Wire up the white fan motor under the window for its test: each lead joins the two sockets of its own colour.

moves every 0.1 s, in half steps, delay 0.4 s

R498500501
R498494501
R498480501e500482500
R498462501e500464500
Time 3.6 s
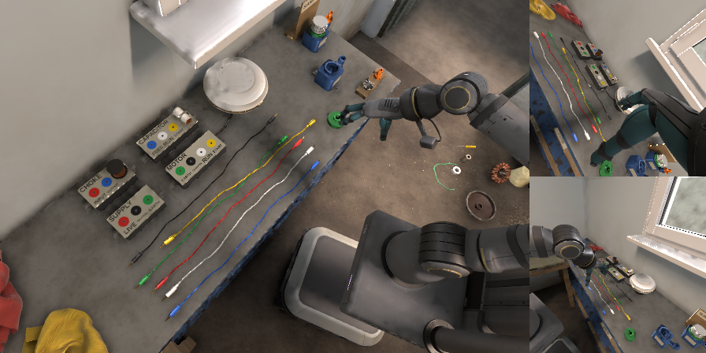C568 R575654341500600500408500539081t513490603i518589604m503590605e649609273

R498446501e500448500
R498442501e500442500
R498448501e500444500
R498466501e500458500
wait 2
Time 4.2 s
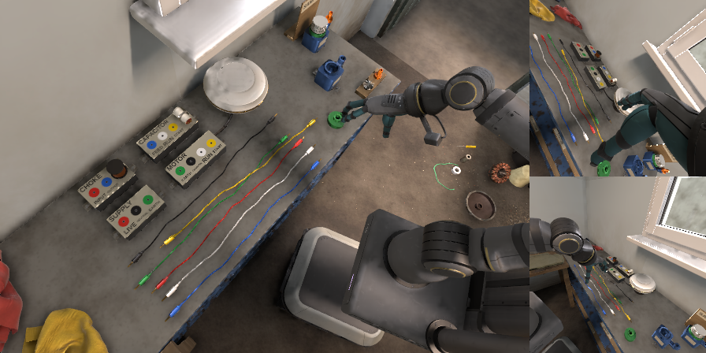C568 R575649341500600500408500539081t513490603i518589604m503590605e649605273

hold
hold
B501502498
B506508492
B515518482
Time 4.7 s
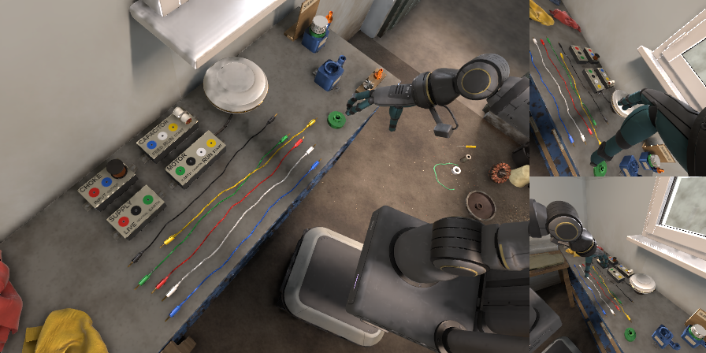C568 R575643341500600500408500539081t513490603i518589604m503590605e649597273

B525529471
B534538461
B540545453
B544549448
B546551446
B545550447
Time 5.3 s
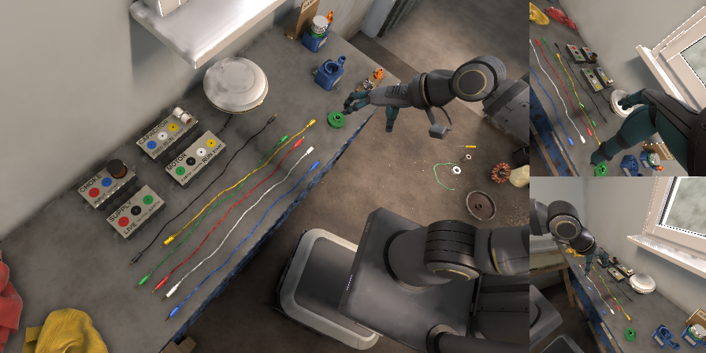C568 R572643340500600500409500543081t513490603i518589604m503590605e642597269

B542547450
B536541456
B529533465
B520523476
B510512487
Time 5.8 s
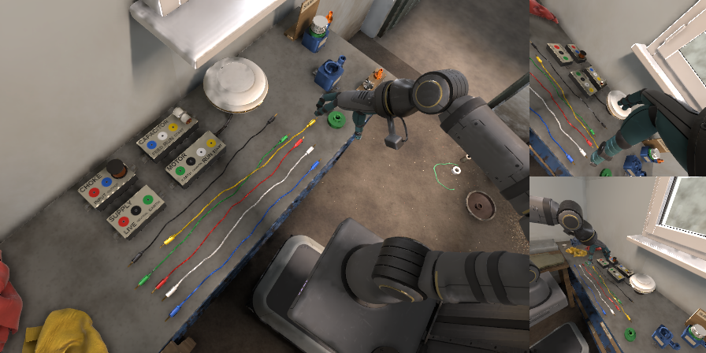C568 R553643337500600500419500559081t513490603i518589604m503590605e607597252

hold
hold
hold
hold
hold
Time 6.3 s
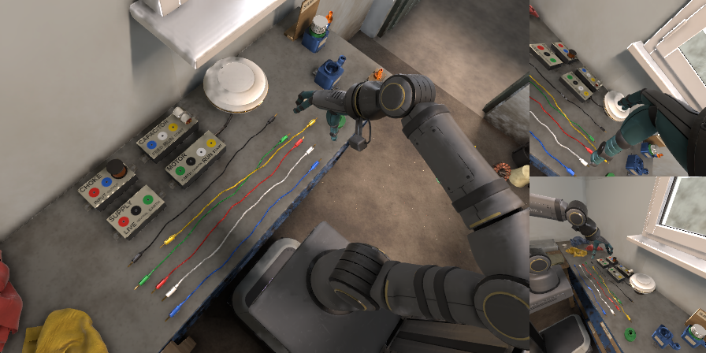C568 R544643337500600500425500566081t513490603i518589604m503590605e593597249

Rm500498500
Ri498500500m500483498
Ri496500500m500460486
Ri496500500m501453466
Ri497500500m502467462
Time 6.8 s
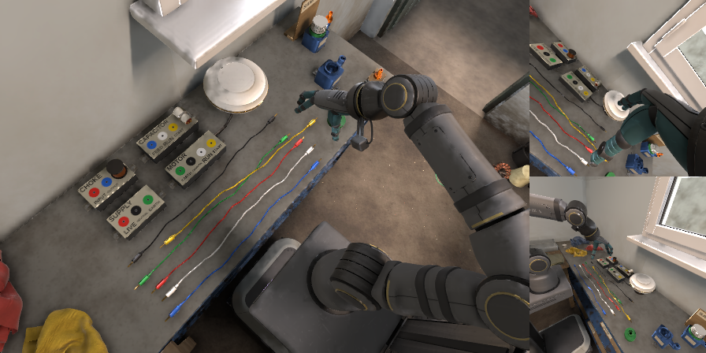C568 R545643337500600500425500566081t513490603i518589604m503589605e594597249

Rm502487472
Rm501497488
Rm500499496
Rt500501500i500499500
R498494501t500506501i500494501m500500499
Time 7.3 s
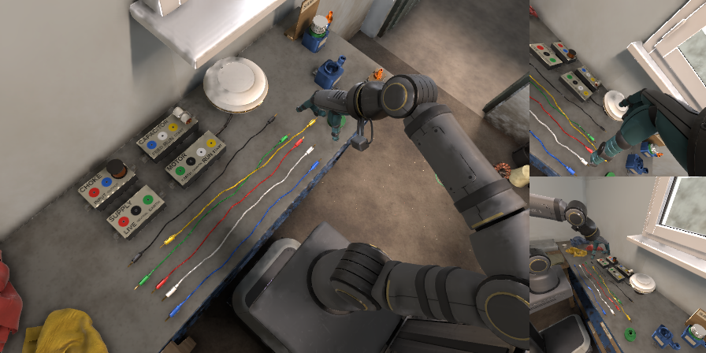C568 R545643337500600500425500566061t513490603i513589604m505537567e594597249

R498484501t500509499i500489497
R498482501t500512494i500485489
R498486501t500513488i500487487
Rt500511488i500490490
Rt500511492i500490496
Rt501511496i501490499
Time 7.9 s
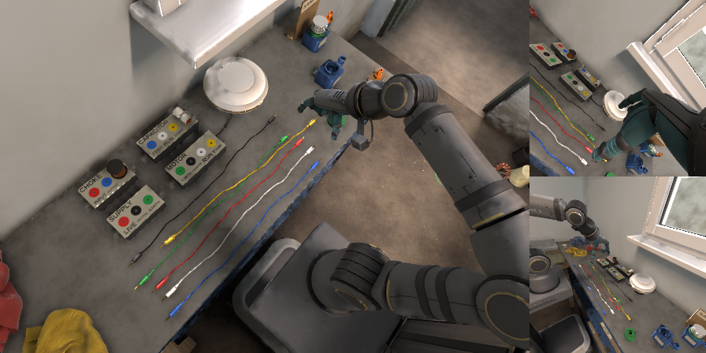C568 R545641337500600500425500566048t513497604i513578603m505537562e594597248

Rt501510499i501490500
Rt501510499i500495500
R500500503t500504500i500499500
Rt500503498i501493497m500500499
R499500506t499496500i500498500m500499500
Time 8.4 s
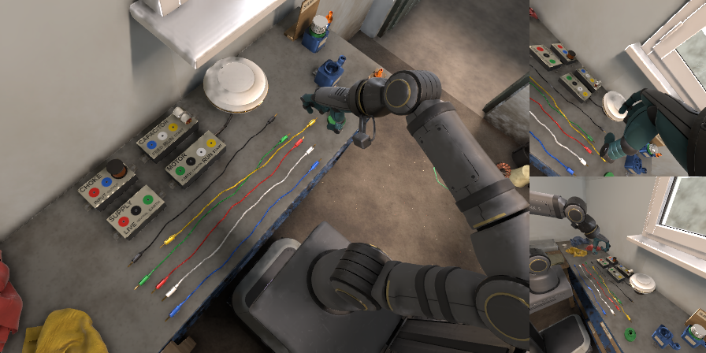C568 R545640337500600500425500566020t514516591i514560591m505537562e593597248

Rt500501500m500500501
Rt501506499i501495499m500500499
Rt501499500i500501500m500501500
Rt501501500
Rt500500501m500500501
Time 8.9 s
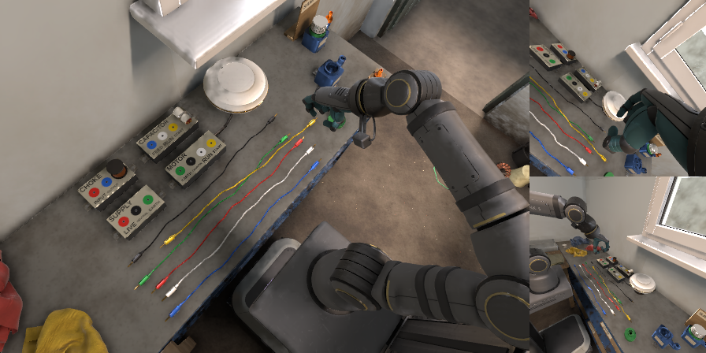C568 R545640337500600500425500566011t514522590i515553590m505536562e593597249

R498500501
R494502505502502499500
R482508513504504495500
R465516524506508491500
R446530535509512486500
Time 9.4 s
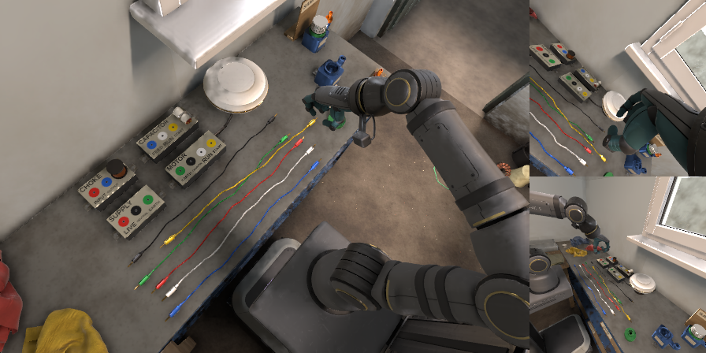C568 R545640337500600500425500566010t515523590i515555591m505537562e593597249

R426544545514514485500
R406564551515514484500
R387588552516512485500e398472554
R368616547517508490500e382478566
R352644533
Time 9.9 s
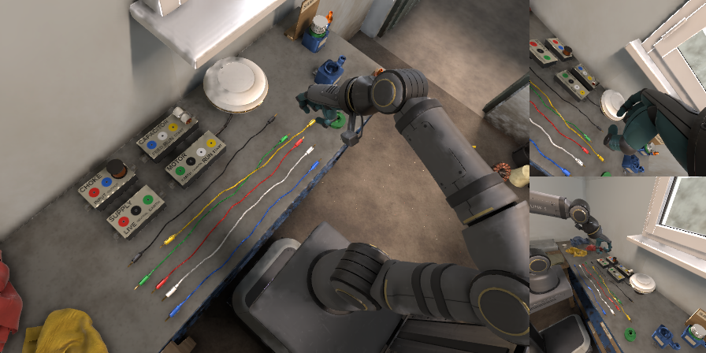C568 R541642340504600502427501569009t514524591i515555591m505537563e590595251

R343674510506498505500
R338696481498492514500
R342710446488488527500
R349712408476488535500e398548611
R359700376465490544500e415560614
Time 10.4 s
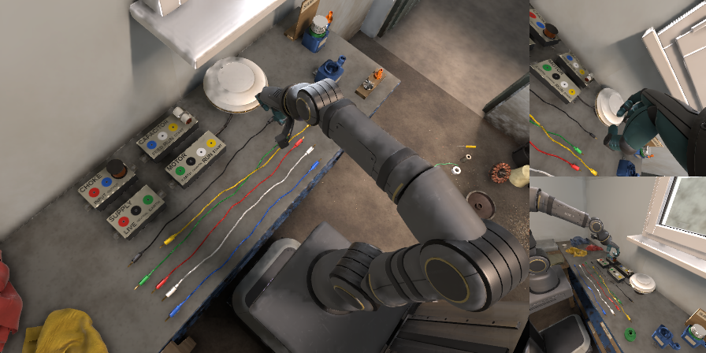C568 R517662350514598512433500574009t514524591i515555591m505537563e565590265

R369678348456492551500e427568610
R383648330446496555500e440574603
R400612330444500555500
R417578340443504550500
R433548360448506544500
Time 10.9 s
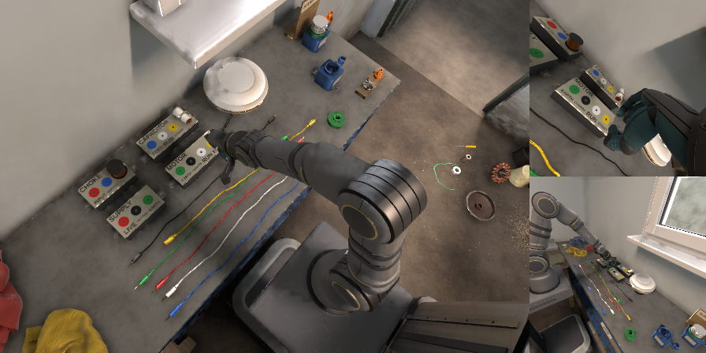C568 R490698340499600504429496570009t514524591i515555591m505537563e548596282

R448526387455506536500
R463510418466506528500
R480504450479504518500
hold
R498500491
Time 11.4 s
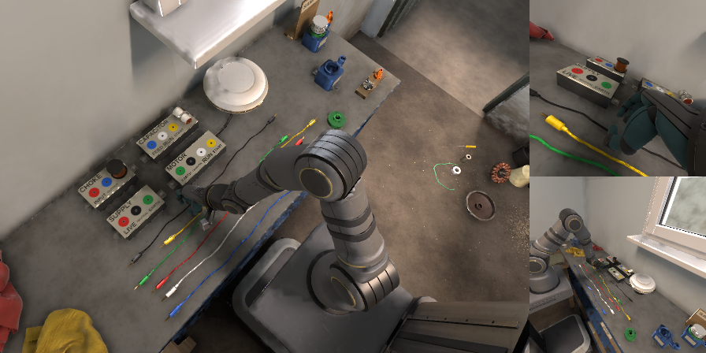C568 R468721305464588468430498572009t514524591i515555591m505537563e537612300

hold
hold
hold
hold
hold
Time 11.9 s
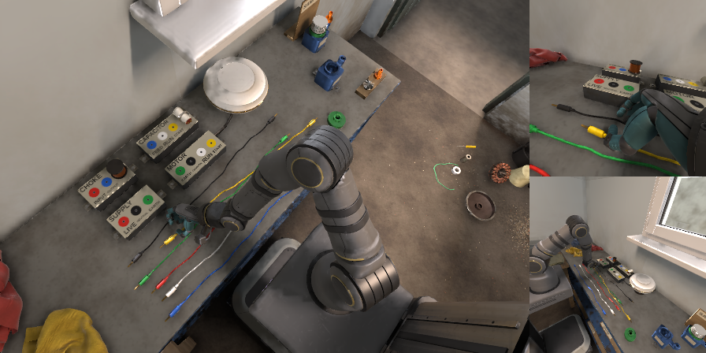C568 R464722296455579459432500573009t514524591i515555591m505537563e537615303

hold
R501498502
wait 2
R499500498
R496502495
R494504492
R493506490
R493506490
R492506489
R492506489
R493508490
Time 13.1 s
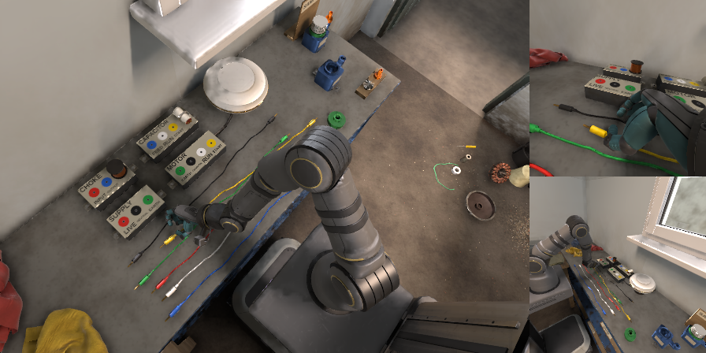C568 R463722295455579459432500573009t514524591i515555591m505537563e536615303

R494510492498500501500
R495512494
R495512494
R495512494
R495512494
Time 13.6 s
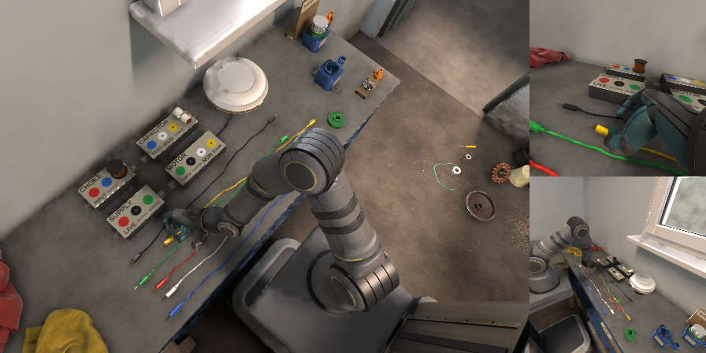C568 R462723293455579459432500573009t514524591i515555591m505537563e534617302

R495512494
R495514494
R496514495
R496514495
R498514497
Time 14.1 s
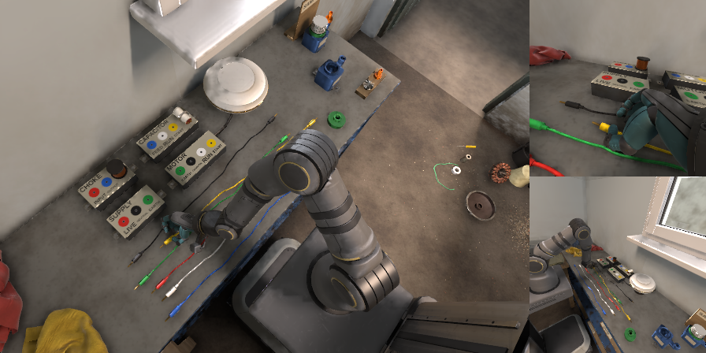C568 R461726291454579458432500573009t514524591i515555591m505537563e531619303

R496514498
R497514500
R497514500
R499514498
R499514498
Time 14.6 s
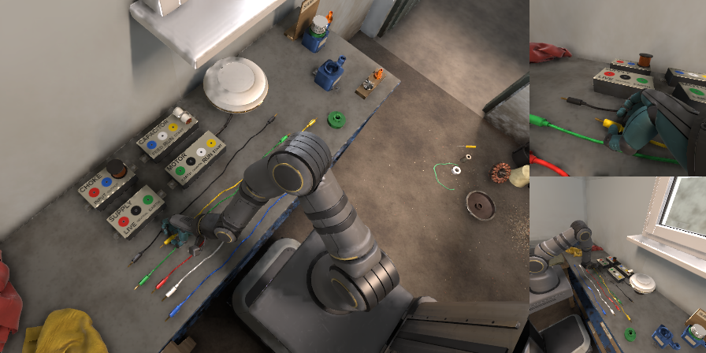C568 R460729290455579458432500573009t514524591i515555591m505537563e529622304

R499514498
R499516498
R500498500
hold
Ri500500501
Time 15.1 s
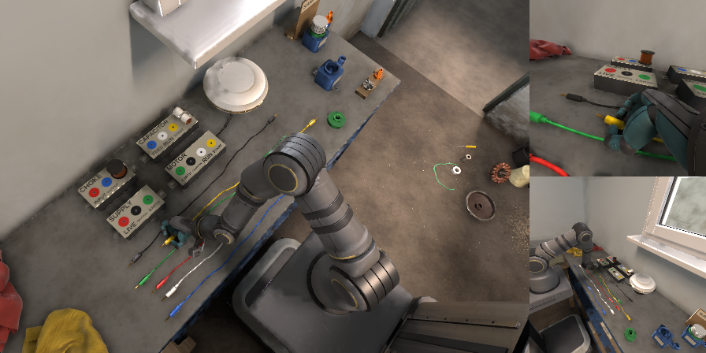C568 R459731290454578458432500573009t515524591i515555591m505537562e528624304

hold
Rt499500500
hold
hold
Rt500503500i500496500
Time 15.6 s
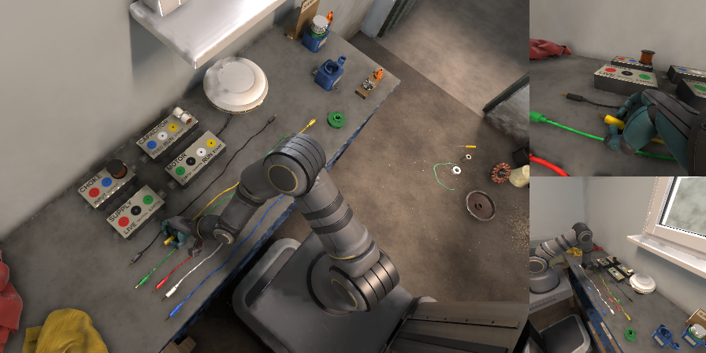C568 R459731290455579458432500573009t515524591i515555592m505537562e528624304

Rt500504500i500495500
Rt500504500i500495500
R501502502i501495500
Rt500502500i501495500
Rt500498499i500498499
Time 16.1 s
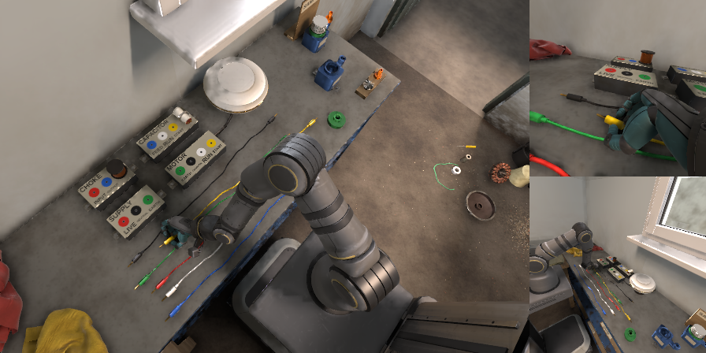C568 R459731290455579458432500573007t514525591i515553592m505537562e528624304

Rt500504498i501494497m500500499
R500500500t501509495i502490494m500500497
Rt501511495i502489494
Rt501511495m500500497
Rm500500497
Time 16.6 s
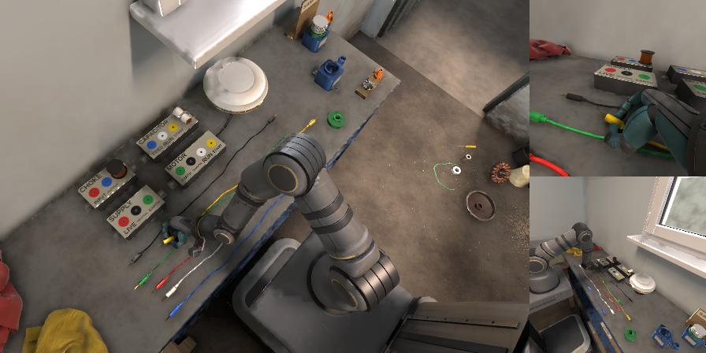C568 R459731290454579458432500573004t515526591i515548592m505537562e528624304

Rt501511495
Rt501509496i499491495m500500497
Rt501506498i498494497
Rt501505498m500500498
Rm500500498
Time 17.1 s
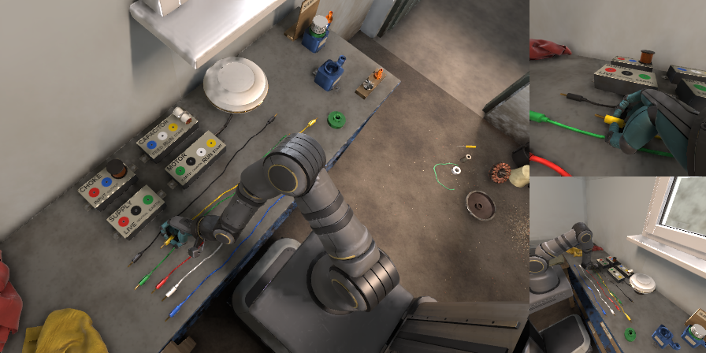C568 R459731290455579458432500573002t515528590i519547592m505537558e528624304

Rm500500498
hold
Rt501506498m500501498
R501488504t501510495i502490494m500501500
R500468513t502516492i503485490
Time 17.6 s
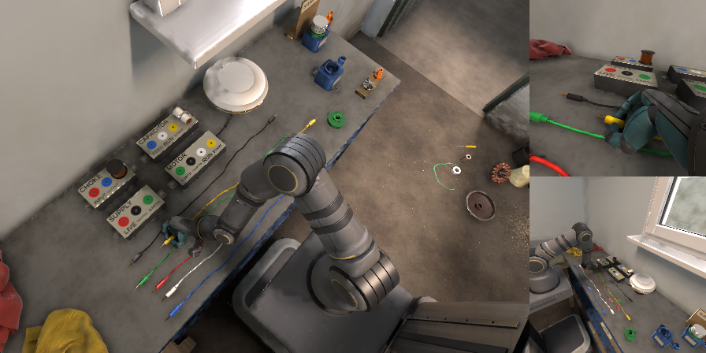C568 R459731290454579458432500573002t515528590i516547592m505537555e528624304

R499438528508500501500t502517491i503484489
R498410544521496502500
R496392565540494500500t502515493i503486491m500500499
R495384586559490498500t502514493i502487491
R494386602571490494500
R494396612576492491500
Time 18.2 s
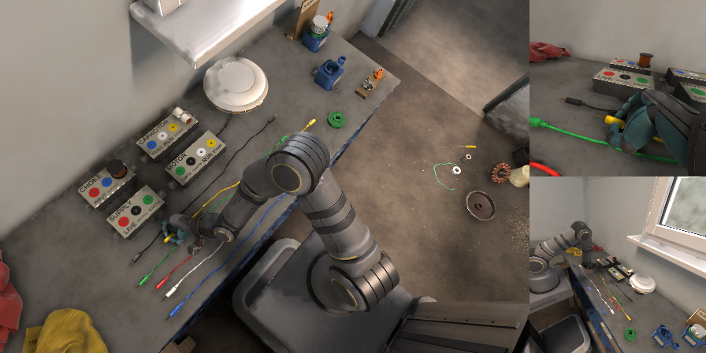C568 R459728291454579458432500574002t514528590i516547592m505538554e530621303

R493408618578494487500t503516491i503484489
R491420622577496480500t503519489i503482487
R491430624576496475500t504521486i504480484
R491440624574498469500t504523484i505478482
R492452626572498466500t505525482i506477479
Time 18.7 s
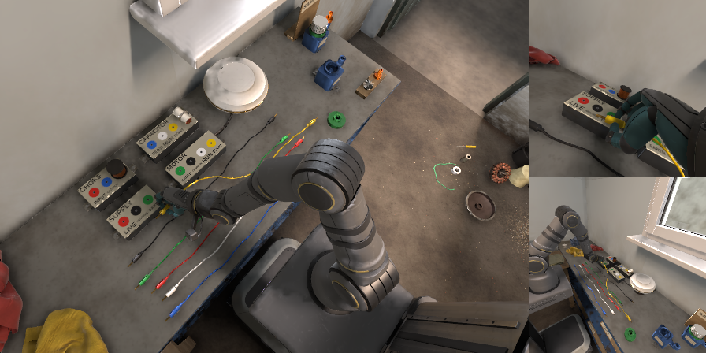C568 R459707308458590487428475565002t514528590i516547592m505538553e537605291

R492462626570500460500t505526481i506476478
R491472624566500455500
R491484622562498449500
R490498617558496444500
R491512614553494438500
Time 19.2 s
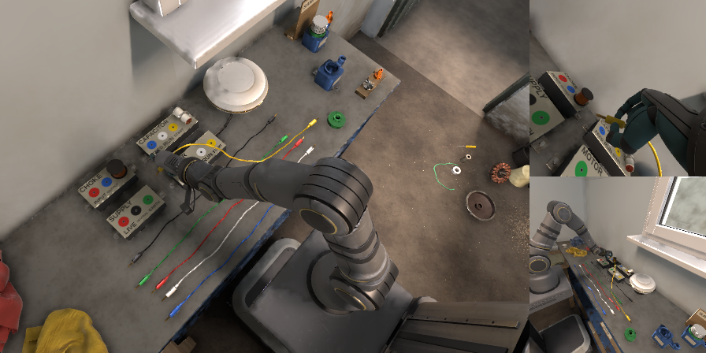C568 R457694334472590533421459545001t514529590i515547592m505538553e535602282

R490534607546490435500
R492556599538488434500
R494576582525488446500
R496590561515492466500
R499590538
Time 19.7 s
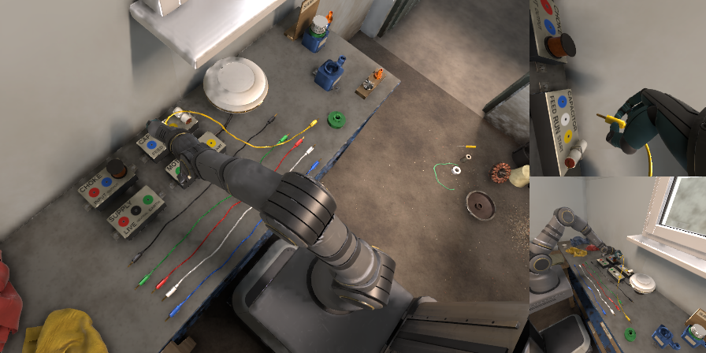C568 R456691361502572570407476528001t514529591i515547592m505538553e520613279

R501582522
R503558510t504524482i506477479
R501534504t504521486i505479483m500500499
R501514502t503517489i504483487m500501498
Rt502513493i503486491
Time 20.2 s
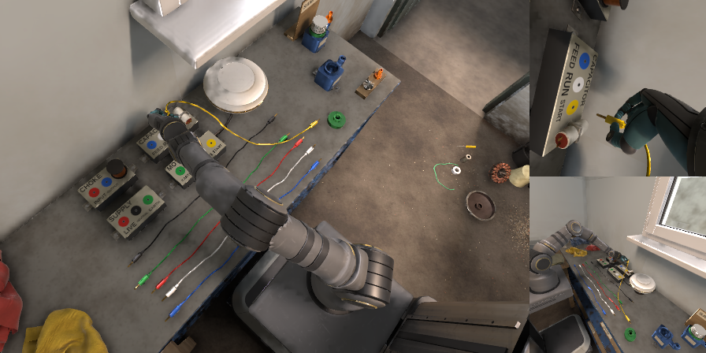C568 R455705375516558580402500520001t514529591i515547592m505538553e510630283

Rm500501500
Rm500499501
hold
R501504502
R501508502
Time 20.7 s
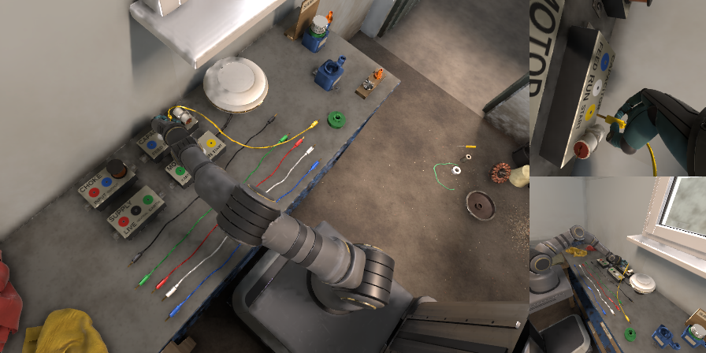C568 R455711375516558580402500520002t514529591i515547592m505539551e509633284

R501512502
R500510500
R502510499
R502510499
R502510499
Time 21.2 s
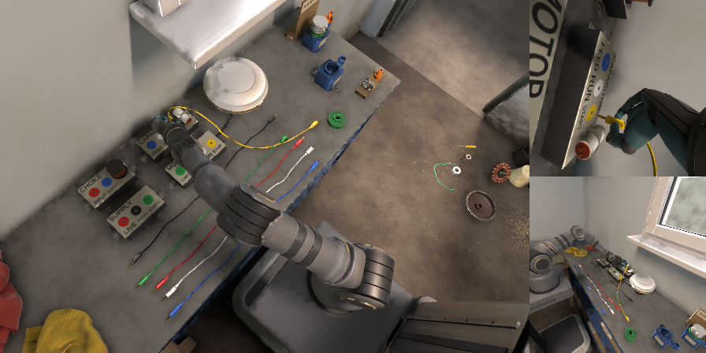C568 R455712376516558580402500520001t514528590i515547592m505538552e509633284

R501510502
R501506502
R501504502
hold
hold
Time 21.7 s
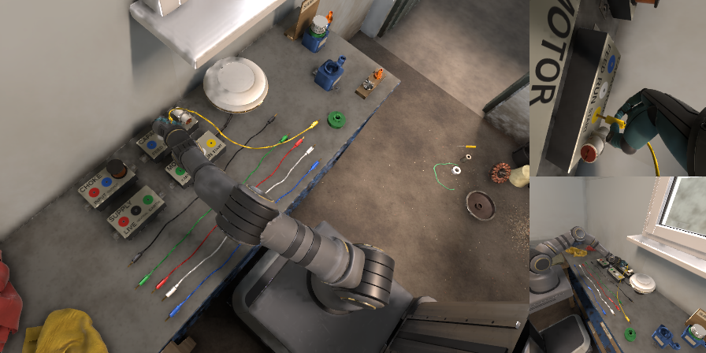C568 R455714375516558580402500520001t514528590i515547592m505538552e509635284

R503502500t503512494i503487492
R503504500t502511495i502489493
R503506500t502510495i502490493
R503508500499500498500t502509496i502490494
R503510500t502510495i501489493
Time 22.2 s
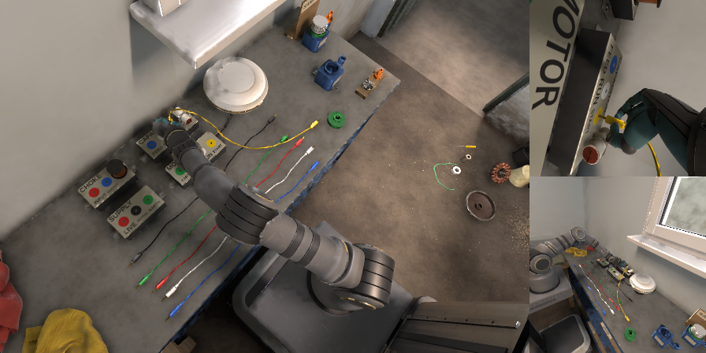C568 R455714375516558580402499520001t514528590i515547592m505538552e509635285

R503512500t502511495i501488492
Rt502512494i503487492
R501510502t502513493i503486491
R501506502t503515492i504485490
hold
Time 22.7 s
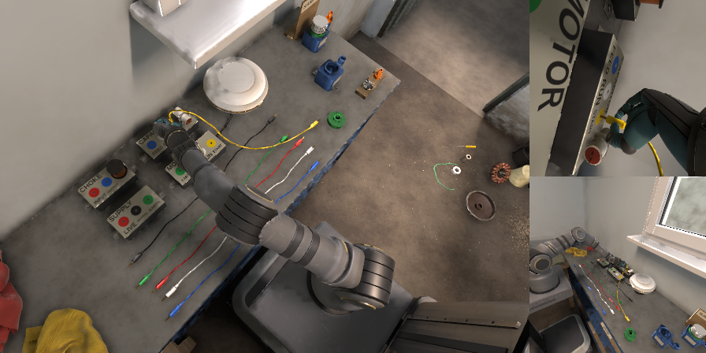C568 R456715375516558580402500520001t514528590i515547592m505538552e508636285

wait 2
Rt502508497i502492496
Rt500500501i500499500
Rt500499500i500501500
Rt500498500i499502500
Rt500498499i499502499
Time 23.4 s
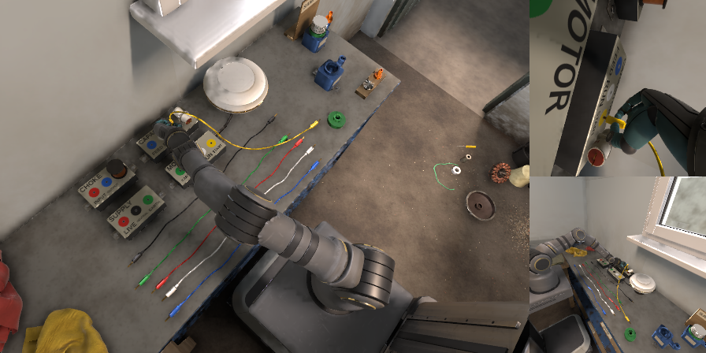C568 R456716375516558580402500520001t514529590i515547592m505538552e508637285

Rt500498499i499502499
R501498502t500498500i500502500
Rt501500500i500503500m500499503
Rt501501501m500498506
R501496502m500499507
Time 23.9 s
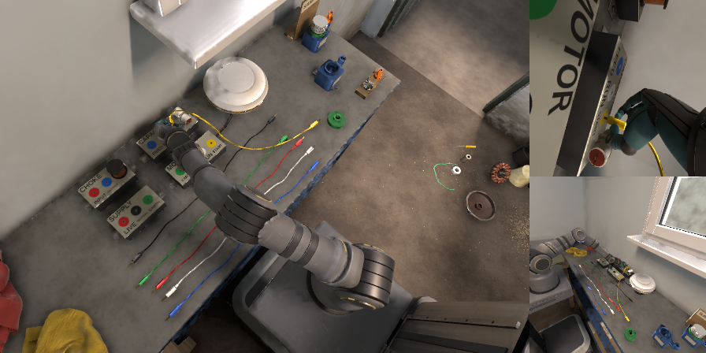C568 R456717375517558579402500520006t513525590i515550592m505538552e508637285

R501488502m500500505
R502478503m500501504
R502470503m500500503
R501468504i500499500
R501472504
hold
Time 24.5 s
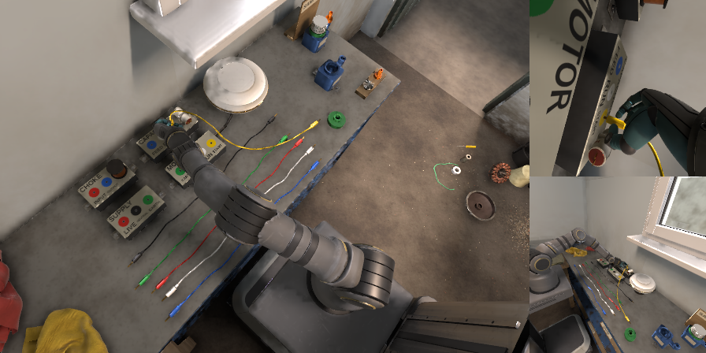C568 R456716375517558579402500520006t514526591i515553592m505536559e508636285

hold
hold
hold
R499500498t500502500i500497500
Rt500505500i500495500
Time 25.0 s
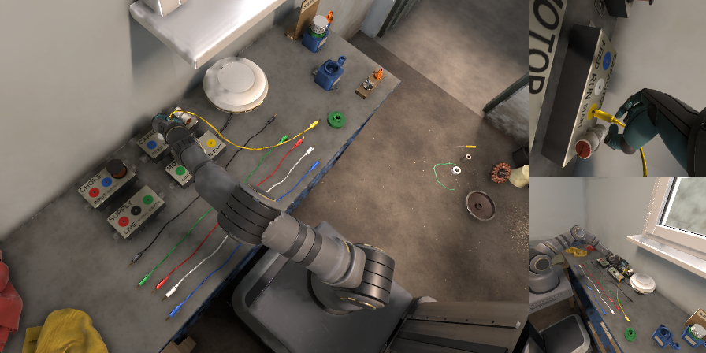C568 R456711376517558579402500520006t514526591i515552592m505536562e509633284

Ri500495500
R500502500i501494500
R502506499t501501499i501494499
R502512499i501498498
R503518500t501506497i501494496m500500499
R501524502t502511495i502491494m500500497
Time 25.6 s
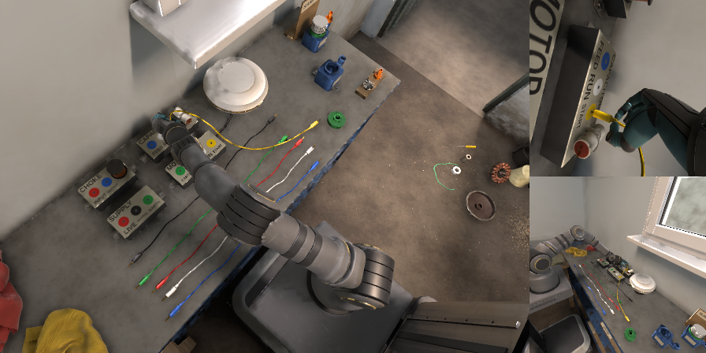C568 R456711376517558579402500520000t514530591i515548592m506536562e509633284

R503528500500500500500t502512494i502489494
R502530499m500500497
R502530499m500500497
R500524497t502510495
R500520497m500500497
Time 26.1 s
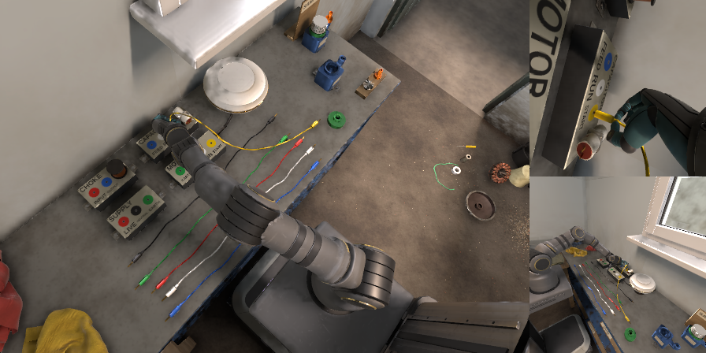C568 R455712376516558580402500520000t514531590i516545591m506536560e509634284

R500514497
R500506497
R500500497m500501498
hold
R502500499
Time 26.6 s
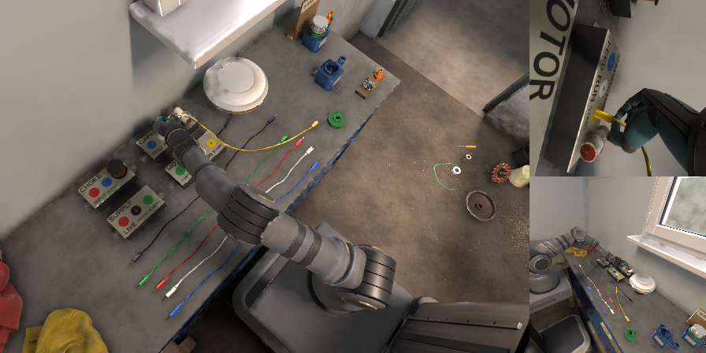C568 R456713376516558580402499520000t514531590i516545591m506536556e509635285

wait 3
Rt502509495i502491494
Rt501503498i501498497m500500503
Rt500495500i499507499m500500506
Rt500493501i499510500
Rt500492501i498509500m499500505
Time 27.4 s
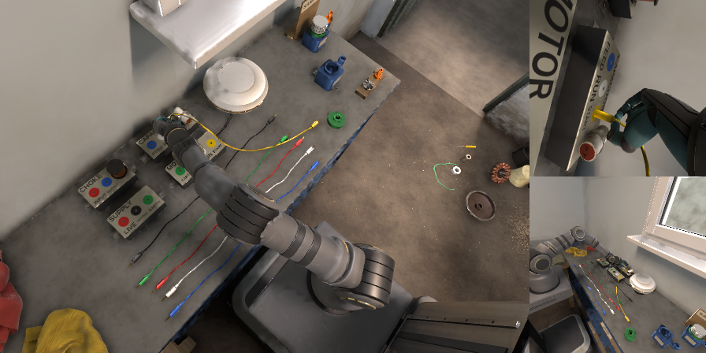C568 R456713376516558580402500520000t514531590i516545592m506537553e509634285

Rt500496501i499505501m499500504
Rt500499500i500501500
hold
R504492492
R510484477
R531474462498502501500
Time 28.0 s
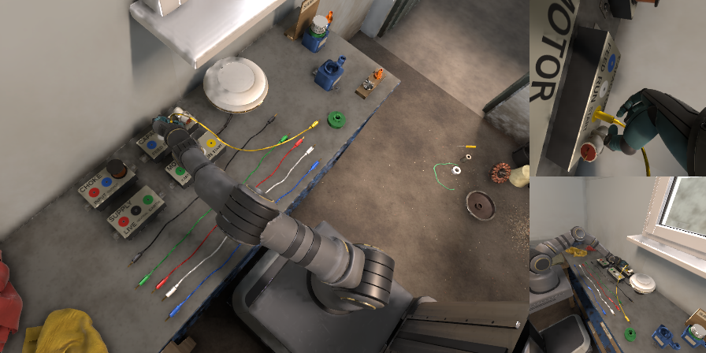C568 R456713376516558580402500520010t514524591i514555592m505537561e509634284

R560468453496508501500
R596468455492514503500e541412482
R629474458488520507500e556406491
R653480470486524508500
R664486479483526508500
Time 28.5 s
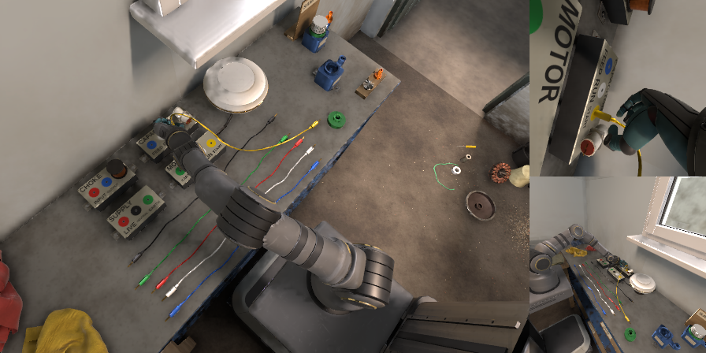C568 R458711372517558579402500521009t514524591i515555591m505537562e509631283

R670490490483526508500
R670496497483526508500
R671500504486526508500
R670502510486524508500
R669504516485524506500
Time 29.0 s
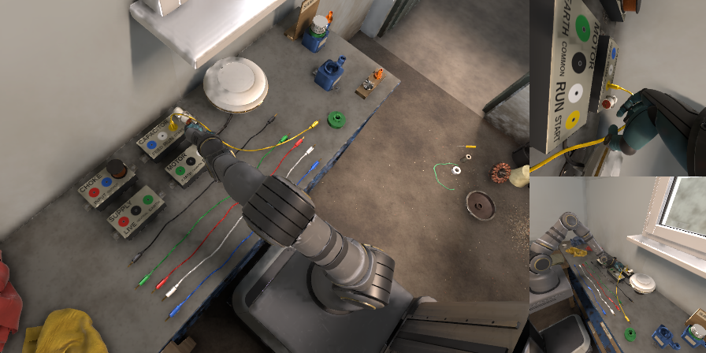C568 R487706365525566571406498535009t514524591i515555591m505537562e522612282

R668506521485522506500
R668510527485524506500
R667514532488522507500
R666516538488524507500
R664520545486522508500
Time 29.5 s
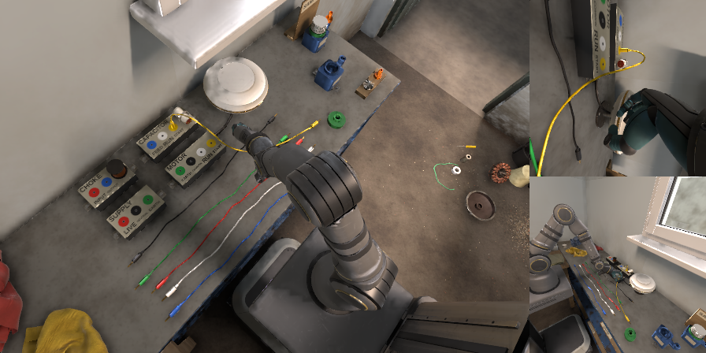C568 R517707366531573561413497548009t514524591i515555591m505537562e534605287

R660526553485524506500
R652532563485524506500
R630538573486522505500
R595542576488520507500
R554540572492514506500
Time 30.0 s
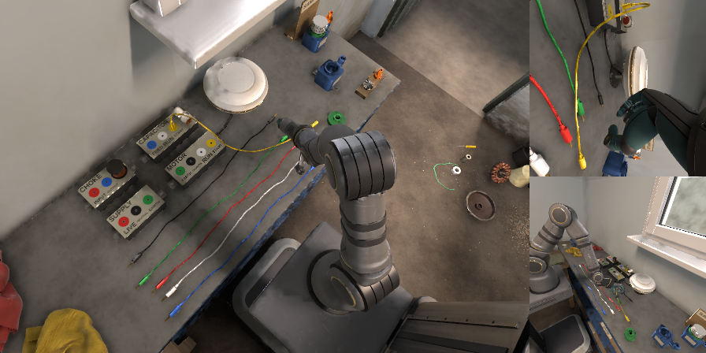C568 R549710372535580548421498561009t514524591i515555591m505537562e548603296

R517536560495510504500
R497526542
hold
hold
hold
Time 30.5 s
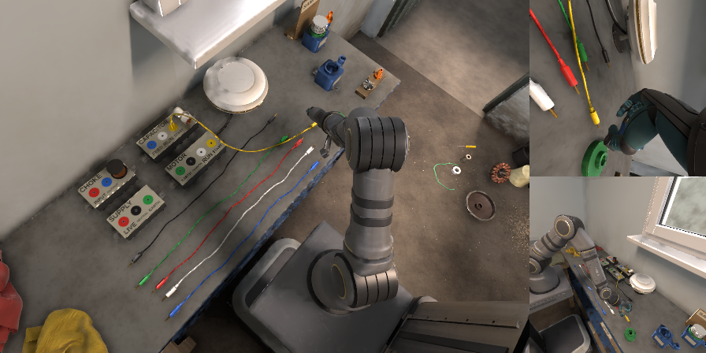C568 R570718387537586536430500572009t514524591i515555591m505537562e559612310

hold
hold
hold
R499500498
hold
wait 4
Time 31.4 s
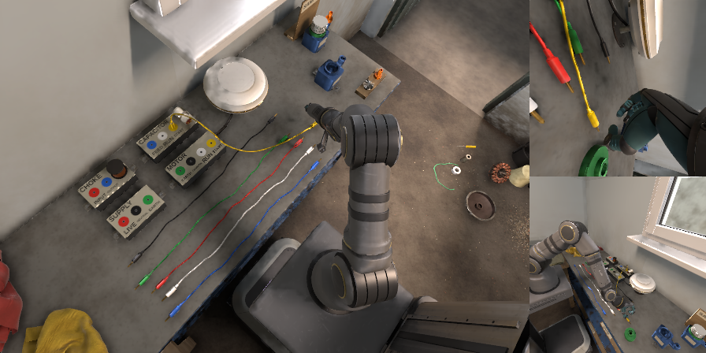C568 R569720390538586535431500573009t514524591i515555591m505537562e559615312

hold
R495510496
R492522493500502500500
R492536493500504500500
R498542497
R501544502
R504542505
R502534503
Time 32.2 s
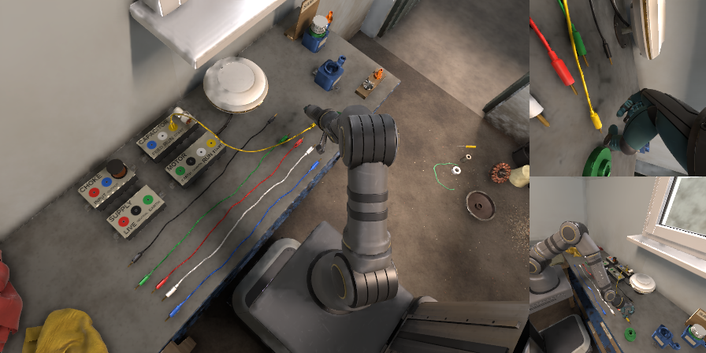C568 R569722389538586535431500573009t514524591i515555591m505537562e558616312

R502526503
R501516502
hold
hold
hold
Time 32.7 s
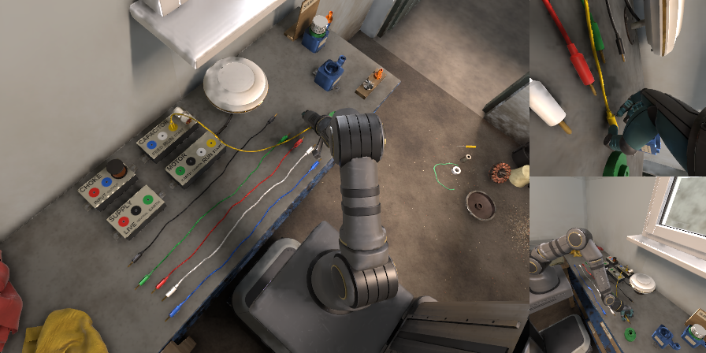C568 R569730389538586535433500574009t514524591i515555591m505537562e556622316

Ri500500501
R502504499t501502501i500498501
Rt500505501i500496501
R502502499i500495500
Rt501503500i501495500
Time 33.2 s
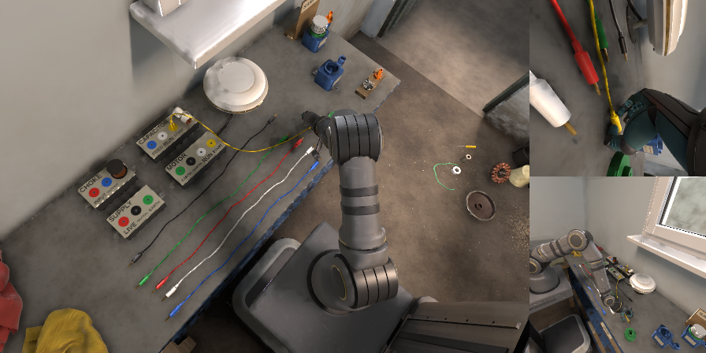C568 R569731389538585535432500574009t514524590i515555591m505537562e556623317

Ri501495500
Ri500499500
Rt500500498i500497498
Rt501504497i501494497m501500497
Rt502508495i502491495
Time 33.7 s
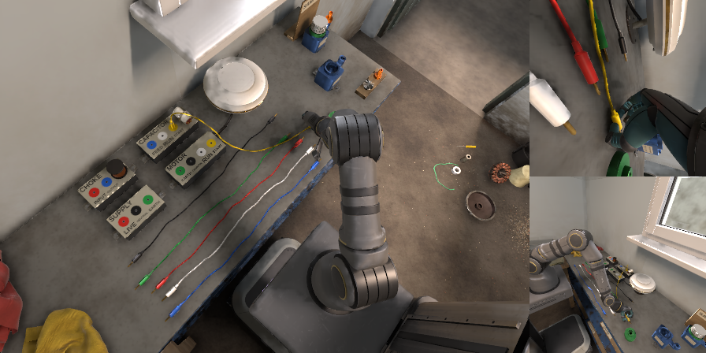C568 R569731389538585535432500574003t514528591i515551592m505537562e556623317

Rt501508496
Rt501509496i502491496m500500497
Ri501491496
Rm500500497
Rt501509496i501491496m500500497
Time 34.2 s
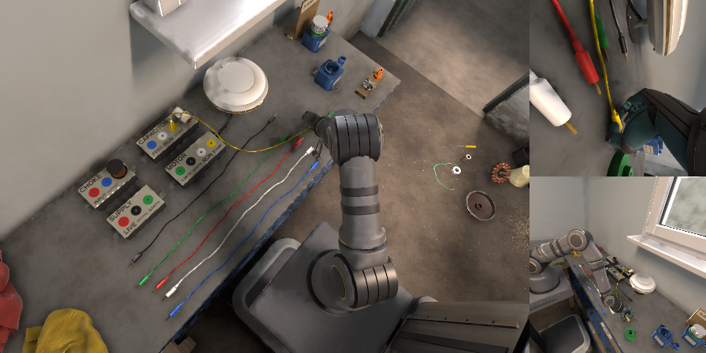C568 R569731389538586535432500574002t515529589i516549590m506537559e556623317

hold
R497494500t501512494i502488494m500500498
R491478494t502513494i502487493m500501498
R482454486498500504500
R470426473494502509500t502510496i500489494
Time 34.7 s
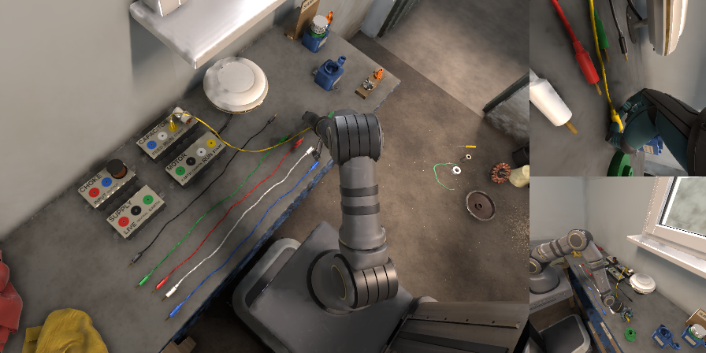C568 R569731389538586535432500574001t515529590i516549591m506537555e556623317

R456408455490504517500t501506498i501493497m500500499
R442398433482506529500t501505498i499494497
R429396416477508540500t503507497i497493495
R420400403472510546500t503509496i501491494
R412406399470510553500t502511495i502490494
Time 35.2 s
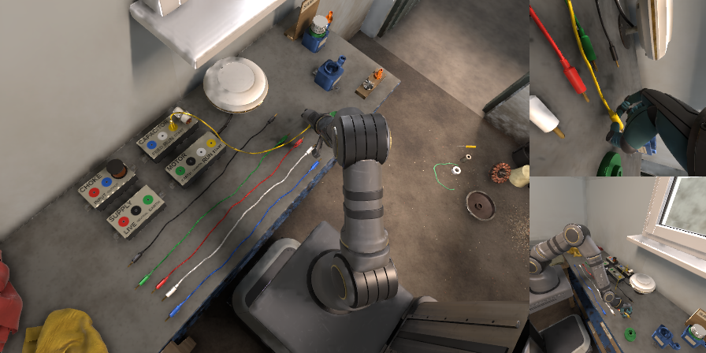C568 R565722386535588533433499574000t513529590i520547592m506538553e557614311

R404416399466512555500t502512494i502489493
R398426401464512559500t502513493i502487492
R393438408463512560500t502514493
R389450416461512562500
R387460430460512563500
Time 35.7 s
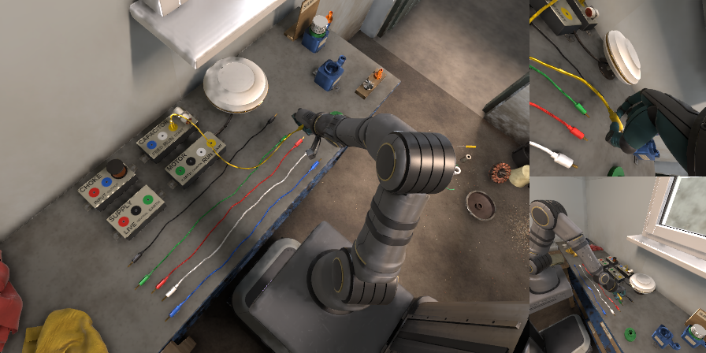C568 R551705369512598517438493578001t514529590i516548592m506538552e567600296

R387468442459514566500
R386476458461514564500
R386484475461514564500
R386494491462512563500
R387506510464512565500
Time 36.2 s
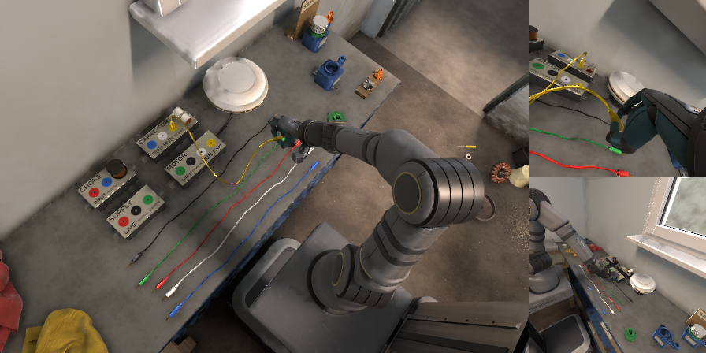C568 R526693351469595492450491586001t514529590i515548592m506538552e568594283

R388520527464514565500
R389538546464514562500
R392562563468512557500
R404580569474510545500
R430592563
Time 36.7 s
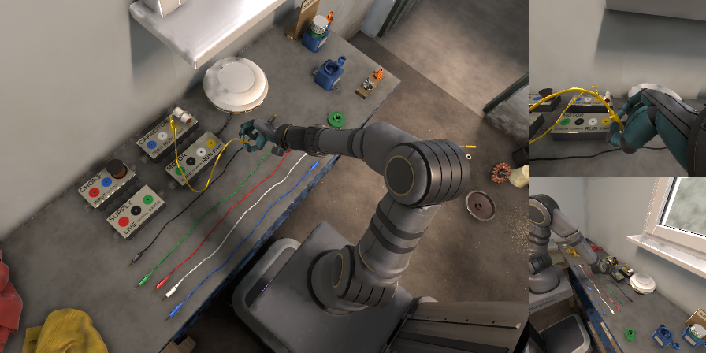C568 R505691348435572476460494591001t514529590i515548592m506538552e569597291

R455588546492504513500
R476576528
R489558516t502513494i503487491
R495536506
Rt502510496i502489493
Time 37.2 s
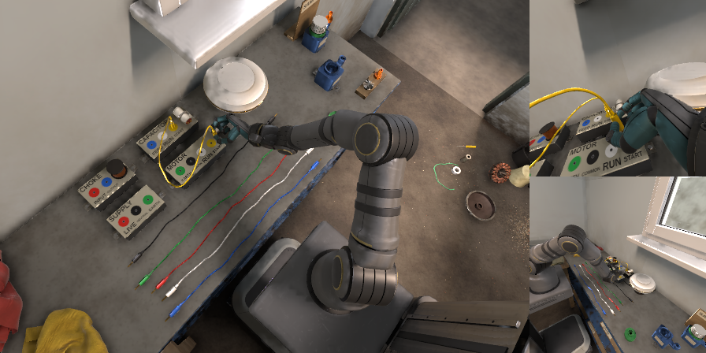C568 R485704359414541470467501594001t514529590i515548592m506538552e567623318

Rt502505498i502493495
Ri500493496
hold
hold
hold
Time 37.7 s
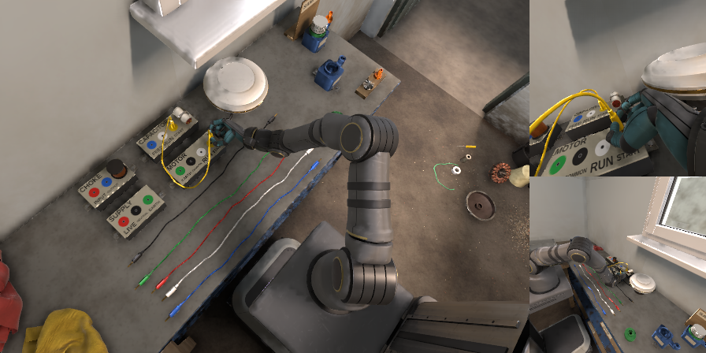C568 R484712361414541470467500595001t514529590i518548592m506538552e565630321

hold
hold
hold
hold
hold
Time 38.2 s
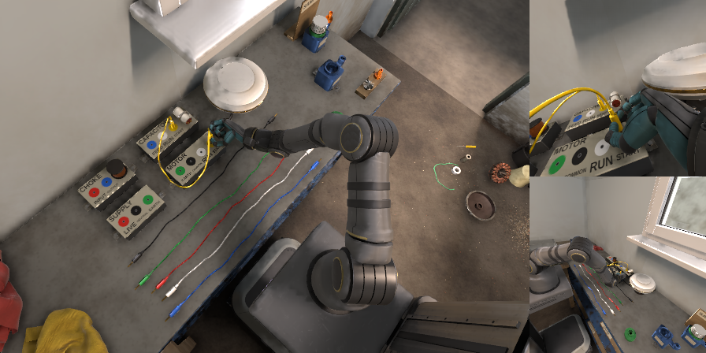C568 R484712361414541470468500595002t515528590i515548591m506538552e565630321

hold
hold
R498502504
R496506508
R496508508
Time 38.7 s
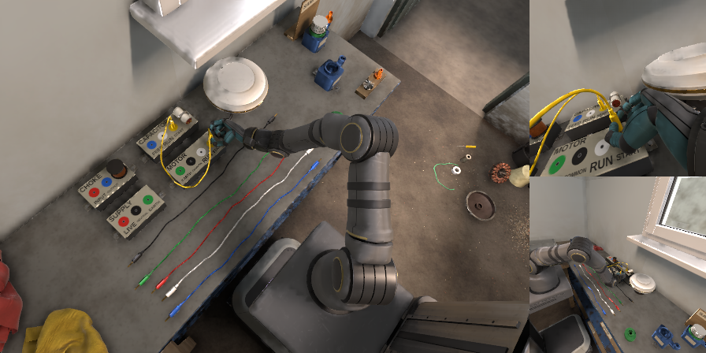C568 R484712361414541470467500595002t515528590i515548591m506538552e565630321

R496510505
R498510501
R498510501
R500510500
R500510500t500506498
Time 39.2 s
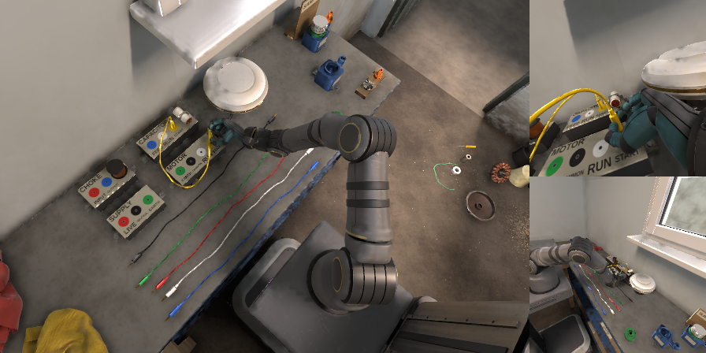C568 R483713362414541470467500595002t515528590i515548591m506538552e565631322

hold
hold
hold
R500502500
R502506499
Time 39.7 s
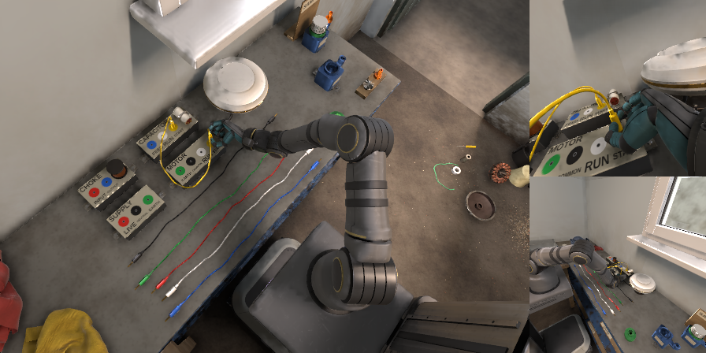C568 R483715362414541470467500595002t515528590i515548591m506538552e565633322

R502508499
R502510499
R502510499t500508497i502492495
R502510499t500509496i502491494
R500510500t500511495i502490493
R500512500t500512494i502488492
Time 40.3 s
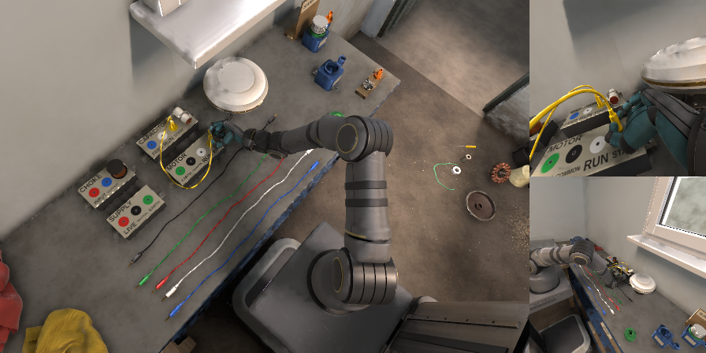C568 R483715362414541470467500595002t515528591i515548591m506538552e565633323

Rt500513494i502487492
Rt500514494i501487492
Ri502487491
hold
hold
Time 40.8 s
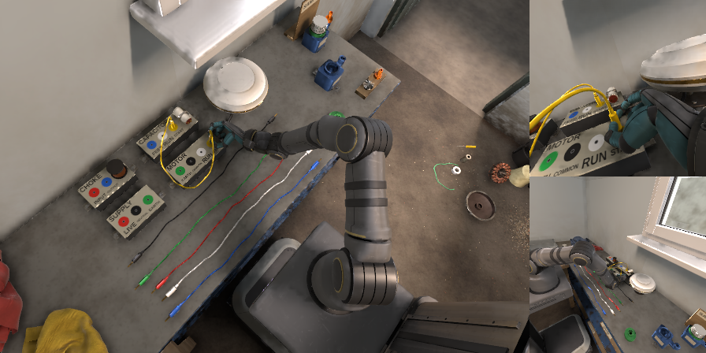C568 R484716362414541470467500595002t516528590i518547591m506538552e565634323

hold
hold
hold
hold
R500506500503500500500t501520488i504481485m500500501
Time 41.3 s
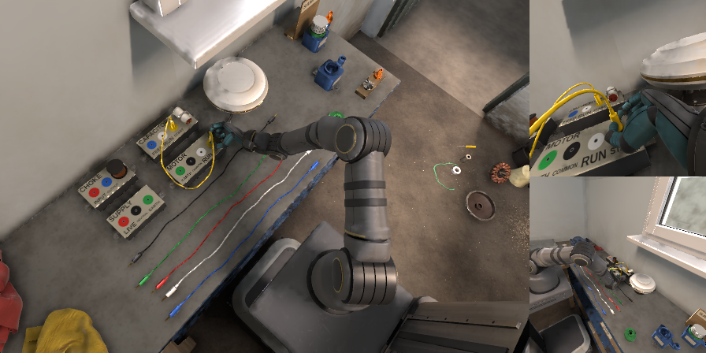C568 R483717362414541470467500595002t515529590i516548591m506538552e564635323

R500512500507500502500t503525483i506478480
R500516500510500503500i506477479
R501522502512500503500t503526482
R501524502512500503500m500500499
R504528502511502502500
R504528502i506477481
R502528503503502500500
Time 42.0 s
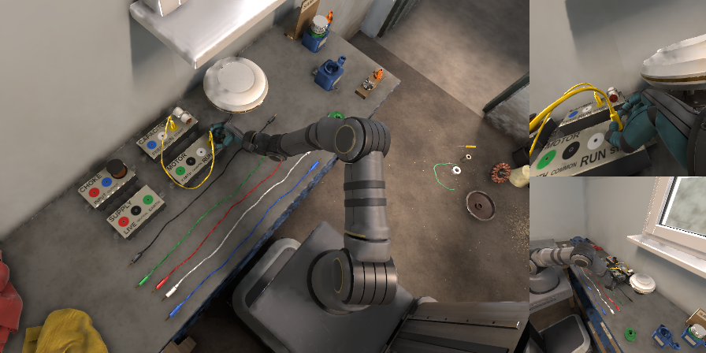C568 R483718362413541472467496594000t516529590i516547591m506538553e564636323

R504524505500500500500
R506516505
R516500508493500498500t501522482i505480483
R516492508488502497500t501523481i506479481
R516490508
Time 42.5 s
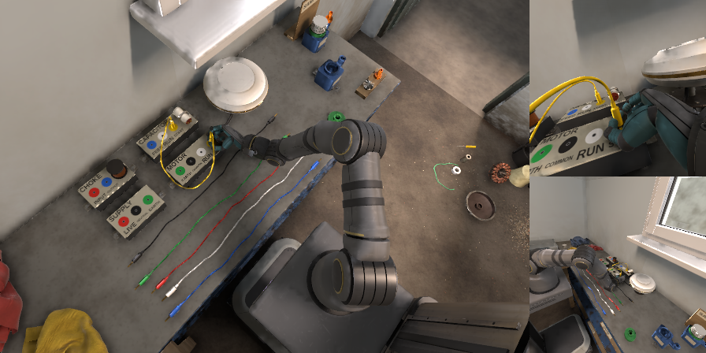C568 R482720361412541475468489594000t519533589i516545590m506538552e564639324

R516490508t501524480i506479480
Rt499519487i504484487m500500501
Rt498515490i503487490m500500502
Rt497509494i502492494m500499503
Rt497507495i501494495m500499503
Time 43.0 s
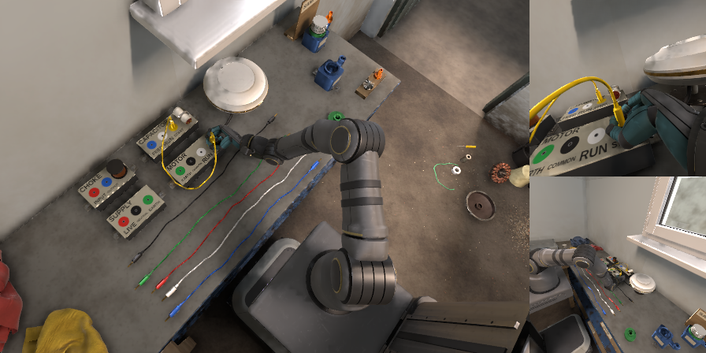C568 R482720361413542473468493594000t519536590i516541591m506538552e564638324

R503498500500500500500t498511492i502491493m500500503
Rt499515489i502487490m500500502
Rt500516488i502487489
R504500502t500517488i503485488
Rt500518487m500500499
R501500502t501518486i504484487
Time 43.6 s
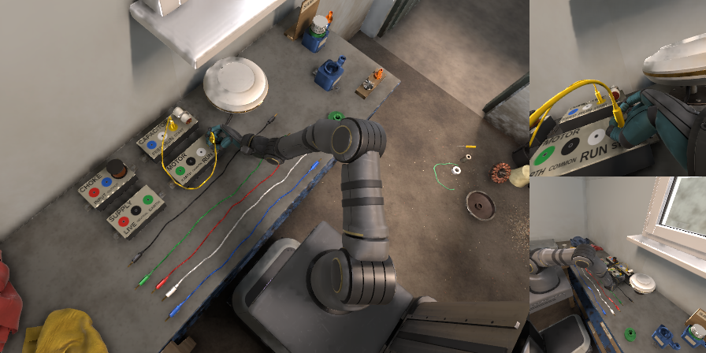C568 R482720361413541473468494594000t518535592i518542592m506537556e564638324

Rt501517487i504485488
Rt501516487i504486488
Rt501516486i504486487
R500500500t501518484i504485485
Rt503522478i506481479m500500499
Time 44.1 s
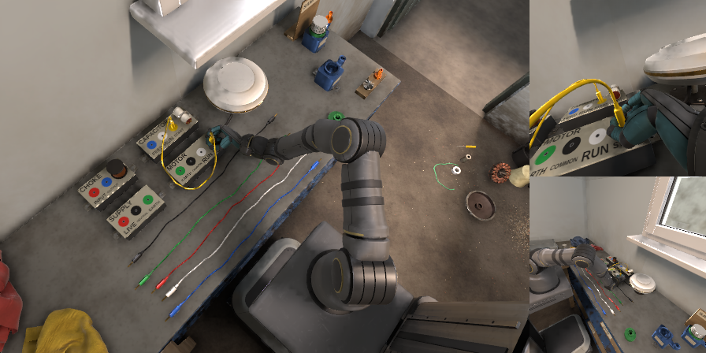C568 R481720361413542473468494594000t517536591i516542592m506537556e563638324

Rt503522477m500501498
Rt503521478i506481479
Rt503520478i506482479m500500498
Rt502516483i505487485m500499500
Rt498502495i501500496m500501503
Rt497487501i499515502m500500504
Rt497481503i498519504m500499508
Rt497484503i498515503m499499508
Rt498493501i498505501m499500506
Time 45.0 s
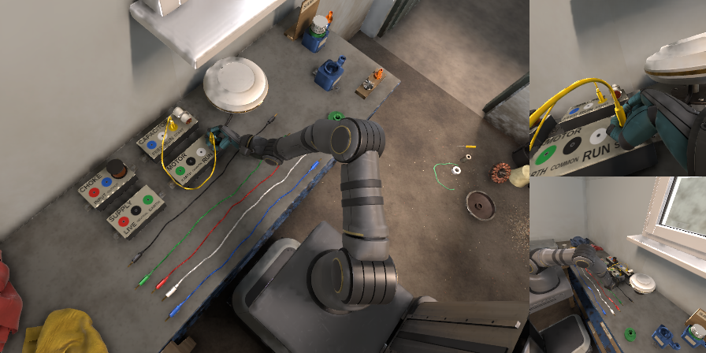C568 R481720360413542473468494594000t518536588i516542589m506537554e563638324

Rt499500500i499499500m500501504
Rt500503499i500498500
R502496503i500498500m500500503
R510490507t500502500i500498500
R512478509t500502500
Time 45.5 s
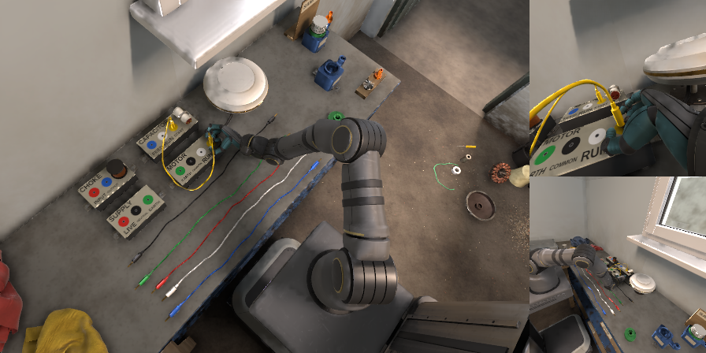C568 R482720361413541473468494595017t515519591i514560592m505536562e563638324

R510466507m500500499
R505458504
R502458499t500501500m500500498
R500468500
Rm500500499
R500492500
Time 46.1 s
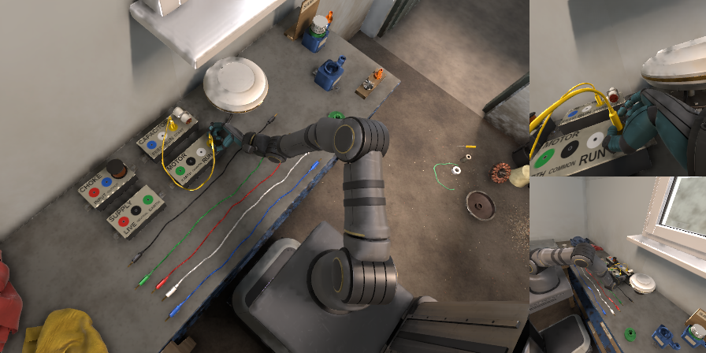C568 R483717362413541473468494594012t515522590i514557592m505536565e564636323

Ri500499500
hold
hold
Rt500503500i501496499
Rt500504500i501495500
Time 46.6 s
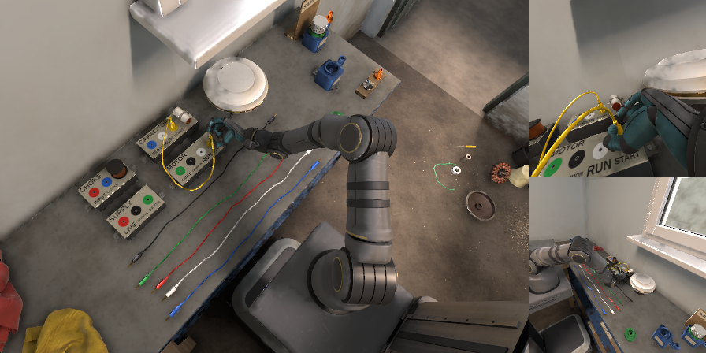C568 R483712362413541473468494594011t515523590i514557592m505536563e565631322

R500500503
Ri500496500
Rt500502500i500495500
R500500500
Rt500502500i501495500
Rt500503500i501495499
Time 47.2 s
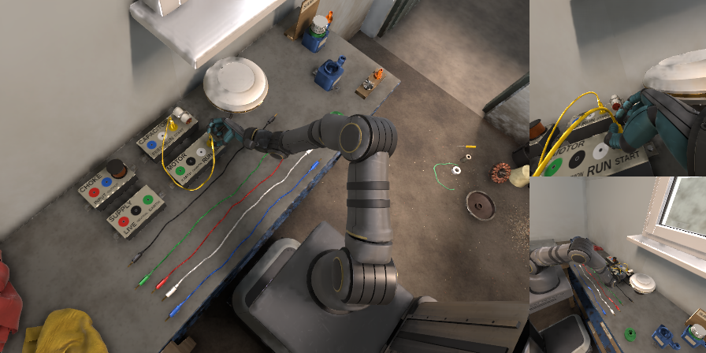C568 R483711362413541473468494594005t515527590i515552592m505536563e565631322

Rt500503500
Rt500502499
Rt500506497i501493496m500500498
Rt501510494i502489493m500500497
Rt501511494
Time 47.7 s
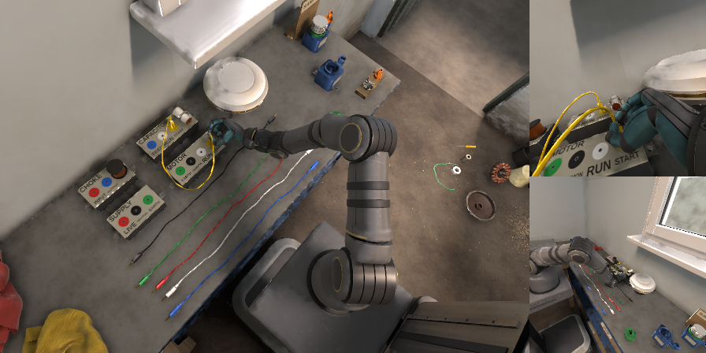C568 R483711362413541473468494594000t515530590i516545592m505536562e565631322

Rm500500497
R500504500t501509496i502492495
R501508502t501505498i501495497m500500497
R501514502t500505498i501495498
R501520502i501494497m500500497
R500526500500500500500t500507497i501493496
R500528500t500508496i502492495m500500498
R502530499t500509496i502491495m500501498
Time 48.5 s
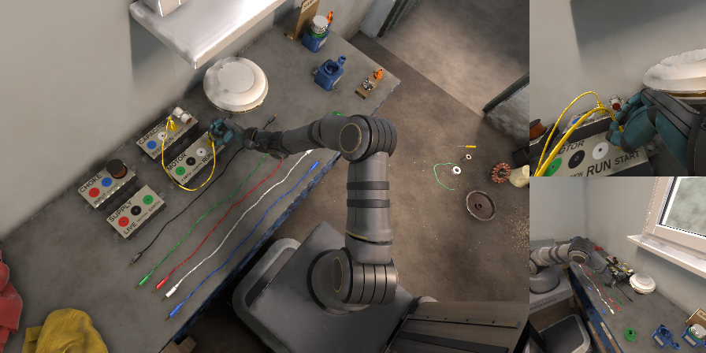C568 R483712362413541473468494594000t515530590i516544591m505536557e565631322

R500530500t500510495i502490494
Rt500511495
R502518499m500501499
R503512500
R503504500
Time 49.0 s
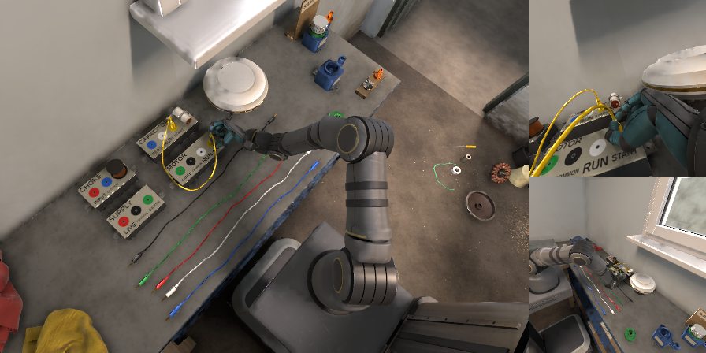C568 R483714362413541473468492594000t517530590i516544591m505537554e565634323

R502498499
hold
hold
hold
hold
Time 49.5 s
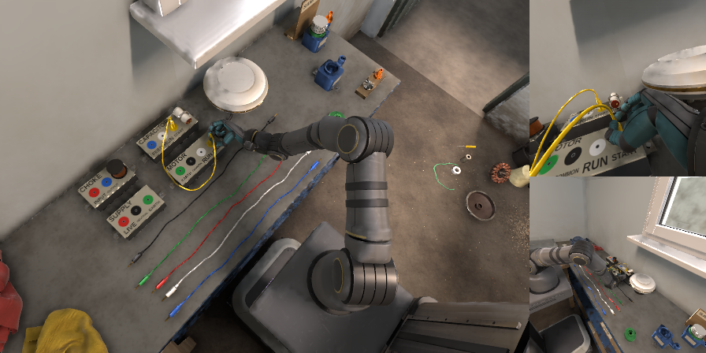C568 R483714362413541473468493594000t517530590i516544591m505538553e565633323

Rt499508496i501492495m500499501
Rt499502498i500501498m500499505
Rt498495501i499509500m500499506
Rt498493501i498511500m500500505
Rt498493501i497509500m500500505
Rt499496500i498504500m500500504
Rt500499499i499501500
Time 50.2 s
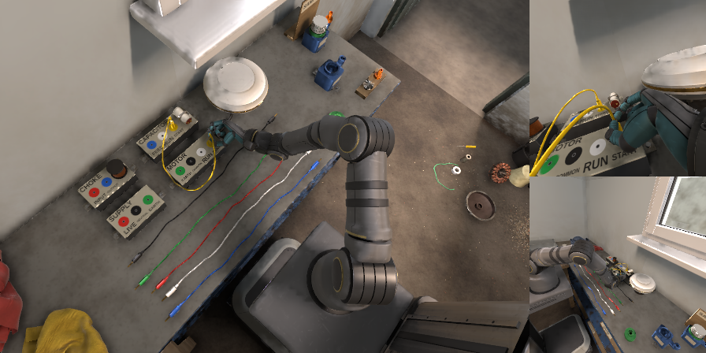C568 R484714362413541473468494594000t516530590i517545591m505537556e565633322

hold
R510488500t500501500
R523470500
R526442485502496496500
R521418462506490491500
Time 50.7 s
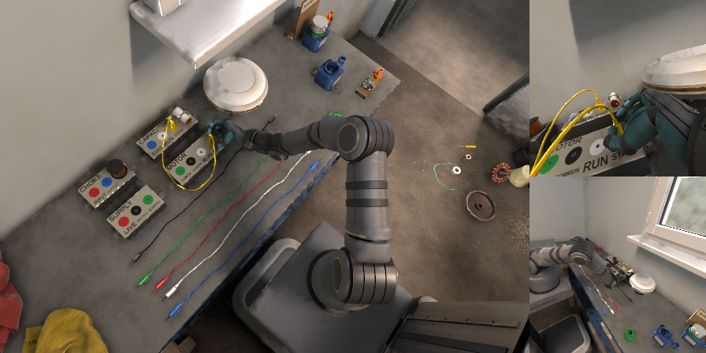C568 R484714362413541473468494594010t514523590i514555591m505537562e565633322

R501402424508482484500
R478400391510476477500
R460414363511472474500
R446434345512472473500
R442458336512472473500
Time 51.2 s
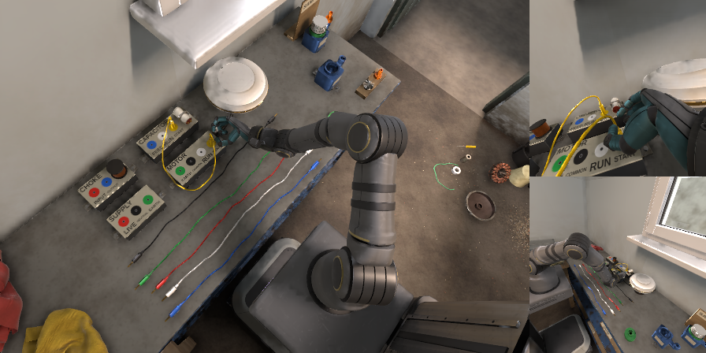C568 R487705359415544472465493594009t514524590i514555591m505537562e567626319

R440478333512474476500
R438498331510474477500
R440514330509476478500
R444532332509478478500
R450546333508478481500
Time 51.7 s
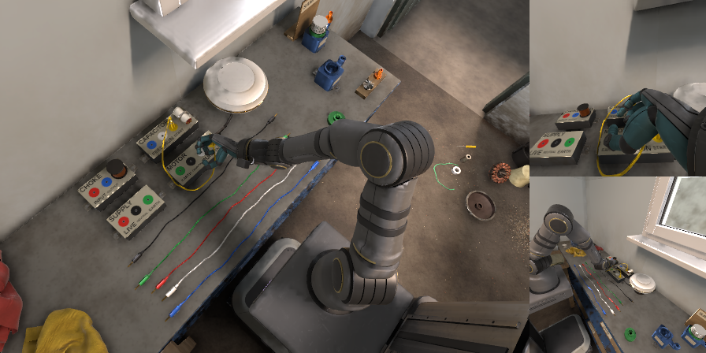C568 R479691332429560462449493586009t514524590i514555591m505537562e563604302

R459562336508480481500
R467576340508482484500
R480594350508484484500
R493608360506486485500
R505610384506488488500
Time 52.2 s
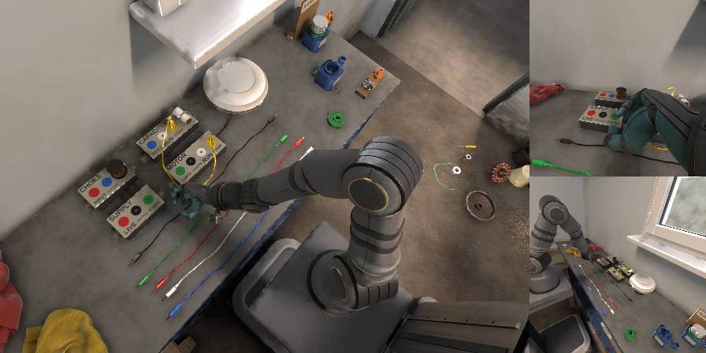C568 R468697295446572457434496575009t514524590i514555591m505537562e550598289

R514602409504492492500
R520584437
R520566457
R516542475
R510524487
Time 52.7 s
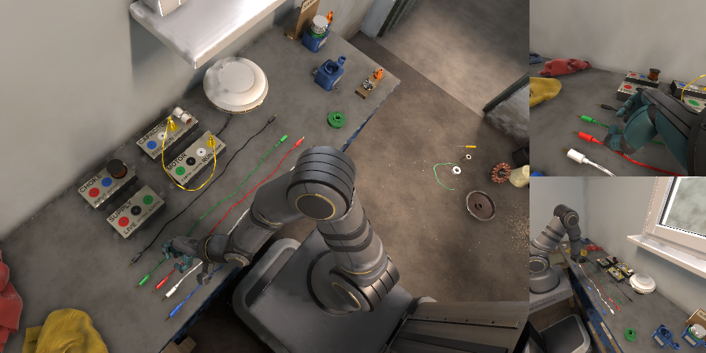C568 R466717269457578455427499569009t514524590i514555591m505537562e530609289

hold
hold
hold
R494500489
R489502478
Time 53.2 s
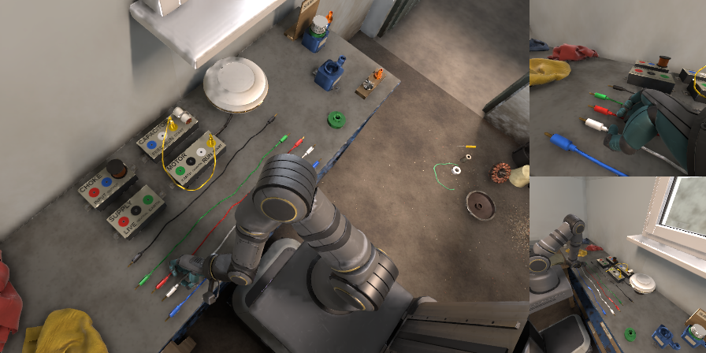C568 R469726263458579455427499568009t514524590i514555591m505537562e523617291

R480508467499500498500
R478514464
R480520467
R484524475
R491524484
R494522492
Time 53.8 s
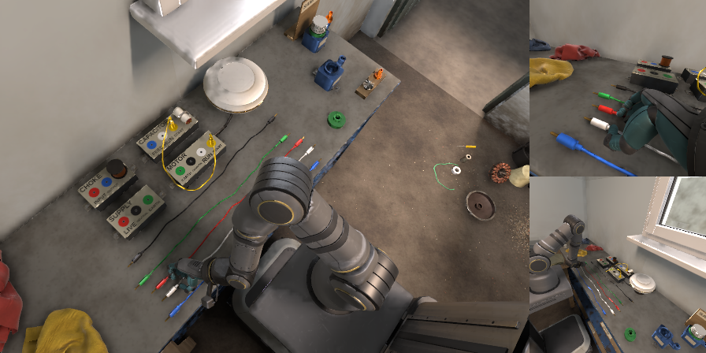C568 R468727259458579455427500568009t514524590i514555591m505537562e520619289

hold
R500508500
Rm500500502
hold
hold
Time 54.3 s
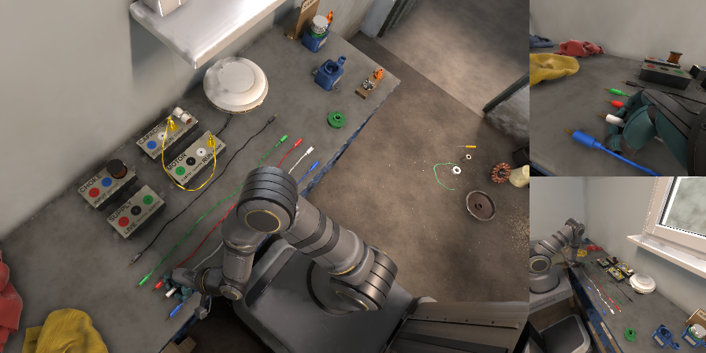C568 R465731255458579455427500568009t514524590i514555591m505537561e516623287

R500504500
Rt500504500i500495500
R500502500
R500500500
Rt500502500i500499500
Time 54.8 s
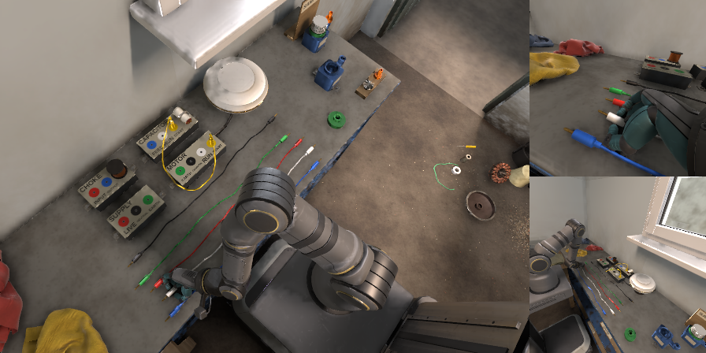C568 R465731255458579455427500568009t514524590i514555591m506537560e515623287

Ri500501500
Rt500501500
Rt500503500
Rt500504500
Rt500499500
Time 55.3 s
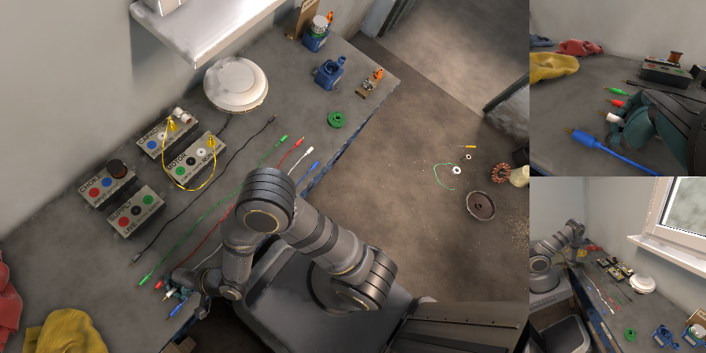C568 R465731255458579455427500568003t514528591i515552592m506536561e516623287

Rt501502498i501496498m500500501
Rt501506496i501492496m500500498
Rt501510494i502489494
Ri502491496m500500497
Rt501506497i501495498
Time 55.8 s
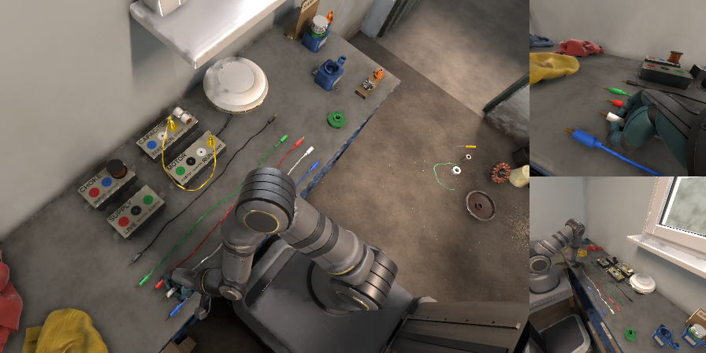C568 R465731255458579455427500568003t514529591i515553592m506537561e516623287

R494494509t502511495i502490496m500500497
R484484525t503517490i503484490
R470466547503500500500t502516491i502485491m500500497
R458450574510498500500t501512494i501488494
R450434597523498500500i502489494m500500498
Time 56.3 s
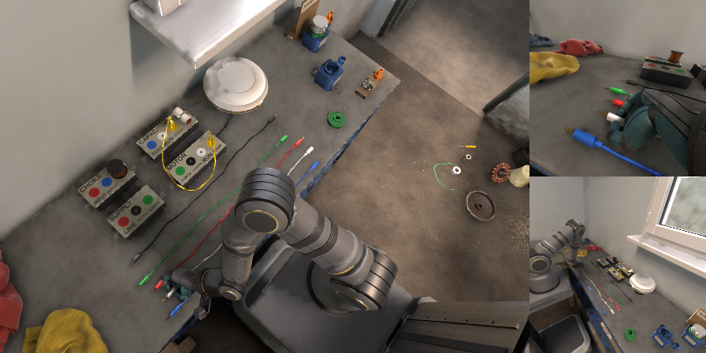C568 R465731255458579455427500568000t515531589i516550591m506537558e515623287

R449422618540498497500m500501498
R452414633554500495500
R458410641563502490500
R466410648569504486500t505515491i497488492
R473412650572506479500t506517489i497486491
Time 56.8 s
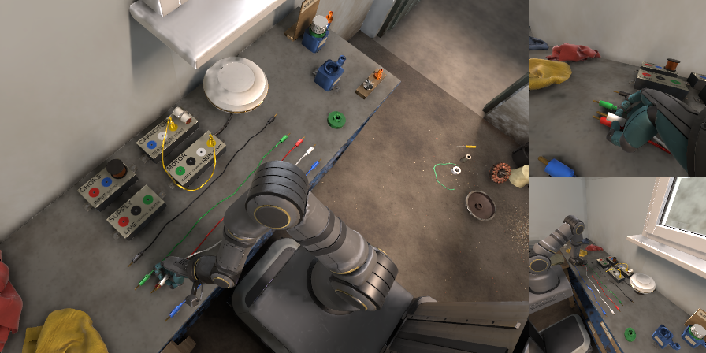C568 R459725264459581458426497568000t514531590i518549591m506537554e521617288

R480416650572508473500t507520486i499483488
R486424648572510469500t507522484i502481486
R489432646569512466500t507524481i504479484
R492440643568514461500t507525480i505478483
R496450641565516456500
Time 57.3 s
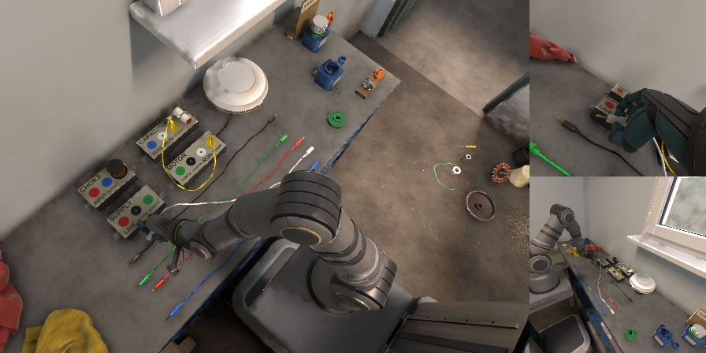C568 R451709293465593494426476563000t512532590i517549591m506538553e528605278

R496458638563516450500t505524481i505478484
R498470634559514446500e446550498
R497482630554512442500
R499496626548510437500
R498510621545508434500
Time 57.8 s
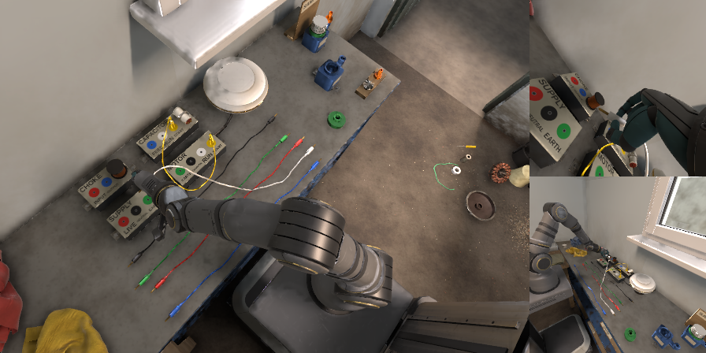C568 R449696322488591540423466554000t516532589i515549591m506538553e526604269

R496528615538504431500
R495552606531500432500
R496572591521500444500t503523483i506478482
R497588570512498463500
R499588546
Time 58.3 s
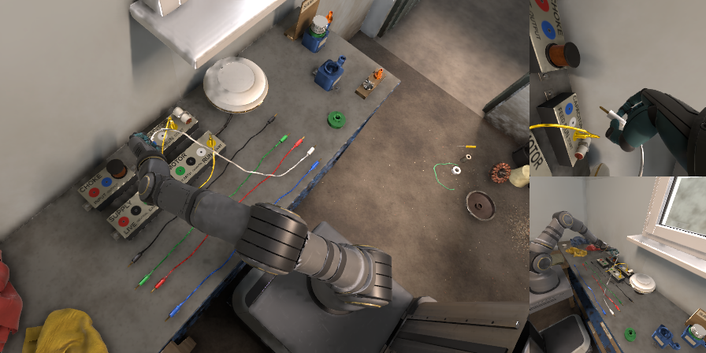C568 R450691349523569569416478550000t517532589i515549591m506538553e515616271

R499578526
R500556513t502523483i505477483
R502534506t501520487i504480487m500501499
Rt501516491i504484490m500501498
Rt500512494i502487493
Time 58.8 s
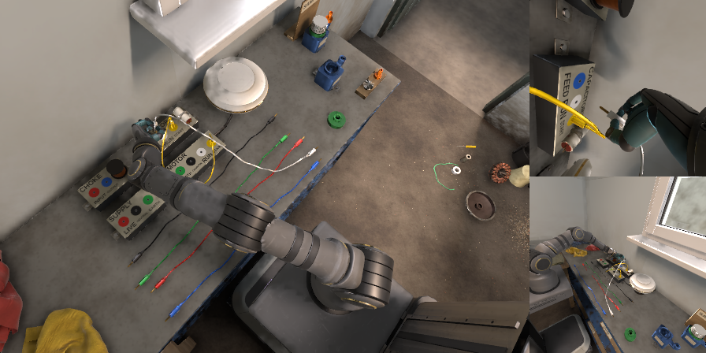C568 R449704366544546577413500549000t517532589i515549591m506538553e507636281

R500500500m500499500
hold
hold
hold
hold
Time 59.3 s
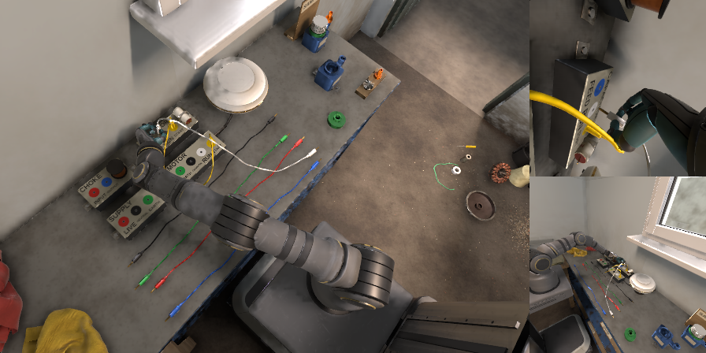C568 R449711367543546578413500549000t516531590i517549592m506539551e506642283

hold
hold
hold
hold
hold
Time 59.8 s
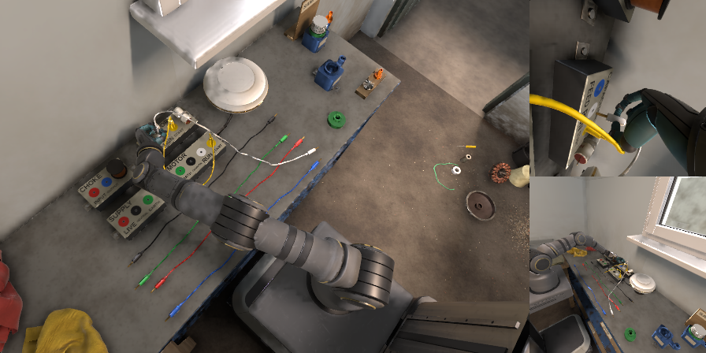C568 R449711367543546578413500549000t513532590i519549592m506538552e506642283

hold
hold
hold
hold
hold
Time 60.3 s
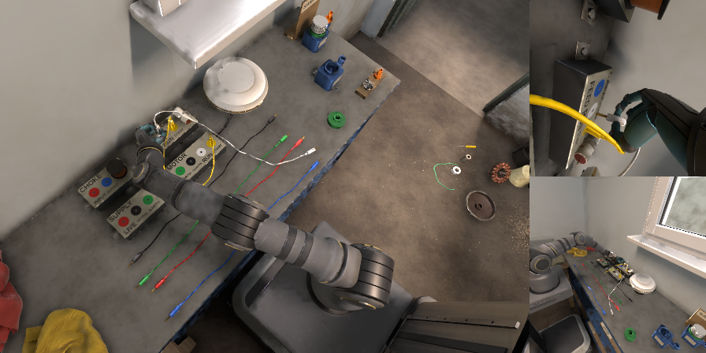C568 R449711367543546578413500549000t513532590i519549592m506538552e506642283

hold
R498504504
R496508505
R498512507
R498510504
R501510502
R503510500
hold
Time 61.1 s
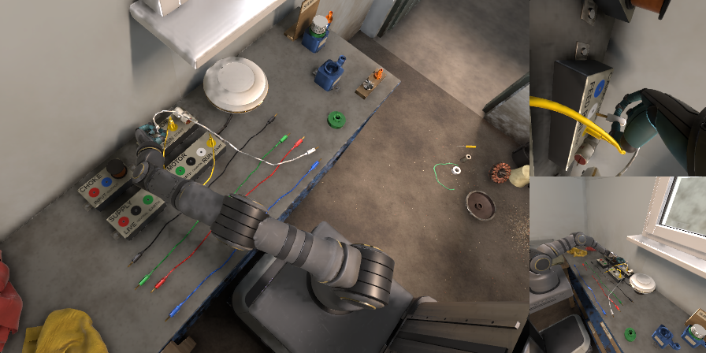C568 R449712368543546578413500549000t513532590i519549592m506538552e506643283

hold
Rt504514492i499486492m500500501
Rt505517490i500484489
Rt505519488i501482487
hold
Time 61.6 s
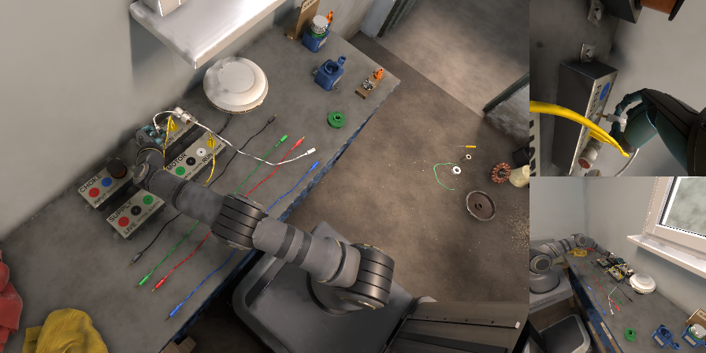C568 R449714368543546578413500549000t513532590i519549592m506538552e506645284

Rt505515491i502486491m500501499
Rt505513493i502488493
R503500500
R506502501m500500501
R509504498
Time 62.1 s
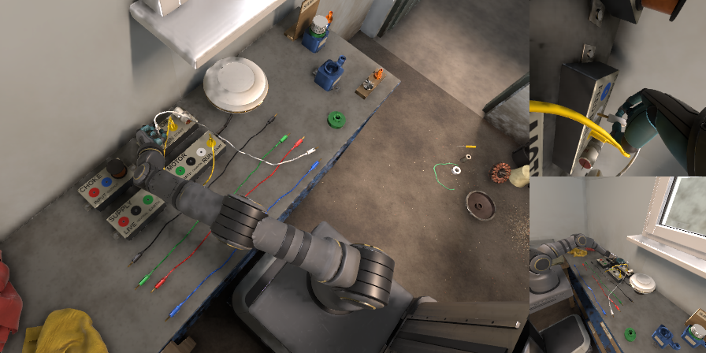C568 R449714368543546578413501549000t511532590i516549591m506538552e506645284

R510508500
R507514500501500502500t505515491i503485491
R504518499502500503500t505518489i503483489
R504522499t506520487i504481487
R503526498501500504500t507522485i505479484
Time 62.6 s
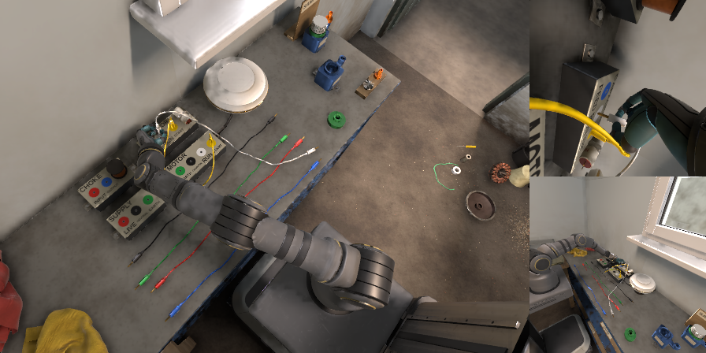C568 R449714368543546578413500549000t512532590i516549591m506538552e506645284

R503530498501500504500t508523483i505477482
R502532496501500504500t510524483i506476481
R502534496502500503500t511523483
R503532498t512522484
R501518502504500502500
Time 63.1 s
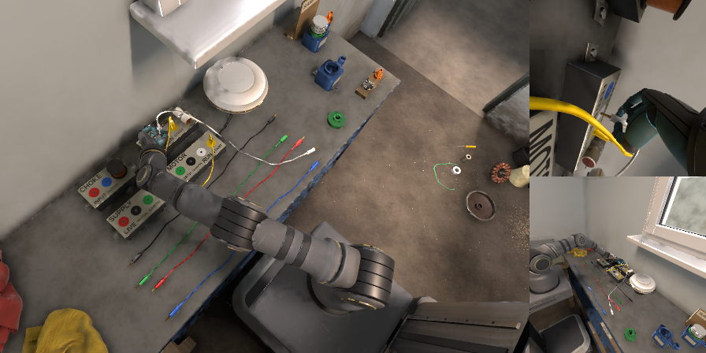C568 R450715368542546578413498549000t509533589i516549591m506538553e505646283

Rt516521487i503484488
R501500502500500500500t516521488i501494502m500500499
R501486502499500498500t514517490i498502511m500500498
R501478502498500497500t513512493i497507514m500500499
R501478502498500497500i497508512
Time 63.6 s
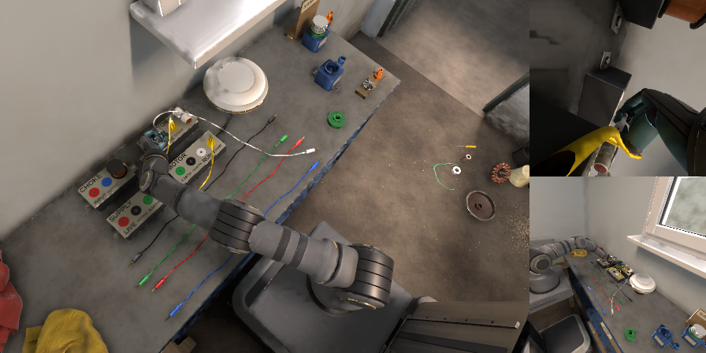C568 R450720367541546579413495549000t502537588i519533580m506538553e505649283

hold
hold
hold
hold
Rt515513490i498508509m500500501
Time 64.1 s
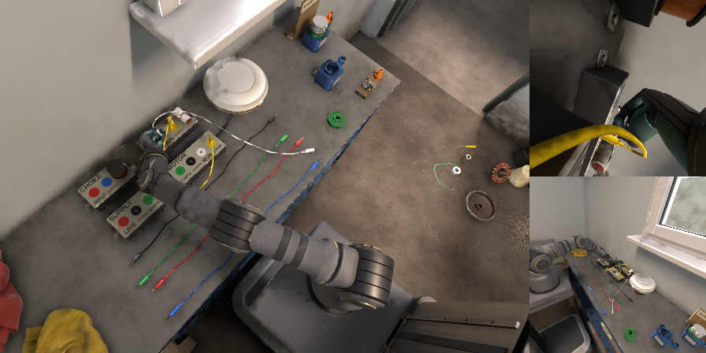C568 R450718367542546578413496549000t502542590i520523577m506538551e505647283

hold
hold
R504498502
hold
hold
R501500502
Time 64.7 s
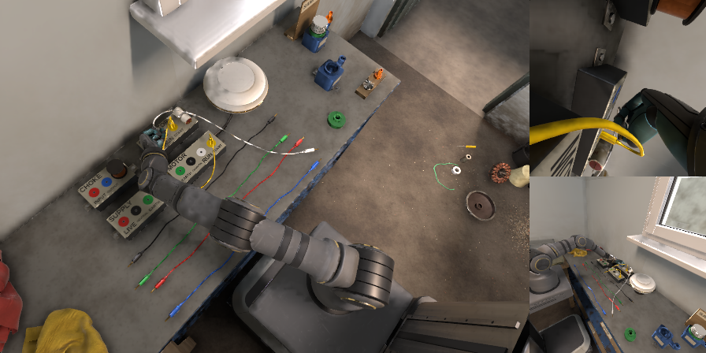C568 R450718367542546578413497549000t501541591i521523577m506538552e505647283

hold
hold
R500482503
R498460501e500474490
R498430497
R502410486
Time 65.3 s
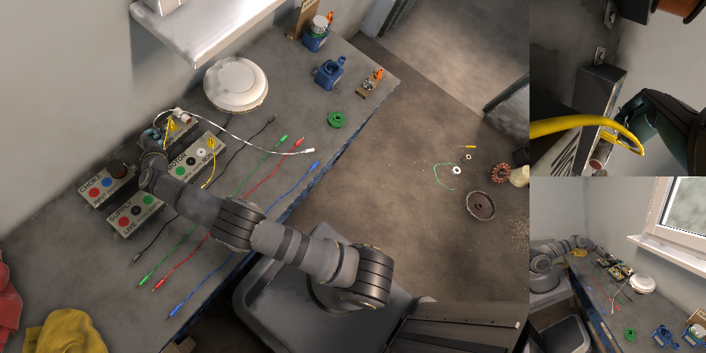C568 R450718368542546578413497549000t501541591i521523577m506538552e505647283

R508392464498504504500
R517386442495508506500
R526394415489516516500
R531408394484524522500t516515487i498506507
R537428380479532528500t517518484i499504506
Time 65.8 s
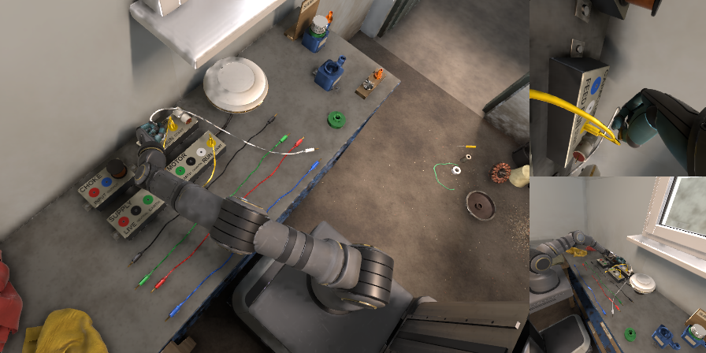C568 R450708367542546578413496549000t501541591i521523577m506538552e506641281

R538446371477534530500t518520482i499503505
R542462366476536531500t518521479i499502504
R541476362476536531500t518522477i499500503
R543488360476536531500t519522477e542450453
R543500360477536532500t517519480i498503507
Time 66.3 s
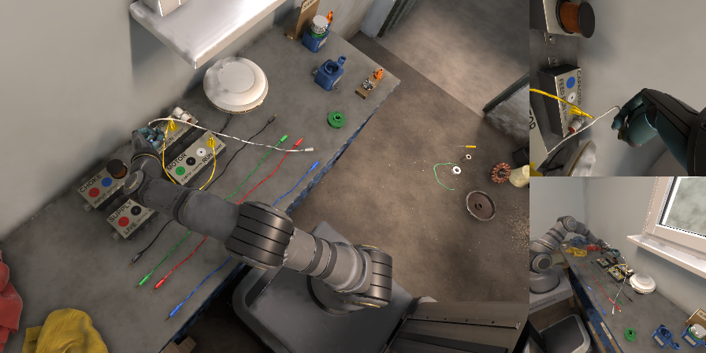C568 R455689349545558568420491560000t501542590i521523577m506538552e513620273

R543512360477536532500t504484508i496521515m500498503
R542522363477536532500i496521514m500497506
R537524382479532526500m500497507
R525520424m499499506
R512512463493512508500t506492503m499500504
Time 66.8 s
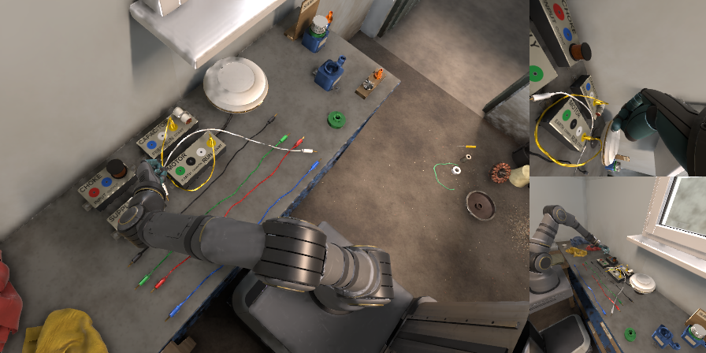C568 R463686321543576548439486578000t512554582i520521578m506540552e522608264

hold
Rm500500502
hold
hold
hold
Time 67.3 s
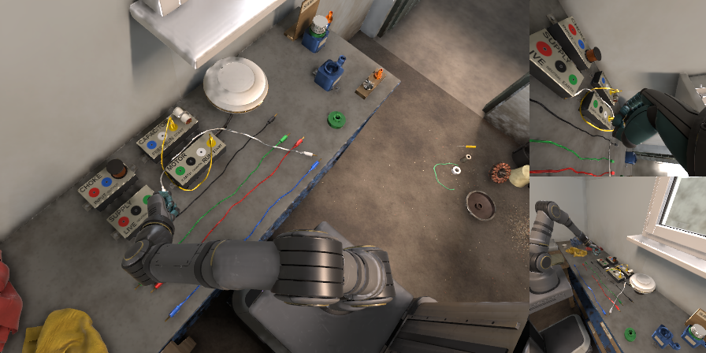C568 R468690303538586533454487588000t510539591i518533585m505536561e526604260

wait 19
Rt504498500i498510507
hold
hold
hold
hold
hold
hold
hold
hold
hold
hold
hold
Ri499509506
hold
hold
hold
hold
hold
hold
hold
hold
hold
Rt503498500
Rt504496502i499511509
Rt503489508i498521517
Rt502472514i497534521
Rt502459512i496548516
Rt501466506i497535504
Rt501476499
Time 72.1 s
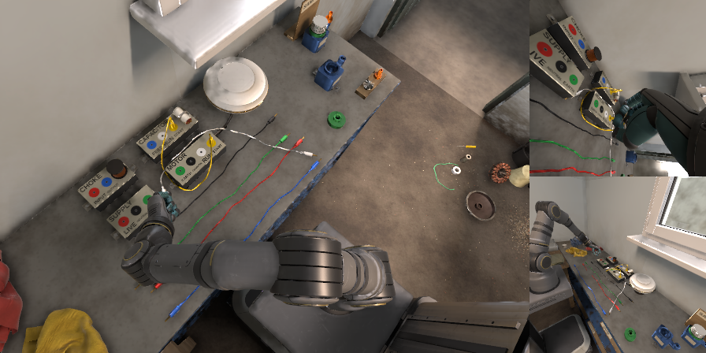C568 R468691303538586533454487588000t509538591i518535586m505536562e526604259

Rt502488498i499509498
hold
Rt501497499
Rt500501500i500499500
R498500507500498500500t500507501i500494501
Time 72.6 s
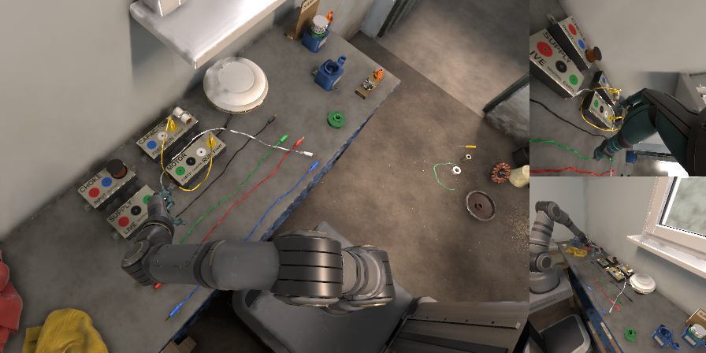C568 R468691303538586533454487588055t512494605i513586605m505536562e526604259

R490500517498494501500t500512501i500489501
R483502530497488500500t500514501i500491500
R475504544496482501500t500512500i500494499
R471508552493476500500t500511500i500494499
R468510554491472502500t500511500i500491500
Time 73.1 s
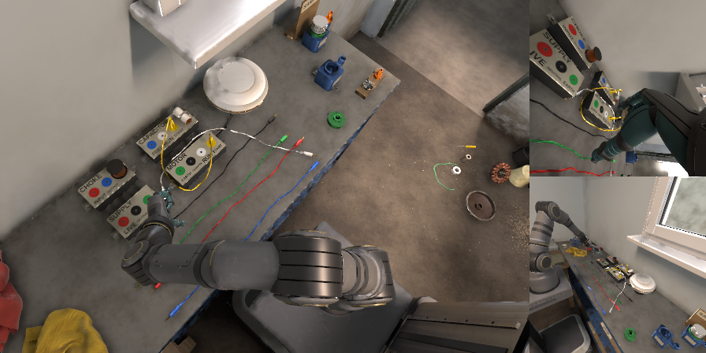C568 R468691303538586533454487588052t513495604i513581606m505536562e526604259

R466512555491468502500t500511500i500490500
R468516554490464503500t500509500i500489500
R468518554488460501500t500509500i500488500
R471522552487456502500t500505500i500493500
R472526549487452502500t500504500i500494500
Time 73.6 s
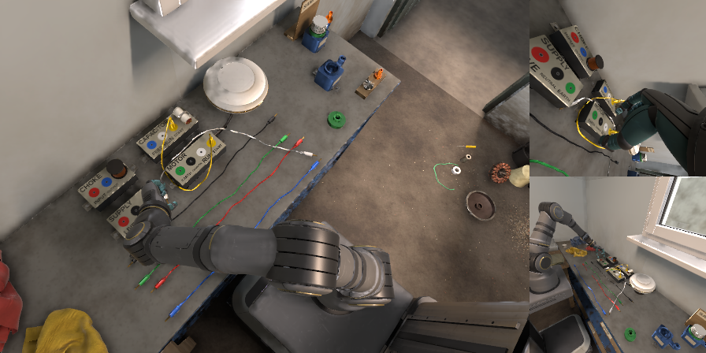C568 R462692313533588534441491580024t513515605i513566606m505536562e525604264

R475528546487452502500t500505498i501493498
R477534542487452502500t501518494i503481493m500500498
R478536541487452502500t500503499i500496499m500501500
R480542537487452502500t501509497i501492497m500500499
R482548533487452502500t499493503i498510503m500500501
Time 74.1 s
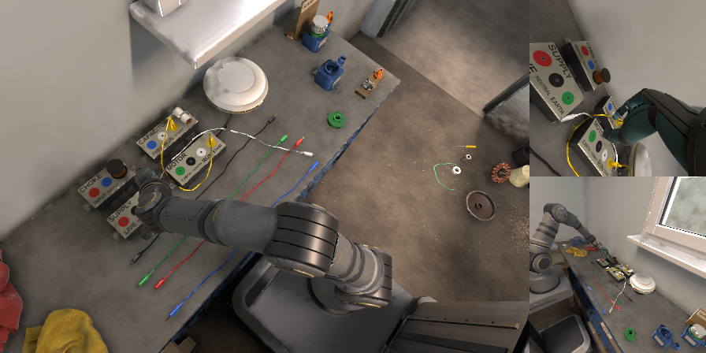C568 R456696321523591535422496563010t513523605i513555606m505536562e525605269

R485554526488458501500
R488558521491468502500
R492556516493478500500
R494550509
R496540505t500499500
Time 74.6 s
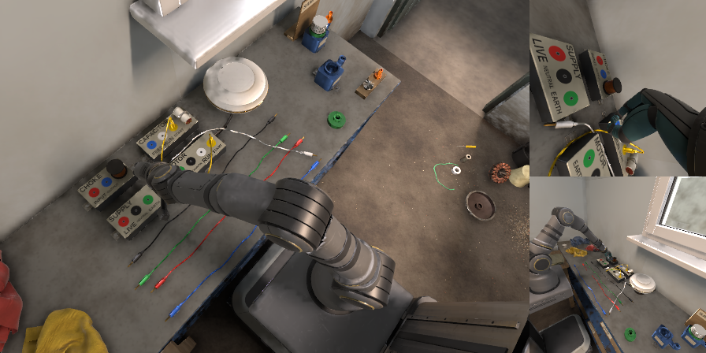C568 R451704328512594533406499535000t513530603i514548604m505537562e524608278

R497530502
R498518501
R500508503
hold
hold
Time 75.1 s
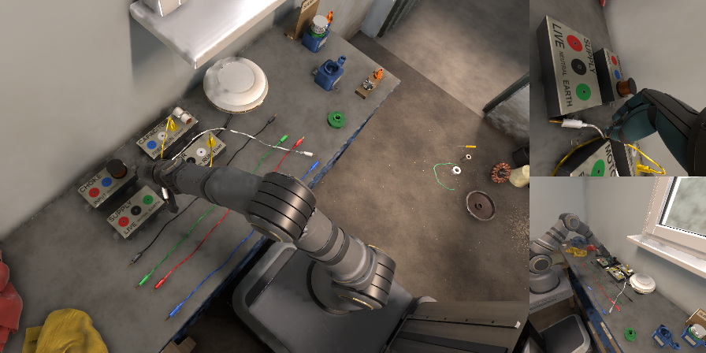C568 R450715331508595530403501523007t513525605i513553605m505537562e520614282

hold
R501510504500496500500
R502520506501492502500
R502530509501488502500
R500534510501486502500
R500534513
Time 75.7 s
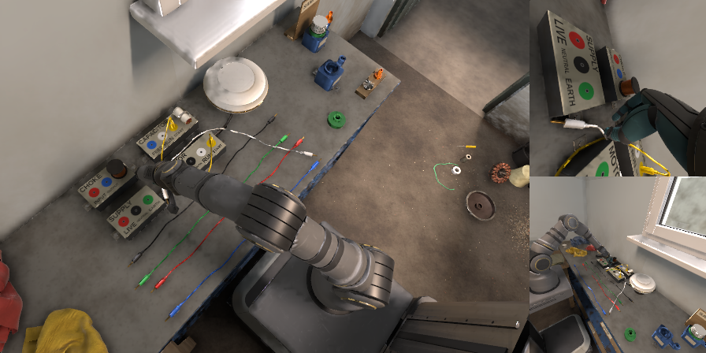C568 R449716331507595530403500523007t513525605i513553605m505537562e517617279

R501532512498492501500e486526508
R503528510e490522510
R503522508500498500500
hold
hold
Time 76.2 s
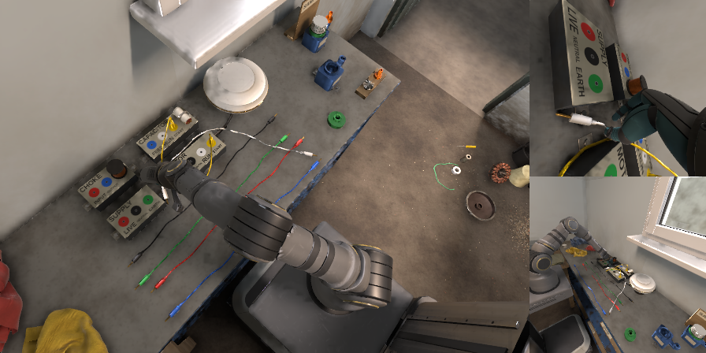C568 R449722333505595531401500516007t513525605i513553605m505537562e512622276

hold
hold
Rt500504500i500498500
Rt500506500i500496500
hold
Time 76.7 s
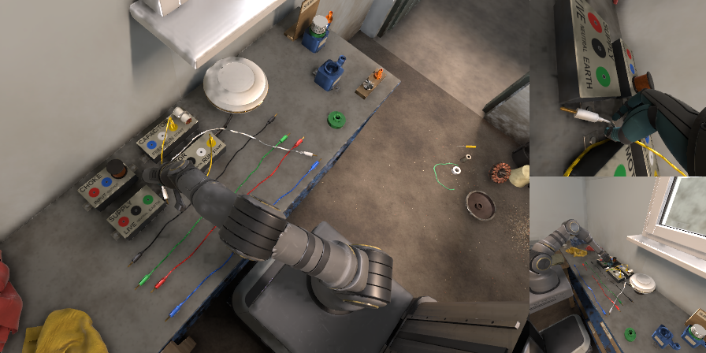C568 R450726334504595531401500515007t513525605i513553605m505537562e511625277

Rt500505500i500496500
Rt500505500i500496500
Rt500505500i501496500
Rt500506500i501495500
Rt500506500i501495500
Rt500507499i501494499
Ri501492498
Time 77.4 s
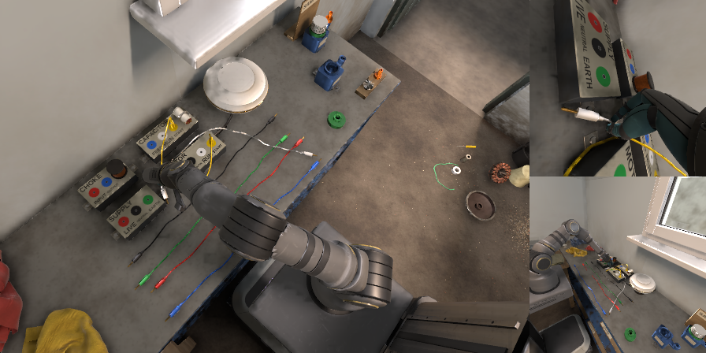C568 R450726334504595531401500515000t513532605i513548605m505537562e511625277

Rt500509497i500494498
Rt501516495i502488496m500500499
Rt502522492i503483493m500500497
Rt502523491i503482492
Rm500500497
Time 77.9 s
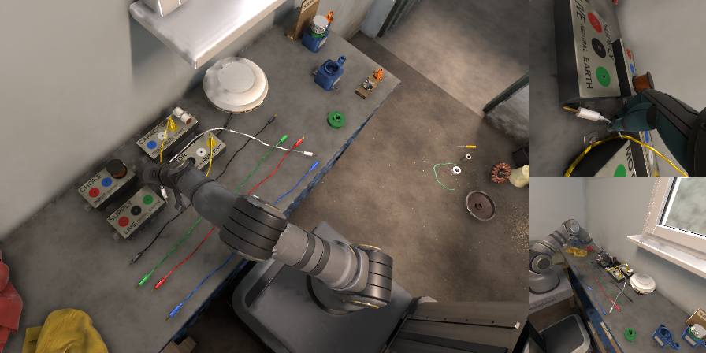C568 R450726334504595531401500515000t513534606i514546606m505537562e511625277

Rm500500497
hold
Rm500500497
hold
Rm500500498
Rm500500498
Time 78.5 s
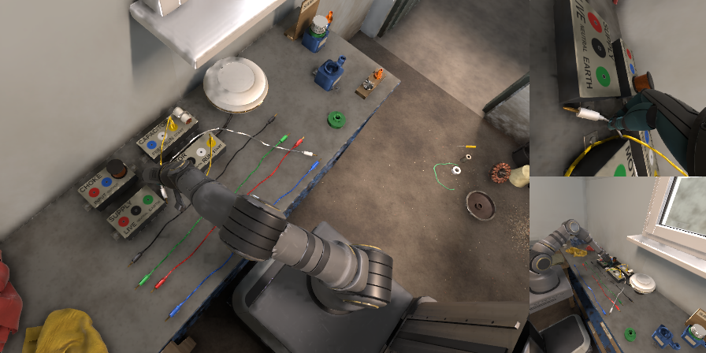C568 R450726334504595531401500515000t513537605i515544606m505537557e511625277

Rm500500498
Rm500500498
Rm500501498
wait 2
Rt502519493i502484493m500500501
Rt501508497i501493497m500499504
Rt500495499i499504499m500499507
Rt499490499i498508500m500498507
Rt500489499i498508500m500499506
Rt500492499i498506500m500500502
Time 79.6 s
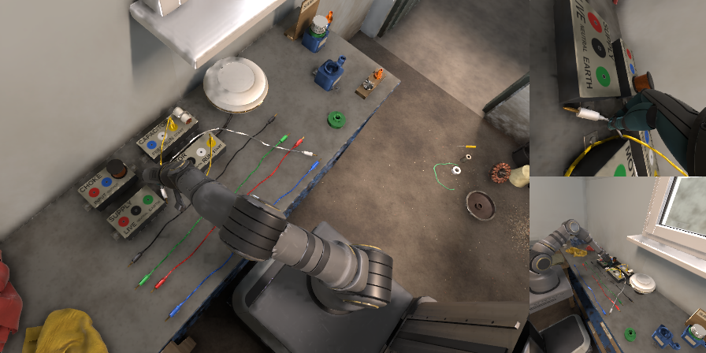C568 R450726334504595531401500515000t513537605i515544606m505538553e511625277

Rt500497500i499502500m500501501
hold
Ri500499500m500500501
R501498502t500501500
R502496499
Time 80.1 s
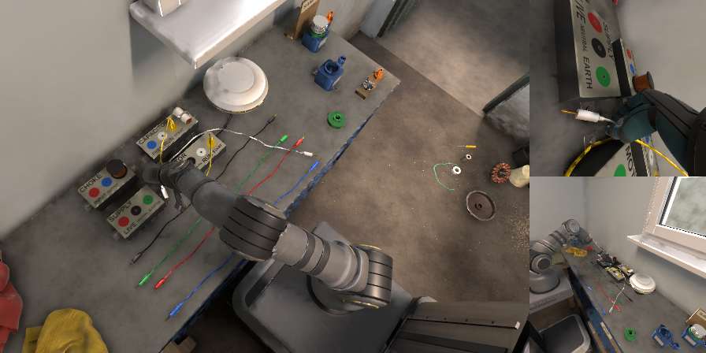C568 R450726334504595531401500515005t513526604i513552605m505536562e511625277

R500494497
R502492496
hold
hold
hold
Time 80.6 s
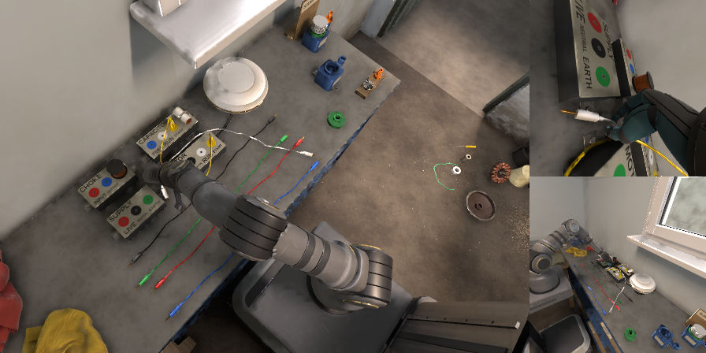C568 R450726333504595531401500515005t513527604i513551605m505537563e511625277

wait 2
Rt500505500i501495500
R498498501
Rt500501500i500498500
Rt501505498i501494498m500500499
Rt500501500i500499500m500500499
Rt500504499i500495499
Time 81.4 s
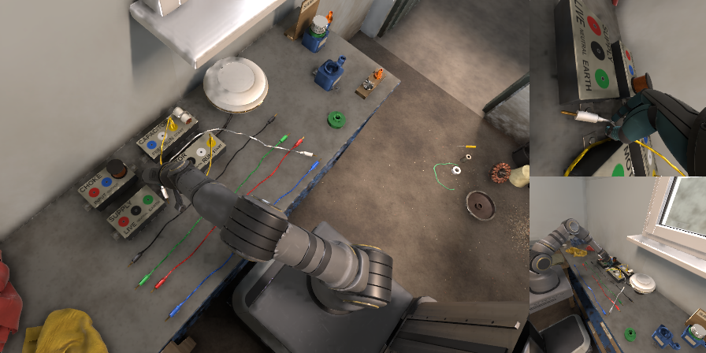C568 R450725333504595531401500515001t513529604i513549606m505537563e511624276

Rt501510497i502490496m500500498
Rt502516494i503485493m500500497
Rt501514495i502487494
Rm500500497
hold
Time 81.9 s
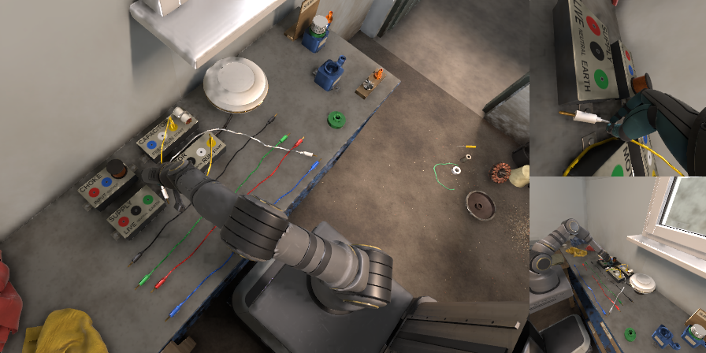C568 R449725333504595531401500515000t513531604i514546605m505537562e511624277

Rm500500497
hold
Rt501512495i502487495m500500497
Ri502488495
Rt501512496m500500498
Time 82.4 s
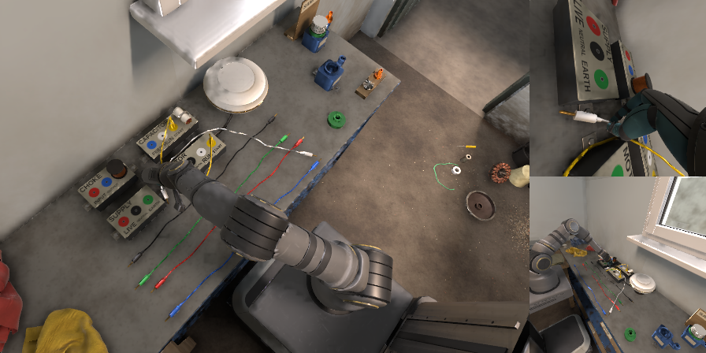C568 R449725333504595531401500515000t513533604i514545605m505537556e511624277

Rt501512496m500501498
hold
Rt501511496i502489496
Rt501510496i502490496
Rt501510497
Rt500509497i501491497
Rt500508497i501492497
hold
Rt500506498i501494498
R501496502t500505499i501495499m500500501
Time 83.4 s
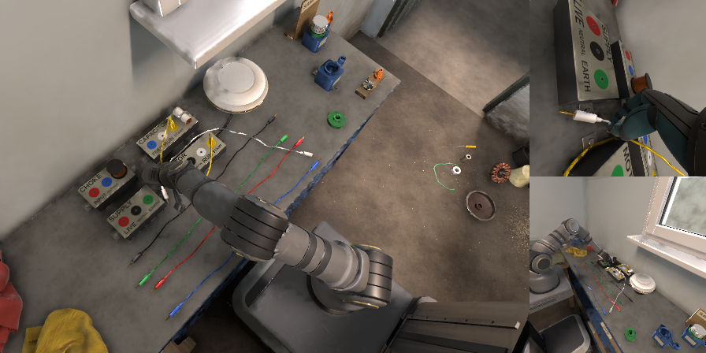C568 R449725333504595531401500515000t513532604i514545605m505538553e511624277

R501482502t500506498i501495498
R502462503t500505498m500499502
R502434503t500505499i500497499m500499502
R506410505498500501500t500504499m500499502
R510390507494502509500t500507498i501494498m500500502e569426526
R514380509488504521500m500500501e576426518
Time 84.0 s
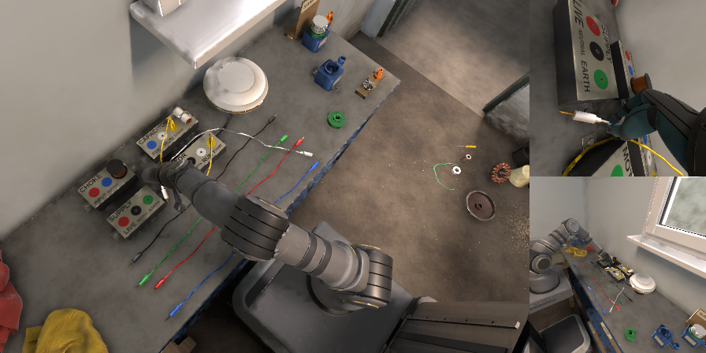C568 R449724333504595531401500515000t513531604i514545605m505538553e511624277

R520378510481506532500t500505499i501496499
R523380508477508540500t500504499i501497499
R528382507475508544500t500503499i500497499m500500501
R531386504474510545500m500500502
R534386502472510543500t500502499i500498499
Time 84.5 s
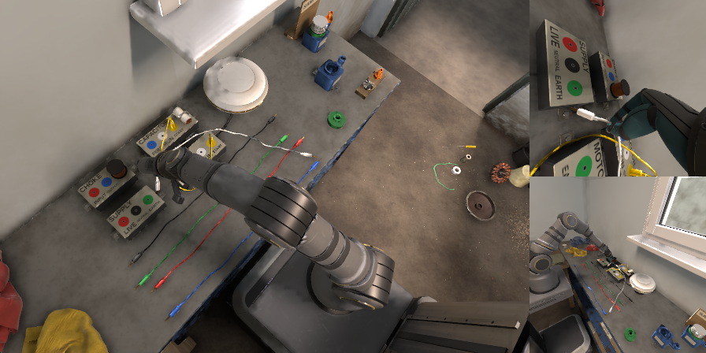C568 R450708334501596529401496516000t513532604i514545605m505537556e521612280

R539386498472512543500m500500502
R547384490471514542500m500500502
R556384481472516539500
R567390460473520530500t500506499i501495499
R574404445477524520500t500508498i501492498m500500498
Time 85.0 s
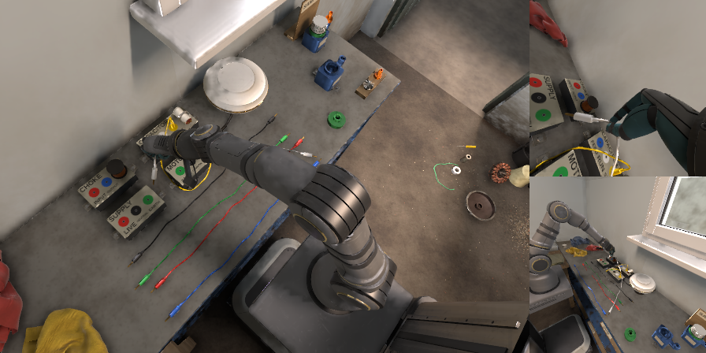C568 R454685334475596514407472524000t513532604i514545605m505537558e536601280

R559432448483520510500i501493498
Rt500506498i501494498m500500497
Rt500505499i501496499
R502498499
Rt500504499i500497499m500500501
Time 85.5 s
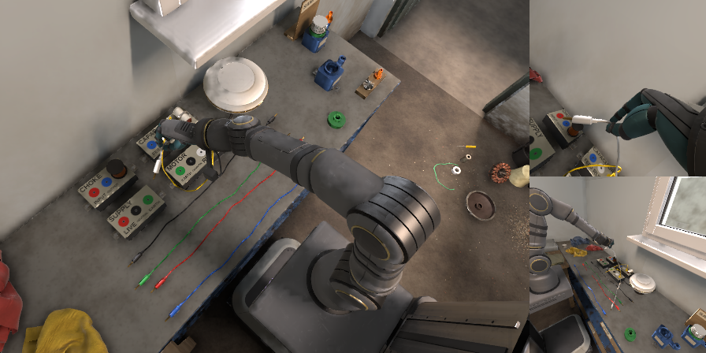C568 R465663329453588501419457541000t513532605i514545606m505537559e554592271

Ri500497499m500500502
hold
Rm500500502
R502500499
R511500484501504494500t500503499m500500502
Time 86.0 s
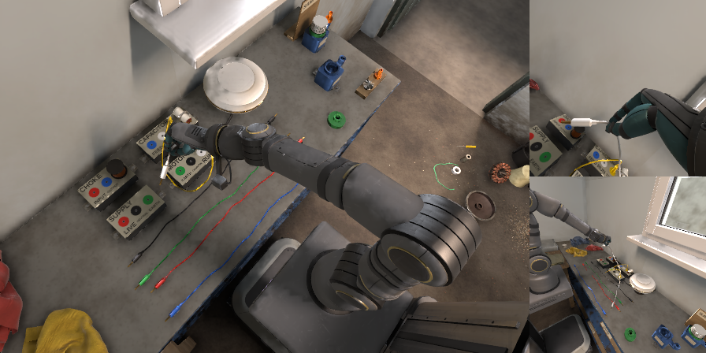C568 R469658325452588500423457547000t513532605i514545606m505537557e561591266

R519500466503510490500i500498499
R526500448504514485500
R532502439504518482500
R529508438504516482500
R524514445506516481500e557504492
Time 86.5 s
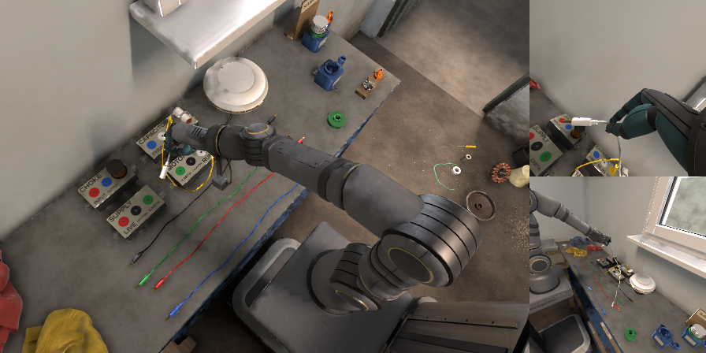C568 R469658324452588500423458547000t513531605i514545606m505537559e562591266

R518522447506514481500e547504510
R515526446506514481500e538504517
R515540436506516478500
R516560415508520474500
R512578399508522471500
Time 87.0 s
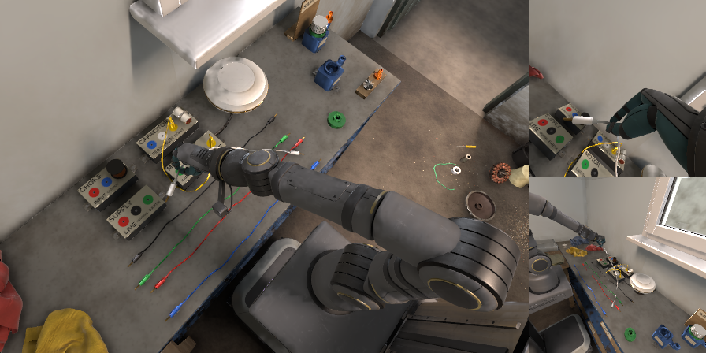C568 R475659313463593508424465554000t513532605i514546606m505537560e575590260

R508592391510524473500
R502602393506524478500
R499608398502522483500
R495614404497522490500
R491618412492520496500
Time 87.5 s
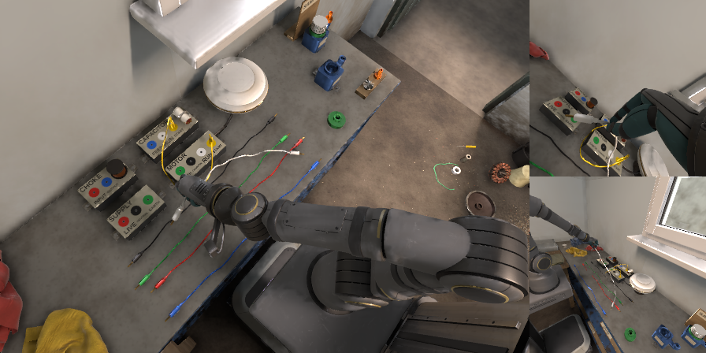C568 R479668300478596515426473561000t513532605i514546606m505537560e576591261

R489624418487520502500
R487630430482518509500
R487632440480516510500m500500501
R490634453
R493622468
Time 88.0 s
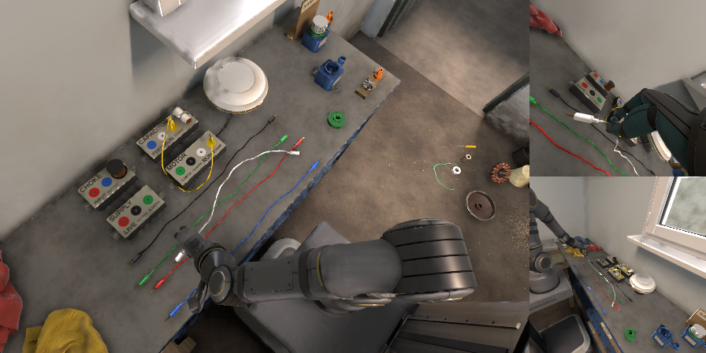C568 R479689280492598519433480572000t513532605i514546606m505537560e556591260

R500602483
R504576495
R505552504e460536487
R506534508498500501500
hold
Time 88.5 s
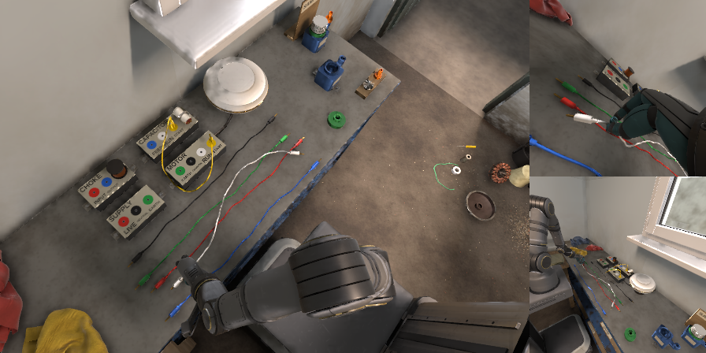C568 R476714268489599511441485579000t513532605i514546606m505537561e530601256

hold
hold
hold
hold
hold
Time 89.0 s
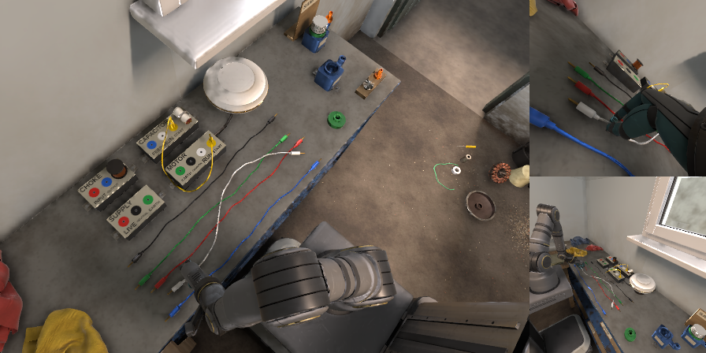C568 R477725267489599510441485580000t513532605i514546606m505537561e521608254

Rt500498500i500504501
Rt499484503i498519503
Rt500469501i499531501m500500501
Rt501467499i500537497
Rt501474497
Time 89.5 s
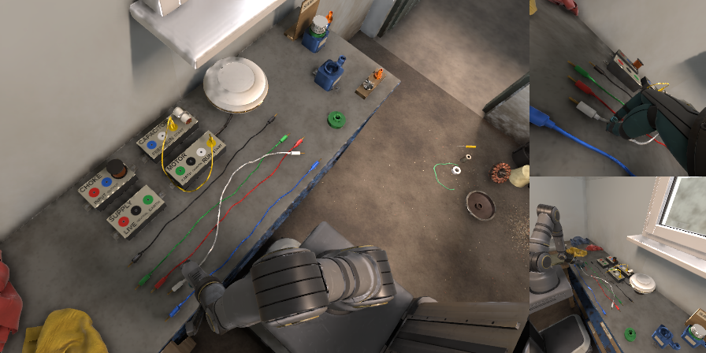C568 R477726267489599510441485580000t513532605i514546606m505537561e521609254

Rt500483496
Ri500506498
hold
hold
Rt500499500
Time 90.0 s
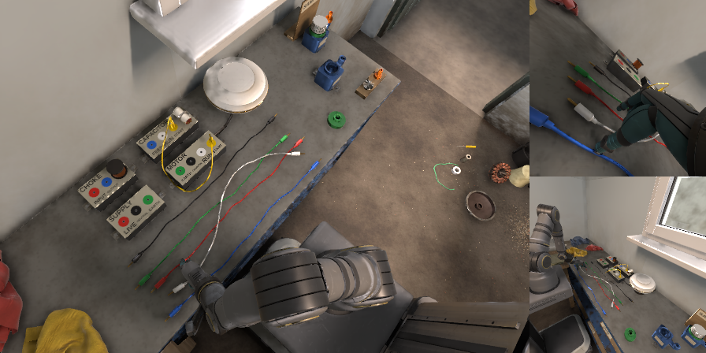C568 R477726267489599510441485580049t513498606i513583606m505537562e521609254

hold
hold
hold
R501490502t500501500i500498500
R501482502t500506501i500493500
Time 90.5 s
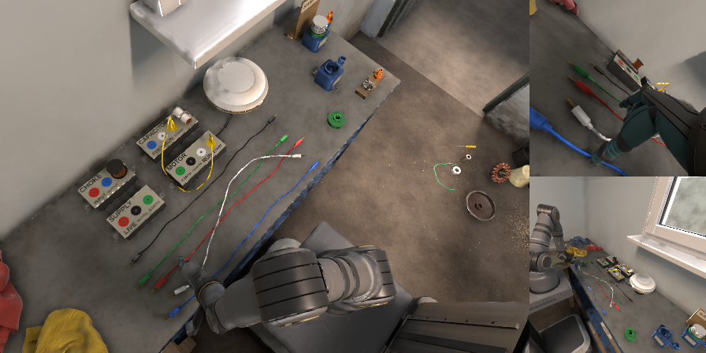C568 R477726267489599510441485580060t513489603i513588604m505537562e521609254

R501480502t500509499i500488493
Rt500512494i500489490
Rt500513488i500490487
Rt500511488i501490492
Rt500511492i501490496
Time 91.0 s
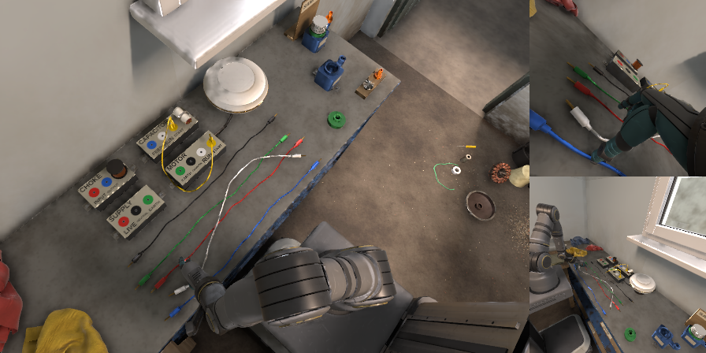C568 R477724267488599510441485580054t513493604i513582605m505537562e522608254

Rt501511496i501491499
Rt501510499i501492500
Rt501510500
Rt500506500i500497500
Rt499497499i500498499
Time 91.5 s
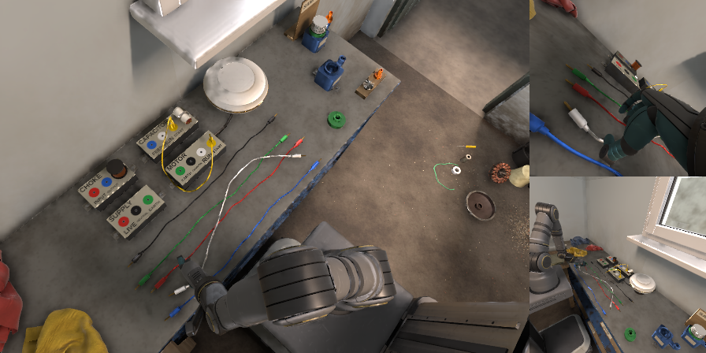C568 R477723267489599510441485580026t513512591i514563592m505537562e523607254

R501498502t500495500i500499500e511502502
Rt500501500i500498500e521506502
Rt501503500e534510505
Rt501504500e539514506
R500498503t500501499i500498499e540516507
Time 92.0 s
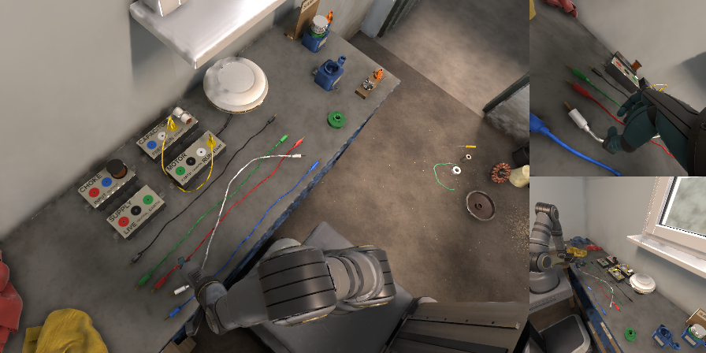C568 R477723267489599510441485580014t514520590i514556591m505537562e523607254

Rt500504498i501494498m500500498e540518507
Rt500502500i500500501m500500501e535516506
R500500500t500502500i500498500m500499500
Rt500500501i499503501m500500501e516508501
Ri500502500
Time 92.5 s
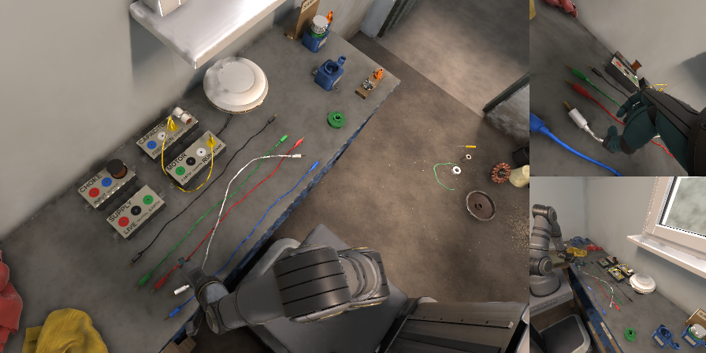C568 R477723267489599510441485580010t514523590i515553591m505537562e530609255

hold
hold
hold
R499504496495502506500
R497506490487502512500
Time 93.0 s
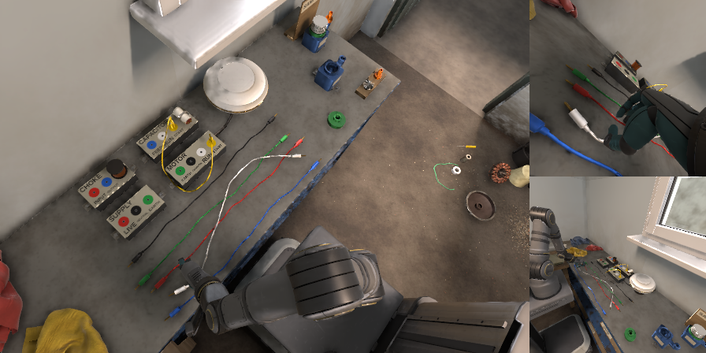C568 R477723267489599510441485580009t514524590i515554592m505536562e534611256

R496508485480504520500
R494508485474506525500
R495508486472508529500
R496510488470508530500
R497508490468508531500
R498508491468508531500
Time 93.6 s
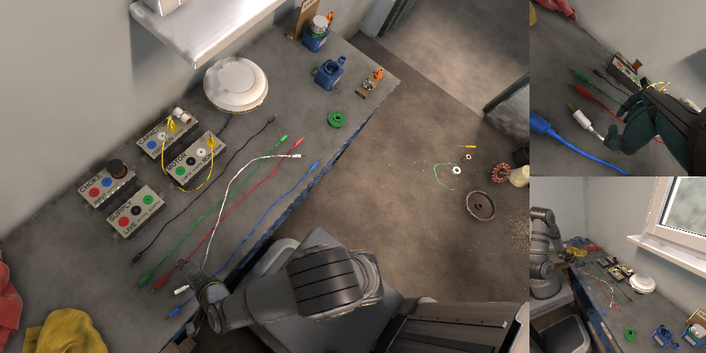C568 R477724266484599505443486581009t514524591i515555592m505537562e534611256

R497508490468508531500
R498510491470506530500
R497510490472506526500
R498508491476504521500
R498504494484504515500
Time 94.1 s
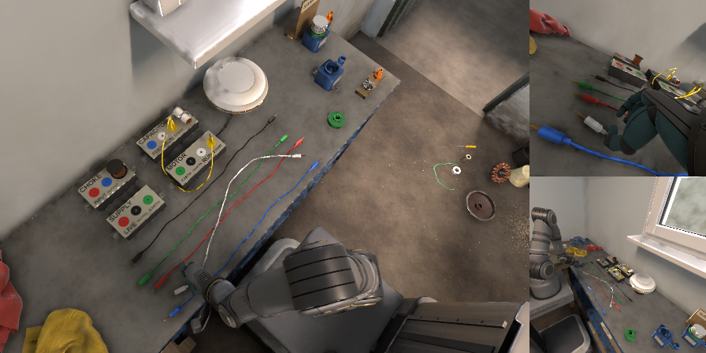C568 R475725262463592486450493586009t514524591i515555592m505537562e532612258

R499502498
hold
R501500502498500501500
hold
hold
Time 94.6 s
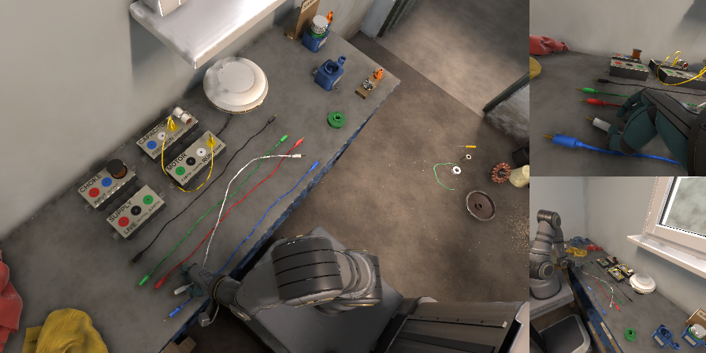C568 R474727260449582474453499588009t514524591i515555592m505537562e528614260

hold
R490502497
R481506492500502500500
R478516487
R479522488
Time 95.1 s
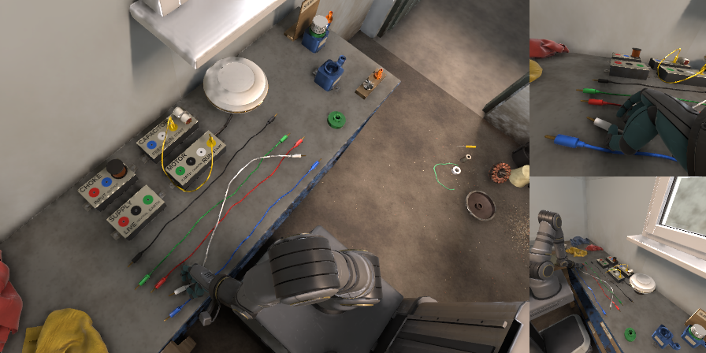C568 R474727260448581473454500589009t514524591i515555592m505537562e528615260

R487524492
R492520496
R497514500
hold
hold
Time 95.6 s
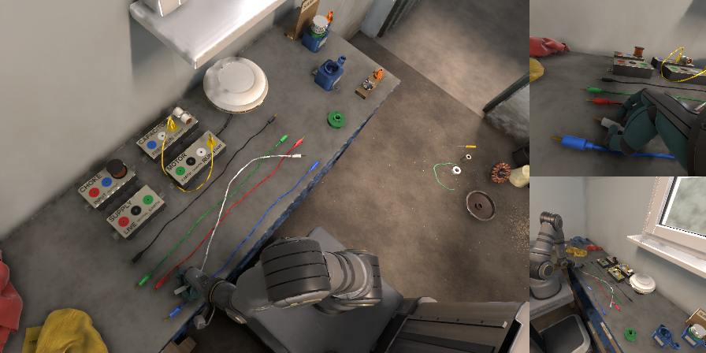C568 R471729258448581473455500589009t514524591i515555592m505537562e525617259

hold
hold
Rt500503500i500497500
Rt500505500i500495500
R498500501
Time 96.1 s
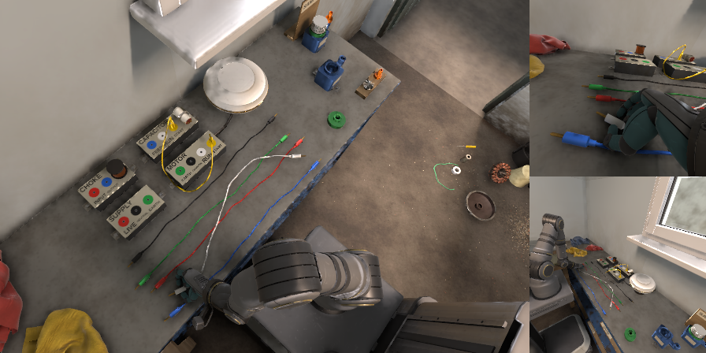C568 R470731257447581473454500589009t515524590i515555592m505537562e522619259

Ri501495500
Rt499498500i500495500
Ri500499500
Rt500503498i501496498m500500499
Rt501509496i502492495m500500497
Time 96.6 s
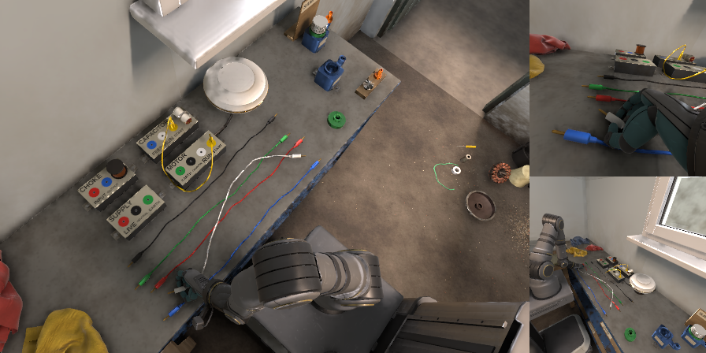C568 R470731257448581473454500589004t515527591i515551592m505537562e522619259

R501500502t501512495i502490494
Rt501510496i501492496m500500497
Rt500506498i500495498m500500497
Rt500505499i501496499
Rt500505498m500500497
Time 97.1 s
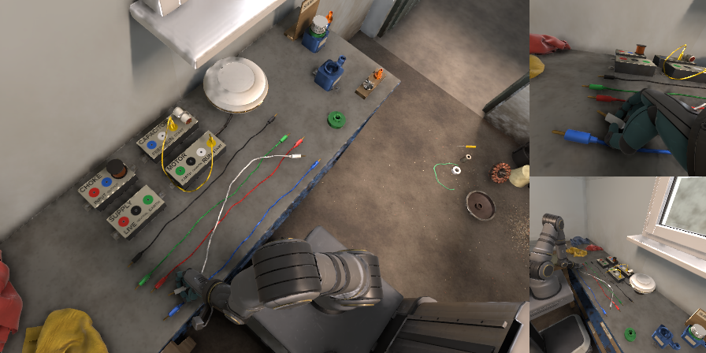C568 R470731257448581473454500589002t515527590i516547591m505537560e522619259

Ri501495498
Rt500506498m500500498
Rm500500498
hold
hold
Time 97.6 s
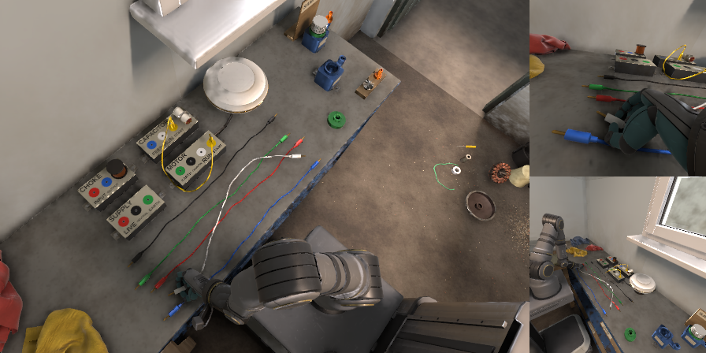C568 R470731257448581473455500589002t515527590i516547592m505537556e522619259

R489490518t501509496i502491495m500501499
R476476535t501514493i502487492
R461458564507500500500i502487492
R449440586516498498500
R446426611532494496500
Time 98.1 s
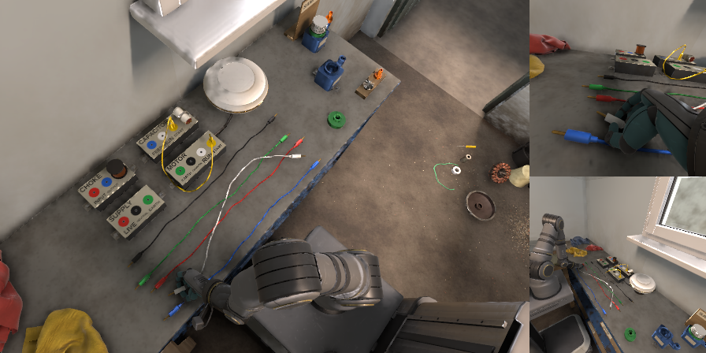C568 R470731257448581473455500589002t515528590i516547592m506537554e522619259

R443414628545492494500
R450408643558490487500
R454408649563492480500t503516491i503485490
R462410653568492474500t504519489i504483488
R470414653570494467500t504521487i505481485
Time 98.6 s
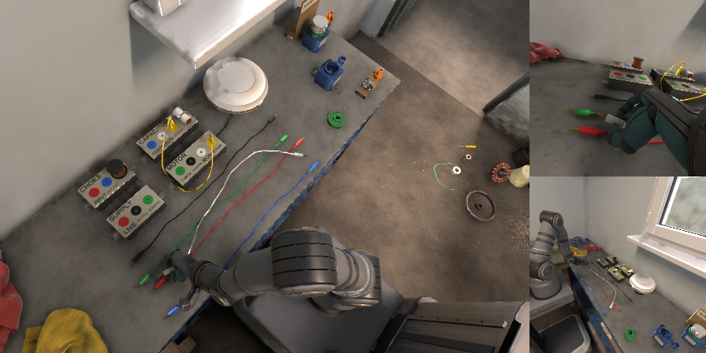C568 R462722271449584480453492588001t514528590i515547592m506538553e528615262

R477422652570496460500t504523485i505479483
R480428650569498456500t505525483i506478481
R484438645566500451500t505526481i506477479
R486446641562500446500i506477480
R489456636557500442500
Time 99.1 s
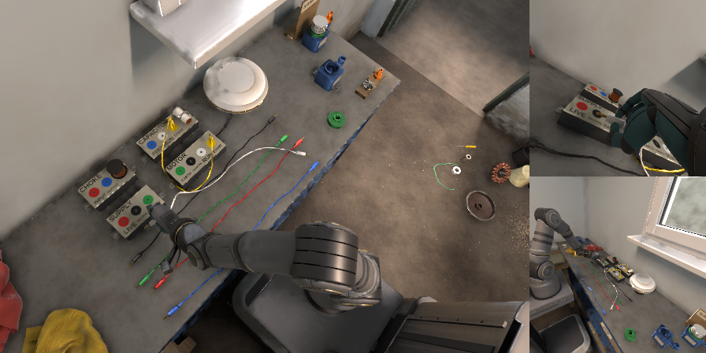C568 R454705301463591516445464575001t514529590i516546591m506538553e534610264

R488464631554498439500
R490476627549496436500
R488486621547496432500
R489500616540494430500
R490514610535492426500
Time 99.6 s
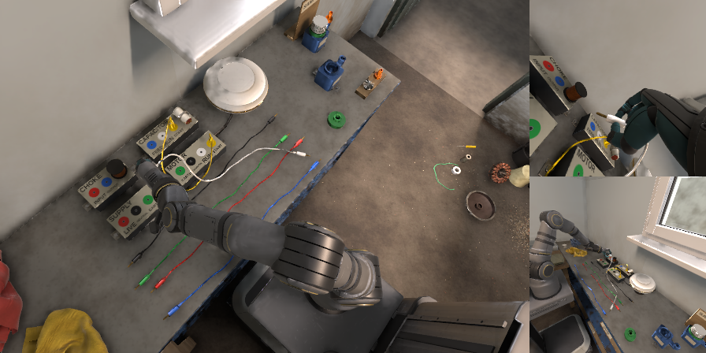C568 R452694330493584554430457558000t513530590i516546591m506538553e529614264

R489536606528488427500
R489558596521488432500
R490578577513490450500
R493588558
R496582535
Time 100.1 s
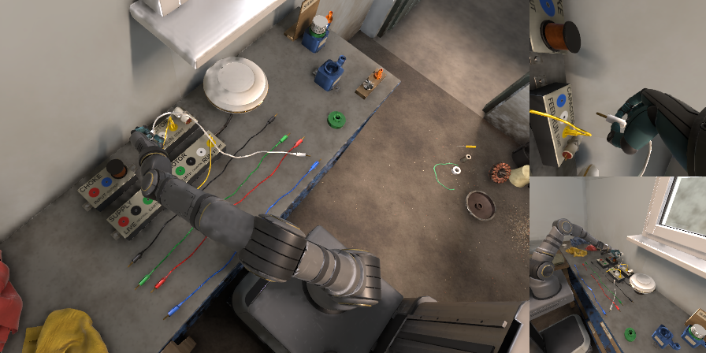C568 R450693356527558577412483544000t513530590i516547591m506538553e516627271

R499568518t506524483i506478481m500500499
R499544508t505520486i504480485
R500522503t504518490i504483489m500501498
Rt503514493i503486492
hold
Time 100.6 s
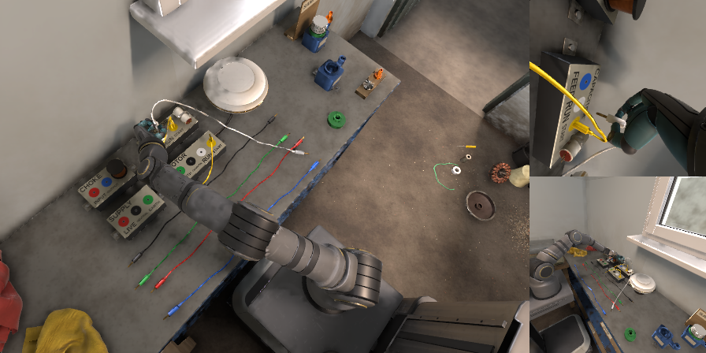C568 R449706367536547581409500540000t513530590i516547591m506538553e510639279

Rm500500501
hold
R501502502
R500506503
R498510504
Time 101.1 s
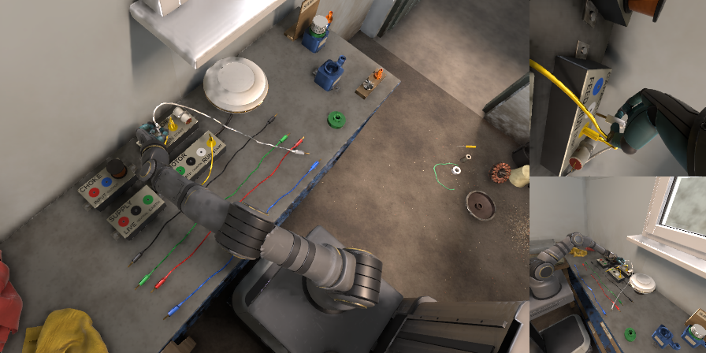C568 R449711368535547581408500540001t513529590i515547592m506539551e508643280

R498510504
R500510503
R501510502
R501510502
R503510500
R503508500
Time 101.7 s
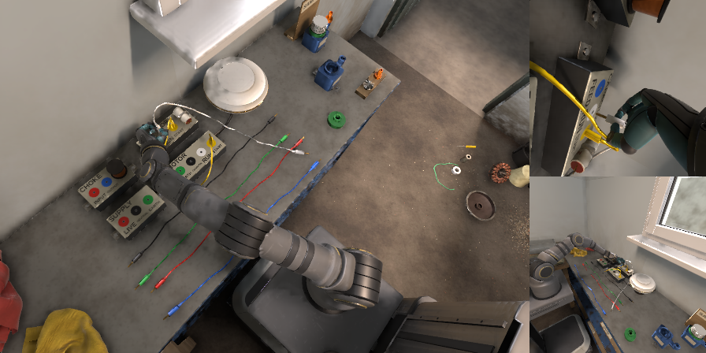C568 R448712368535547581408500540001t513529590i515547592m505539552e508645280

R503506500
hold
hold
hold
R503500500t503513494i503487492m500499500
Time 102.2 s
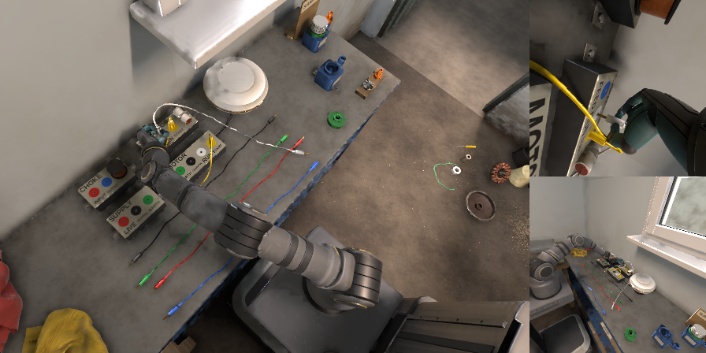C568 R448714368535547581408500540001t513529590i515547592m505539552e507646280

R504502499t503512494i503488493
R506504498t502511495i502489494
Rt502510495i502490494
R504506499
R503508500t502512495i501488493
R502510499t502513494i500487492
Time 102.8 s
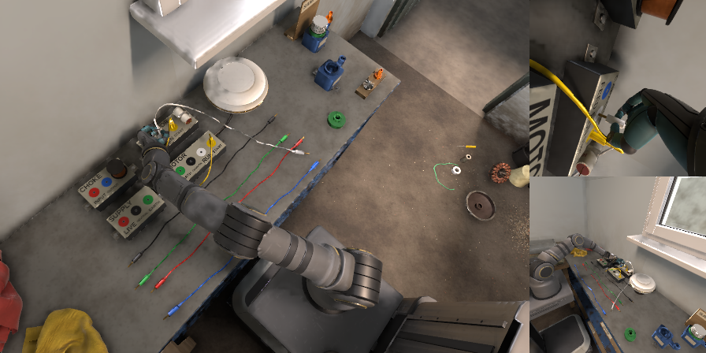C568 R449714368535547581408500540001t513529590i515547592m506538552e507646280

R502510499t502514493i501486491
R502508499t503515492i503485490
R502508499t503517491i504484489
Rt503516491
hold
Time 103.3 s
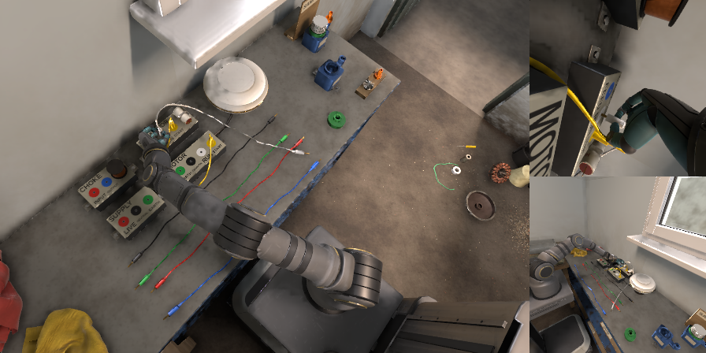C568 R449715368535547581408500540001t514529590i516547592m506538552e507646280

hold
R501500502
hold
hold
hold
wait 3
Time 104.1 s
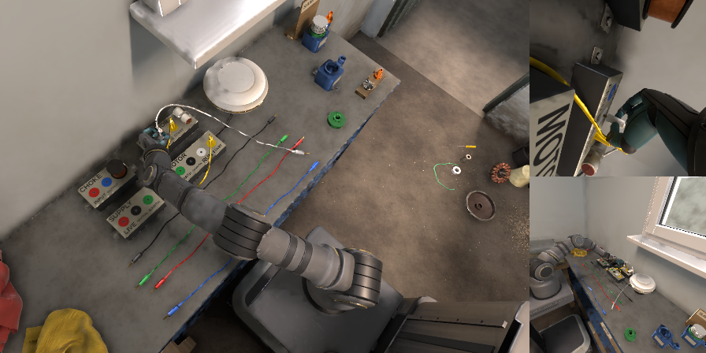C568 R449716368535547581408500540001t514529590i515547592m506538552e507647280

hold
Rt502515492i503485490m500500501
Rt502511495i502490493m500500503
R500502500t501503498i500499497m500500506
R500504500t501498500i499504499m500499508
Rt500497500i497505499
Rm500500504
hold
R501496502t501499500m500500502
R501492502
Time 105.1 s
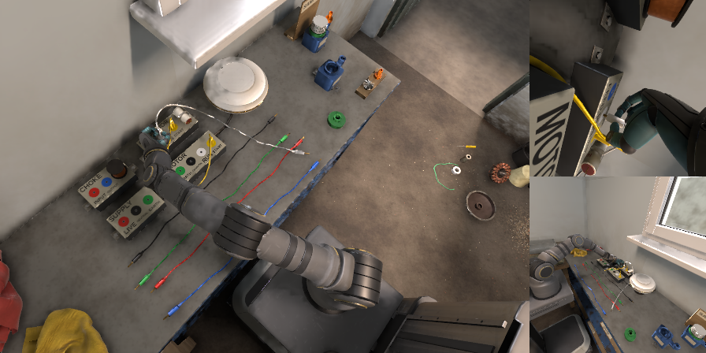C568 R449716368535547581408500540002t514528590i516549592m506537558e507647280

R501482502t501499501
R501474502t500500501i500499500
R501468502t500501500
R501468502
hold
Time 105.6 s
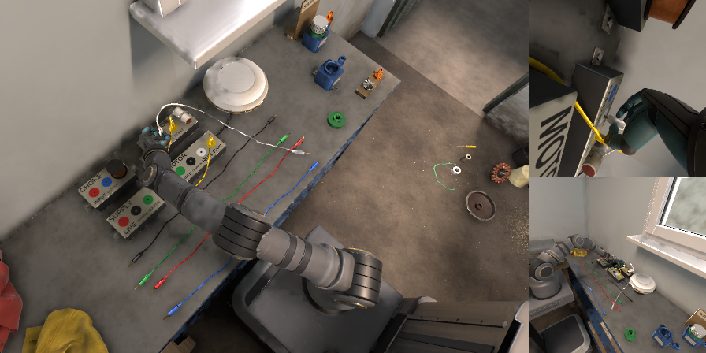C568 R449716368535547581408500540006t515526590i515553591m506537563e507647280

hold
hold
R501498502
hold
Rt500499500
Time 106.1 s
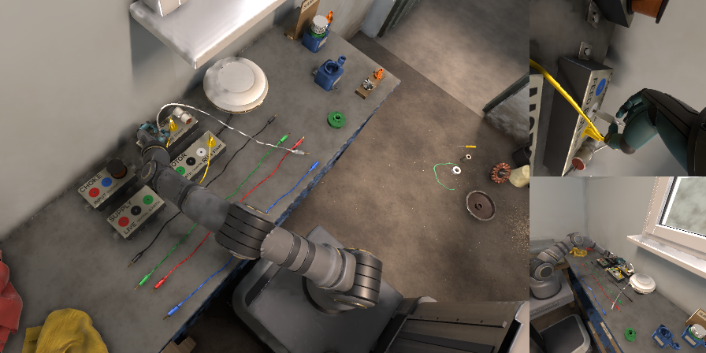C568 R449711368535547581408500540006t515526591i515552591m506537563e508643280

Rt500504500i501496500
R501500504
Ri501495500
Rt500503500i500495500
R501504502t500498500i500496500
R501510502i500496500
R503516500t500502499i500498499m500500499
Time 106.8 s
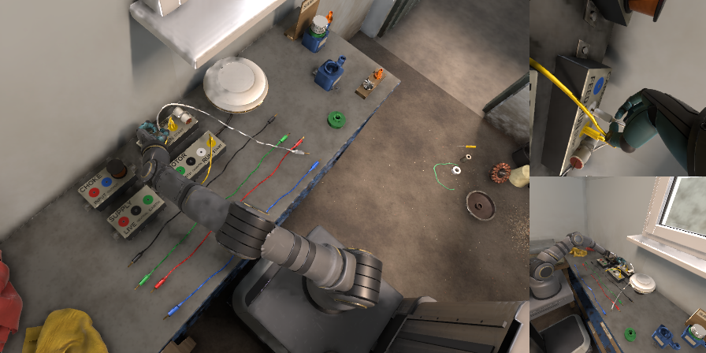C568 R449711368535547581408500540001t515529591i516549591m506537563e508643280

R503520500t500508496i501494496m500500497
R502524499t501513494i502491494
R500526500i502490493m500500497
R500526500i502490494m500500497
R500524500
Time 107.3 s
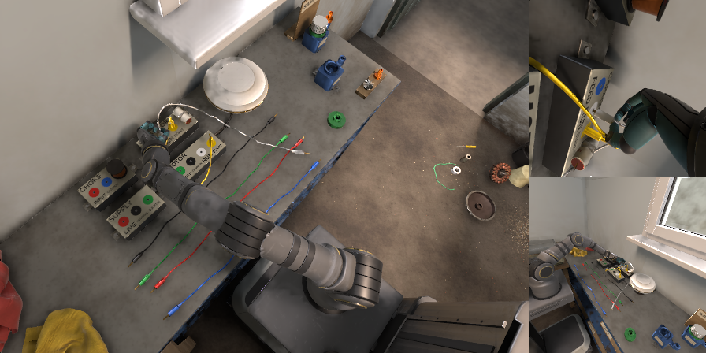C568 R449712368535547581408500540000t513529590i516545592m506537562e508644280

R500516497m500500497
R500510497
R500502497
R500496497m500500498
R500492497
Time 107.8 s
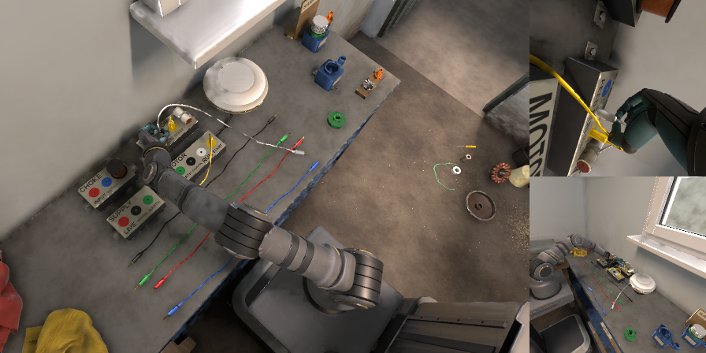C568 R449714368535547581408499540000t512531589i516545591m506537557e507646280

hold
Rt503510495i502489493m500500498
hold
hold
Ri502490494m500501499
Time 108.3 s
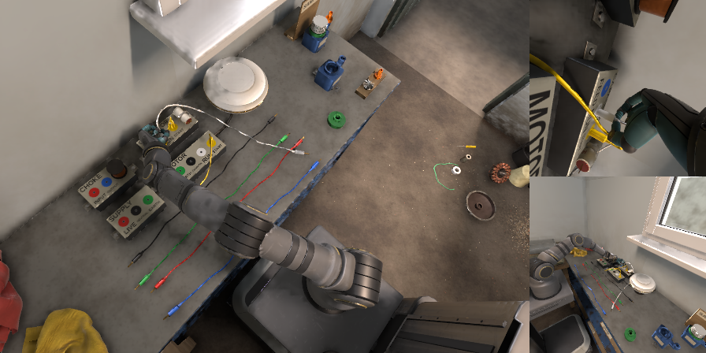C568 R449713368535547581408500540000t514531590i516545592m506537555e508645280

Rt501505497i501495496m500500502
Rt501498500i500504499m500499506
Rt500493502i499509500m500500507
Rt500493501i499510500m500500506
Rt500494500m499500504
Rt500497500i499503500
Rt500499500
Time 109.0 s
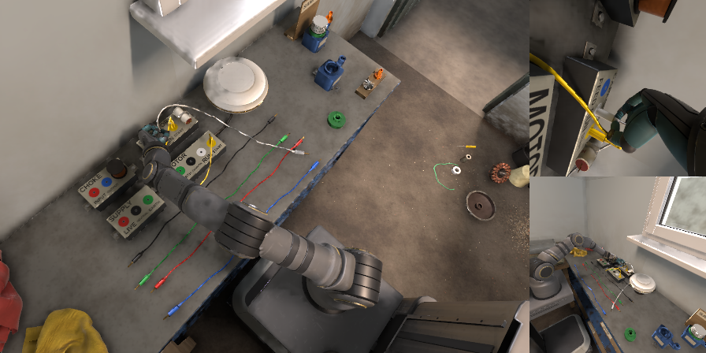C568 R449713368535547581408500540000t515530590i516547591m506536557e508644280

R502496499m500500501
R502484486i500499500
R508466471
R528442461498510504500
R556424458494522509500
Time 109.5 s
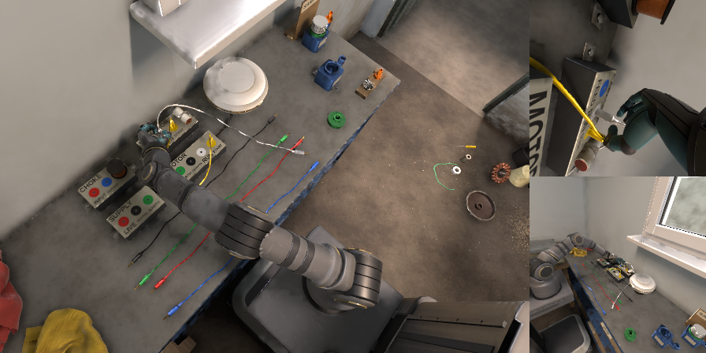C568 R449713368535547581408500540010t514524591i514555591m505536562e508644280

R591416462491538514500
R621416464487550520500
R644424472487556522500e571406474
R656436478485558524500e576414478
R665450486487558522500
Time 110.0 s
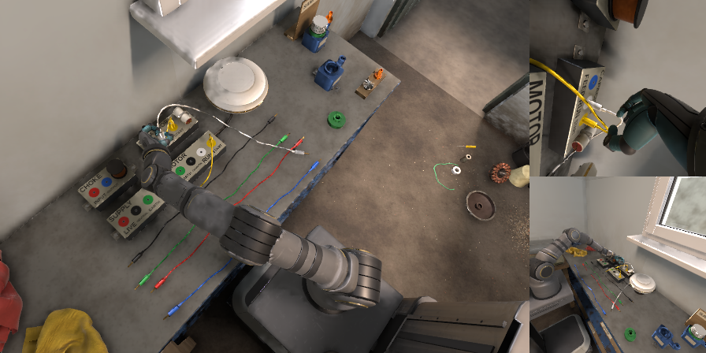C568 R454704362539549578411498545010t514523591i514555592m505536562e511637276

R671464492486558521500
R675478496486556521500
R676488501486554521500
R675500504487554520500
R676510508487552520500
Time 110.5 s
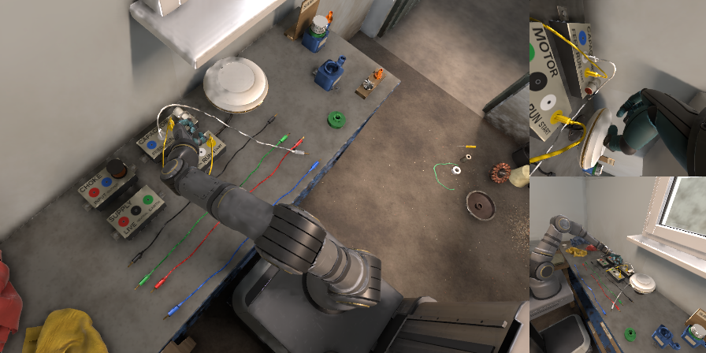C568 R485691356555563554436491576010t514523591i514555592m505536562e527616271

R674524509487552520500
R672536513487550520500
R666550515489548518500
R659566518489548518500
R645586524489546518500
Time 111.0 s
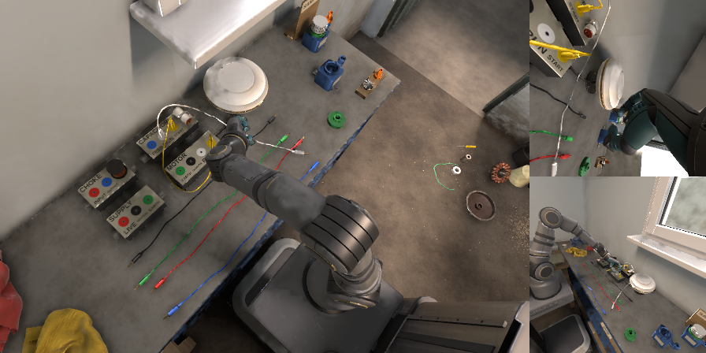C568 R516690356560574530464491593010t514523591i514555592m505536562e539609272

R626602525490544517500e450538560
R592606526492534513500e436550565
R558598524494524509500e437556562
R528582521
R511564514
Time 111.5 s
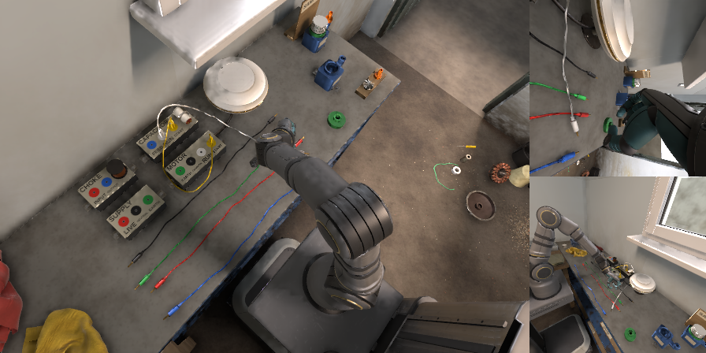C568 R550705359555584502500497600010t514523591i514555592m505536562e543609279

R500540510
hold
hold
hold
hold
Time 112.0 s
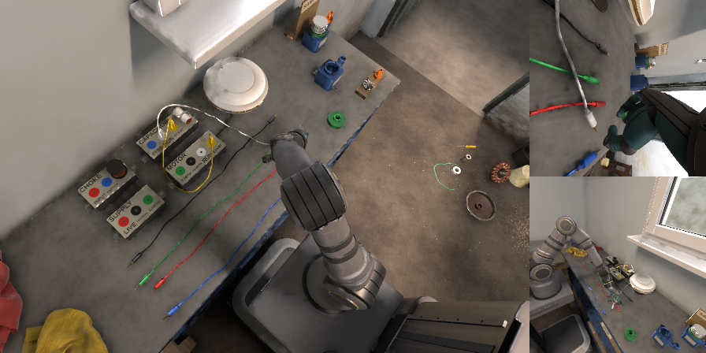C568 R557720362551586495510500599010t514523591i514555592m505536562e534617288

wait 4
R498512491
R495526484
R496536481500502500500
R495538484
R497534490
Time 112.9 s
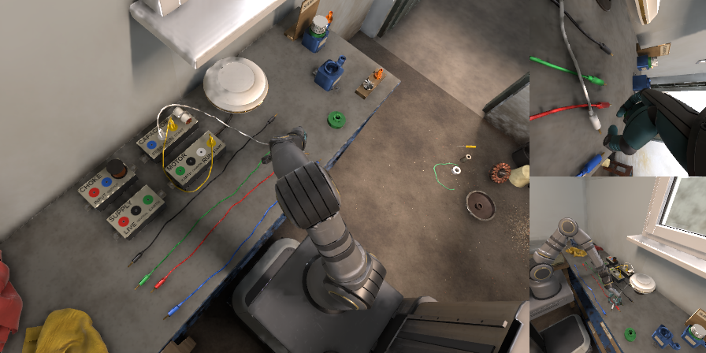C568 R557721362551586495510500599010t514523591i514555592m505536562e532619289

R498528494
R499518496
R501510494
R499504486
R499502476
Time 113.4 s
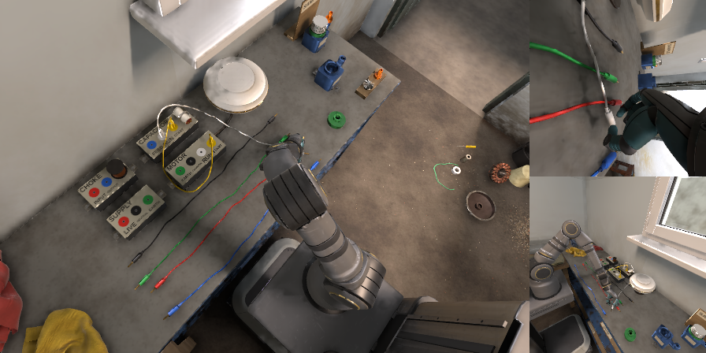C568 R556728359551586494511500599010t514523591i514555592m505536562e527624289

R496500468
R498498467e491494474
R496492475
R498482487
R500468500
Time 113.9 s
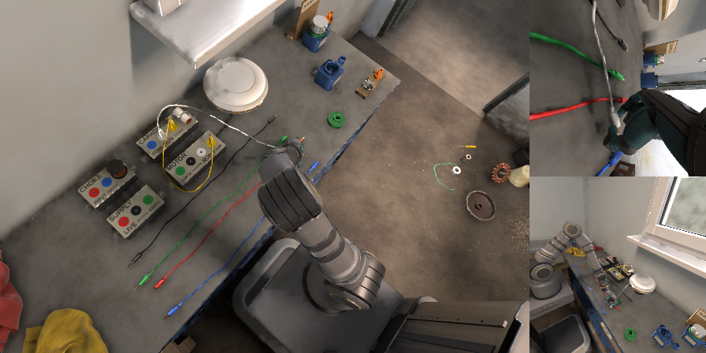C568 R556730357551586495511500599010t514523591i514555592m505536562e525624289

R503460508
R504460512
R504464515
R502476513
hold
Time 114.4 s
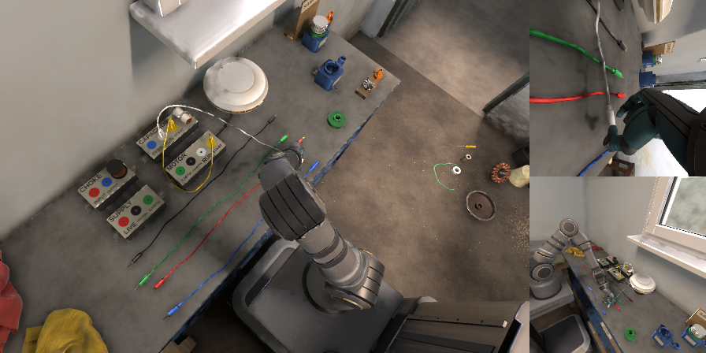C568 R555727353551586495511500599010t514523591i514555592m505536562e526622285

hold
hold
hold
R494506502500512500500
R491512504500524500500
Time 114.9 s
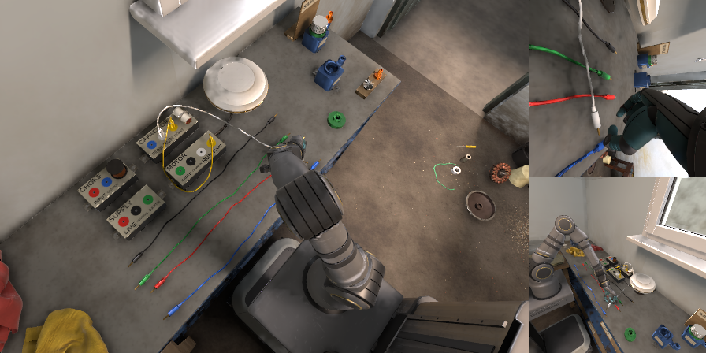C568 R556721355551586494511500599010t514523591i514555592m505536562e531617284

R490522503500536500500
R494530502500540500500
R499538498500532500500
R503542498
R505540496
R504534499
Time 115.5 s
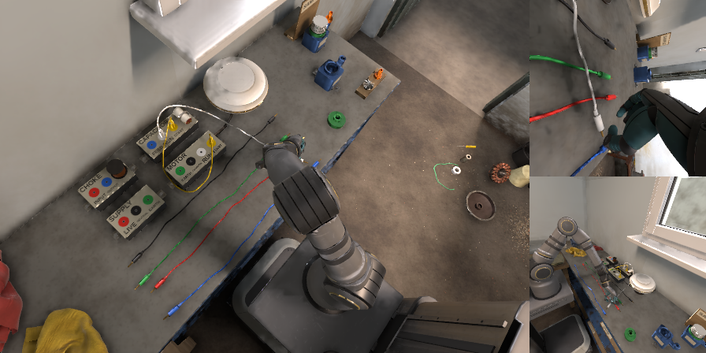C568 R554723356550586488523500597010t514523591i514555592m505536562e531619287

hold
R503510500
hold
hold
R500502500t500502500i500498500
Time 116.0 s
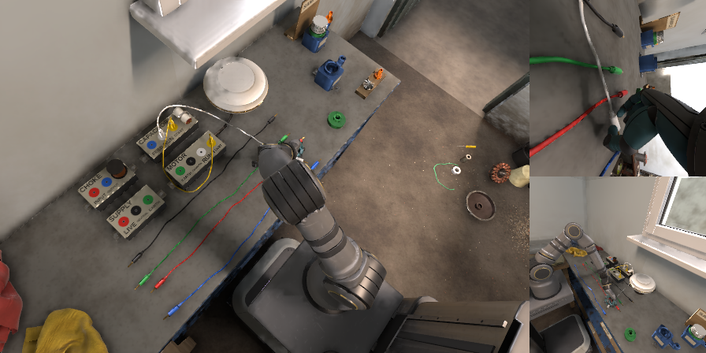C568 R555731355549586483534500594009t514523590i515555591m505536562e527625292

R500500500t501505500i501495500
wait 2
Ri500496500
Ri500496500
Rt500500499i500497499m500500499
Rt501504497i501495497m500500497
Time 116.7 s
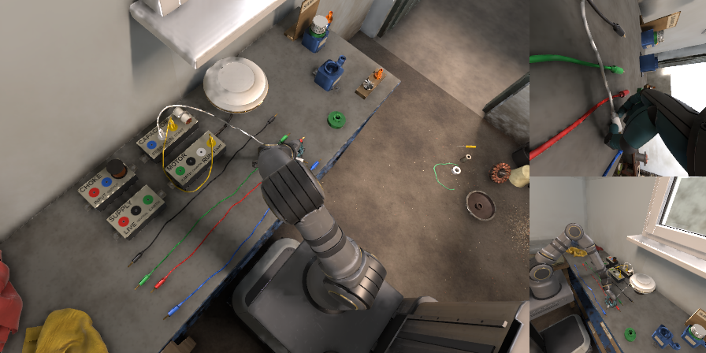C568 R555731355548586483534499594004t514527590i515552591m505536562e527625292

Rt501508495i502492495
Rt501506497i501494497m500500497
Rt500505499i500495499m500500497
Rt500503499i500496499
R498488501t500505498i501495498m500500497
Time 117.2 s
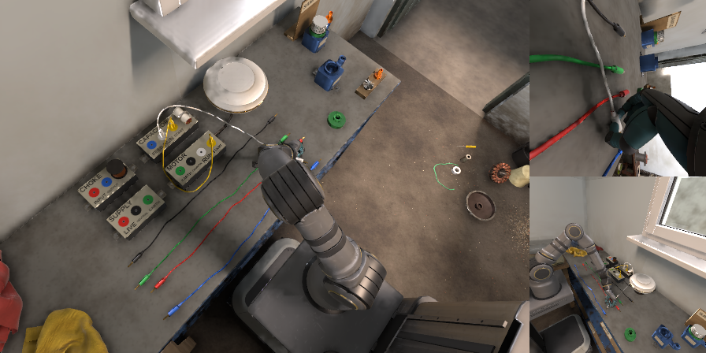C568 R555731355548586483534500594002t515528589i515549591m505536560e527625292

R493470500t501507497i502493497e512480486
R482440499t501506498i501494498m500500497e525462474
R467410500501502502500i501494497e537446460
R446386498510504510500
R426368498523510520500m500501499
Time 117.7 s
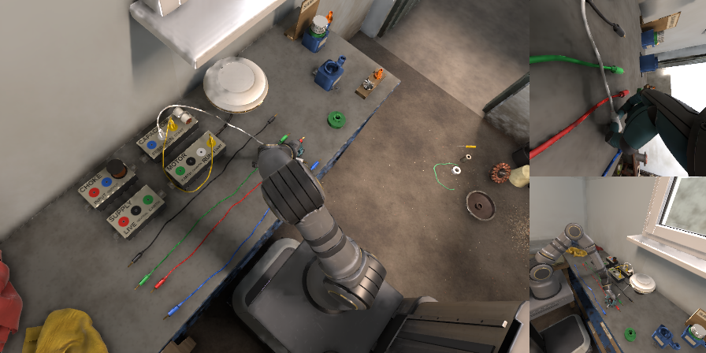C568 R555730355548586483534500594002t515528590i515548591m505536556e527625292

R406362495534514532500t501508497i501492496
R392364496542520539500t501510496i501491495m500501499
R381374494547524542500t501511495i501490494
R371386494550526547500t501512494i502488493
R365402494552528549500t502514493i503487492
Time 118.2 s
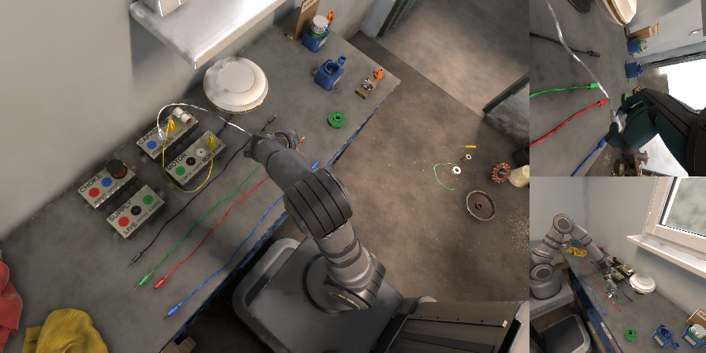C568 R544709355540591490537494593002t515528590i516548592m505537553e537612281

R364418495553530550500t502514492i503487491
R366438495550532550500
R369456496550532550500
R375476494550534550500
R381494494550536550500e422538483
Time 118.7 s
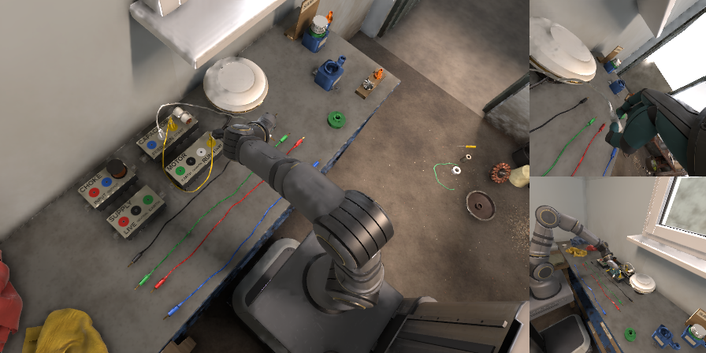C568 R521689354514598514554481582002t515528590i516548592m505538553e544607273

R386514495550538550500
R395534496549540548500
R402554496549540548500t502513493i503488492
R412574496549542546500t501508496i502492495
R425594496550546543500t501506497i502494496
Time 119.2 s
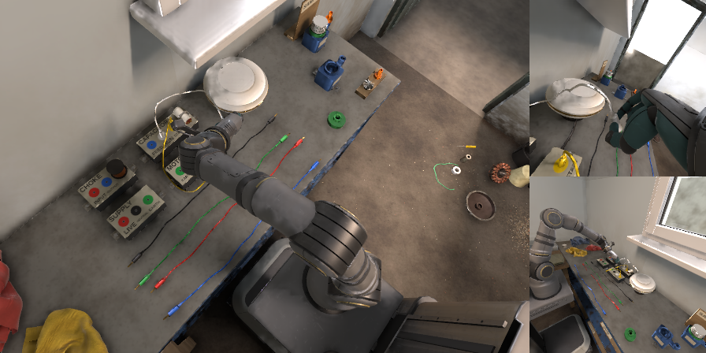C568 R495681354489588546578479559002t515528590i515548592m505538553e536610270

R436616498547550540500i501494496
R459624498541550532500
R483618500533542520500
R511594502521532512500e464604515
R531560502e481552502
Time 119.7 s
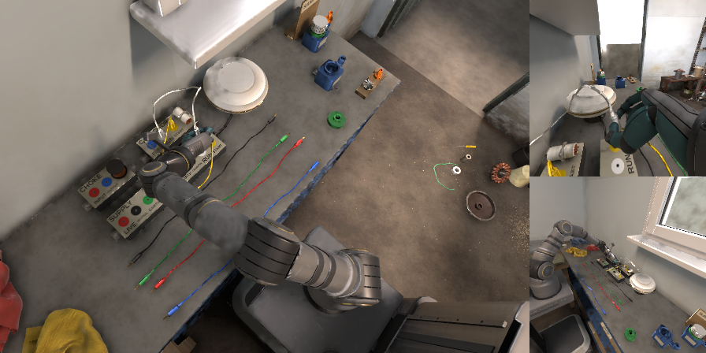C568 R477693354484563576596491528002t515528590i516548592m505538553e516626268

R535530504e494514495
R527510502e500494493
R514504502500500500500e502494499
R506500501
hold
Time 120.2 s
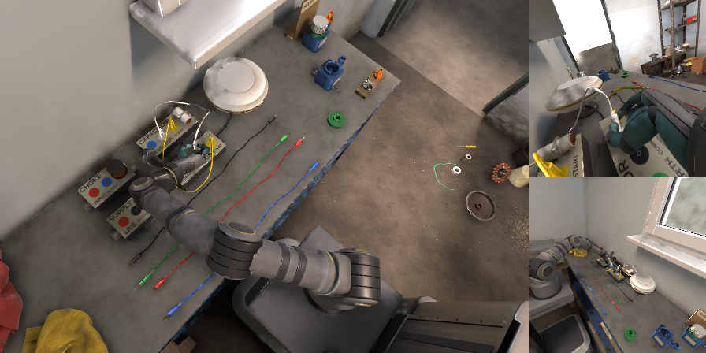C568 R476711355497546589600500503002t515528590i515548591m505538553e504651272

hold
R505502504
R509506506
R509508506
R506510505
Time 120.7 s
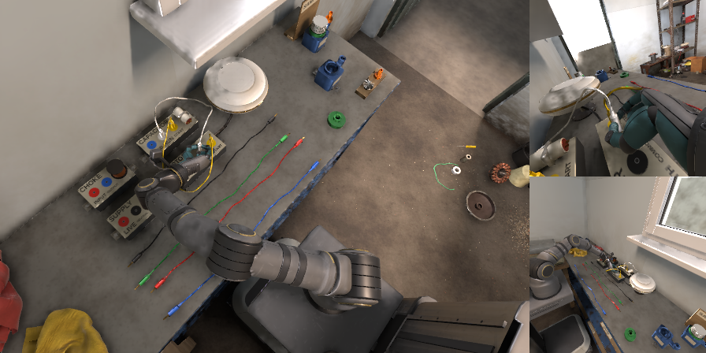C568 R478712355497546589600500503002t515528590i515548591m505538553e504650271

R502510503
R501510502
hold
hold
hold
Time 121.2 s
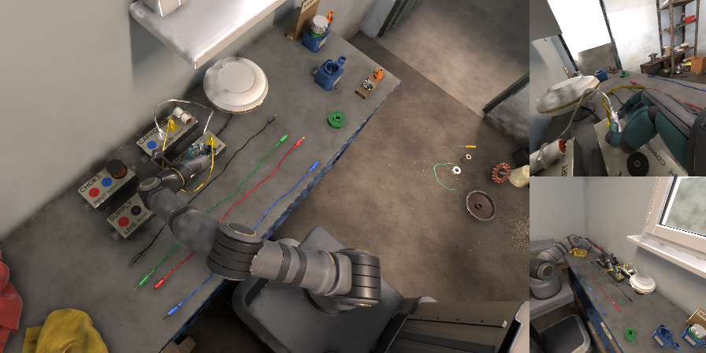C568 R479714356498546589600500503002t515528590i515548591m505538553e504650271

hold
hold
hold
R503502500
hold
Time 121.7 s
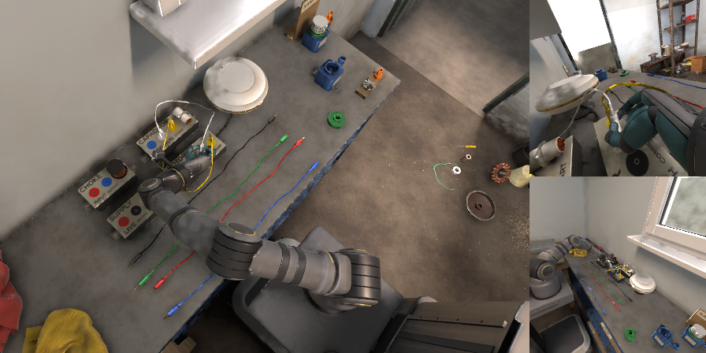C568 R479715356497546589600500503002t515528590i515548591m505538553e504651271

hold
R501500502
Rt499508497i501493497
Rt500509496i502491496
Rt499507497i501493497
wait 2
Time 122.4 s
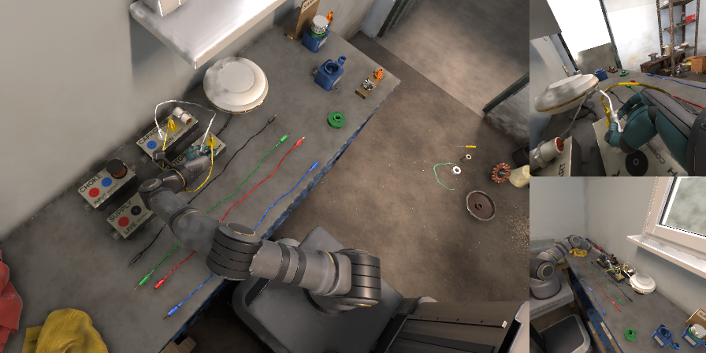C568 R479715356497546589600500503002t516528590i515548591m505538553e504651271

Rt500508496
Rt499507497
R500502500
R499506498
R499508498t500509496i502492496
R499510498t500510495i502491495
R500510500t500511494i502490494
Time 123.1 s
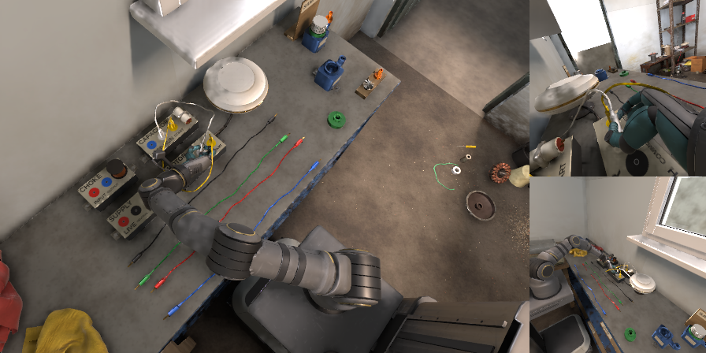C568 R479715356497546589600500503002t516528590i515548592m505538553e504651271

R501510502t500513493i501488493
R501510502t500514493i501487492
R501510502t500515492
R501510502i501487492
hold
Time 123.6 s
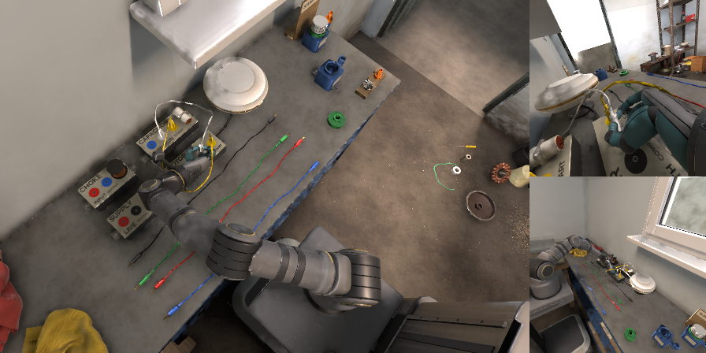C568 R479716355497546589600500503002t516528590i517548592m505538553e504652271

hold
hold
R501500502
hold
hold
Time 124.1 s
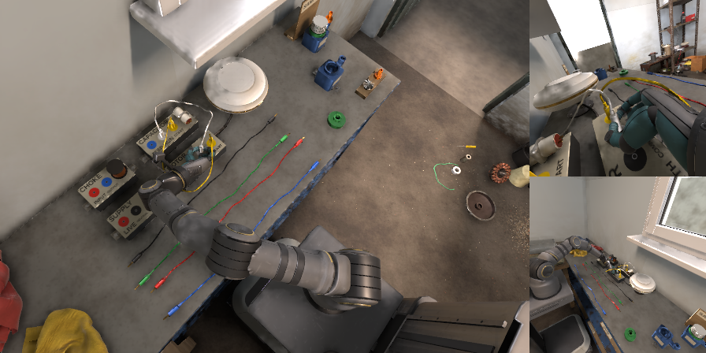C568 R479717355497546589600500503002t515528590i516547592m505538553e503653272

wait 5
Rt502514493
Rt500507497i501494497
R501502502t500499500i500499500
Ri500501500
R501504502t500498500i500502500
Rt500498500i500503500
hold
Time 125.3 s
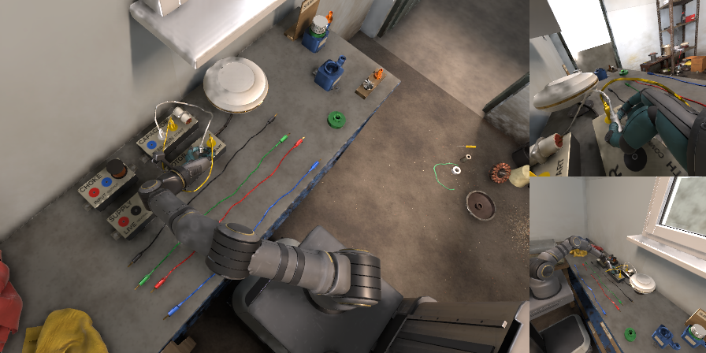C568 R479717355497546589600500503002t515528591i515547592m505538553e503652272

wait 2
R501498502t499501500i499502500m500499504
R501496502m500499506
R501488502i500501500m500499506
R501478502t500501500m500500505
R501470502m500500502
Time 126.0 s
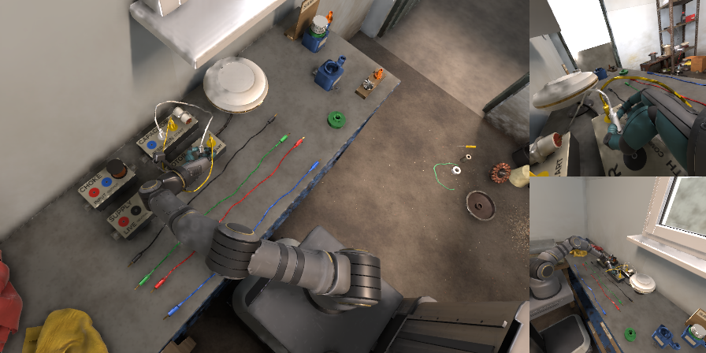C568 R479717355497546589600500503007t515525591i515551592m505538553e503653272

R503468500m500500501
R503474500
R501482502
Rm500500501
hold
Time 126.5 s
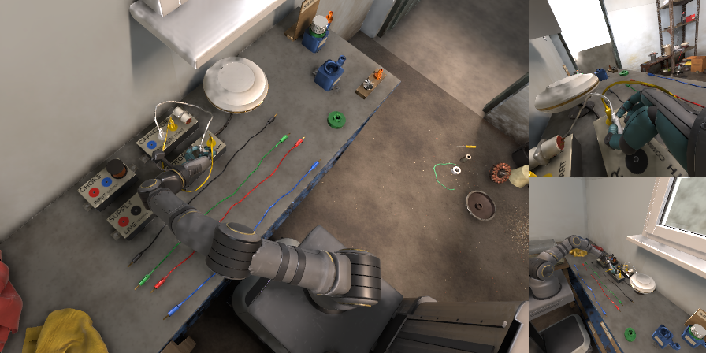C568 R479714356497546589600500503006t515526591i515552592m505536560e504650272

Rm500500502
hold
Rt500503500i500496500
R502500499t500505500i500494500
R503500498
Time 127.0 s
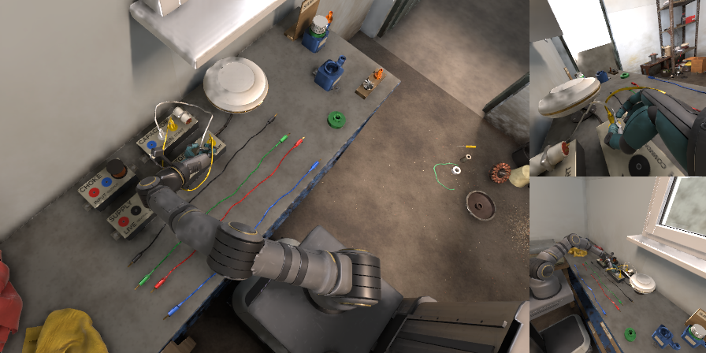C568 R479711356497546589600500503006t515526591i515552592m505536562e504649271

R503502498t500503500i501494500
R502504499t500498499i501494499
R501508502t500499499i500498499
R501514502t500505497i501495497m500500499
R501518502t501510496i502493495m500500497
R500522500t501512494i502490493
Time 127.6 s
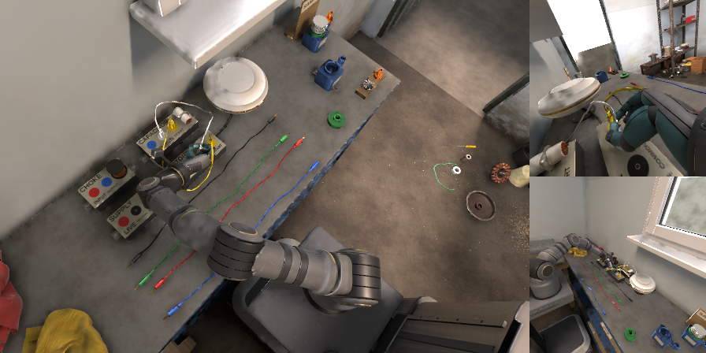C568 R479712355497546589600500503000t515529591i516545593m505536562e504648271

R500526500m500500497
R501528502i499491495m500500497
R502530499
Ri501490494m500500497
R500518497
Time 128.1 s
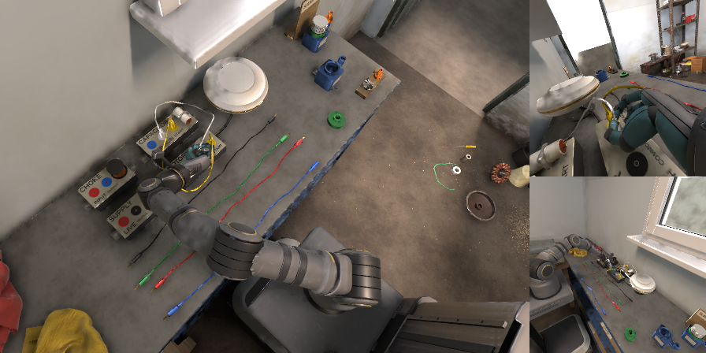C568 R479713355497546589600500503000t517530590i518544591m505536559e504650272

R500512497
R500504497i501491495m500500498
R502498499
R502496499
Rt500511495m500501499
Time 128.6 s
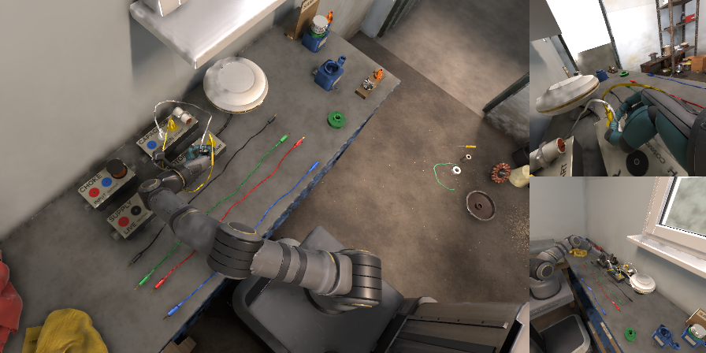C568 R479714355497546589600500503000t517530589i517544591m505536556e504651272

hold
R502500499
hold
R501498502
hold
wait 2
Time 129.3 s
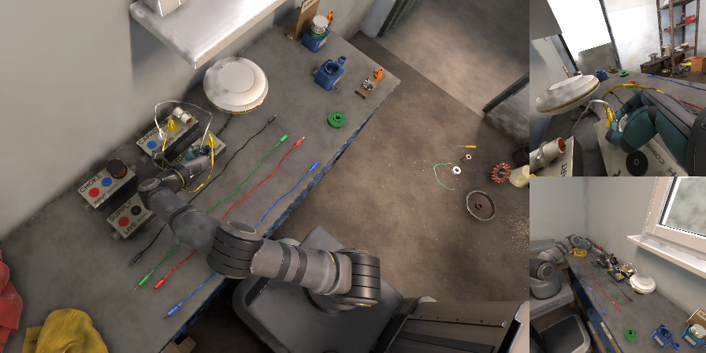C568 R479714355497546589600500503000t515530590i516544592m505537553e504650272

hold
Rt501510495i502491494
Rt500504498i501498497m500500502
Rt499497500i499507499m500499506
Rt499494501i498511500m500499505
R503500500t499493501i498511501m500499506
Ri499506501m500500504
Rt500498500m500501503
Ri500499500
R501492494t500501500
R502476483
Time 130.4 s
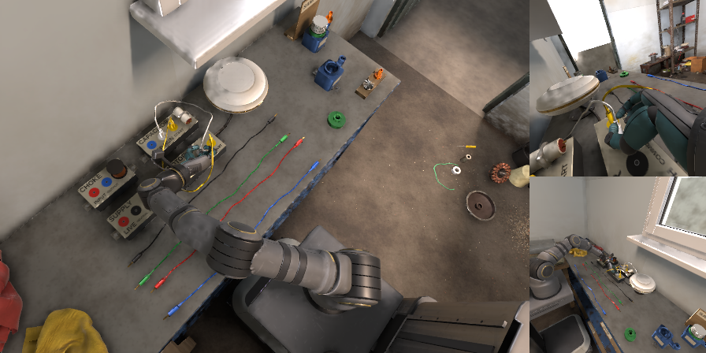C568 R479714355497546589600500503007t514525590i515554591m505536559e504650272

R505452474498498497500
R514428475494494489500
R521414484489486478500
R532412499480476463500
R540420507474466452500
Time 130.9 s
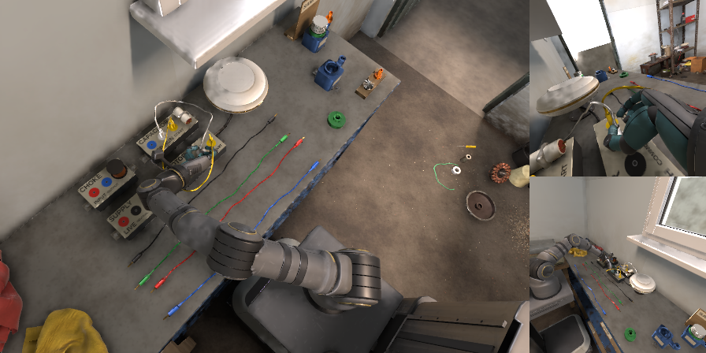C568 R479712354497546589600500503009t514524591i514555592m505537562e504649271

R549430516468460444500
R556442521467456442500e554422489
R562452526465456444500e560426493
R570462530465454444500i500501500
R576470531466452445500
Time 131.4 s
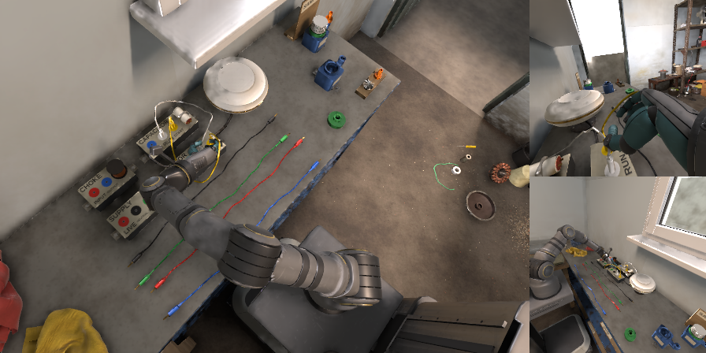C568 R485696352496558581595478521009t514524591i515555592m505537562e512631267

R581480532466450445500
R587488532466450448500
R594496532466450448500
R597502530466448451500
R603508528467446450500m500500501
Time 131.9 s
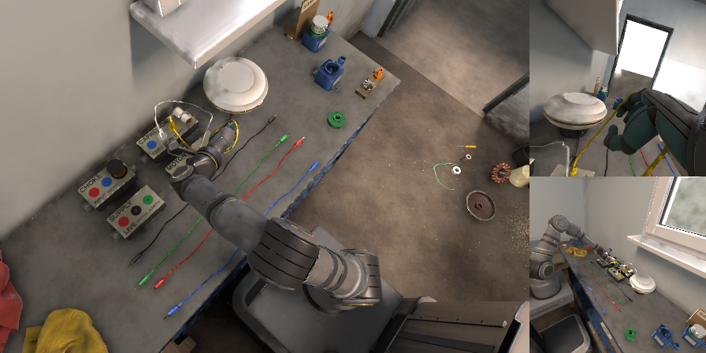C568 R496689357498575566573456552009t514524591i515554592m505537562e522620266

R609514526467446452500
R618520521470444453500t498499500i499503500
R630526517469444456500t495498500
R640532510470442457500t492496500
R633542508472442459500t498499500i499503500
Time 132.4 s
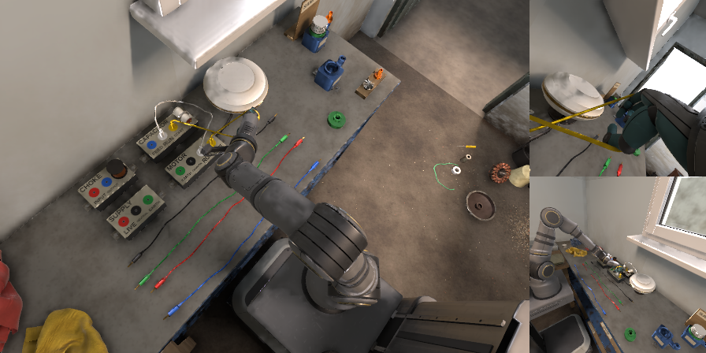C568 R513691362507588548532453582007t517525591i515553591m505537562e536610269

R635548504473442460500i499503500
R637556492474442462500
R633566480477442462500t501500500
R620578467480438460500i500499500
R605582456483438460500i500498500
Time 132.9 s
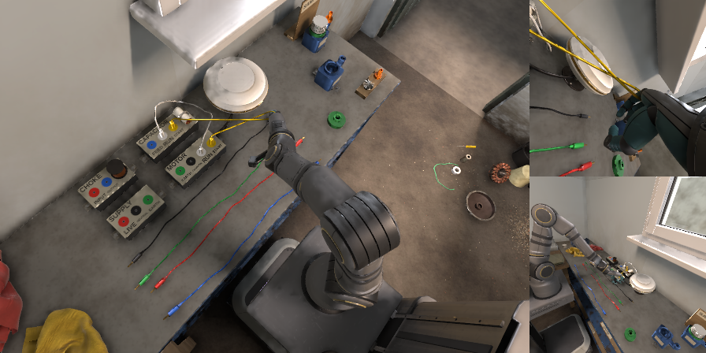C568 R535699364523591535482469593010t514524590i515555591m505537563e547606272

R587576452488442467500
R562566453491454474500
R540552457495470484500
R525538466498484491500
hold
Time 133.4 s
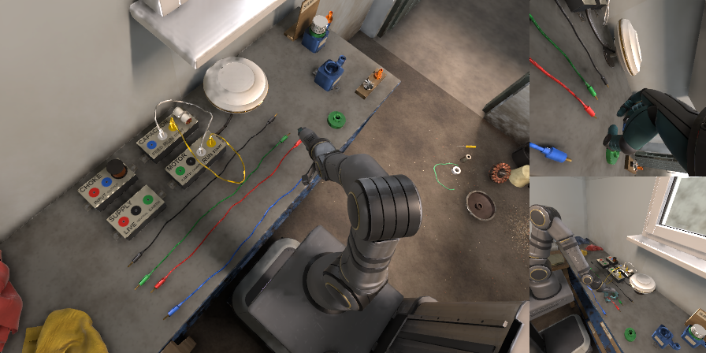C568 R562713359535587534438494578010t515524590i514555591m505537563e556606283

R507510492
R502504499
hold
hold
hold
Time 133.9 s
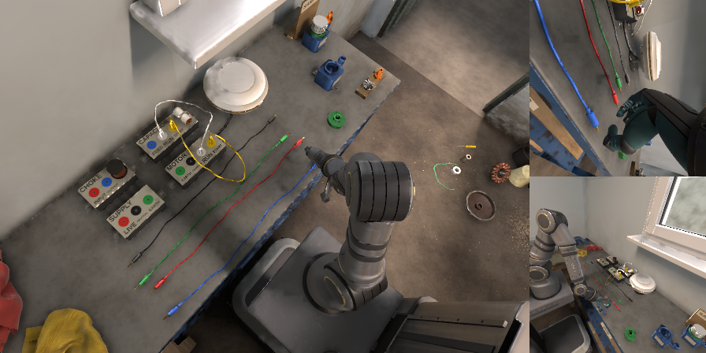C568 R568721353536585538428500569010t515524590i514555591m505537563e556609288

hold
R495508496500498500500
R491518492500496500500
R492532489
R494540492498496501500
R499542498
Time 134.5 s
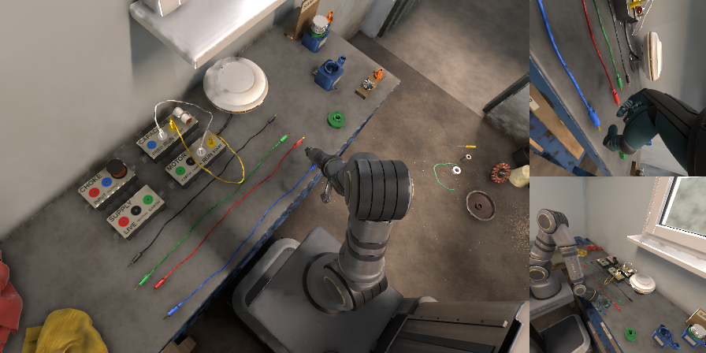C568 R568721353536585538428500569010t515524590i514555591m505537563e556609289

R502540503
R502532503
R502526503
hold
hold
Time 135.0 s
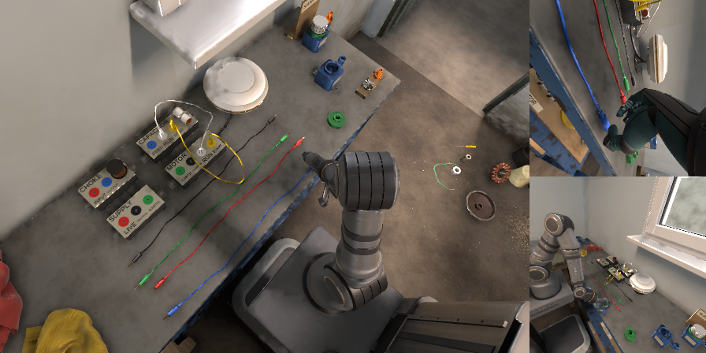C568 R567726351535586538426500568010t515524590i514555591m505537563e553612294

hold
hold
Rt500502500i500498500
R500500500t500504500i500496500
hold
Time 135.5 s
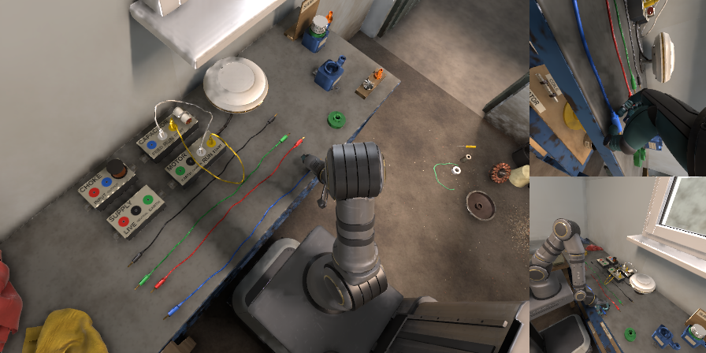C568 R567731352534586538426500567010t514524590i515555591m505537563e551616299

Ri500496500
Rt500502500i500496500
Ri500496500
Rt500499500i500498500
Rt501501499i501497499m500500499
Rt501506497i501494497m500500497
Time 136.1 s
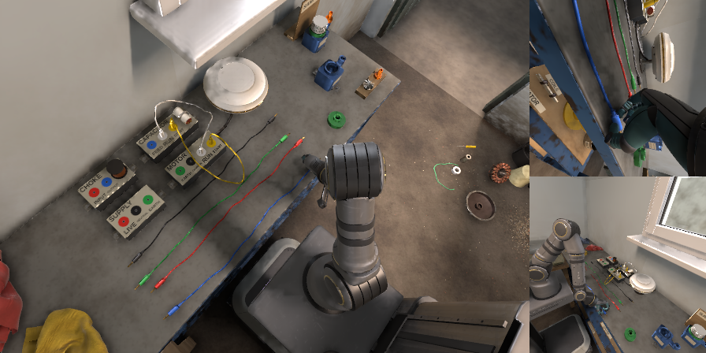C568 R567731352534586538426500567004t514527590i515551591m505537563e551616299

Rt501509495i502491495
Rt501507497i501494497m500500497
Rt501505498i501495498m500500497
Rt500504499
R489494506t500505498m500500497
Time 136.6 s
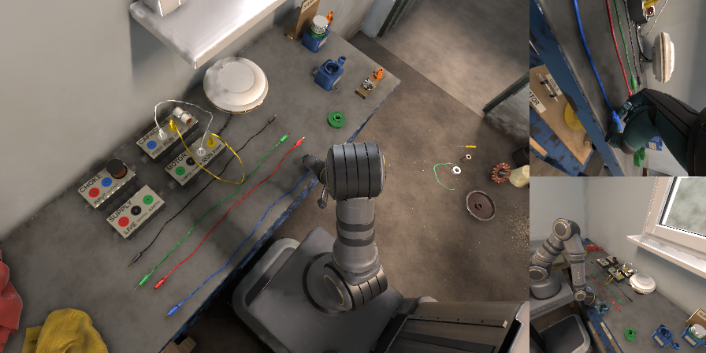C568 R567731352534586538426500567002t515528590i515549591m505537561e551616299

R475484514
R450466523501502502500t501506498i501494498m500500497
R423448530501504504500
R396432531501512514500
R372418526500520527500m500501498
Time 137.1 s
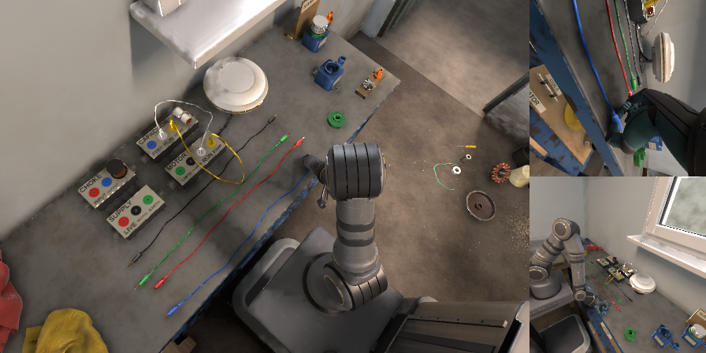C568 R566730352534586538426500567002t515528590i516549591m505537556e551616298

R356412515500528540500
R349408506502532549500
R345410496502536553500t501508496i501492495
R343412490503540558500t501510496i501491495
R344418485501542562500t501511495i501490494
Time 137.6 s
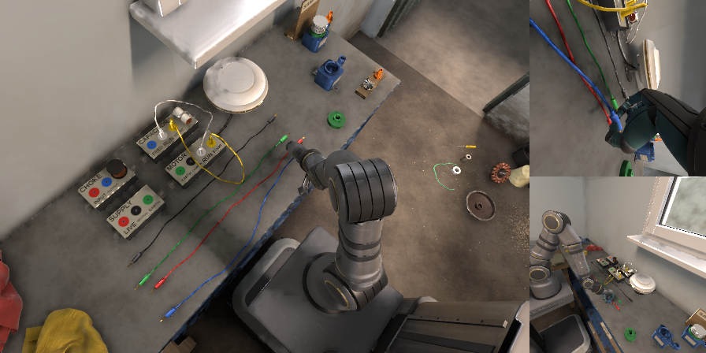C568 R547718357528589536433492574002t515528590i516548592m505538553e551609285

R345422484501544564500t501512494i502488493
R350428480502546566500t502513493i503487492
R356434481502546566500t502514492
R360442480502548566500
R367448482502546566500
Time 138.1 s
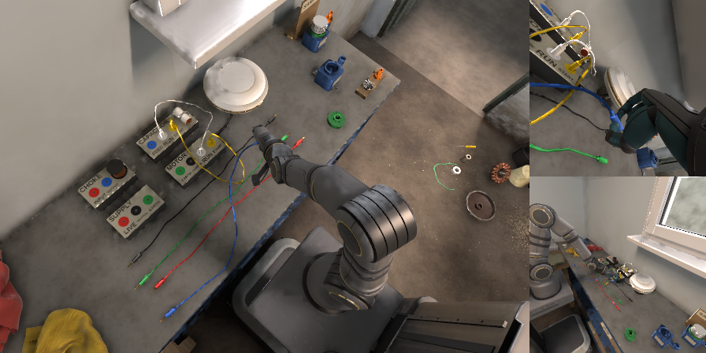C568 R518703356505594533458472586002t515529590i515548592m505538553e552605275

R371456484500546567500
R374464489502546566500
R380472493502546566500
R383482498502546566500
R388490501502546566500
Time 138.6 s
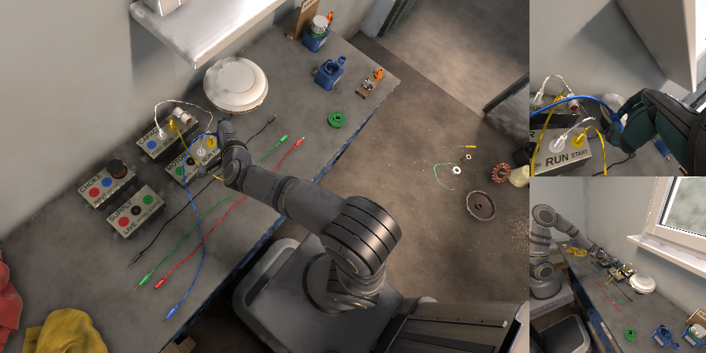C568 R487689352472588539506461592001t515529590i515548591m505538553e544607270

R392500506502546566500
R396514511502546566500
R399530516502546566500e406592511
R407558522503542560500e405610516
R413588528501536552500e408630524
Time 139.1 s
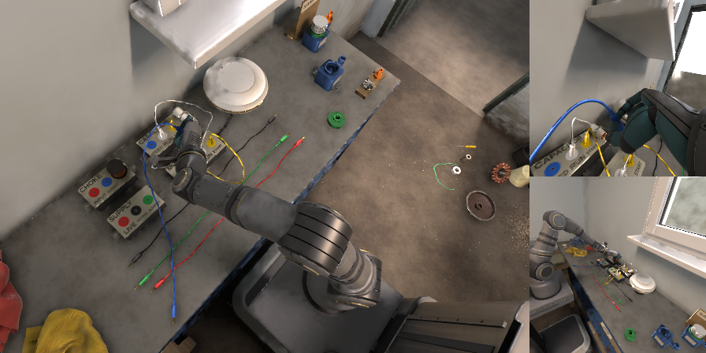C568 R465685352452572551546471584001t515529590i515548591m505538553e532613271

R430608530502526536500
R451614524501514522500
R472602516t501513493i503487491
R489582508
R496558505t501511495i503488493
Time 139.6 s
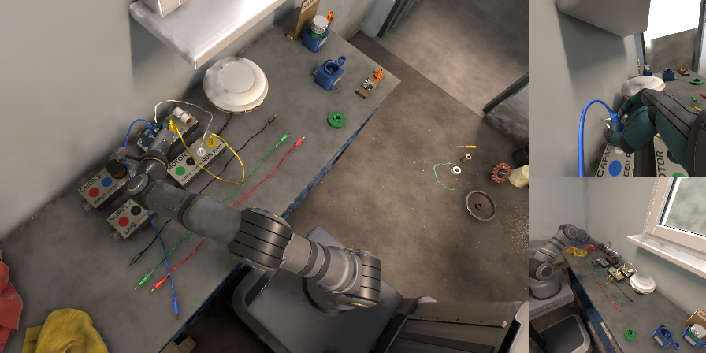C568 R445696357445548568576497565001t515529590i515548591m505538553e510636275

Rt501507497i502492495m500500499
R501514502t500505498i501494496
hold
hold
R501500502498500501500
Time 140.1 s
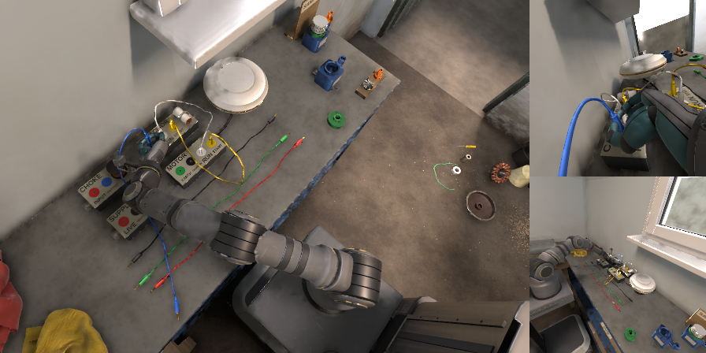C568 R441712359444546570578500563001t515529590i515548591m505538553e505650278

R501498502
hold
hold
hold
hold
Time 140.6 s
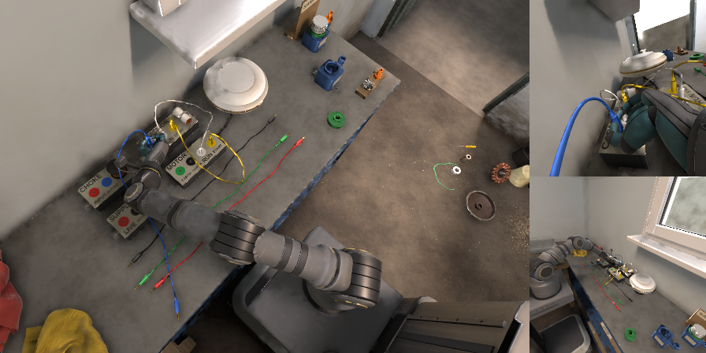C568 R441712359444546569578500563002t514529590i515548591m505538552e505651278

hold
R499500506
R497502510
R497504510
R499506508
R499508506
R500508503
R501510502
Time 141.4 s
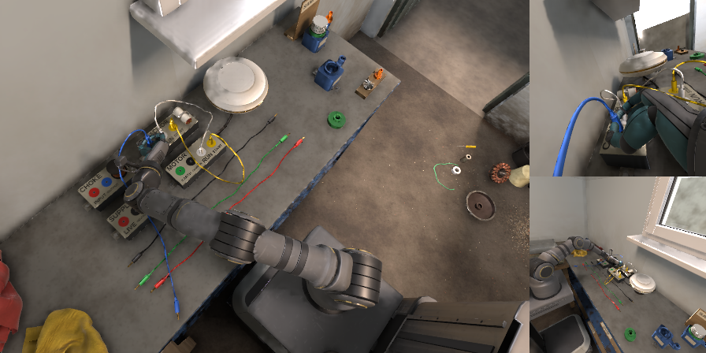C568 R441712359444546569578500563002t514529590i515548591m505538552e505651278

R502510499
hold
hold
hold
R501500502
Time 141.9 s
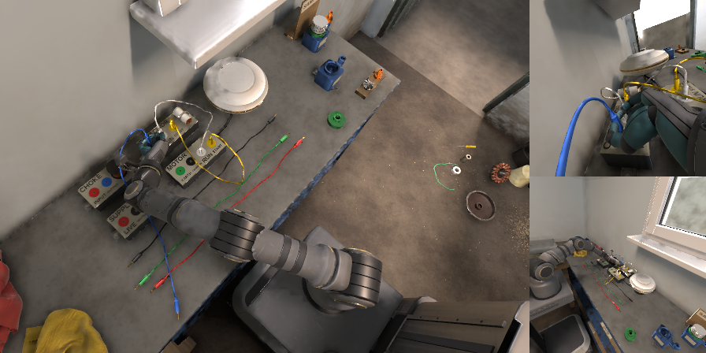C568 R440714360444546569578500563002t514529590i515548591m505538552e505653279

hold
R503502500
R503504498
R505506496
R503508498
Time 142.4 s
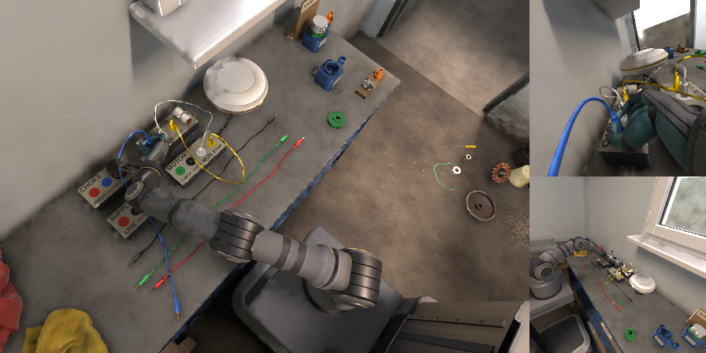C568 R441715360444546569578500563002t514529590i515548591m505538552e505653279

R504510499t501506498i501492496m500500501
R503510500t501508497i502491495
R503510500t501509496i502490494
R500510500t501511495i502489493
Rt501512494i502487492
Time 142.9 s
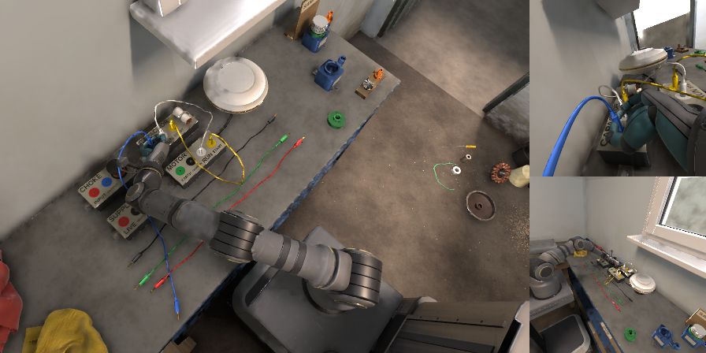C568 R441715359444546569578500563002t514529590i515548591m505538552e505653279

Rt501514493i502486491
hold
hold
hold
hold
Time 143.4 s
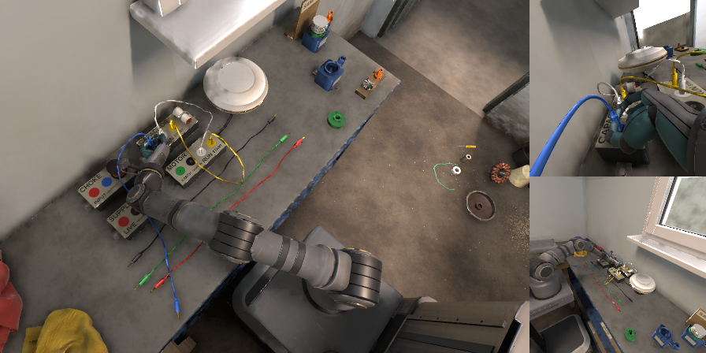C568 R441717359444546569578500563001t515529590i518547591m505538553e505654279

hold
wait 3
Rt502510495i502490493
Rt501504499i501496498
Rt500499500i501500500
Rt500498500i501501500
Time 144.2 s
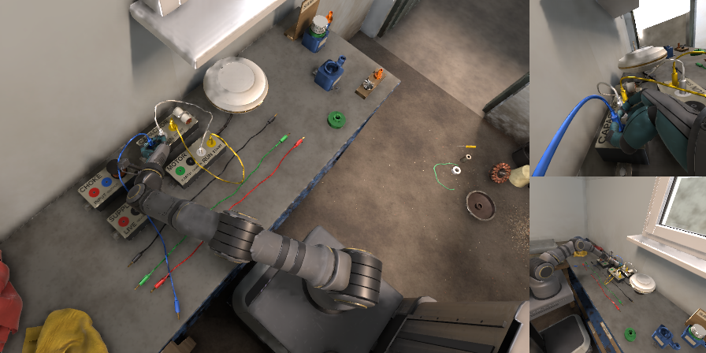C568 R441717359444546569578500563001t515529590i516548591m505538553e505654279

R501500502t500498500i500502500
hold
Rt499499500
Ri499501500
Rt500499500
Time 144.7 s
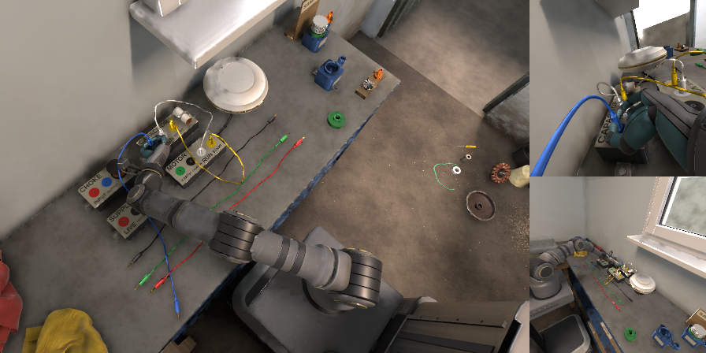C568 R441717359444546569578500563004t515527590i516549592m505538553e505654279

R501496502t500501500i499502500m500499503
R501494502t500501500m500500505
R501484502m500500505
R501476502m500500505
R501468502m500499503
R501468502
hold
R501488502m500500501
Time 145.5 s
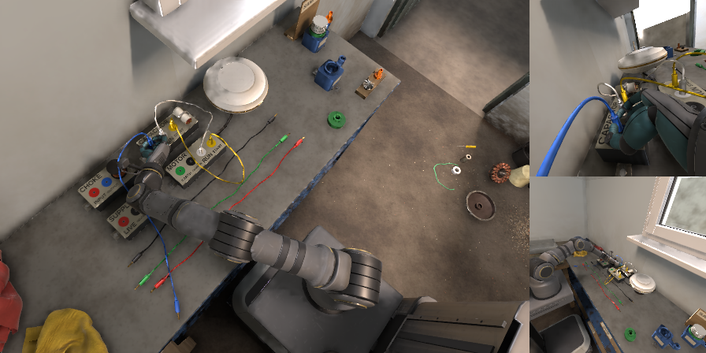C568 R441716359444546569578500563006t514526590i515553592m505537558e505654279

hold
R501498502m500500502
hold
hold
R504500502t500504500i500495500
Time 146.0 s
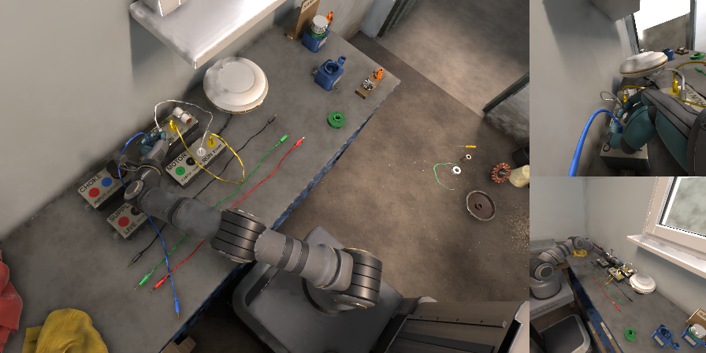C568 R441712359444546569578500563005t514527590i515553592m505536561e506650278

R506500501
Ri501495500
R504502502t500498500i501495500
R501506502i501495500
R501512502t500499499i500499499
R500516500t500505498i500497497m500500499
R502520499t501509496i501494495m500500497
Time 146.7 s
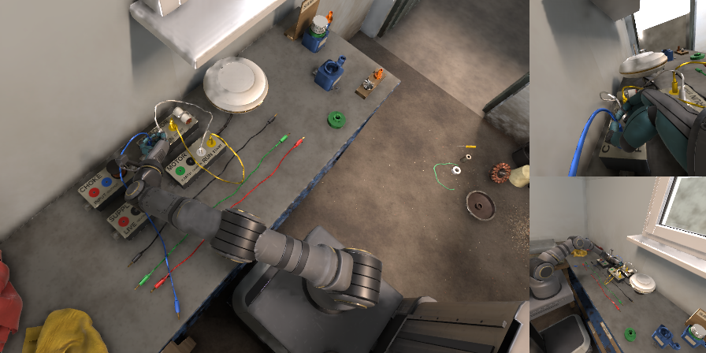C568 R442712359444546569578500563000t515530591i515548592m506536562e506650278

R502524499t501511495i502492495
R502528499t501511495i502491495m500500497
R502530499499500498500t500511495m500500497
R500530497
R500524497m500500497
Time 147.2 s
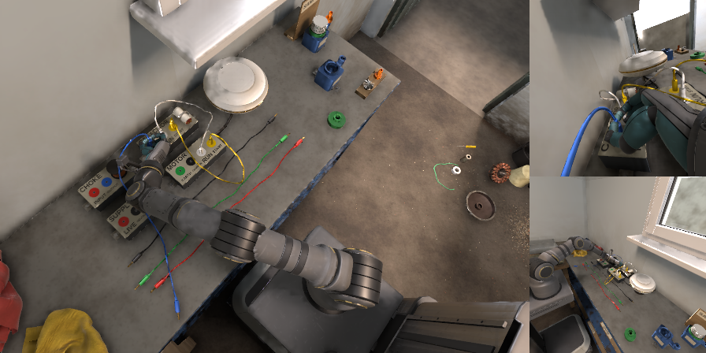C568 R442713360444545570578500563000t516529590i516545590m506537560e505651279

R502510496
R502502496
R502496496m500500498
hold
hold
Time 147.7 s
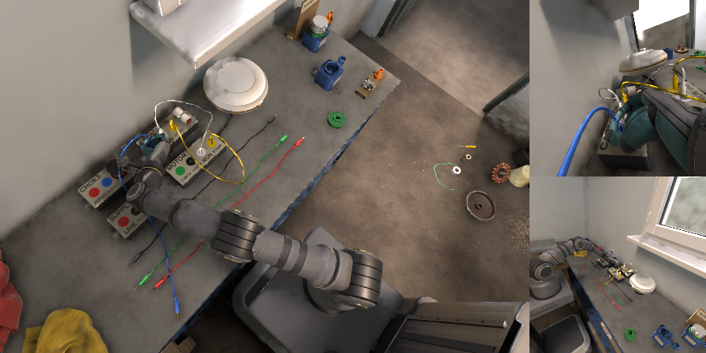C568 R442714360444545570578500563000t516529590i516544590m506537556e505653279

Rt501511495i502491495m500501499
hold
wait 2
Rt501510495i502492495
Rt500503498i500499498m500499503
Rt499496500i499507500m500499506
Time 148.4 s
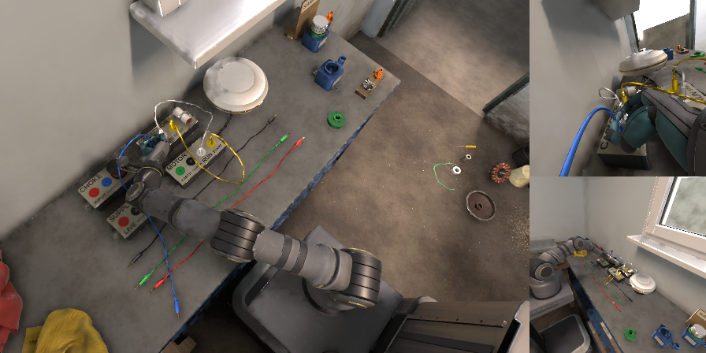C568 R441714360444546569578500563000t515531590i516544591m506538553e505652279

Rt500493501i499510500m499499508
R503498500t499493501i498510501
Ri499505500
Rt500499499
hold
R505492494
R516478481
R521460464502494499500e511440464
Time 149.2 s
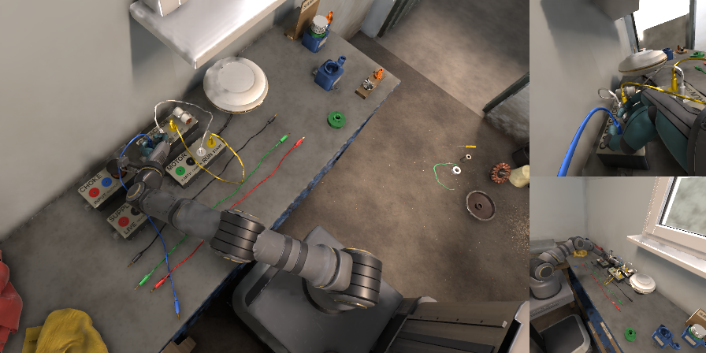C568 R442714359444546569578500563010t514523591i514555592m505536562e505651279

R528446451502484496500e521414452
R527438442502466493500e532400443
R529436438504448489500
R526440435506436488500
R527446432506428485500
R526454428506426485500
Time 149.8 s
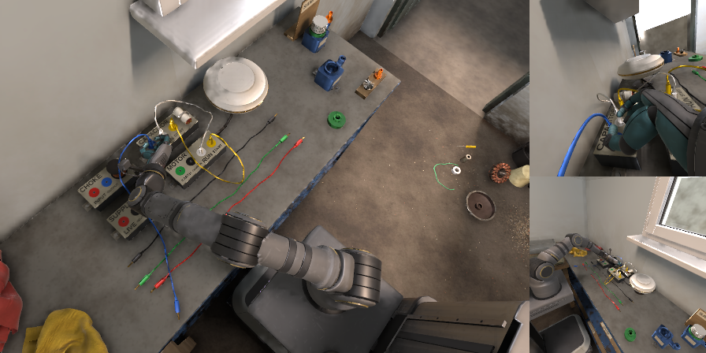C568 R444709355443546568576499565009t515524590i515555591m505536562e507644275

R524460425507424482500
R521466422507424482500
R519470418507424482500
R519474416508422484500
R518476411508422484500
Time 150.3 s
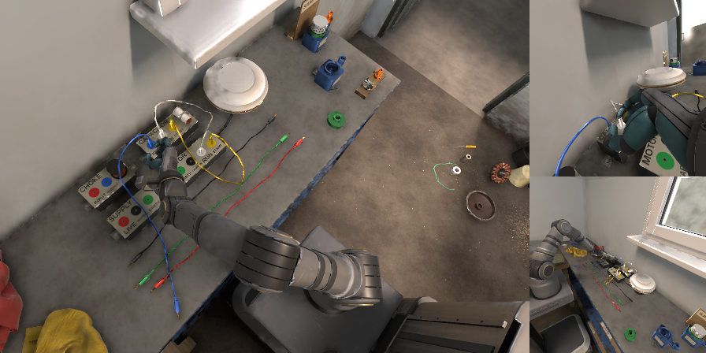C568 R448697342423548543544491589009t515524590i515555591m505536562e517624265

R518480411508422484500
R518484407506422485500
R516492405508422484500
R517496402508420484500
R516502401508420484500
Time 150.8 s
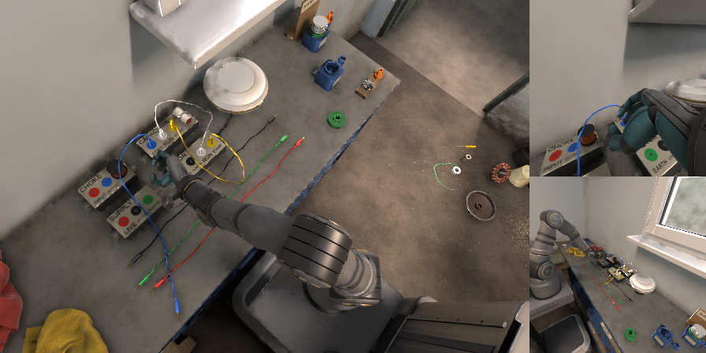C568 R452692324417556504494484598009t515524590i515555591m505536562e533611267

R517506400508422484500
R518514397508422484500
R518522394506422485500
R517530392506422485500
R516538391506422485500
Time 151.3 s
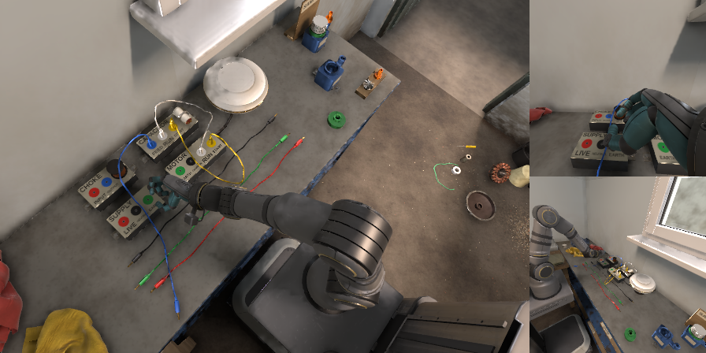C568 R456690304432565467444483581009t515524590i515555591m505536562e544607270

R516548391508420484500
R517558390508420484500
R517574392508422484500
R516592395506422485500e414548502
R515602406505432486500
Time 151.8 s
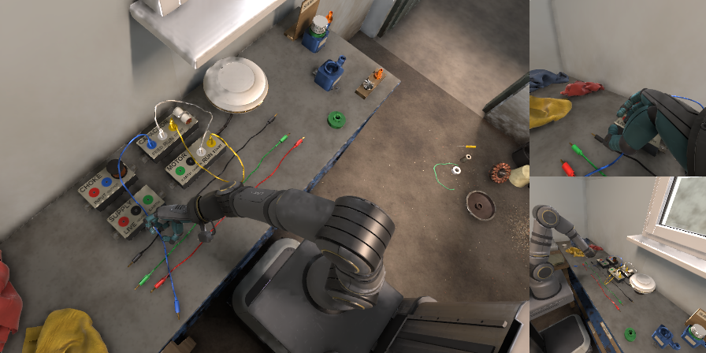C568 R461696280466574441408488537009t515524590i515555591m505536562e542607271

R513604428504448489500
R508592451502466493500
R507576472
R504554485
hold
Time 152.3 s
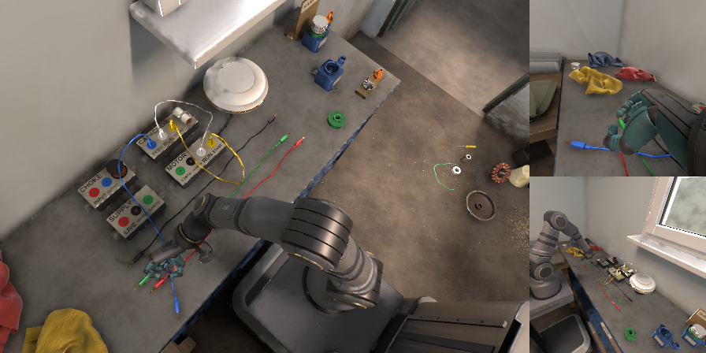C568 R465710261503578438400496491009t515524590i515555591m505536562e530614272

hold
hold
R500500503
hold
R500500500
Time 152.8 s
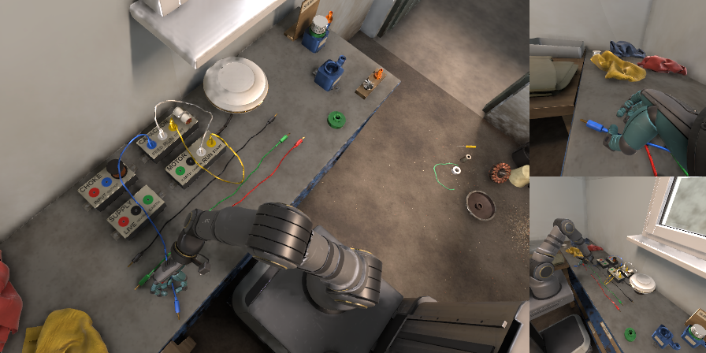C568 R466724254515578440403500476009t515524590i515555591m505536562e520622273

R506502491
R509504478
R513510468502502499500
R516516461
R514524465
R511528472
R505528484
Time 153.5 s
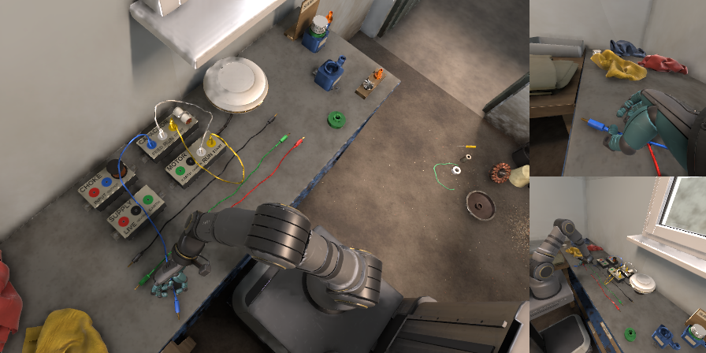C568 R467725253514579440403500476009t515524590i515555591m505536562e520623273

R503524490
hold
hold
Rm500500501
R501502502
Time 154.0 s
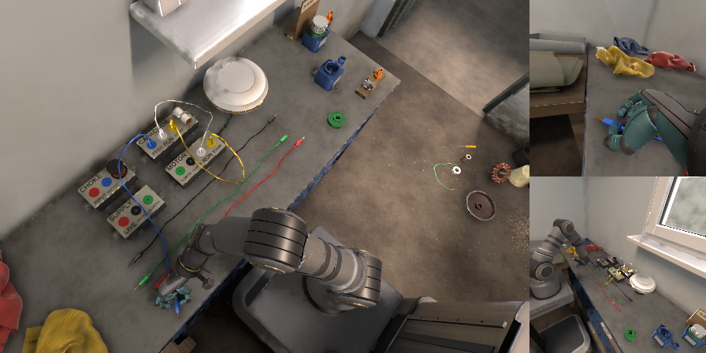C568 R469730247514579440403500477009t515524590i515555591m505536562e518624272

Ri500500501
Rm501501502
Rt500504501i501496501m500500501
Ri500495500m500500501
Rt500504500i500495500
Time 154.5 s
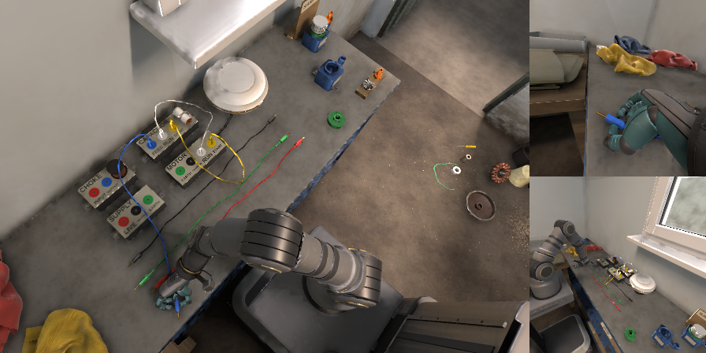C568 R469731246514579440403500477009t515524590i515555591m505536561e518625272

Rt499498500i500495500
Ri500495500
Ri500499500
Rt500504498i501498498m500500499
Rt500509496i501495496m500500497
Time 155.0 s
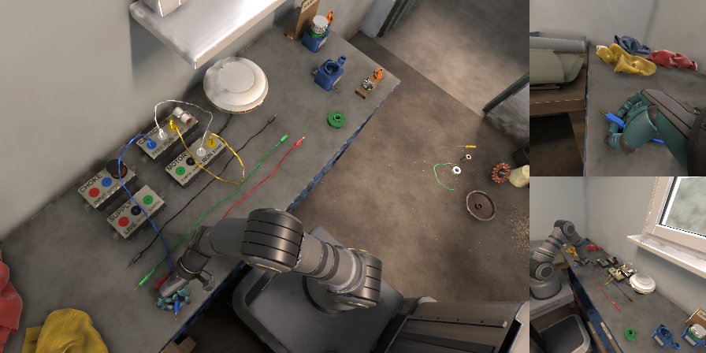C568 R469731246514579440403500477004t515527591i515551592m505537562e518625272

Rt501511495i502492495
Rm500500497
Rt500506498i500495498m500500497
hold
Ri500494498m500500497
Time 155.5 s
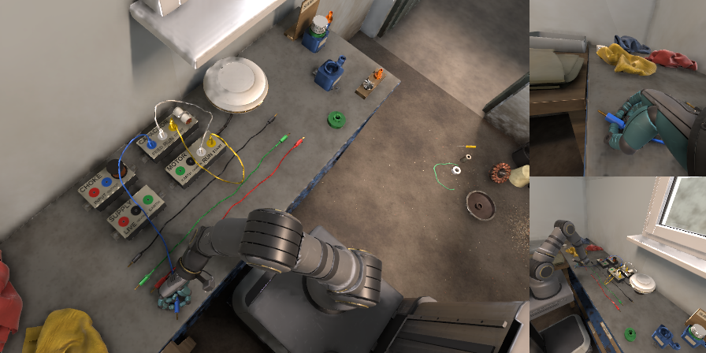C568 R469732246514579440403500477003t515527590i516547591m505537561e518625272

Rt501507498
Rt501508497i501493497m500500498
Rt501509496i502492496m500500498
Ri502491495m500500498
Rt501511496i502490495m500501498
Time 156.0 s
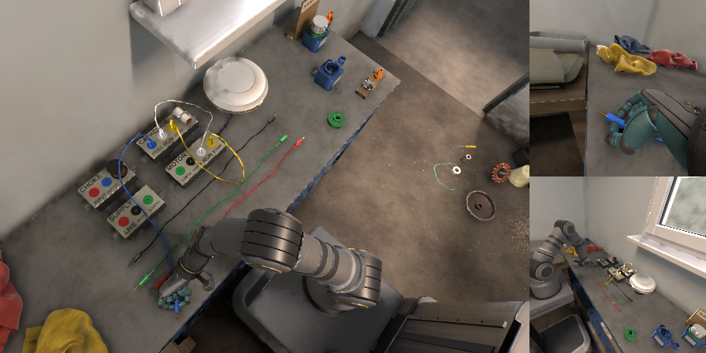C568 R469732246514579440403500477002t515528590i516547591m505537556e518625272

Rt501509496i500491495
Rt501510496i500490495
hold
Rt501508497i500491495
Rt502510496i496491494
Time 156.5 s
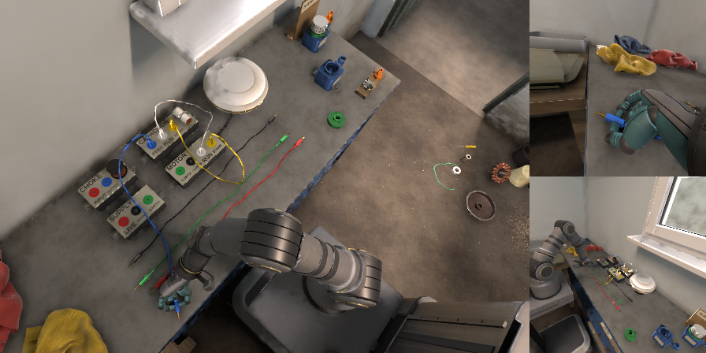C568 R469732246514579440403500477001t515528589i517547591m505537553e518625272

hold
hold
hold
hold
Rt501505498i501495498
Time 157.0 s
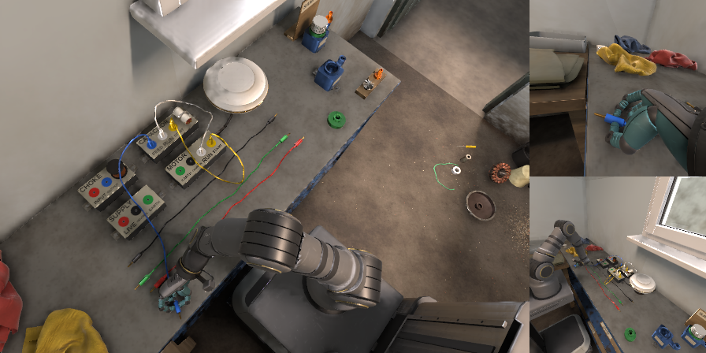C568 R469732246514579440403500477002t515528590i517547592m505538553e518625272

Rt500501500i500499500
R501500502t500499500i500501500
Rt500499500i500502500
Rt500498500i500503500
Rt500497500i499503500
Rt499495500i498507500m500499503
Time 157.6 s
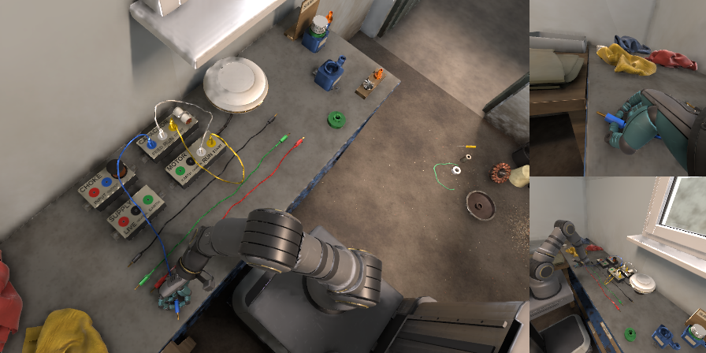C568 R469731246514579440403500477003t515527590i516547592m505538553e518625272

Ri498508500m500500505
Rt499497500i499508500m500500505
Ri499505501m500500505
Rt499500500i500501500m500499505
Rt500505499i501494499m500499503
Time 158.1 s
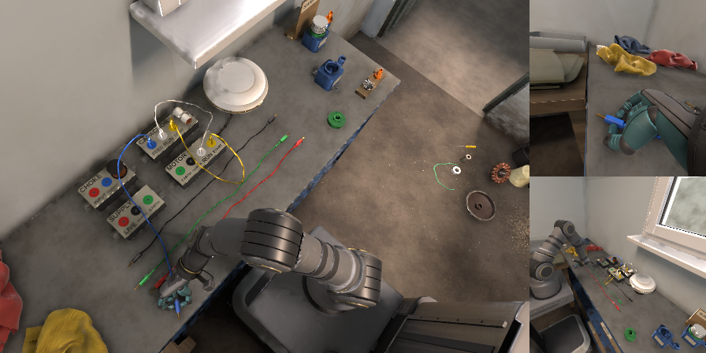C568 R469731246514579440403500477010t515522590i515552591m505537554e518625272

R501498502t500509498i501490497m500500499
R501494502t501510497i502490496m500500497
Rt501509497i502492497
Rt500496502i499507503m500500502
Rt500494503i498508504m500500504
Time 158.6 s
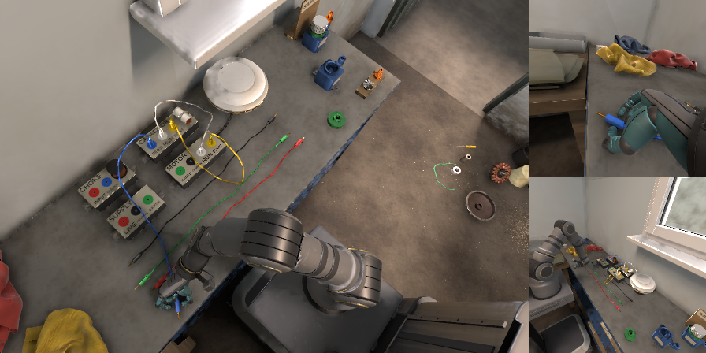C568 R469731246514579440403500477012t515522590i515556591m505536561e518625272

Rt500493503i498508503
Rt500498501i499502501
Ri500499499
R500498500500502500500
R500498500504508502500
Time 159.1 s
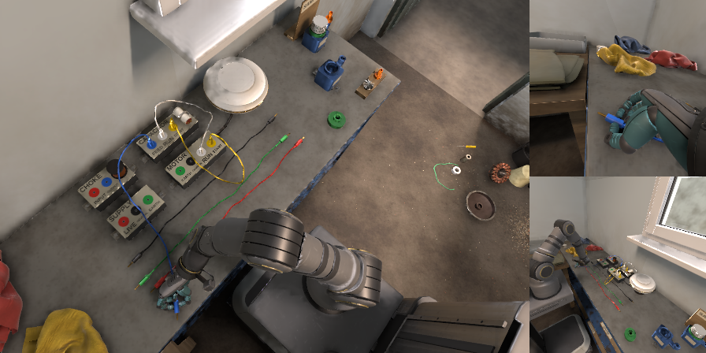C568 R469731246514579440403500477007t515526590i515554591m505536560e518624272

R500498497508514501500
R502500499510514503500
R502504499508512501500
hold
hold
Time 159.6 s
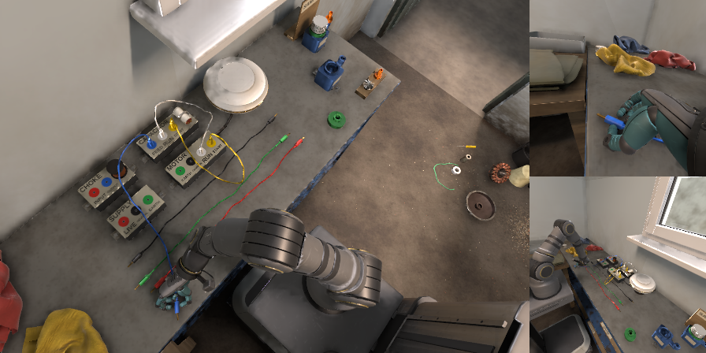C568 R469731246513580441402500479010t515523591i514555592m505536562e518624272

hold
Rm500500501
hold
hold
Rt500505500i501495500
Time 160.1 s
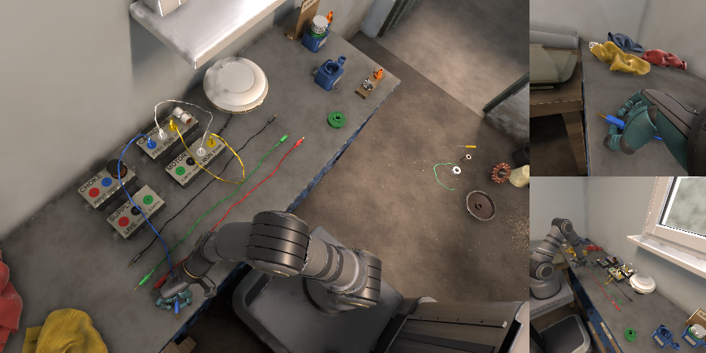C568 R469731246509582444401500485010t515524591i514555592m505536562e520622270

hold
Ri501495500
Rt499497499i500495500
Ri500495500
Rt500498499i500500499
Rt501504499i501497498m500500499
Rt501509497i501494496m500500497
Rt501511495i502491495
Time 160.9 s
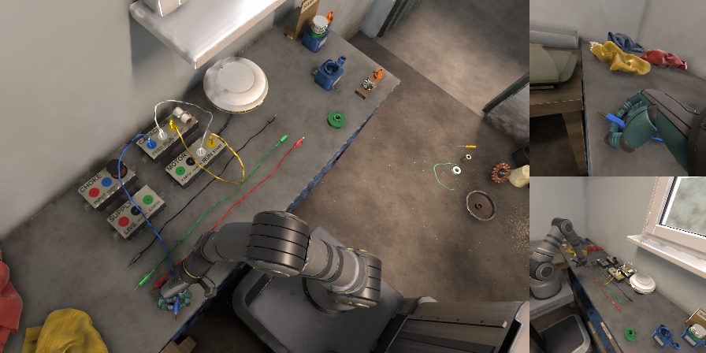C568 R469731246509582444401500485005t514526591i515549592m505536562e520622270

R500498500m500500497
Rt501510496i501491495m500500497
hold
Rt501506498i500494497m500500497
Rt501503499i500496499
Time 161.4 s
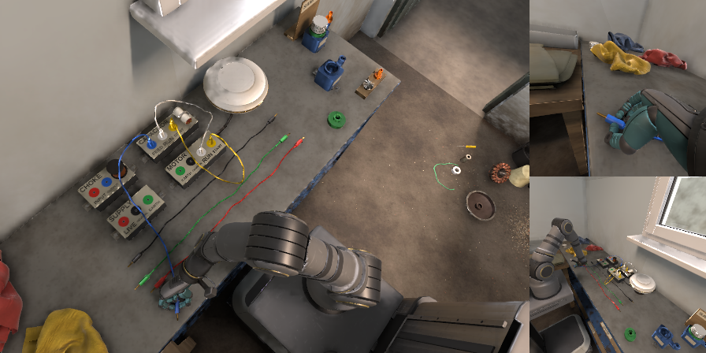C568 R469731246509582444401500485002t515527589i517547591m505537560e520622270

Rm500500498
R501500502m500500498
hold
hold
R496480508t501506497i501494496m500501499
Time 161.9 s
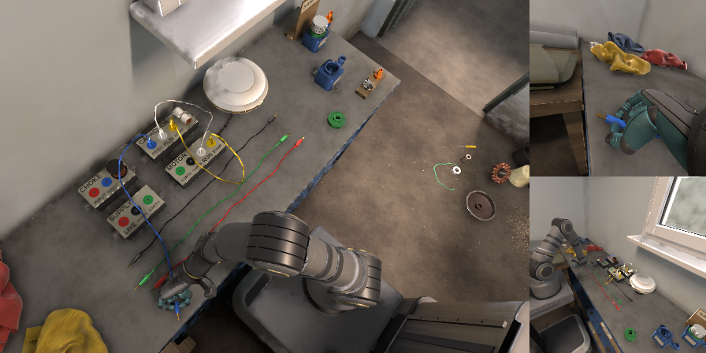C568 R469731246509582444401500485002t514527590i516547591m505537556e520622270

R492458516501500502500t501511495i502490493m500501500
R483434528510500507500t502515493i503487491m500501500
R478420537523500518500t502515492i503487491
R471416544540500527500t502514493i501487492m500500499
R467414552554502535500t502513494i502488493
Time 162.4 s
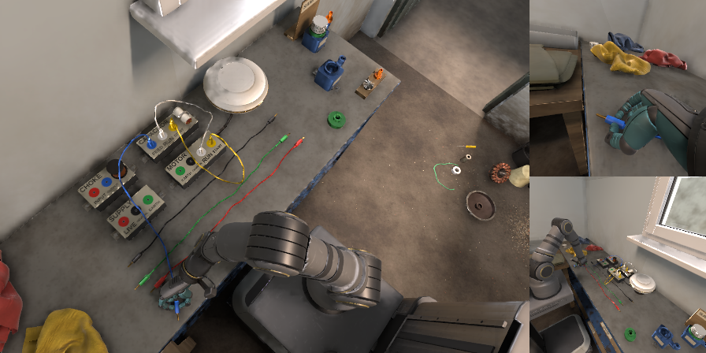C568 R469730246509582444401500485002t515527590i516547591m506537553e520622270

R463418560562504539500
R459422566567506540500
R456428571569508538500
R451432574570510537500
R447436580569512536500t503515492i503485490
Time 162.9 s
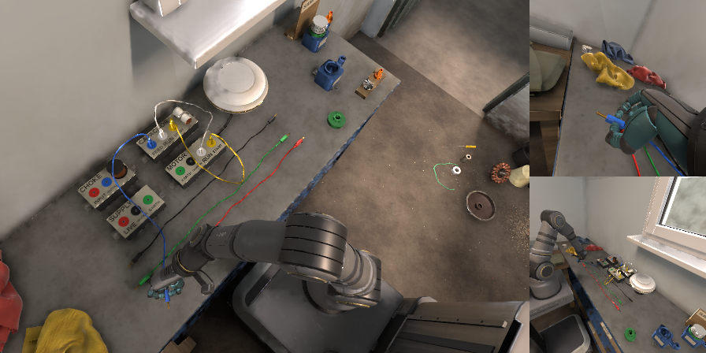C568 R463716254496593462402489484002t514528590i516546591m506538553e531613267

R444440585571514534500t503518490i503483488
R440444593571516532500t503520488i504481486
R436448601573520530500t504523485i505480483e469516448
R428452611573522528500t504525483i505478481e447530440
R422458619574526522500t504526482i506477480e427546432
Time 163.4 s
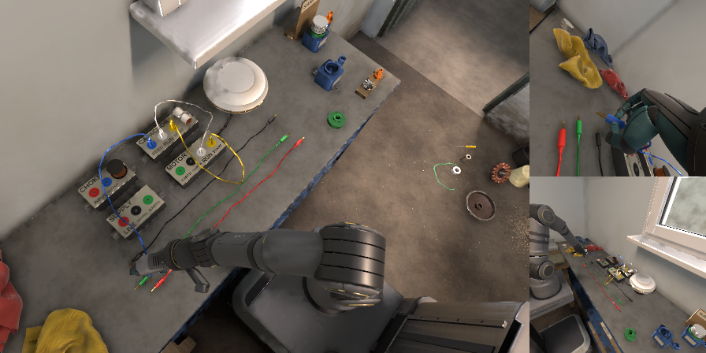C568 R453702270470595507406472481001t514528590i516546591m506538553e542607262

R413464630574528515500e408566431
R406472638571530504500i506477479
R402488646564528489500
R399508646555526474500
R405542634538518457500
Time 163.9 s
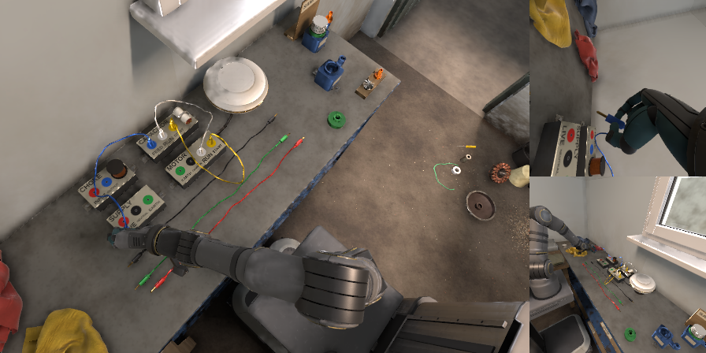C568 R439692291459574553409465478001t514529590i516546592m506538553e536610254

R418572617522512449500
R440592587509506458500
R463600560504502475500
R481590534
R490574517
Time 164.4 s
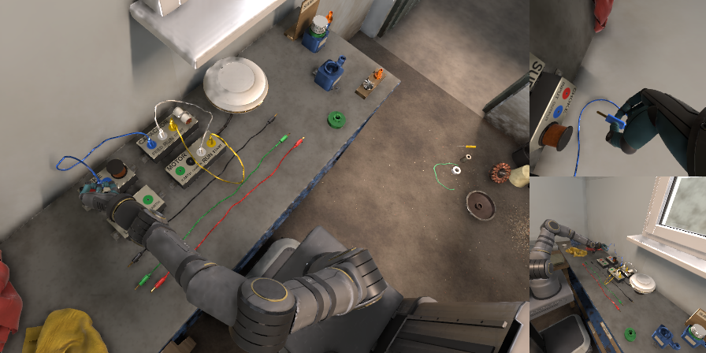C568 R419694321481552583402489484001t514529590i516546592m506538553e511635247

R498546507t504522485i505479482
R501524504t503518489i504482486m500501498
Rt503514492i504485490
R502502503t502512493i502487491m500501499
Rm500500501
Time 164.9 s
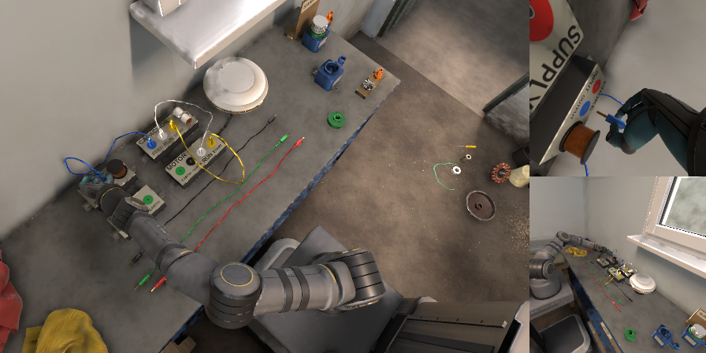C568 R414709329487552584401500485001t514529590i516546592m506538553e504649253

hold
hold
hold
hold
R498500507
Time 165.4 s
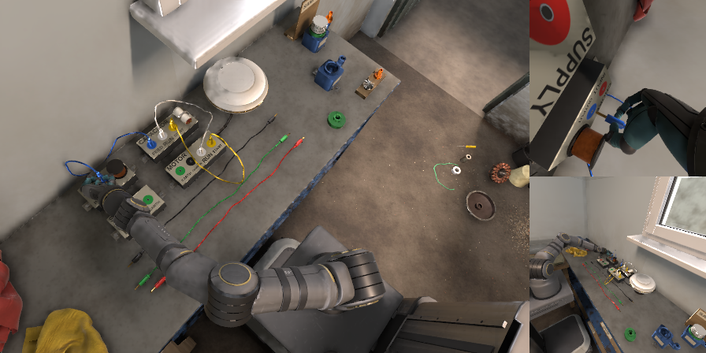C568 R414711329487552584401500485002t515528590i517546592m506538552e503651253

R493504510
R491508514
R493510510
R498510507
R500510503
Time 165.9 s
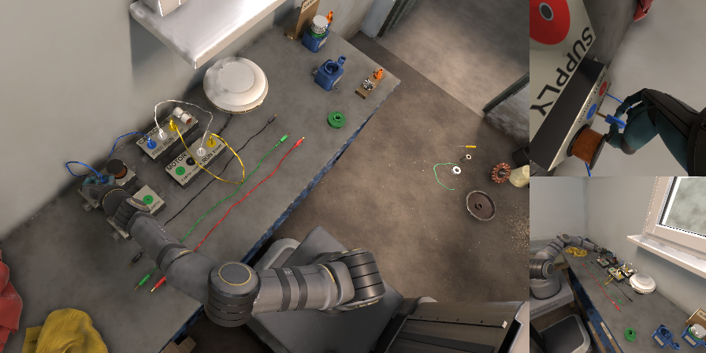C568 R414711329487552584401500485002t514528590i517546592m506538552e503651253

R501510502
R503510500
Rt504515492i502485490
R502504503t505518490i503483487
Rt505521487i503481485
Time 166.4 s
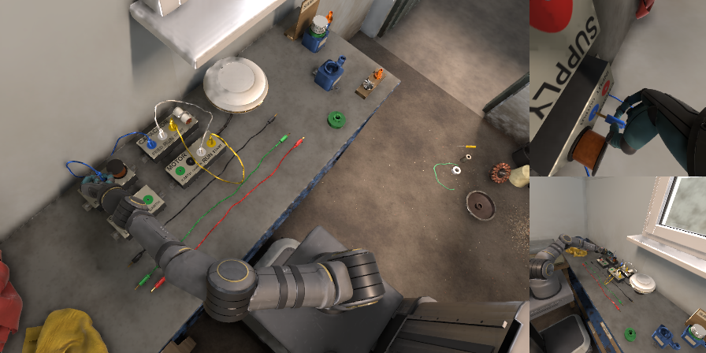C568 R413713331487552584401500485002t514528590i517546592m506538552e503653255

Rt505523485i505480483
Rt506525483i506478481
Rt506526481i506477479
hold
hold
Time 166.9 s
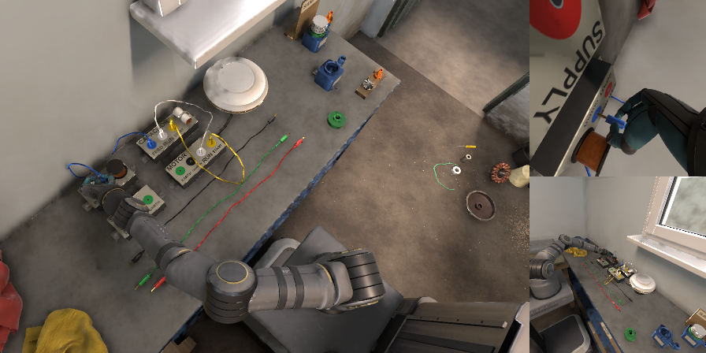C568 R413714330487552584401500485001t514528590i516546591m506538552e502654254

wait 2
R502500503502500503500
R504498502506500508500
R504498502508500511500
R504498499510498513500
R503500500507498510500
R503502500
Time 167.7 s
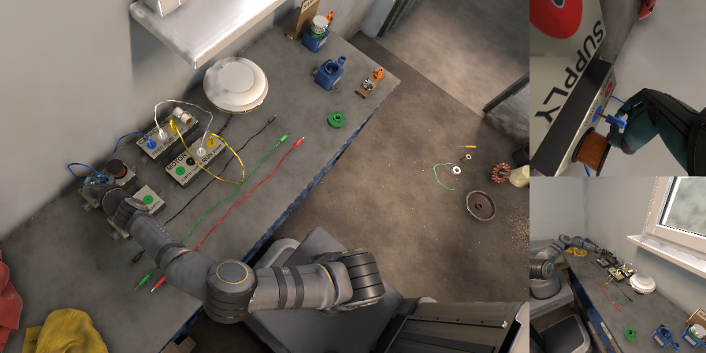C568 R413714330488552585401500485001t514529591i516546591m506538552e502654254

R500502500t505524483i506478481
R500504500i506478480
Rt505525481i506477479
hold
hold
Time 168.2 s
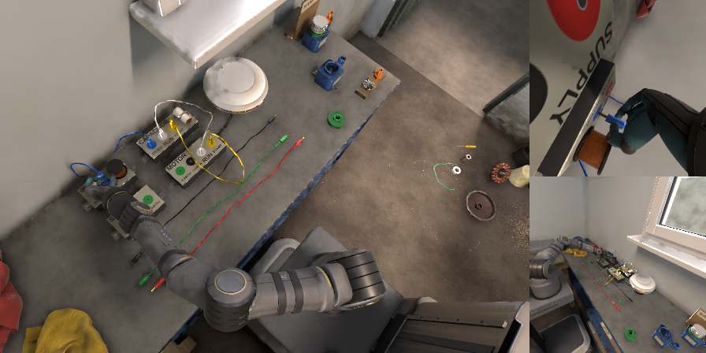C568 R414714330484546587401495485001t514529591i516546591m506538552e502657251

R502504499496500495500t505522485i505480483
R503506498492500493500t505520487i505482485
R503508498t504518489i504483487
R502508499t504517490i504484488
R502508499t504516491i504485489
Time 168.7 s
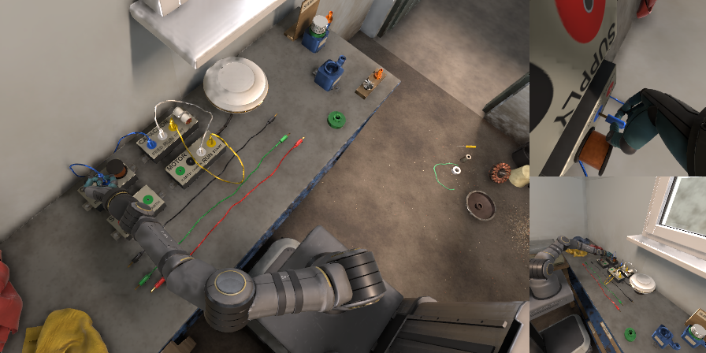C568 R414714330484546587401494485001t514529591i516546591m506538552e502657251

R502510499
R503510500t504515492i503486490
R503510500
hold
R501504502
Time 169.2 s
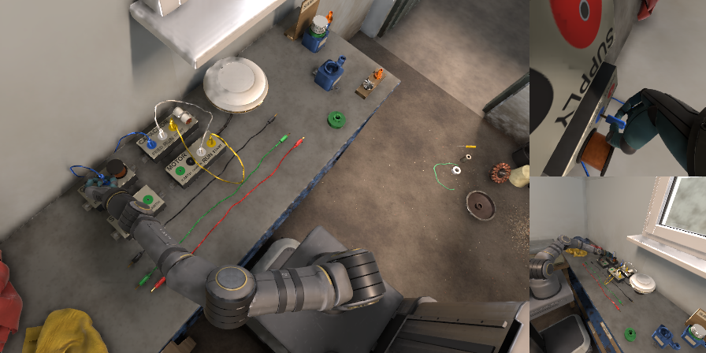C568 R414715330485549586401497485002t514528591i516546592m506538552e502656252

Rt503515492
hold
Rt503514493i503487491
hold
R501500502
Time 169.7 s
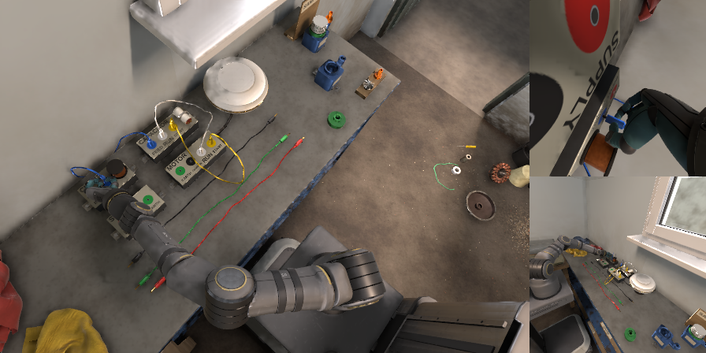C568 R414716330485549586401497485002t515528590i516546592m506538552e502656252

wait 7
Rt502510495i502490494
Rt501503499i501497499
R501502502t500499500i500501500
Rt500499500
R501502502t500498500i499502500
Rt500498500i499502500
Rt500497500i499502500
Rt500498500
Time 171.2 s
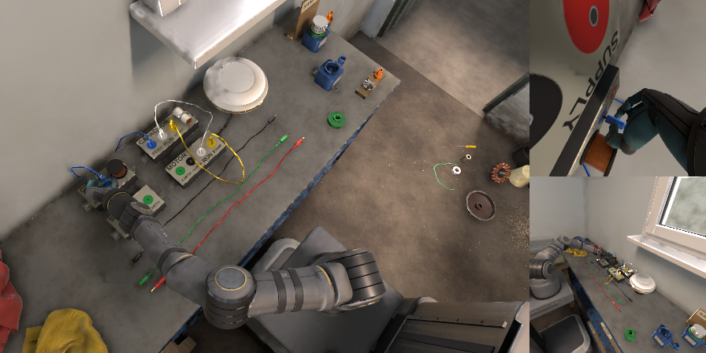C568 R414716329485549586401497485004t515526591i516547592m506538552e502656252

Rt500501500i499503500m500499504
R501496502t500503500i500502500m500498506
R501492502m500499507
R501482502m500500506
R501474502m500500504
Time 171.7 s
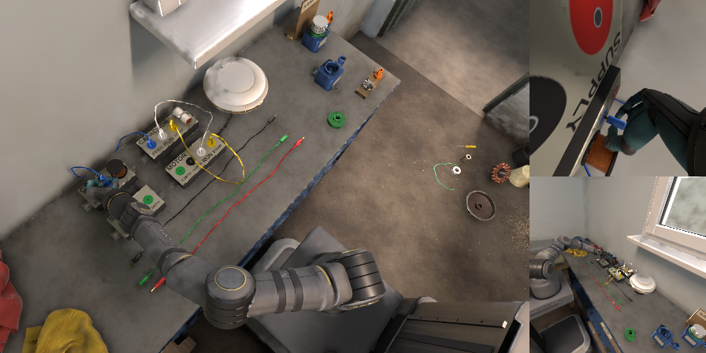C568 R414716330485549586401497485008t514524591i515551592m506538553e502656252

R501468502
R502470503
R502478503
R502488503
hold
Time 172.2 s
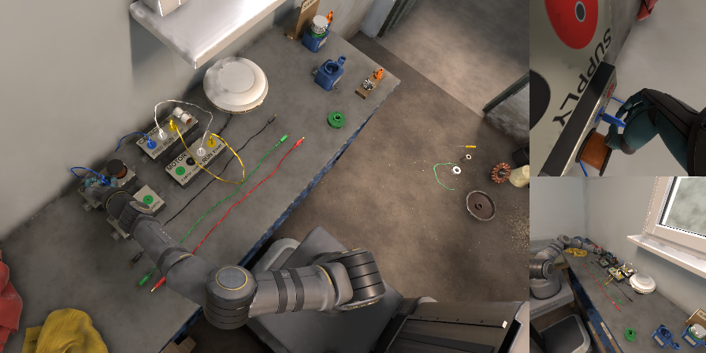C568 R414713330485549586401497485006t514526591i515552592m506537561e503654252

hold
Rm500500501
Ri500499500
Rt500505500i500494500
R498500501
Ri501494500
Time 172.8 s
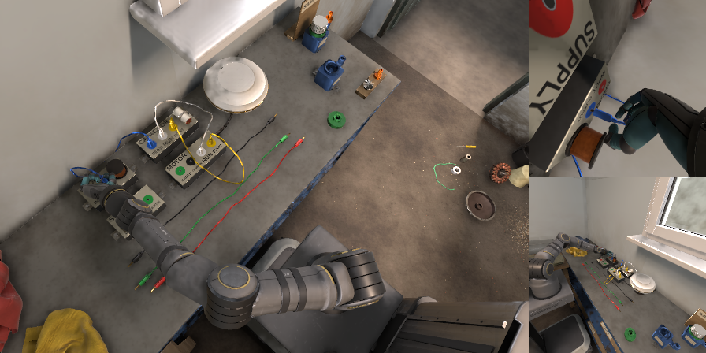C568 R414711330485549586401497485005t514526591i515552592m506536562e503652252

R498502501t500503500i501494499
R501504502t501501499i501497498
R501510502t501507496i501493495m500500498
R501516502t502511494i502489493m500500497
R501522502t502511494
R503526500m500500497
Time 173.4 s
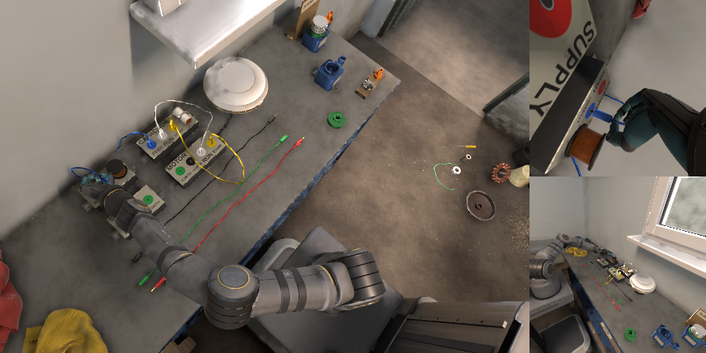C568 R414711330485549586401497485000t514530591i516545593m506536562e503652252

R504532502m500500497
R504534502
R503532500i502489493m500500497
R503528500
R503522500
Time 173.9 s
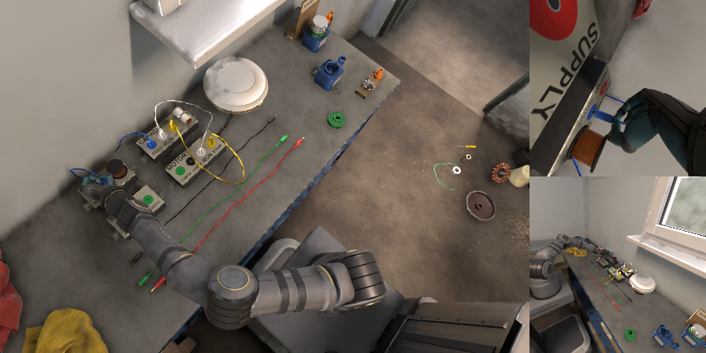C568 R414712330485549586401496485000t513532589i516545592m506537559e503654252

R503514500t505509497m500500498
R503506500499502496500
R503504500
Rm500501499
hold
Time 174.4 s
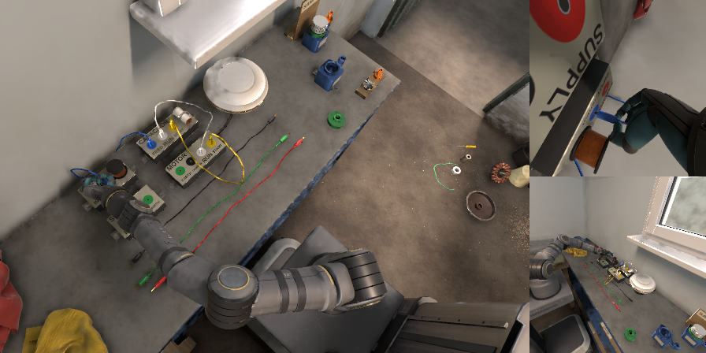C568 R414712330484549586401495485000t511532588i516545592m506537555e503655252

hold
R503512500
R503516500
R503522500
R503528500
R503532500
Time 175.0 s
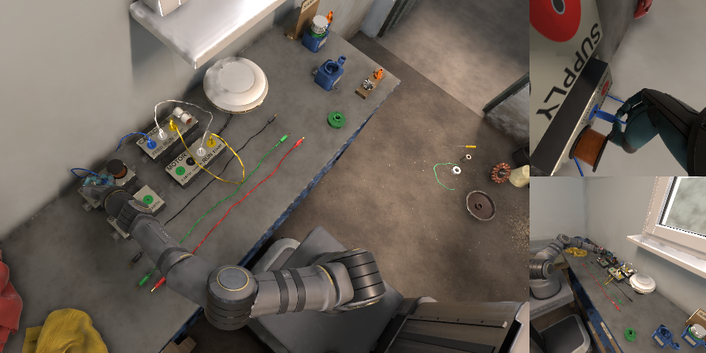C568 R414712330486549586401497485000t512532589i516545592m506538553e503654252

R503534500
R503536500
hold
R500520500
R500512500
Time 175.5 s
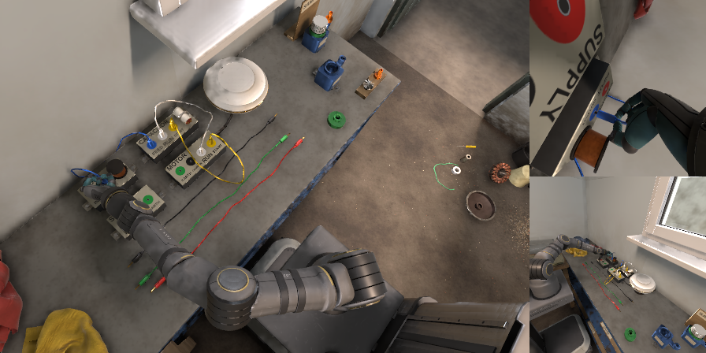C568 R414713330485549586401496485000t511532589i516545592m506538553e503655252

R500502500
R500494500
R502494499
hold
hold
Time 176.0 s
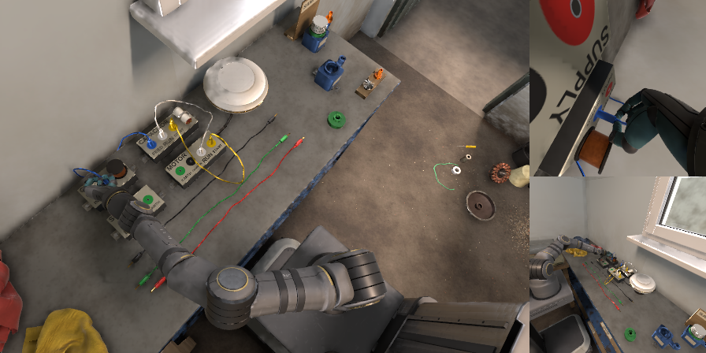C568 R414714330485549586401496485000t512532589i516545592m506538553e502655252

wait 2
Rt502506497i501493495m500500502
Rt501498500i499503498m500499506
Rt501493501i499509499m500499507
R500498500t501492501i499510499m500500504
Rm500500502
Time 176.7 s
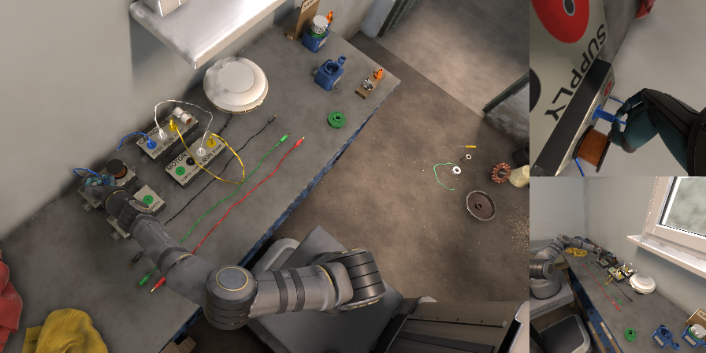C568 R414713330486549586401497485000t513532590i516545593m506538553e503654252

Rt500497500m499500503
Ri500500501
R502498499
R507488482i500499500
R512478466498500501500
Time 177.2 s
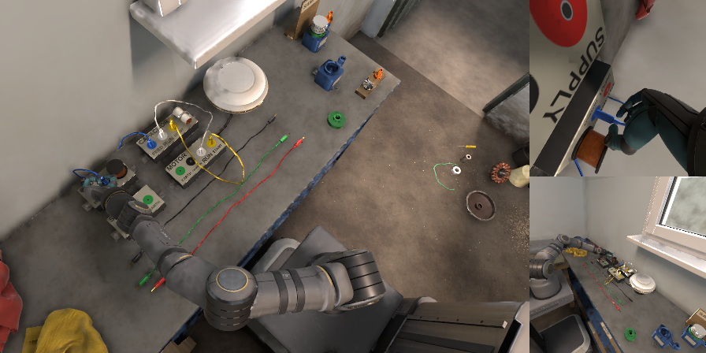C568 R414713329486549586401497485009t514524591i515555591m506537560e503654251

R521472452492504513500
R528472444482510526500
R538476441469514538500
R547480440456516545500
R554486439445516546500
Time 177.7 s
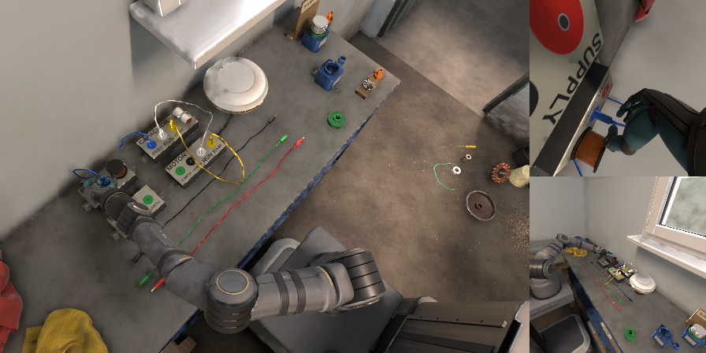C568 R415712328486550586401497485010t514524590i515555592m505536562e503653250

R556492438438514544500
R559498436434512539500
R561502434431508534500
R564506435429506528500
R564510435426504525500
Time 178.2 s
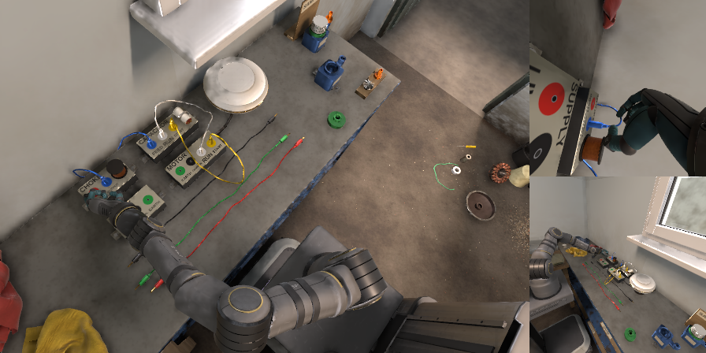C568 R423708314478565573405469499010t514524590i515555592m505536562e511637244

R565514434426506521500
R567518432423506518500
R567522432421506512500
R567524432422506509500
R567530432421508504500
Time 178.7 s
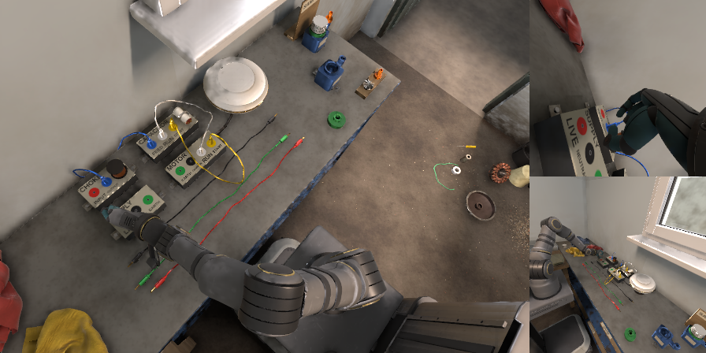C568 R434709300465585539414454522010t514524590i515555592m505536562e520621254

R568534431421510502500
R566538431420512497500
R562540433424512495500
R556540441431512492500
R546538451446510491500
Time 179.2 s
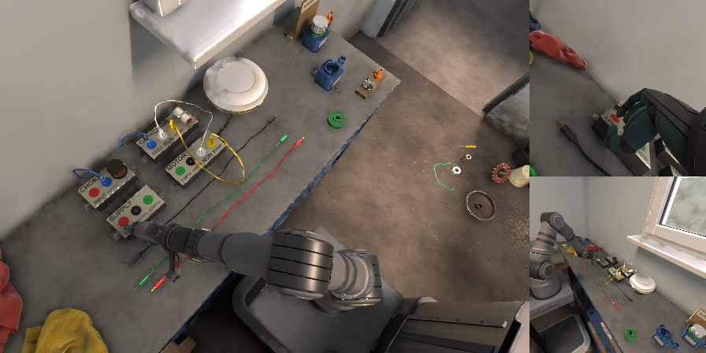C568 R446713287459591499419464546010t514523590i515555592m505536562e527615263

R537534460462506493500
R528530467
R519522478
hold
R505504496
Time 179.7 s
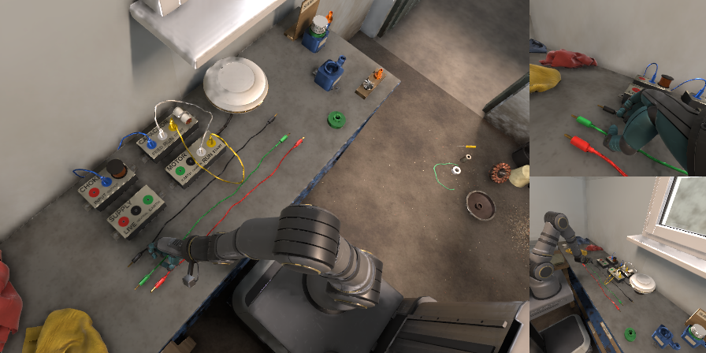C568 R457721273460582459423493563010t514523590i515555592m505536562e529614271

hold
hold
hold
R493502490
R486504481500500497500
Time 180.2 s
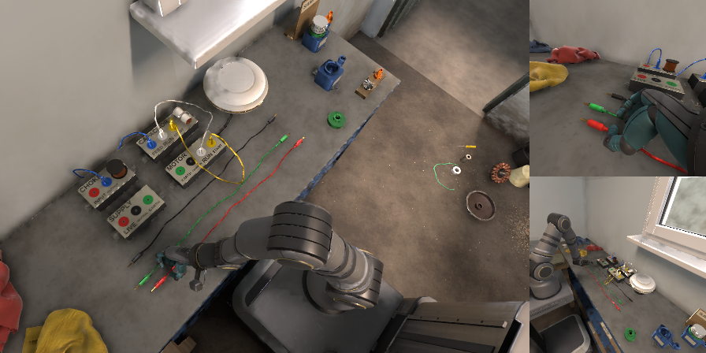C568 R461725268460579453423500564010t514523590i515555592m505536562e527616272

R478510471502502496500
R478516467504502495500
R481524472
R483528478
R490528487
R494522495e479518488
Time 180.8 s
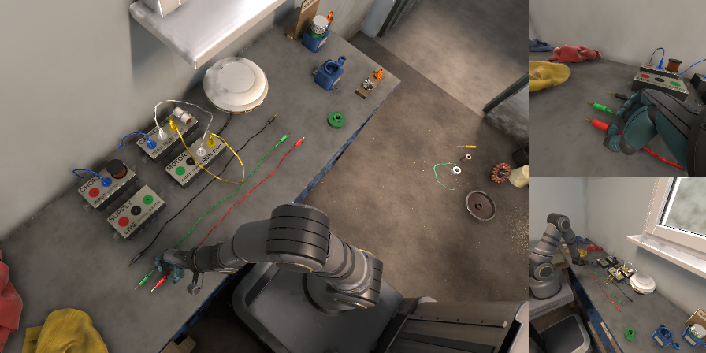C568 R460726266461579453423501564010t514523590i515555592m505536562e526617271

R499514498e486512491
Re492506493
hold
hold
Rm501500501
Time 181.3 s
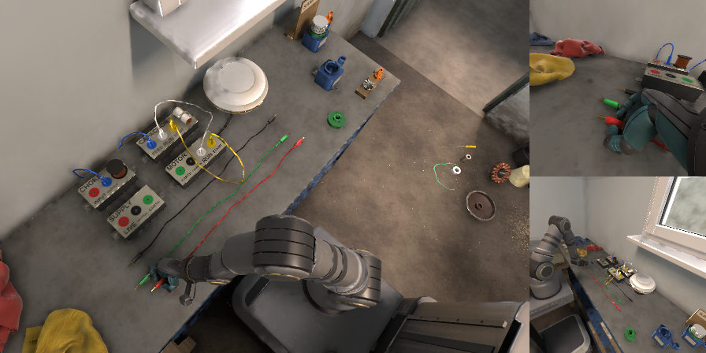C568 R457731261462581454424501565010t514523590i515555592m505536562e521620268

Rm501500502
Rt500505500i500495500m500500501
hold
Ri500495500
Rt500497500i500495500
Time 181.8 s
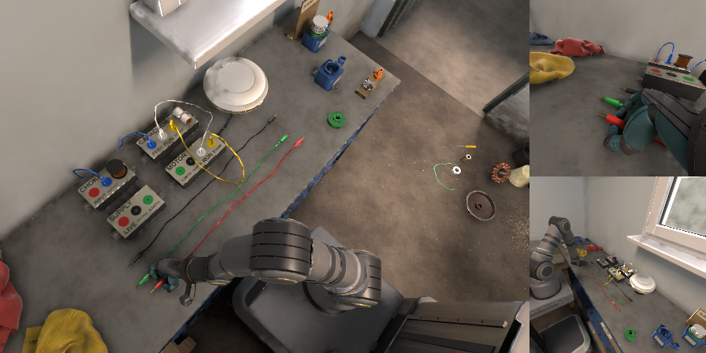C568 R457731261462581455424501565010t514523590i515555592m505536561e520621267

Rt500497500i500495500
Ri500497500
Rt501503499i501497498
Rt501508497i501494496m500500498
Rt501511495i502491494m500500497
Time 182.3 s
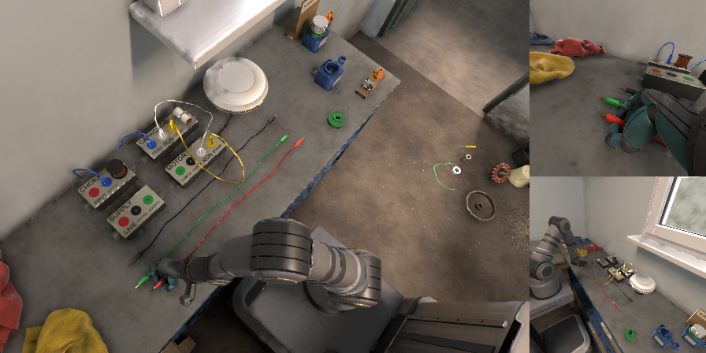C568 R457731261462581455424501565004t514526591i515549592m505536561e520621267

hold
Rt500507497i501494497m500500497
Rt501507498
Rm500500497
Rt501504499i501496498
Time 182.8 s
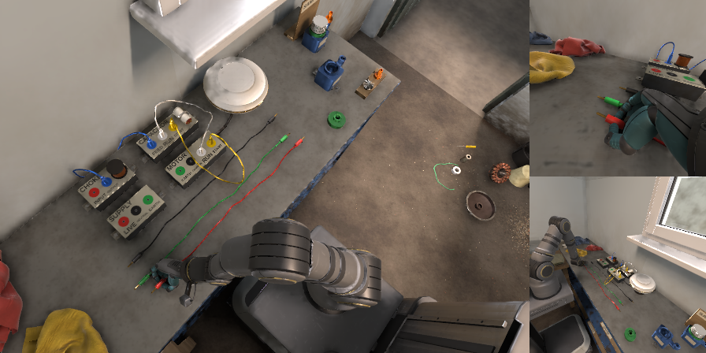C568 R457731261462581455424501565002t515527590i516546591m505536559e520621267

Rm500500498
Rm500500498
Rm500501498
hold
hold
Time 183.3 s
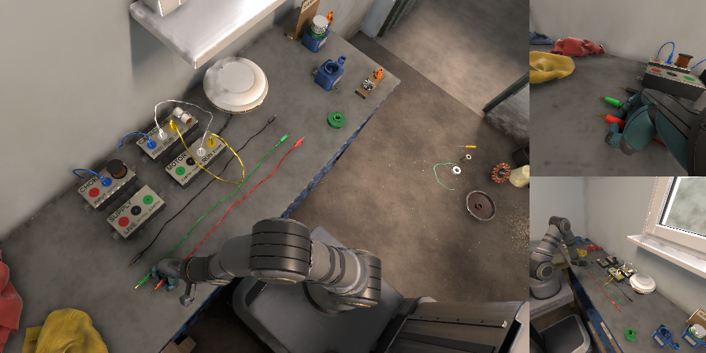C568 R457731261462580454424501565002t515527590i516546591m505536555e520621267

R496478505t500508497i501492496
R491456512503500500500t501512494i502489493
R483428520512498506500t501513494i502488493
R479410528527496512500t502513494i503488493
R469400536546494518500
R464396542561494522500
R457398550571496522500
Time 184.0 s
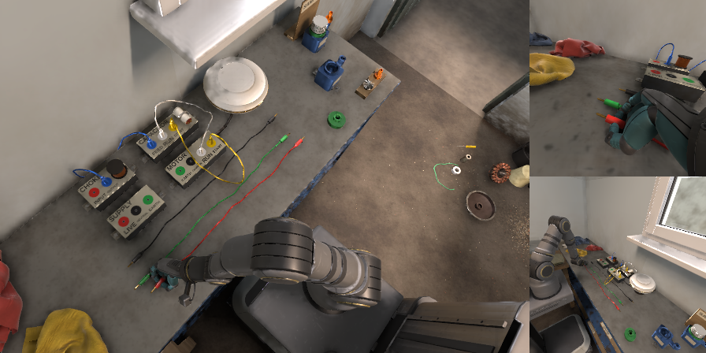C568 R456729261462581455424501565002t514527590i516546591m505537553e522619267

R454402555577498520500t502516492i503486491
R449410558579502516500t503518490i504483489
R447414562581504512500t503521487i504481486
R442422566580508507500t504523485i505479483
R440426570581510502500t504525483i506478481
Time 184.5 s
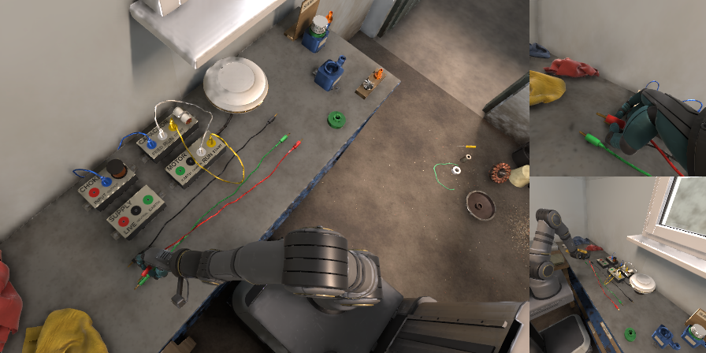C568 R450711269454586478423474559002t514528590i516546591m505537553e532611261

R436432575579514496500t505526482i506477480
R433436578579516488500
R428446581577518480500
R427454582574518472500
R425466584568518461500
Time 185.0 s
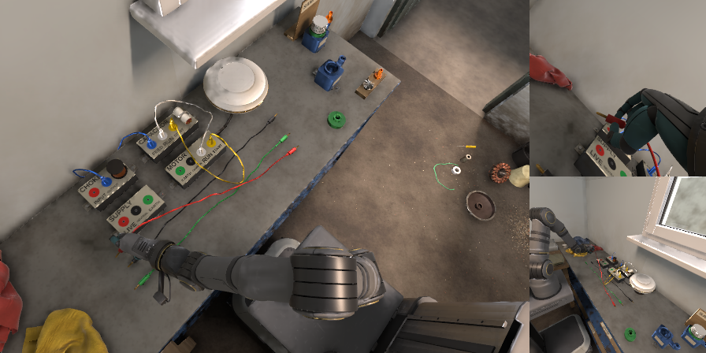C568 R439695282447581525428442537001t514528590i516545591m505537553e533611255

R425478584561516452500
R427494580551514442500
R430510577542508433500
R437530570532502429500
R444550565522496426500
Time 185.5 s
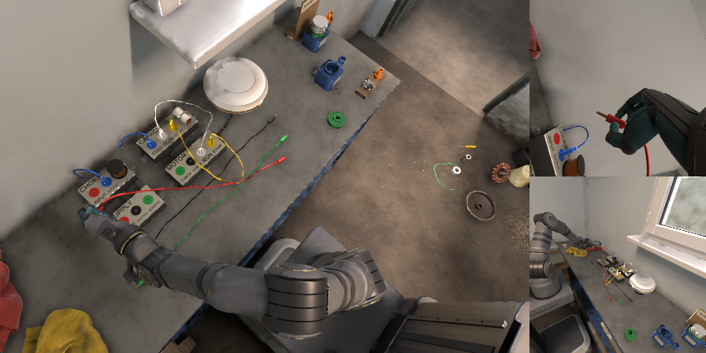C568 R426684299463563568422439514000t515528590i516546591m505537553e523619250

R450578557511492432500
R457602550504492442500
R469612538498494461500
R482610526
R492592516
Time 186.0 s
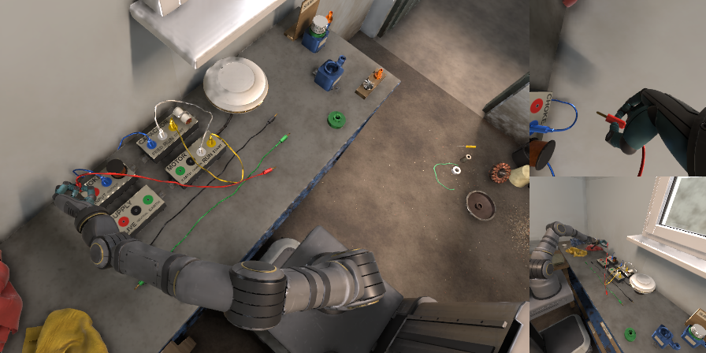C568 R413685314492550586404474506000t515528590i516546591m505537553e511633254

R498572507t503522485i505480484m500501499
R500544503t503519488i504483487m500501498
R501522502t502515492i503486491
Rt502512494i503488493
Rt502513493
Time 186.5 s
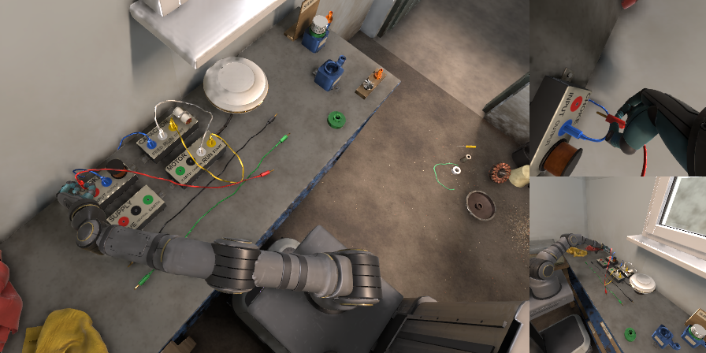C568 R407707322503550586400501503000t515528590i516546591m505537553e503652265

hold
Rm500500501
R500500503
R498506504
R498510507
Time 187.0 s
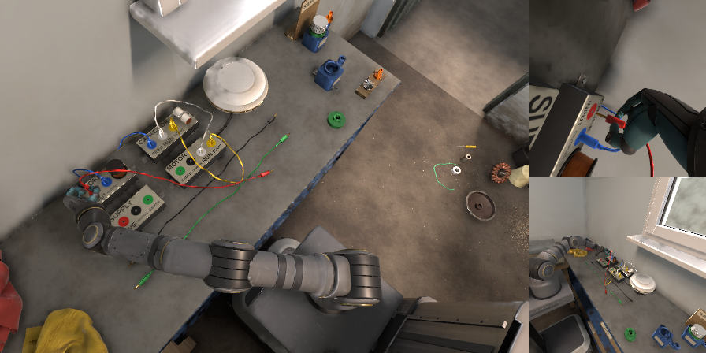C568 R407711322503550586400500503002t514528590i516546592m505538551e502654265

R499512506
R501510504
R501510502
hold
hold
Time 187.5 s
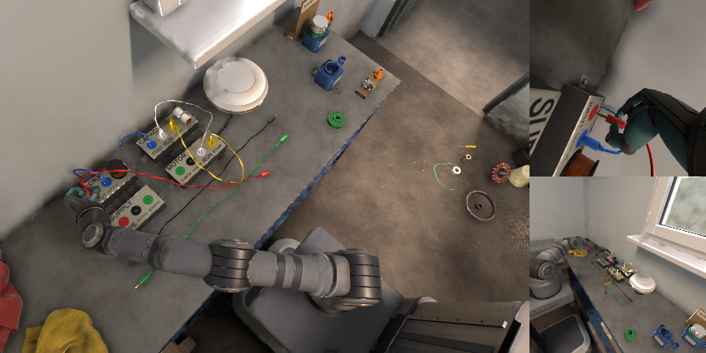C568 R407712322503550586400500503002t514528590i516546592m505538552e502655266

R501502502
R501500502
hold
hold
R503500500t502511494i502489493
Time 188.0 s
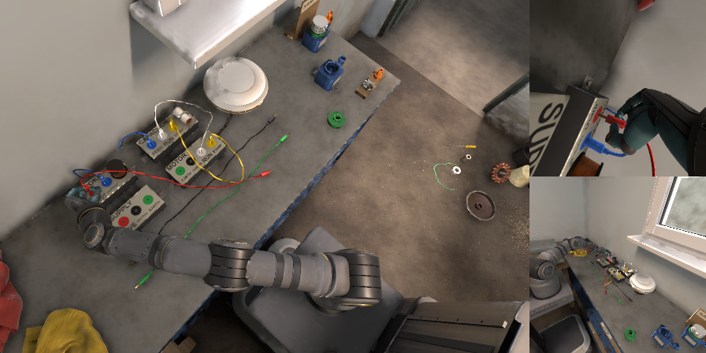C568 R407714322503550586400501503002t514528590i516546592m505538552e502656266

R504502499t502510495i502491494
Rt502509496i502491495
R506504498t502508497i501492495
R504506499
R504508499t502509496i502491495
R503510500t501511495i501490494
R503510500t501512494i500488492
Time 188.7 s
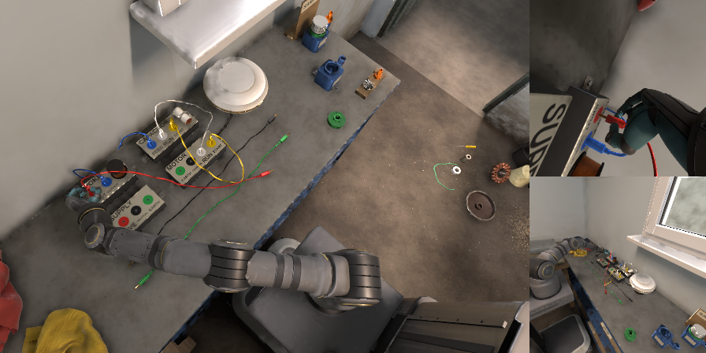C568 R407714322502550586400500503002t515528590i516546592m505538552e502656266

R503512500t502513494i498486490
Rt503513494i499485489
R501508502t504513494
hold
hold
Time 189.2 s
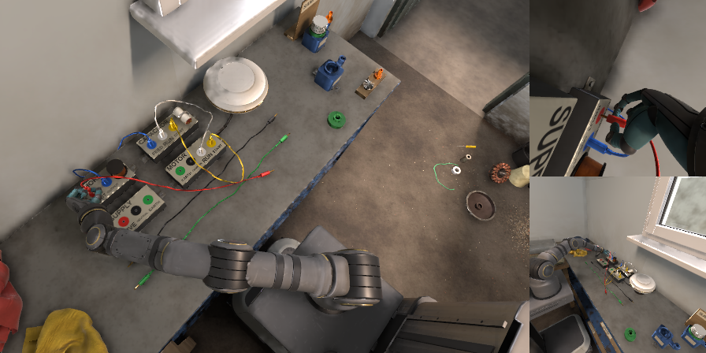C568 R407715322502550586400500503002t514529589i519547593m505538552e502656265

R501506502
hold
hold
hold
hold
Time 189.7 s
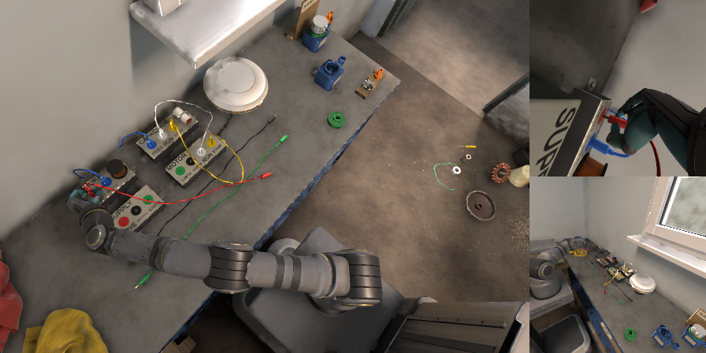C568 R407716322502550586400500503001t513528589i515547592m505538552e502657265

R502508503
R504510505
hold
R502512503
hold
R500506500
R500508500
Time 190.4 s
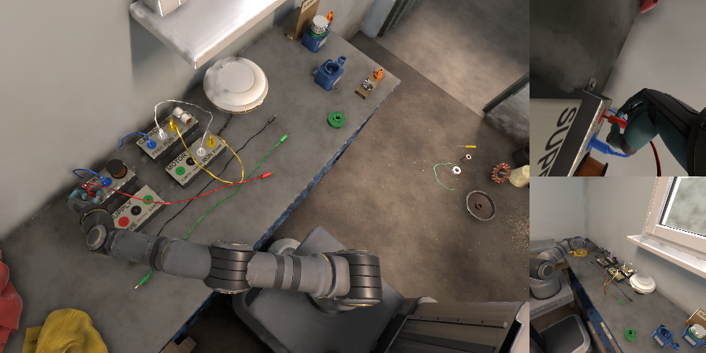C568 R408716322502550586400500503001t513529589i515547592m505538552e502657265

Re500508490
R501504502
R501502502
R501500502
hold
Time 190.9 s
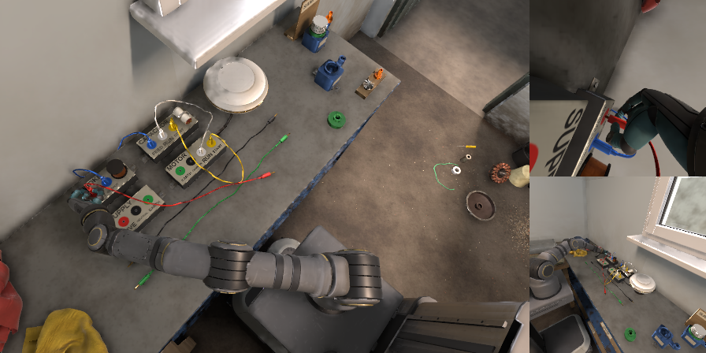C568 R408717322502550586400500503001t513528589i515547592m505538552e502657265

hold
R501500502
hold
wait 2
Rt504511496i503487492
Rt501505499i501494497
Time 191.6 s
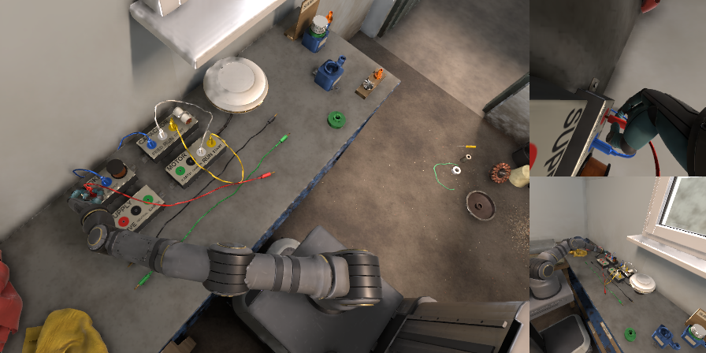C568 R408717322503550586400500503001t514528589i515547592m505538552e502657264

Rt500499500i500500501
Ri500501500
Rt500499499i500501499
R501500502t500498500i500502499
Rt500498500
Rt500498500
Rt501500500i500502500m500499502
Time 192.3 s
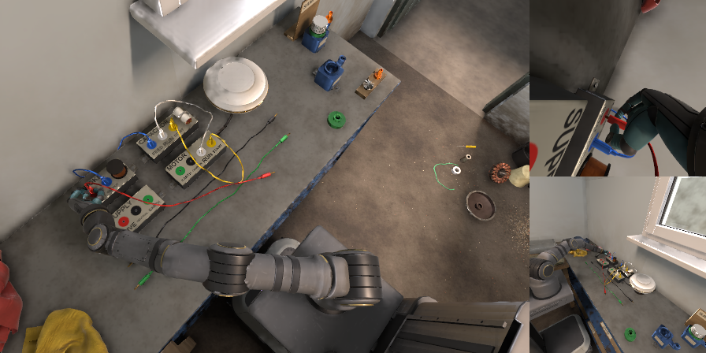C568 R408717322503550586400500503004t514527590i515548593m505538552e502657264

R501496502t501501501i500503500m500499505
R501494502t501502501m500498506
R501484502m500499506
R501474502m500500505
R500466500
R501464502
R501472502
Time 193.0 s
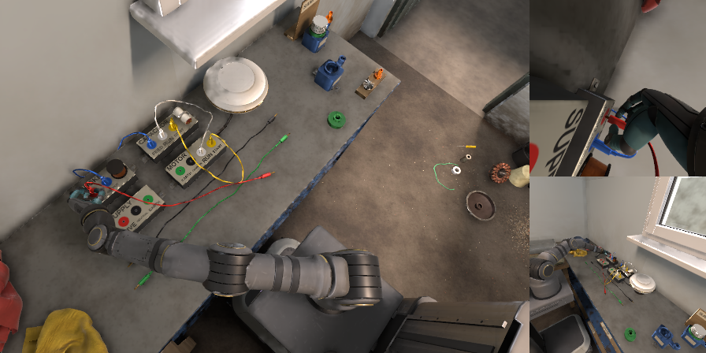C568 R408717322503550586400500503007t514525590i515552592m505537556e502657264

hold
Rm500500501
hold
hold
Rt500504500i500495500
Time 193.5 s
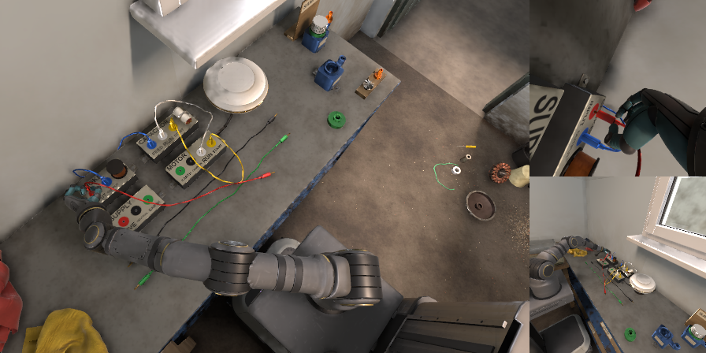C568 R408711322502550586400500503006t515526590i515553592m505537561e502653264

Ri500494500
Rt500504500
Rt500503500i501494499
Rt500503500i501494499
Rt501501499i501496498
Rt501506496i502492495m500500498
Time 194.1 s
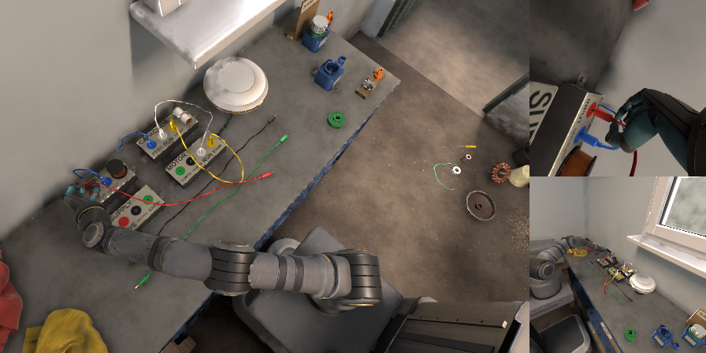C568 R408711322503550586400500503001t515529590i515548592m505537562e502653264

Rt501511494i502489493m500500497
Rt501511494i501489493
R500502500m500500497
R500504500
R500508500m500500497
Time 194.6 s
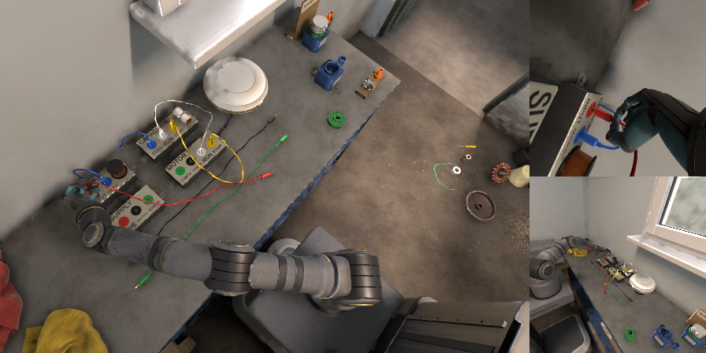C568 R408711322503550586400500503000t515531590i518545592m505537561e502653264

R503514500
R503522500
R503528500m500500498
R503534500
R501538502
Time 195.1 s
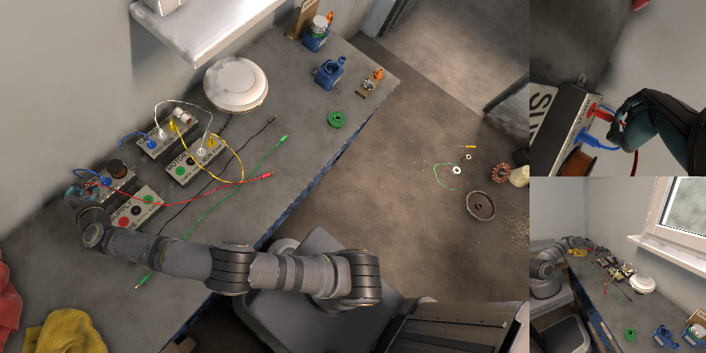C568 R407711322502550587400500503000t515531590i516544591m505537557e502653264

R503538500m500501498
hold
R502524499
R502516499
R502508499
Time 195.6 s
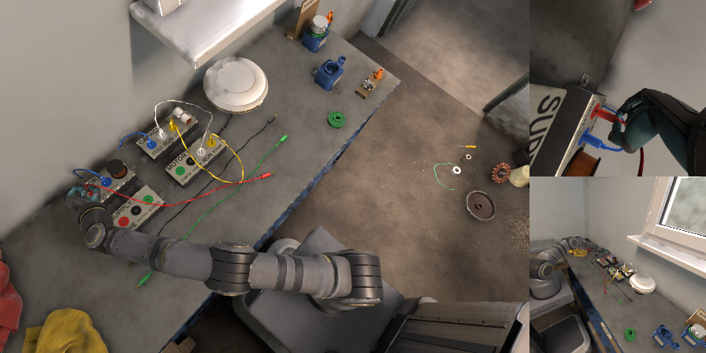C568 R408713322502550587400499503000t512532589i516545591m505537554e502655265

R502502499
hold
hold
R500504497
hold
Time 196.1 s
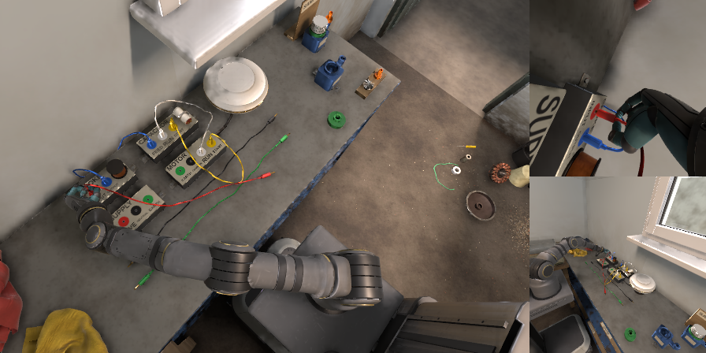C568 R408712322502550586400499503000t513532589i516545591m505538553e502655265

hold
R502510499
R503516500
R503520500
R503526500
R502530499
R502534499
R503536498
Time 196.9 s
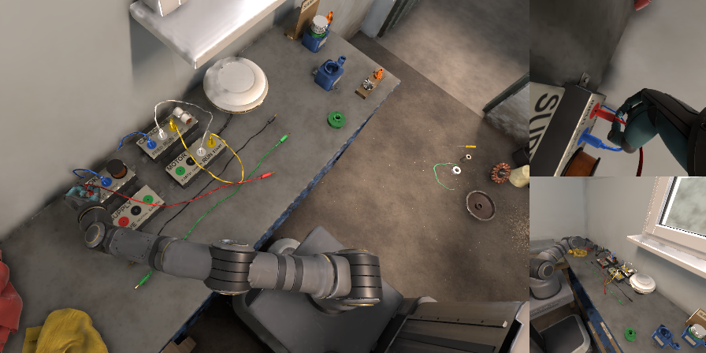C568 R408712322502550587400500503000t513532589i516544591m505538553e502654265

hold
R503528498
R503518498
R503510498
R503502498
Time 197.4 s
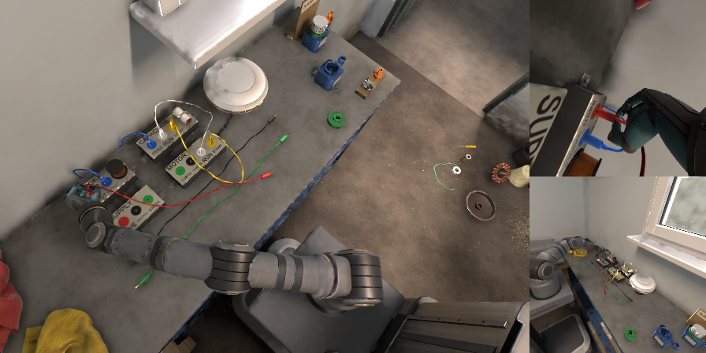C568 R408713323502550587400499503000t513532589i516544590m505538553e502656265

R502500496
R502502496
hold
hold
R500498500500500500500
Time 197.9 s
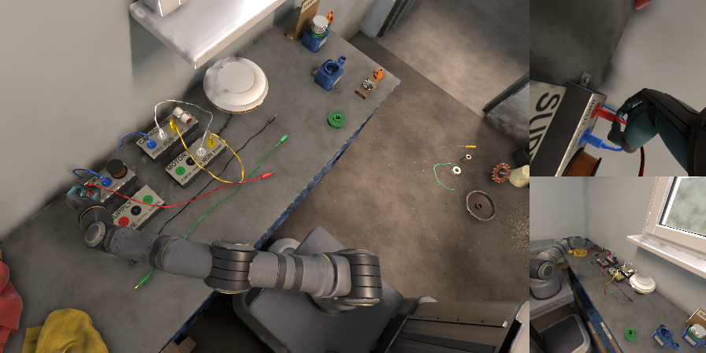C568 R408712323502550586400500503000t514532589i516543590m505538553e502654265

hold
hold
R500500497
hold
R501498502t502509495i501492495
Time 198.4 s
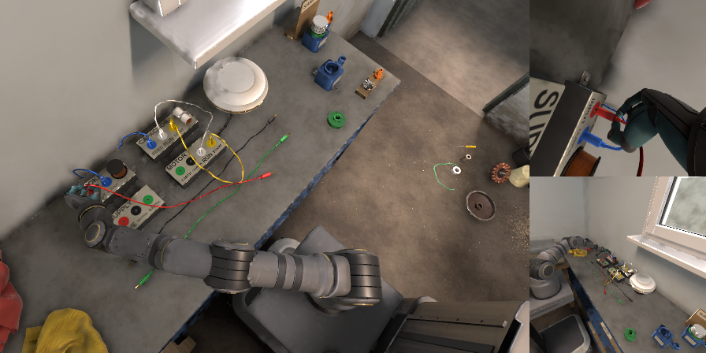C568 R408712323503550586400500503000t514533589i517542590m505538553e502654265

hold
hold
Rt502510495i501491495
hold
R501498502
Ri502491494
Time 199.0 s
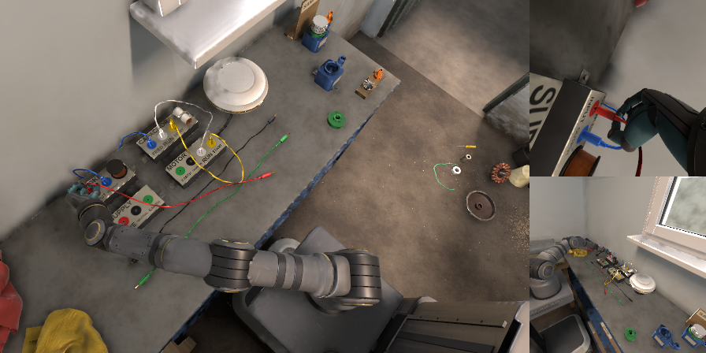C568 R408712324503550586400500503000t514533589i517541590m505538553e502654266

Rt502511494
hold
R502500499i502491494
R502504493t502506496i501496496m500500502
R503506490t501498499i499505499m500499505
R502506489t501493501i499510501m500499505
R501504492500498500500t501493501i499510501
Rt501494501i499507501m500500503
R501500502m500500505
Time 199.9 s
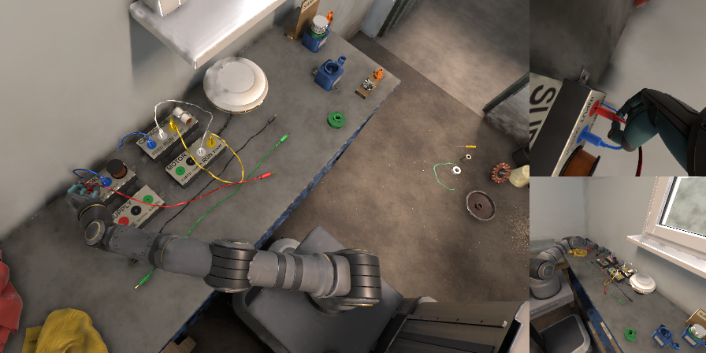C568 R408712323503550586400500503000t514534590i516542591m505538554e502654266

Ri500501500
Rt499500500
R501498502t499501500i500499500
hold
R501494502
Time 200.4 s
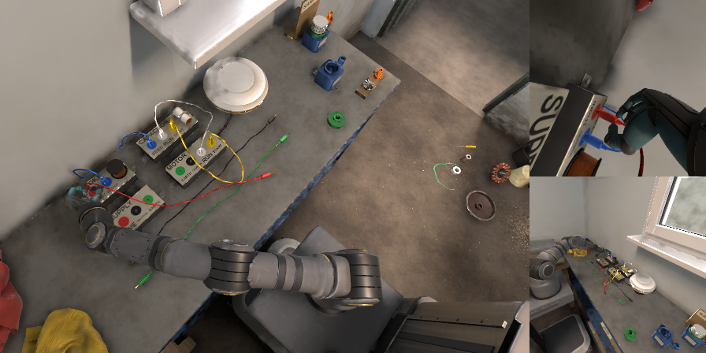C568 R408713322502550587400500502007t515526591i515553592m505537561e502654265

R500490500
R500488500
R500490500
hold
R501496502
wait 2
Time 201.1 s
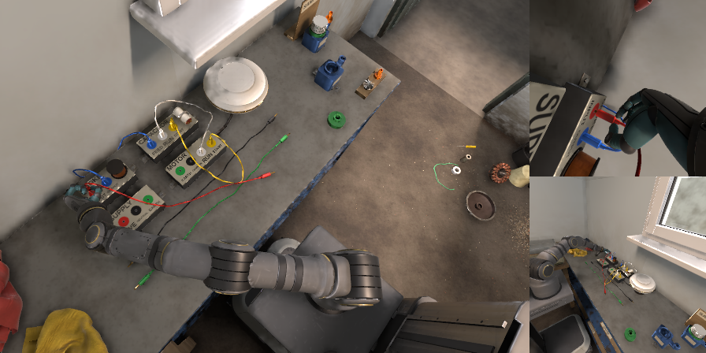C568 R408712322502550587400500502006t514526591i515552592m505537563e502653265

Ri500499500
Rt500504500i500495500
R502500499
Ri501495500
R502502499i501495500
R500506500t501498499i501495499
R501512502t501501498i500498498
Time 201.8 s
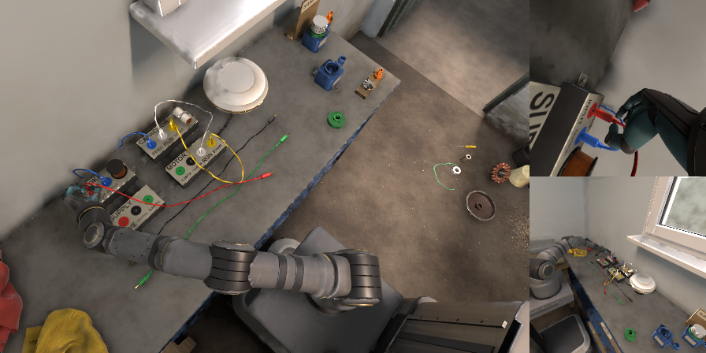C568 R408711322502550587400500502003t514528591i515550592m505537563e502653265

R501518502t501506496i501496496m500500498
R503524500t501511495i501493495m500500497
R503530500t502511495i502490494
R503534500m500500497
R503536500
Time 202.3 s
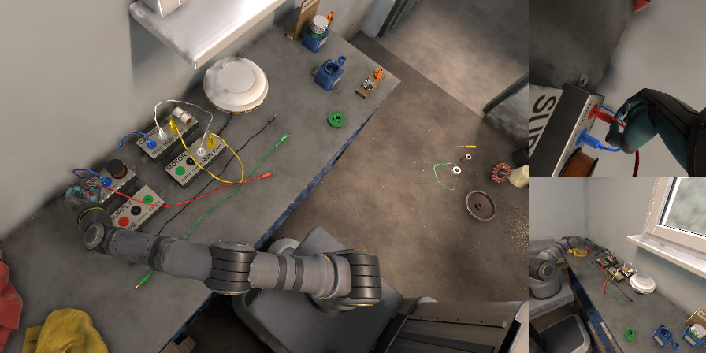C568 R407712322502550587400500502000t514528590i516546591m505537563e502654265

R502532499m500500497
R500526497
R500524497
R500518497m500500498
R500510497
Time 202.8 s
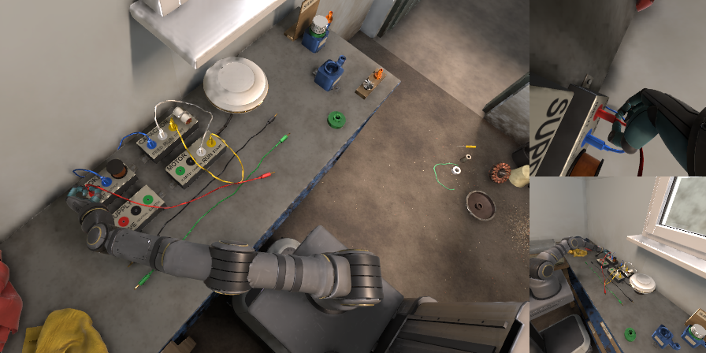C568 R408714322502550587400499502000t512531589i516546592m506537558e502655265

R500500497
R500494497m500500498
R500492497
hold
hold
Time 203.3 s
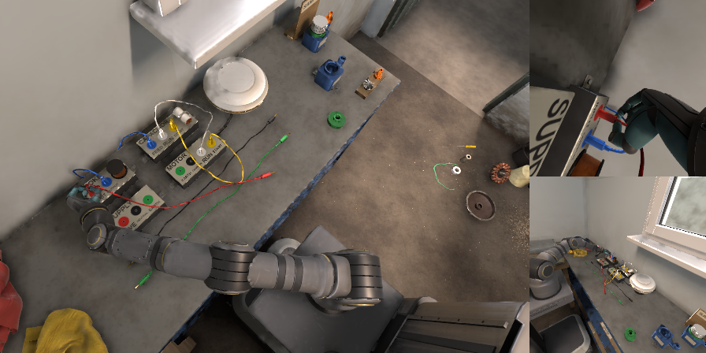C568 R408714322502550587400499502000t512531589i516546592m506537555e502655265

hold
Rt502509496m500501499
Rt502506498i501494496m500500501
Rt501498500i500503499m500500505
Rt501493502i499508500m500499507
Rt500492502i498509500m500501506
Rt500494501m500500505
Rt500498500
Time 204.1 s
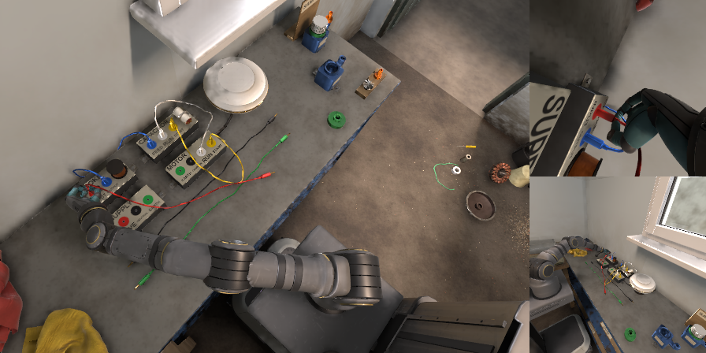C568 R408713322502550587400500502000t514531589i516546592m506537553e502654265

hold
R502496499
R508484487
R516468475500502500500
R539446466497508502500
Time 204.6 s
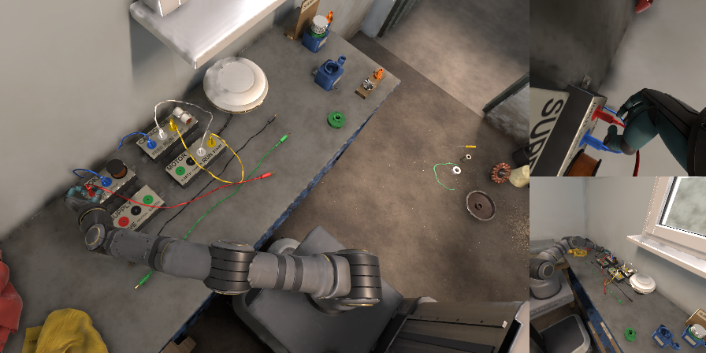C568 R408713321502550587400500502009t515524591i514555592m506537562e502654265

R565430466494516505500
R599418476488530507500e550386457
R625416486484540509500e565380464
R646424498481546512500
R658436507481548512500
R665450516481548512500
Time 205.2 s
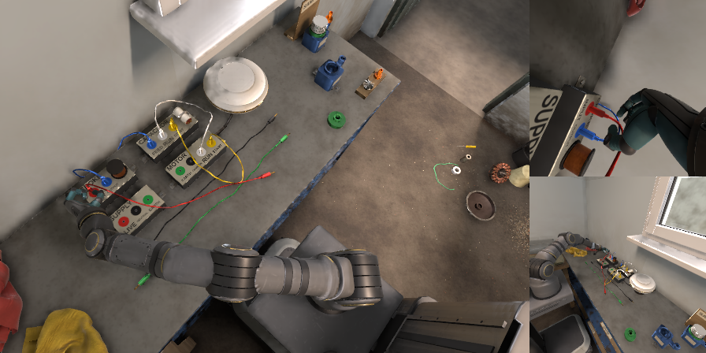C568 R412707317504551586400499505009t515524591i514555592m506537562e505645261

R668460521481548512500
R670472527481548512500
R671480532481546512500
R672492536483544510500
R672500539483544510500
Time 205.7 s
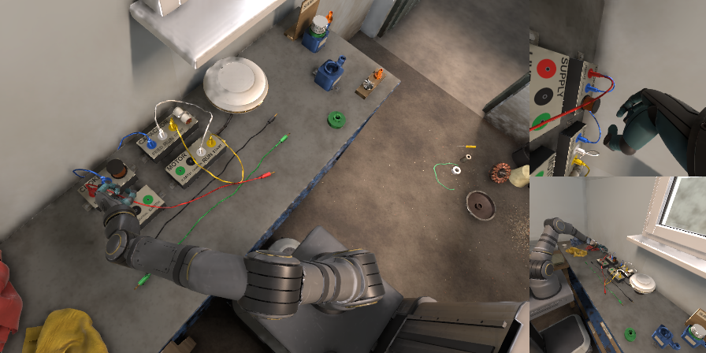C568 R439693316522561576405494532009t515524591i514555592m506537562e519622256

R671510542484542509500
R668518544484542509500
R666528548484540509500
R663538550484540509500
R660550553484540509500
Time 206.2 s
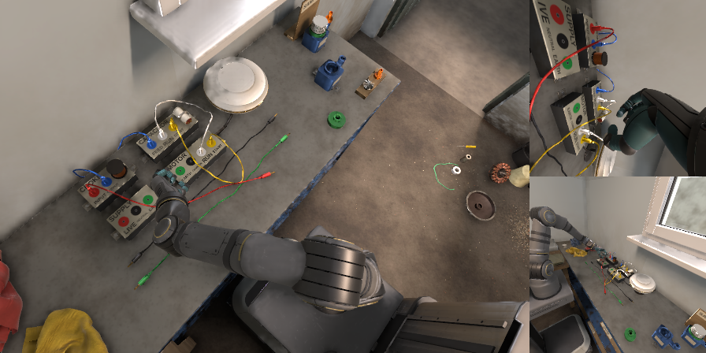C568 R472689321536572560420492559009t515524591i514555592m506537562e537609259

R652562553484538509500
R640582557484538509500
R623596558484534509500e440518517
R591600552488528507500
R560594543491520504500
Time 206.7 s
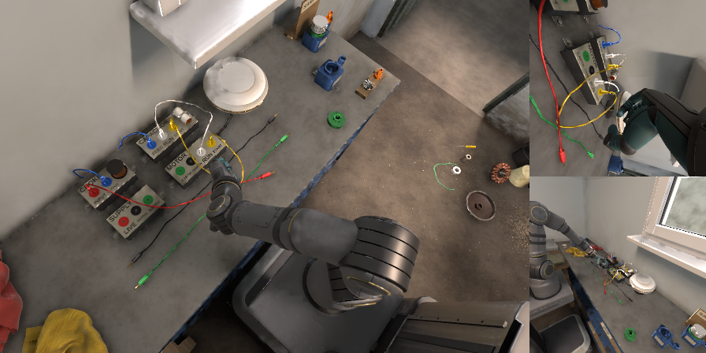C568 R505695330545580541439494579009t515524591i514555592m506537562e552604264

R531578532
R514564522
R502540513
R500522507
hold
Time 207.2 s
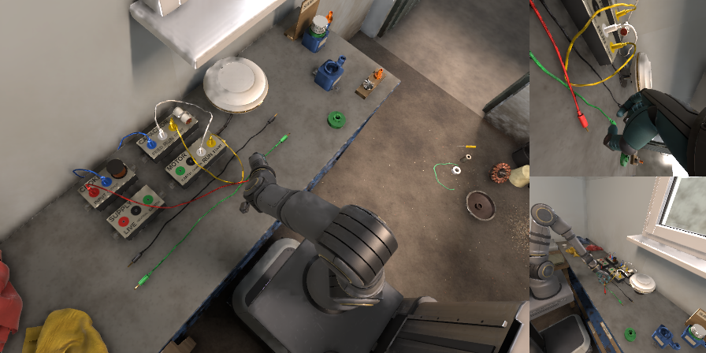C568 R527713339547585523457499590009t515524591i514555592m506537562e542607268

hold
hold
hold
R495508496
R491518492500502500500
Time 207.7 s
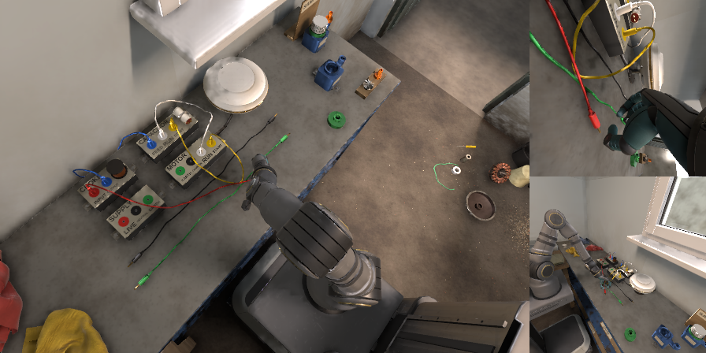C568 R529721342547586521459500591009t515524591i514555592m506537562e531613270

R491530492
R495538494
R502540499
R506538501
R506532501
R504524502
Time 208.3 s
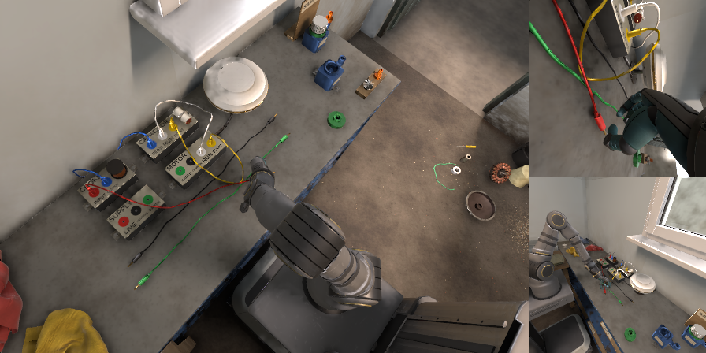C568 R527724341547586521460500592009t515524591i514555592m506537562e529614270

R501516502
hold
hold
hold
R501500502t500503500i500497500
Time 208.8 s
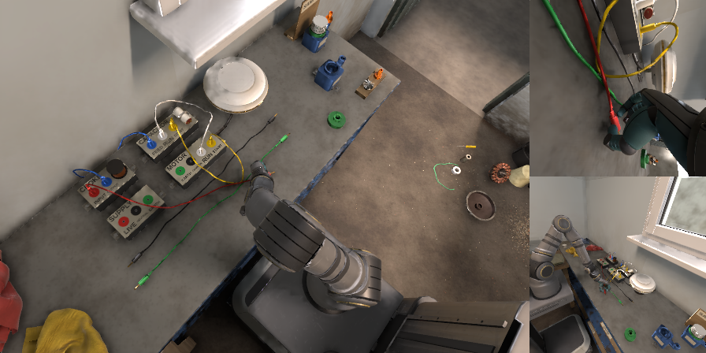C568 R528731341547586521460500592009t515524591i514555592m506537562e524619273

R501498502t500505500i500495500
R501498502500500500500i501495500
Ri501495500
Ri500495500
Rt500498499i500498499
R500500500t501503497i501495497m500500498
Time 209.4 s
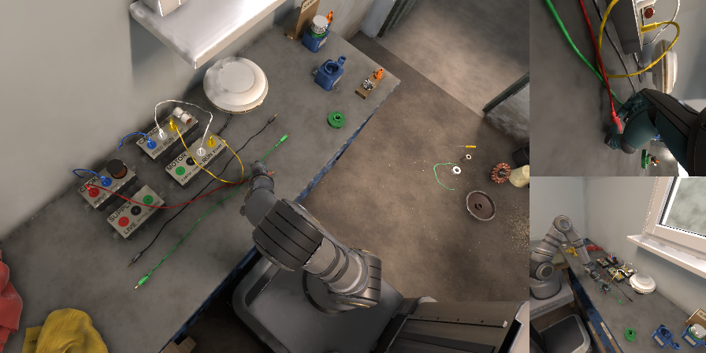C568 R528731341547586521460500592004t514528591i515551592m506537562e523619273

Rt502508495i502492495m500500497
Rt501509495
Rt501507497i501493497m500500497
Rt500504499i500496499
Rm500500497
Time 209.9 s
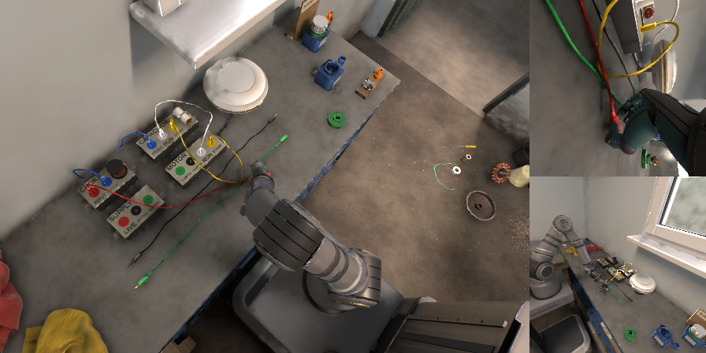C568 R528731341547586521460500592002t515528590i516548591m506537561e524619273

hold
R497488500t501506497i501495497m500500497
R493468498i501494497
R483438490t501507497i501493497m500500498
R472410479m500500498
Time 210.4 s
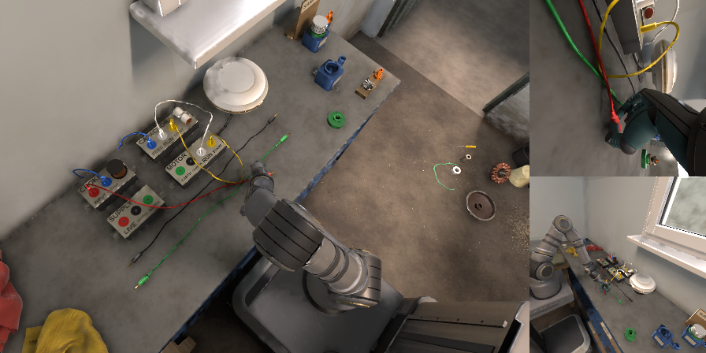C568 R528731341547586521460500592002t515528590i515548592m506537557e523619273

R458388461
R445374444500500500500t501508497m500501499
R434372425500500503500t501510496i502491495
R421374412499500506500t501511495i502490494
R413382400501502514500t501512494i502489493
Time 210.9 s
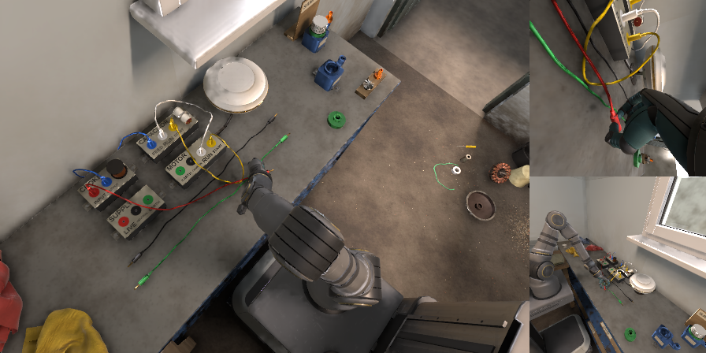C568 R524719338547586521460499592002t515528590i515548592m506537554e533611268

R404390395504502525500t502514493i503487492
R400398390504502535500t502515492i502486491
R394406389506502541500
R390416387504502545500
R388426387504500545500
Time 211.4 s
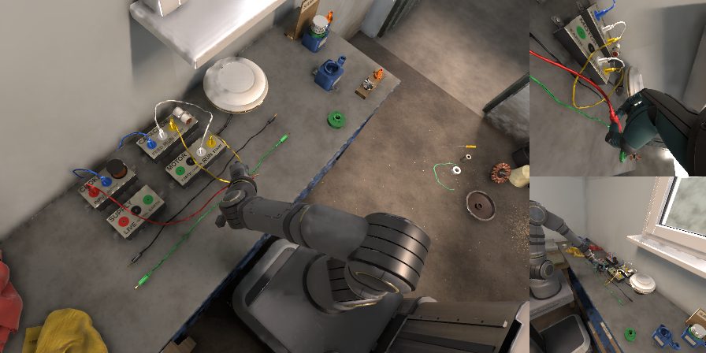C568 R511697324543588522460497592002t514528590i517548592m506538553e554603264

R384434385502500546500
R381442384500498547500
R376448385499498548500t502513493i501488492m500500499
R375454386497496550500t503514492i502487491
R372462389496496548500i502486491
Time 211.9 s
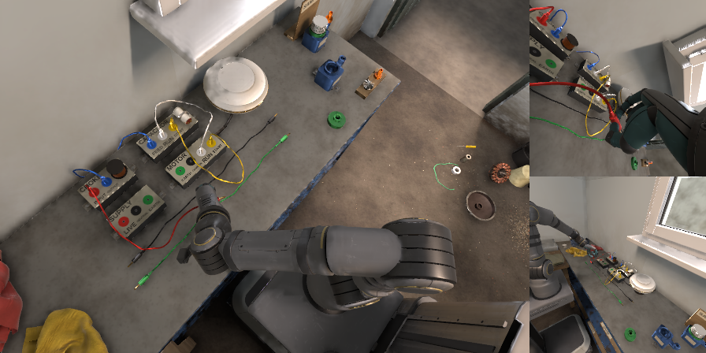C568 R489680302517595524464483592002t514529591i517548592m506538553e563602263

R370468390494496549500
R367474392493496550500t502515492
R364480395491494552500e426530448
R360488397490494553500e422538443
R357494402488492554500e420546440
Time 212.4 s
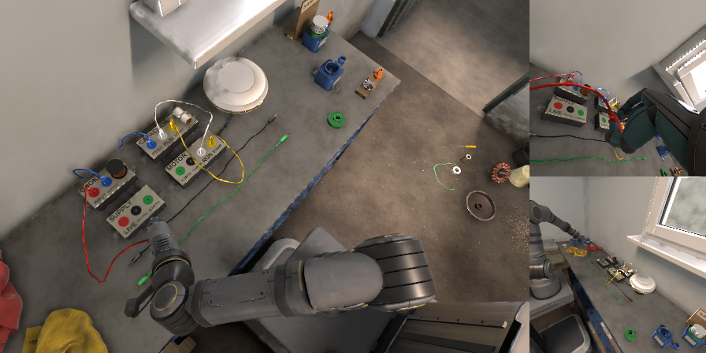C568 R461670277483596523470472591002t516528591i515548592m506538552e552604257

R354504409485492556500
R352512416482492556500
R349526428476492558500
R347542442470492560500
R355562474461492562500
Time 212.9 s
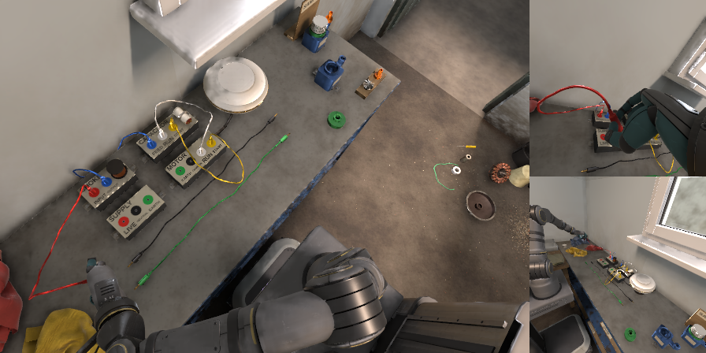C568 R436667258454587517477470592002t516529591i515548592m506538552e539609248

R375584514452496559500
R414600559452498549500e444574495
R461606602458500534500e464548499
R510602630470500520500
R546592645
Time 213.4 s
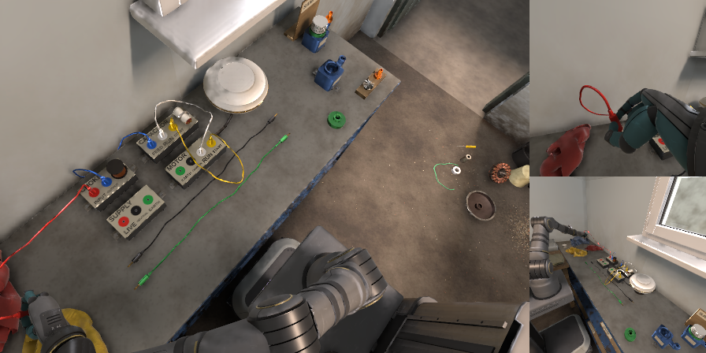C568 R406673245423564500483479596002t516529591i515548592m506538552e522624239

R572582649t500513493i503488492
R588576647t500508496i502492495
R598572644t500510495i502491494
R606568638t500511494i502490493
R602564619t500512493i502488492
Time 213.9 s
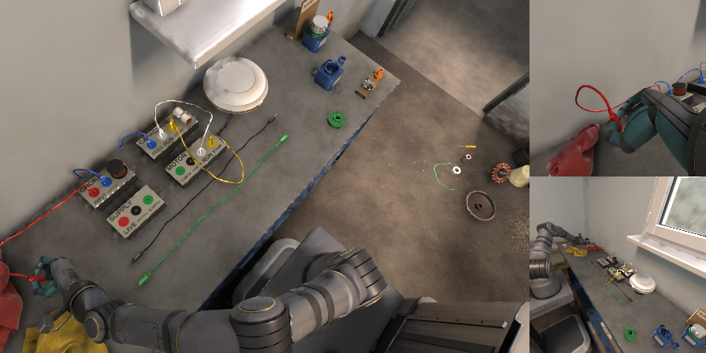C568 R401692264412546487485499599002t516529591i515548592m506538552e515634239

R590554597t501514492i502487491
R572542573i501486491
R556532555t502512494i501488492
R539522538t503510495i502489493
R524514522t502506498i501493496
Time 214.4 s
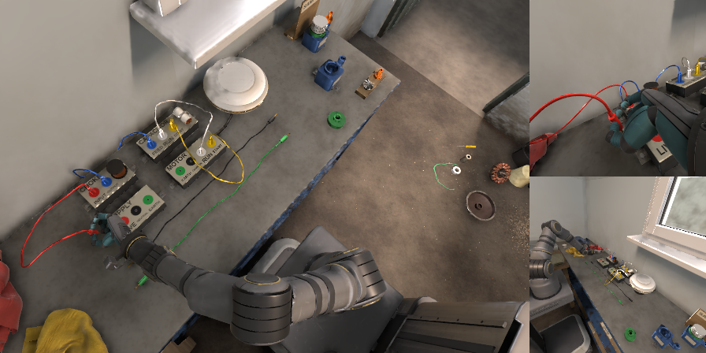C568 R420706291412547488486499599001t514529590i517548592m506538552e514630247

hold
hold
hold
hold
hold
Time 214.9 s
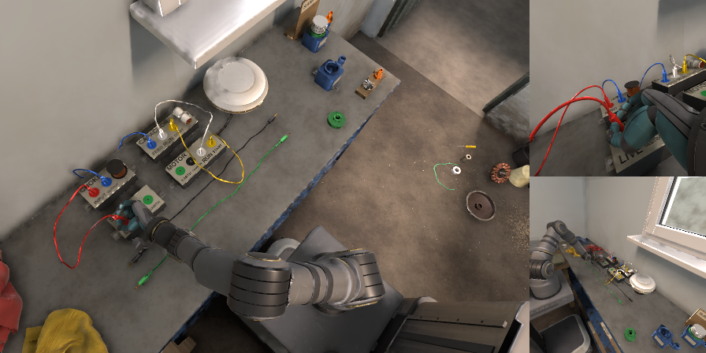C568 R429712300412546487485500599002t514529590i516548592m506538552e513629255

hold
hold
hold
hold
hold
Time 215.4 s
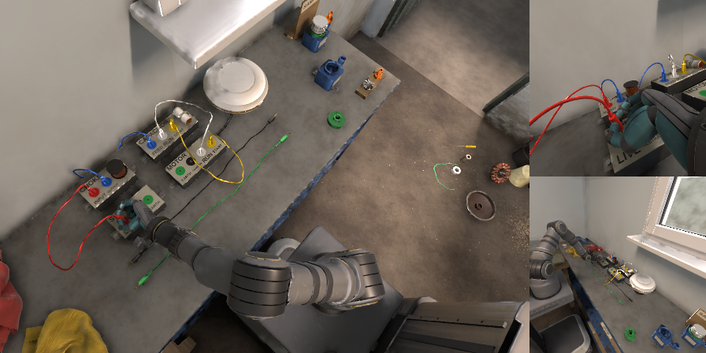C568 R429712300412547487485500599002t514529590i516548592m506538552e513629256

hold
hold
hold
hold
hold
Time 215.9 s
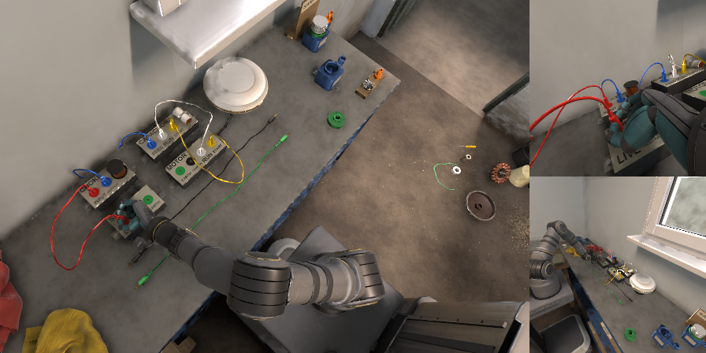C568 R429712300412547487485500599002t514529590i516548592m506538552e513629256

hold
hold
hold
R496500501
R493504498
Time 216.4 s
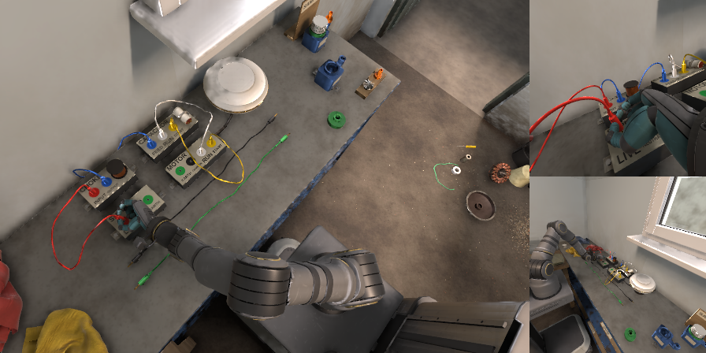C568 R429712300412547487485500599002t514529590i516548592m506538552e513629256

R490506497t502506497
R493508498
R497508500
R500508500
R501510502
R502510503
hold
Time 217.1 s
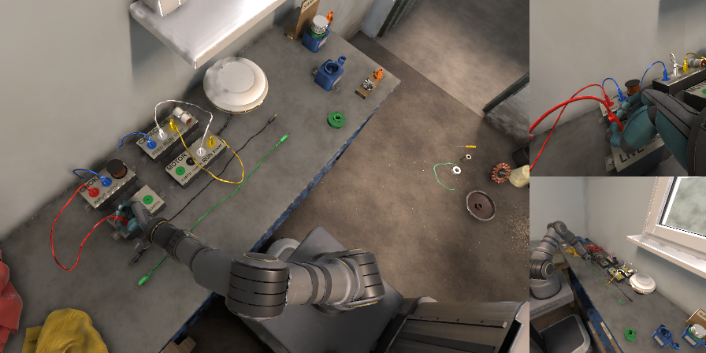C568 R428713300413547487485500599002t515528590i516548592m506538552e512630255

hold
hold
hold
hold
R504500502
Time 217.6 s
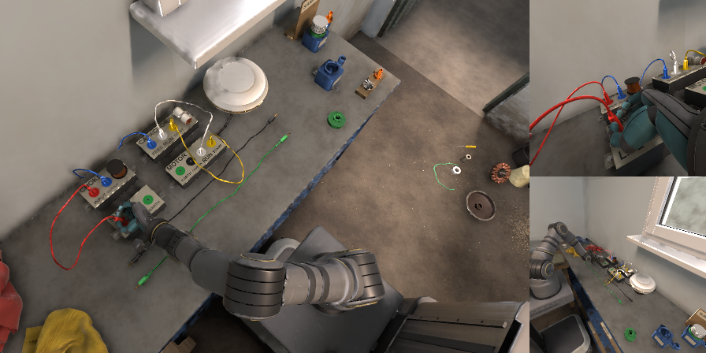C568 R428715300412547487485500599002t515528590i516548592m506538552e512631255

R506502505
hold
R506504505
R505506504
R504508502
R501510502t501508496i501492495
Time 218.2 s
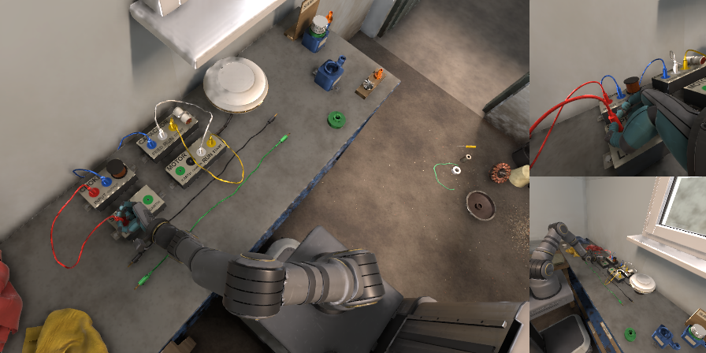C568 R428715300412546487485500599002t515528590i516548592m506538552e512631256

R500510500t501510495i501491494
R500510500t501511495i501490494
R500510500t501513494i502489493
Rt500514493i502487492
Ri503486491
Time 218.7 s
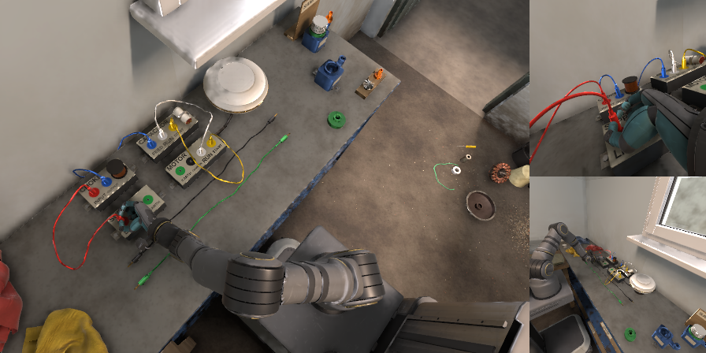C568 R429716300412546487485500599002t517528590i516548591m506538552e511632256

hold
hold
hold
hold
hold
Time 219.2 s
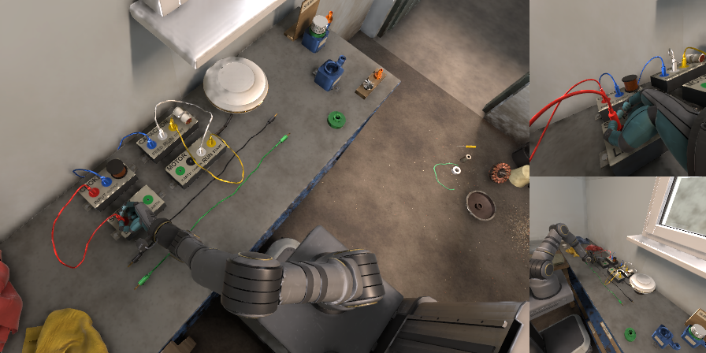C568 R429717300412546487485500599001t518529590i516548592m506538552e511633256

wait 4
R501502502
hold
R501504502
R501506502
hold
R501506502t499514493i503486490
R501508502500500500500
hold
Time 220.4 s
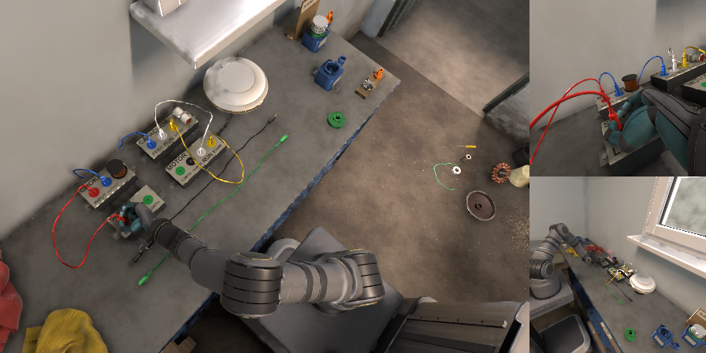C568 R429717300412546487485500599002t518529590i516548592m506538552e511633256

R500506500
R500502500t498513493
R500500500
hold
R501500502
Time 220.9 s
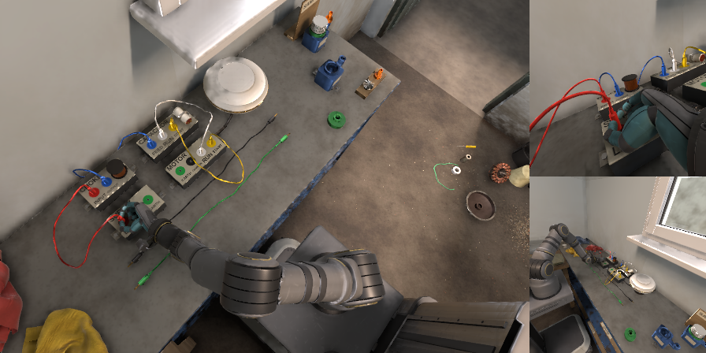C568 R429718300412546487485499599002t518529590i515548592m506538552e510633256

hold
hold
hold
hold
hold
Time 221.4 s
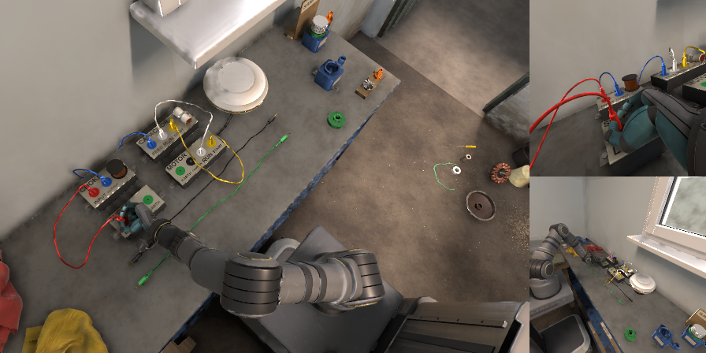C568 R429718300412546487485499599002t517529590i515548592m506538552e510633256

Rt499511495i503488492
Rt499504498i501495497
R501500502t500499500i500501500
hold
Rt500498500i500502500
Rt500498500i500502500
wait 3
R501496502
R501494502i500501500m500500501
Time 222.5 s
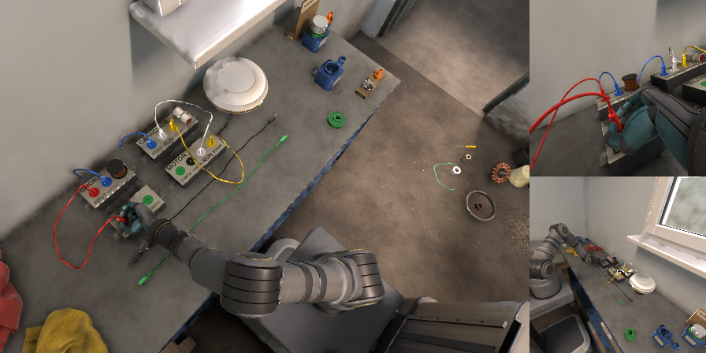C568 R429718300412546487485499599006t517526590i515550592m506538552e511633256

R501484502
R500474503t499501500m500499504e511486492
R498466501m500500505
R498464501t499501500m500500505
R501474502t499501500m500499504
R501484502m500499503
Rm500500503
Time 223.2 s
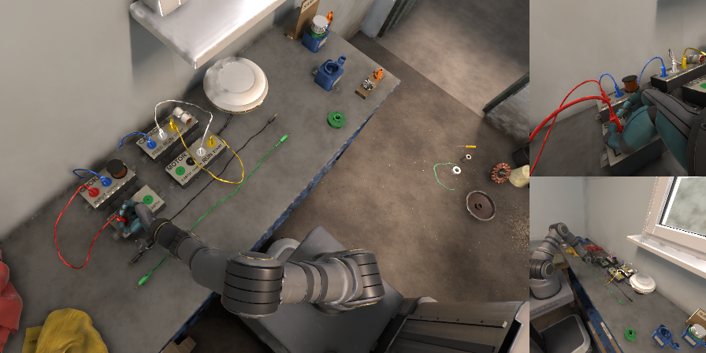C568 R429716300412546487485499599007t516526590i515552592m506537554e511632256

hold
hold
R502500503t500502500i500498500m499500501
Rt499504500i500495500
R502502503i500495500
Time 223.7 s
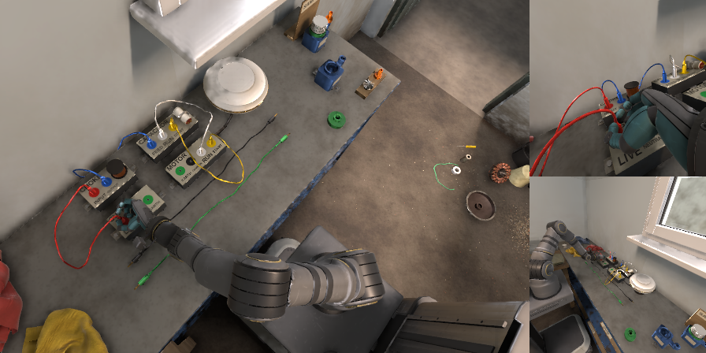C568 R429711300412546487485499599005t515527590i515552592m506536560e513629255

R502502503t500504500i501495500
R502508503t500498500i501495499
R501514502t500499500i500498500
R501522502t500504498i500496497
R501526502t501509495i501493495m500500497
R501530502t501512494i502490494
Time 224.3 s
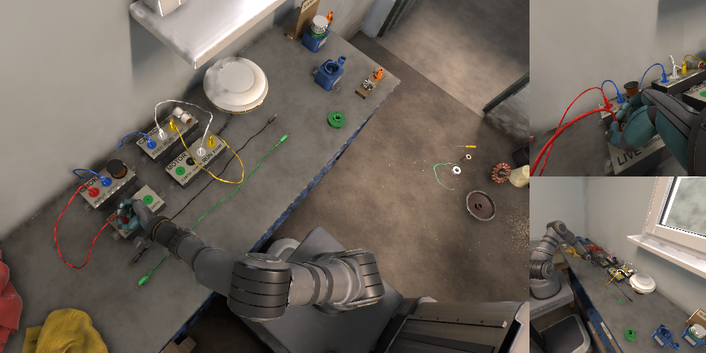C568 R429712300412546487485499599000t514530591i515547592m505537562e513629255

R503534500
R503536500m500500497
R503530500
Rm501500497
hold
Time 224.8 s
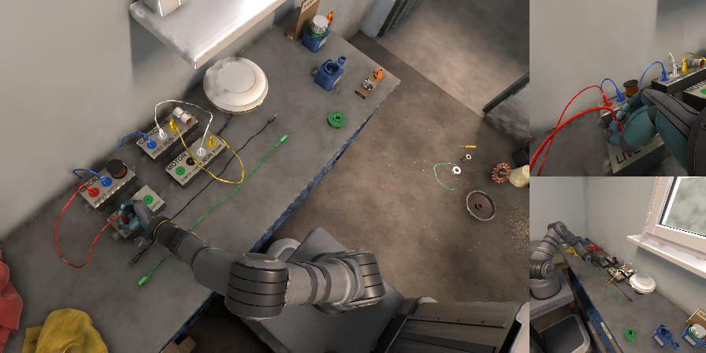C568 R429713301412545487485499599000t516529590i516545590m505537559e512632256

R506522501m500500498
R506514501
R506504501m500500498
R506498501
R504496502
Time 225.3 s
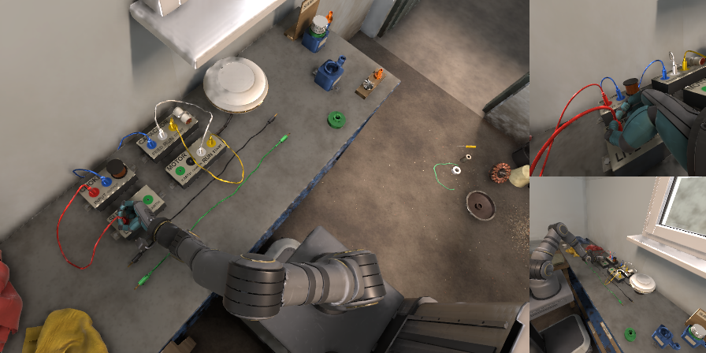C568 R429715301411545487485498599000t517530590i517545590m506537556e511632256

Rm500501499
hold
hold
hold
Rt500507496i501495496m500500502
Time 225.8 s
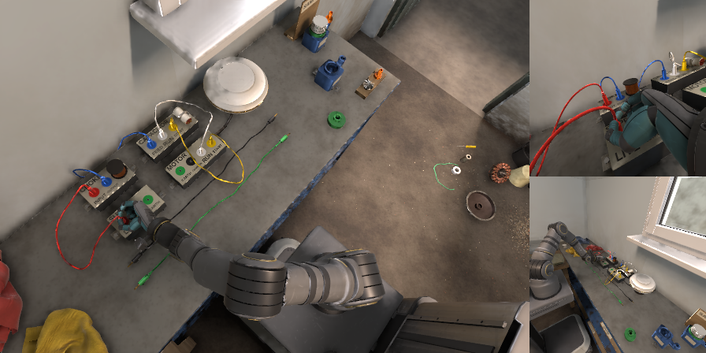C568 R429714300412546487485499599000t516530590i517545591m506537554e512631256

Rt499499499i499504499m500500505
Rt499494501i499510501m500499508
Rt499493501i499510501
Rt499494501i498507501m500500504
Rt499498500m500500502
hold
R503498500
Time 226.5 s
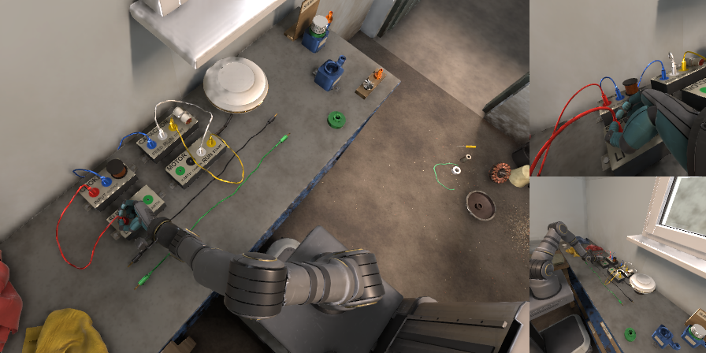C568 R429714301412546487485499599004t515527590i516550591m506537559e512631256

R518490501
R534478502502498499500
R547468500504488492500
R551466492509474486500
R548474481512460476500
R543484470516450471500
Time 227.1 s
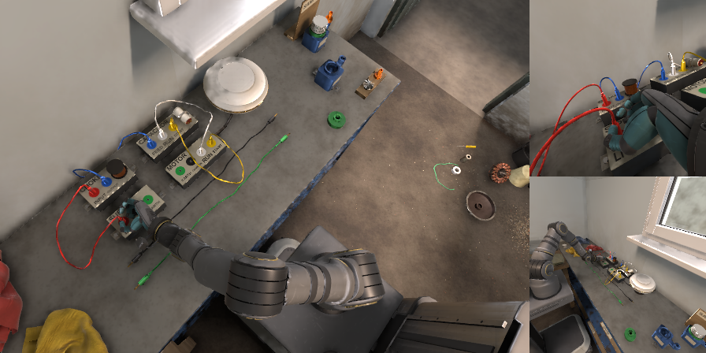C568 R431713301412547487485499599010t514524591i514555592m506537562e513629256

R536498461518444467500
R531512454519440466500e528472524
R526530448518438464500e516486521
R522546446516440465500
R516558448514448469500
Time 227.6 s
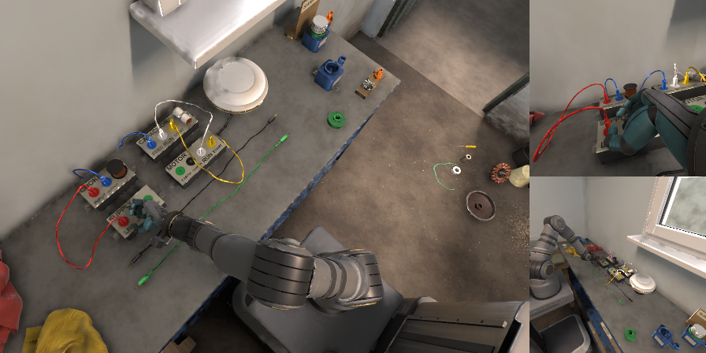C568 R440709297423558474465496593010t514524591i514555592m506537562e520621259

R511562454514456475500
R504560465510470483500
R500552477504482489500
R499536488
R499518496500496497500
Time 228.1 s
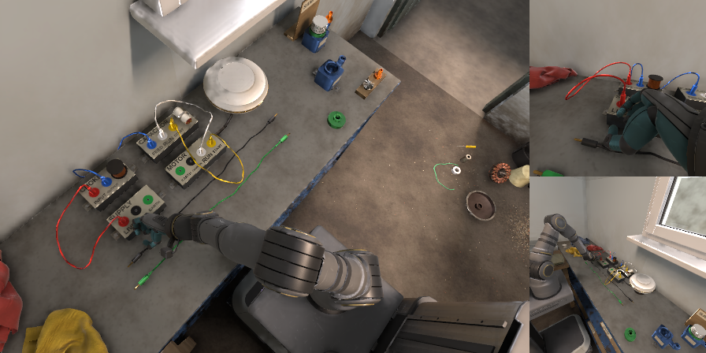C568 R445717286452577457431497572010t514524591i514555592m506537562e523618263

hold
hold
hold
R492502493
R482504486
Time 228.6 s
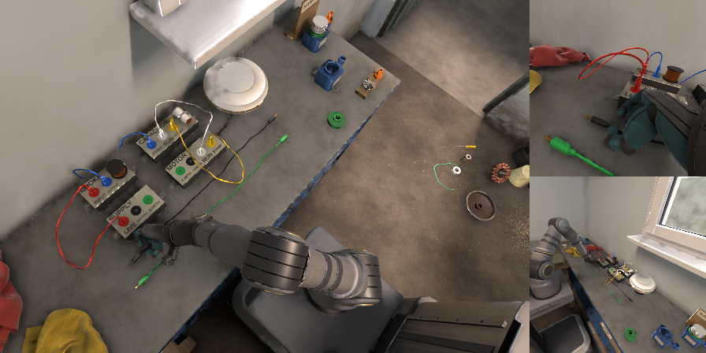C568 R445725282462581455424500565010t514524591i514555592m506537562e519622264

R474512479500502500500
R470516477
R477524480
R481526484
R490526490
R495522496
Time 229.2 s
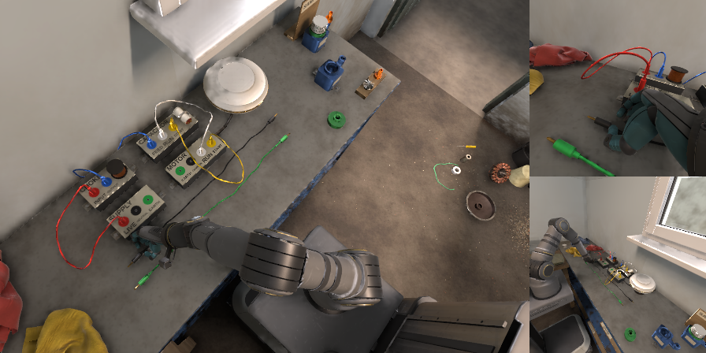C568 R443726280462581455423500564010t514524591i514555592m506537562e518623263

hold
hold
hold
hold
Rm499500501
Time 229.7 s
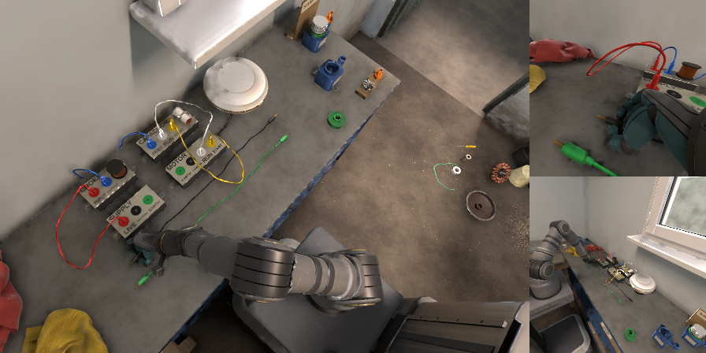C568 R440731277462581455424500565010t514524591i514555592m506537562e514628261

Rt501505500i501495500m500500501
Rm500500501
R500502500t500504500i500495500
Rt500497500i501495500
Ri501495500
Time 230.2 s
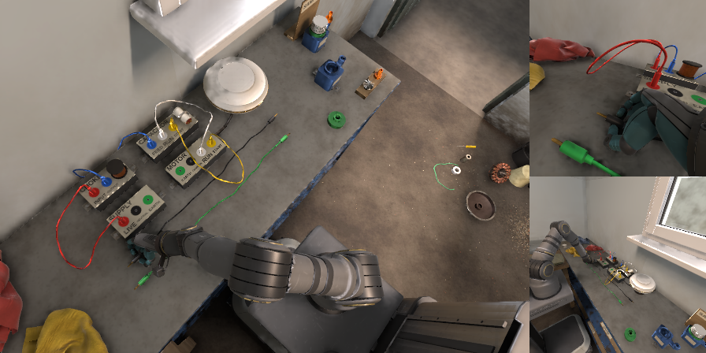C568 R440731277462581455424500565009t514524591i514555592m505537561e514628261

Rt500499499i500498499
Rt500505497i500496496m500500499
Rt501510496i501493495m500500497
Rt501510496i502492495
Ri502493497m500500497
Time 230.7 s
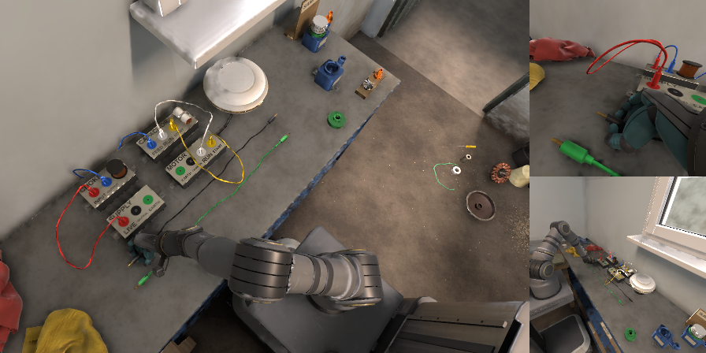C568 R440731277462581456424500565005t515525591i516548592m505536561e514628261

Rt501507498i501494498m500500497
hold
Rt500504499i499495498m500500497
Rt500503499i500496498
Rm500500498
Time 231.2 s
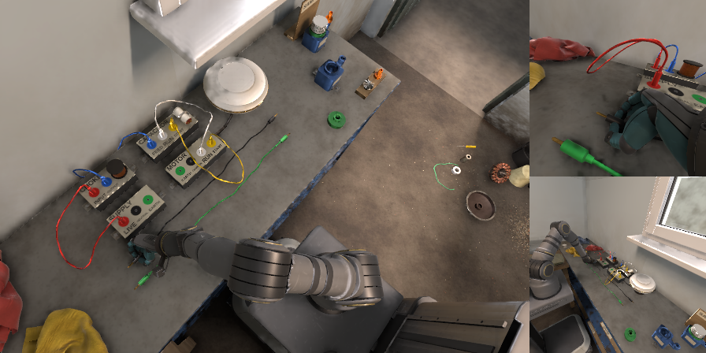C568 R440732277462581455424500565002t515527590i517547590m505537558e514628261

Rm500501498
hold
hold
R510482503t501507497i501493496
R520460507501500502500t501512494i502489493m500500501e526468495
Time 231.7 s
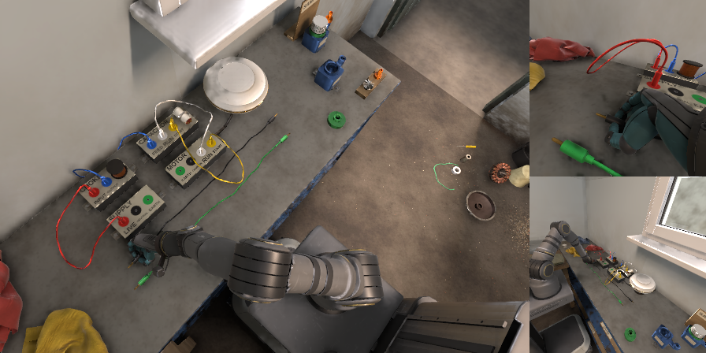C568 R440732277462581455424500565002t515527590i516547591m506537554e514628261

R536428518507500502500e548444497
R548406534514498505500t501513494i502488493m500500499e569428498
R558388554525494506500t502513494i502488493m500500499e588418504
R566380575535492506500t502514493i502487492e602420509
R571378592544490505500t503517491i503484490e610426513
R572382603546490505500t503519489i504482488
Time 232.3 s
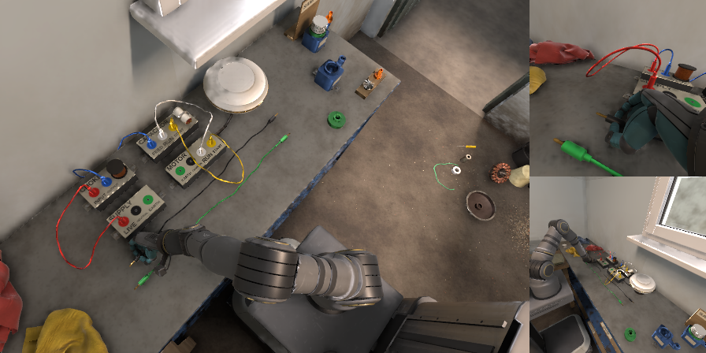C568 R442727278462581456424499565002t515528590i516547591m505538554e517625261

R573388610550490503500t504521487i505481485
R573392618551492502500t504524484i505479482
R574398619552492499500t505526482i506478480
R577402622553494498500t504524483i505479482
R578408621555494496500t503521487i504481486m500501499
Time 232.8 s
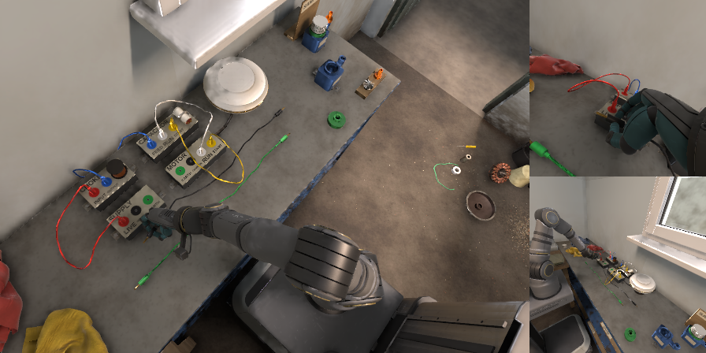C568 R454705292460588473421482559001t514528590i516546591m506538553e536610262

R581412624556494495500t503517491i503485490m500501498
R585416624558494491500t502512494i502488493
R587418622563494488500m500499500
R590424617568494484500
R593432610570494480500
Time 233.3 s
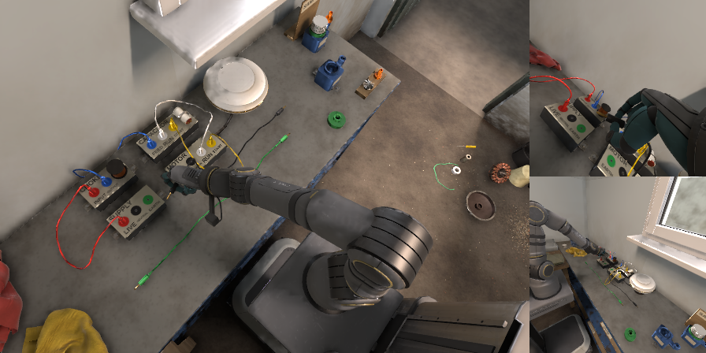C568 R469685316460592503418463545001t514529590i516546591m506538552e556603266

R589446598572494476500t503514492i502487491m500500501
R581460584571494472500t503513493i502488492
R567480562568492467500
R550500543567490462500
R526526518562488456500
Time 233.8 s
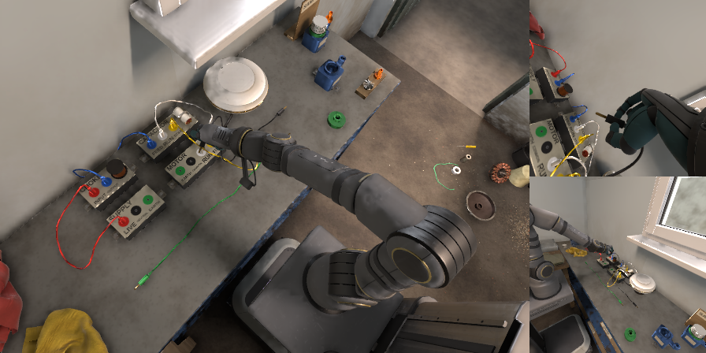C568 R486669340466585540414455523001t514528590i516546592m506538552e569602266

R499552498557486452500
R465582476548484451500
R434606462540482453500
R409622456525486464500
R398628457
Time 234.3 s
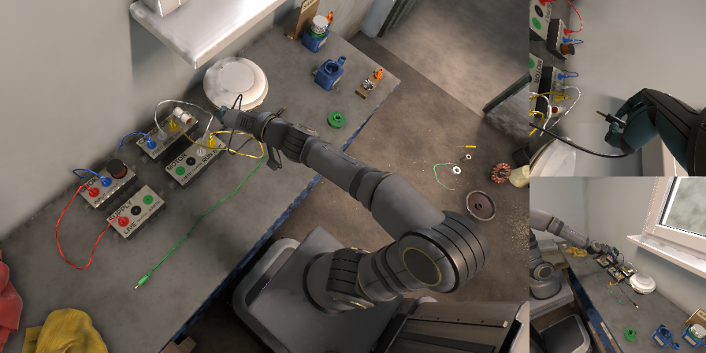C568 R499665354479565573405470499001t515528590i516546592m506538552e572602265

R390630463e340544530
R393628470t502516492i503486490
R406618481t502518490i504484488
R426602491t503520488i505482486
R452582499t503523485i505480483
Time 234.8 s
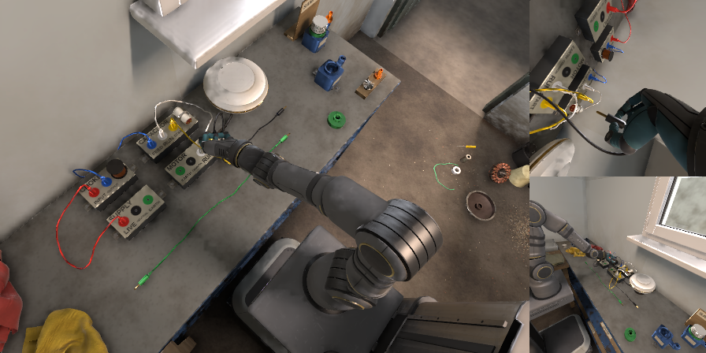C568 R487683348487549586401499485001t515528590i516546592m506538552e555603270

R471562504t504525483i506478481
R485540504
Rt503520487i505481485m500500499
Rt502516491i504484489m500501498
Rt502512494i503488493m500501499
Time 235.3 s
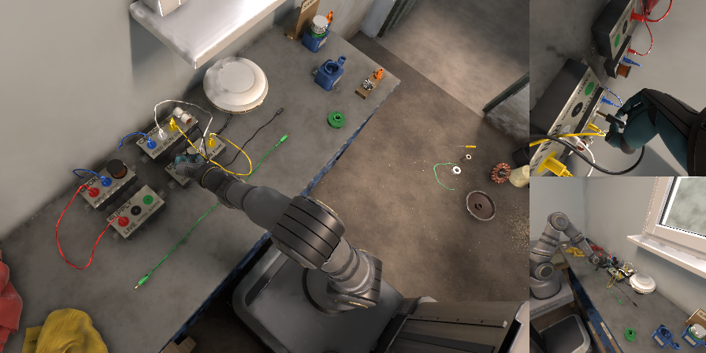C568 R469707344487549586401500485001t515528590i516546591m506538552e526617274

Rt501512494
Rm500500501
R502500506
R505500514
R510502520
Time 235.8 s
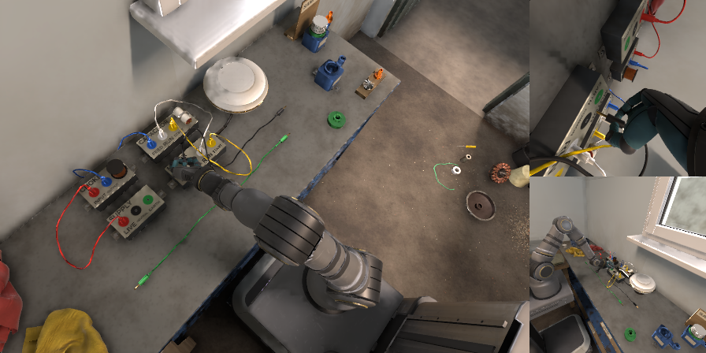C568 R468711344487549586401500485002t515528590i516546592m506539551e524619275

R511504524
R511506522
R509508518
R507508512
R503510508
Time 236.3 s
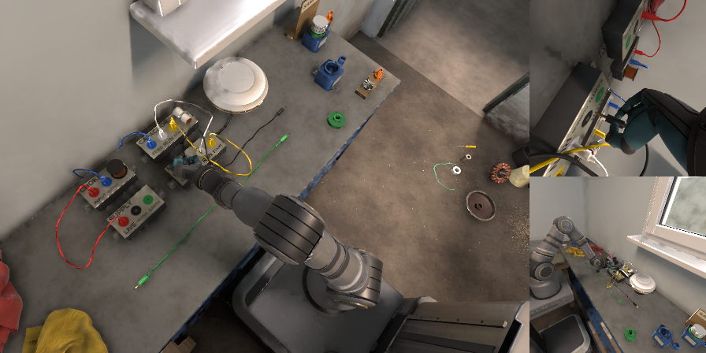C568 R468711346487549586401500485002t515528590i515546592m505539552e524619276

R502510503
R501510502
R502508499
hold
Rt503515492i503486490m500499501
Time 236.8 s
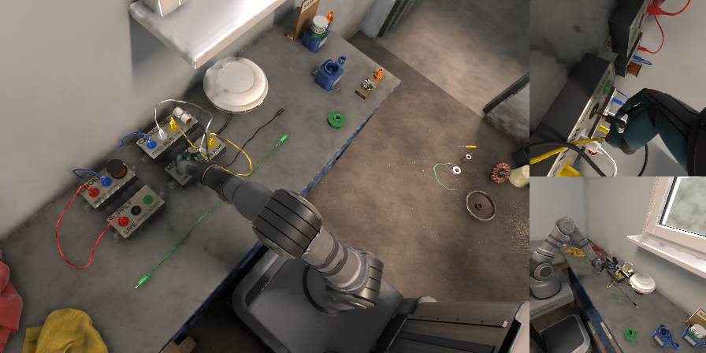C568 R470712349487549586401500485002t515528590i515546592m505539552e523621278

R501504502t504518490i504483488
Ri504484488
Rt502513493i503487491
Rt502512494i503488492
hold
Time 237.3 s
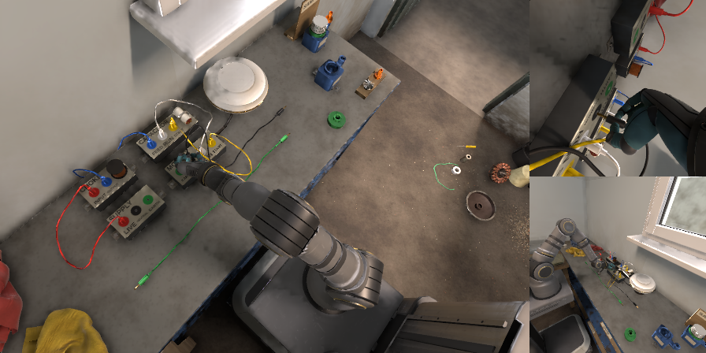C568 R470714348487549586401500485002t514528590i516546592m506538552e522622278

hold
hold
hold
R503500500t501511495i502490493
R503502500t501510496i502491494
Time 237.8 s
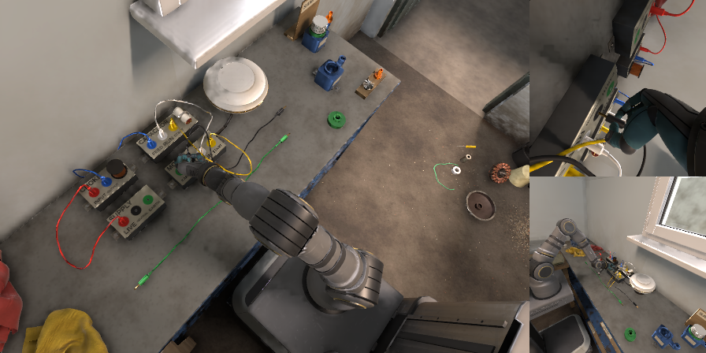C568 R470714349487549586401500485001t515528590i516546592m506538553e522622278

R504504499t501509497i502491495
R504506499t501508497i501492495
R503506498
R502508499
R502510499t501510495i501490494
R502510499t501511495
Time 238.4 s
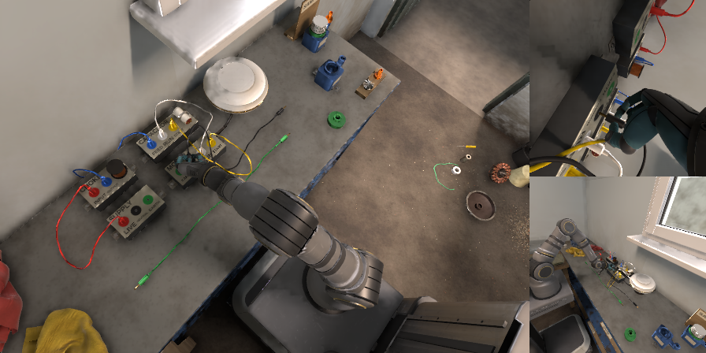C568 R470714348487549586401500485002t515528591i517547592m506538553e522622278

R500510500t501512494i502488493
R500508500t502513493i503487492
Rt502515492i503486491
hold
R501502502500500500500t502514493
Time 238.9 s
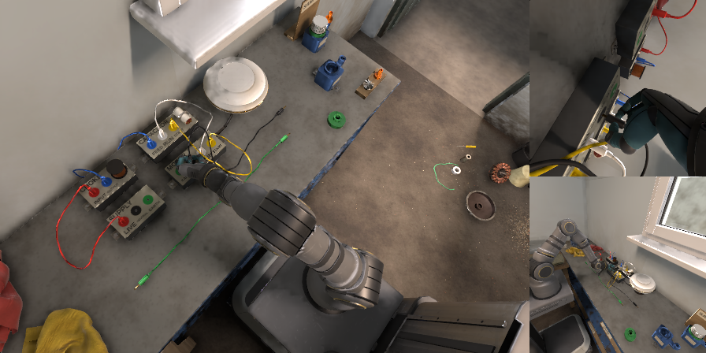C568 R470716348487549586401500485002t515528590i515547591m506538553e522623278

hold
hold
Rt501507497i501493496
Rt500500499i500499500
Rt500499500i500501500
Rt500499500i500501500
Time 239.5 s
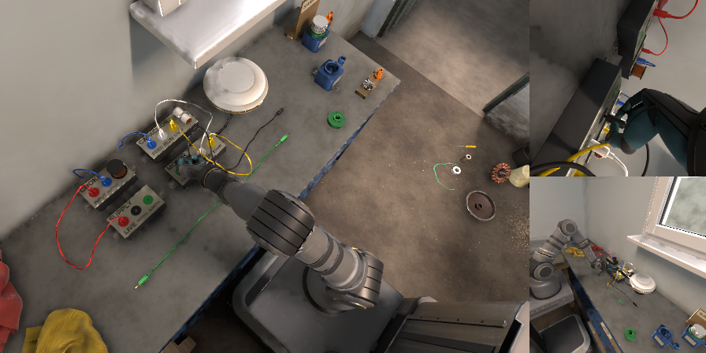C568 R470716348487549586401500485001t515528590i516546591m506538553e521623278

Rt500498500i500502500
hold
Rt500498500i500501499
Rt501500500
R500498500t501502500i500501500m500500501
R500496500t500502500i499502500m500499505
R500490500
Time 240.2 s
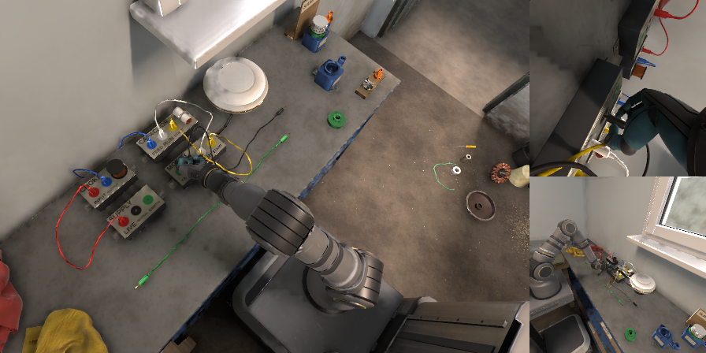C568 R470717348487549586401500485006t514525590i515550592m506538553e521623278

R501480502i500502500m500500505
R501472502m500500504
R503466500
R502472499m500500501
R500482500
Rm500500501
Rm500500502
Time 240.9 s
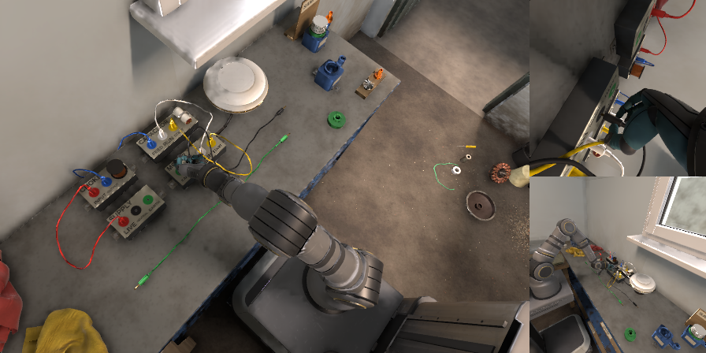C568 R470714348487549586401500485006t515526590i515552591m506537559e522622278

R501498502
hold
Rt500502500i500498500
R500500500t500504500i500495500
hold
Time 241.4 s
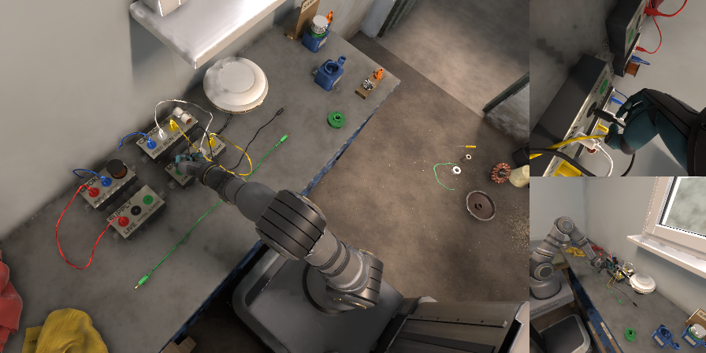C568 R470711348487549586401500485006t515526590i515552591m506537561e525619277

Rt500503500i500495500
R500502500t500502500i501495500
R500508500t500503500i501495500
R500514500t500500499i500498499
R500520500t501506497i501494496m500500499
R501524502t502510495i502490494m500500497
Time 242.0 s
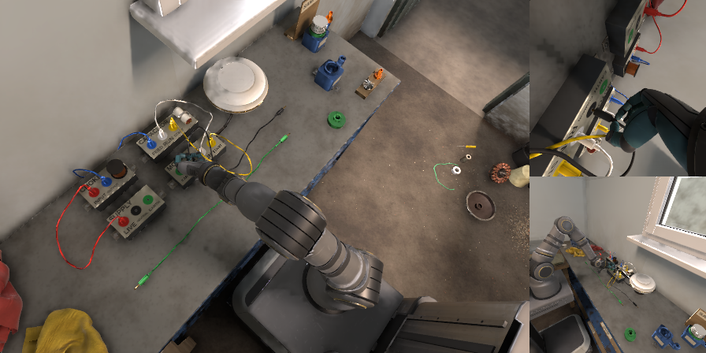C568 R471711348487549586401500485000t515530590i515548592m506537562e525619277

R501528502t502512494i502489493
R501528502m500500497
R503528500m500500497
R503530500
Rt502510495m500500497
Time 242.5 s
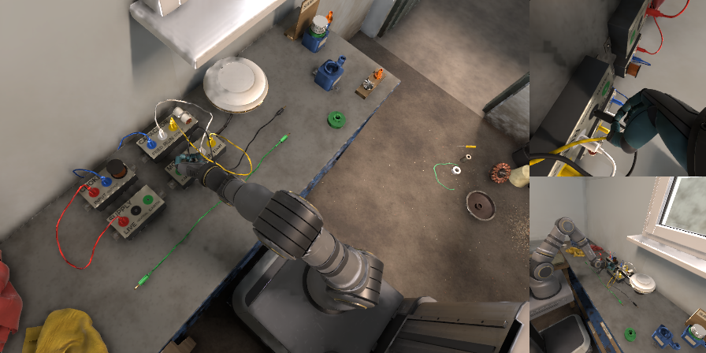C568 R470712348487549586401499485000t514530590i516546592m506537561e523621277

hold
R502516499
R503506500m500500498
R503496500
R503488500
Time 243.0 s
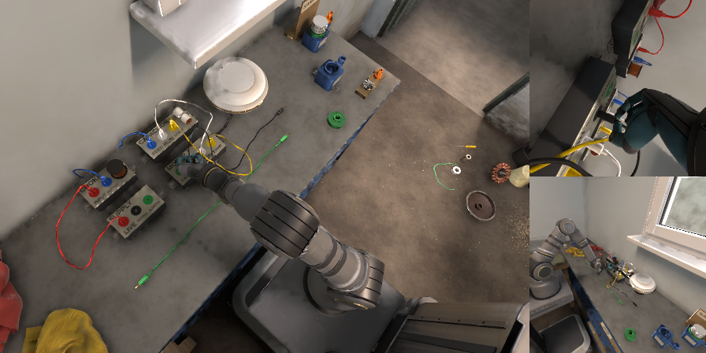C568 R470714348486548587401498485000t510531589i516547592m506537556e522622278

R503488500m500501499
hold
hold
hold
hold
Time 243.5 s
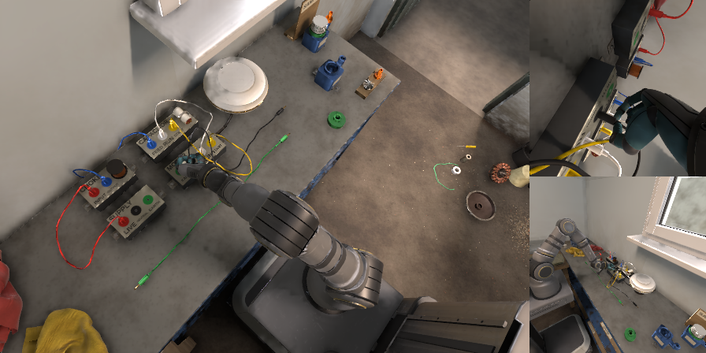C568 R470714348487549586401499485000t511531589i517547593m506537554e523621278

Rt502508496i501489492
Rt501502499i500496496m500499504
Rt501495501i500505498m500498507
Rt501492502i499509499m500500505
Rt500492502i498509500m500500505
Rt500495500i498505500m500500504
Rt500499500i499501500
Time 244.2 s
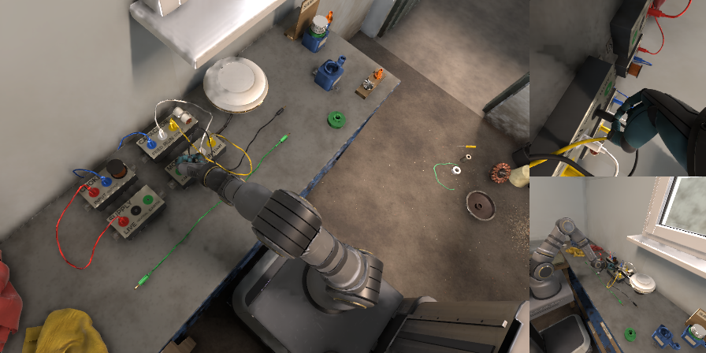C568 R471713348487549586401500485000t514532589i516546593m506537554e523621277

hold
R501494492
R502486476
R502478456494502502500
R500474443482508506500
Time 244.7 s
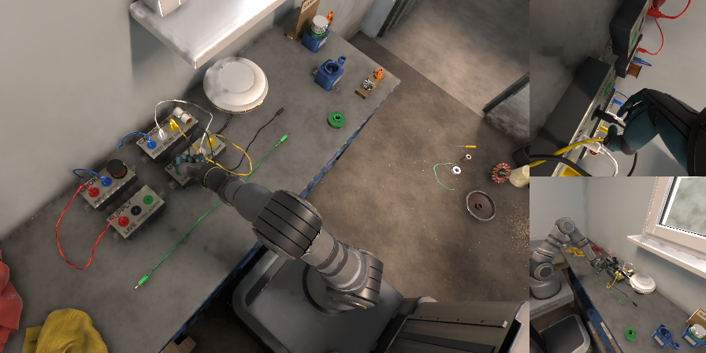C568 R471713347487549586401500485009t515524591i514555591m506536562e523621277

R495474434466514511500
R490478430451520514500
R485482426440522517500
R482488423434524519500
R481492422434524519500
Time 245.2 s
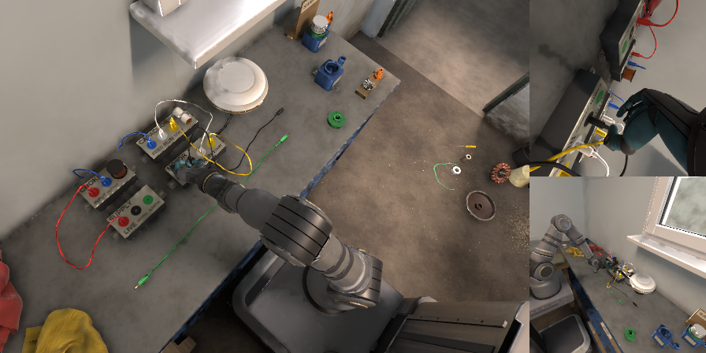C568 R471709340488555583401496488009t515524591i514555591m506536562e528616273

R479498418433524520500
R478502417434524519500
R475506414432526519500
R473508410433526518500
R472510409433526518500
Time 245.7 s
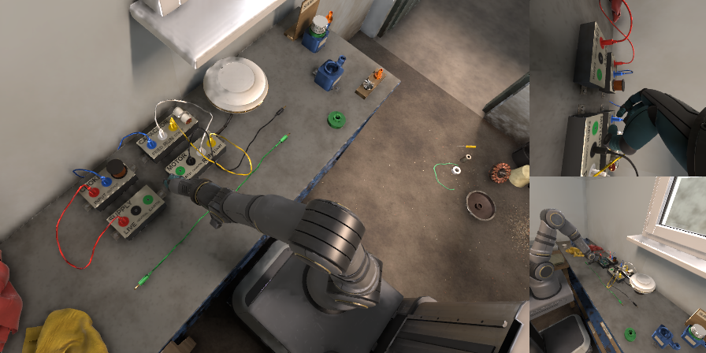C568 R468708325491580559401484506009t515524591i514555591m506536562e535610271

R471516404434524519500
R471520402433524520500
R470524400433524520500
R469528398433526520500
R468534397433526520500
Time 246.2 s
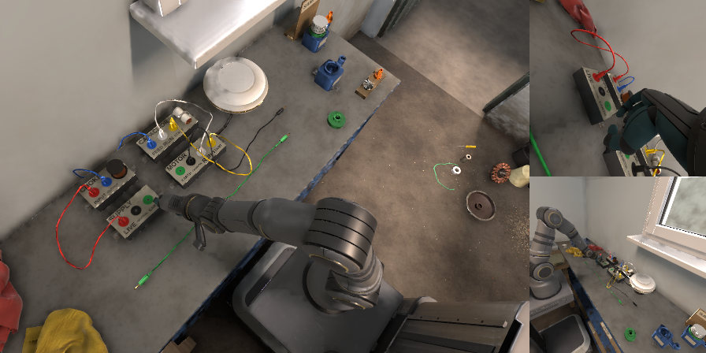C568 R462710305486598516408481533009t515524591i514555591m506536562e540608272

R468542397433526520500
R469544406439524518500
R474542422446520515500
R480540443460514513500
R484540459473508508500
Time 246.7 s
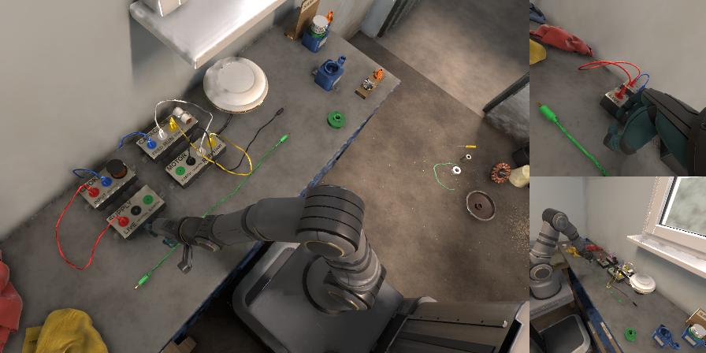C568 R456715285474594480417488554009t515524591i514555591m506536562e537610276

R489532476
R495522486494502502500
hold
hold
hold
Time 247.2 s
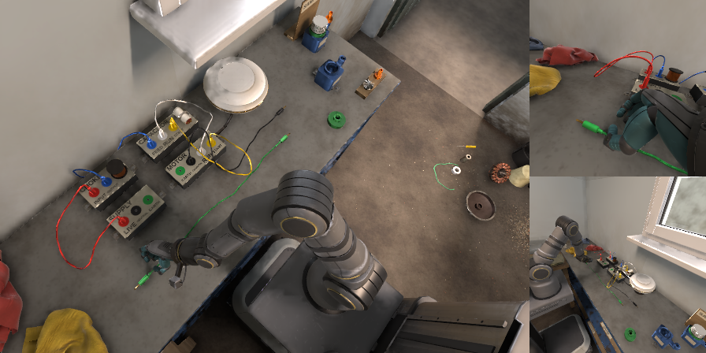C568 R451723271462582457424499565009t515524591i514555591m506536562e530618285

hold
R494500492
R487504482
R480508473
R479514468
R480520473
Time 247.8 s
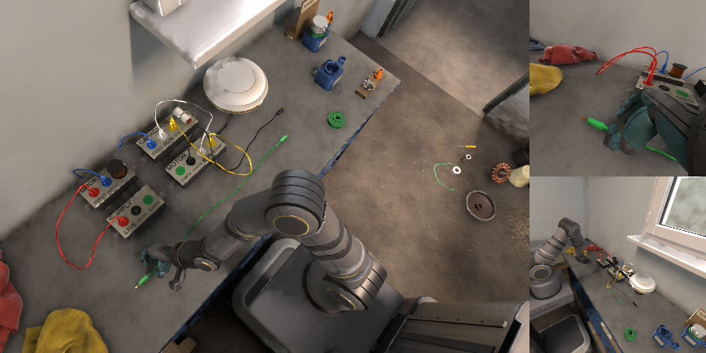C568 R451725270461581456424500565009t515524591i514555591m506536562e527621286

R484526479499500498500
R490526487
R495522494
R498514497
hold
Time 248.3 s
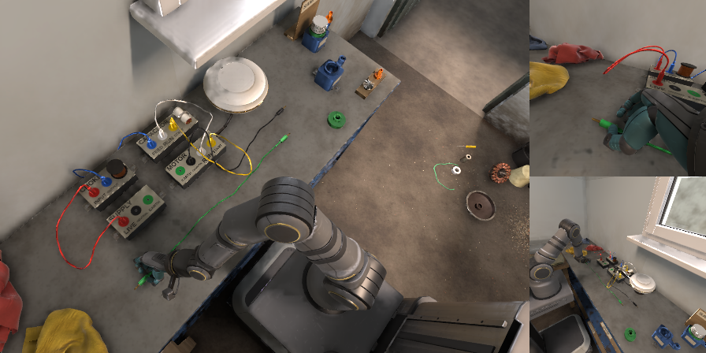C568 R447728264461581456424500565009t515524591i514555591m506536562e522624283

hold
hold
Rt500503499i500497500
Rt500505499i501495500
R501502502t500505500
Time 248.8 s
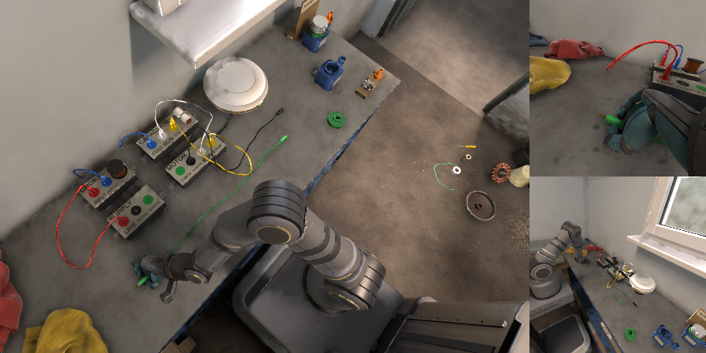C568 R446731263462581455424500565009t515524591i514555591m506536562e520626283

Rt500498500i501495500
Ri501495500
Rt500498500i499500500
Rt500504498i500497498m500500499
Rt501509497i501494496m500500498
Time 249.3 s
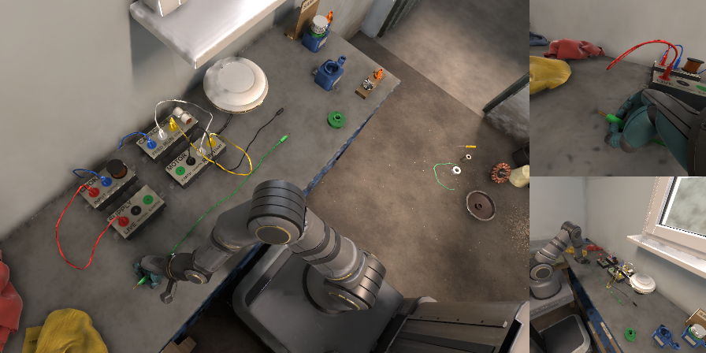C568 R446731263462581455424500565003t515528591i515550592m506536562e520626283

Rt501510495i502492495m500500497
hold
Rt500507497i501494497m500500497
Rt500506498
Rm500500497
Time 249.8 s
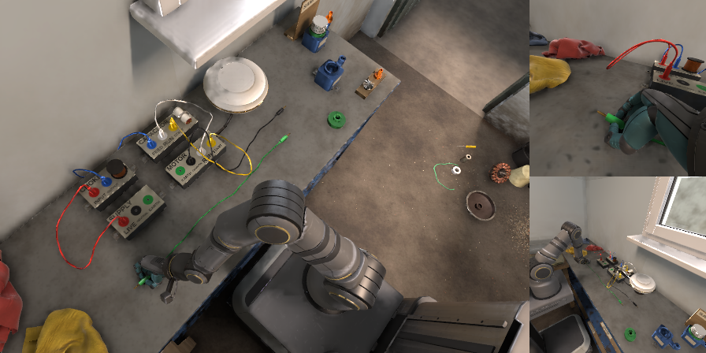C568 R446732263462581455424501565002t515527590i516547591m506536560e520627284

Rt500503499i500496498
Ri500496499m500500497
Rt501504499
Ri501496498
Rm500501499
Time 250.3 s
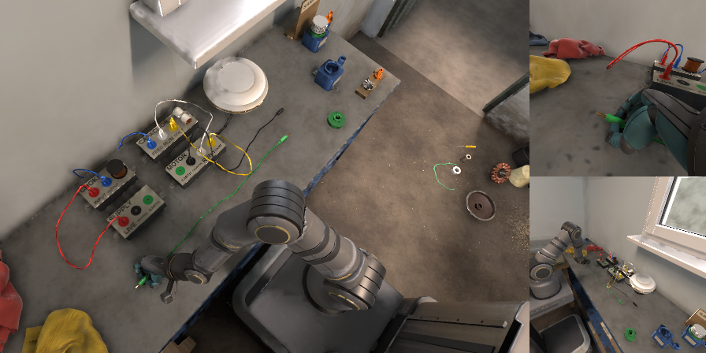C568 R446732263462581455424500565002t515528590i516547591m506537556e520627284

hold
R501488504t501508497i501493496
R503468510t501512494i502489493
R504442522507500502500
R508418537521496504500t502513494i503488493
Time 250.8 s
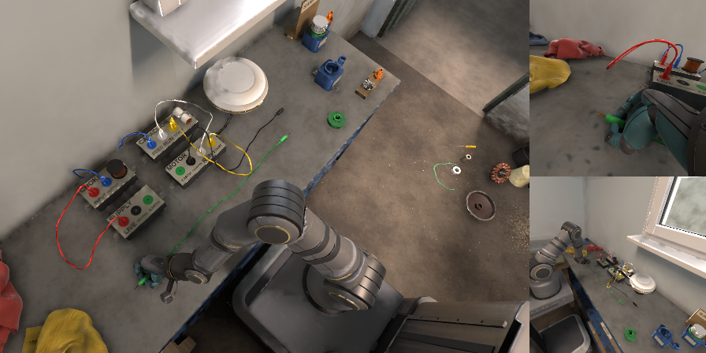C568 R446732263462581455424500565002t515527590i516547591m506537553e520627284

R511404552541492504500
R514398569559490506500
R518402581570490503500
R521412592577490500500m500500499
R523422598578492494500t502515493i503485491
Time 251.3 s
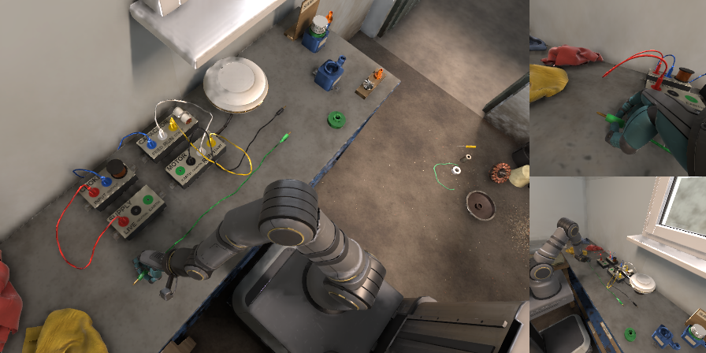C568 R447723267461583459424496565001t515529590i515547591m506537553e524621282

R524434602580494490500t502517490i504483488
R524442605579496486500t503520488i505481486
R525452606578496481500t503517490i504483488
R526460608576498475500t503520488i505482486
R527468610574498472500t503522486i505480484
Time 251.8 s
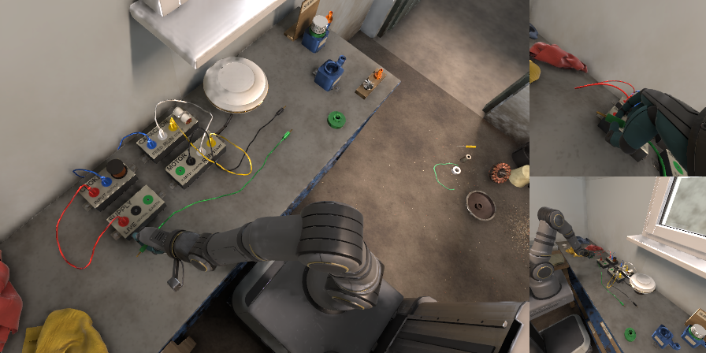C568 R450706284462593499420468550001t515529590i516547591m506537552e537610271

R527474610573498468500t504524483i506478481
R526484608571496462500t504525482i506477480
R526492608568494457500
R524502605563492450500
R524516602556490445500
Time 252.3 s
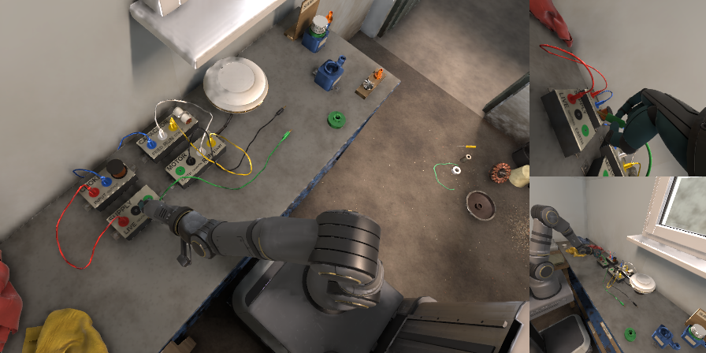C568 R456696309476584549413459526000t515529590i516547591m506537552e540607267

R522532596550488440500
R519550586539488446500
R517566570526490461500t503521486i505479483m500501500
R512572549513494478500t502518490i504482487m500501499
R509568528t501514493i503486491
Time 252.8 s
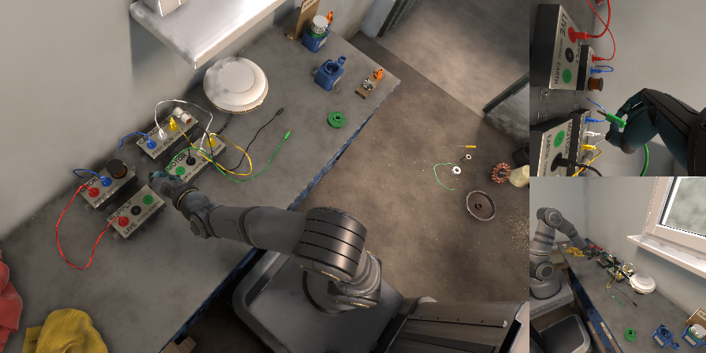C568 R461696328494563578403479510000t515530590i516547591m506537552e536610268

R504552515t501511494i502488492
R502532506
hold
hold
hold
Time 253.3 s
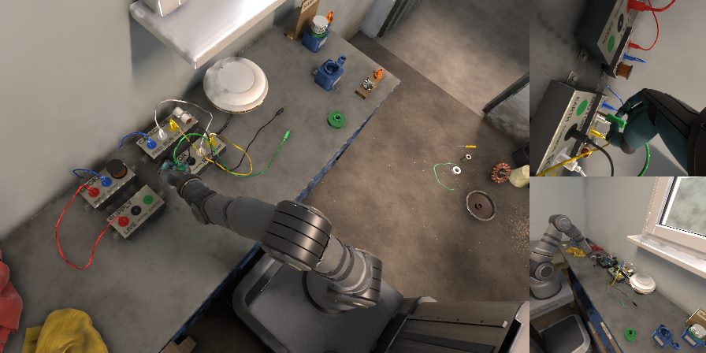C568 R464708340503551586400500503001t515529590i516547592m506538552e526617272

hold
R500502503505500506500t503512494i501488492m500500501
R499504506510500513500
R499508506511500514500
R500510503510498513500
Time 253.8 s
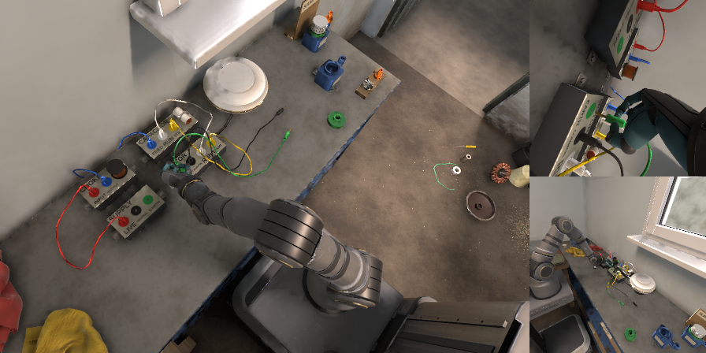C568 R464711340502551586400500503002t514528590i517547591m506538551e524619274

R501512502
R501512502
R501510502501500502500
R500510500
hold
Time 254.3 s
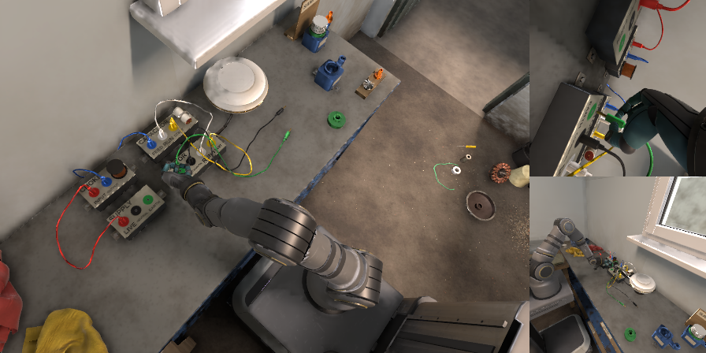C568 R463712341499546589400493502002t516528590i516547591m506538552e521621275

Rt502515493i503486491
Rt503518490i504484488
Rt503520489i504482486
Rt504522486i505480483
Rt505524484i506478481
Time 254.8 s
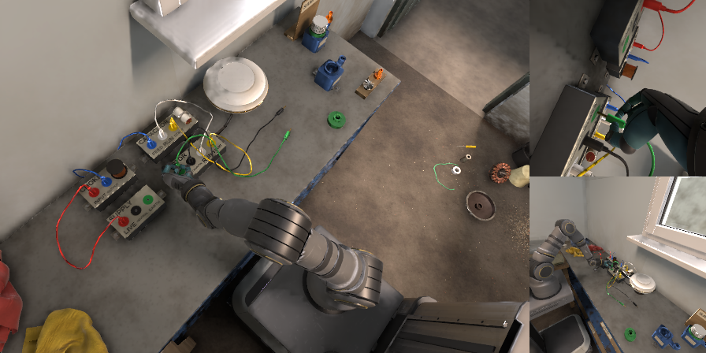C568 R463713340498545589400491502001t515529590i516547591m506538552e520623275

R501502502t505525483i506477480
R503494500
R504490499
R509488498
R508490497t503522486i505480483
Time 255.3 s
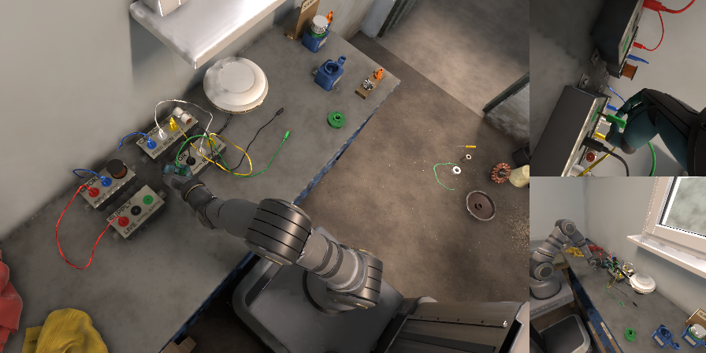C568 R463713340498545589400491502001t515529590i516547591m506538552e520623275

R506494498t502518490i504483487m500500499
Rt502514493i503486491m500500498
Rt502512494i503488492m500500499
hold
hold
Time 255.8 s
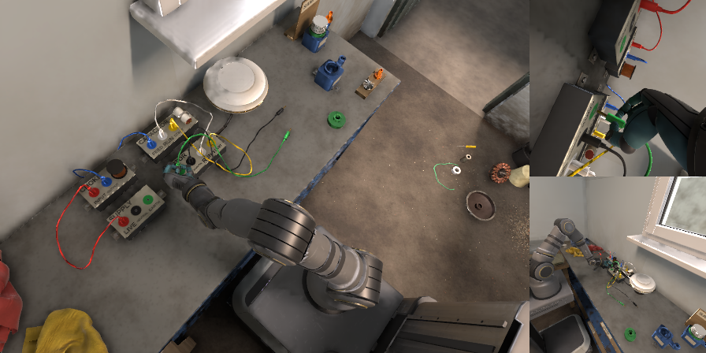C568 R464712340498546589400492502001t515529590i516547591m506538552e521622275

hold
R501502502m500500501
R501504502
R501508502
R501510502
R501510502
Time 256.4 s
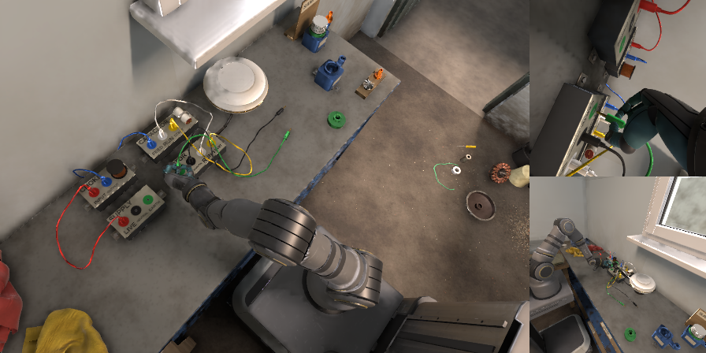C568 R464712340498546589400492502002t515528590i516547591m506538551e521621274

R501510502
hold
hold
hold
hold
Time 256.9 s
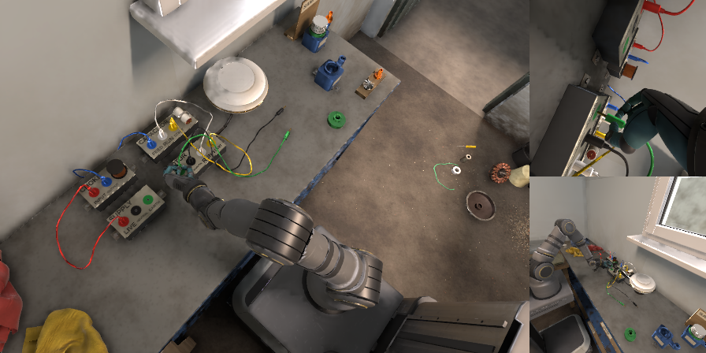C568 R465713340498546589400492502002t515528590i516547591m506538552e521622275

R497502502496500491500t501510495i502490493
R495506504491500484500t501509496i502491494
R495508504t501508497i502491495
R498510501494500489500t501507497
R502510499t501509496i499489493
R503510498t501510496i497488491
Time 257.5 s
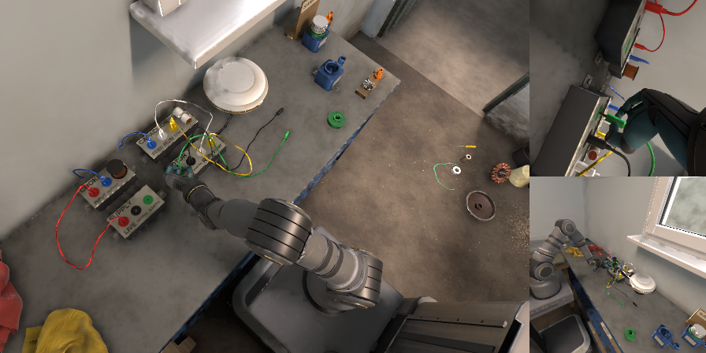C568 R464714340500547588400495502002t515528590i517547591m506538552e520623275

R503510498t502511495i498487490
R502510499t503512495i500486490
Rt503513494i502486490
Rt503514493i503486491
hold
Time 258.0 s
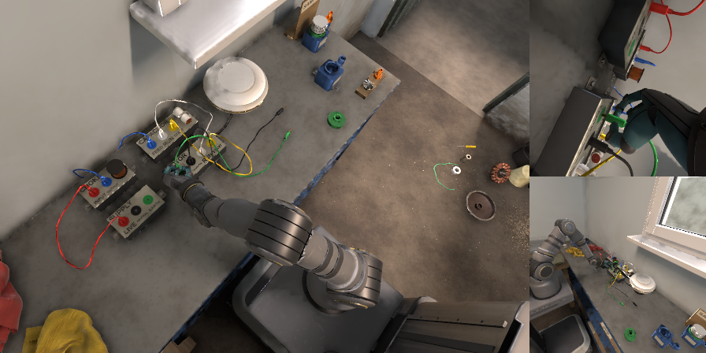C568 R464715340502549587400499502002t515529590i518547592m506538552e520623275

Rt504514494
hold
hold
R501500502
hold
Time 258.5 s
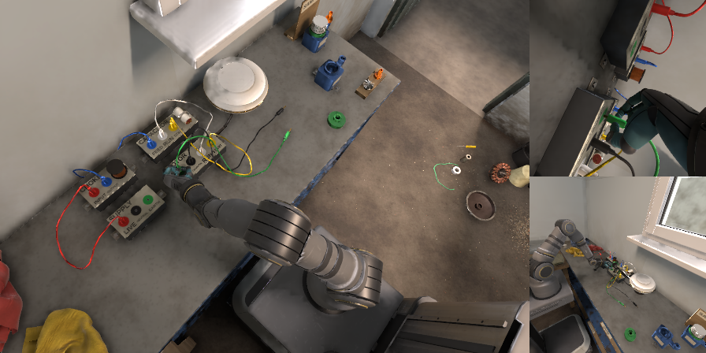C568 R464716340502549587400500502001t514529590i516547591m506538552e520623275

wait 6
Rt503510496i502490494
Rt501503499i501497499
R500502500t500499500i500501500
Rt500499500i500501500
Rt500498500i500501499
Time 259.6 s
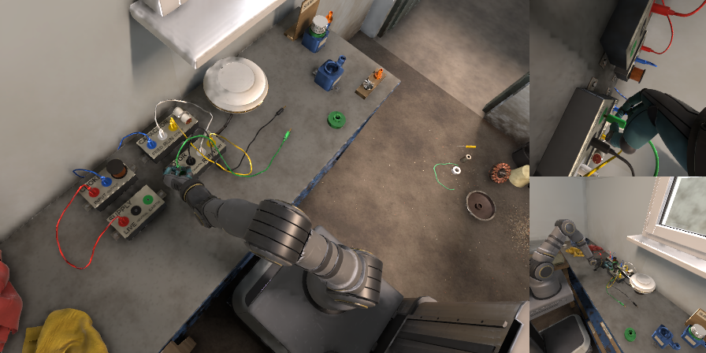C568 R464716340502549587400500502002t515529590i516547591m506538552e520623275

Ri500501500
R501500502i500502500
Ri500502500
hold
R501498502m500499503
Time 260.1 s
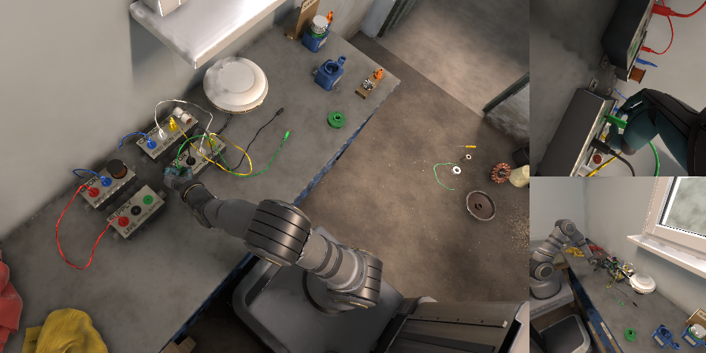C568 R464716340502549587400500502005t514526590i516549592m506538552e520623275

R501494502t500501500i499501500m500499505
R501482502
R500472500m500500505
R500466500m499500505
R500468500
R501478502m500499503
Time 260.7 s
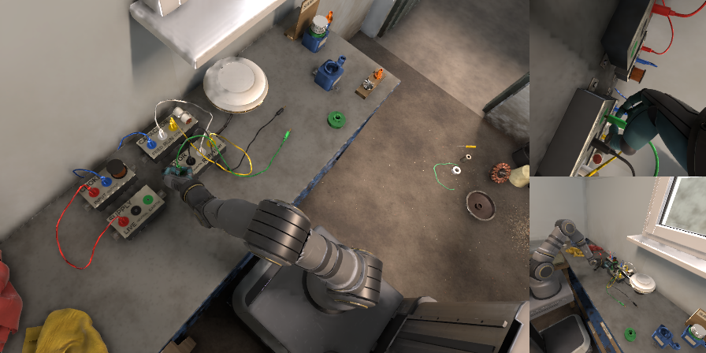C568 R464716340502549587400500502006t514526590i515551592m506537555e520623275

Rm500500501
Rm500500501
Rm500500501
hold
Ri500499500
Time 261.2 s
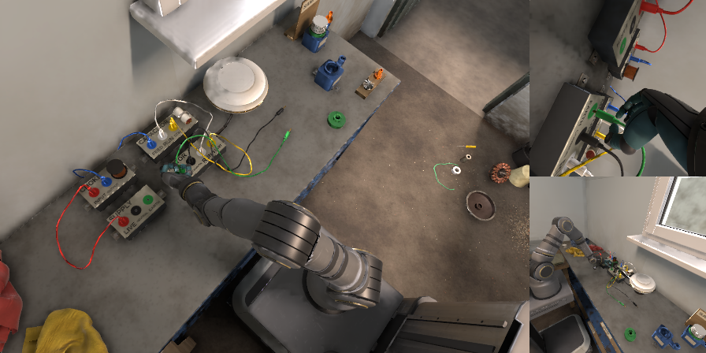C568 R464711340502549587400500502006t514526590i515552592m505537561e523620273

R498500501t500504500i500495500
R497500500
Rt500504500i500495500
R497502500t500503500i501495499
R500506500t500503500i501495499
R500512500t501500499i501498499
R501518502t501506497i501493496m500500498
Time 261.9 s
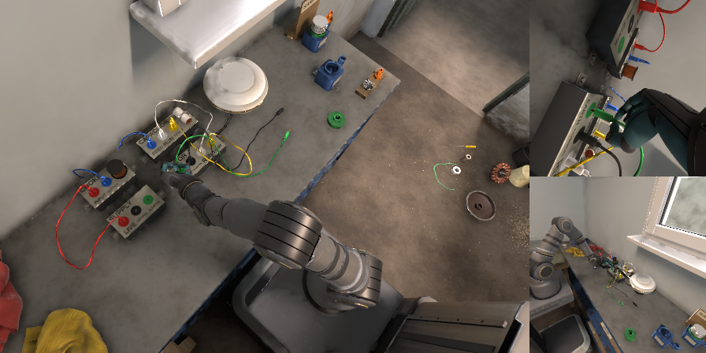C568 R464711340502549587400500502000t514529590i515548592m505536562e523620273

R501524502t502510494i502489493m500500497
R502528503t502511494
R503532500m500500497
R503534500
R503530500m500500497
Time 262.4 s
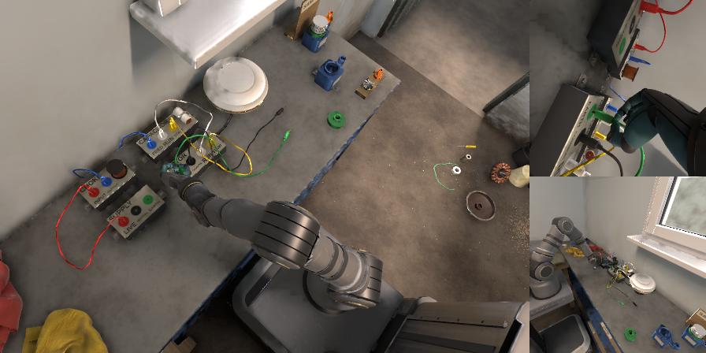C568 R463712340502549587400499502000t513530590i516545592m505537561e522621273

hold
R503530500
R503526500m500500498
R502510499
R502500499
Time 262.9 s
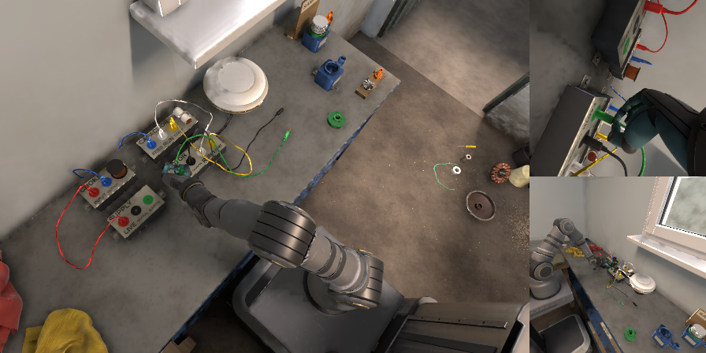C568 R464713340501548588400498502000t513531589i516546591m505537557e521622274

R503492500m500501498
R503490500
hold
hold
hold
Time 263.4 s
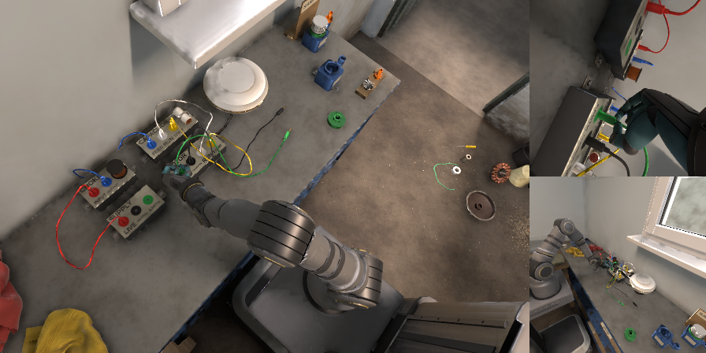C568 R464714340502549587400499502000t510530589i516546592m505537555e521622274

Rt503510496
R499498498t502508497i502491494
Rt502501499i501499497m500499504
Rt501494501i499507499m500498507
Rt501492501i499509499m500500505
Rt500493501i498509500m500500505
Ri499504500m500501503
Rt500499500i500501500m500500503
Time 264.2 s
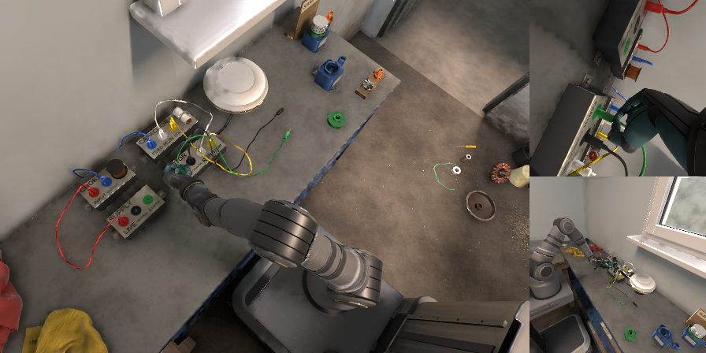C568 R464713340502549587400500502000t514531589i516546592m505537554e522621274

hold
R505490494
R510474480
R526448475502504509500
R550426480504510519500
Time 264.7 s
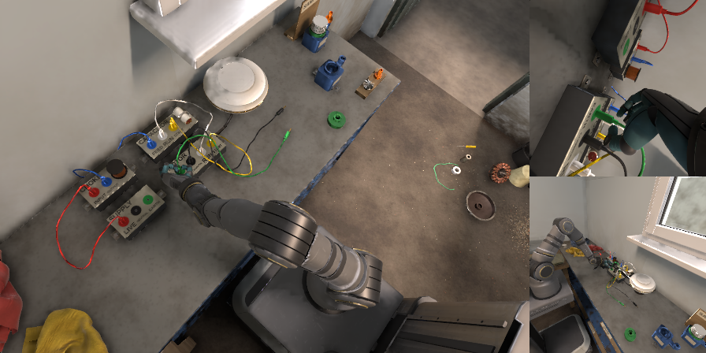C568 R464713340502549587400500502009t514524590i515555591m506537562e522621274

R580412503506520531500
R609406528503528540500
R629414556497532542500
R642428576489532538500
R645448594481530532500
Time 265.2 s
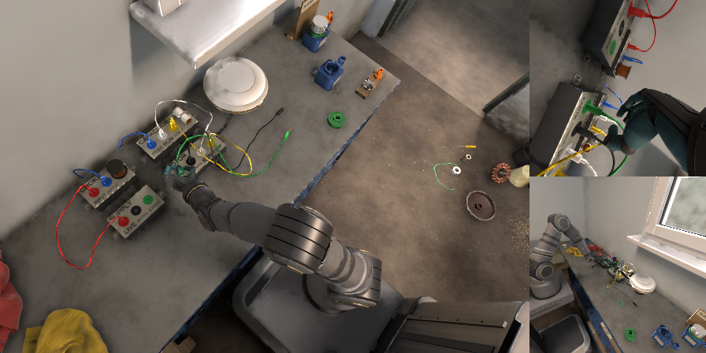C568 R468705337501548588400494505009t514524590i515555591m505536562e526616271

R645466604476528525500
R644484612472528519500
R640500617470526513500
R636514621468526507500
R631528624464524502500
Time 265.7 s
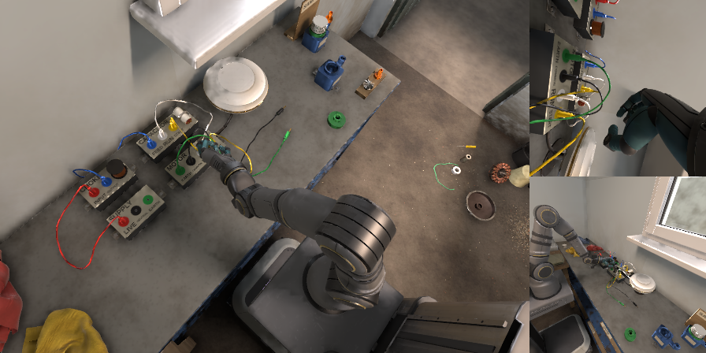C568 R493690348506554584408471525009t514524590i515555591m505536562e544606271

R625544626463524498500
R619560626460524493500
R606580625459524488500
R591598622456522485500
R569606606462520483500
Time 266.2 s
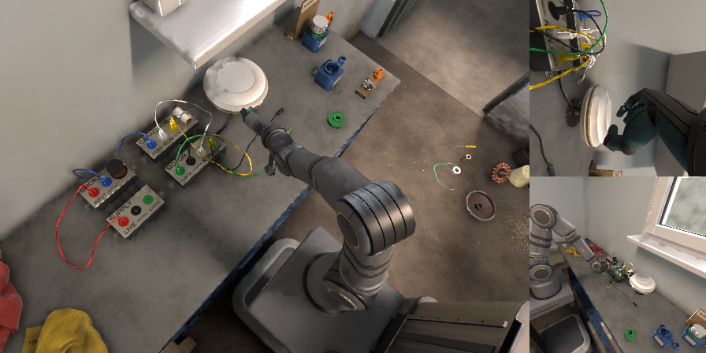C568 R522693373516572567417473548009t514524590i515555591m505536562e551606280

R546604585470516487500
R522590559483510490500
R503574538
R494550522
R494528512
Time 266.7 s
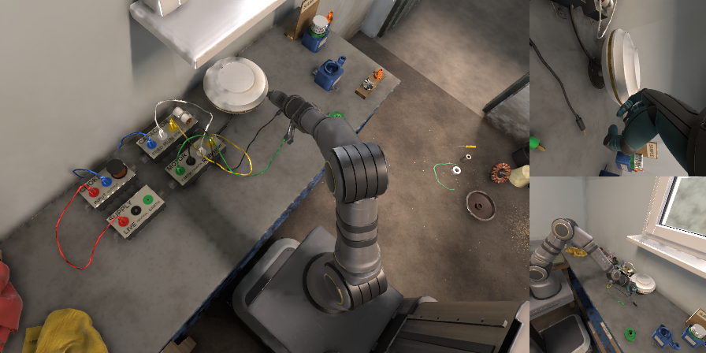C568 R539709393530584544423494564009t514524590i515555591m506536562e551615298

hold
hold
hold
hold
hold
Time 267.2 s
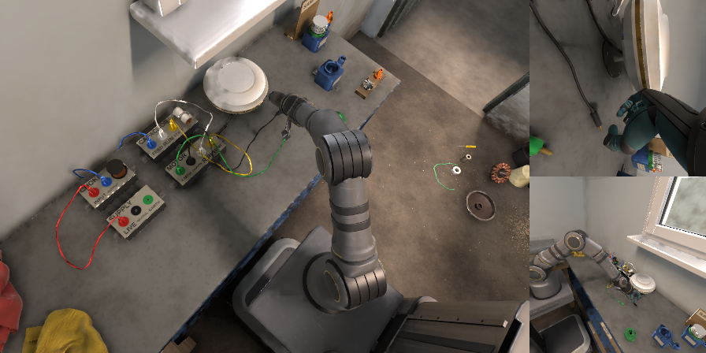C568 R541722400534586538425500566009t514524590i515555591m506536562e551626310

hold
R499500498
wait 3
R499502498
R495514496
R494528495
R496540495
R500544500
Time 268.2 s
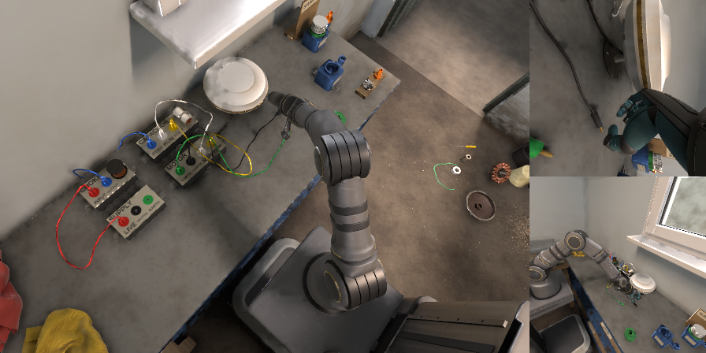C568 R540722400534586539425500566009t514524590i515555591m506536562e550626309

R502540503
R502532503
R501522502
hold
R500504500
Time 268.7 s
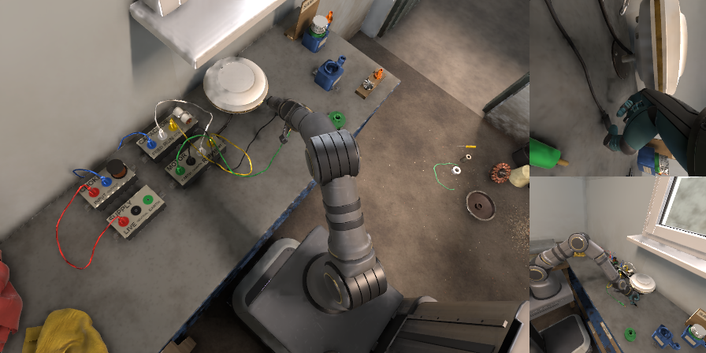C568 R540728399534586539425500566009t514524590i515555591m505536562e547629311

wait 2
Rt500505500i500496500
hold
Ri500495500
Ri500496500
Ri500496500
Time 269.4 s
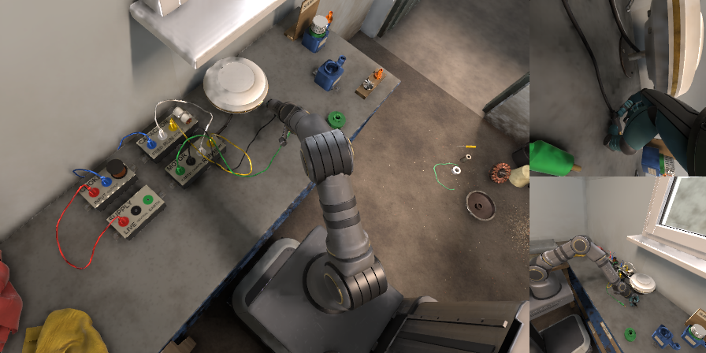C568 R540731399534586539425500566009t514524590i515555591m506536562e545632312

Rt500498499i500499499
Rt501503498i501495498m500500498
Rt501507496i501492496m500500497
Rt501508496i501492496
Rt501507498i501494498m500500497
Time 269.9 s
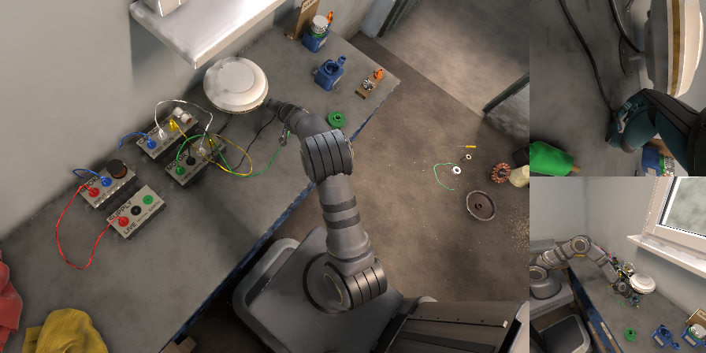C568 R540731399534586539425500566003t514528590i515550592m506536562e545632312

Rt500504499i500496499
Rm500500497
Rt500505498i501495498
Rt500506497i501494497m500500497
Rt501507497i502493497
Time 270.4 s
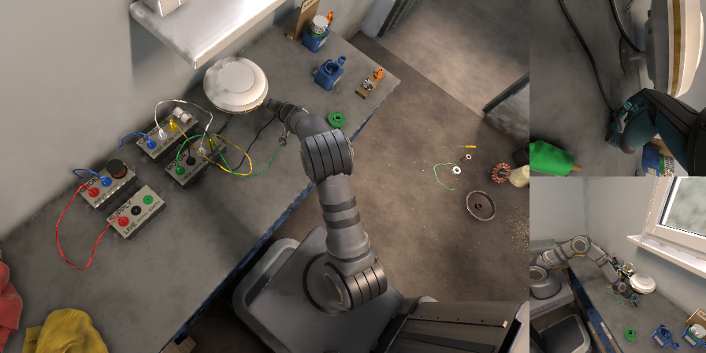C568 R540731399534586539425500566002t515528590i515549591m506537558e545632312

Rt501508496i502492496m500500498
Rt501509496i501491495m500501498
Ri501491495
R502498499t502511495i502489494
R503484490t501511494
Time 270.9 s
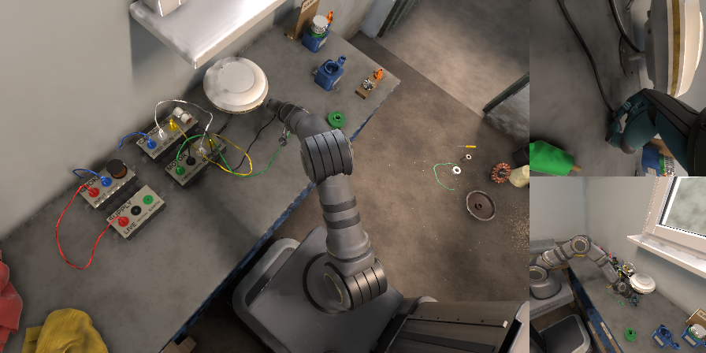C568 R540731399534586539425500566001t515529590i516549591m506537555e545632312

R506464478498502501500t502513493i502487492
R504434459500502507500t501511494i501489493m500500499
R498410441500504517500t501507497i501493496
R481392422500506530500t501505498i501495497
R463384408498508544500t501506497i501493496
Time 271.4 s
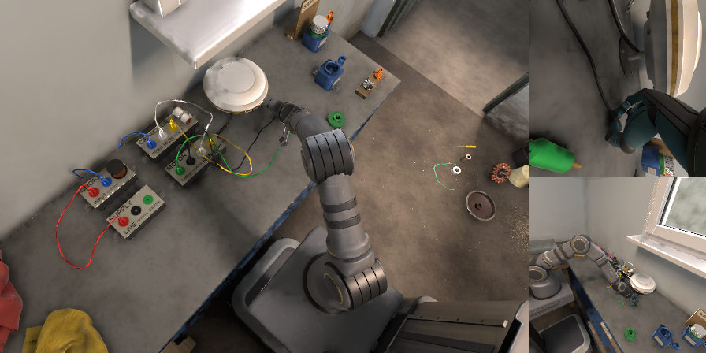C568 R540729398534586539425500566002t515529590i516549591m506538553e546630311

R443384398497508552500t501508496i501492495
R428390394494508559500t501509495i502491494
R411400394492508559500t501511495i502489494
R400410397487506560500t501512494i500488492
R390420400486506558500t502512494i500488492
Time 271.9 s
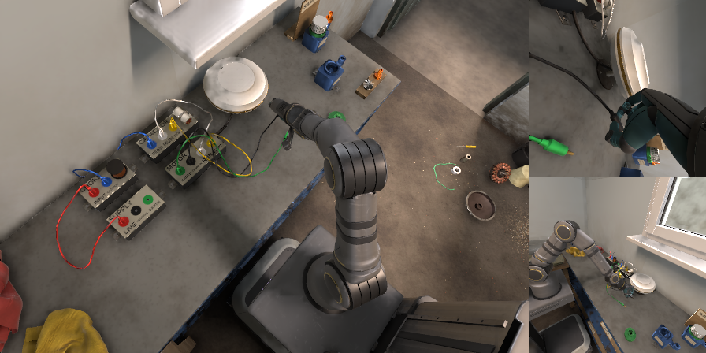C568 R536710384518591537429485569002t515529590i516548591m506538552e554613296

R384428402484504559500t503513494i500486492
R375436404482504559500
R370444407479502558500
R367454410476502555500
R362462413474500555500
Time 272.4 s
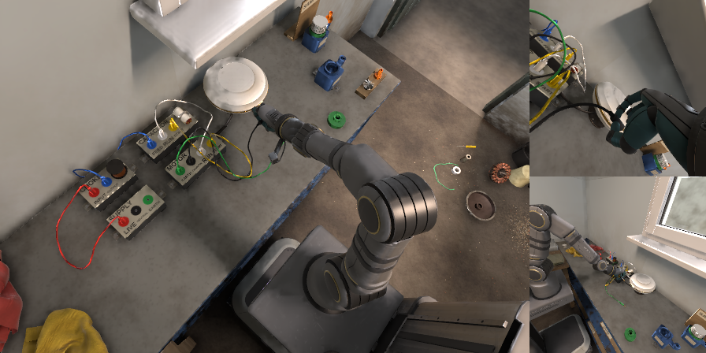C568 R516692363483593531443465574001t515530589i515548591m506538552e560604277

R360472413471500554500
R356478415470502553500
R355488416466502551500
R353498418462504549500
R355512416456504548500
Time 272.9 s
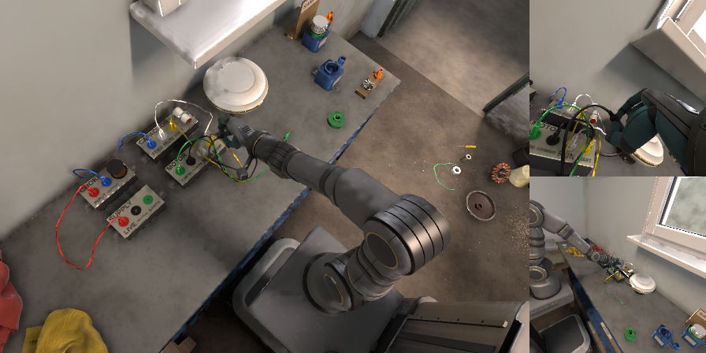C568 R492683347452586519457458580001t515529590i515548592m506538552e561603271

R356526418453506548500
R362542416448508544500
R369562416444510539500
R388588417446512531500
R408610421454512522500
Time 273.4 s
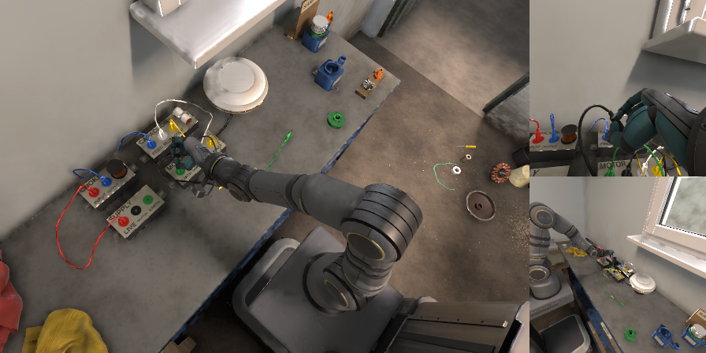C568 R463681330426567501472468591001t515529590i515548592m506538552e553605275

R440614437468508514500
R466608455
R488588474t501510496i502490494
R499568486t500506498i501494496
R502542493
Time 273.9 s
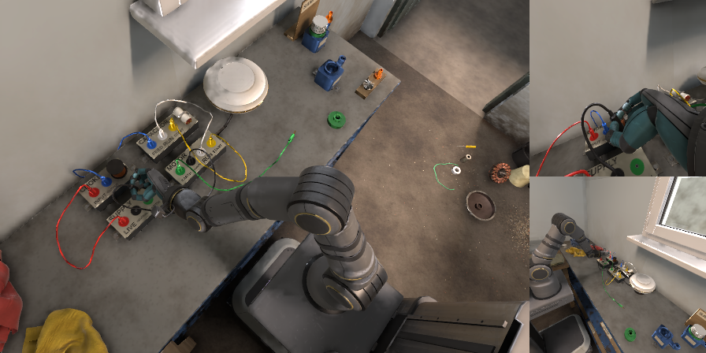C568 R439696313412546488484496599001t515529590i515548592m506538552e536615285

hold
hold
hold
hold
hold
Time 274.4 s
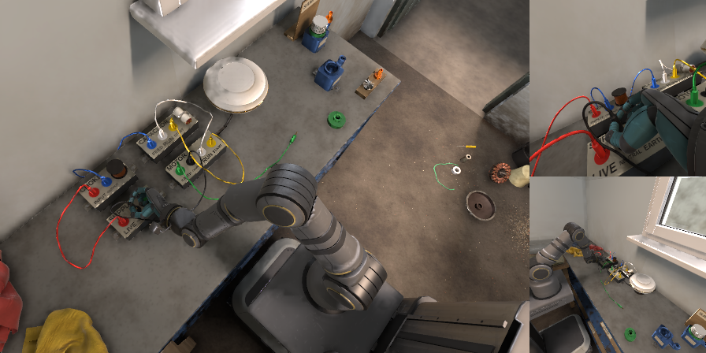C568 R436711308411544486485500599002t515529590i515548592m506538552e524627291

hold
hold
R502498503
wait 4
R494504499
R490508500
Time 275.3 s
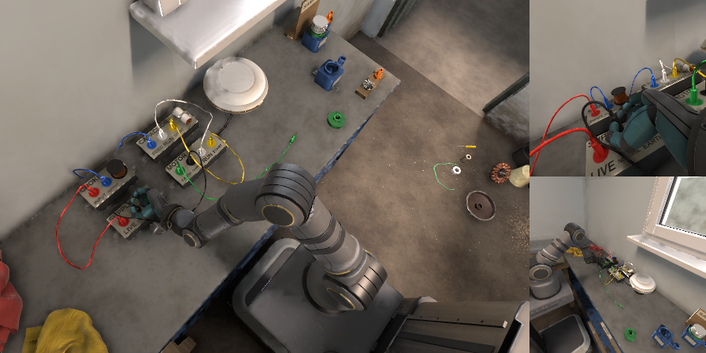C568 R436711308411544486485500599002t515529590i515548592m506538552e525627291

R489512498
R493512500
R497512500
R500510500
R501510502
R501508502
R501506502
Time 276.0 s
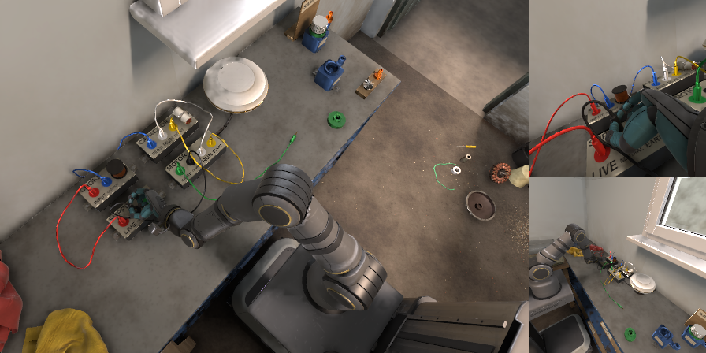C568 R435713308411544486485500599002t515529590i515548592m506538552e523629291

R501504502
hold
hold
R503502500t501508496i502491494
R506502501t501510496i502490494
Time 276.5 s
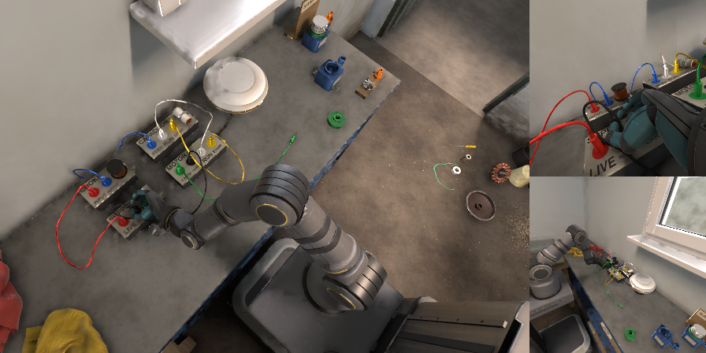C568 R435714308411544486485500599002t515529590i515548592m506538552e522630292

R506504501t501511495i502489493
R506506501t501513494i503488492
R504508502t501511495
R504508502t500510496i500490494
R503510500t501511495i503489493
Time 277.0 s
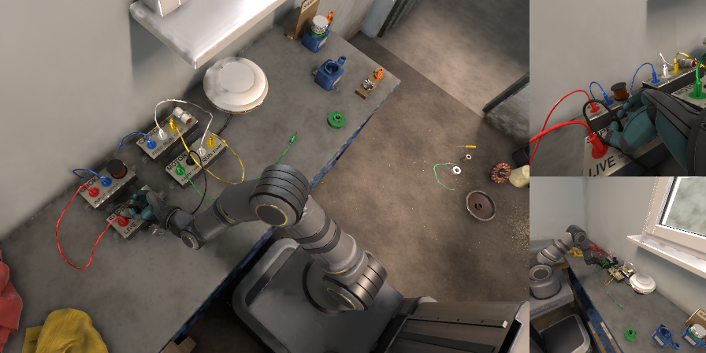C568 R435715308411544486485500599001t515529590i515548591m506538552e522630292

R503510500t501512494i503488492
R502510499t501514493i503486491
R502508499
hold
hold
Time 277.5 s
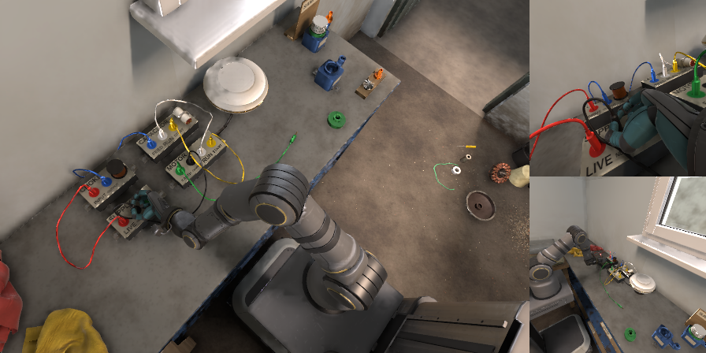C568 R436716308411544486485500599001t516529590i515548592m506538552e522630292

hold
R501500502500500500500
hold
hold
hold
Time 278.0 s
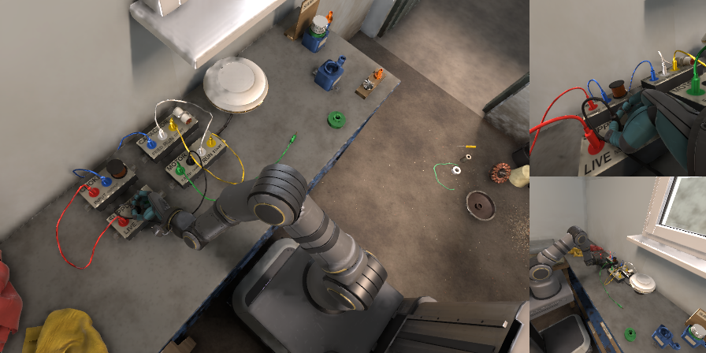C568 R436717308411544486485500599001t516529590i516548592m506538552e522631292

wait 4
Rt500510496i502490494
R501502502t500503499i500497499
R501504502499500498500t500499500i499501500
Rt500499500i497502500
Rt499498500i499502500
Ri499502500
hold
Rt500499499
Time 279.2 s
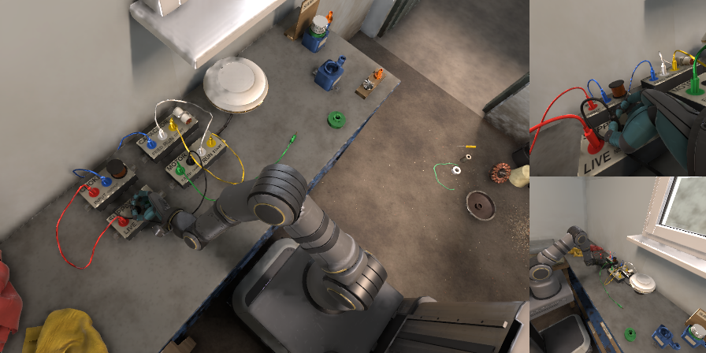C568 R436717308411544486485500599003t516528591i516549592m506538552e522631293

hold
R500496500
R500492500t500501500i500501499m500499503
R500482500i500501500m500499506
R501472502t499501501m500499507
R501466502
R501468502t499500500m500500504
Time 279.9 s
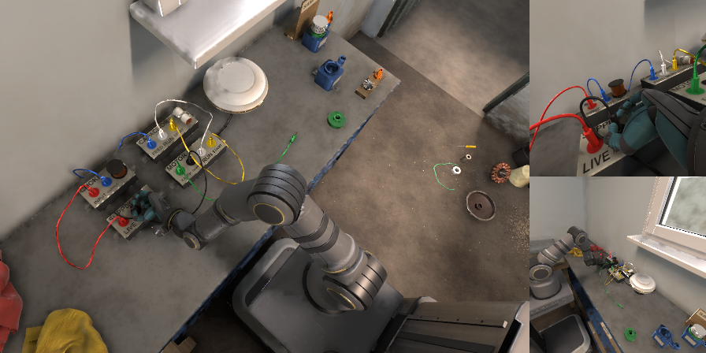C568 R436717308411544486485500599006t516526590i515551592m506538552e522631292

R501478502
hold
hold
Rm500500501
hold
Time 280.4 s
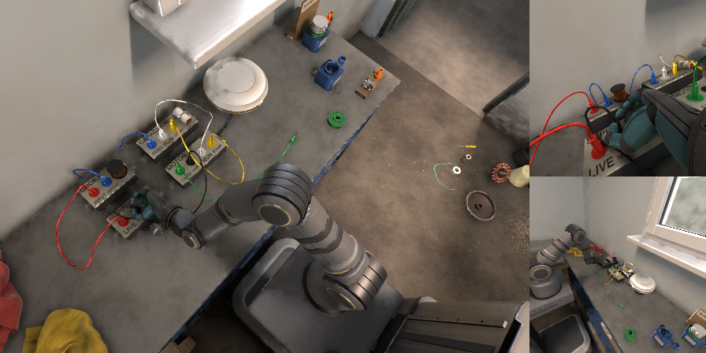C568 R436713308411544486485500599005t515527591i515552592m506536560e524628291

Ri500499500
Rt500504500i500495500
R503500500
Rt500504500i500495500
Rt500503500i501495499
R501504502t500503500i501495499
R501510502t500499500i500499500
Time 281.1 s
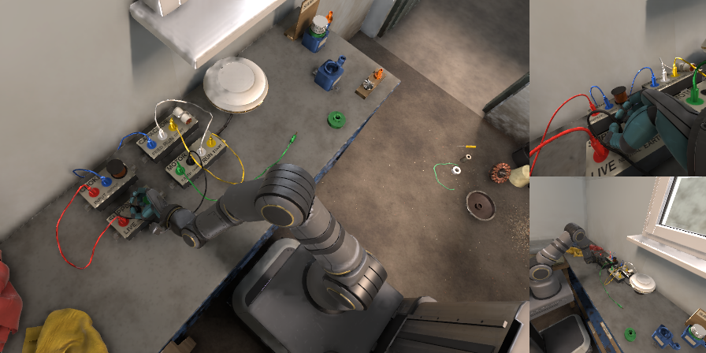C568 R436711308411544486485500599002t515528590i515550592m506536562e524627291

R501518502t501504497i501495497m500500499
R501524502t501509495i502491494m500500497
R501530502t501512494i502489493
R501532502m500500497
R500534500i502490495m500500497
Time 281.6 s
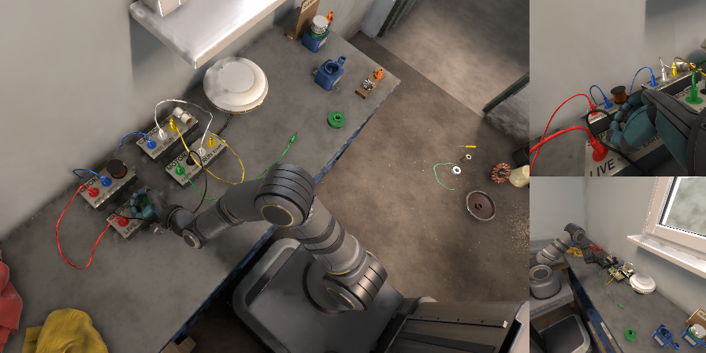C568 R436712308411544486485500599000t515530591i516546592m506536562e524627291

R502528499
R502530499m500500497
hold
R502524499
R502518499t499512494m500500498
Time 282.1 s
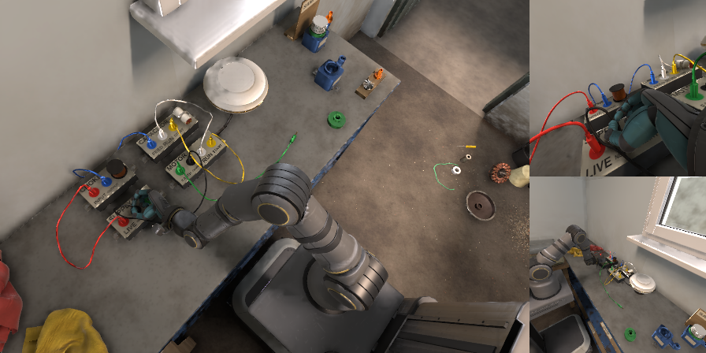C568 R436714308411543487485499599000t517530591i516544590m506536558e523630292

R502508499
R502500499
R502498499m500501499
hold
hold
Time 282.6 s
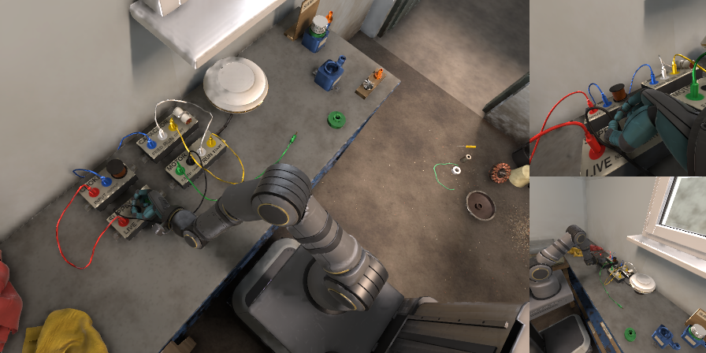C568 R436714308411543487485499599000t517530591i516544590m506536555e522630292

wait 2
Rt499507495i501496497m500500502
Rt498499499i499504500m500499506
Rt498494500i499510501m500499507
Rt498493501i498510501m500498504
Rt499495500i499507501m499499503
R501498502m499501503
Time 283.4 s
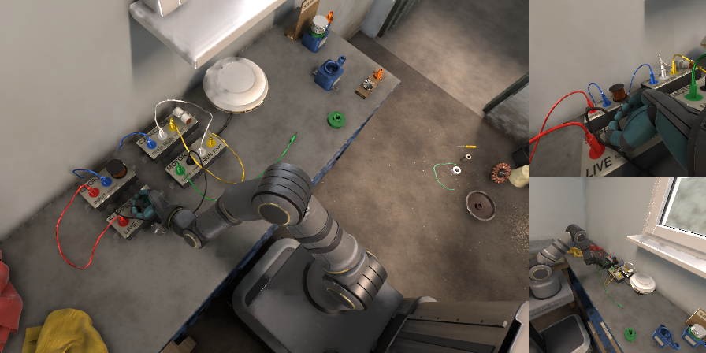C568 R437714308411544486485500599000t516530591i516545591m506537556e523629292

hold
R504496502m500501501
R520486503
R540474507502500499500
R567458512506496491500
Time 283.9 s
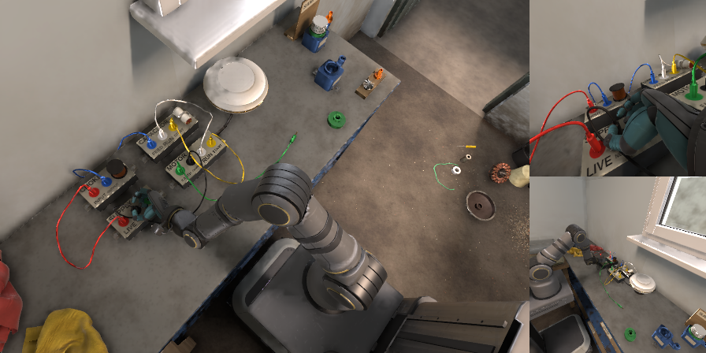C568 R436714308411544486485500599009t514524591i514555592m505536562e523629292

R587446520512492483500
R608440531522484469500
R624440539531478454500
R636446548536474445500
R642452553538472441500
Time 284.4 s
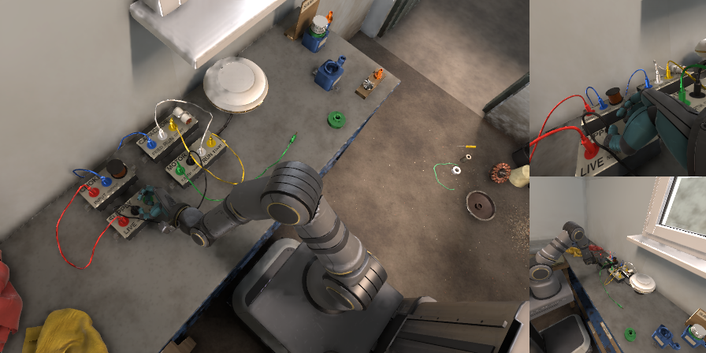C568 R443710309412546486484499599010t514524590i514555592m505536562e527625291

R646462561538472441500
R648468567538472441500
R650478573538474441500
R649484576538474444500
R648492581536476445500
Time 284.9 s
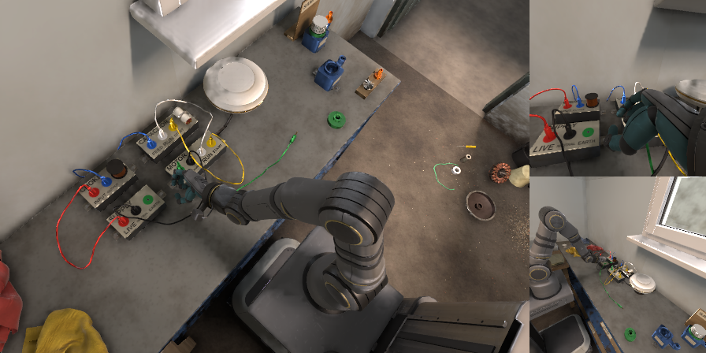C568 R468700317433573487467486593010t514524590i514555592m505536562e546608280

R647498582536476445500
R644506585535476446500
R642512586535474446500
R639522588533476448500
R636530591532476449500
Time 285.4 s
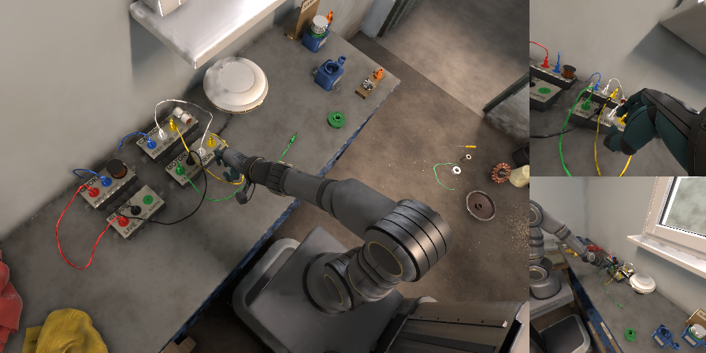C568 R500697333469595502443480580010t514524590i514555592m505536562e562602268

R632538593533476450500
R626546595531476452500
R620560597533476450500
R608572597532478453500
R582578586527482460500
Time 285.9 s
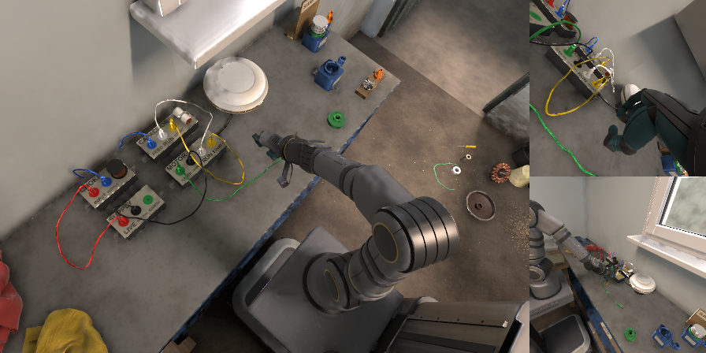C568 R529701351501598521425486565010t514524590i514555592m505536562e563603273

R554574572522486469500
R527564552
R508552537
R501534522
R497518510502500499500
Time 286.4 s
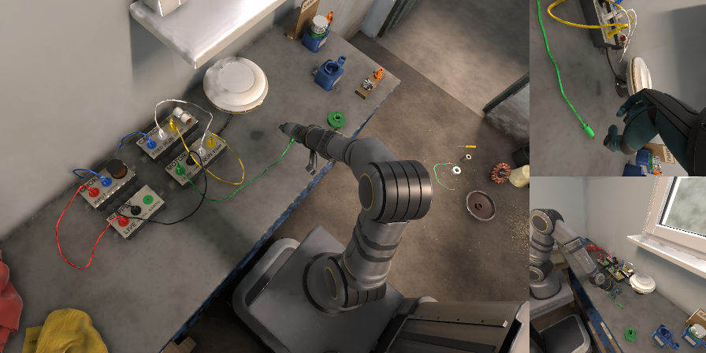C568 R549714369523588541414498552010t514524590i514555592m505536562e561609291

hold
hold
hold
hold
hold
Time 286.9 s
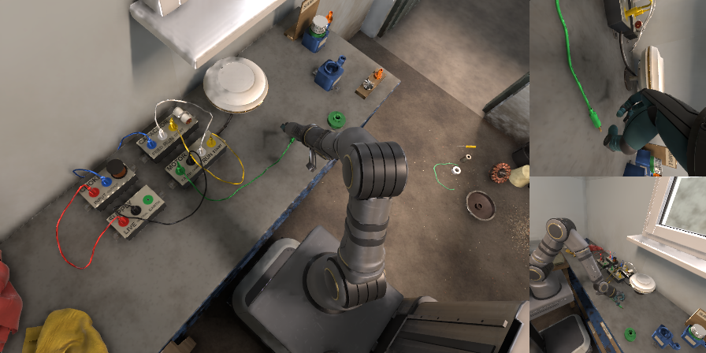C568 R550721374526586544413500550010t514524590i514555592m505536562e558614299

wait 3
R498510497
R495520494500498500500
R495534494
R499540498
R501542502500498500500
R502540503
R501532504
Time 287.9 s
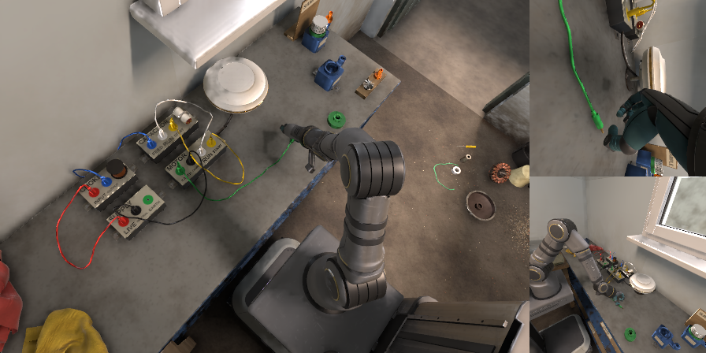C568 R550722374526586545413500550010t514524590i514555592m505536562e558615299

R501524504
hold
R501508502
hold
Ri500499500
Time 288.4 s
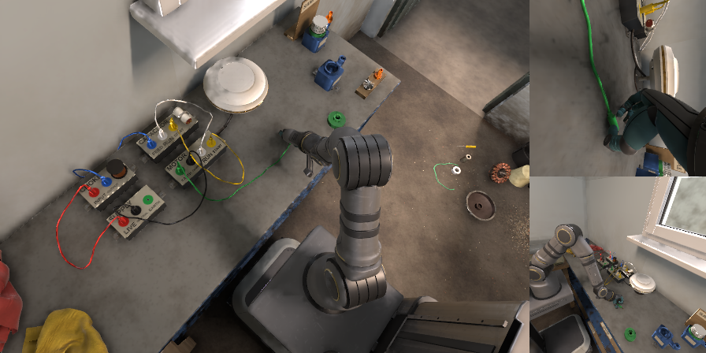C568 R550730374525586545413500549010t514524590i514555592m505536562e556619304

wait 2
R500502500t501505500i501495500
R500500500
hold
Rt500502500i500495500
hold
R500502500t500498500i500499500
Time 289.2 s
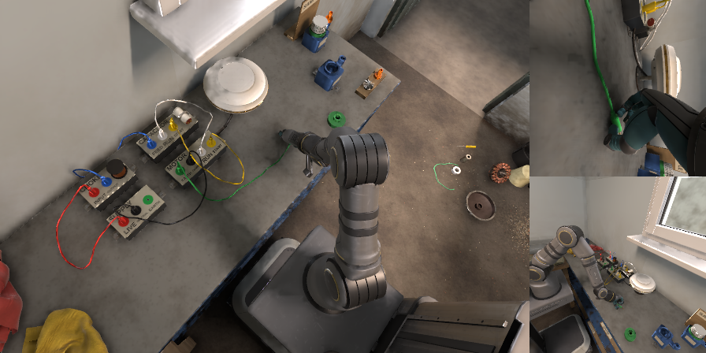C568 R550731374525586545413500549007t514526590i515553591m505536562e555621306

Rt500502498i501496498m500500499
Rt501507496i502493496m500500497
Rt501509495i502492495
Rt501510496i501490496m500500497
Rm500500497
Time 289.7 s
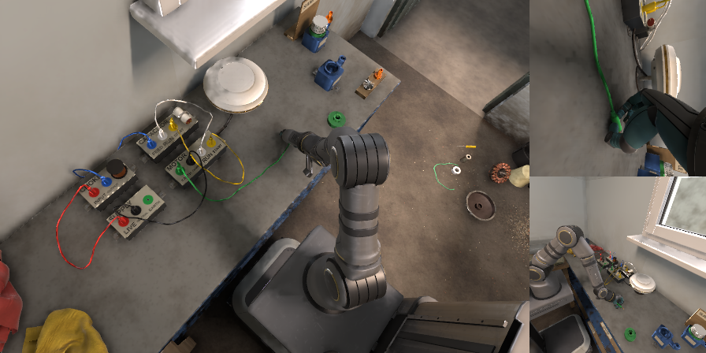C568 R550731374525586545413500549003t515527590i515550592m505536562e556620306

hold
Ri502491495m500500497
R497490500t502513494i503488493
R490470500t502513493i503488492m500500498
R476442495496502505500t501513494i502488493m500500498
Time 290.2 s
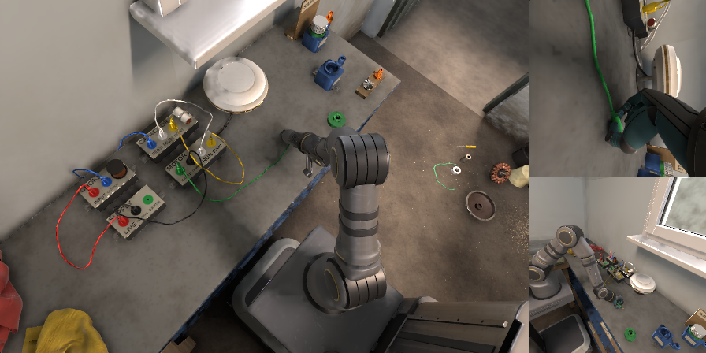C568 R550731374525586545413500549001t515528590i515548591m505536557e555621306

R460414490491506514500t501508496i502492496
R439394478482512526500t500506497i501493497m500501498
R419380466475518536500
R400380453469522546500t501507497i500492496m500501499
R388386444466524551500t501509496i501491495
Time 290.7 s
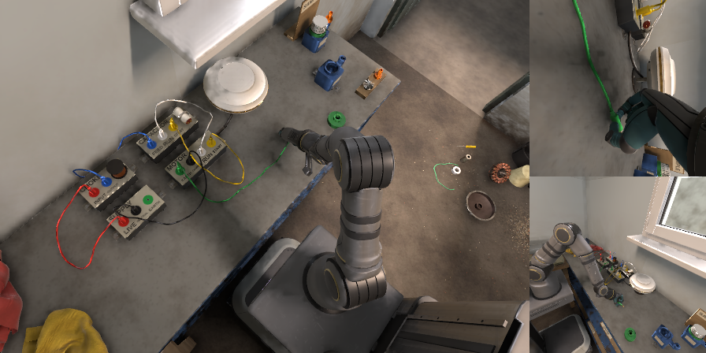C568 R548726374525586544413500549001t515529590i517548592m505536554e556618303

R378396437462526553500t502510495i502490494
R371408432461526554500t502512494i502489493
R366418428459526556500t502513494i503487492
R362428426460526557500t502514493i501486491
R361436424460528557500i500486491
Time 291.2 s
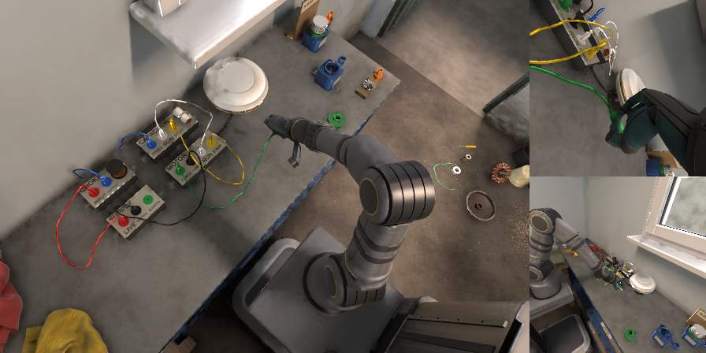C568 R530704365504596526421487560002t514529590i515548592m505538553e562607287

R357442422460528557500
R356450421460526557500
R354458419460526557500
R353466420459526558500
R352474419460528560500
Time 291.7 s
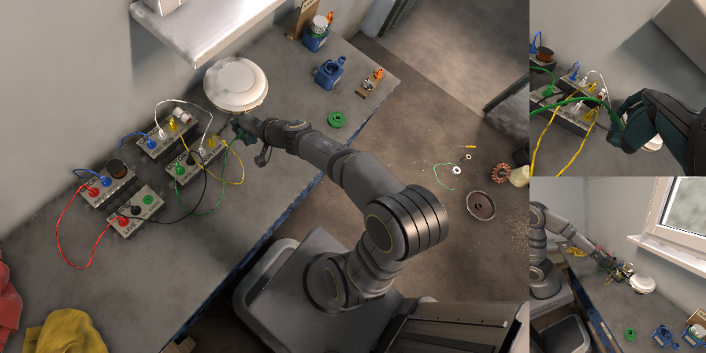C568 R503689350471596503440479578001t514529590i516548592m505538553e561603275

R352486419458528561500
R354498419458528561500
R361518424459528558500
R369542428461528554500
R389576438470524543500
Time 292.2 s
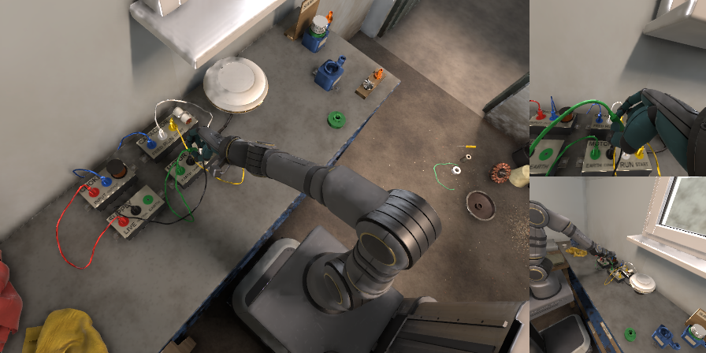C568 R473681334436576488463484591001t514529590i516548592m505538553e558603272

R420616453480516527500
R454636469
R485632484t504512495i502488492
R502610493t504510496i502489493
R510584497t503506498i501493496
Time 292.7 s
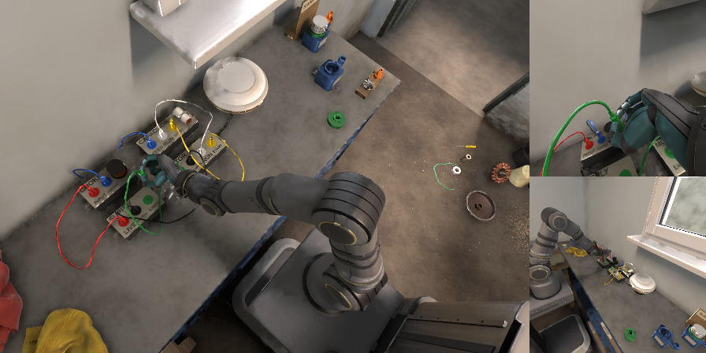C568 R446686319412544485483498598001t514529590i516548592m505538553e544609281

R510558500i501494496
hold
R503514500t499507497i501493497
hold
hold
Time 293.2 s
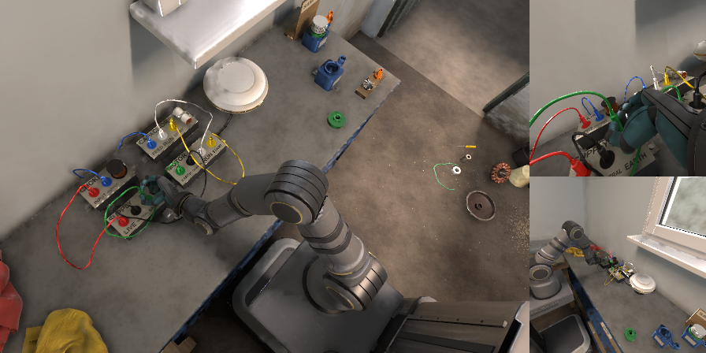C568 R443710316410541486485500599002t516528590i515548592m505538553e527625292

hold
hold
R500504503
R498508504
R498512504
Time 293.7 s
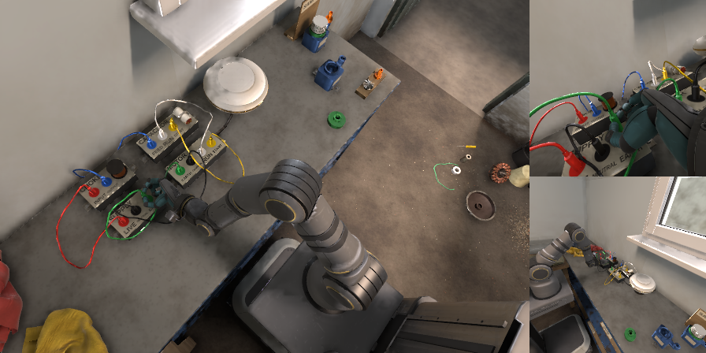C568 R443712316410541486485500599002t515529590i515548592m505538553e526626293

R500512503
R501510502
R501510502
hold
hold
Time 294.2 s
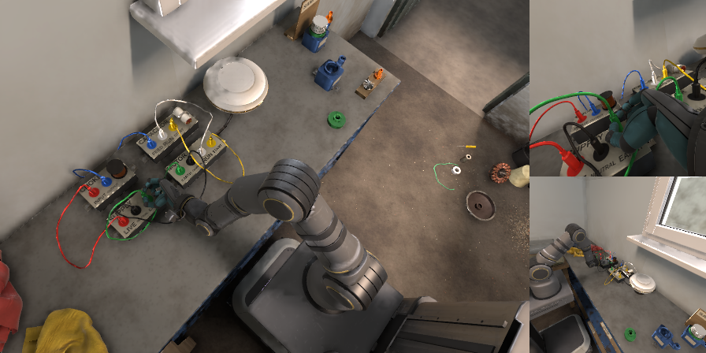C568 R443713316410541486485500599002t515529590i515548592m505538553e526627293

hold
hold
hold
R502504499
R503506498
R503508498
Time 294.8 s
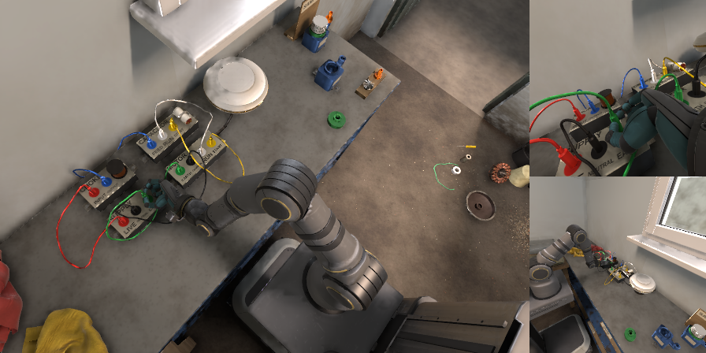C568 R443715316410541486485500599002t515529591i515548592m505538553e525628294

R503510500t501508496i502492495
R501510502t501510495i502490494
R501512502t500511495i502489494
R500512500t500512494i502488493
R502512499t501514493i503487492
R500508500t501515492i502485491
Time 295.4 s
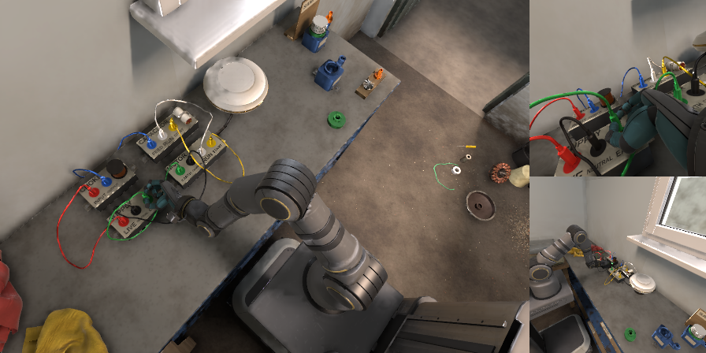C568 R443715316410541486485500599002t516529590i516548592m505538553e525629294

hold
hold
hold
hold
hold
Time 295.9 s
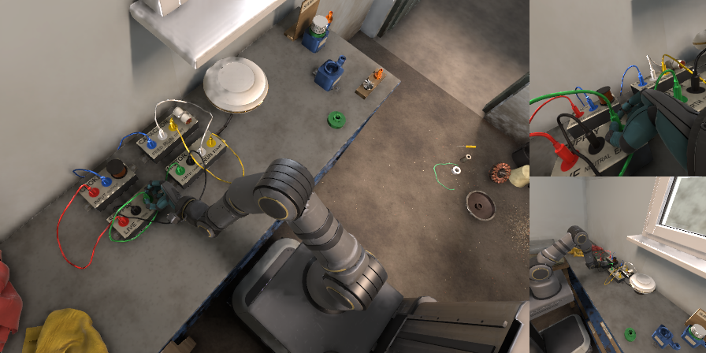C568 R443717316410541486485500599001t515529590i515548592m505538553e524630295

R500500500500500500500
hold
hold
hold
hold
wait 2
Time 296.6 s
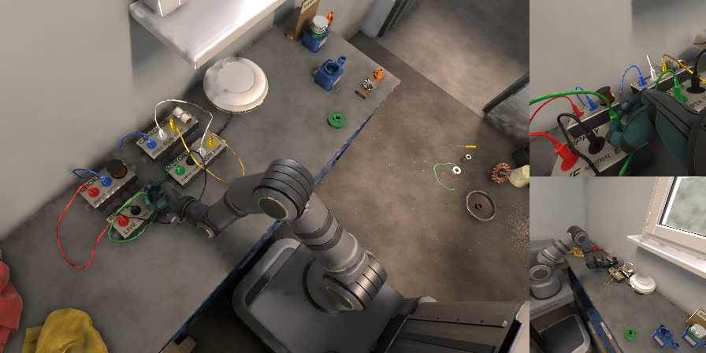C568 R443717316410541486485499599001t515529590i515548592m505538553e524630295

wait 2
R501502502t501511494i502490493m500500502
Rt500504498i501498497m500500505
R501504502t499498500i499504499m500499508
Ri499505500m500499507
Rt499497501i499504500
hold
R501496502i500500499m500500501
R501492502i500499500m500500501
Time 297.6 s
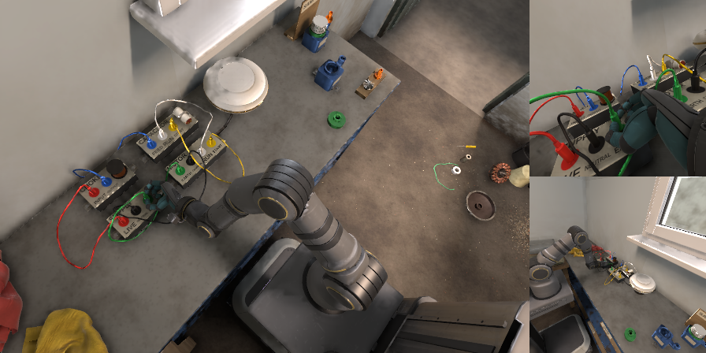C568 R443717316410541486485500599004t515528590i515551592m505537560e524630295

R501484502t500501500
R501474502
R501468502
R500468500
R500476500
hold
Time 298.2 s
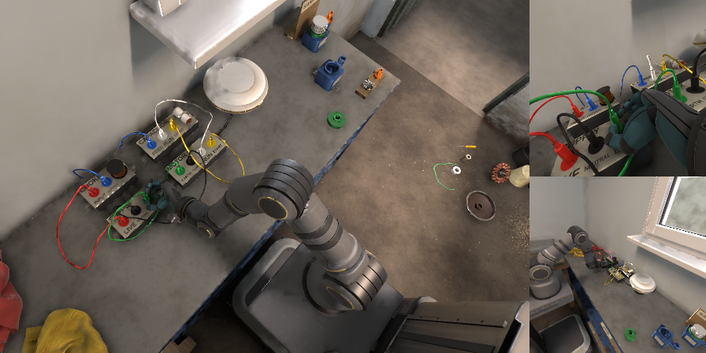C568 R443716316410541486485500599006t514526591i515553592m505536562e525629294

hold
hold
hold
R501500504t500504500i500495500
R502500506
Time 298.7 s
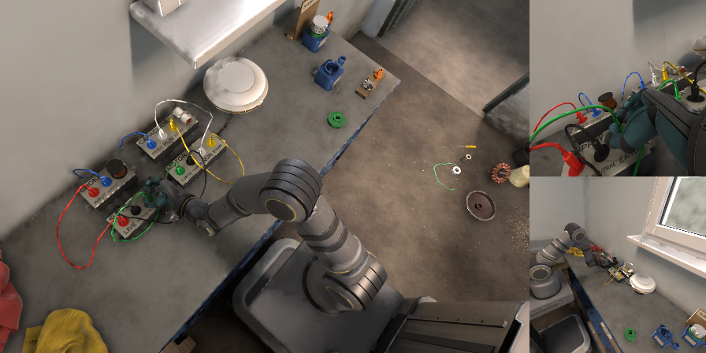C568 R443711316410541486485500599005t514527591i515552592m505536562e527626293

R502502506i500495500
Rt500503500i501495500
R501508502t500498499i501495499
R501514502t500500499i500499499
R500520500t501505497i501495497m500500499
R500524500t501510495i502492495m500500497
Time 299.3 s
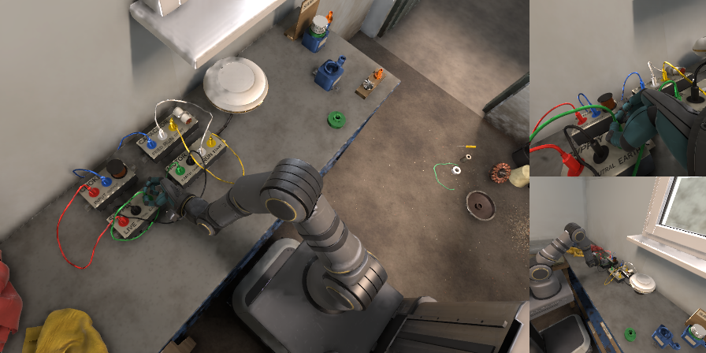C568 R443712316410541486485500599000t515530591i515547592m505536562e527626293

R500530500499500498500t500513494i502490494
R500532500m500500497
R502534499m500500497
R502530499
R503530500m500500497
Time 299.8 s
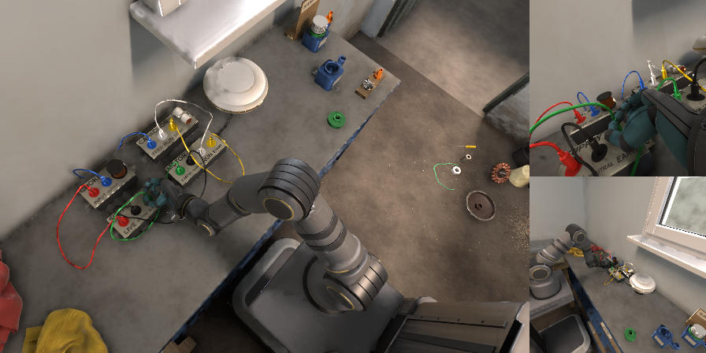C568 R443713316409540487485499599000t517530590i517545591m505536560e526627294

R503528500
R504522499
R504514499m500500498
R504506499
R504498499
Rm500501499
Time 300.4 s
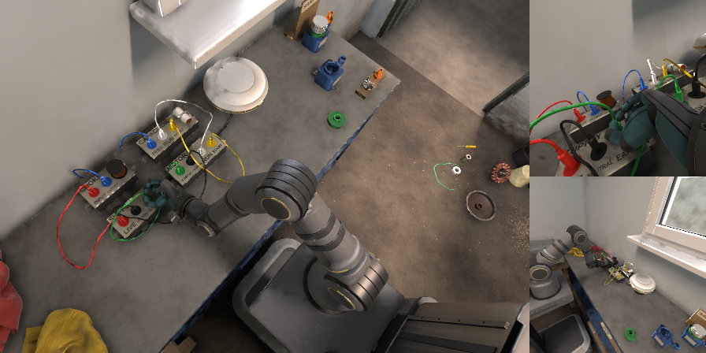C568 R443714316409539487485498599000t517530590i516545590m505537556e525629295

R503498500
hold
hold
hold
Rt501509495i502492495
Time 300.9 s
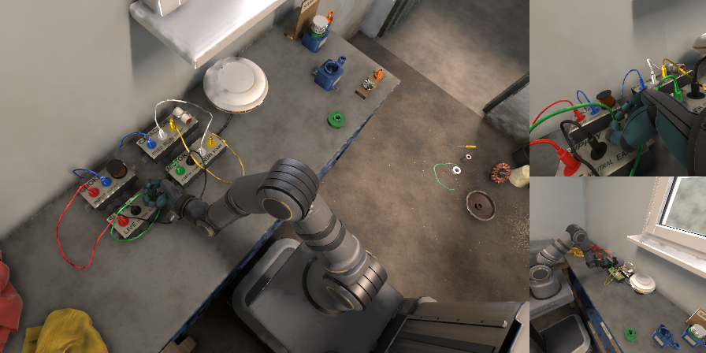C568 R443714316410541487485499599000t516531590i516545591m505537554e526628294

Rt500503497i501499498m500500503
Rt499496500i499507500m500498505
Rt499493500i499510500m500499505
Rt499493501i498509501m500500505
Rm500501505
Rt500499500i500501500
Rm500500502
R510492503
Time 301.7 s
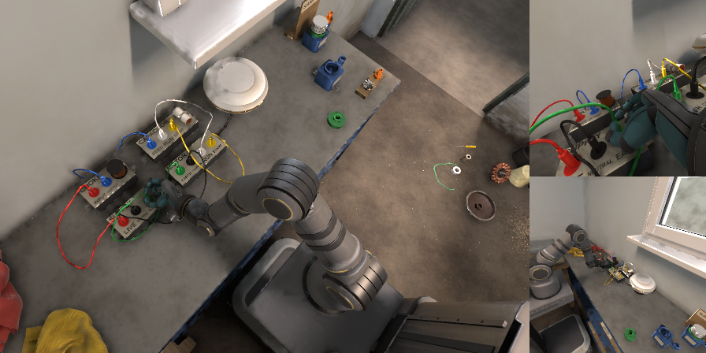C568 R443714316410541486485500599006t515526590i515552591m505536558e526628294

R525480504
R542454506502498496500
R555424506504494489500
R552420506506492488500
R537440502504494489500
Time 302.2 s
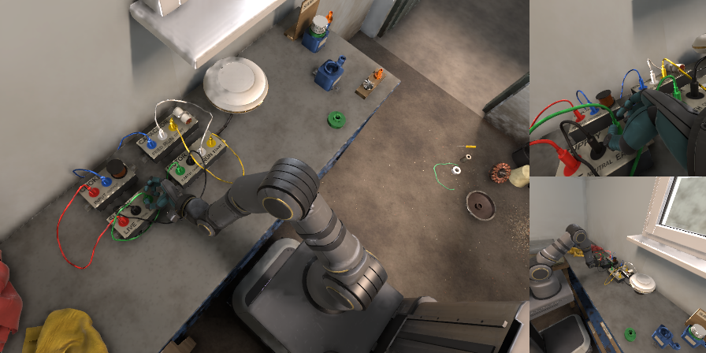C568 R444714316410541486485500599009t515524590i515555591m505537562e527627294

hold
hold
hold
hold
R516448495509490486500t499497500i499503500
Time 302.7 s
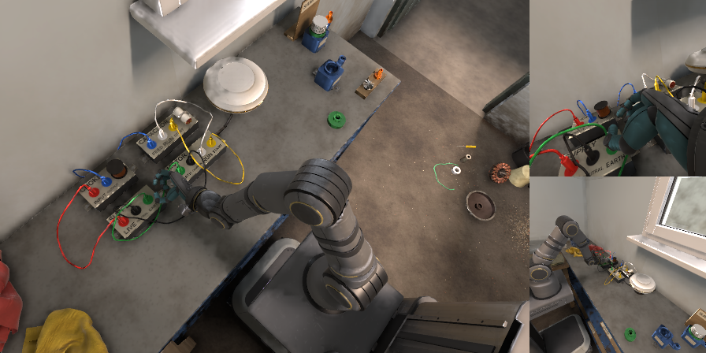C568 R452702317412546485482498598009t515524590i515555591m505537562e536616289

R535400486517482472500t499491501i499509500
R549376476521478464500t497487501i498514500
R553390468519480466500t499484506i499516506
R548424467514484472500t499487506i499512507
R541450472510488480500i500507505
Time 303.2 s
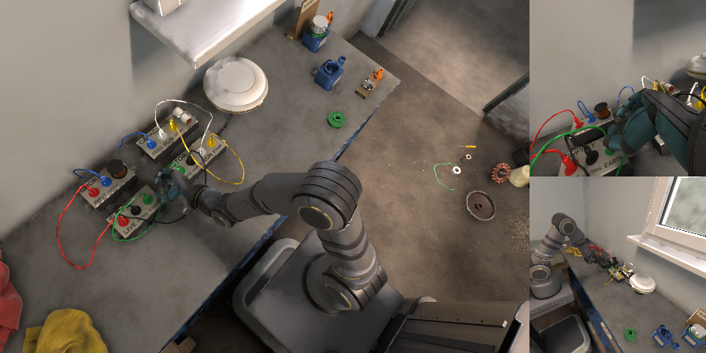C568 R453699317415550484479497598012t514523590i514557591m505537562e538614287

R528474481
R514488489502496493500
hold
hold
hold
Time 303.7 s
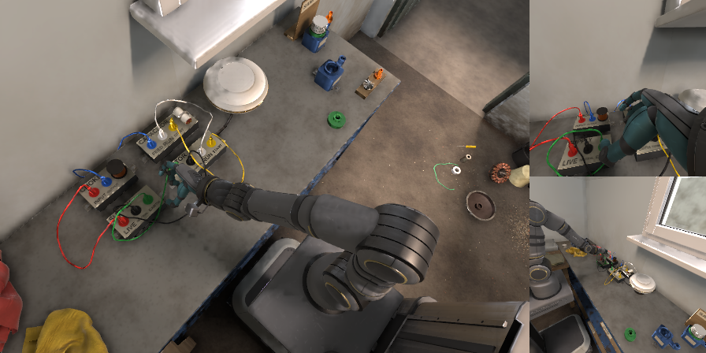C568 R463681311429567481467491594039t513504597i513575598m505537562e557603267

hold
hold
hold
hold
hold
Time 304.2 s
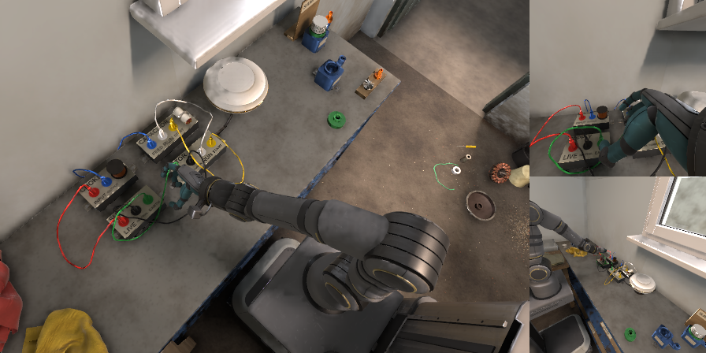C568 R464680310430569480465491593040t513503597i513576598m505537562e560602265

hold
hold
hold
hold
hold
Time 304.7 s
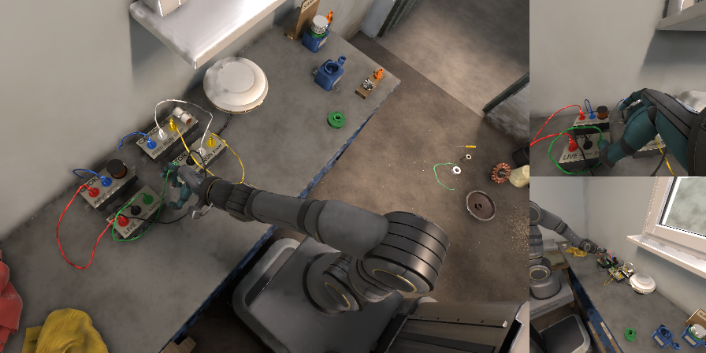C568 R464680310430569480465492593040t513503597i513576598m505537562e560602265

done
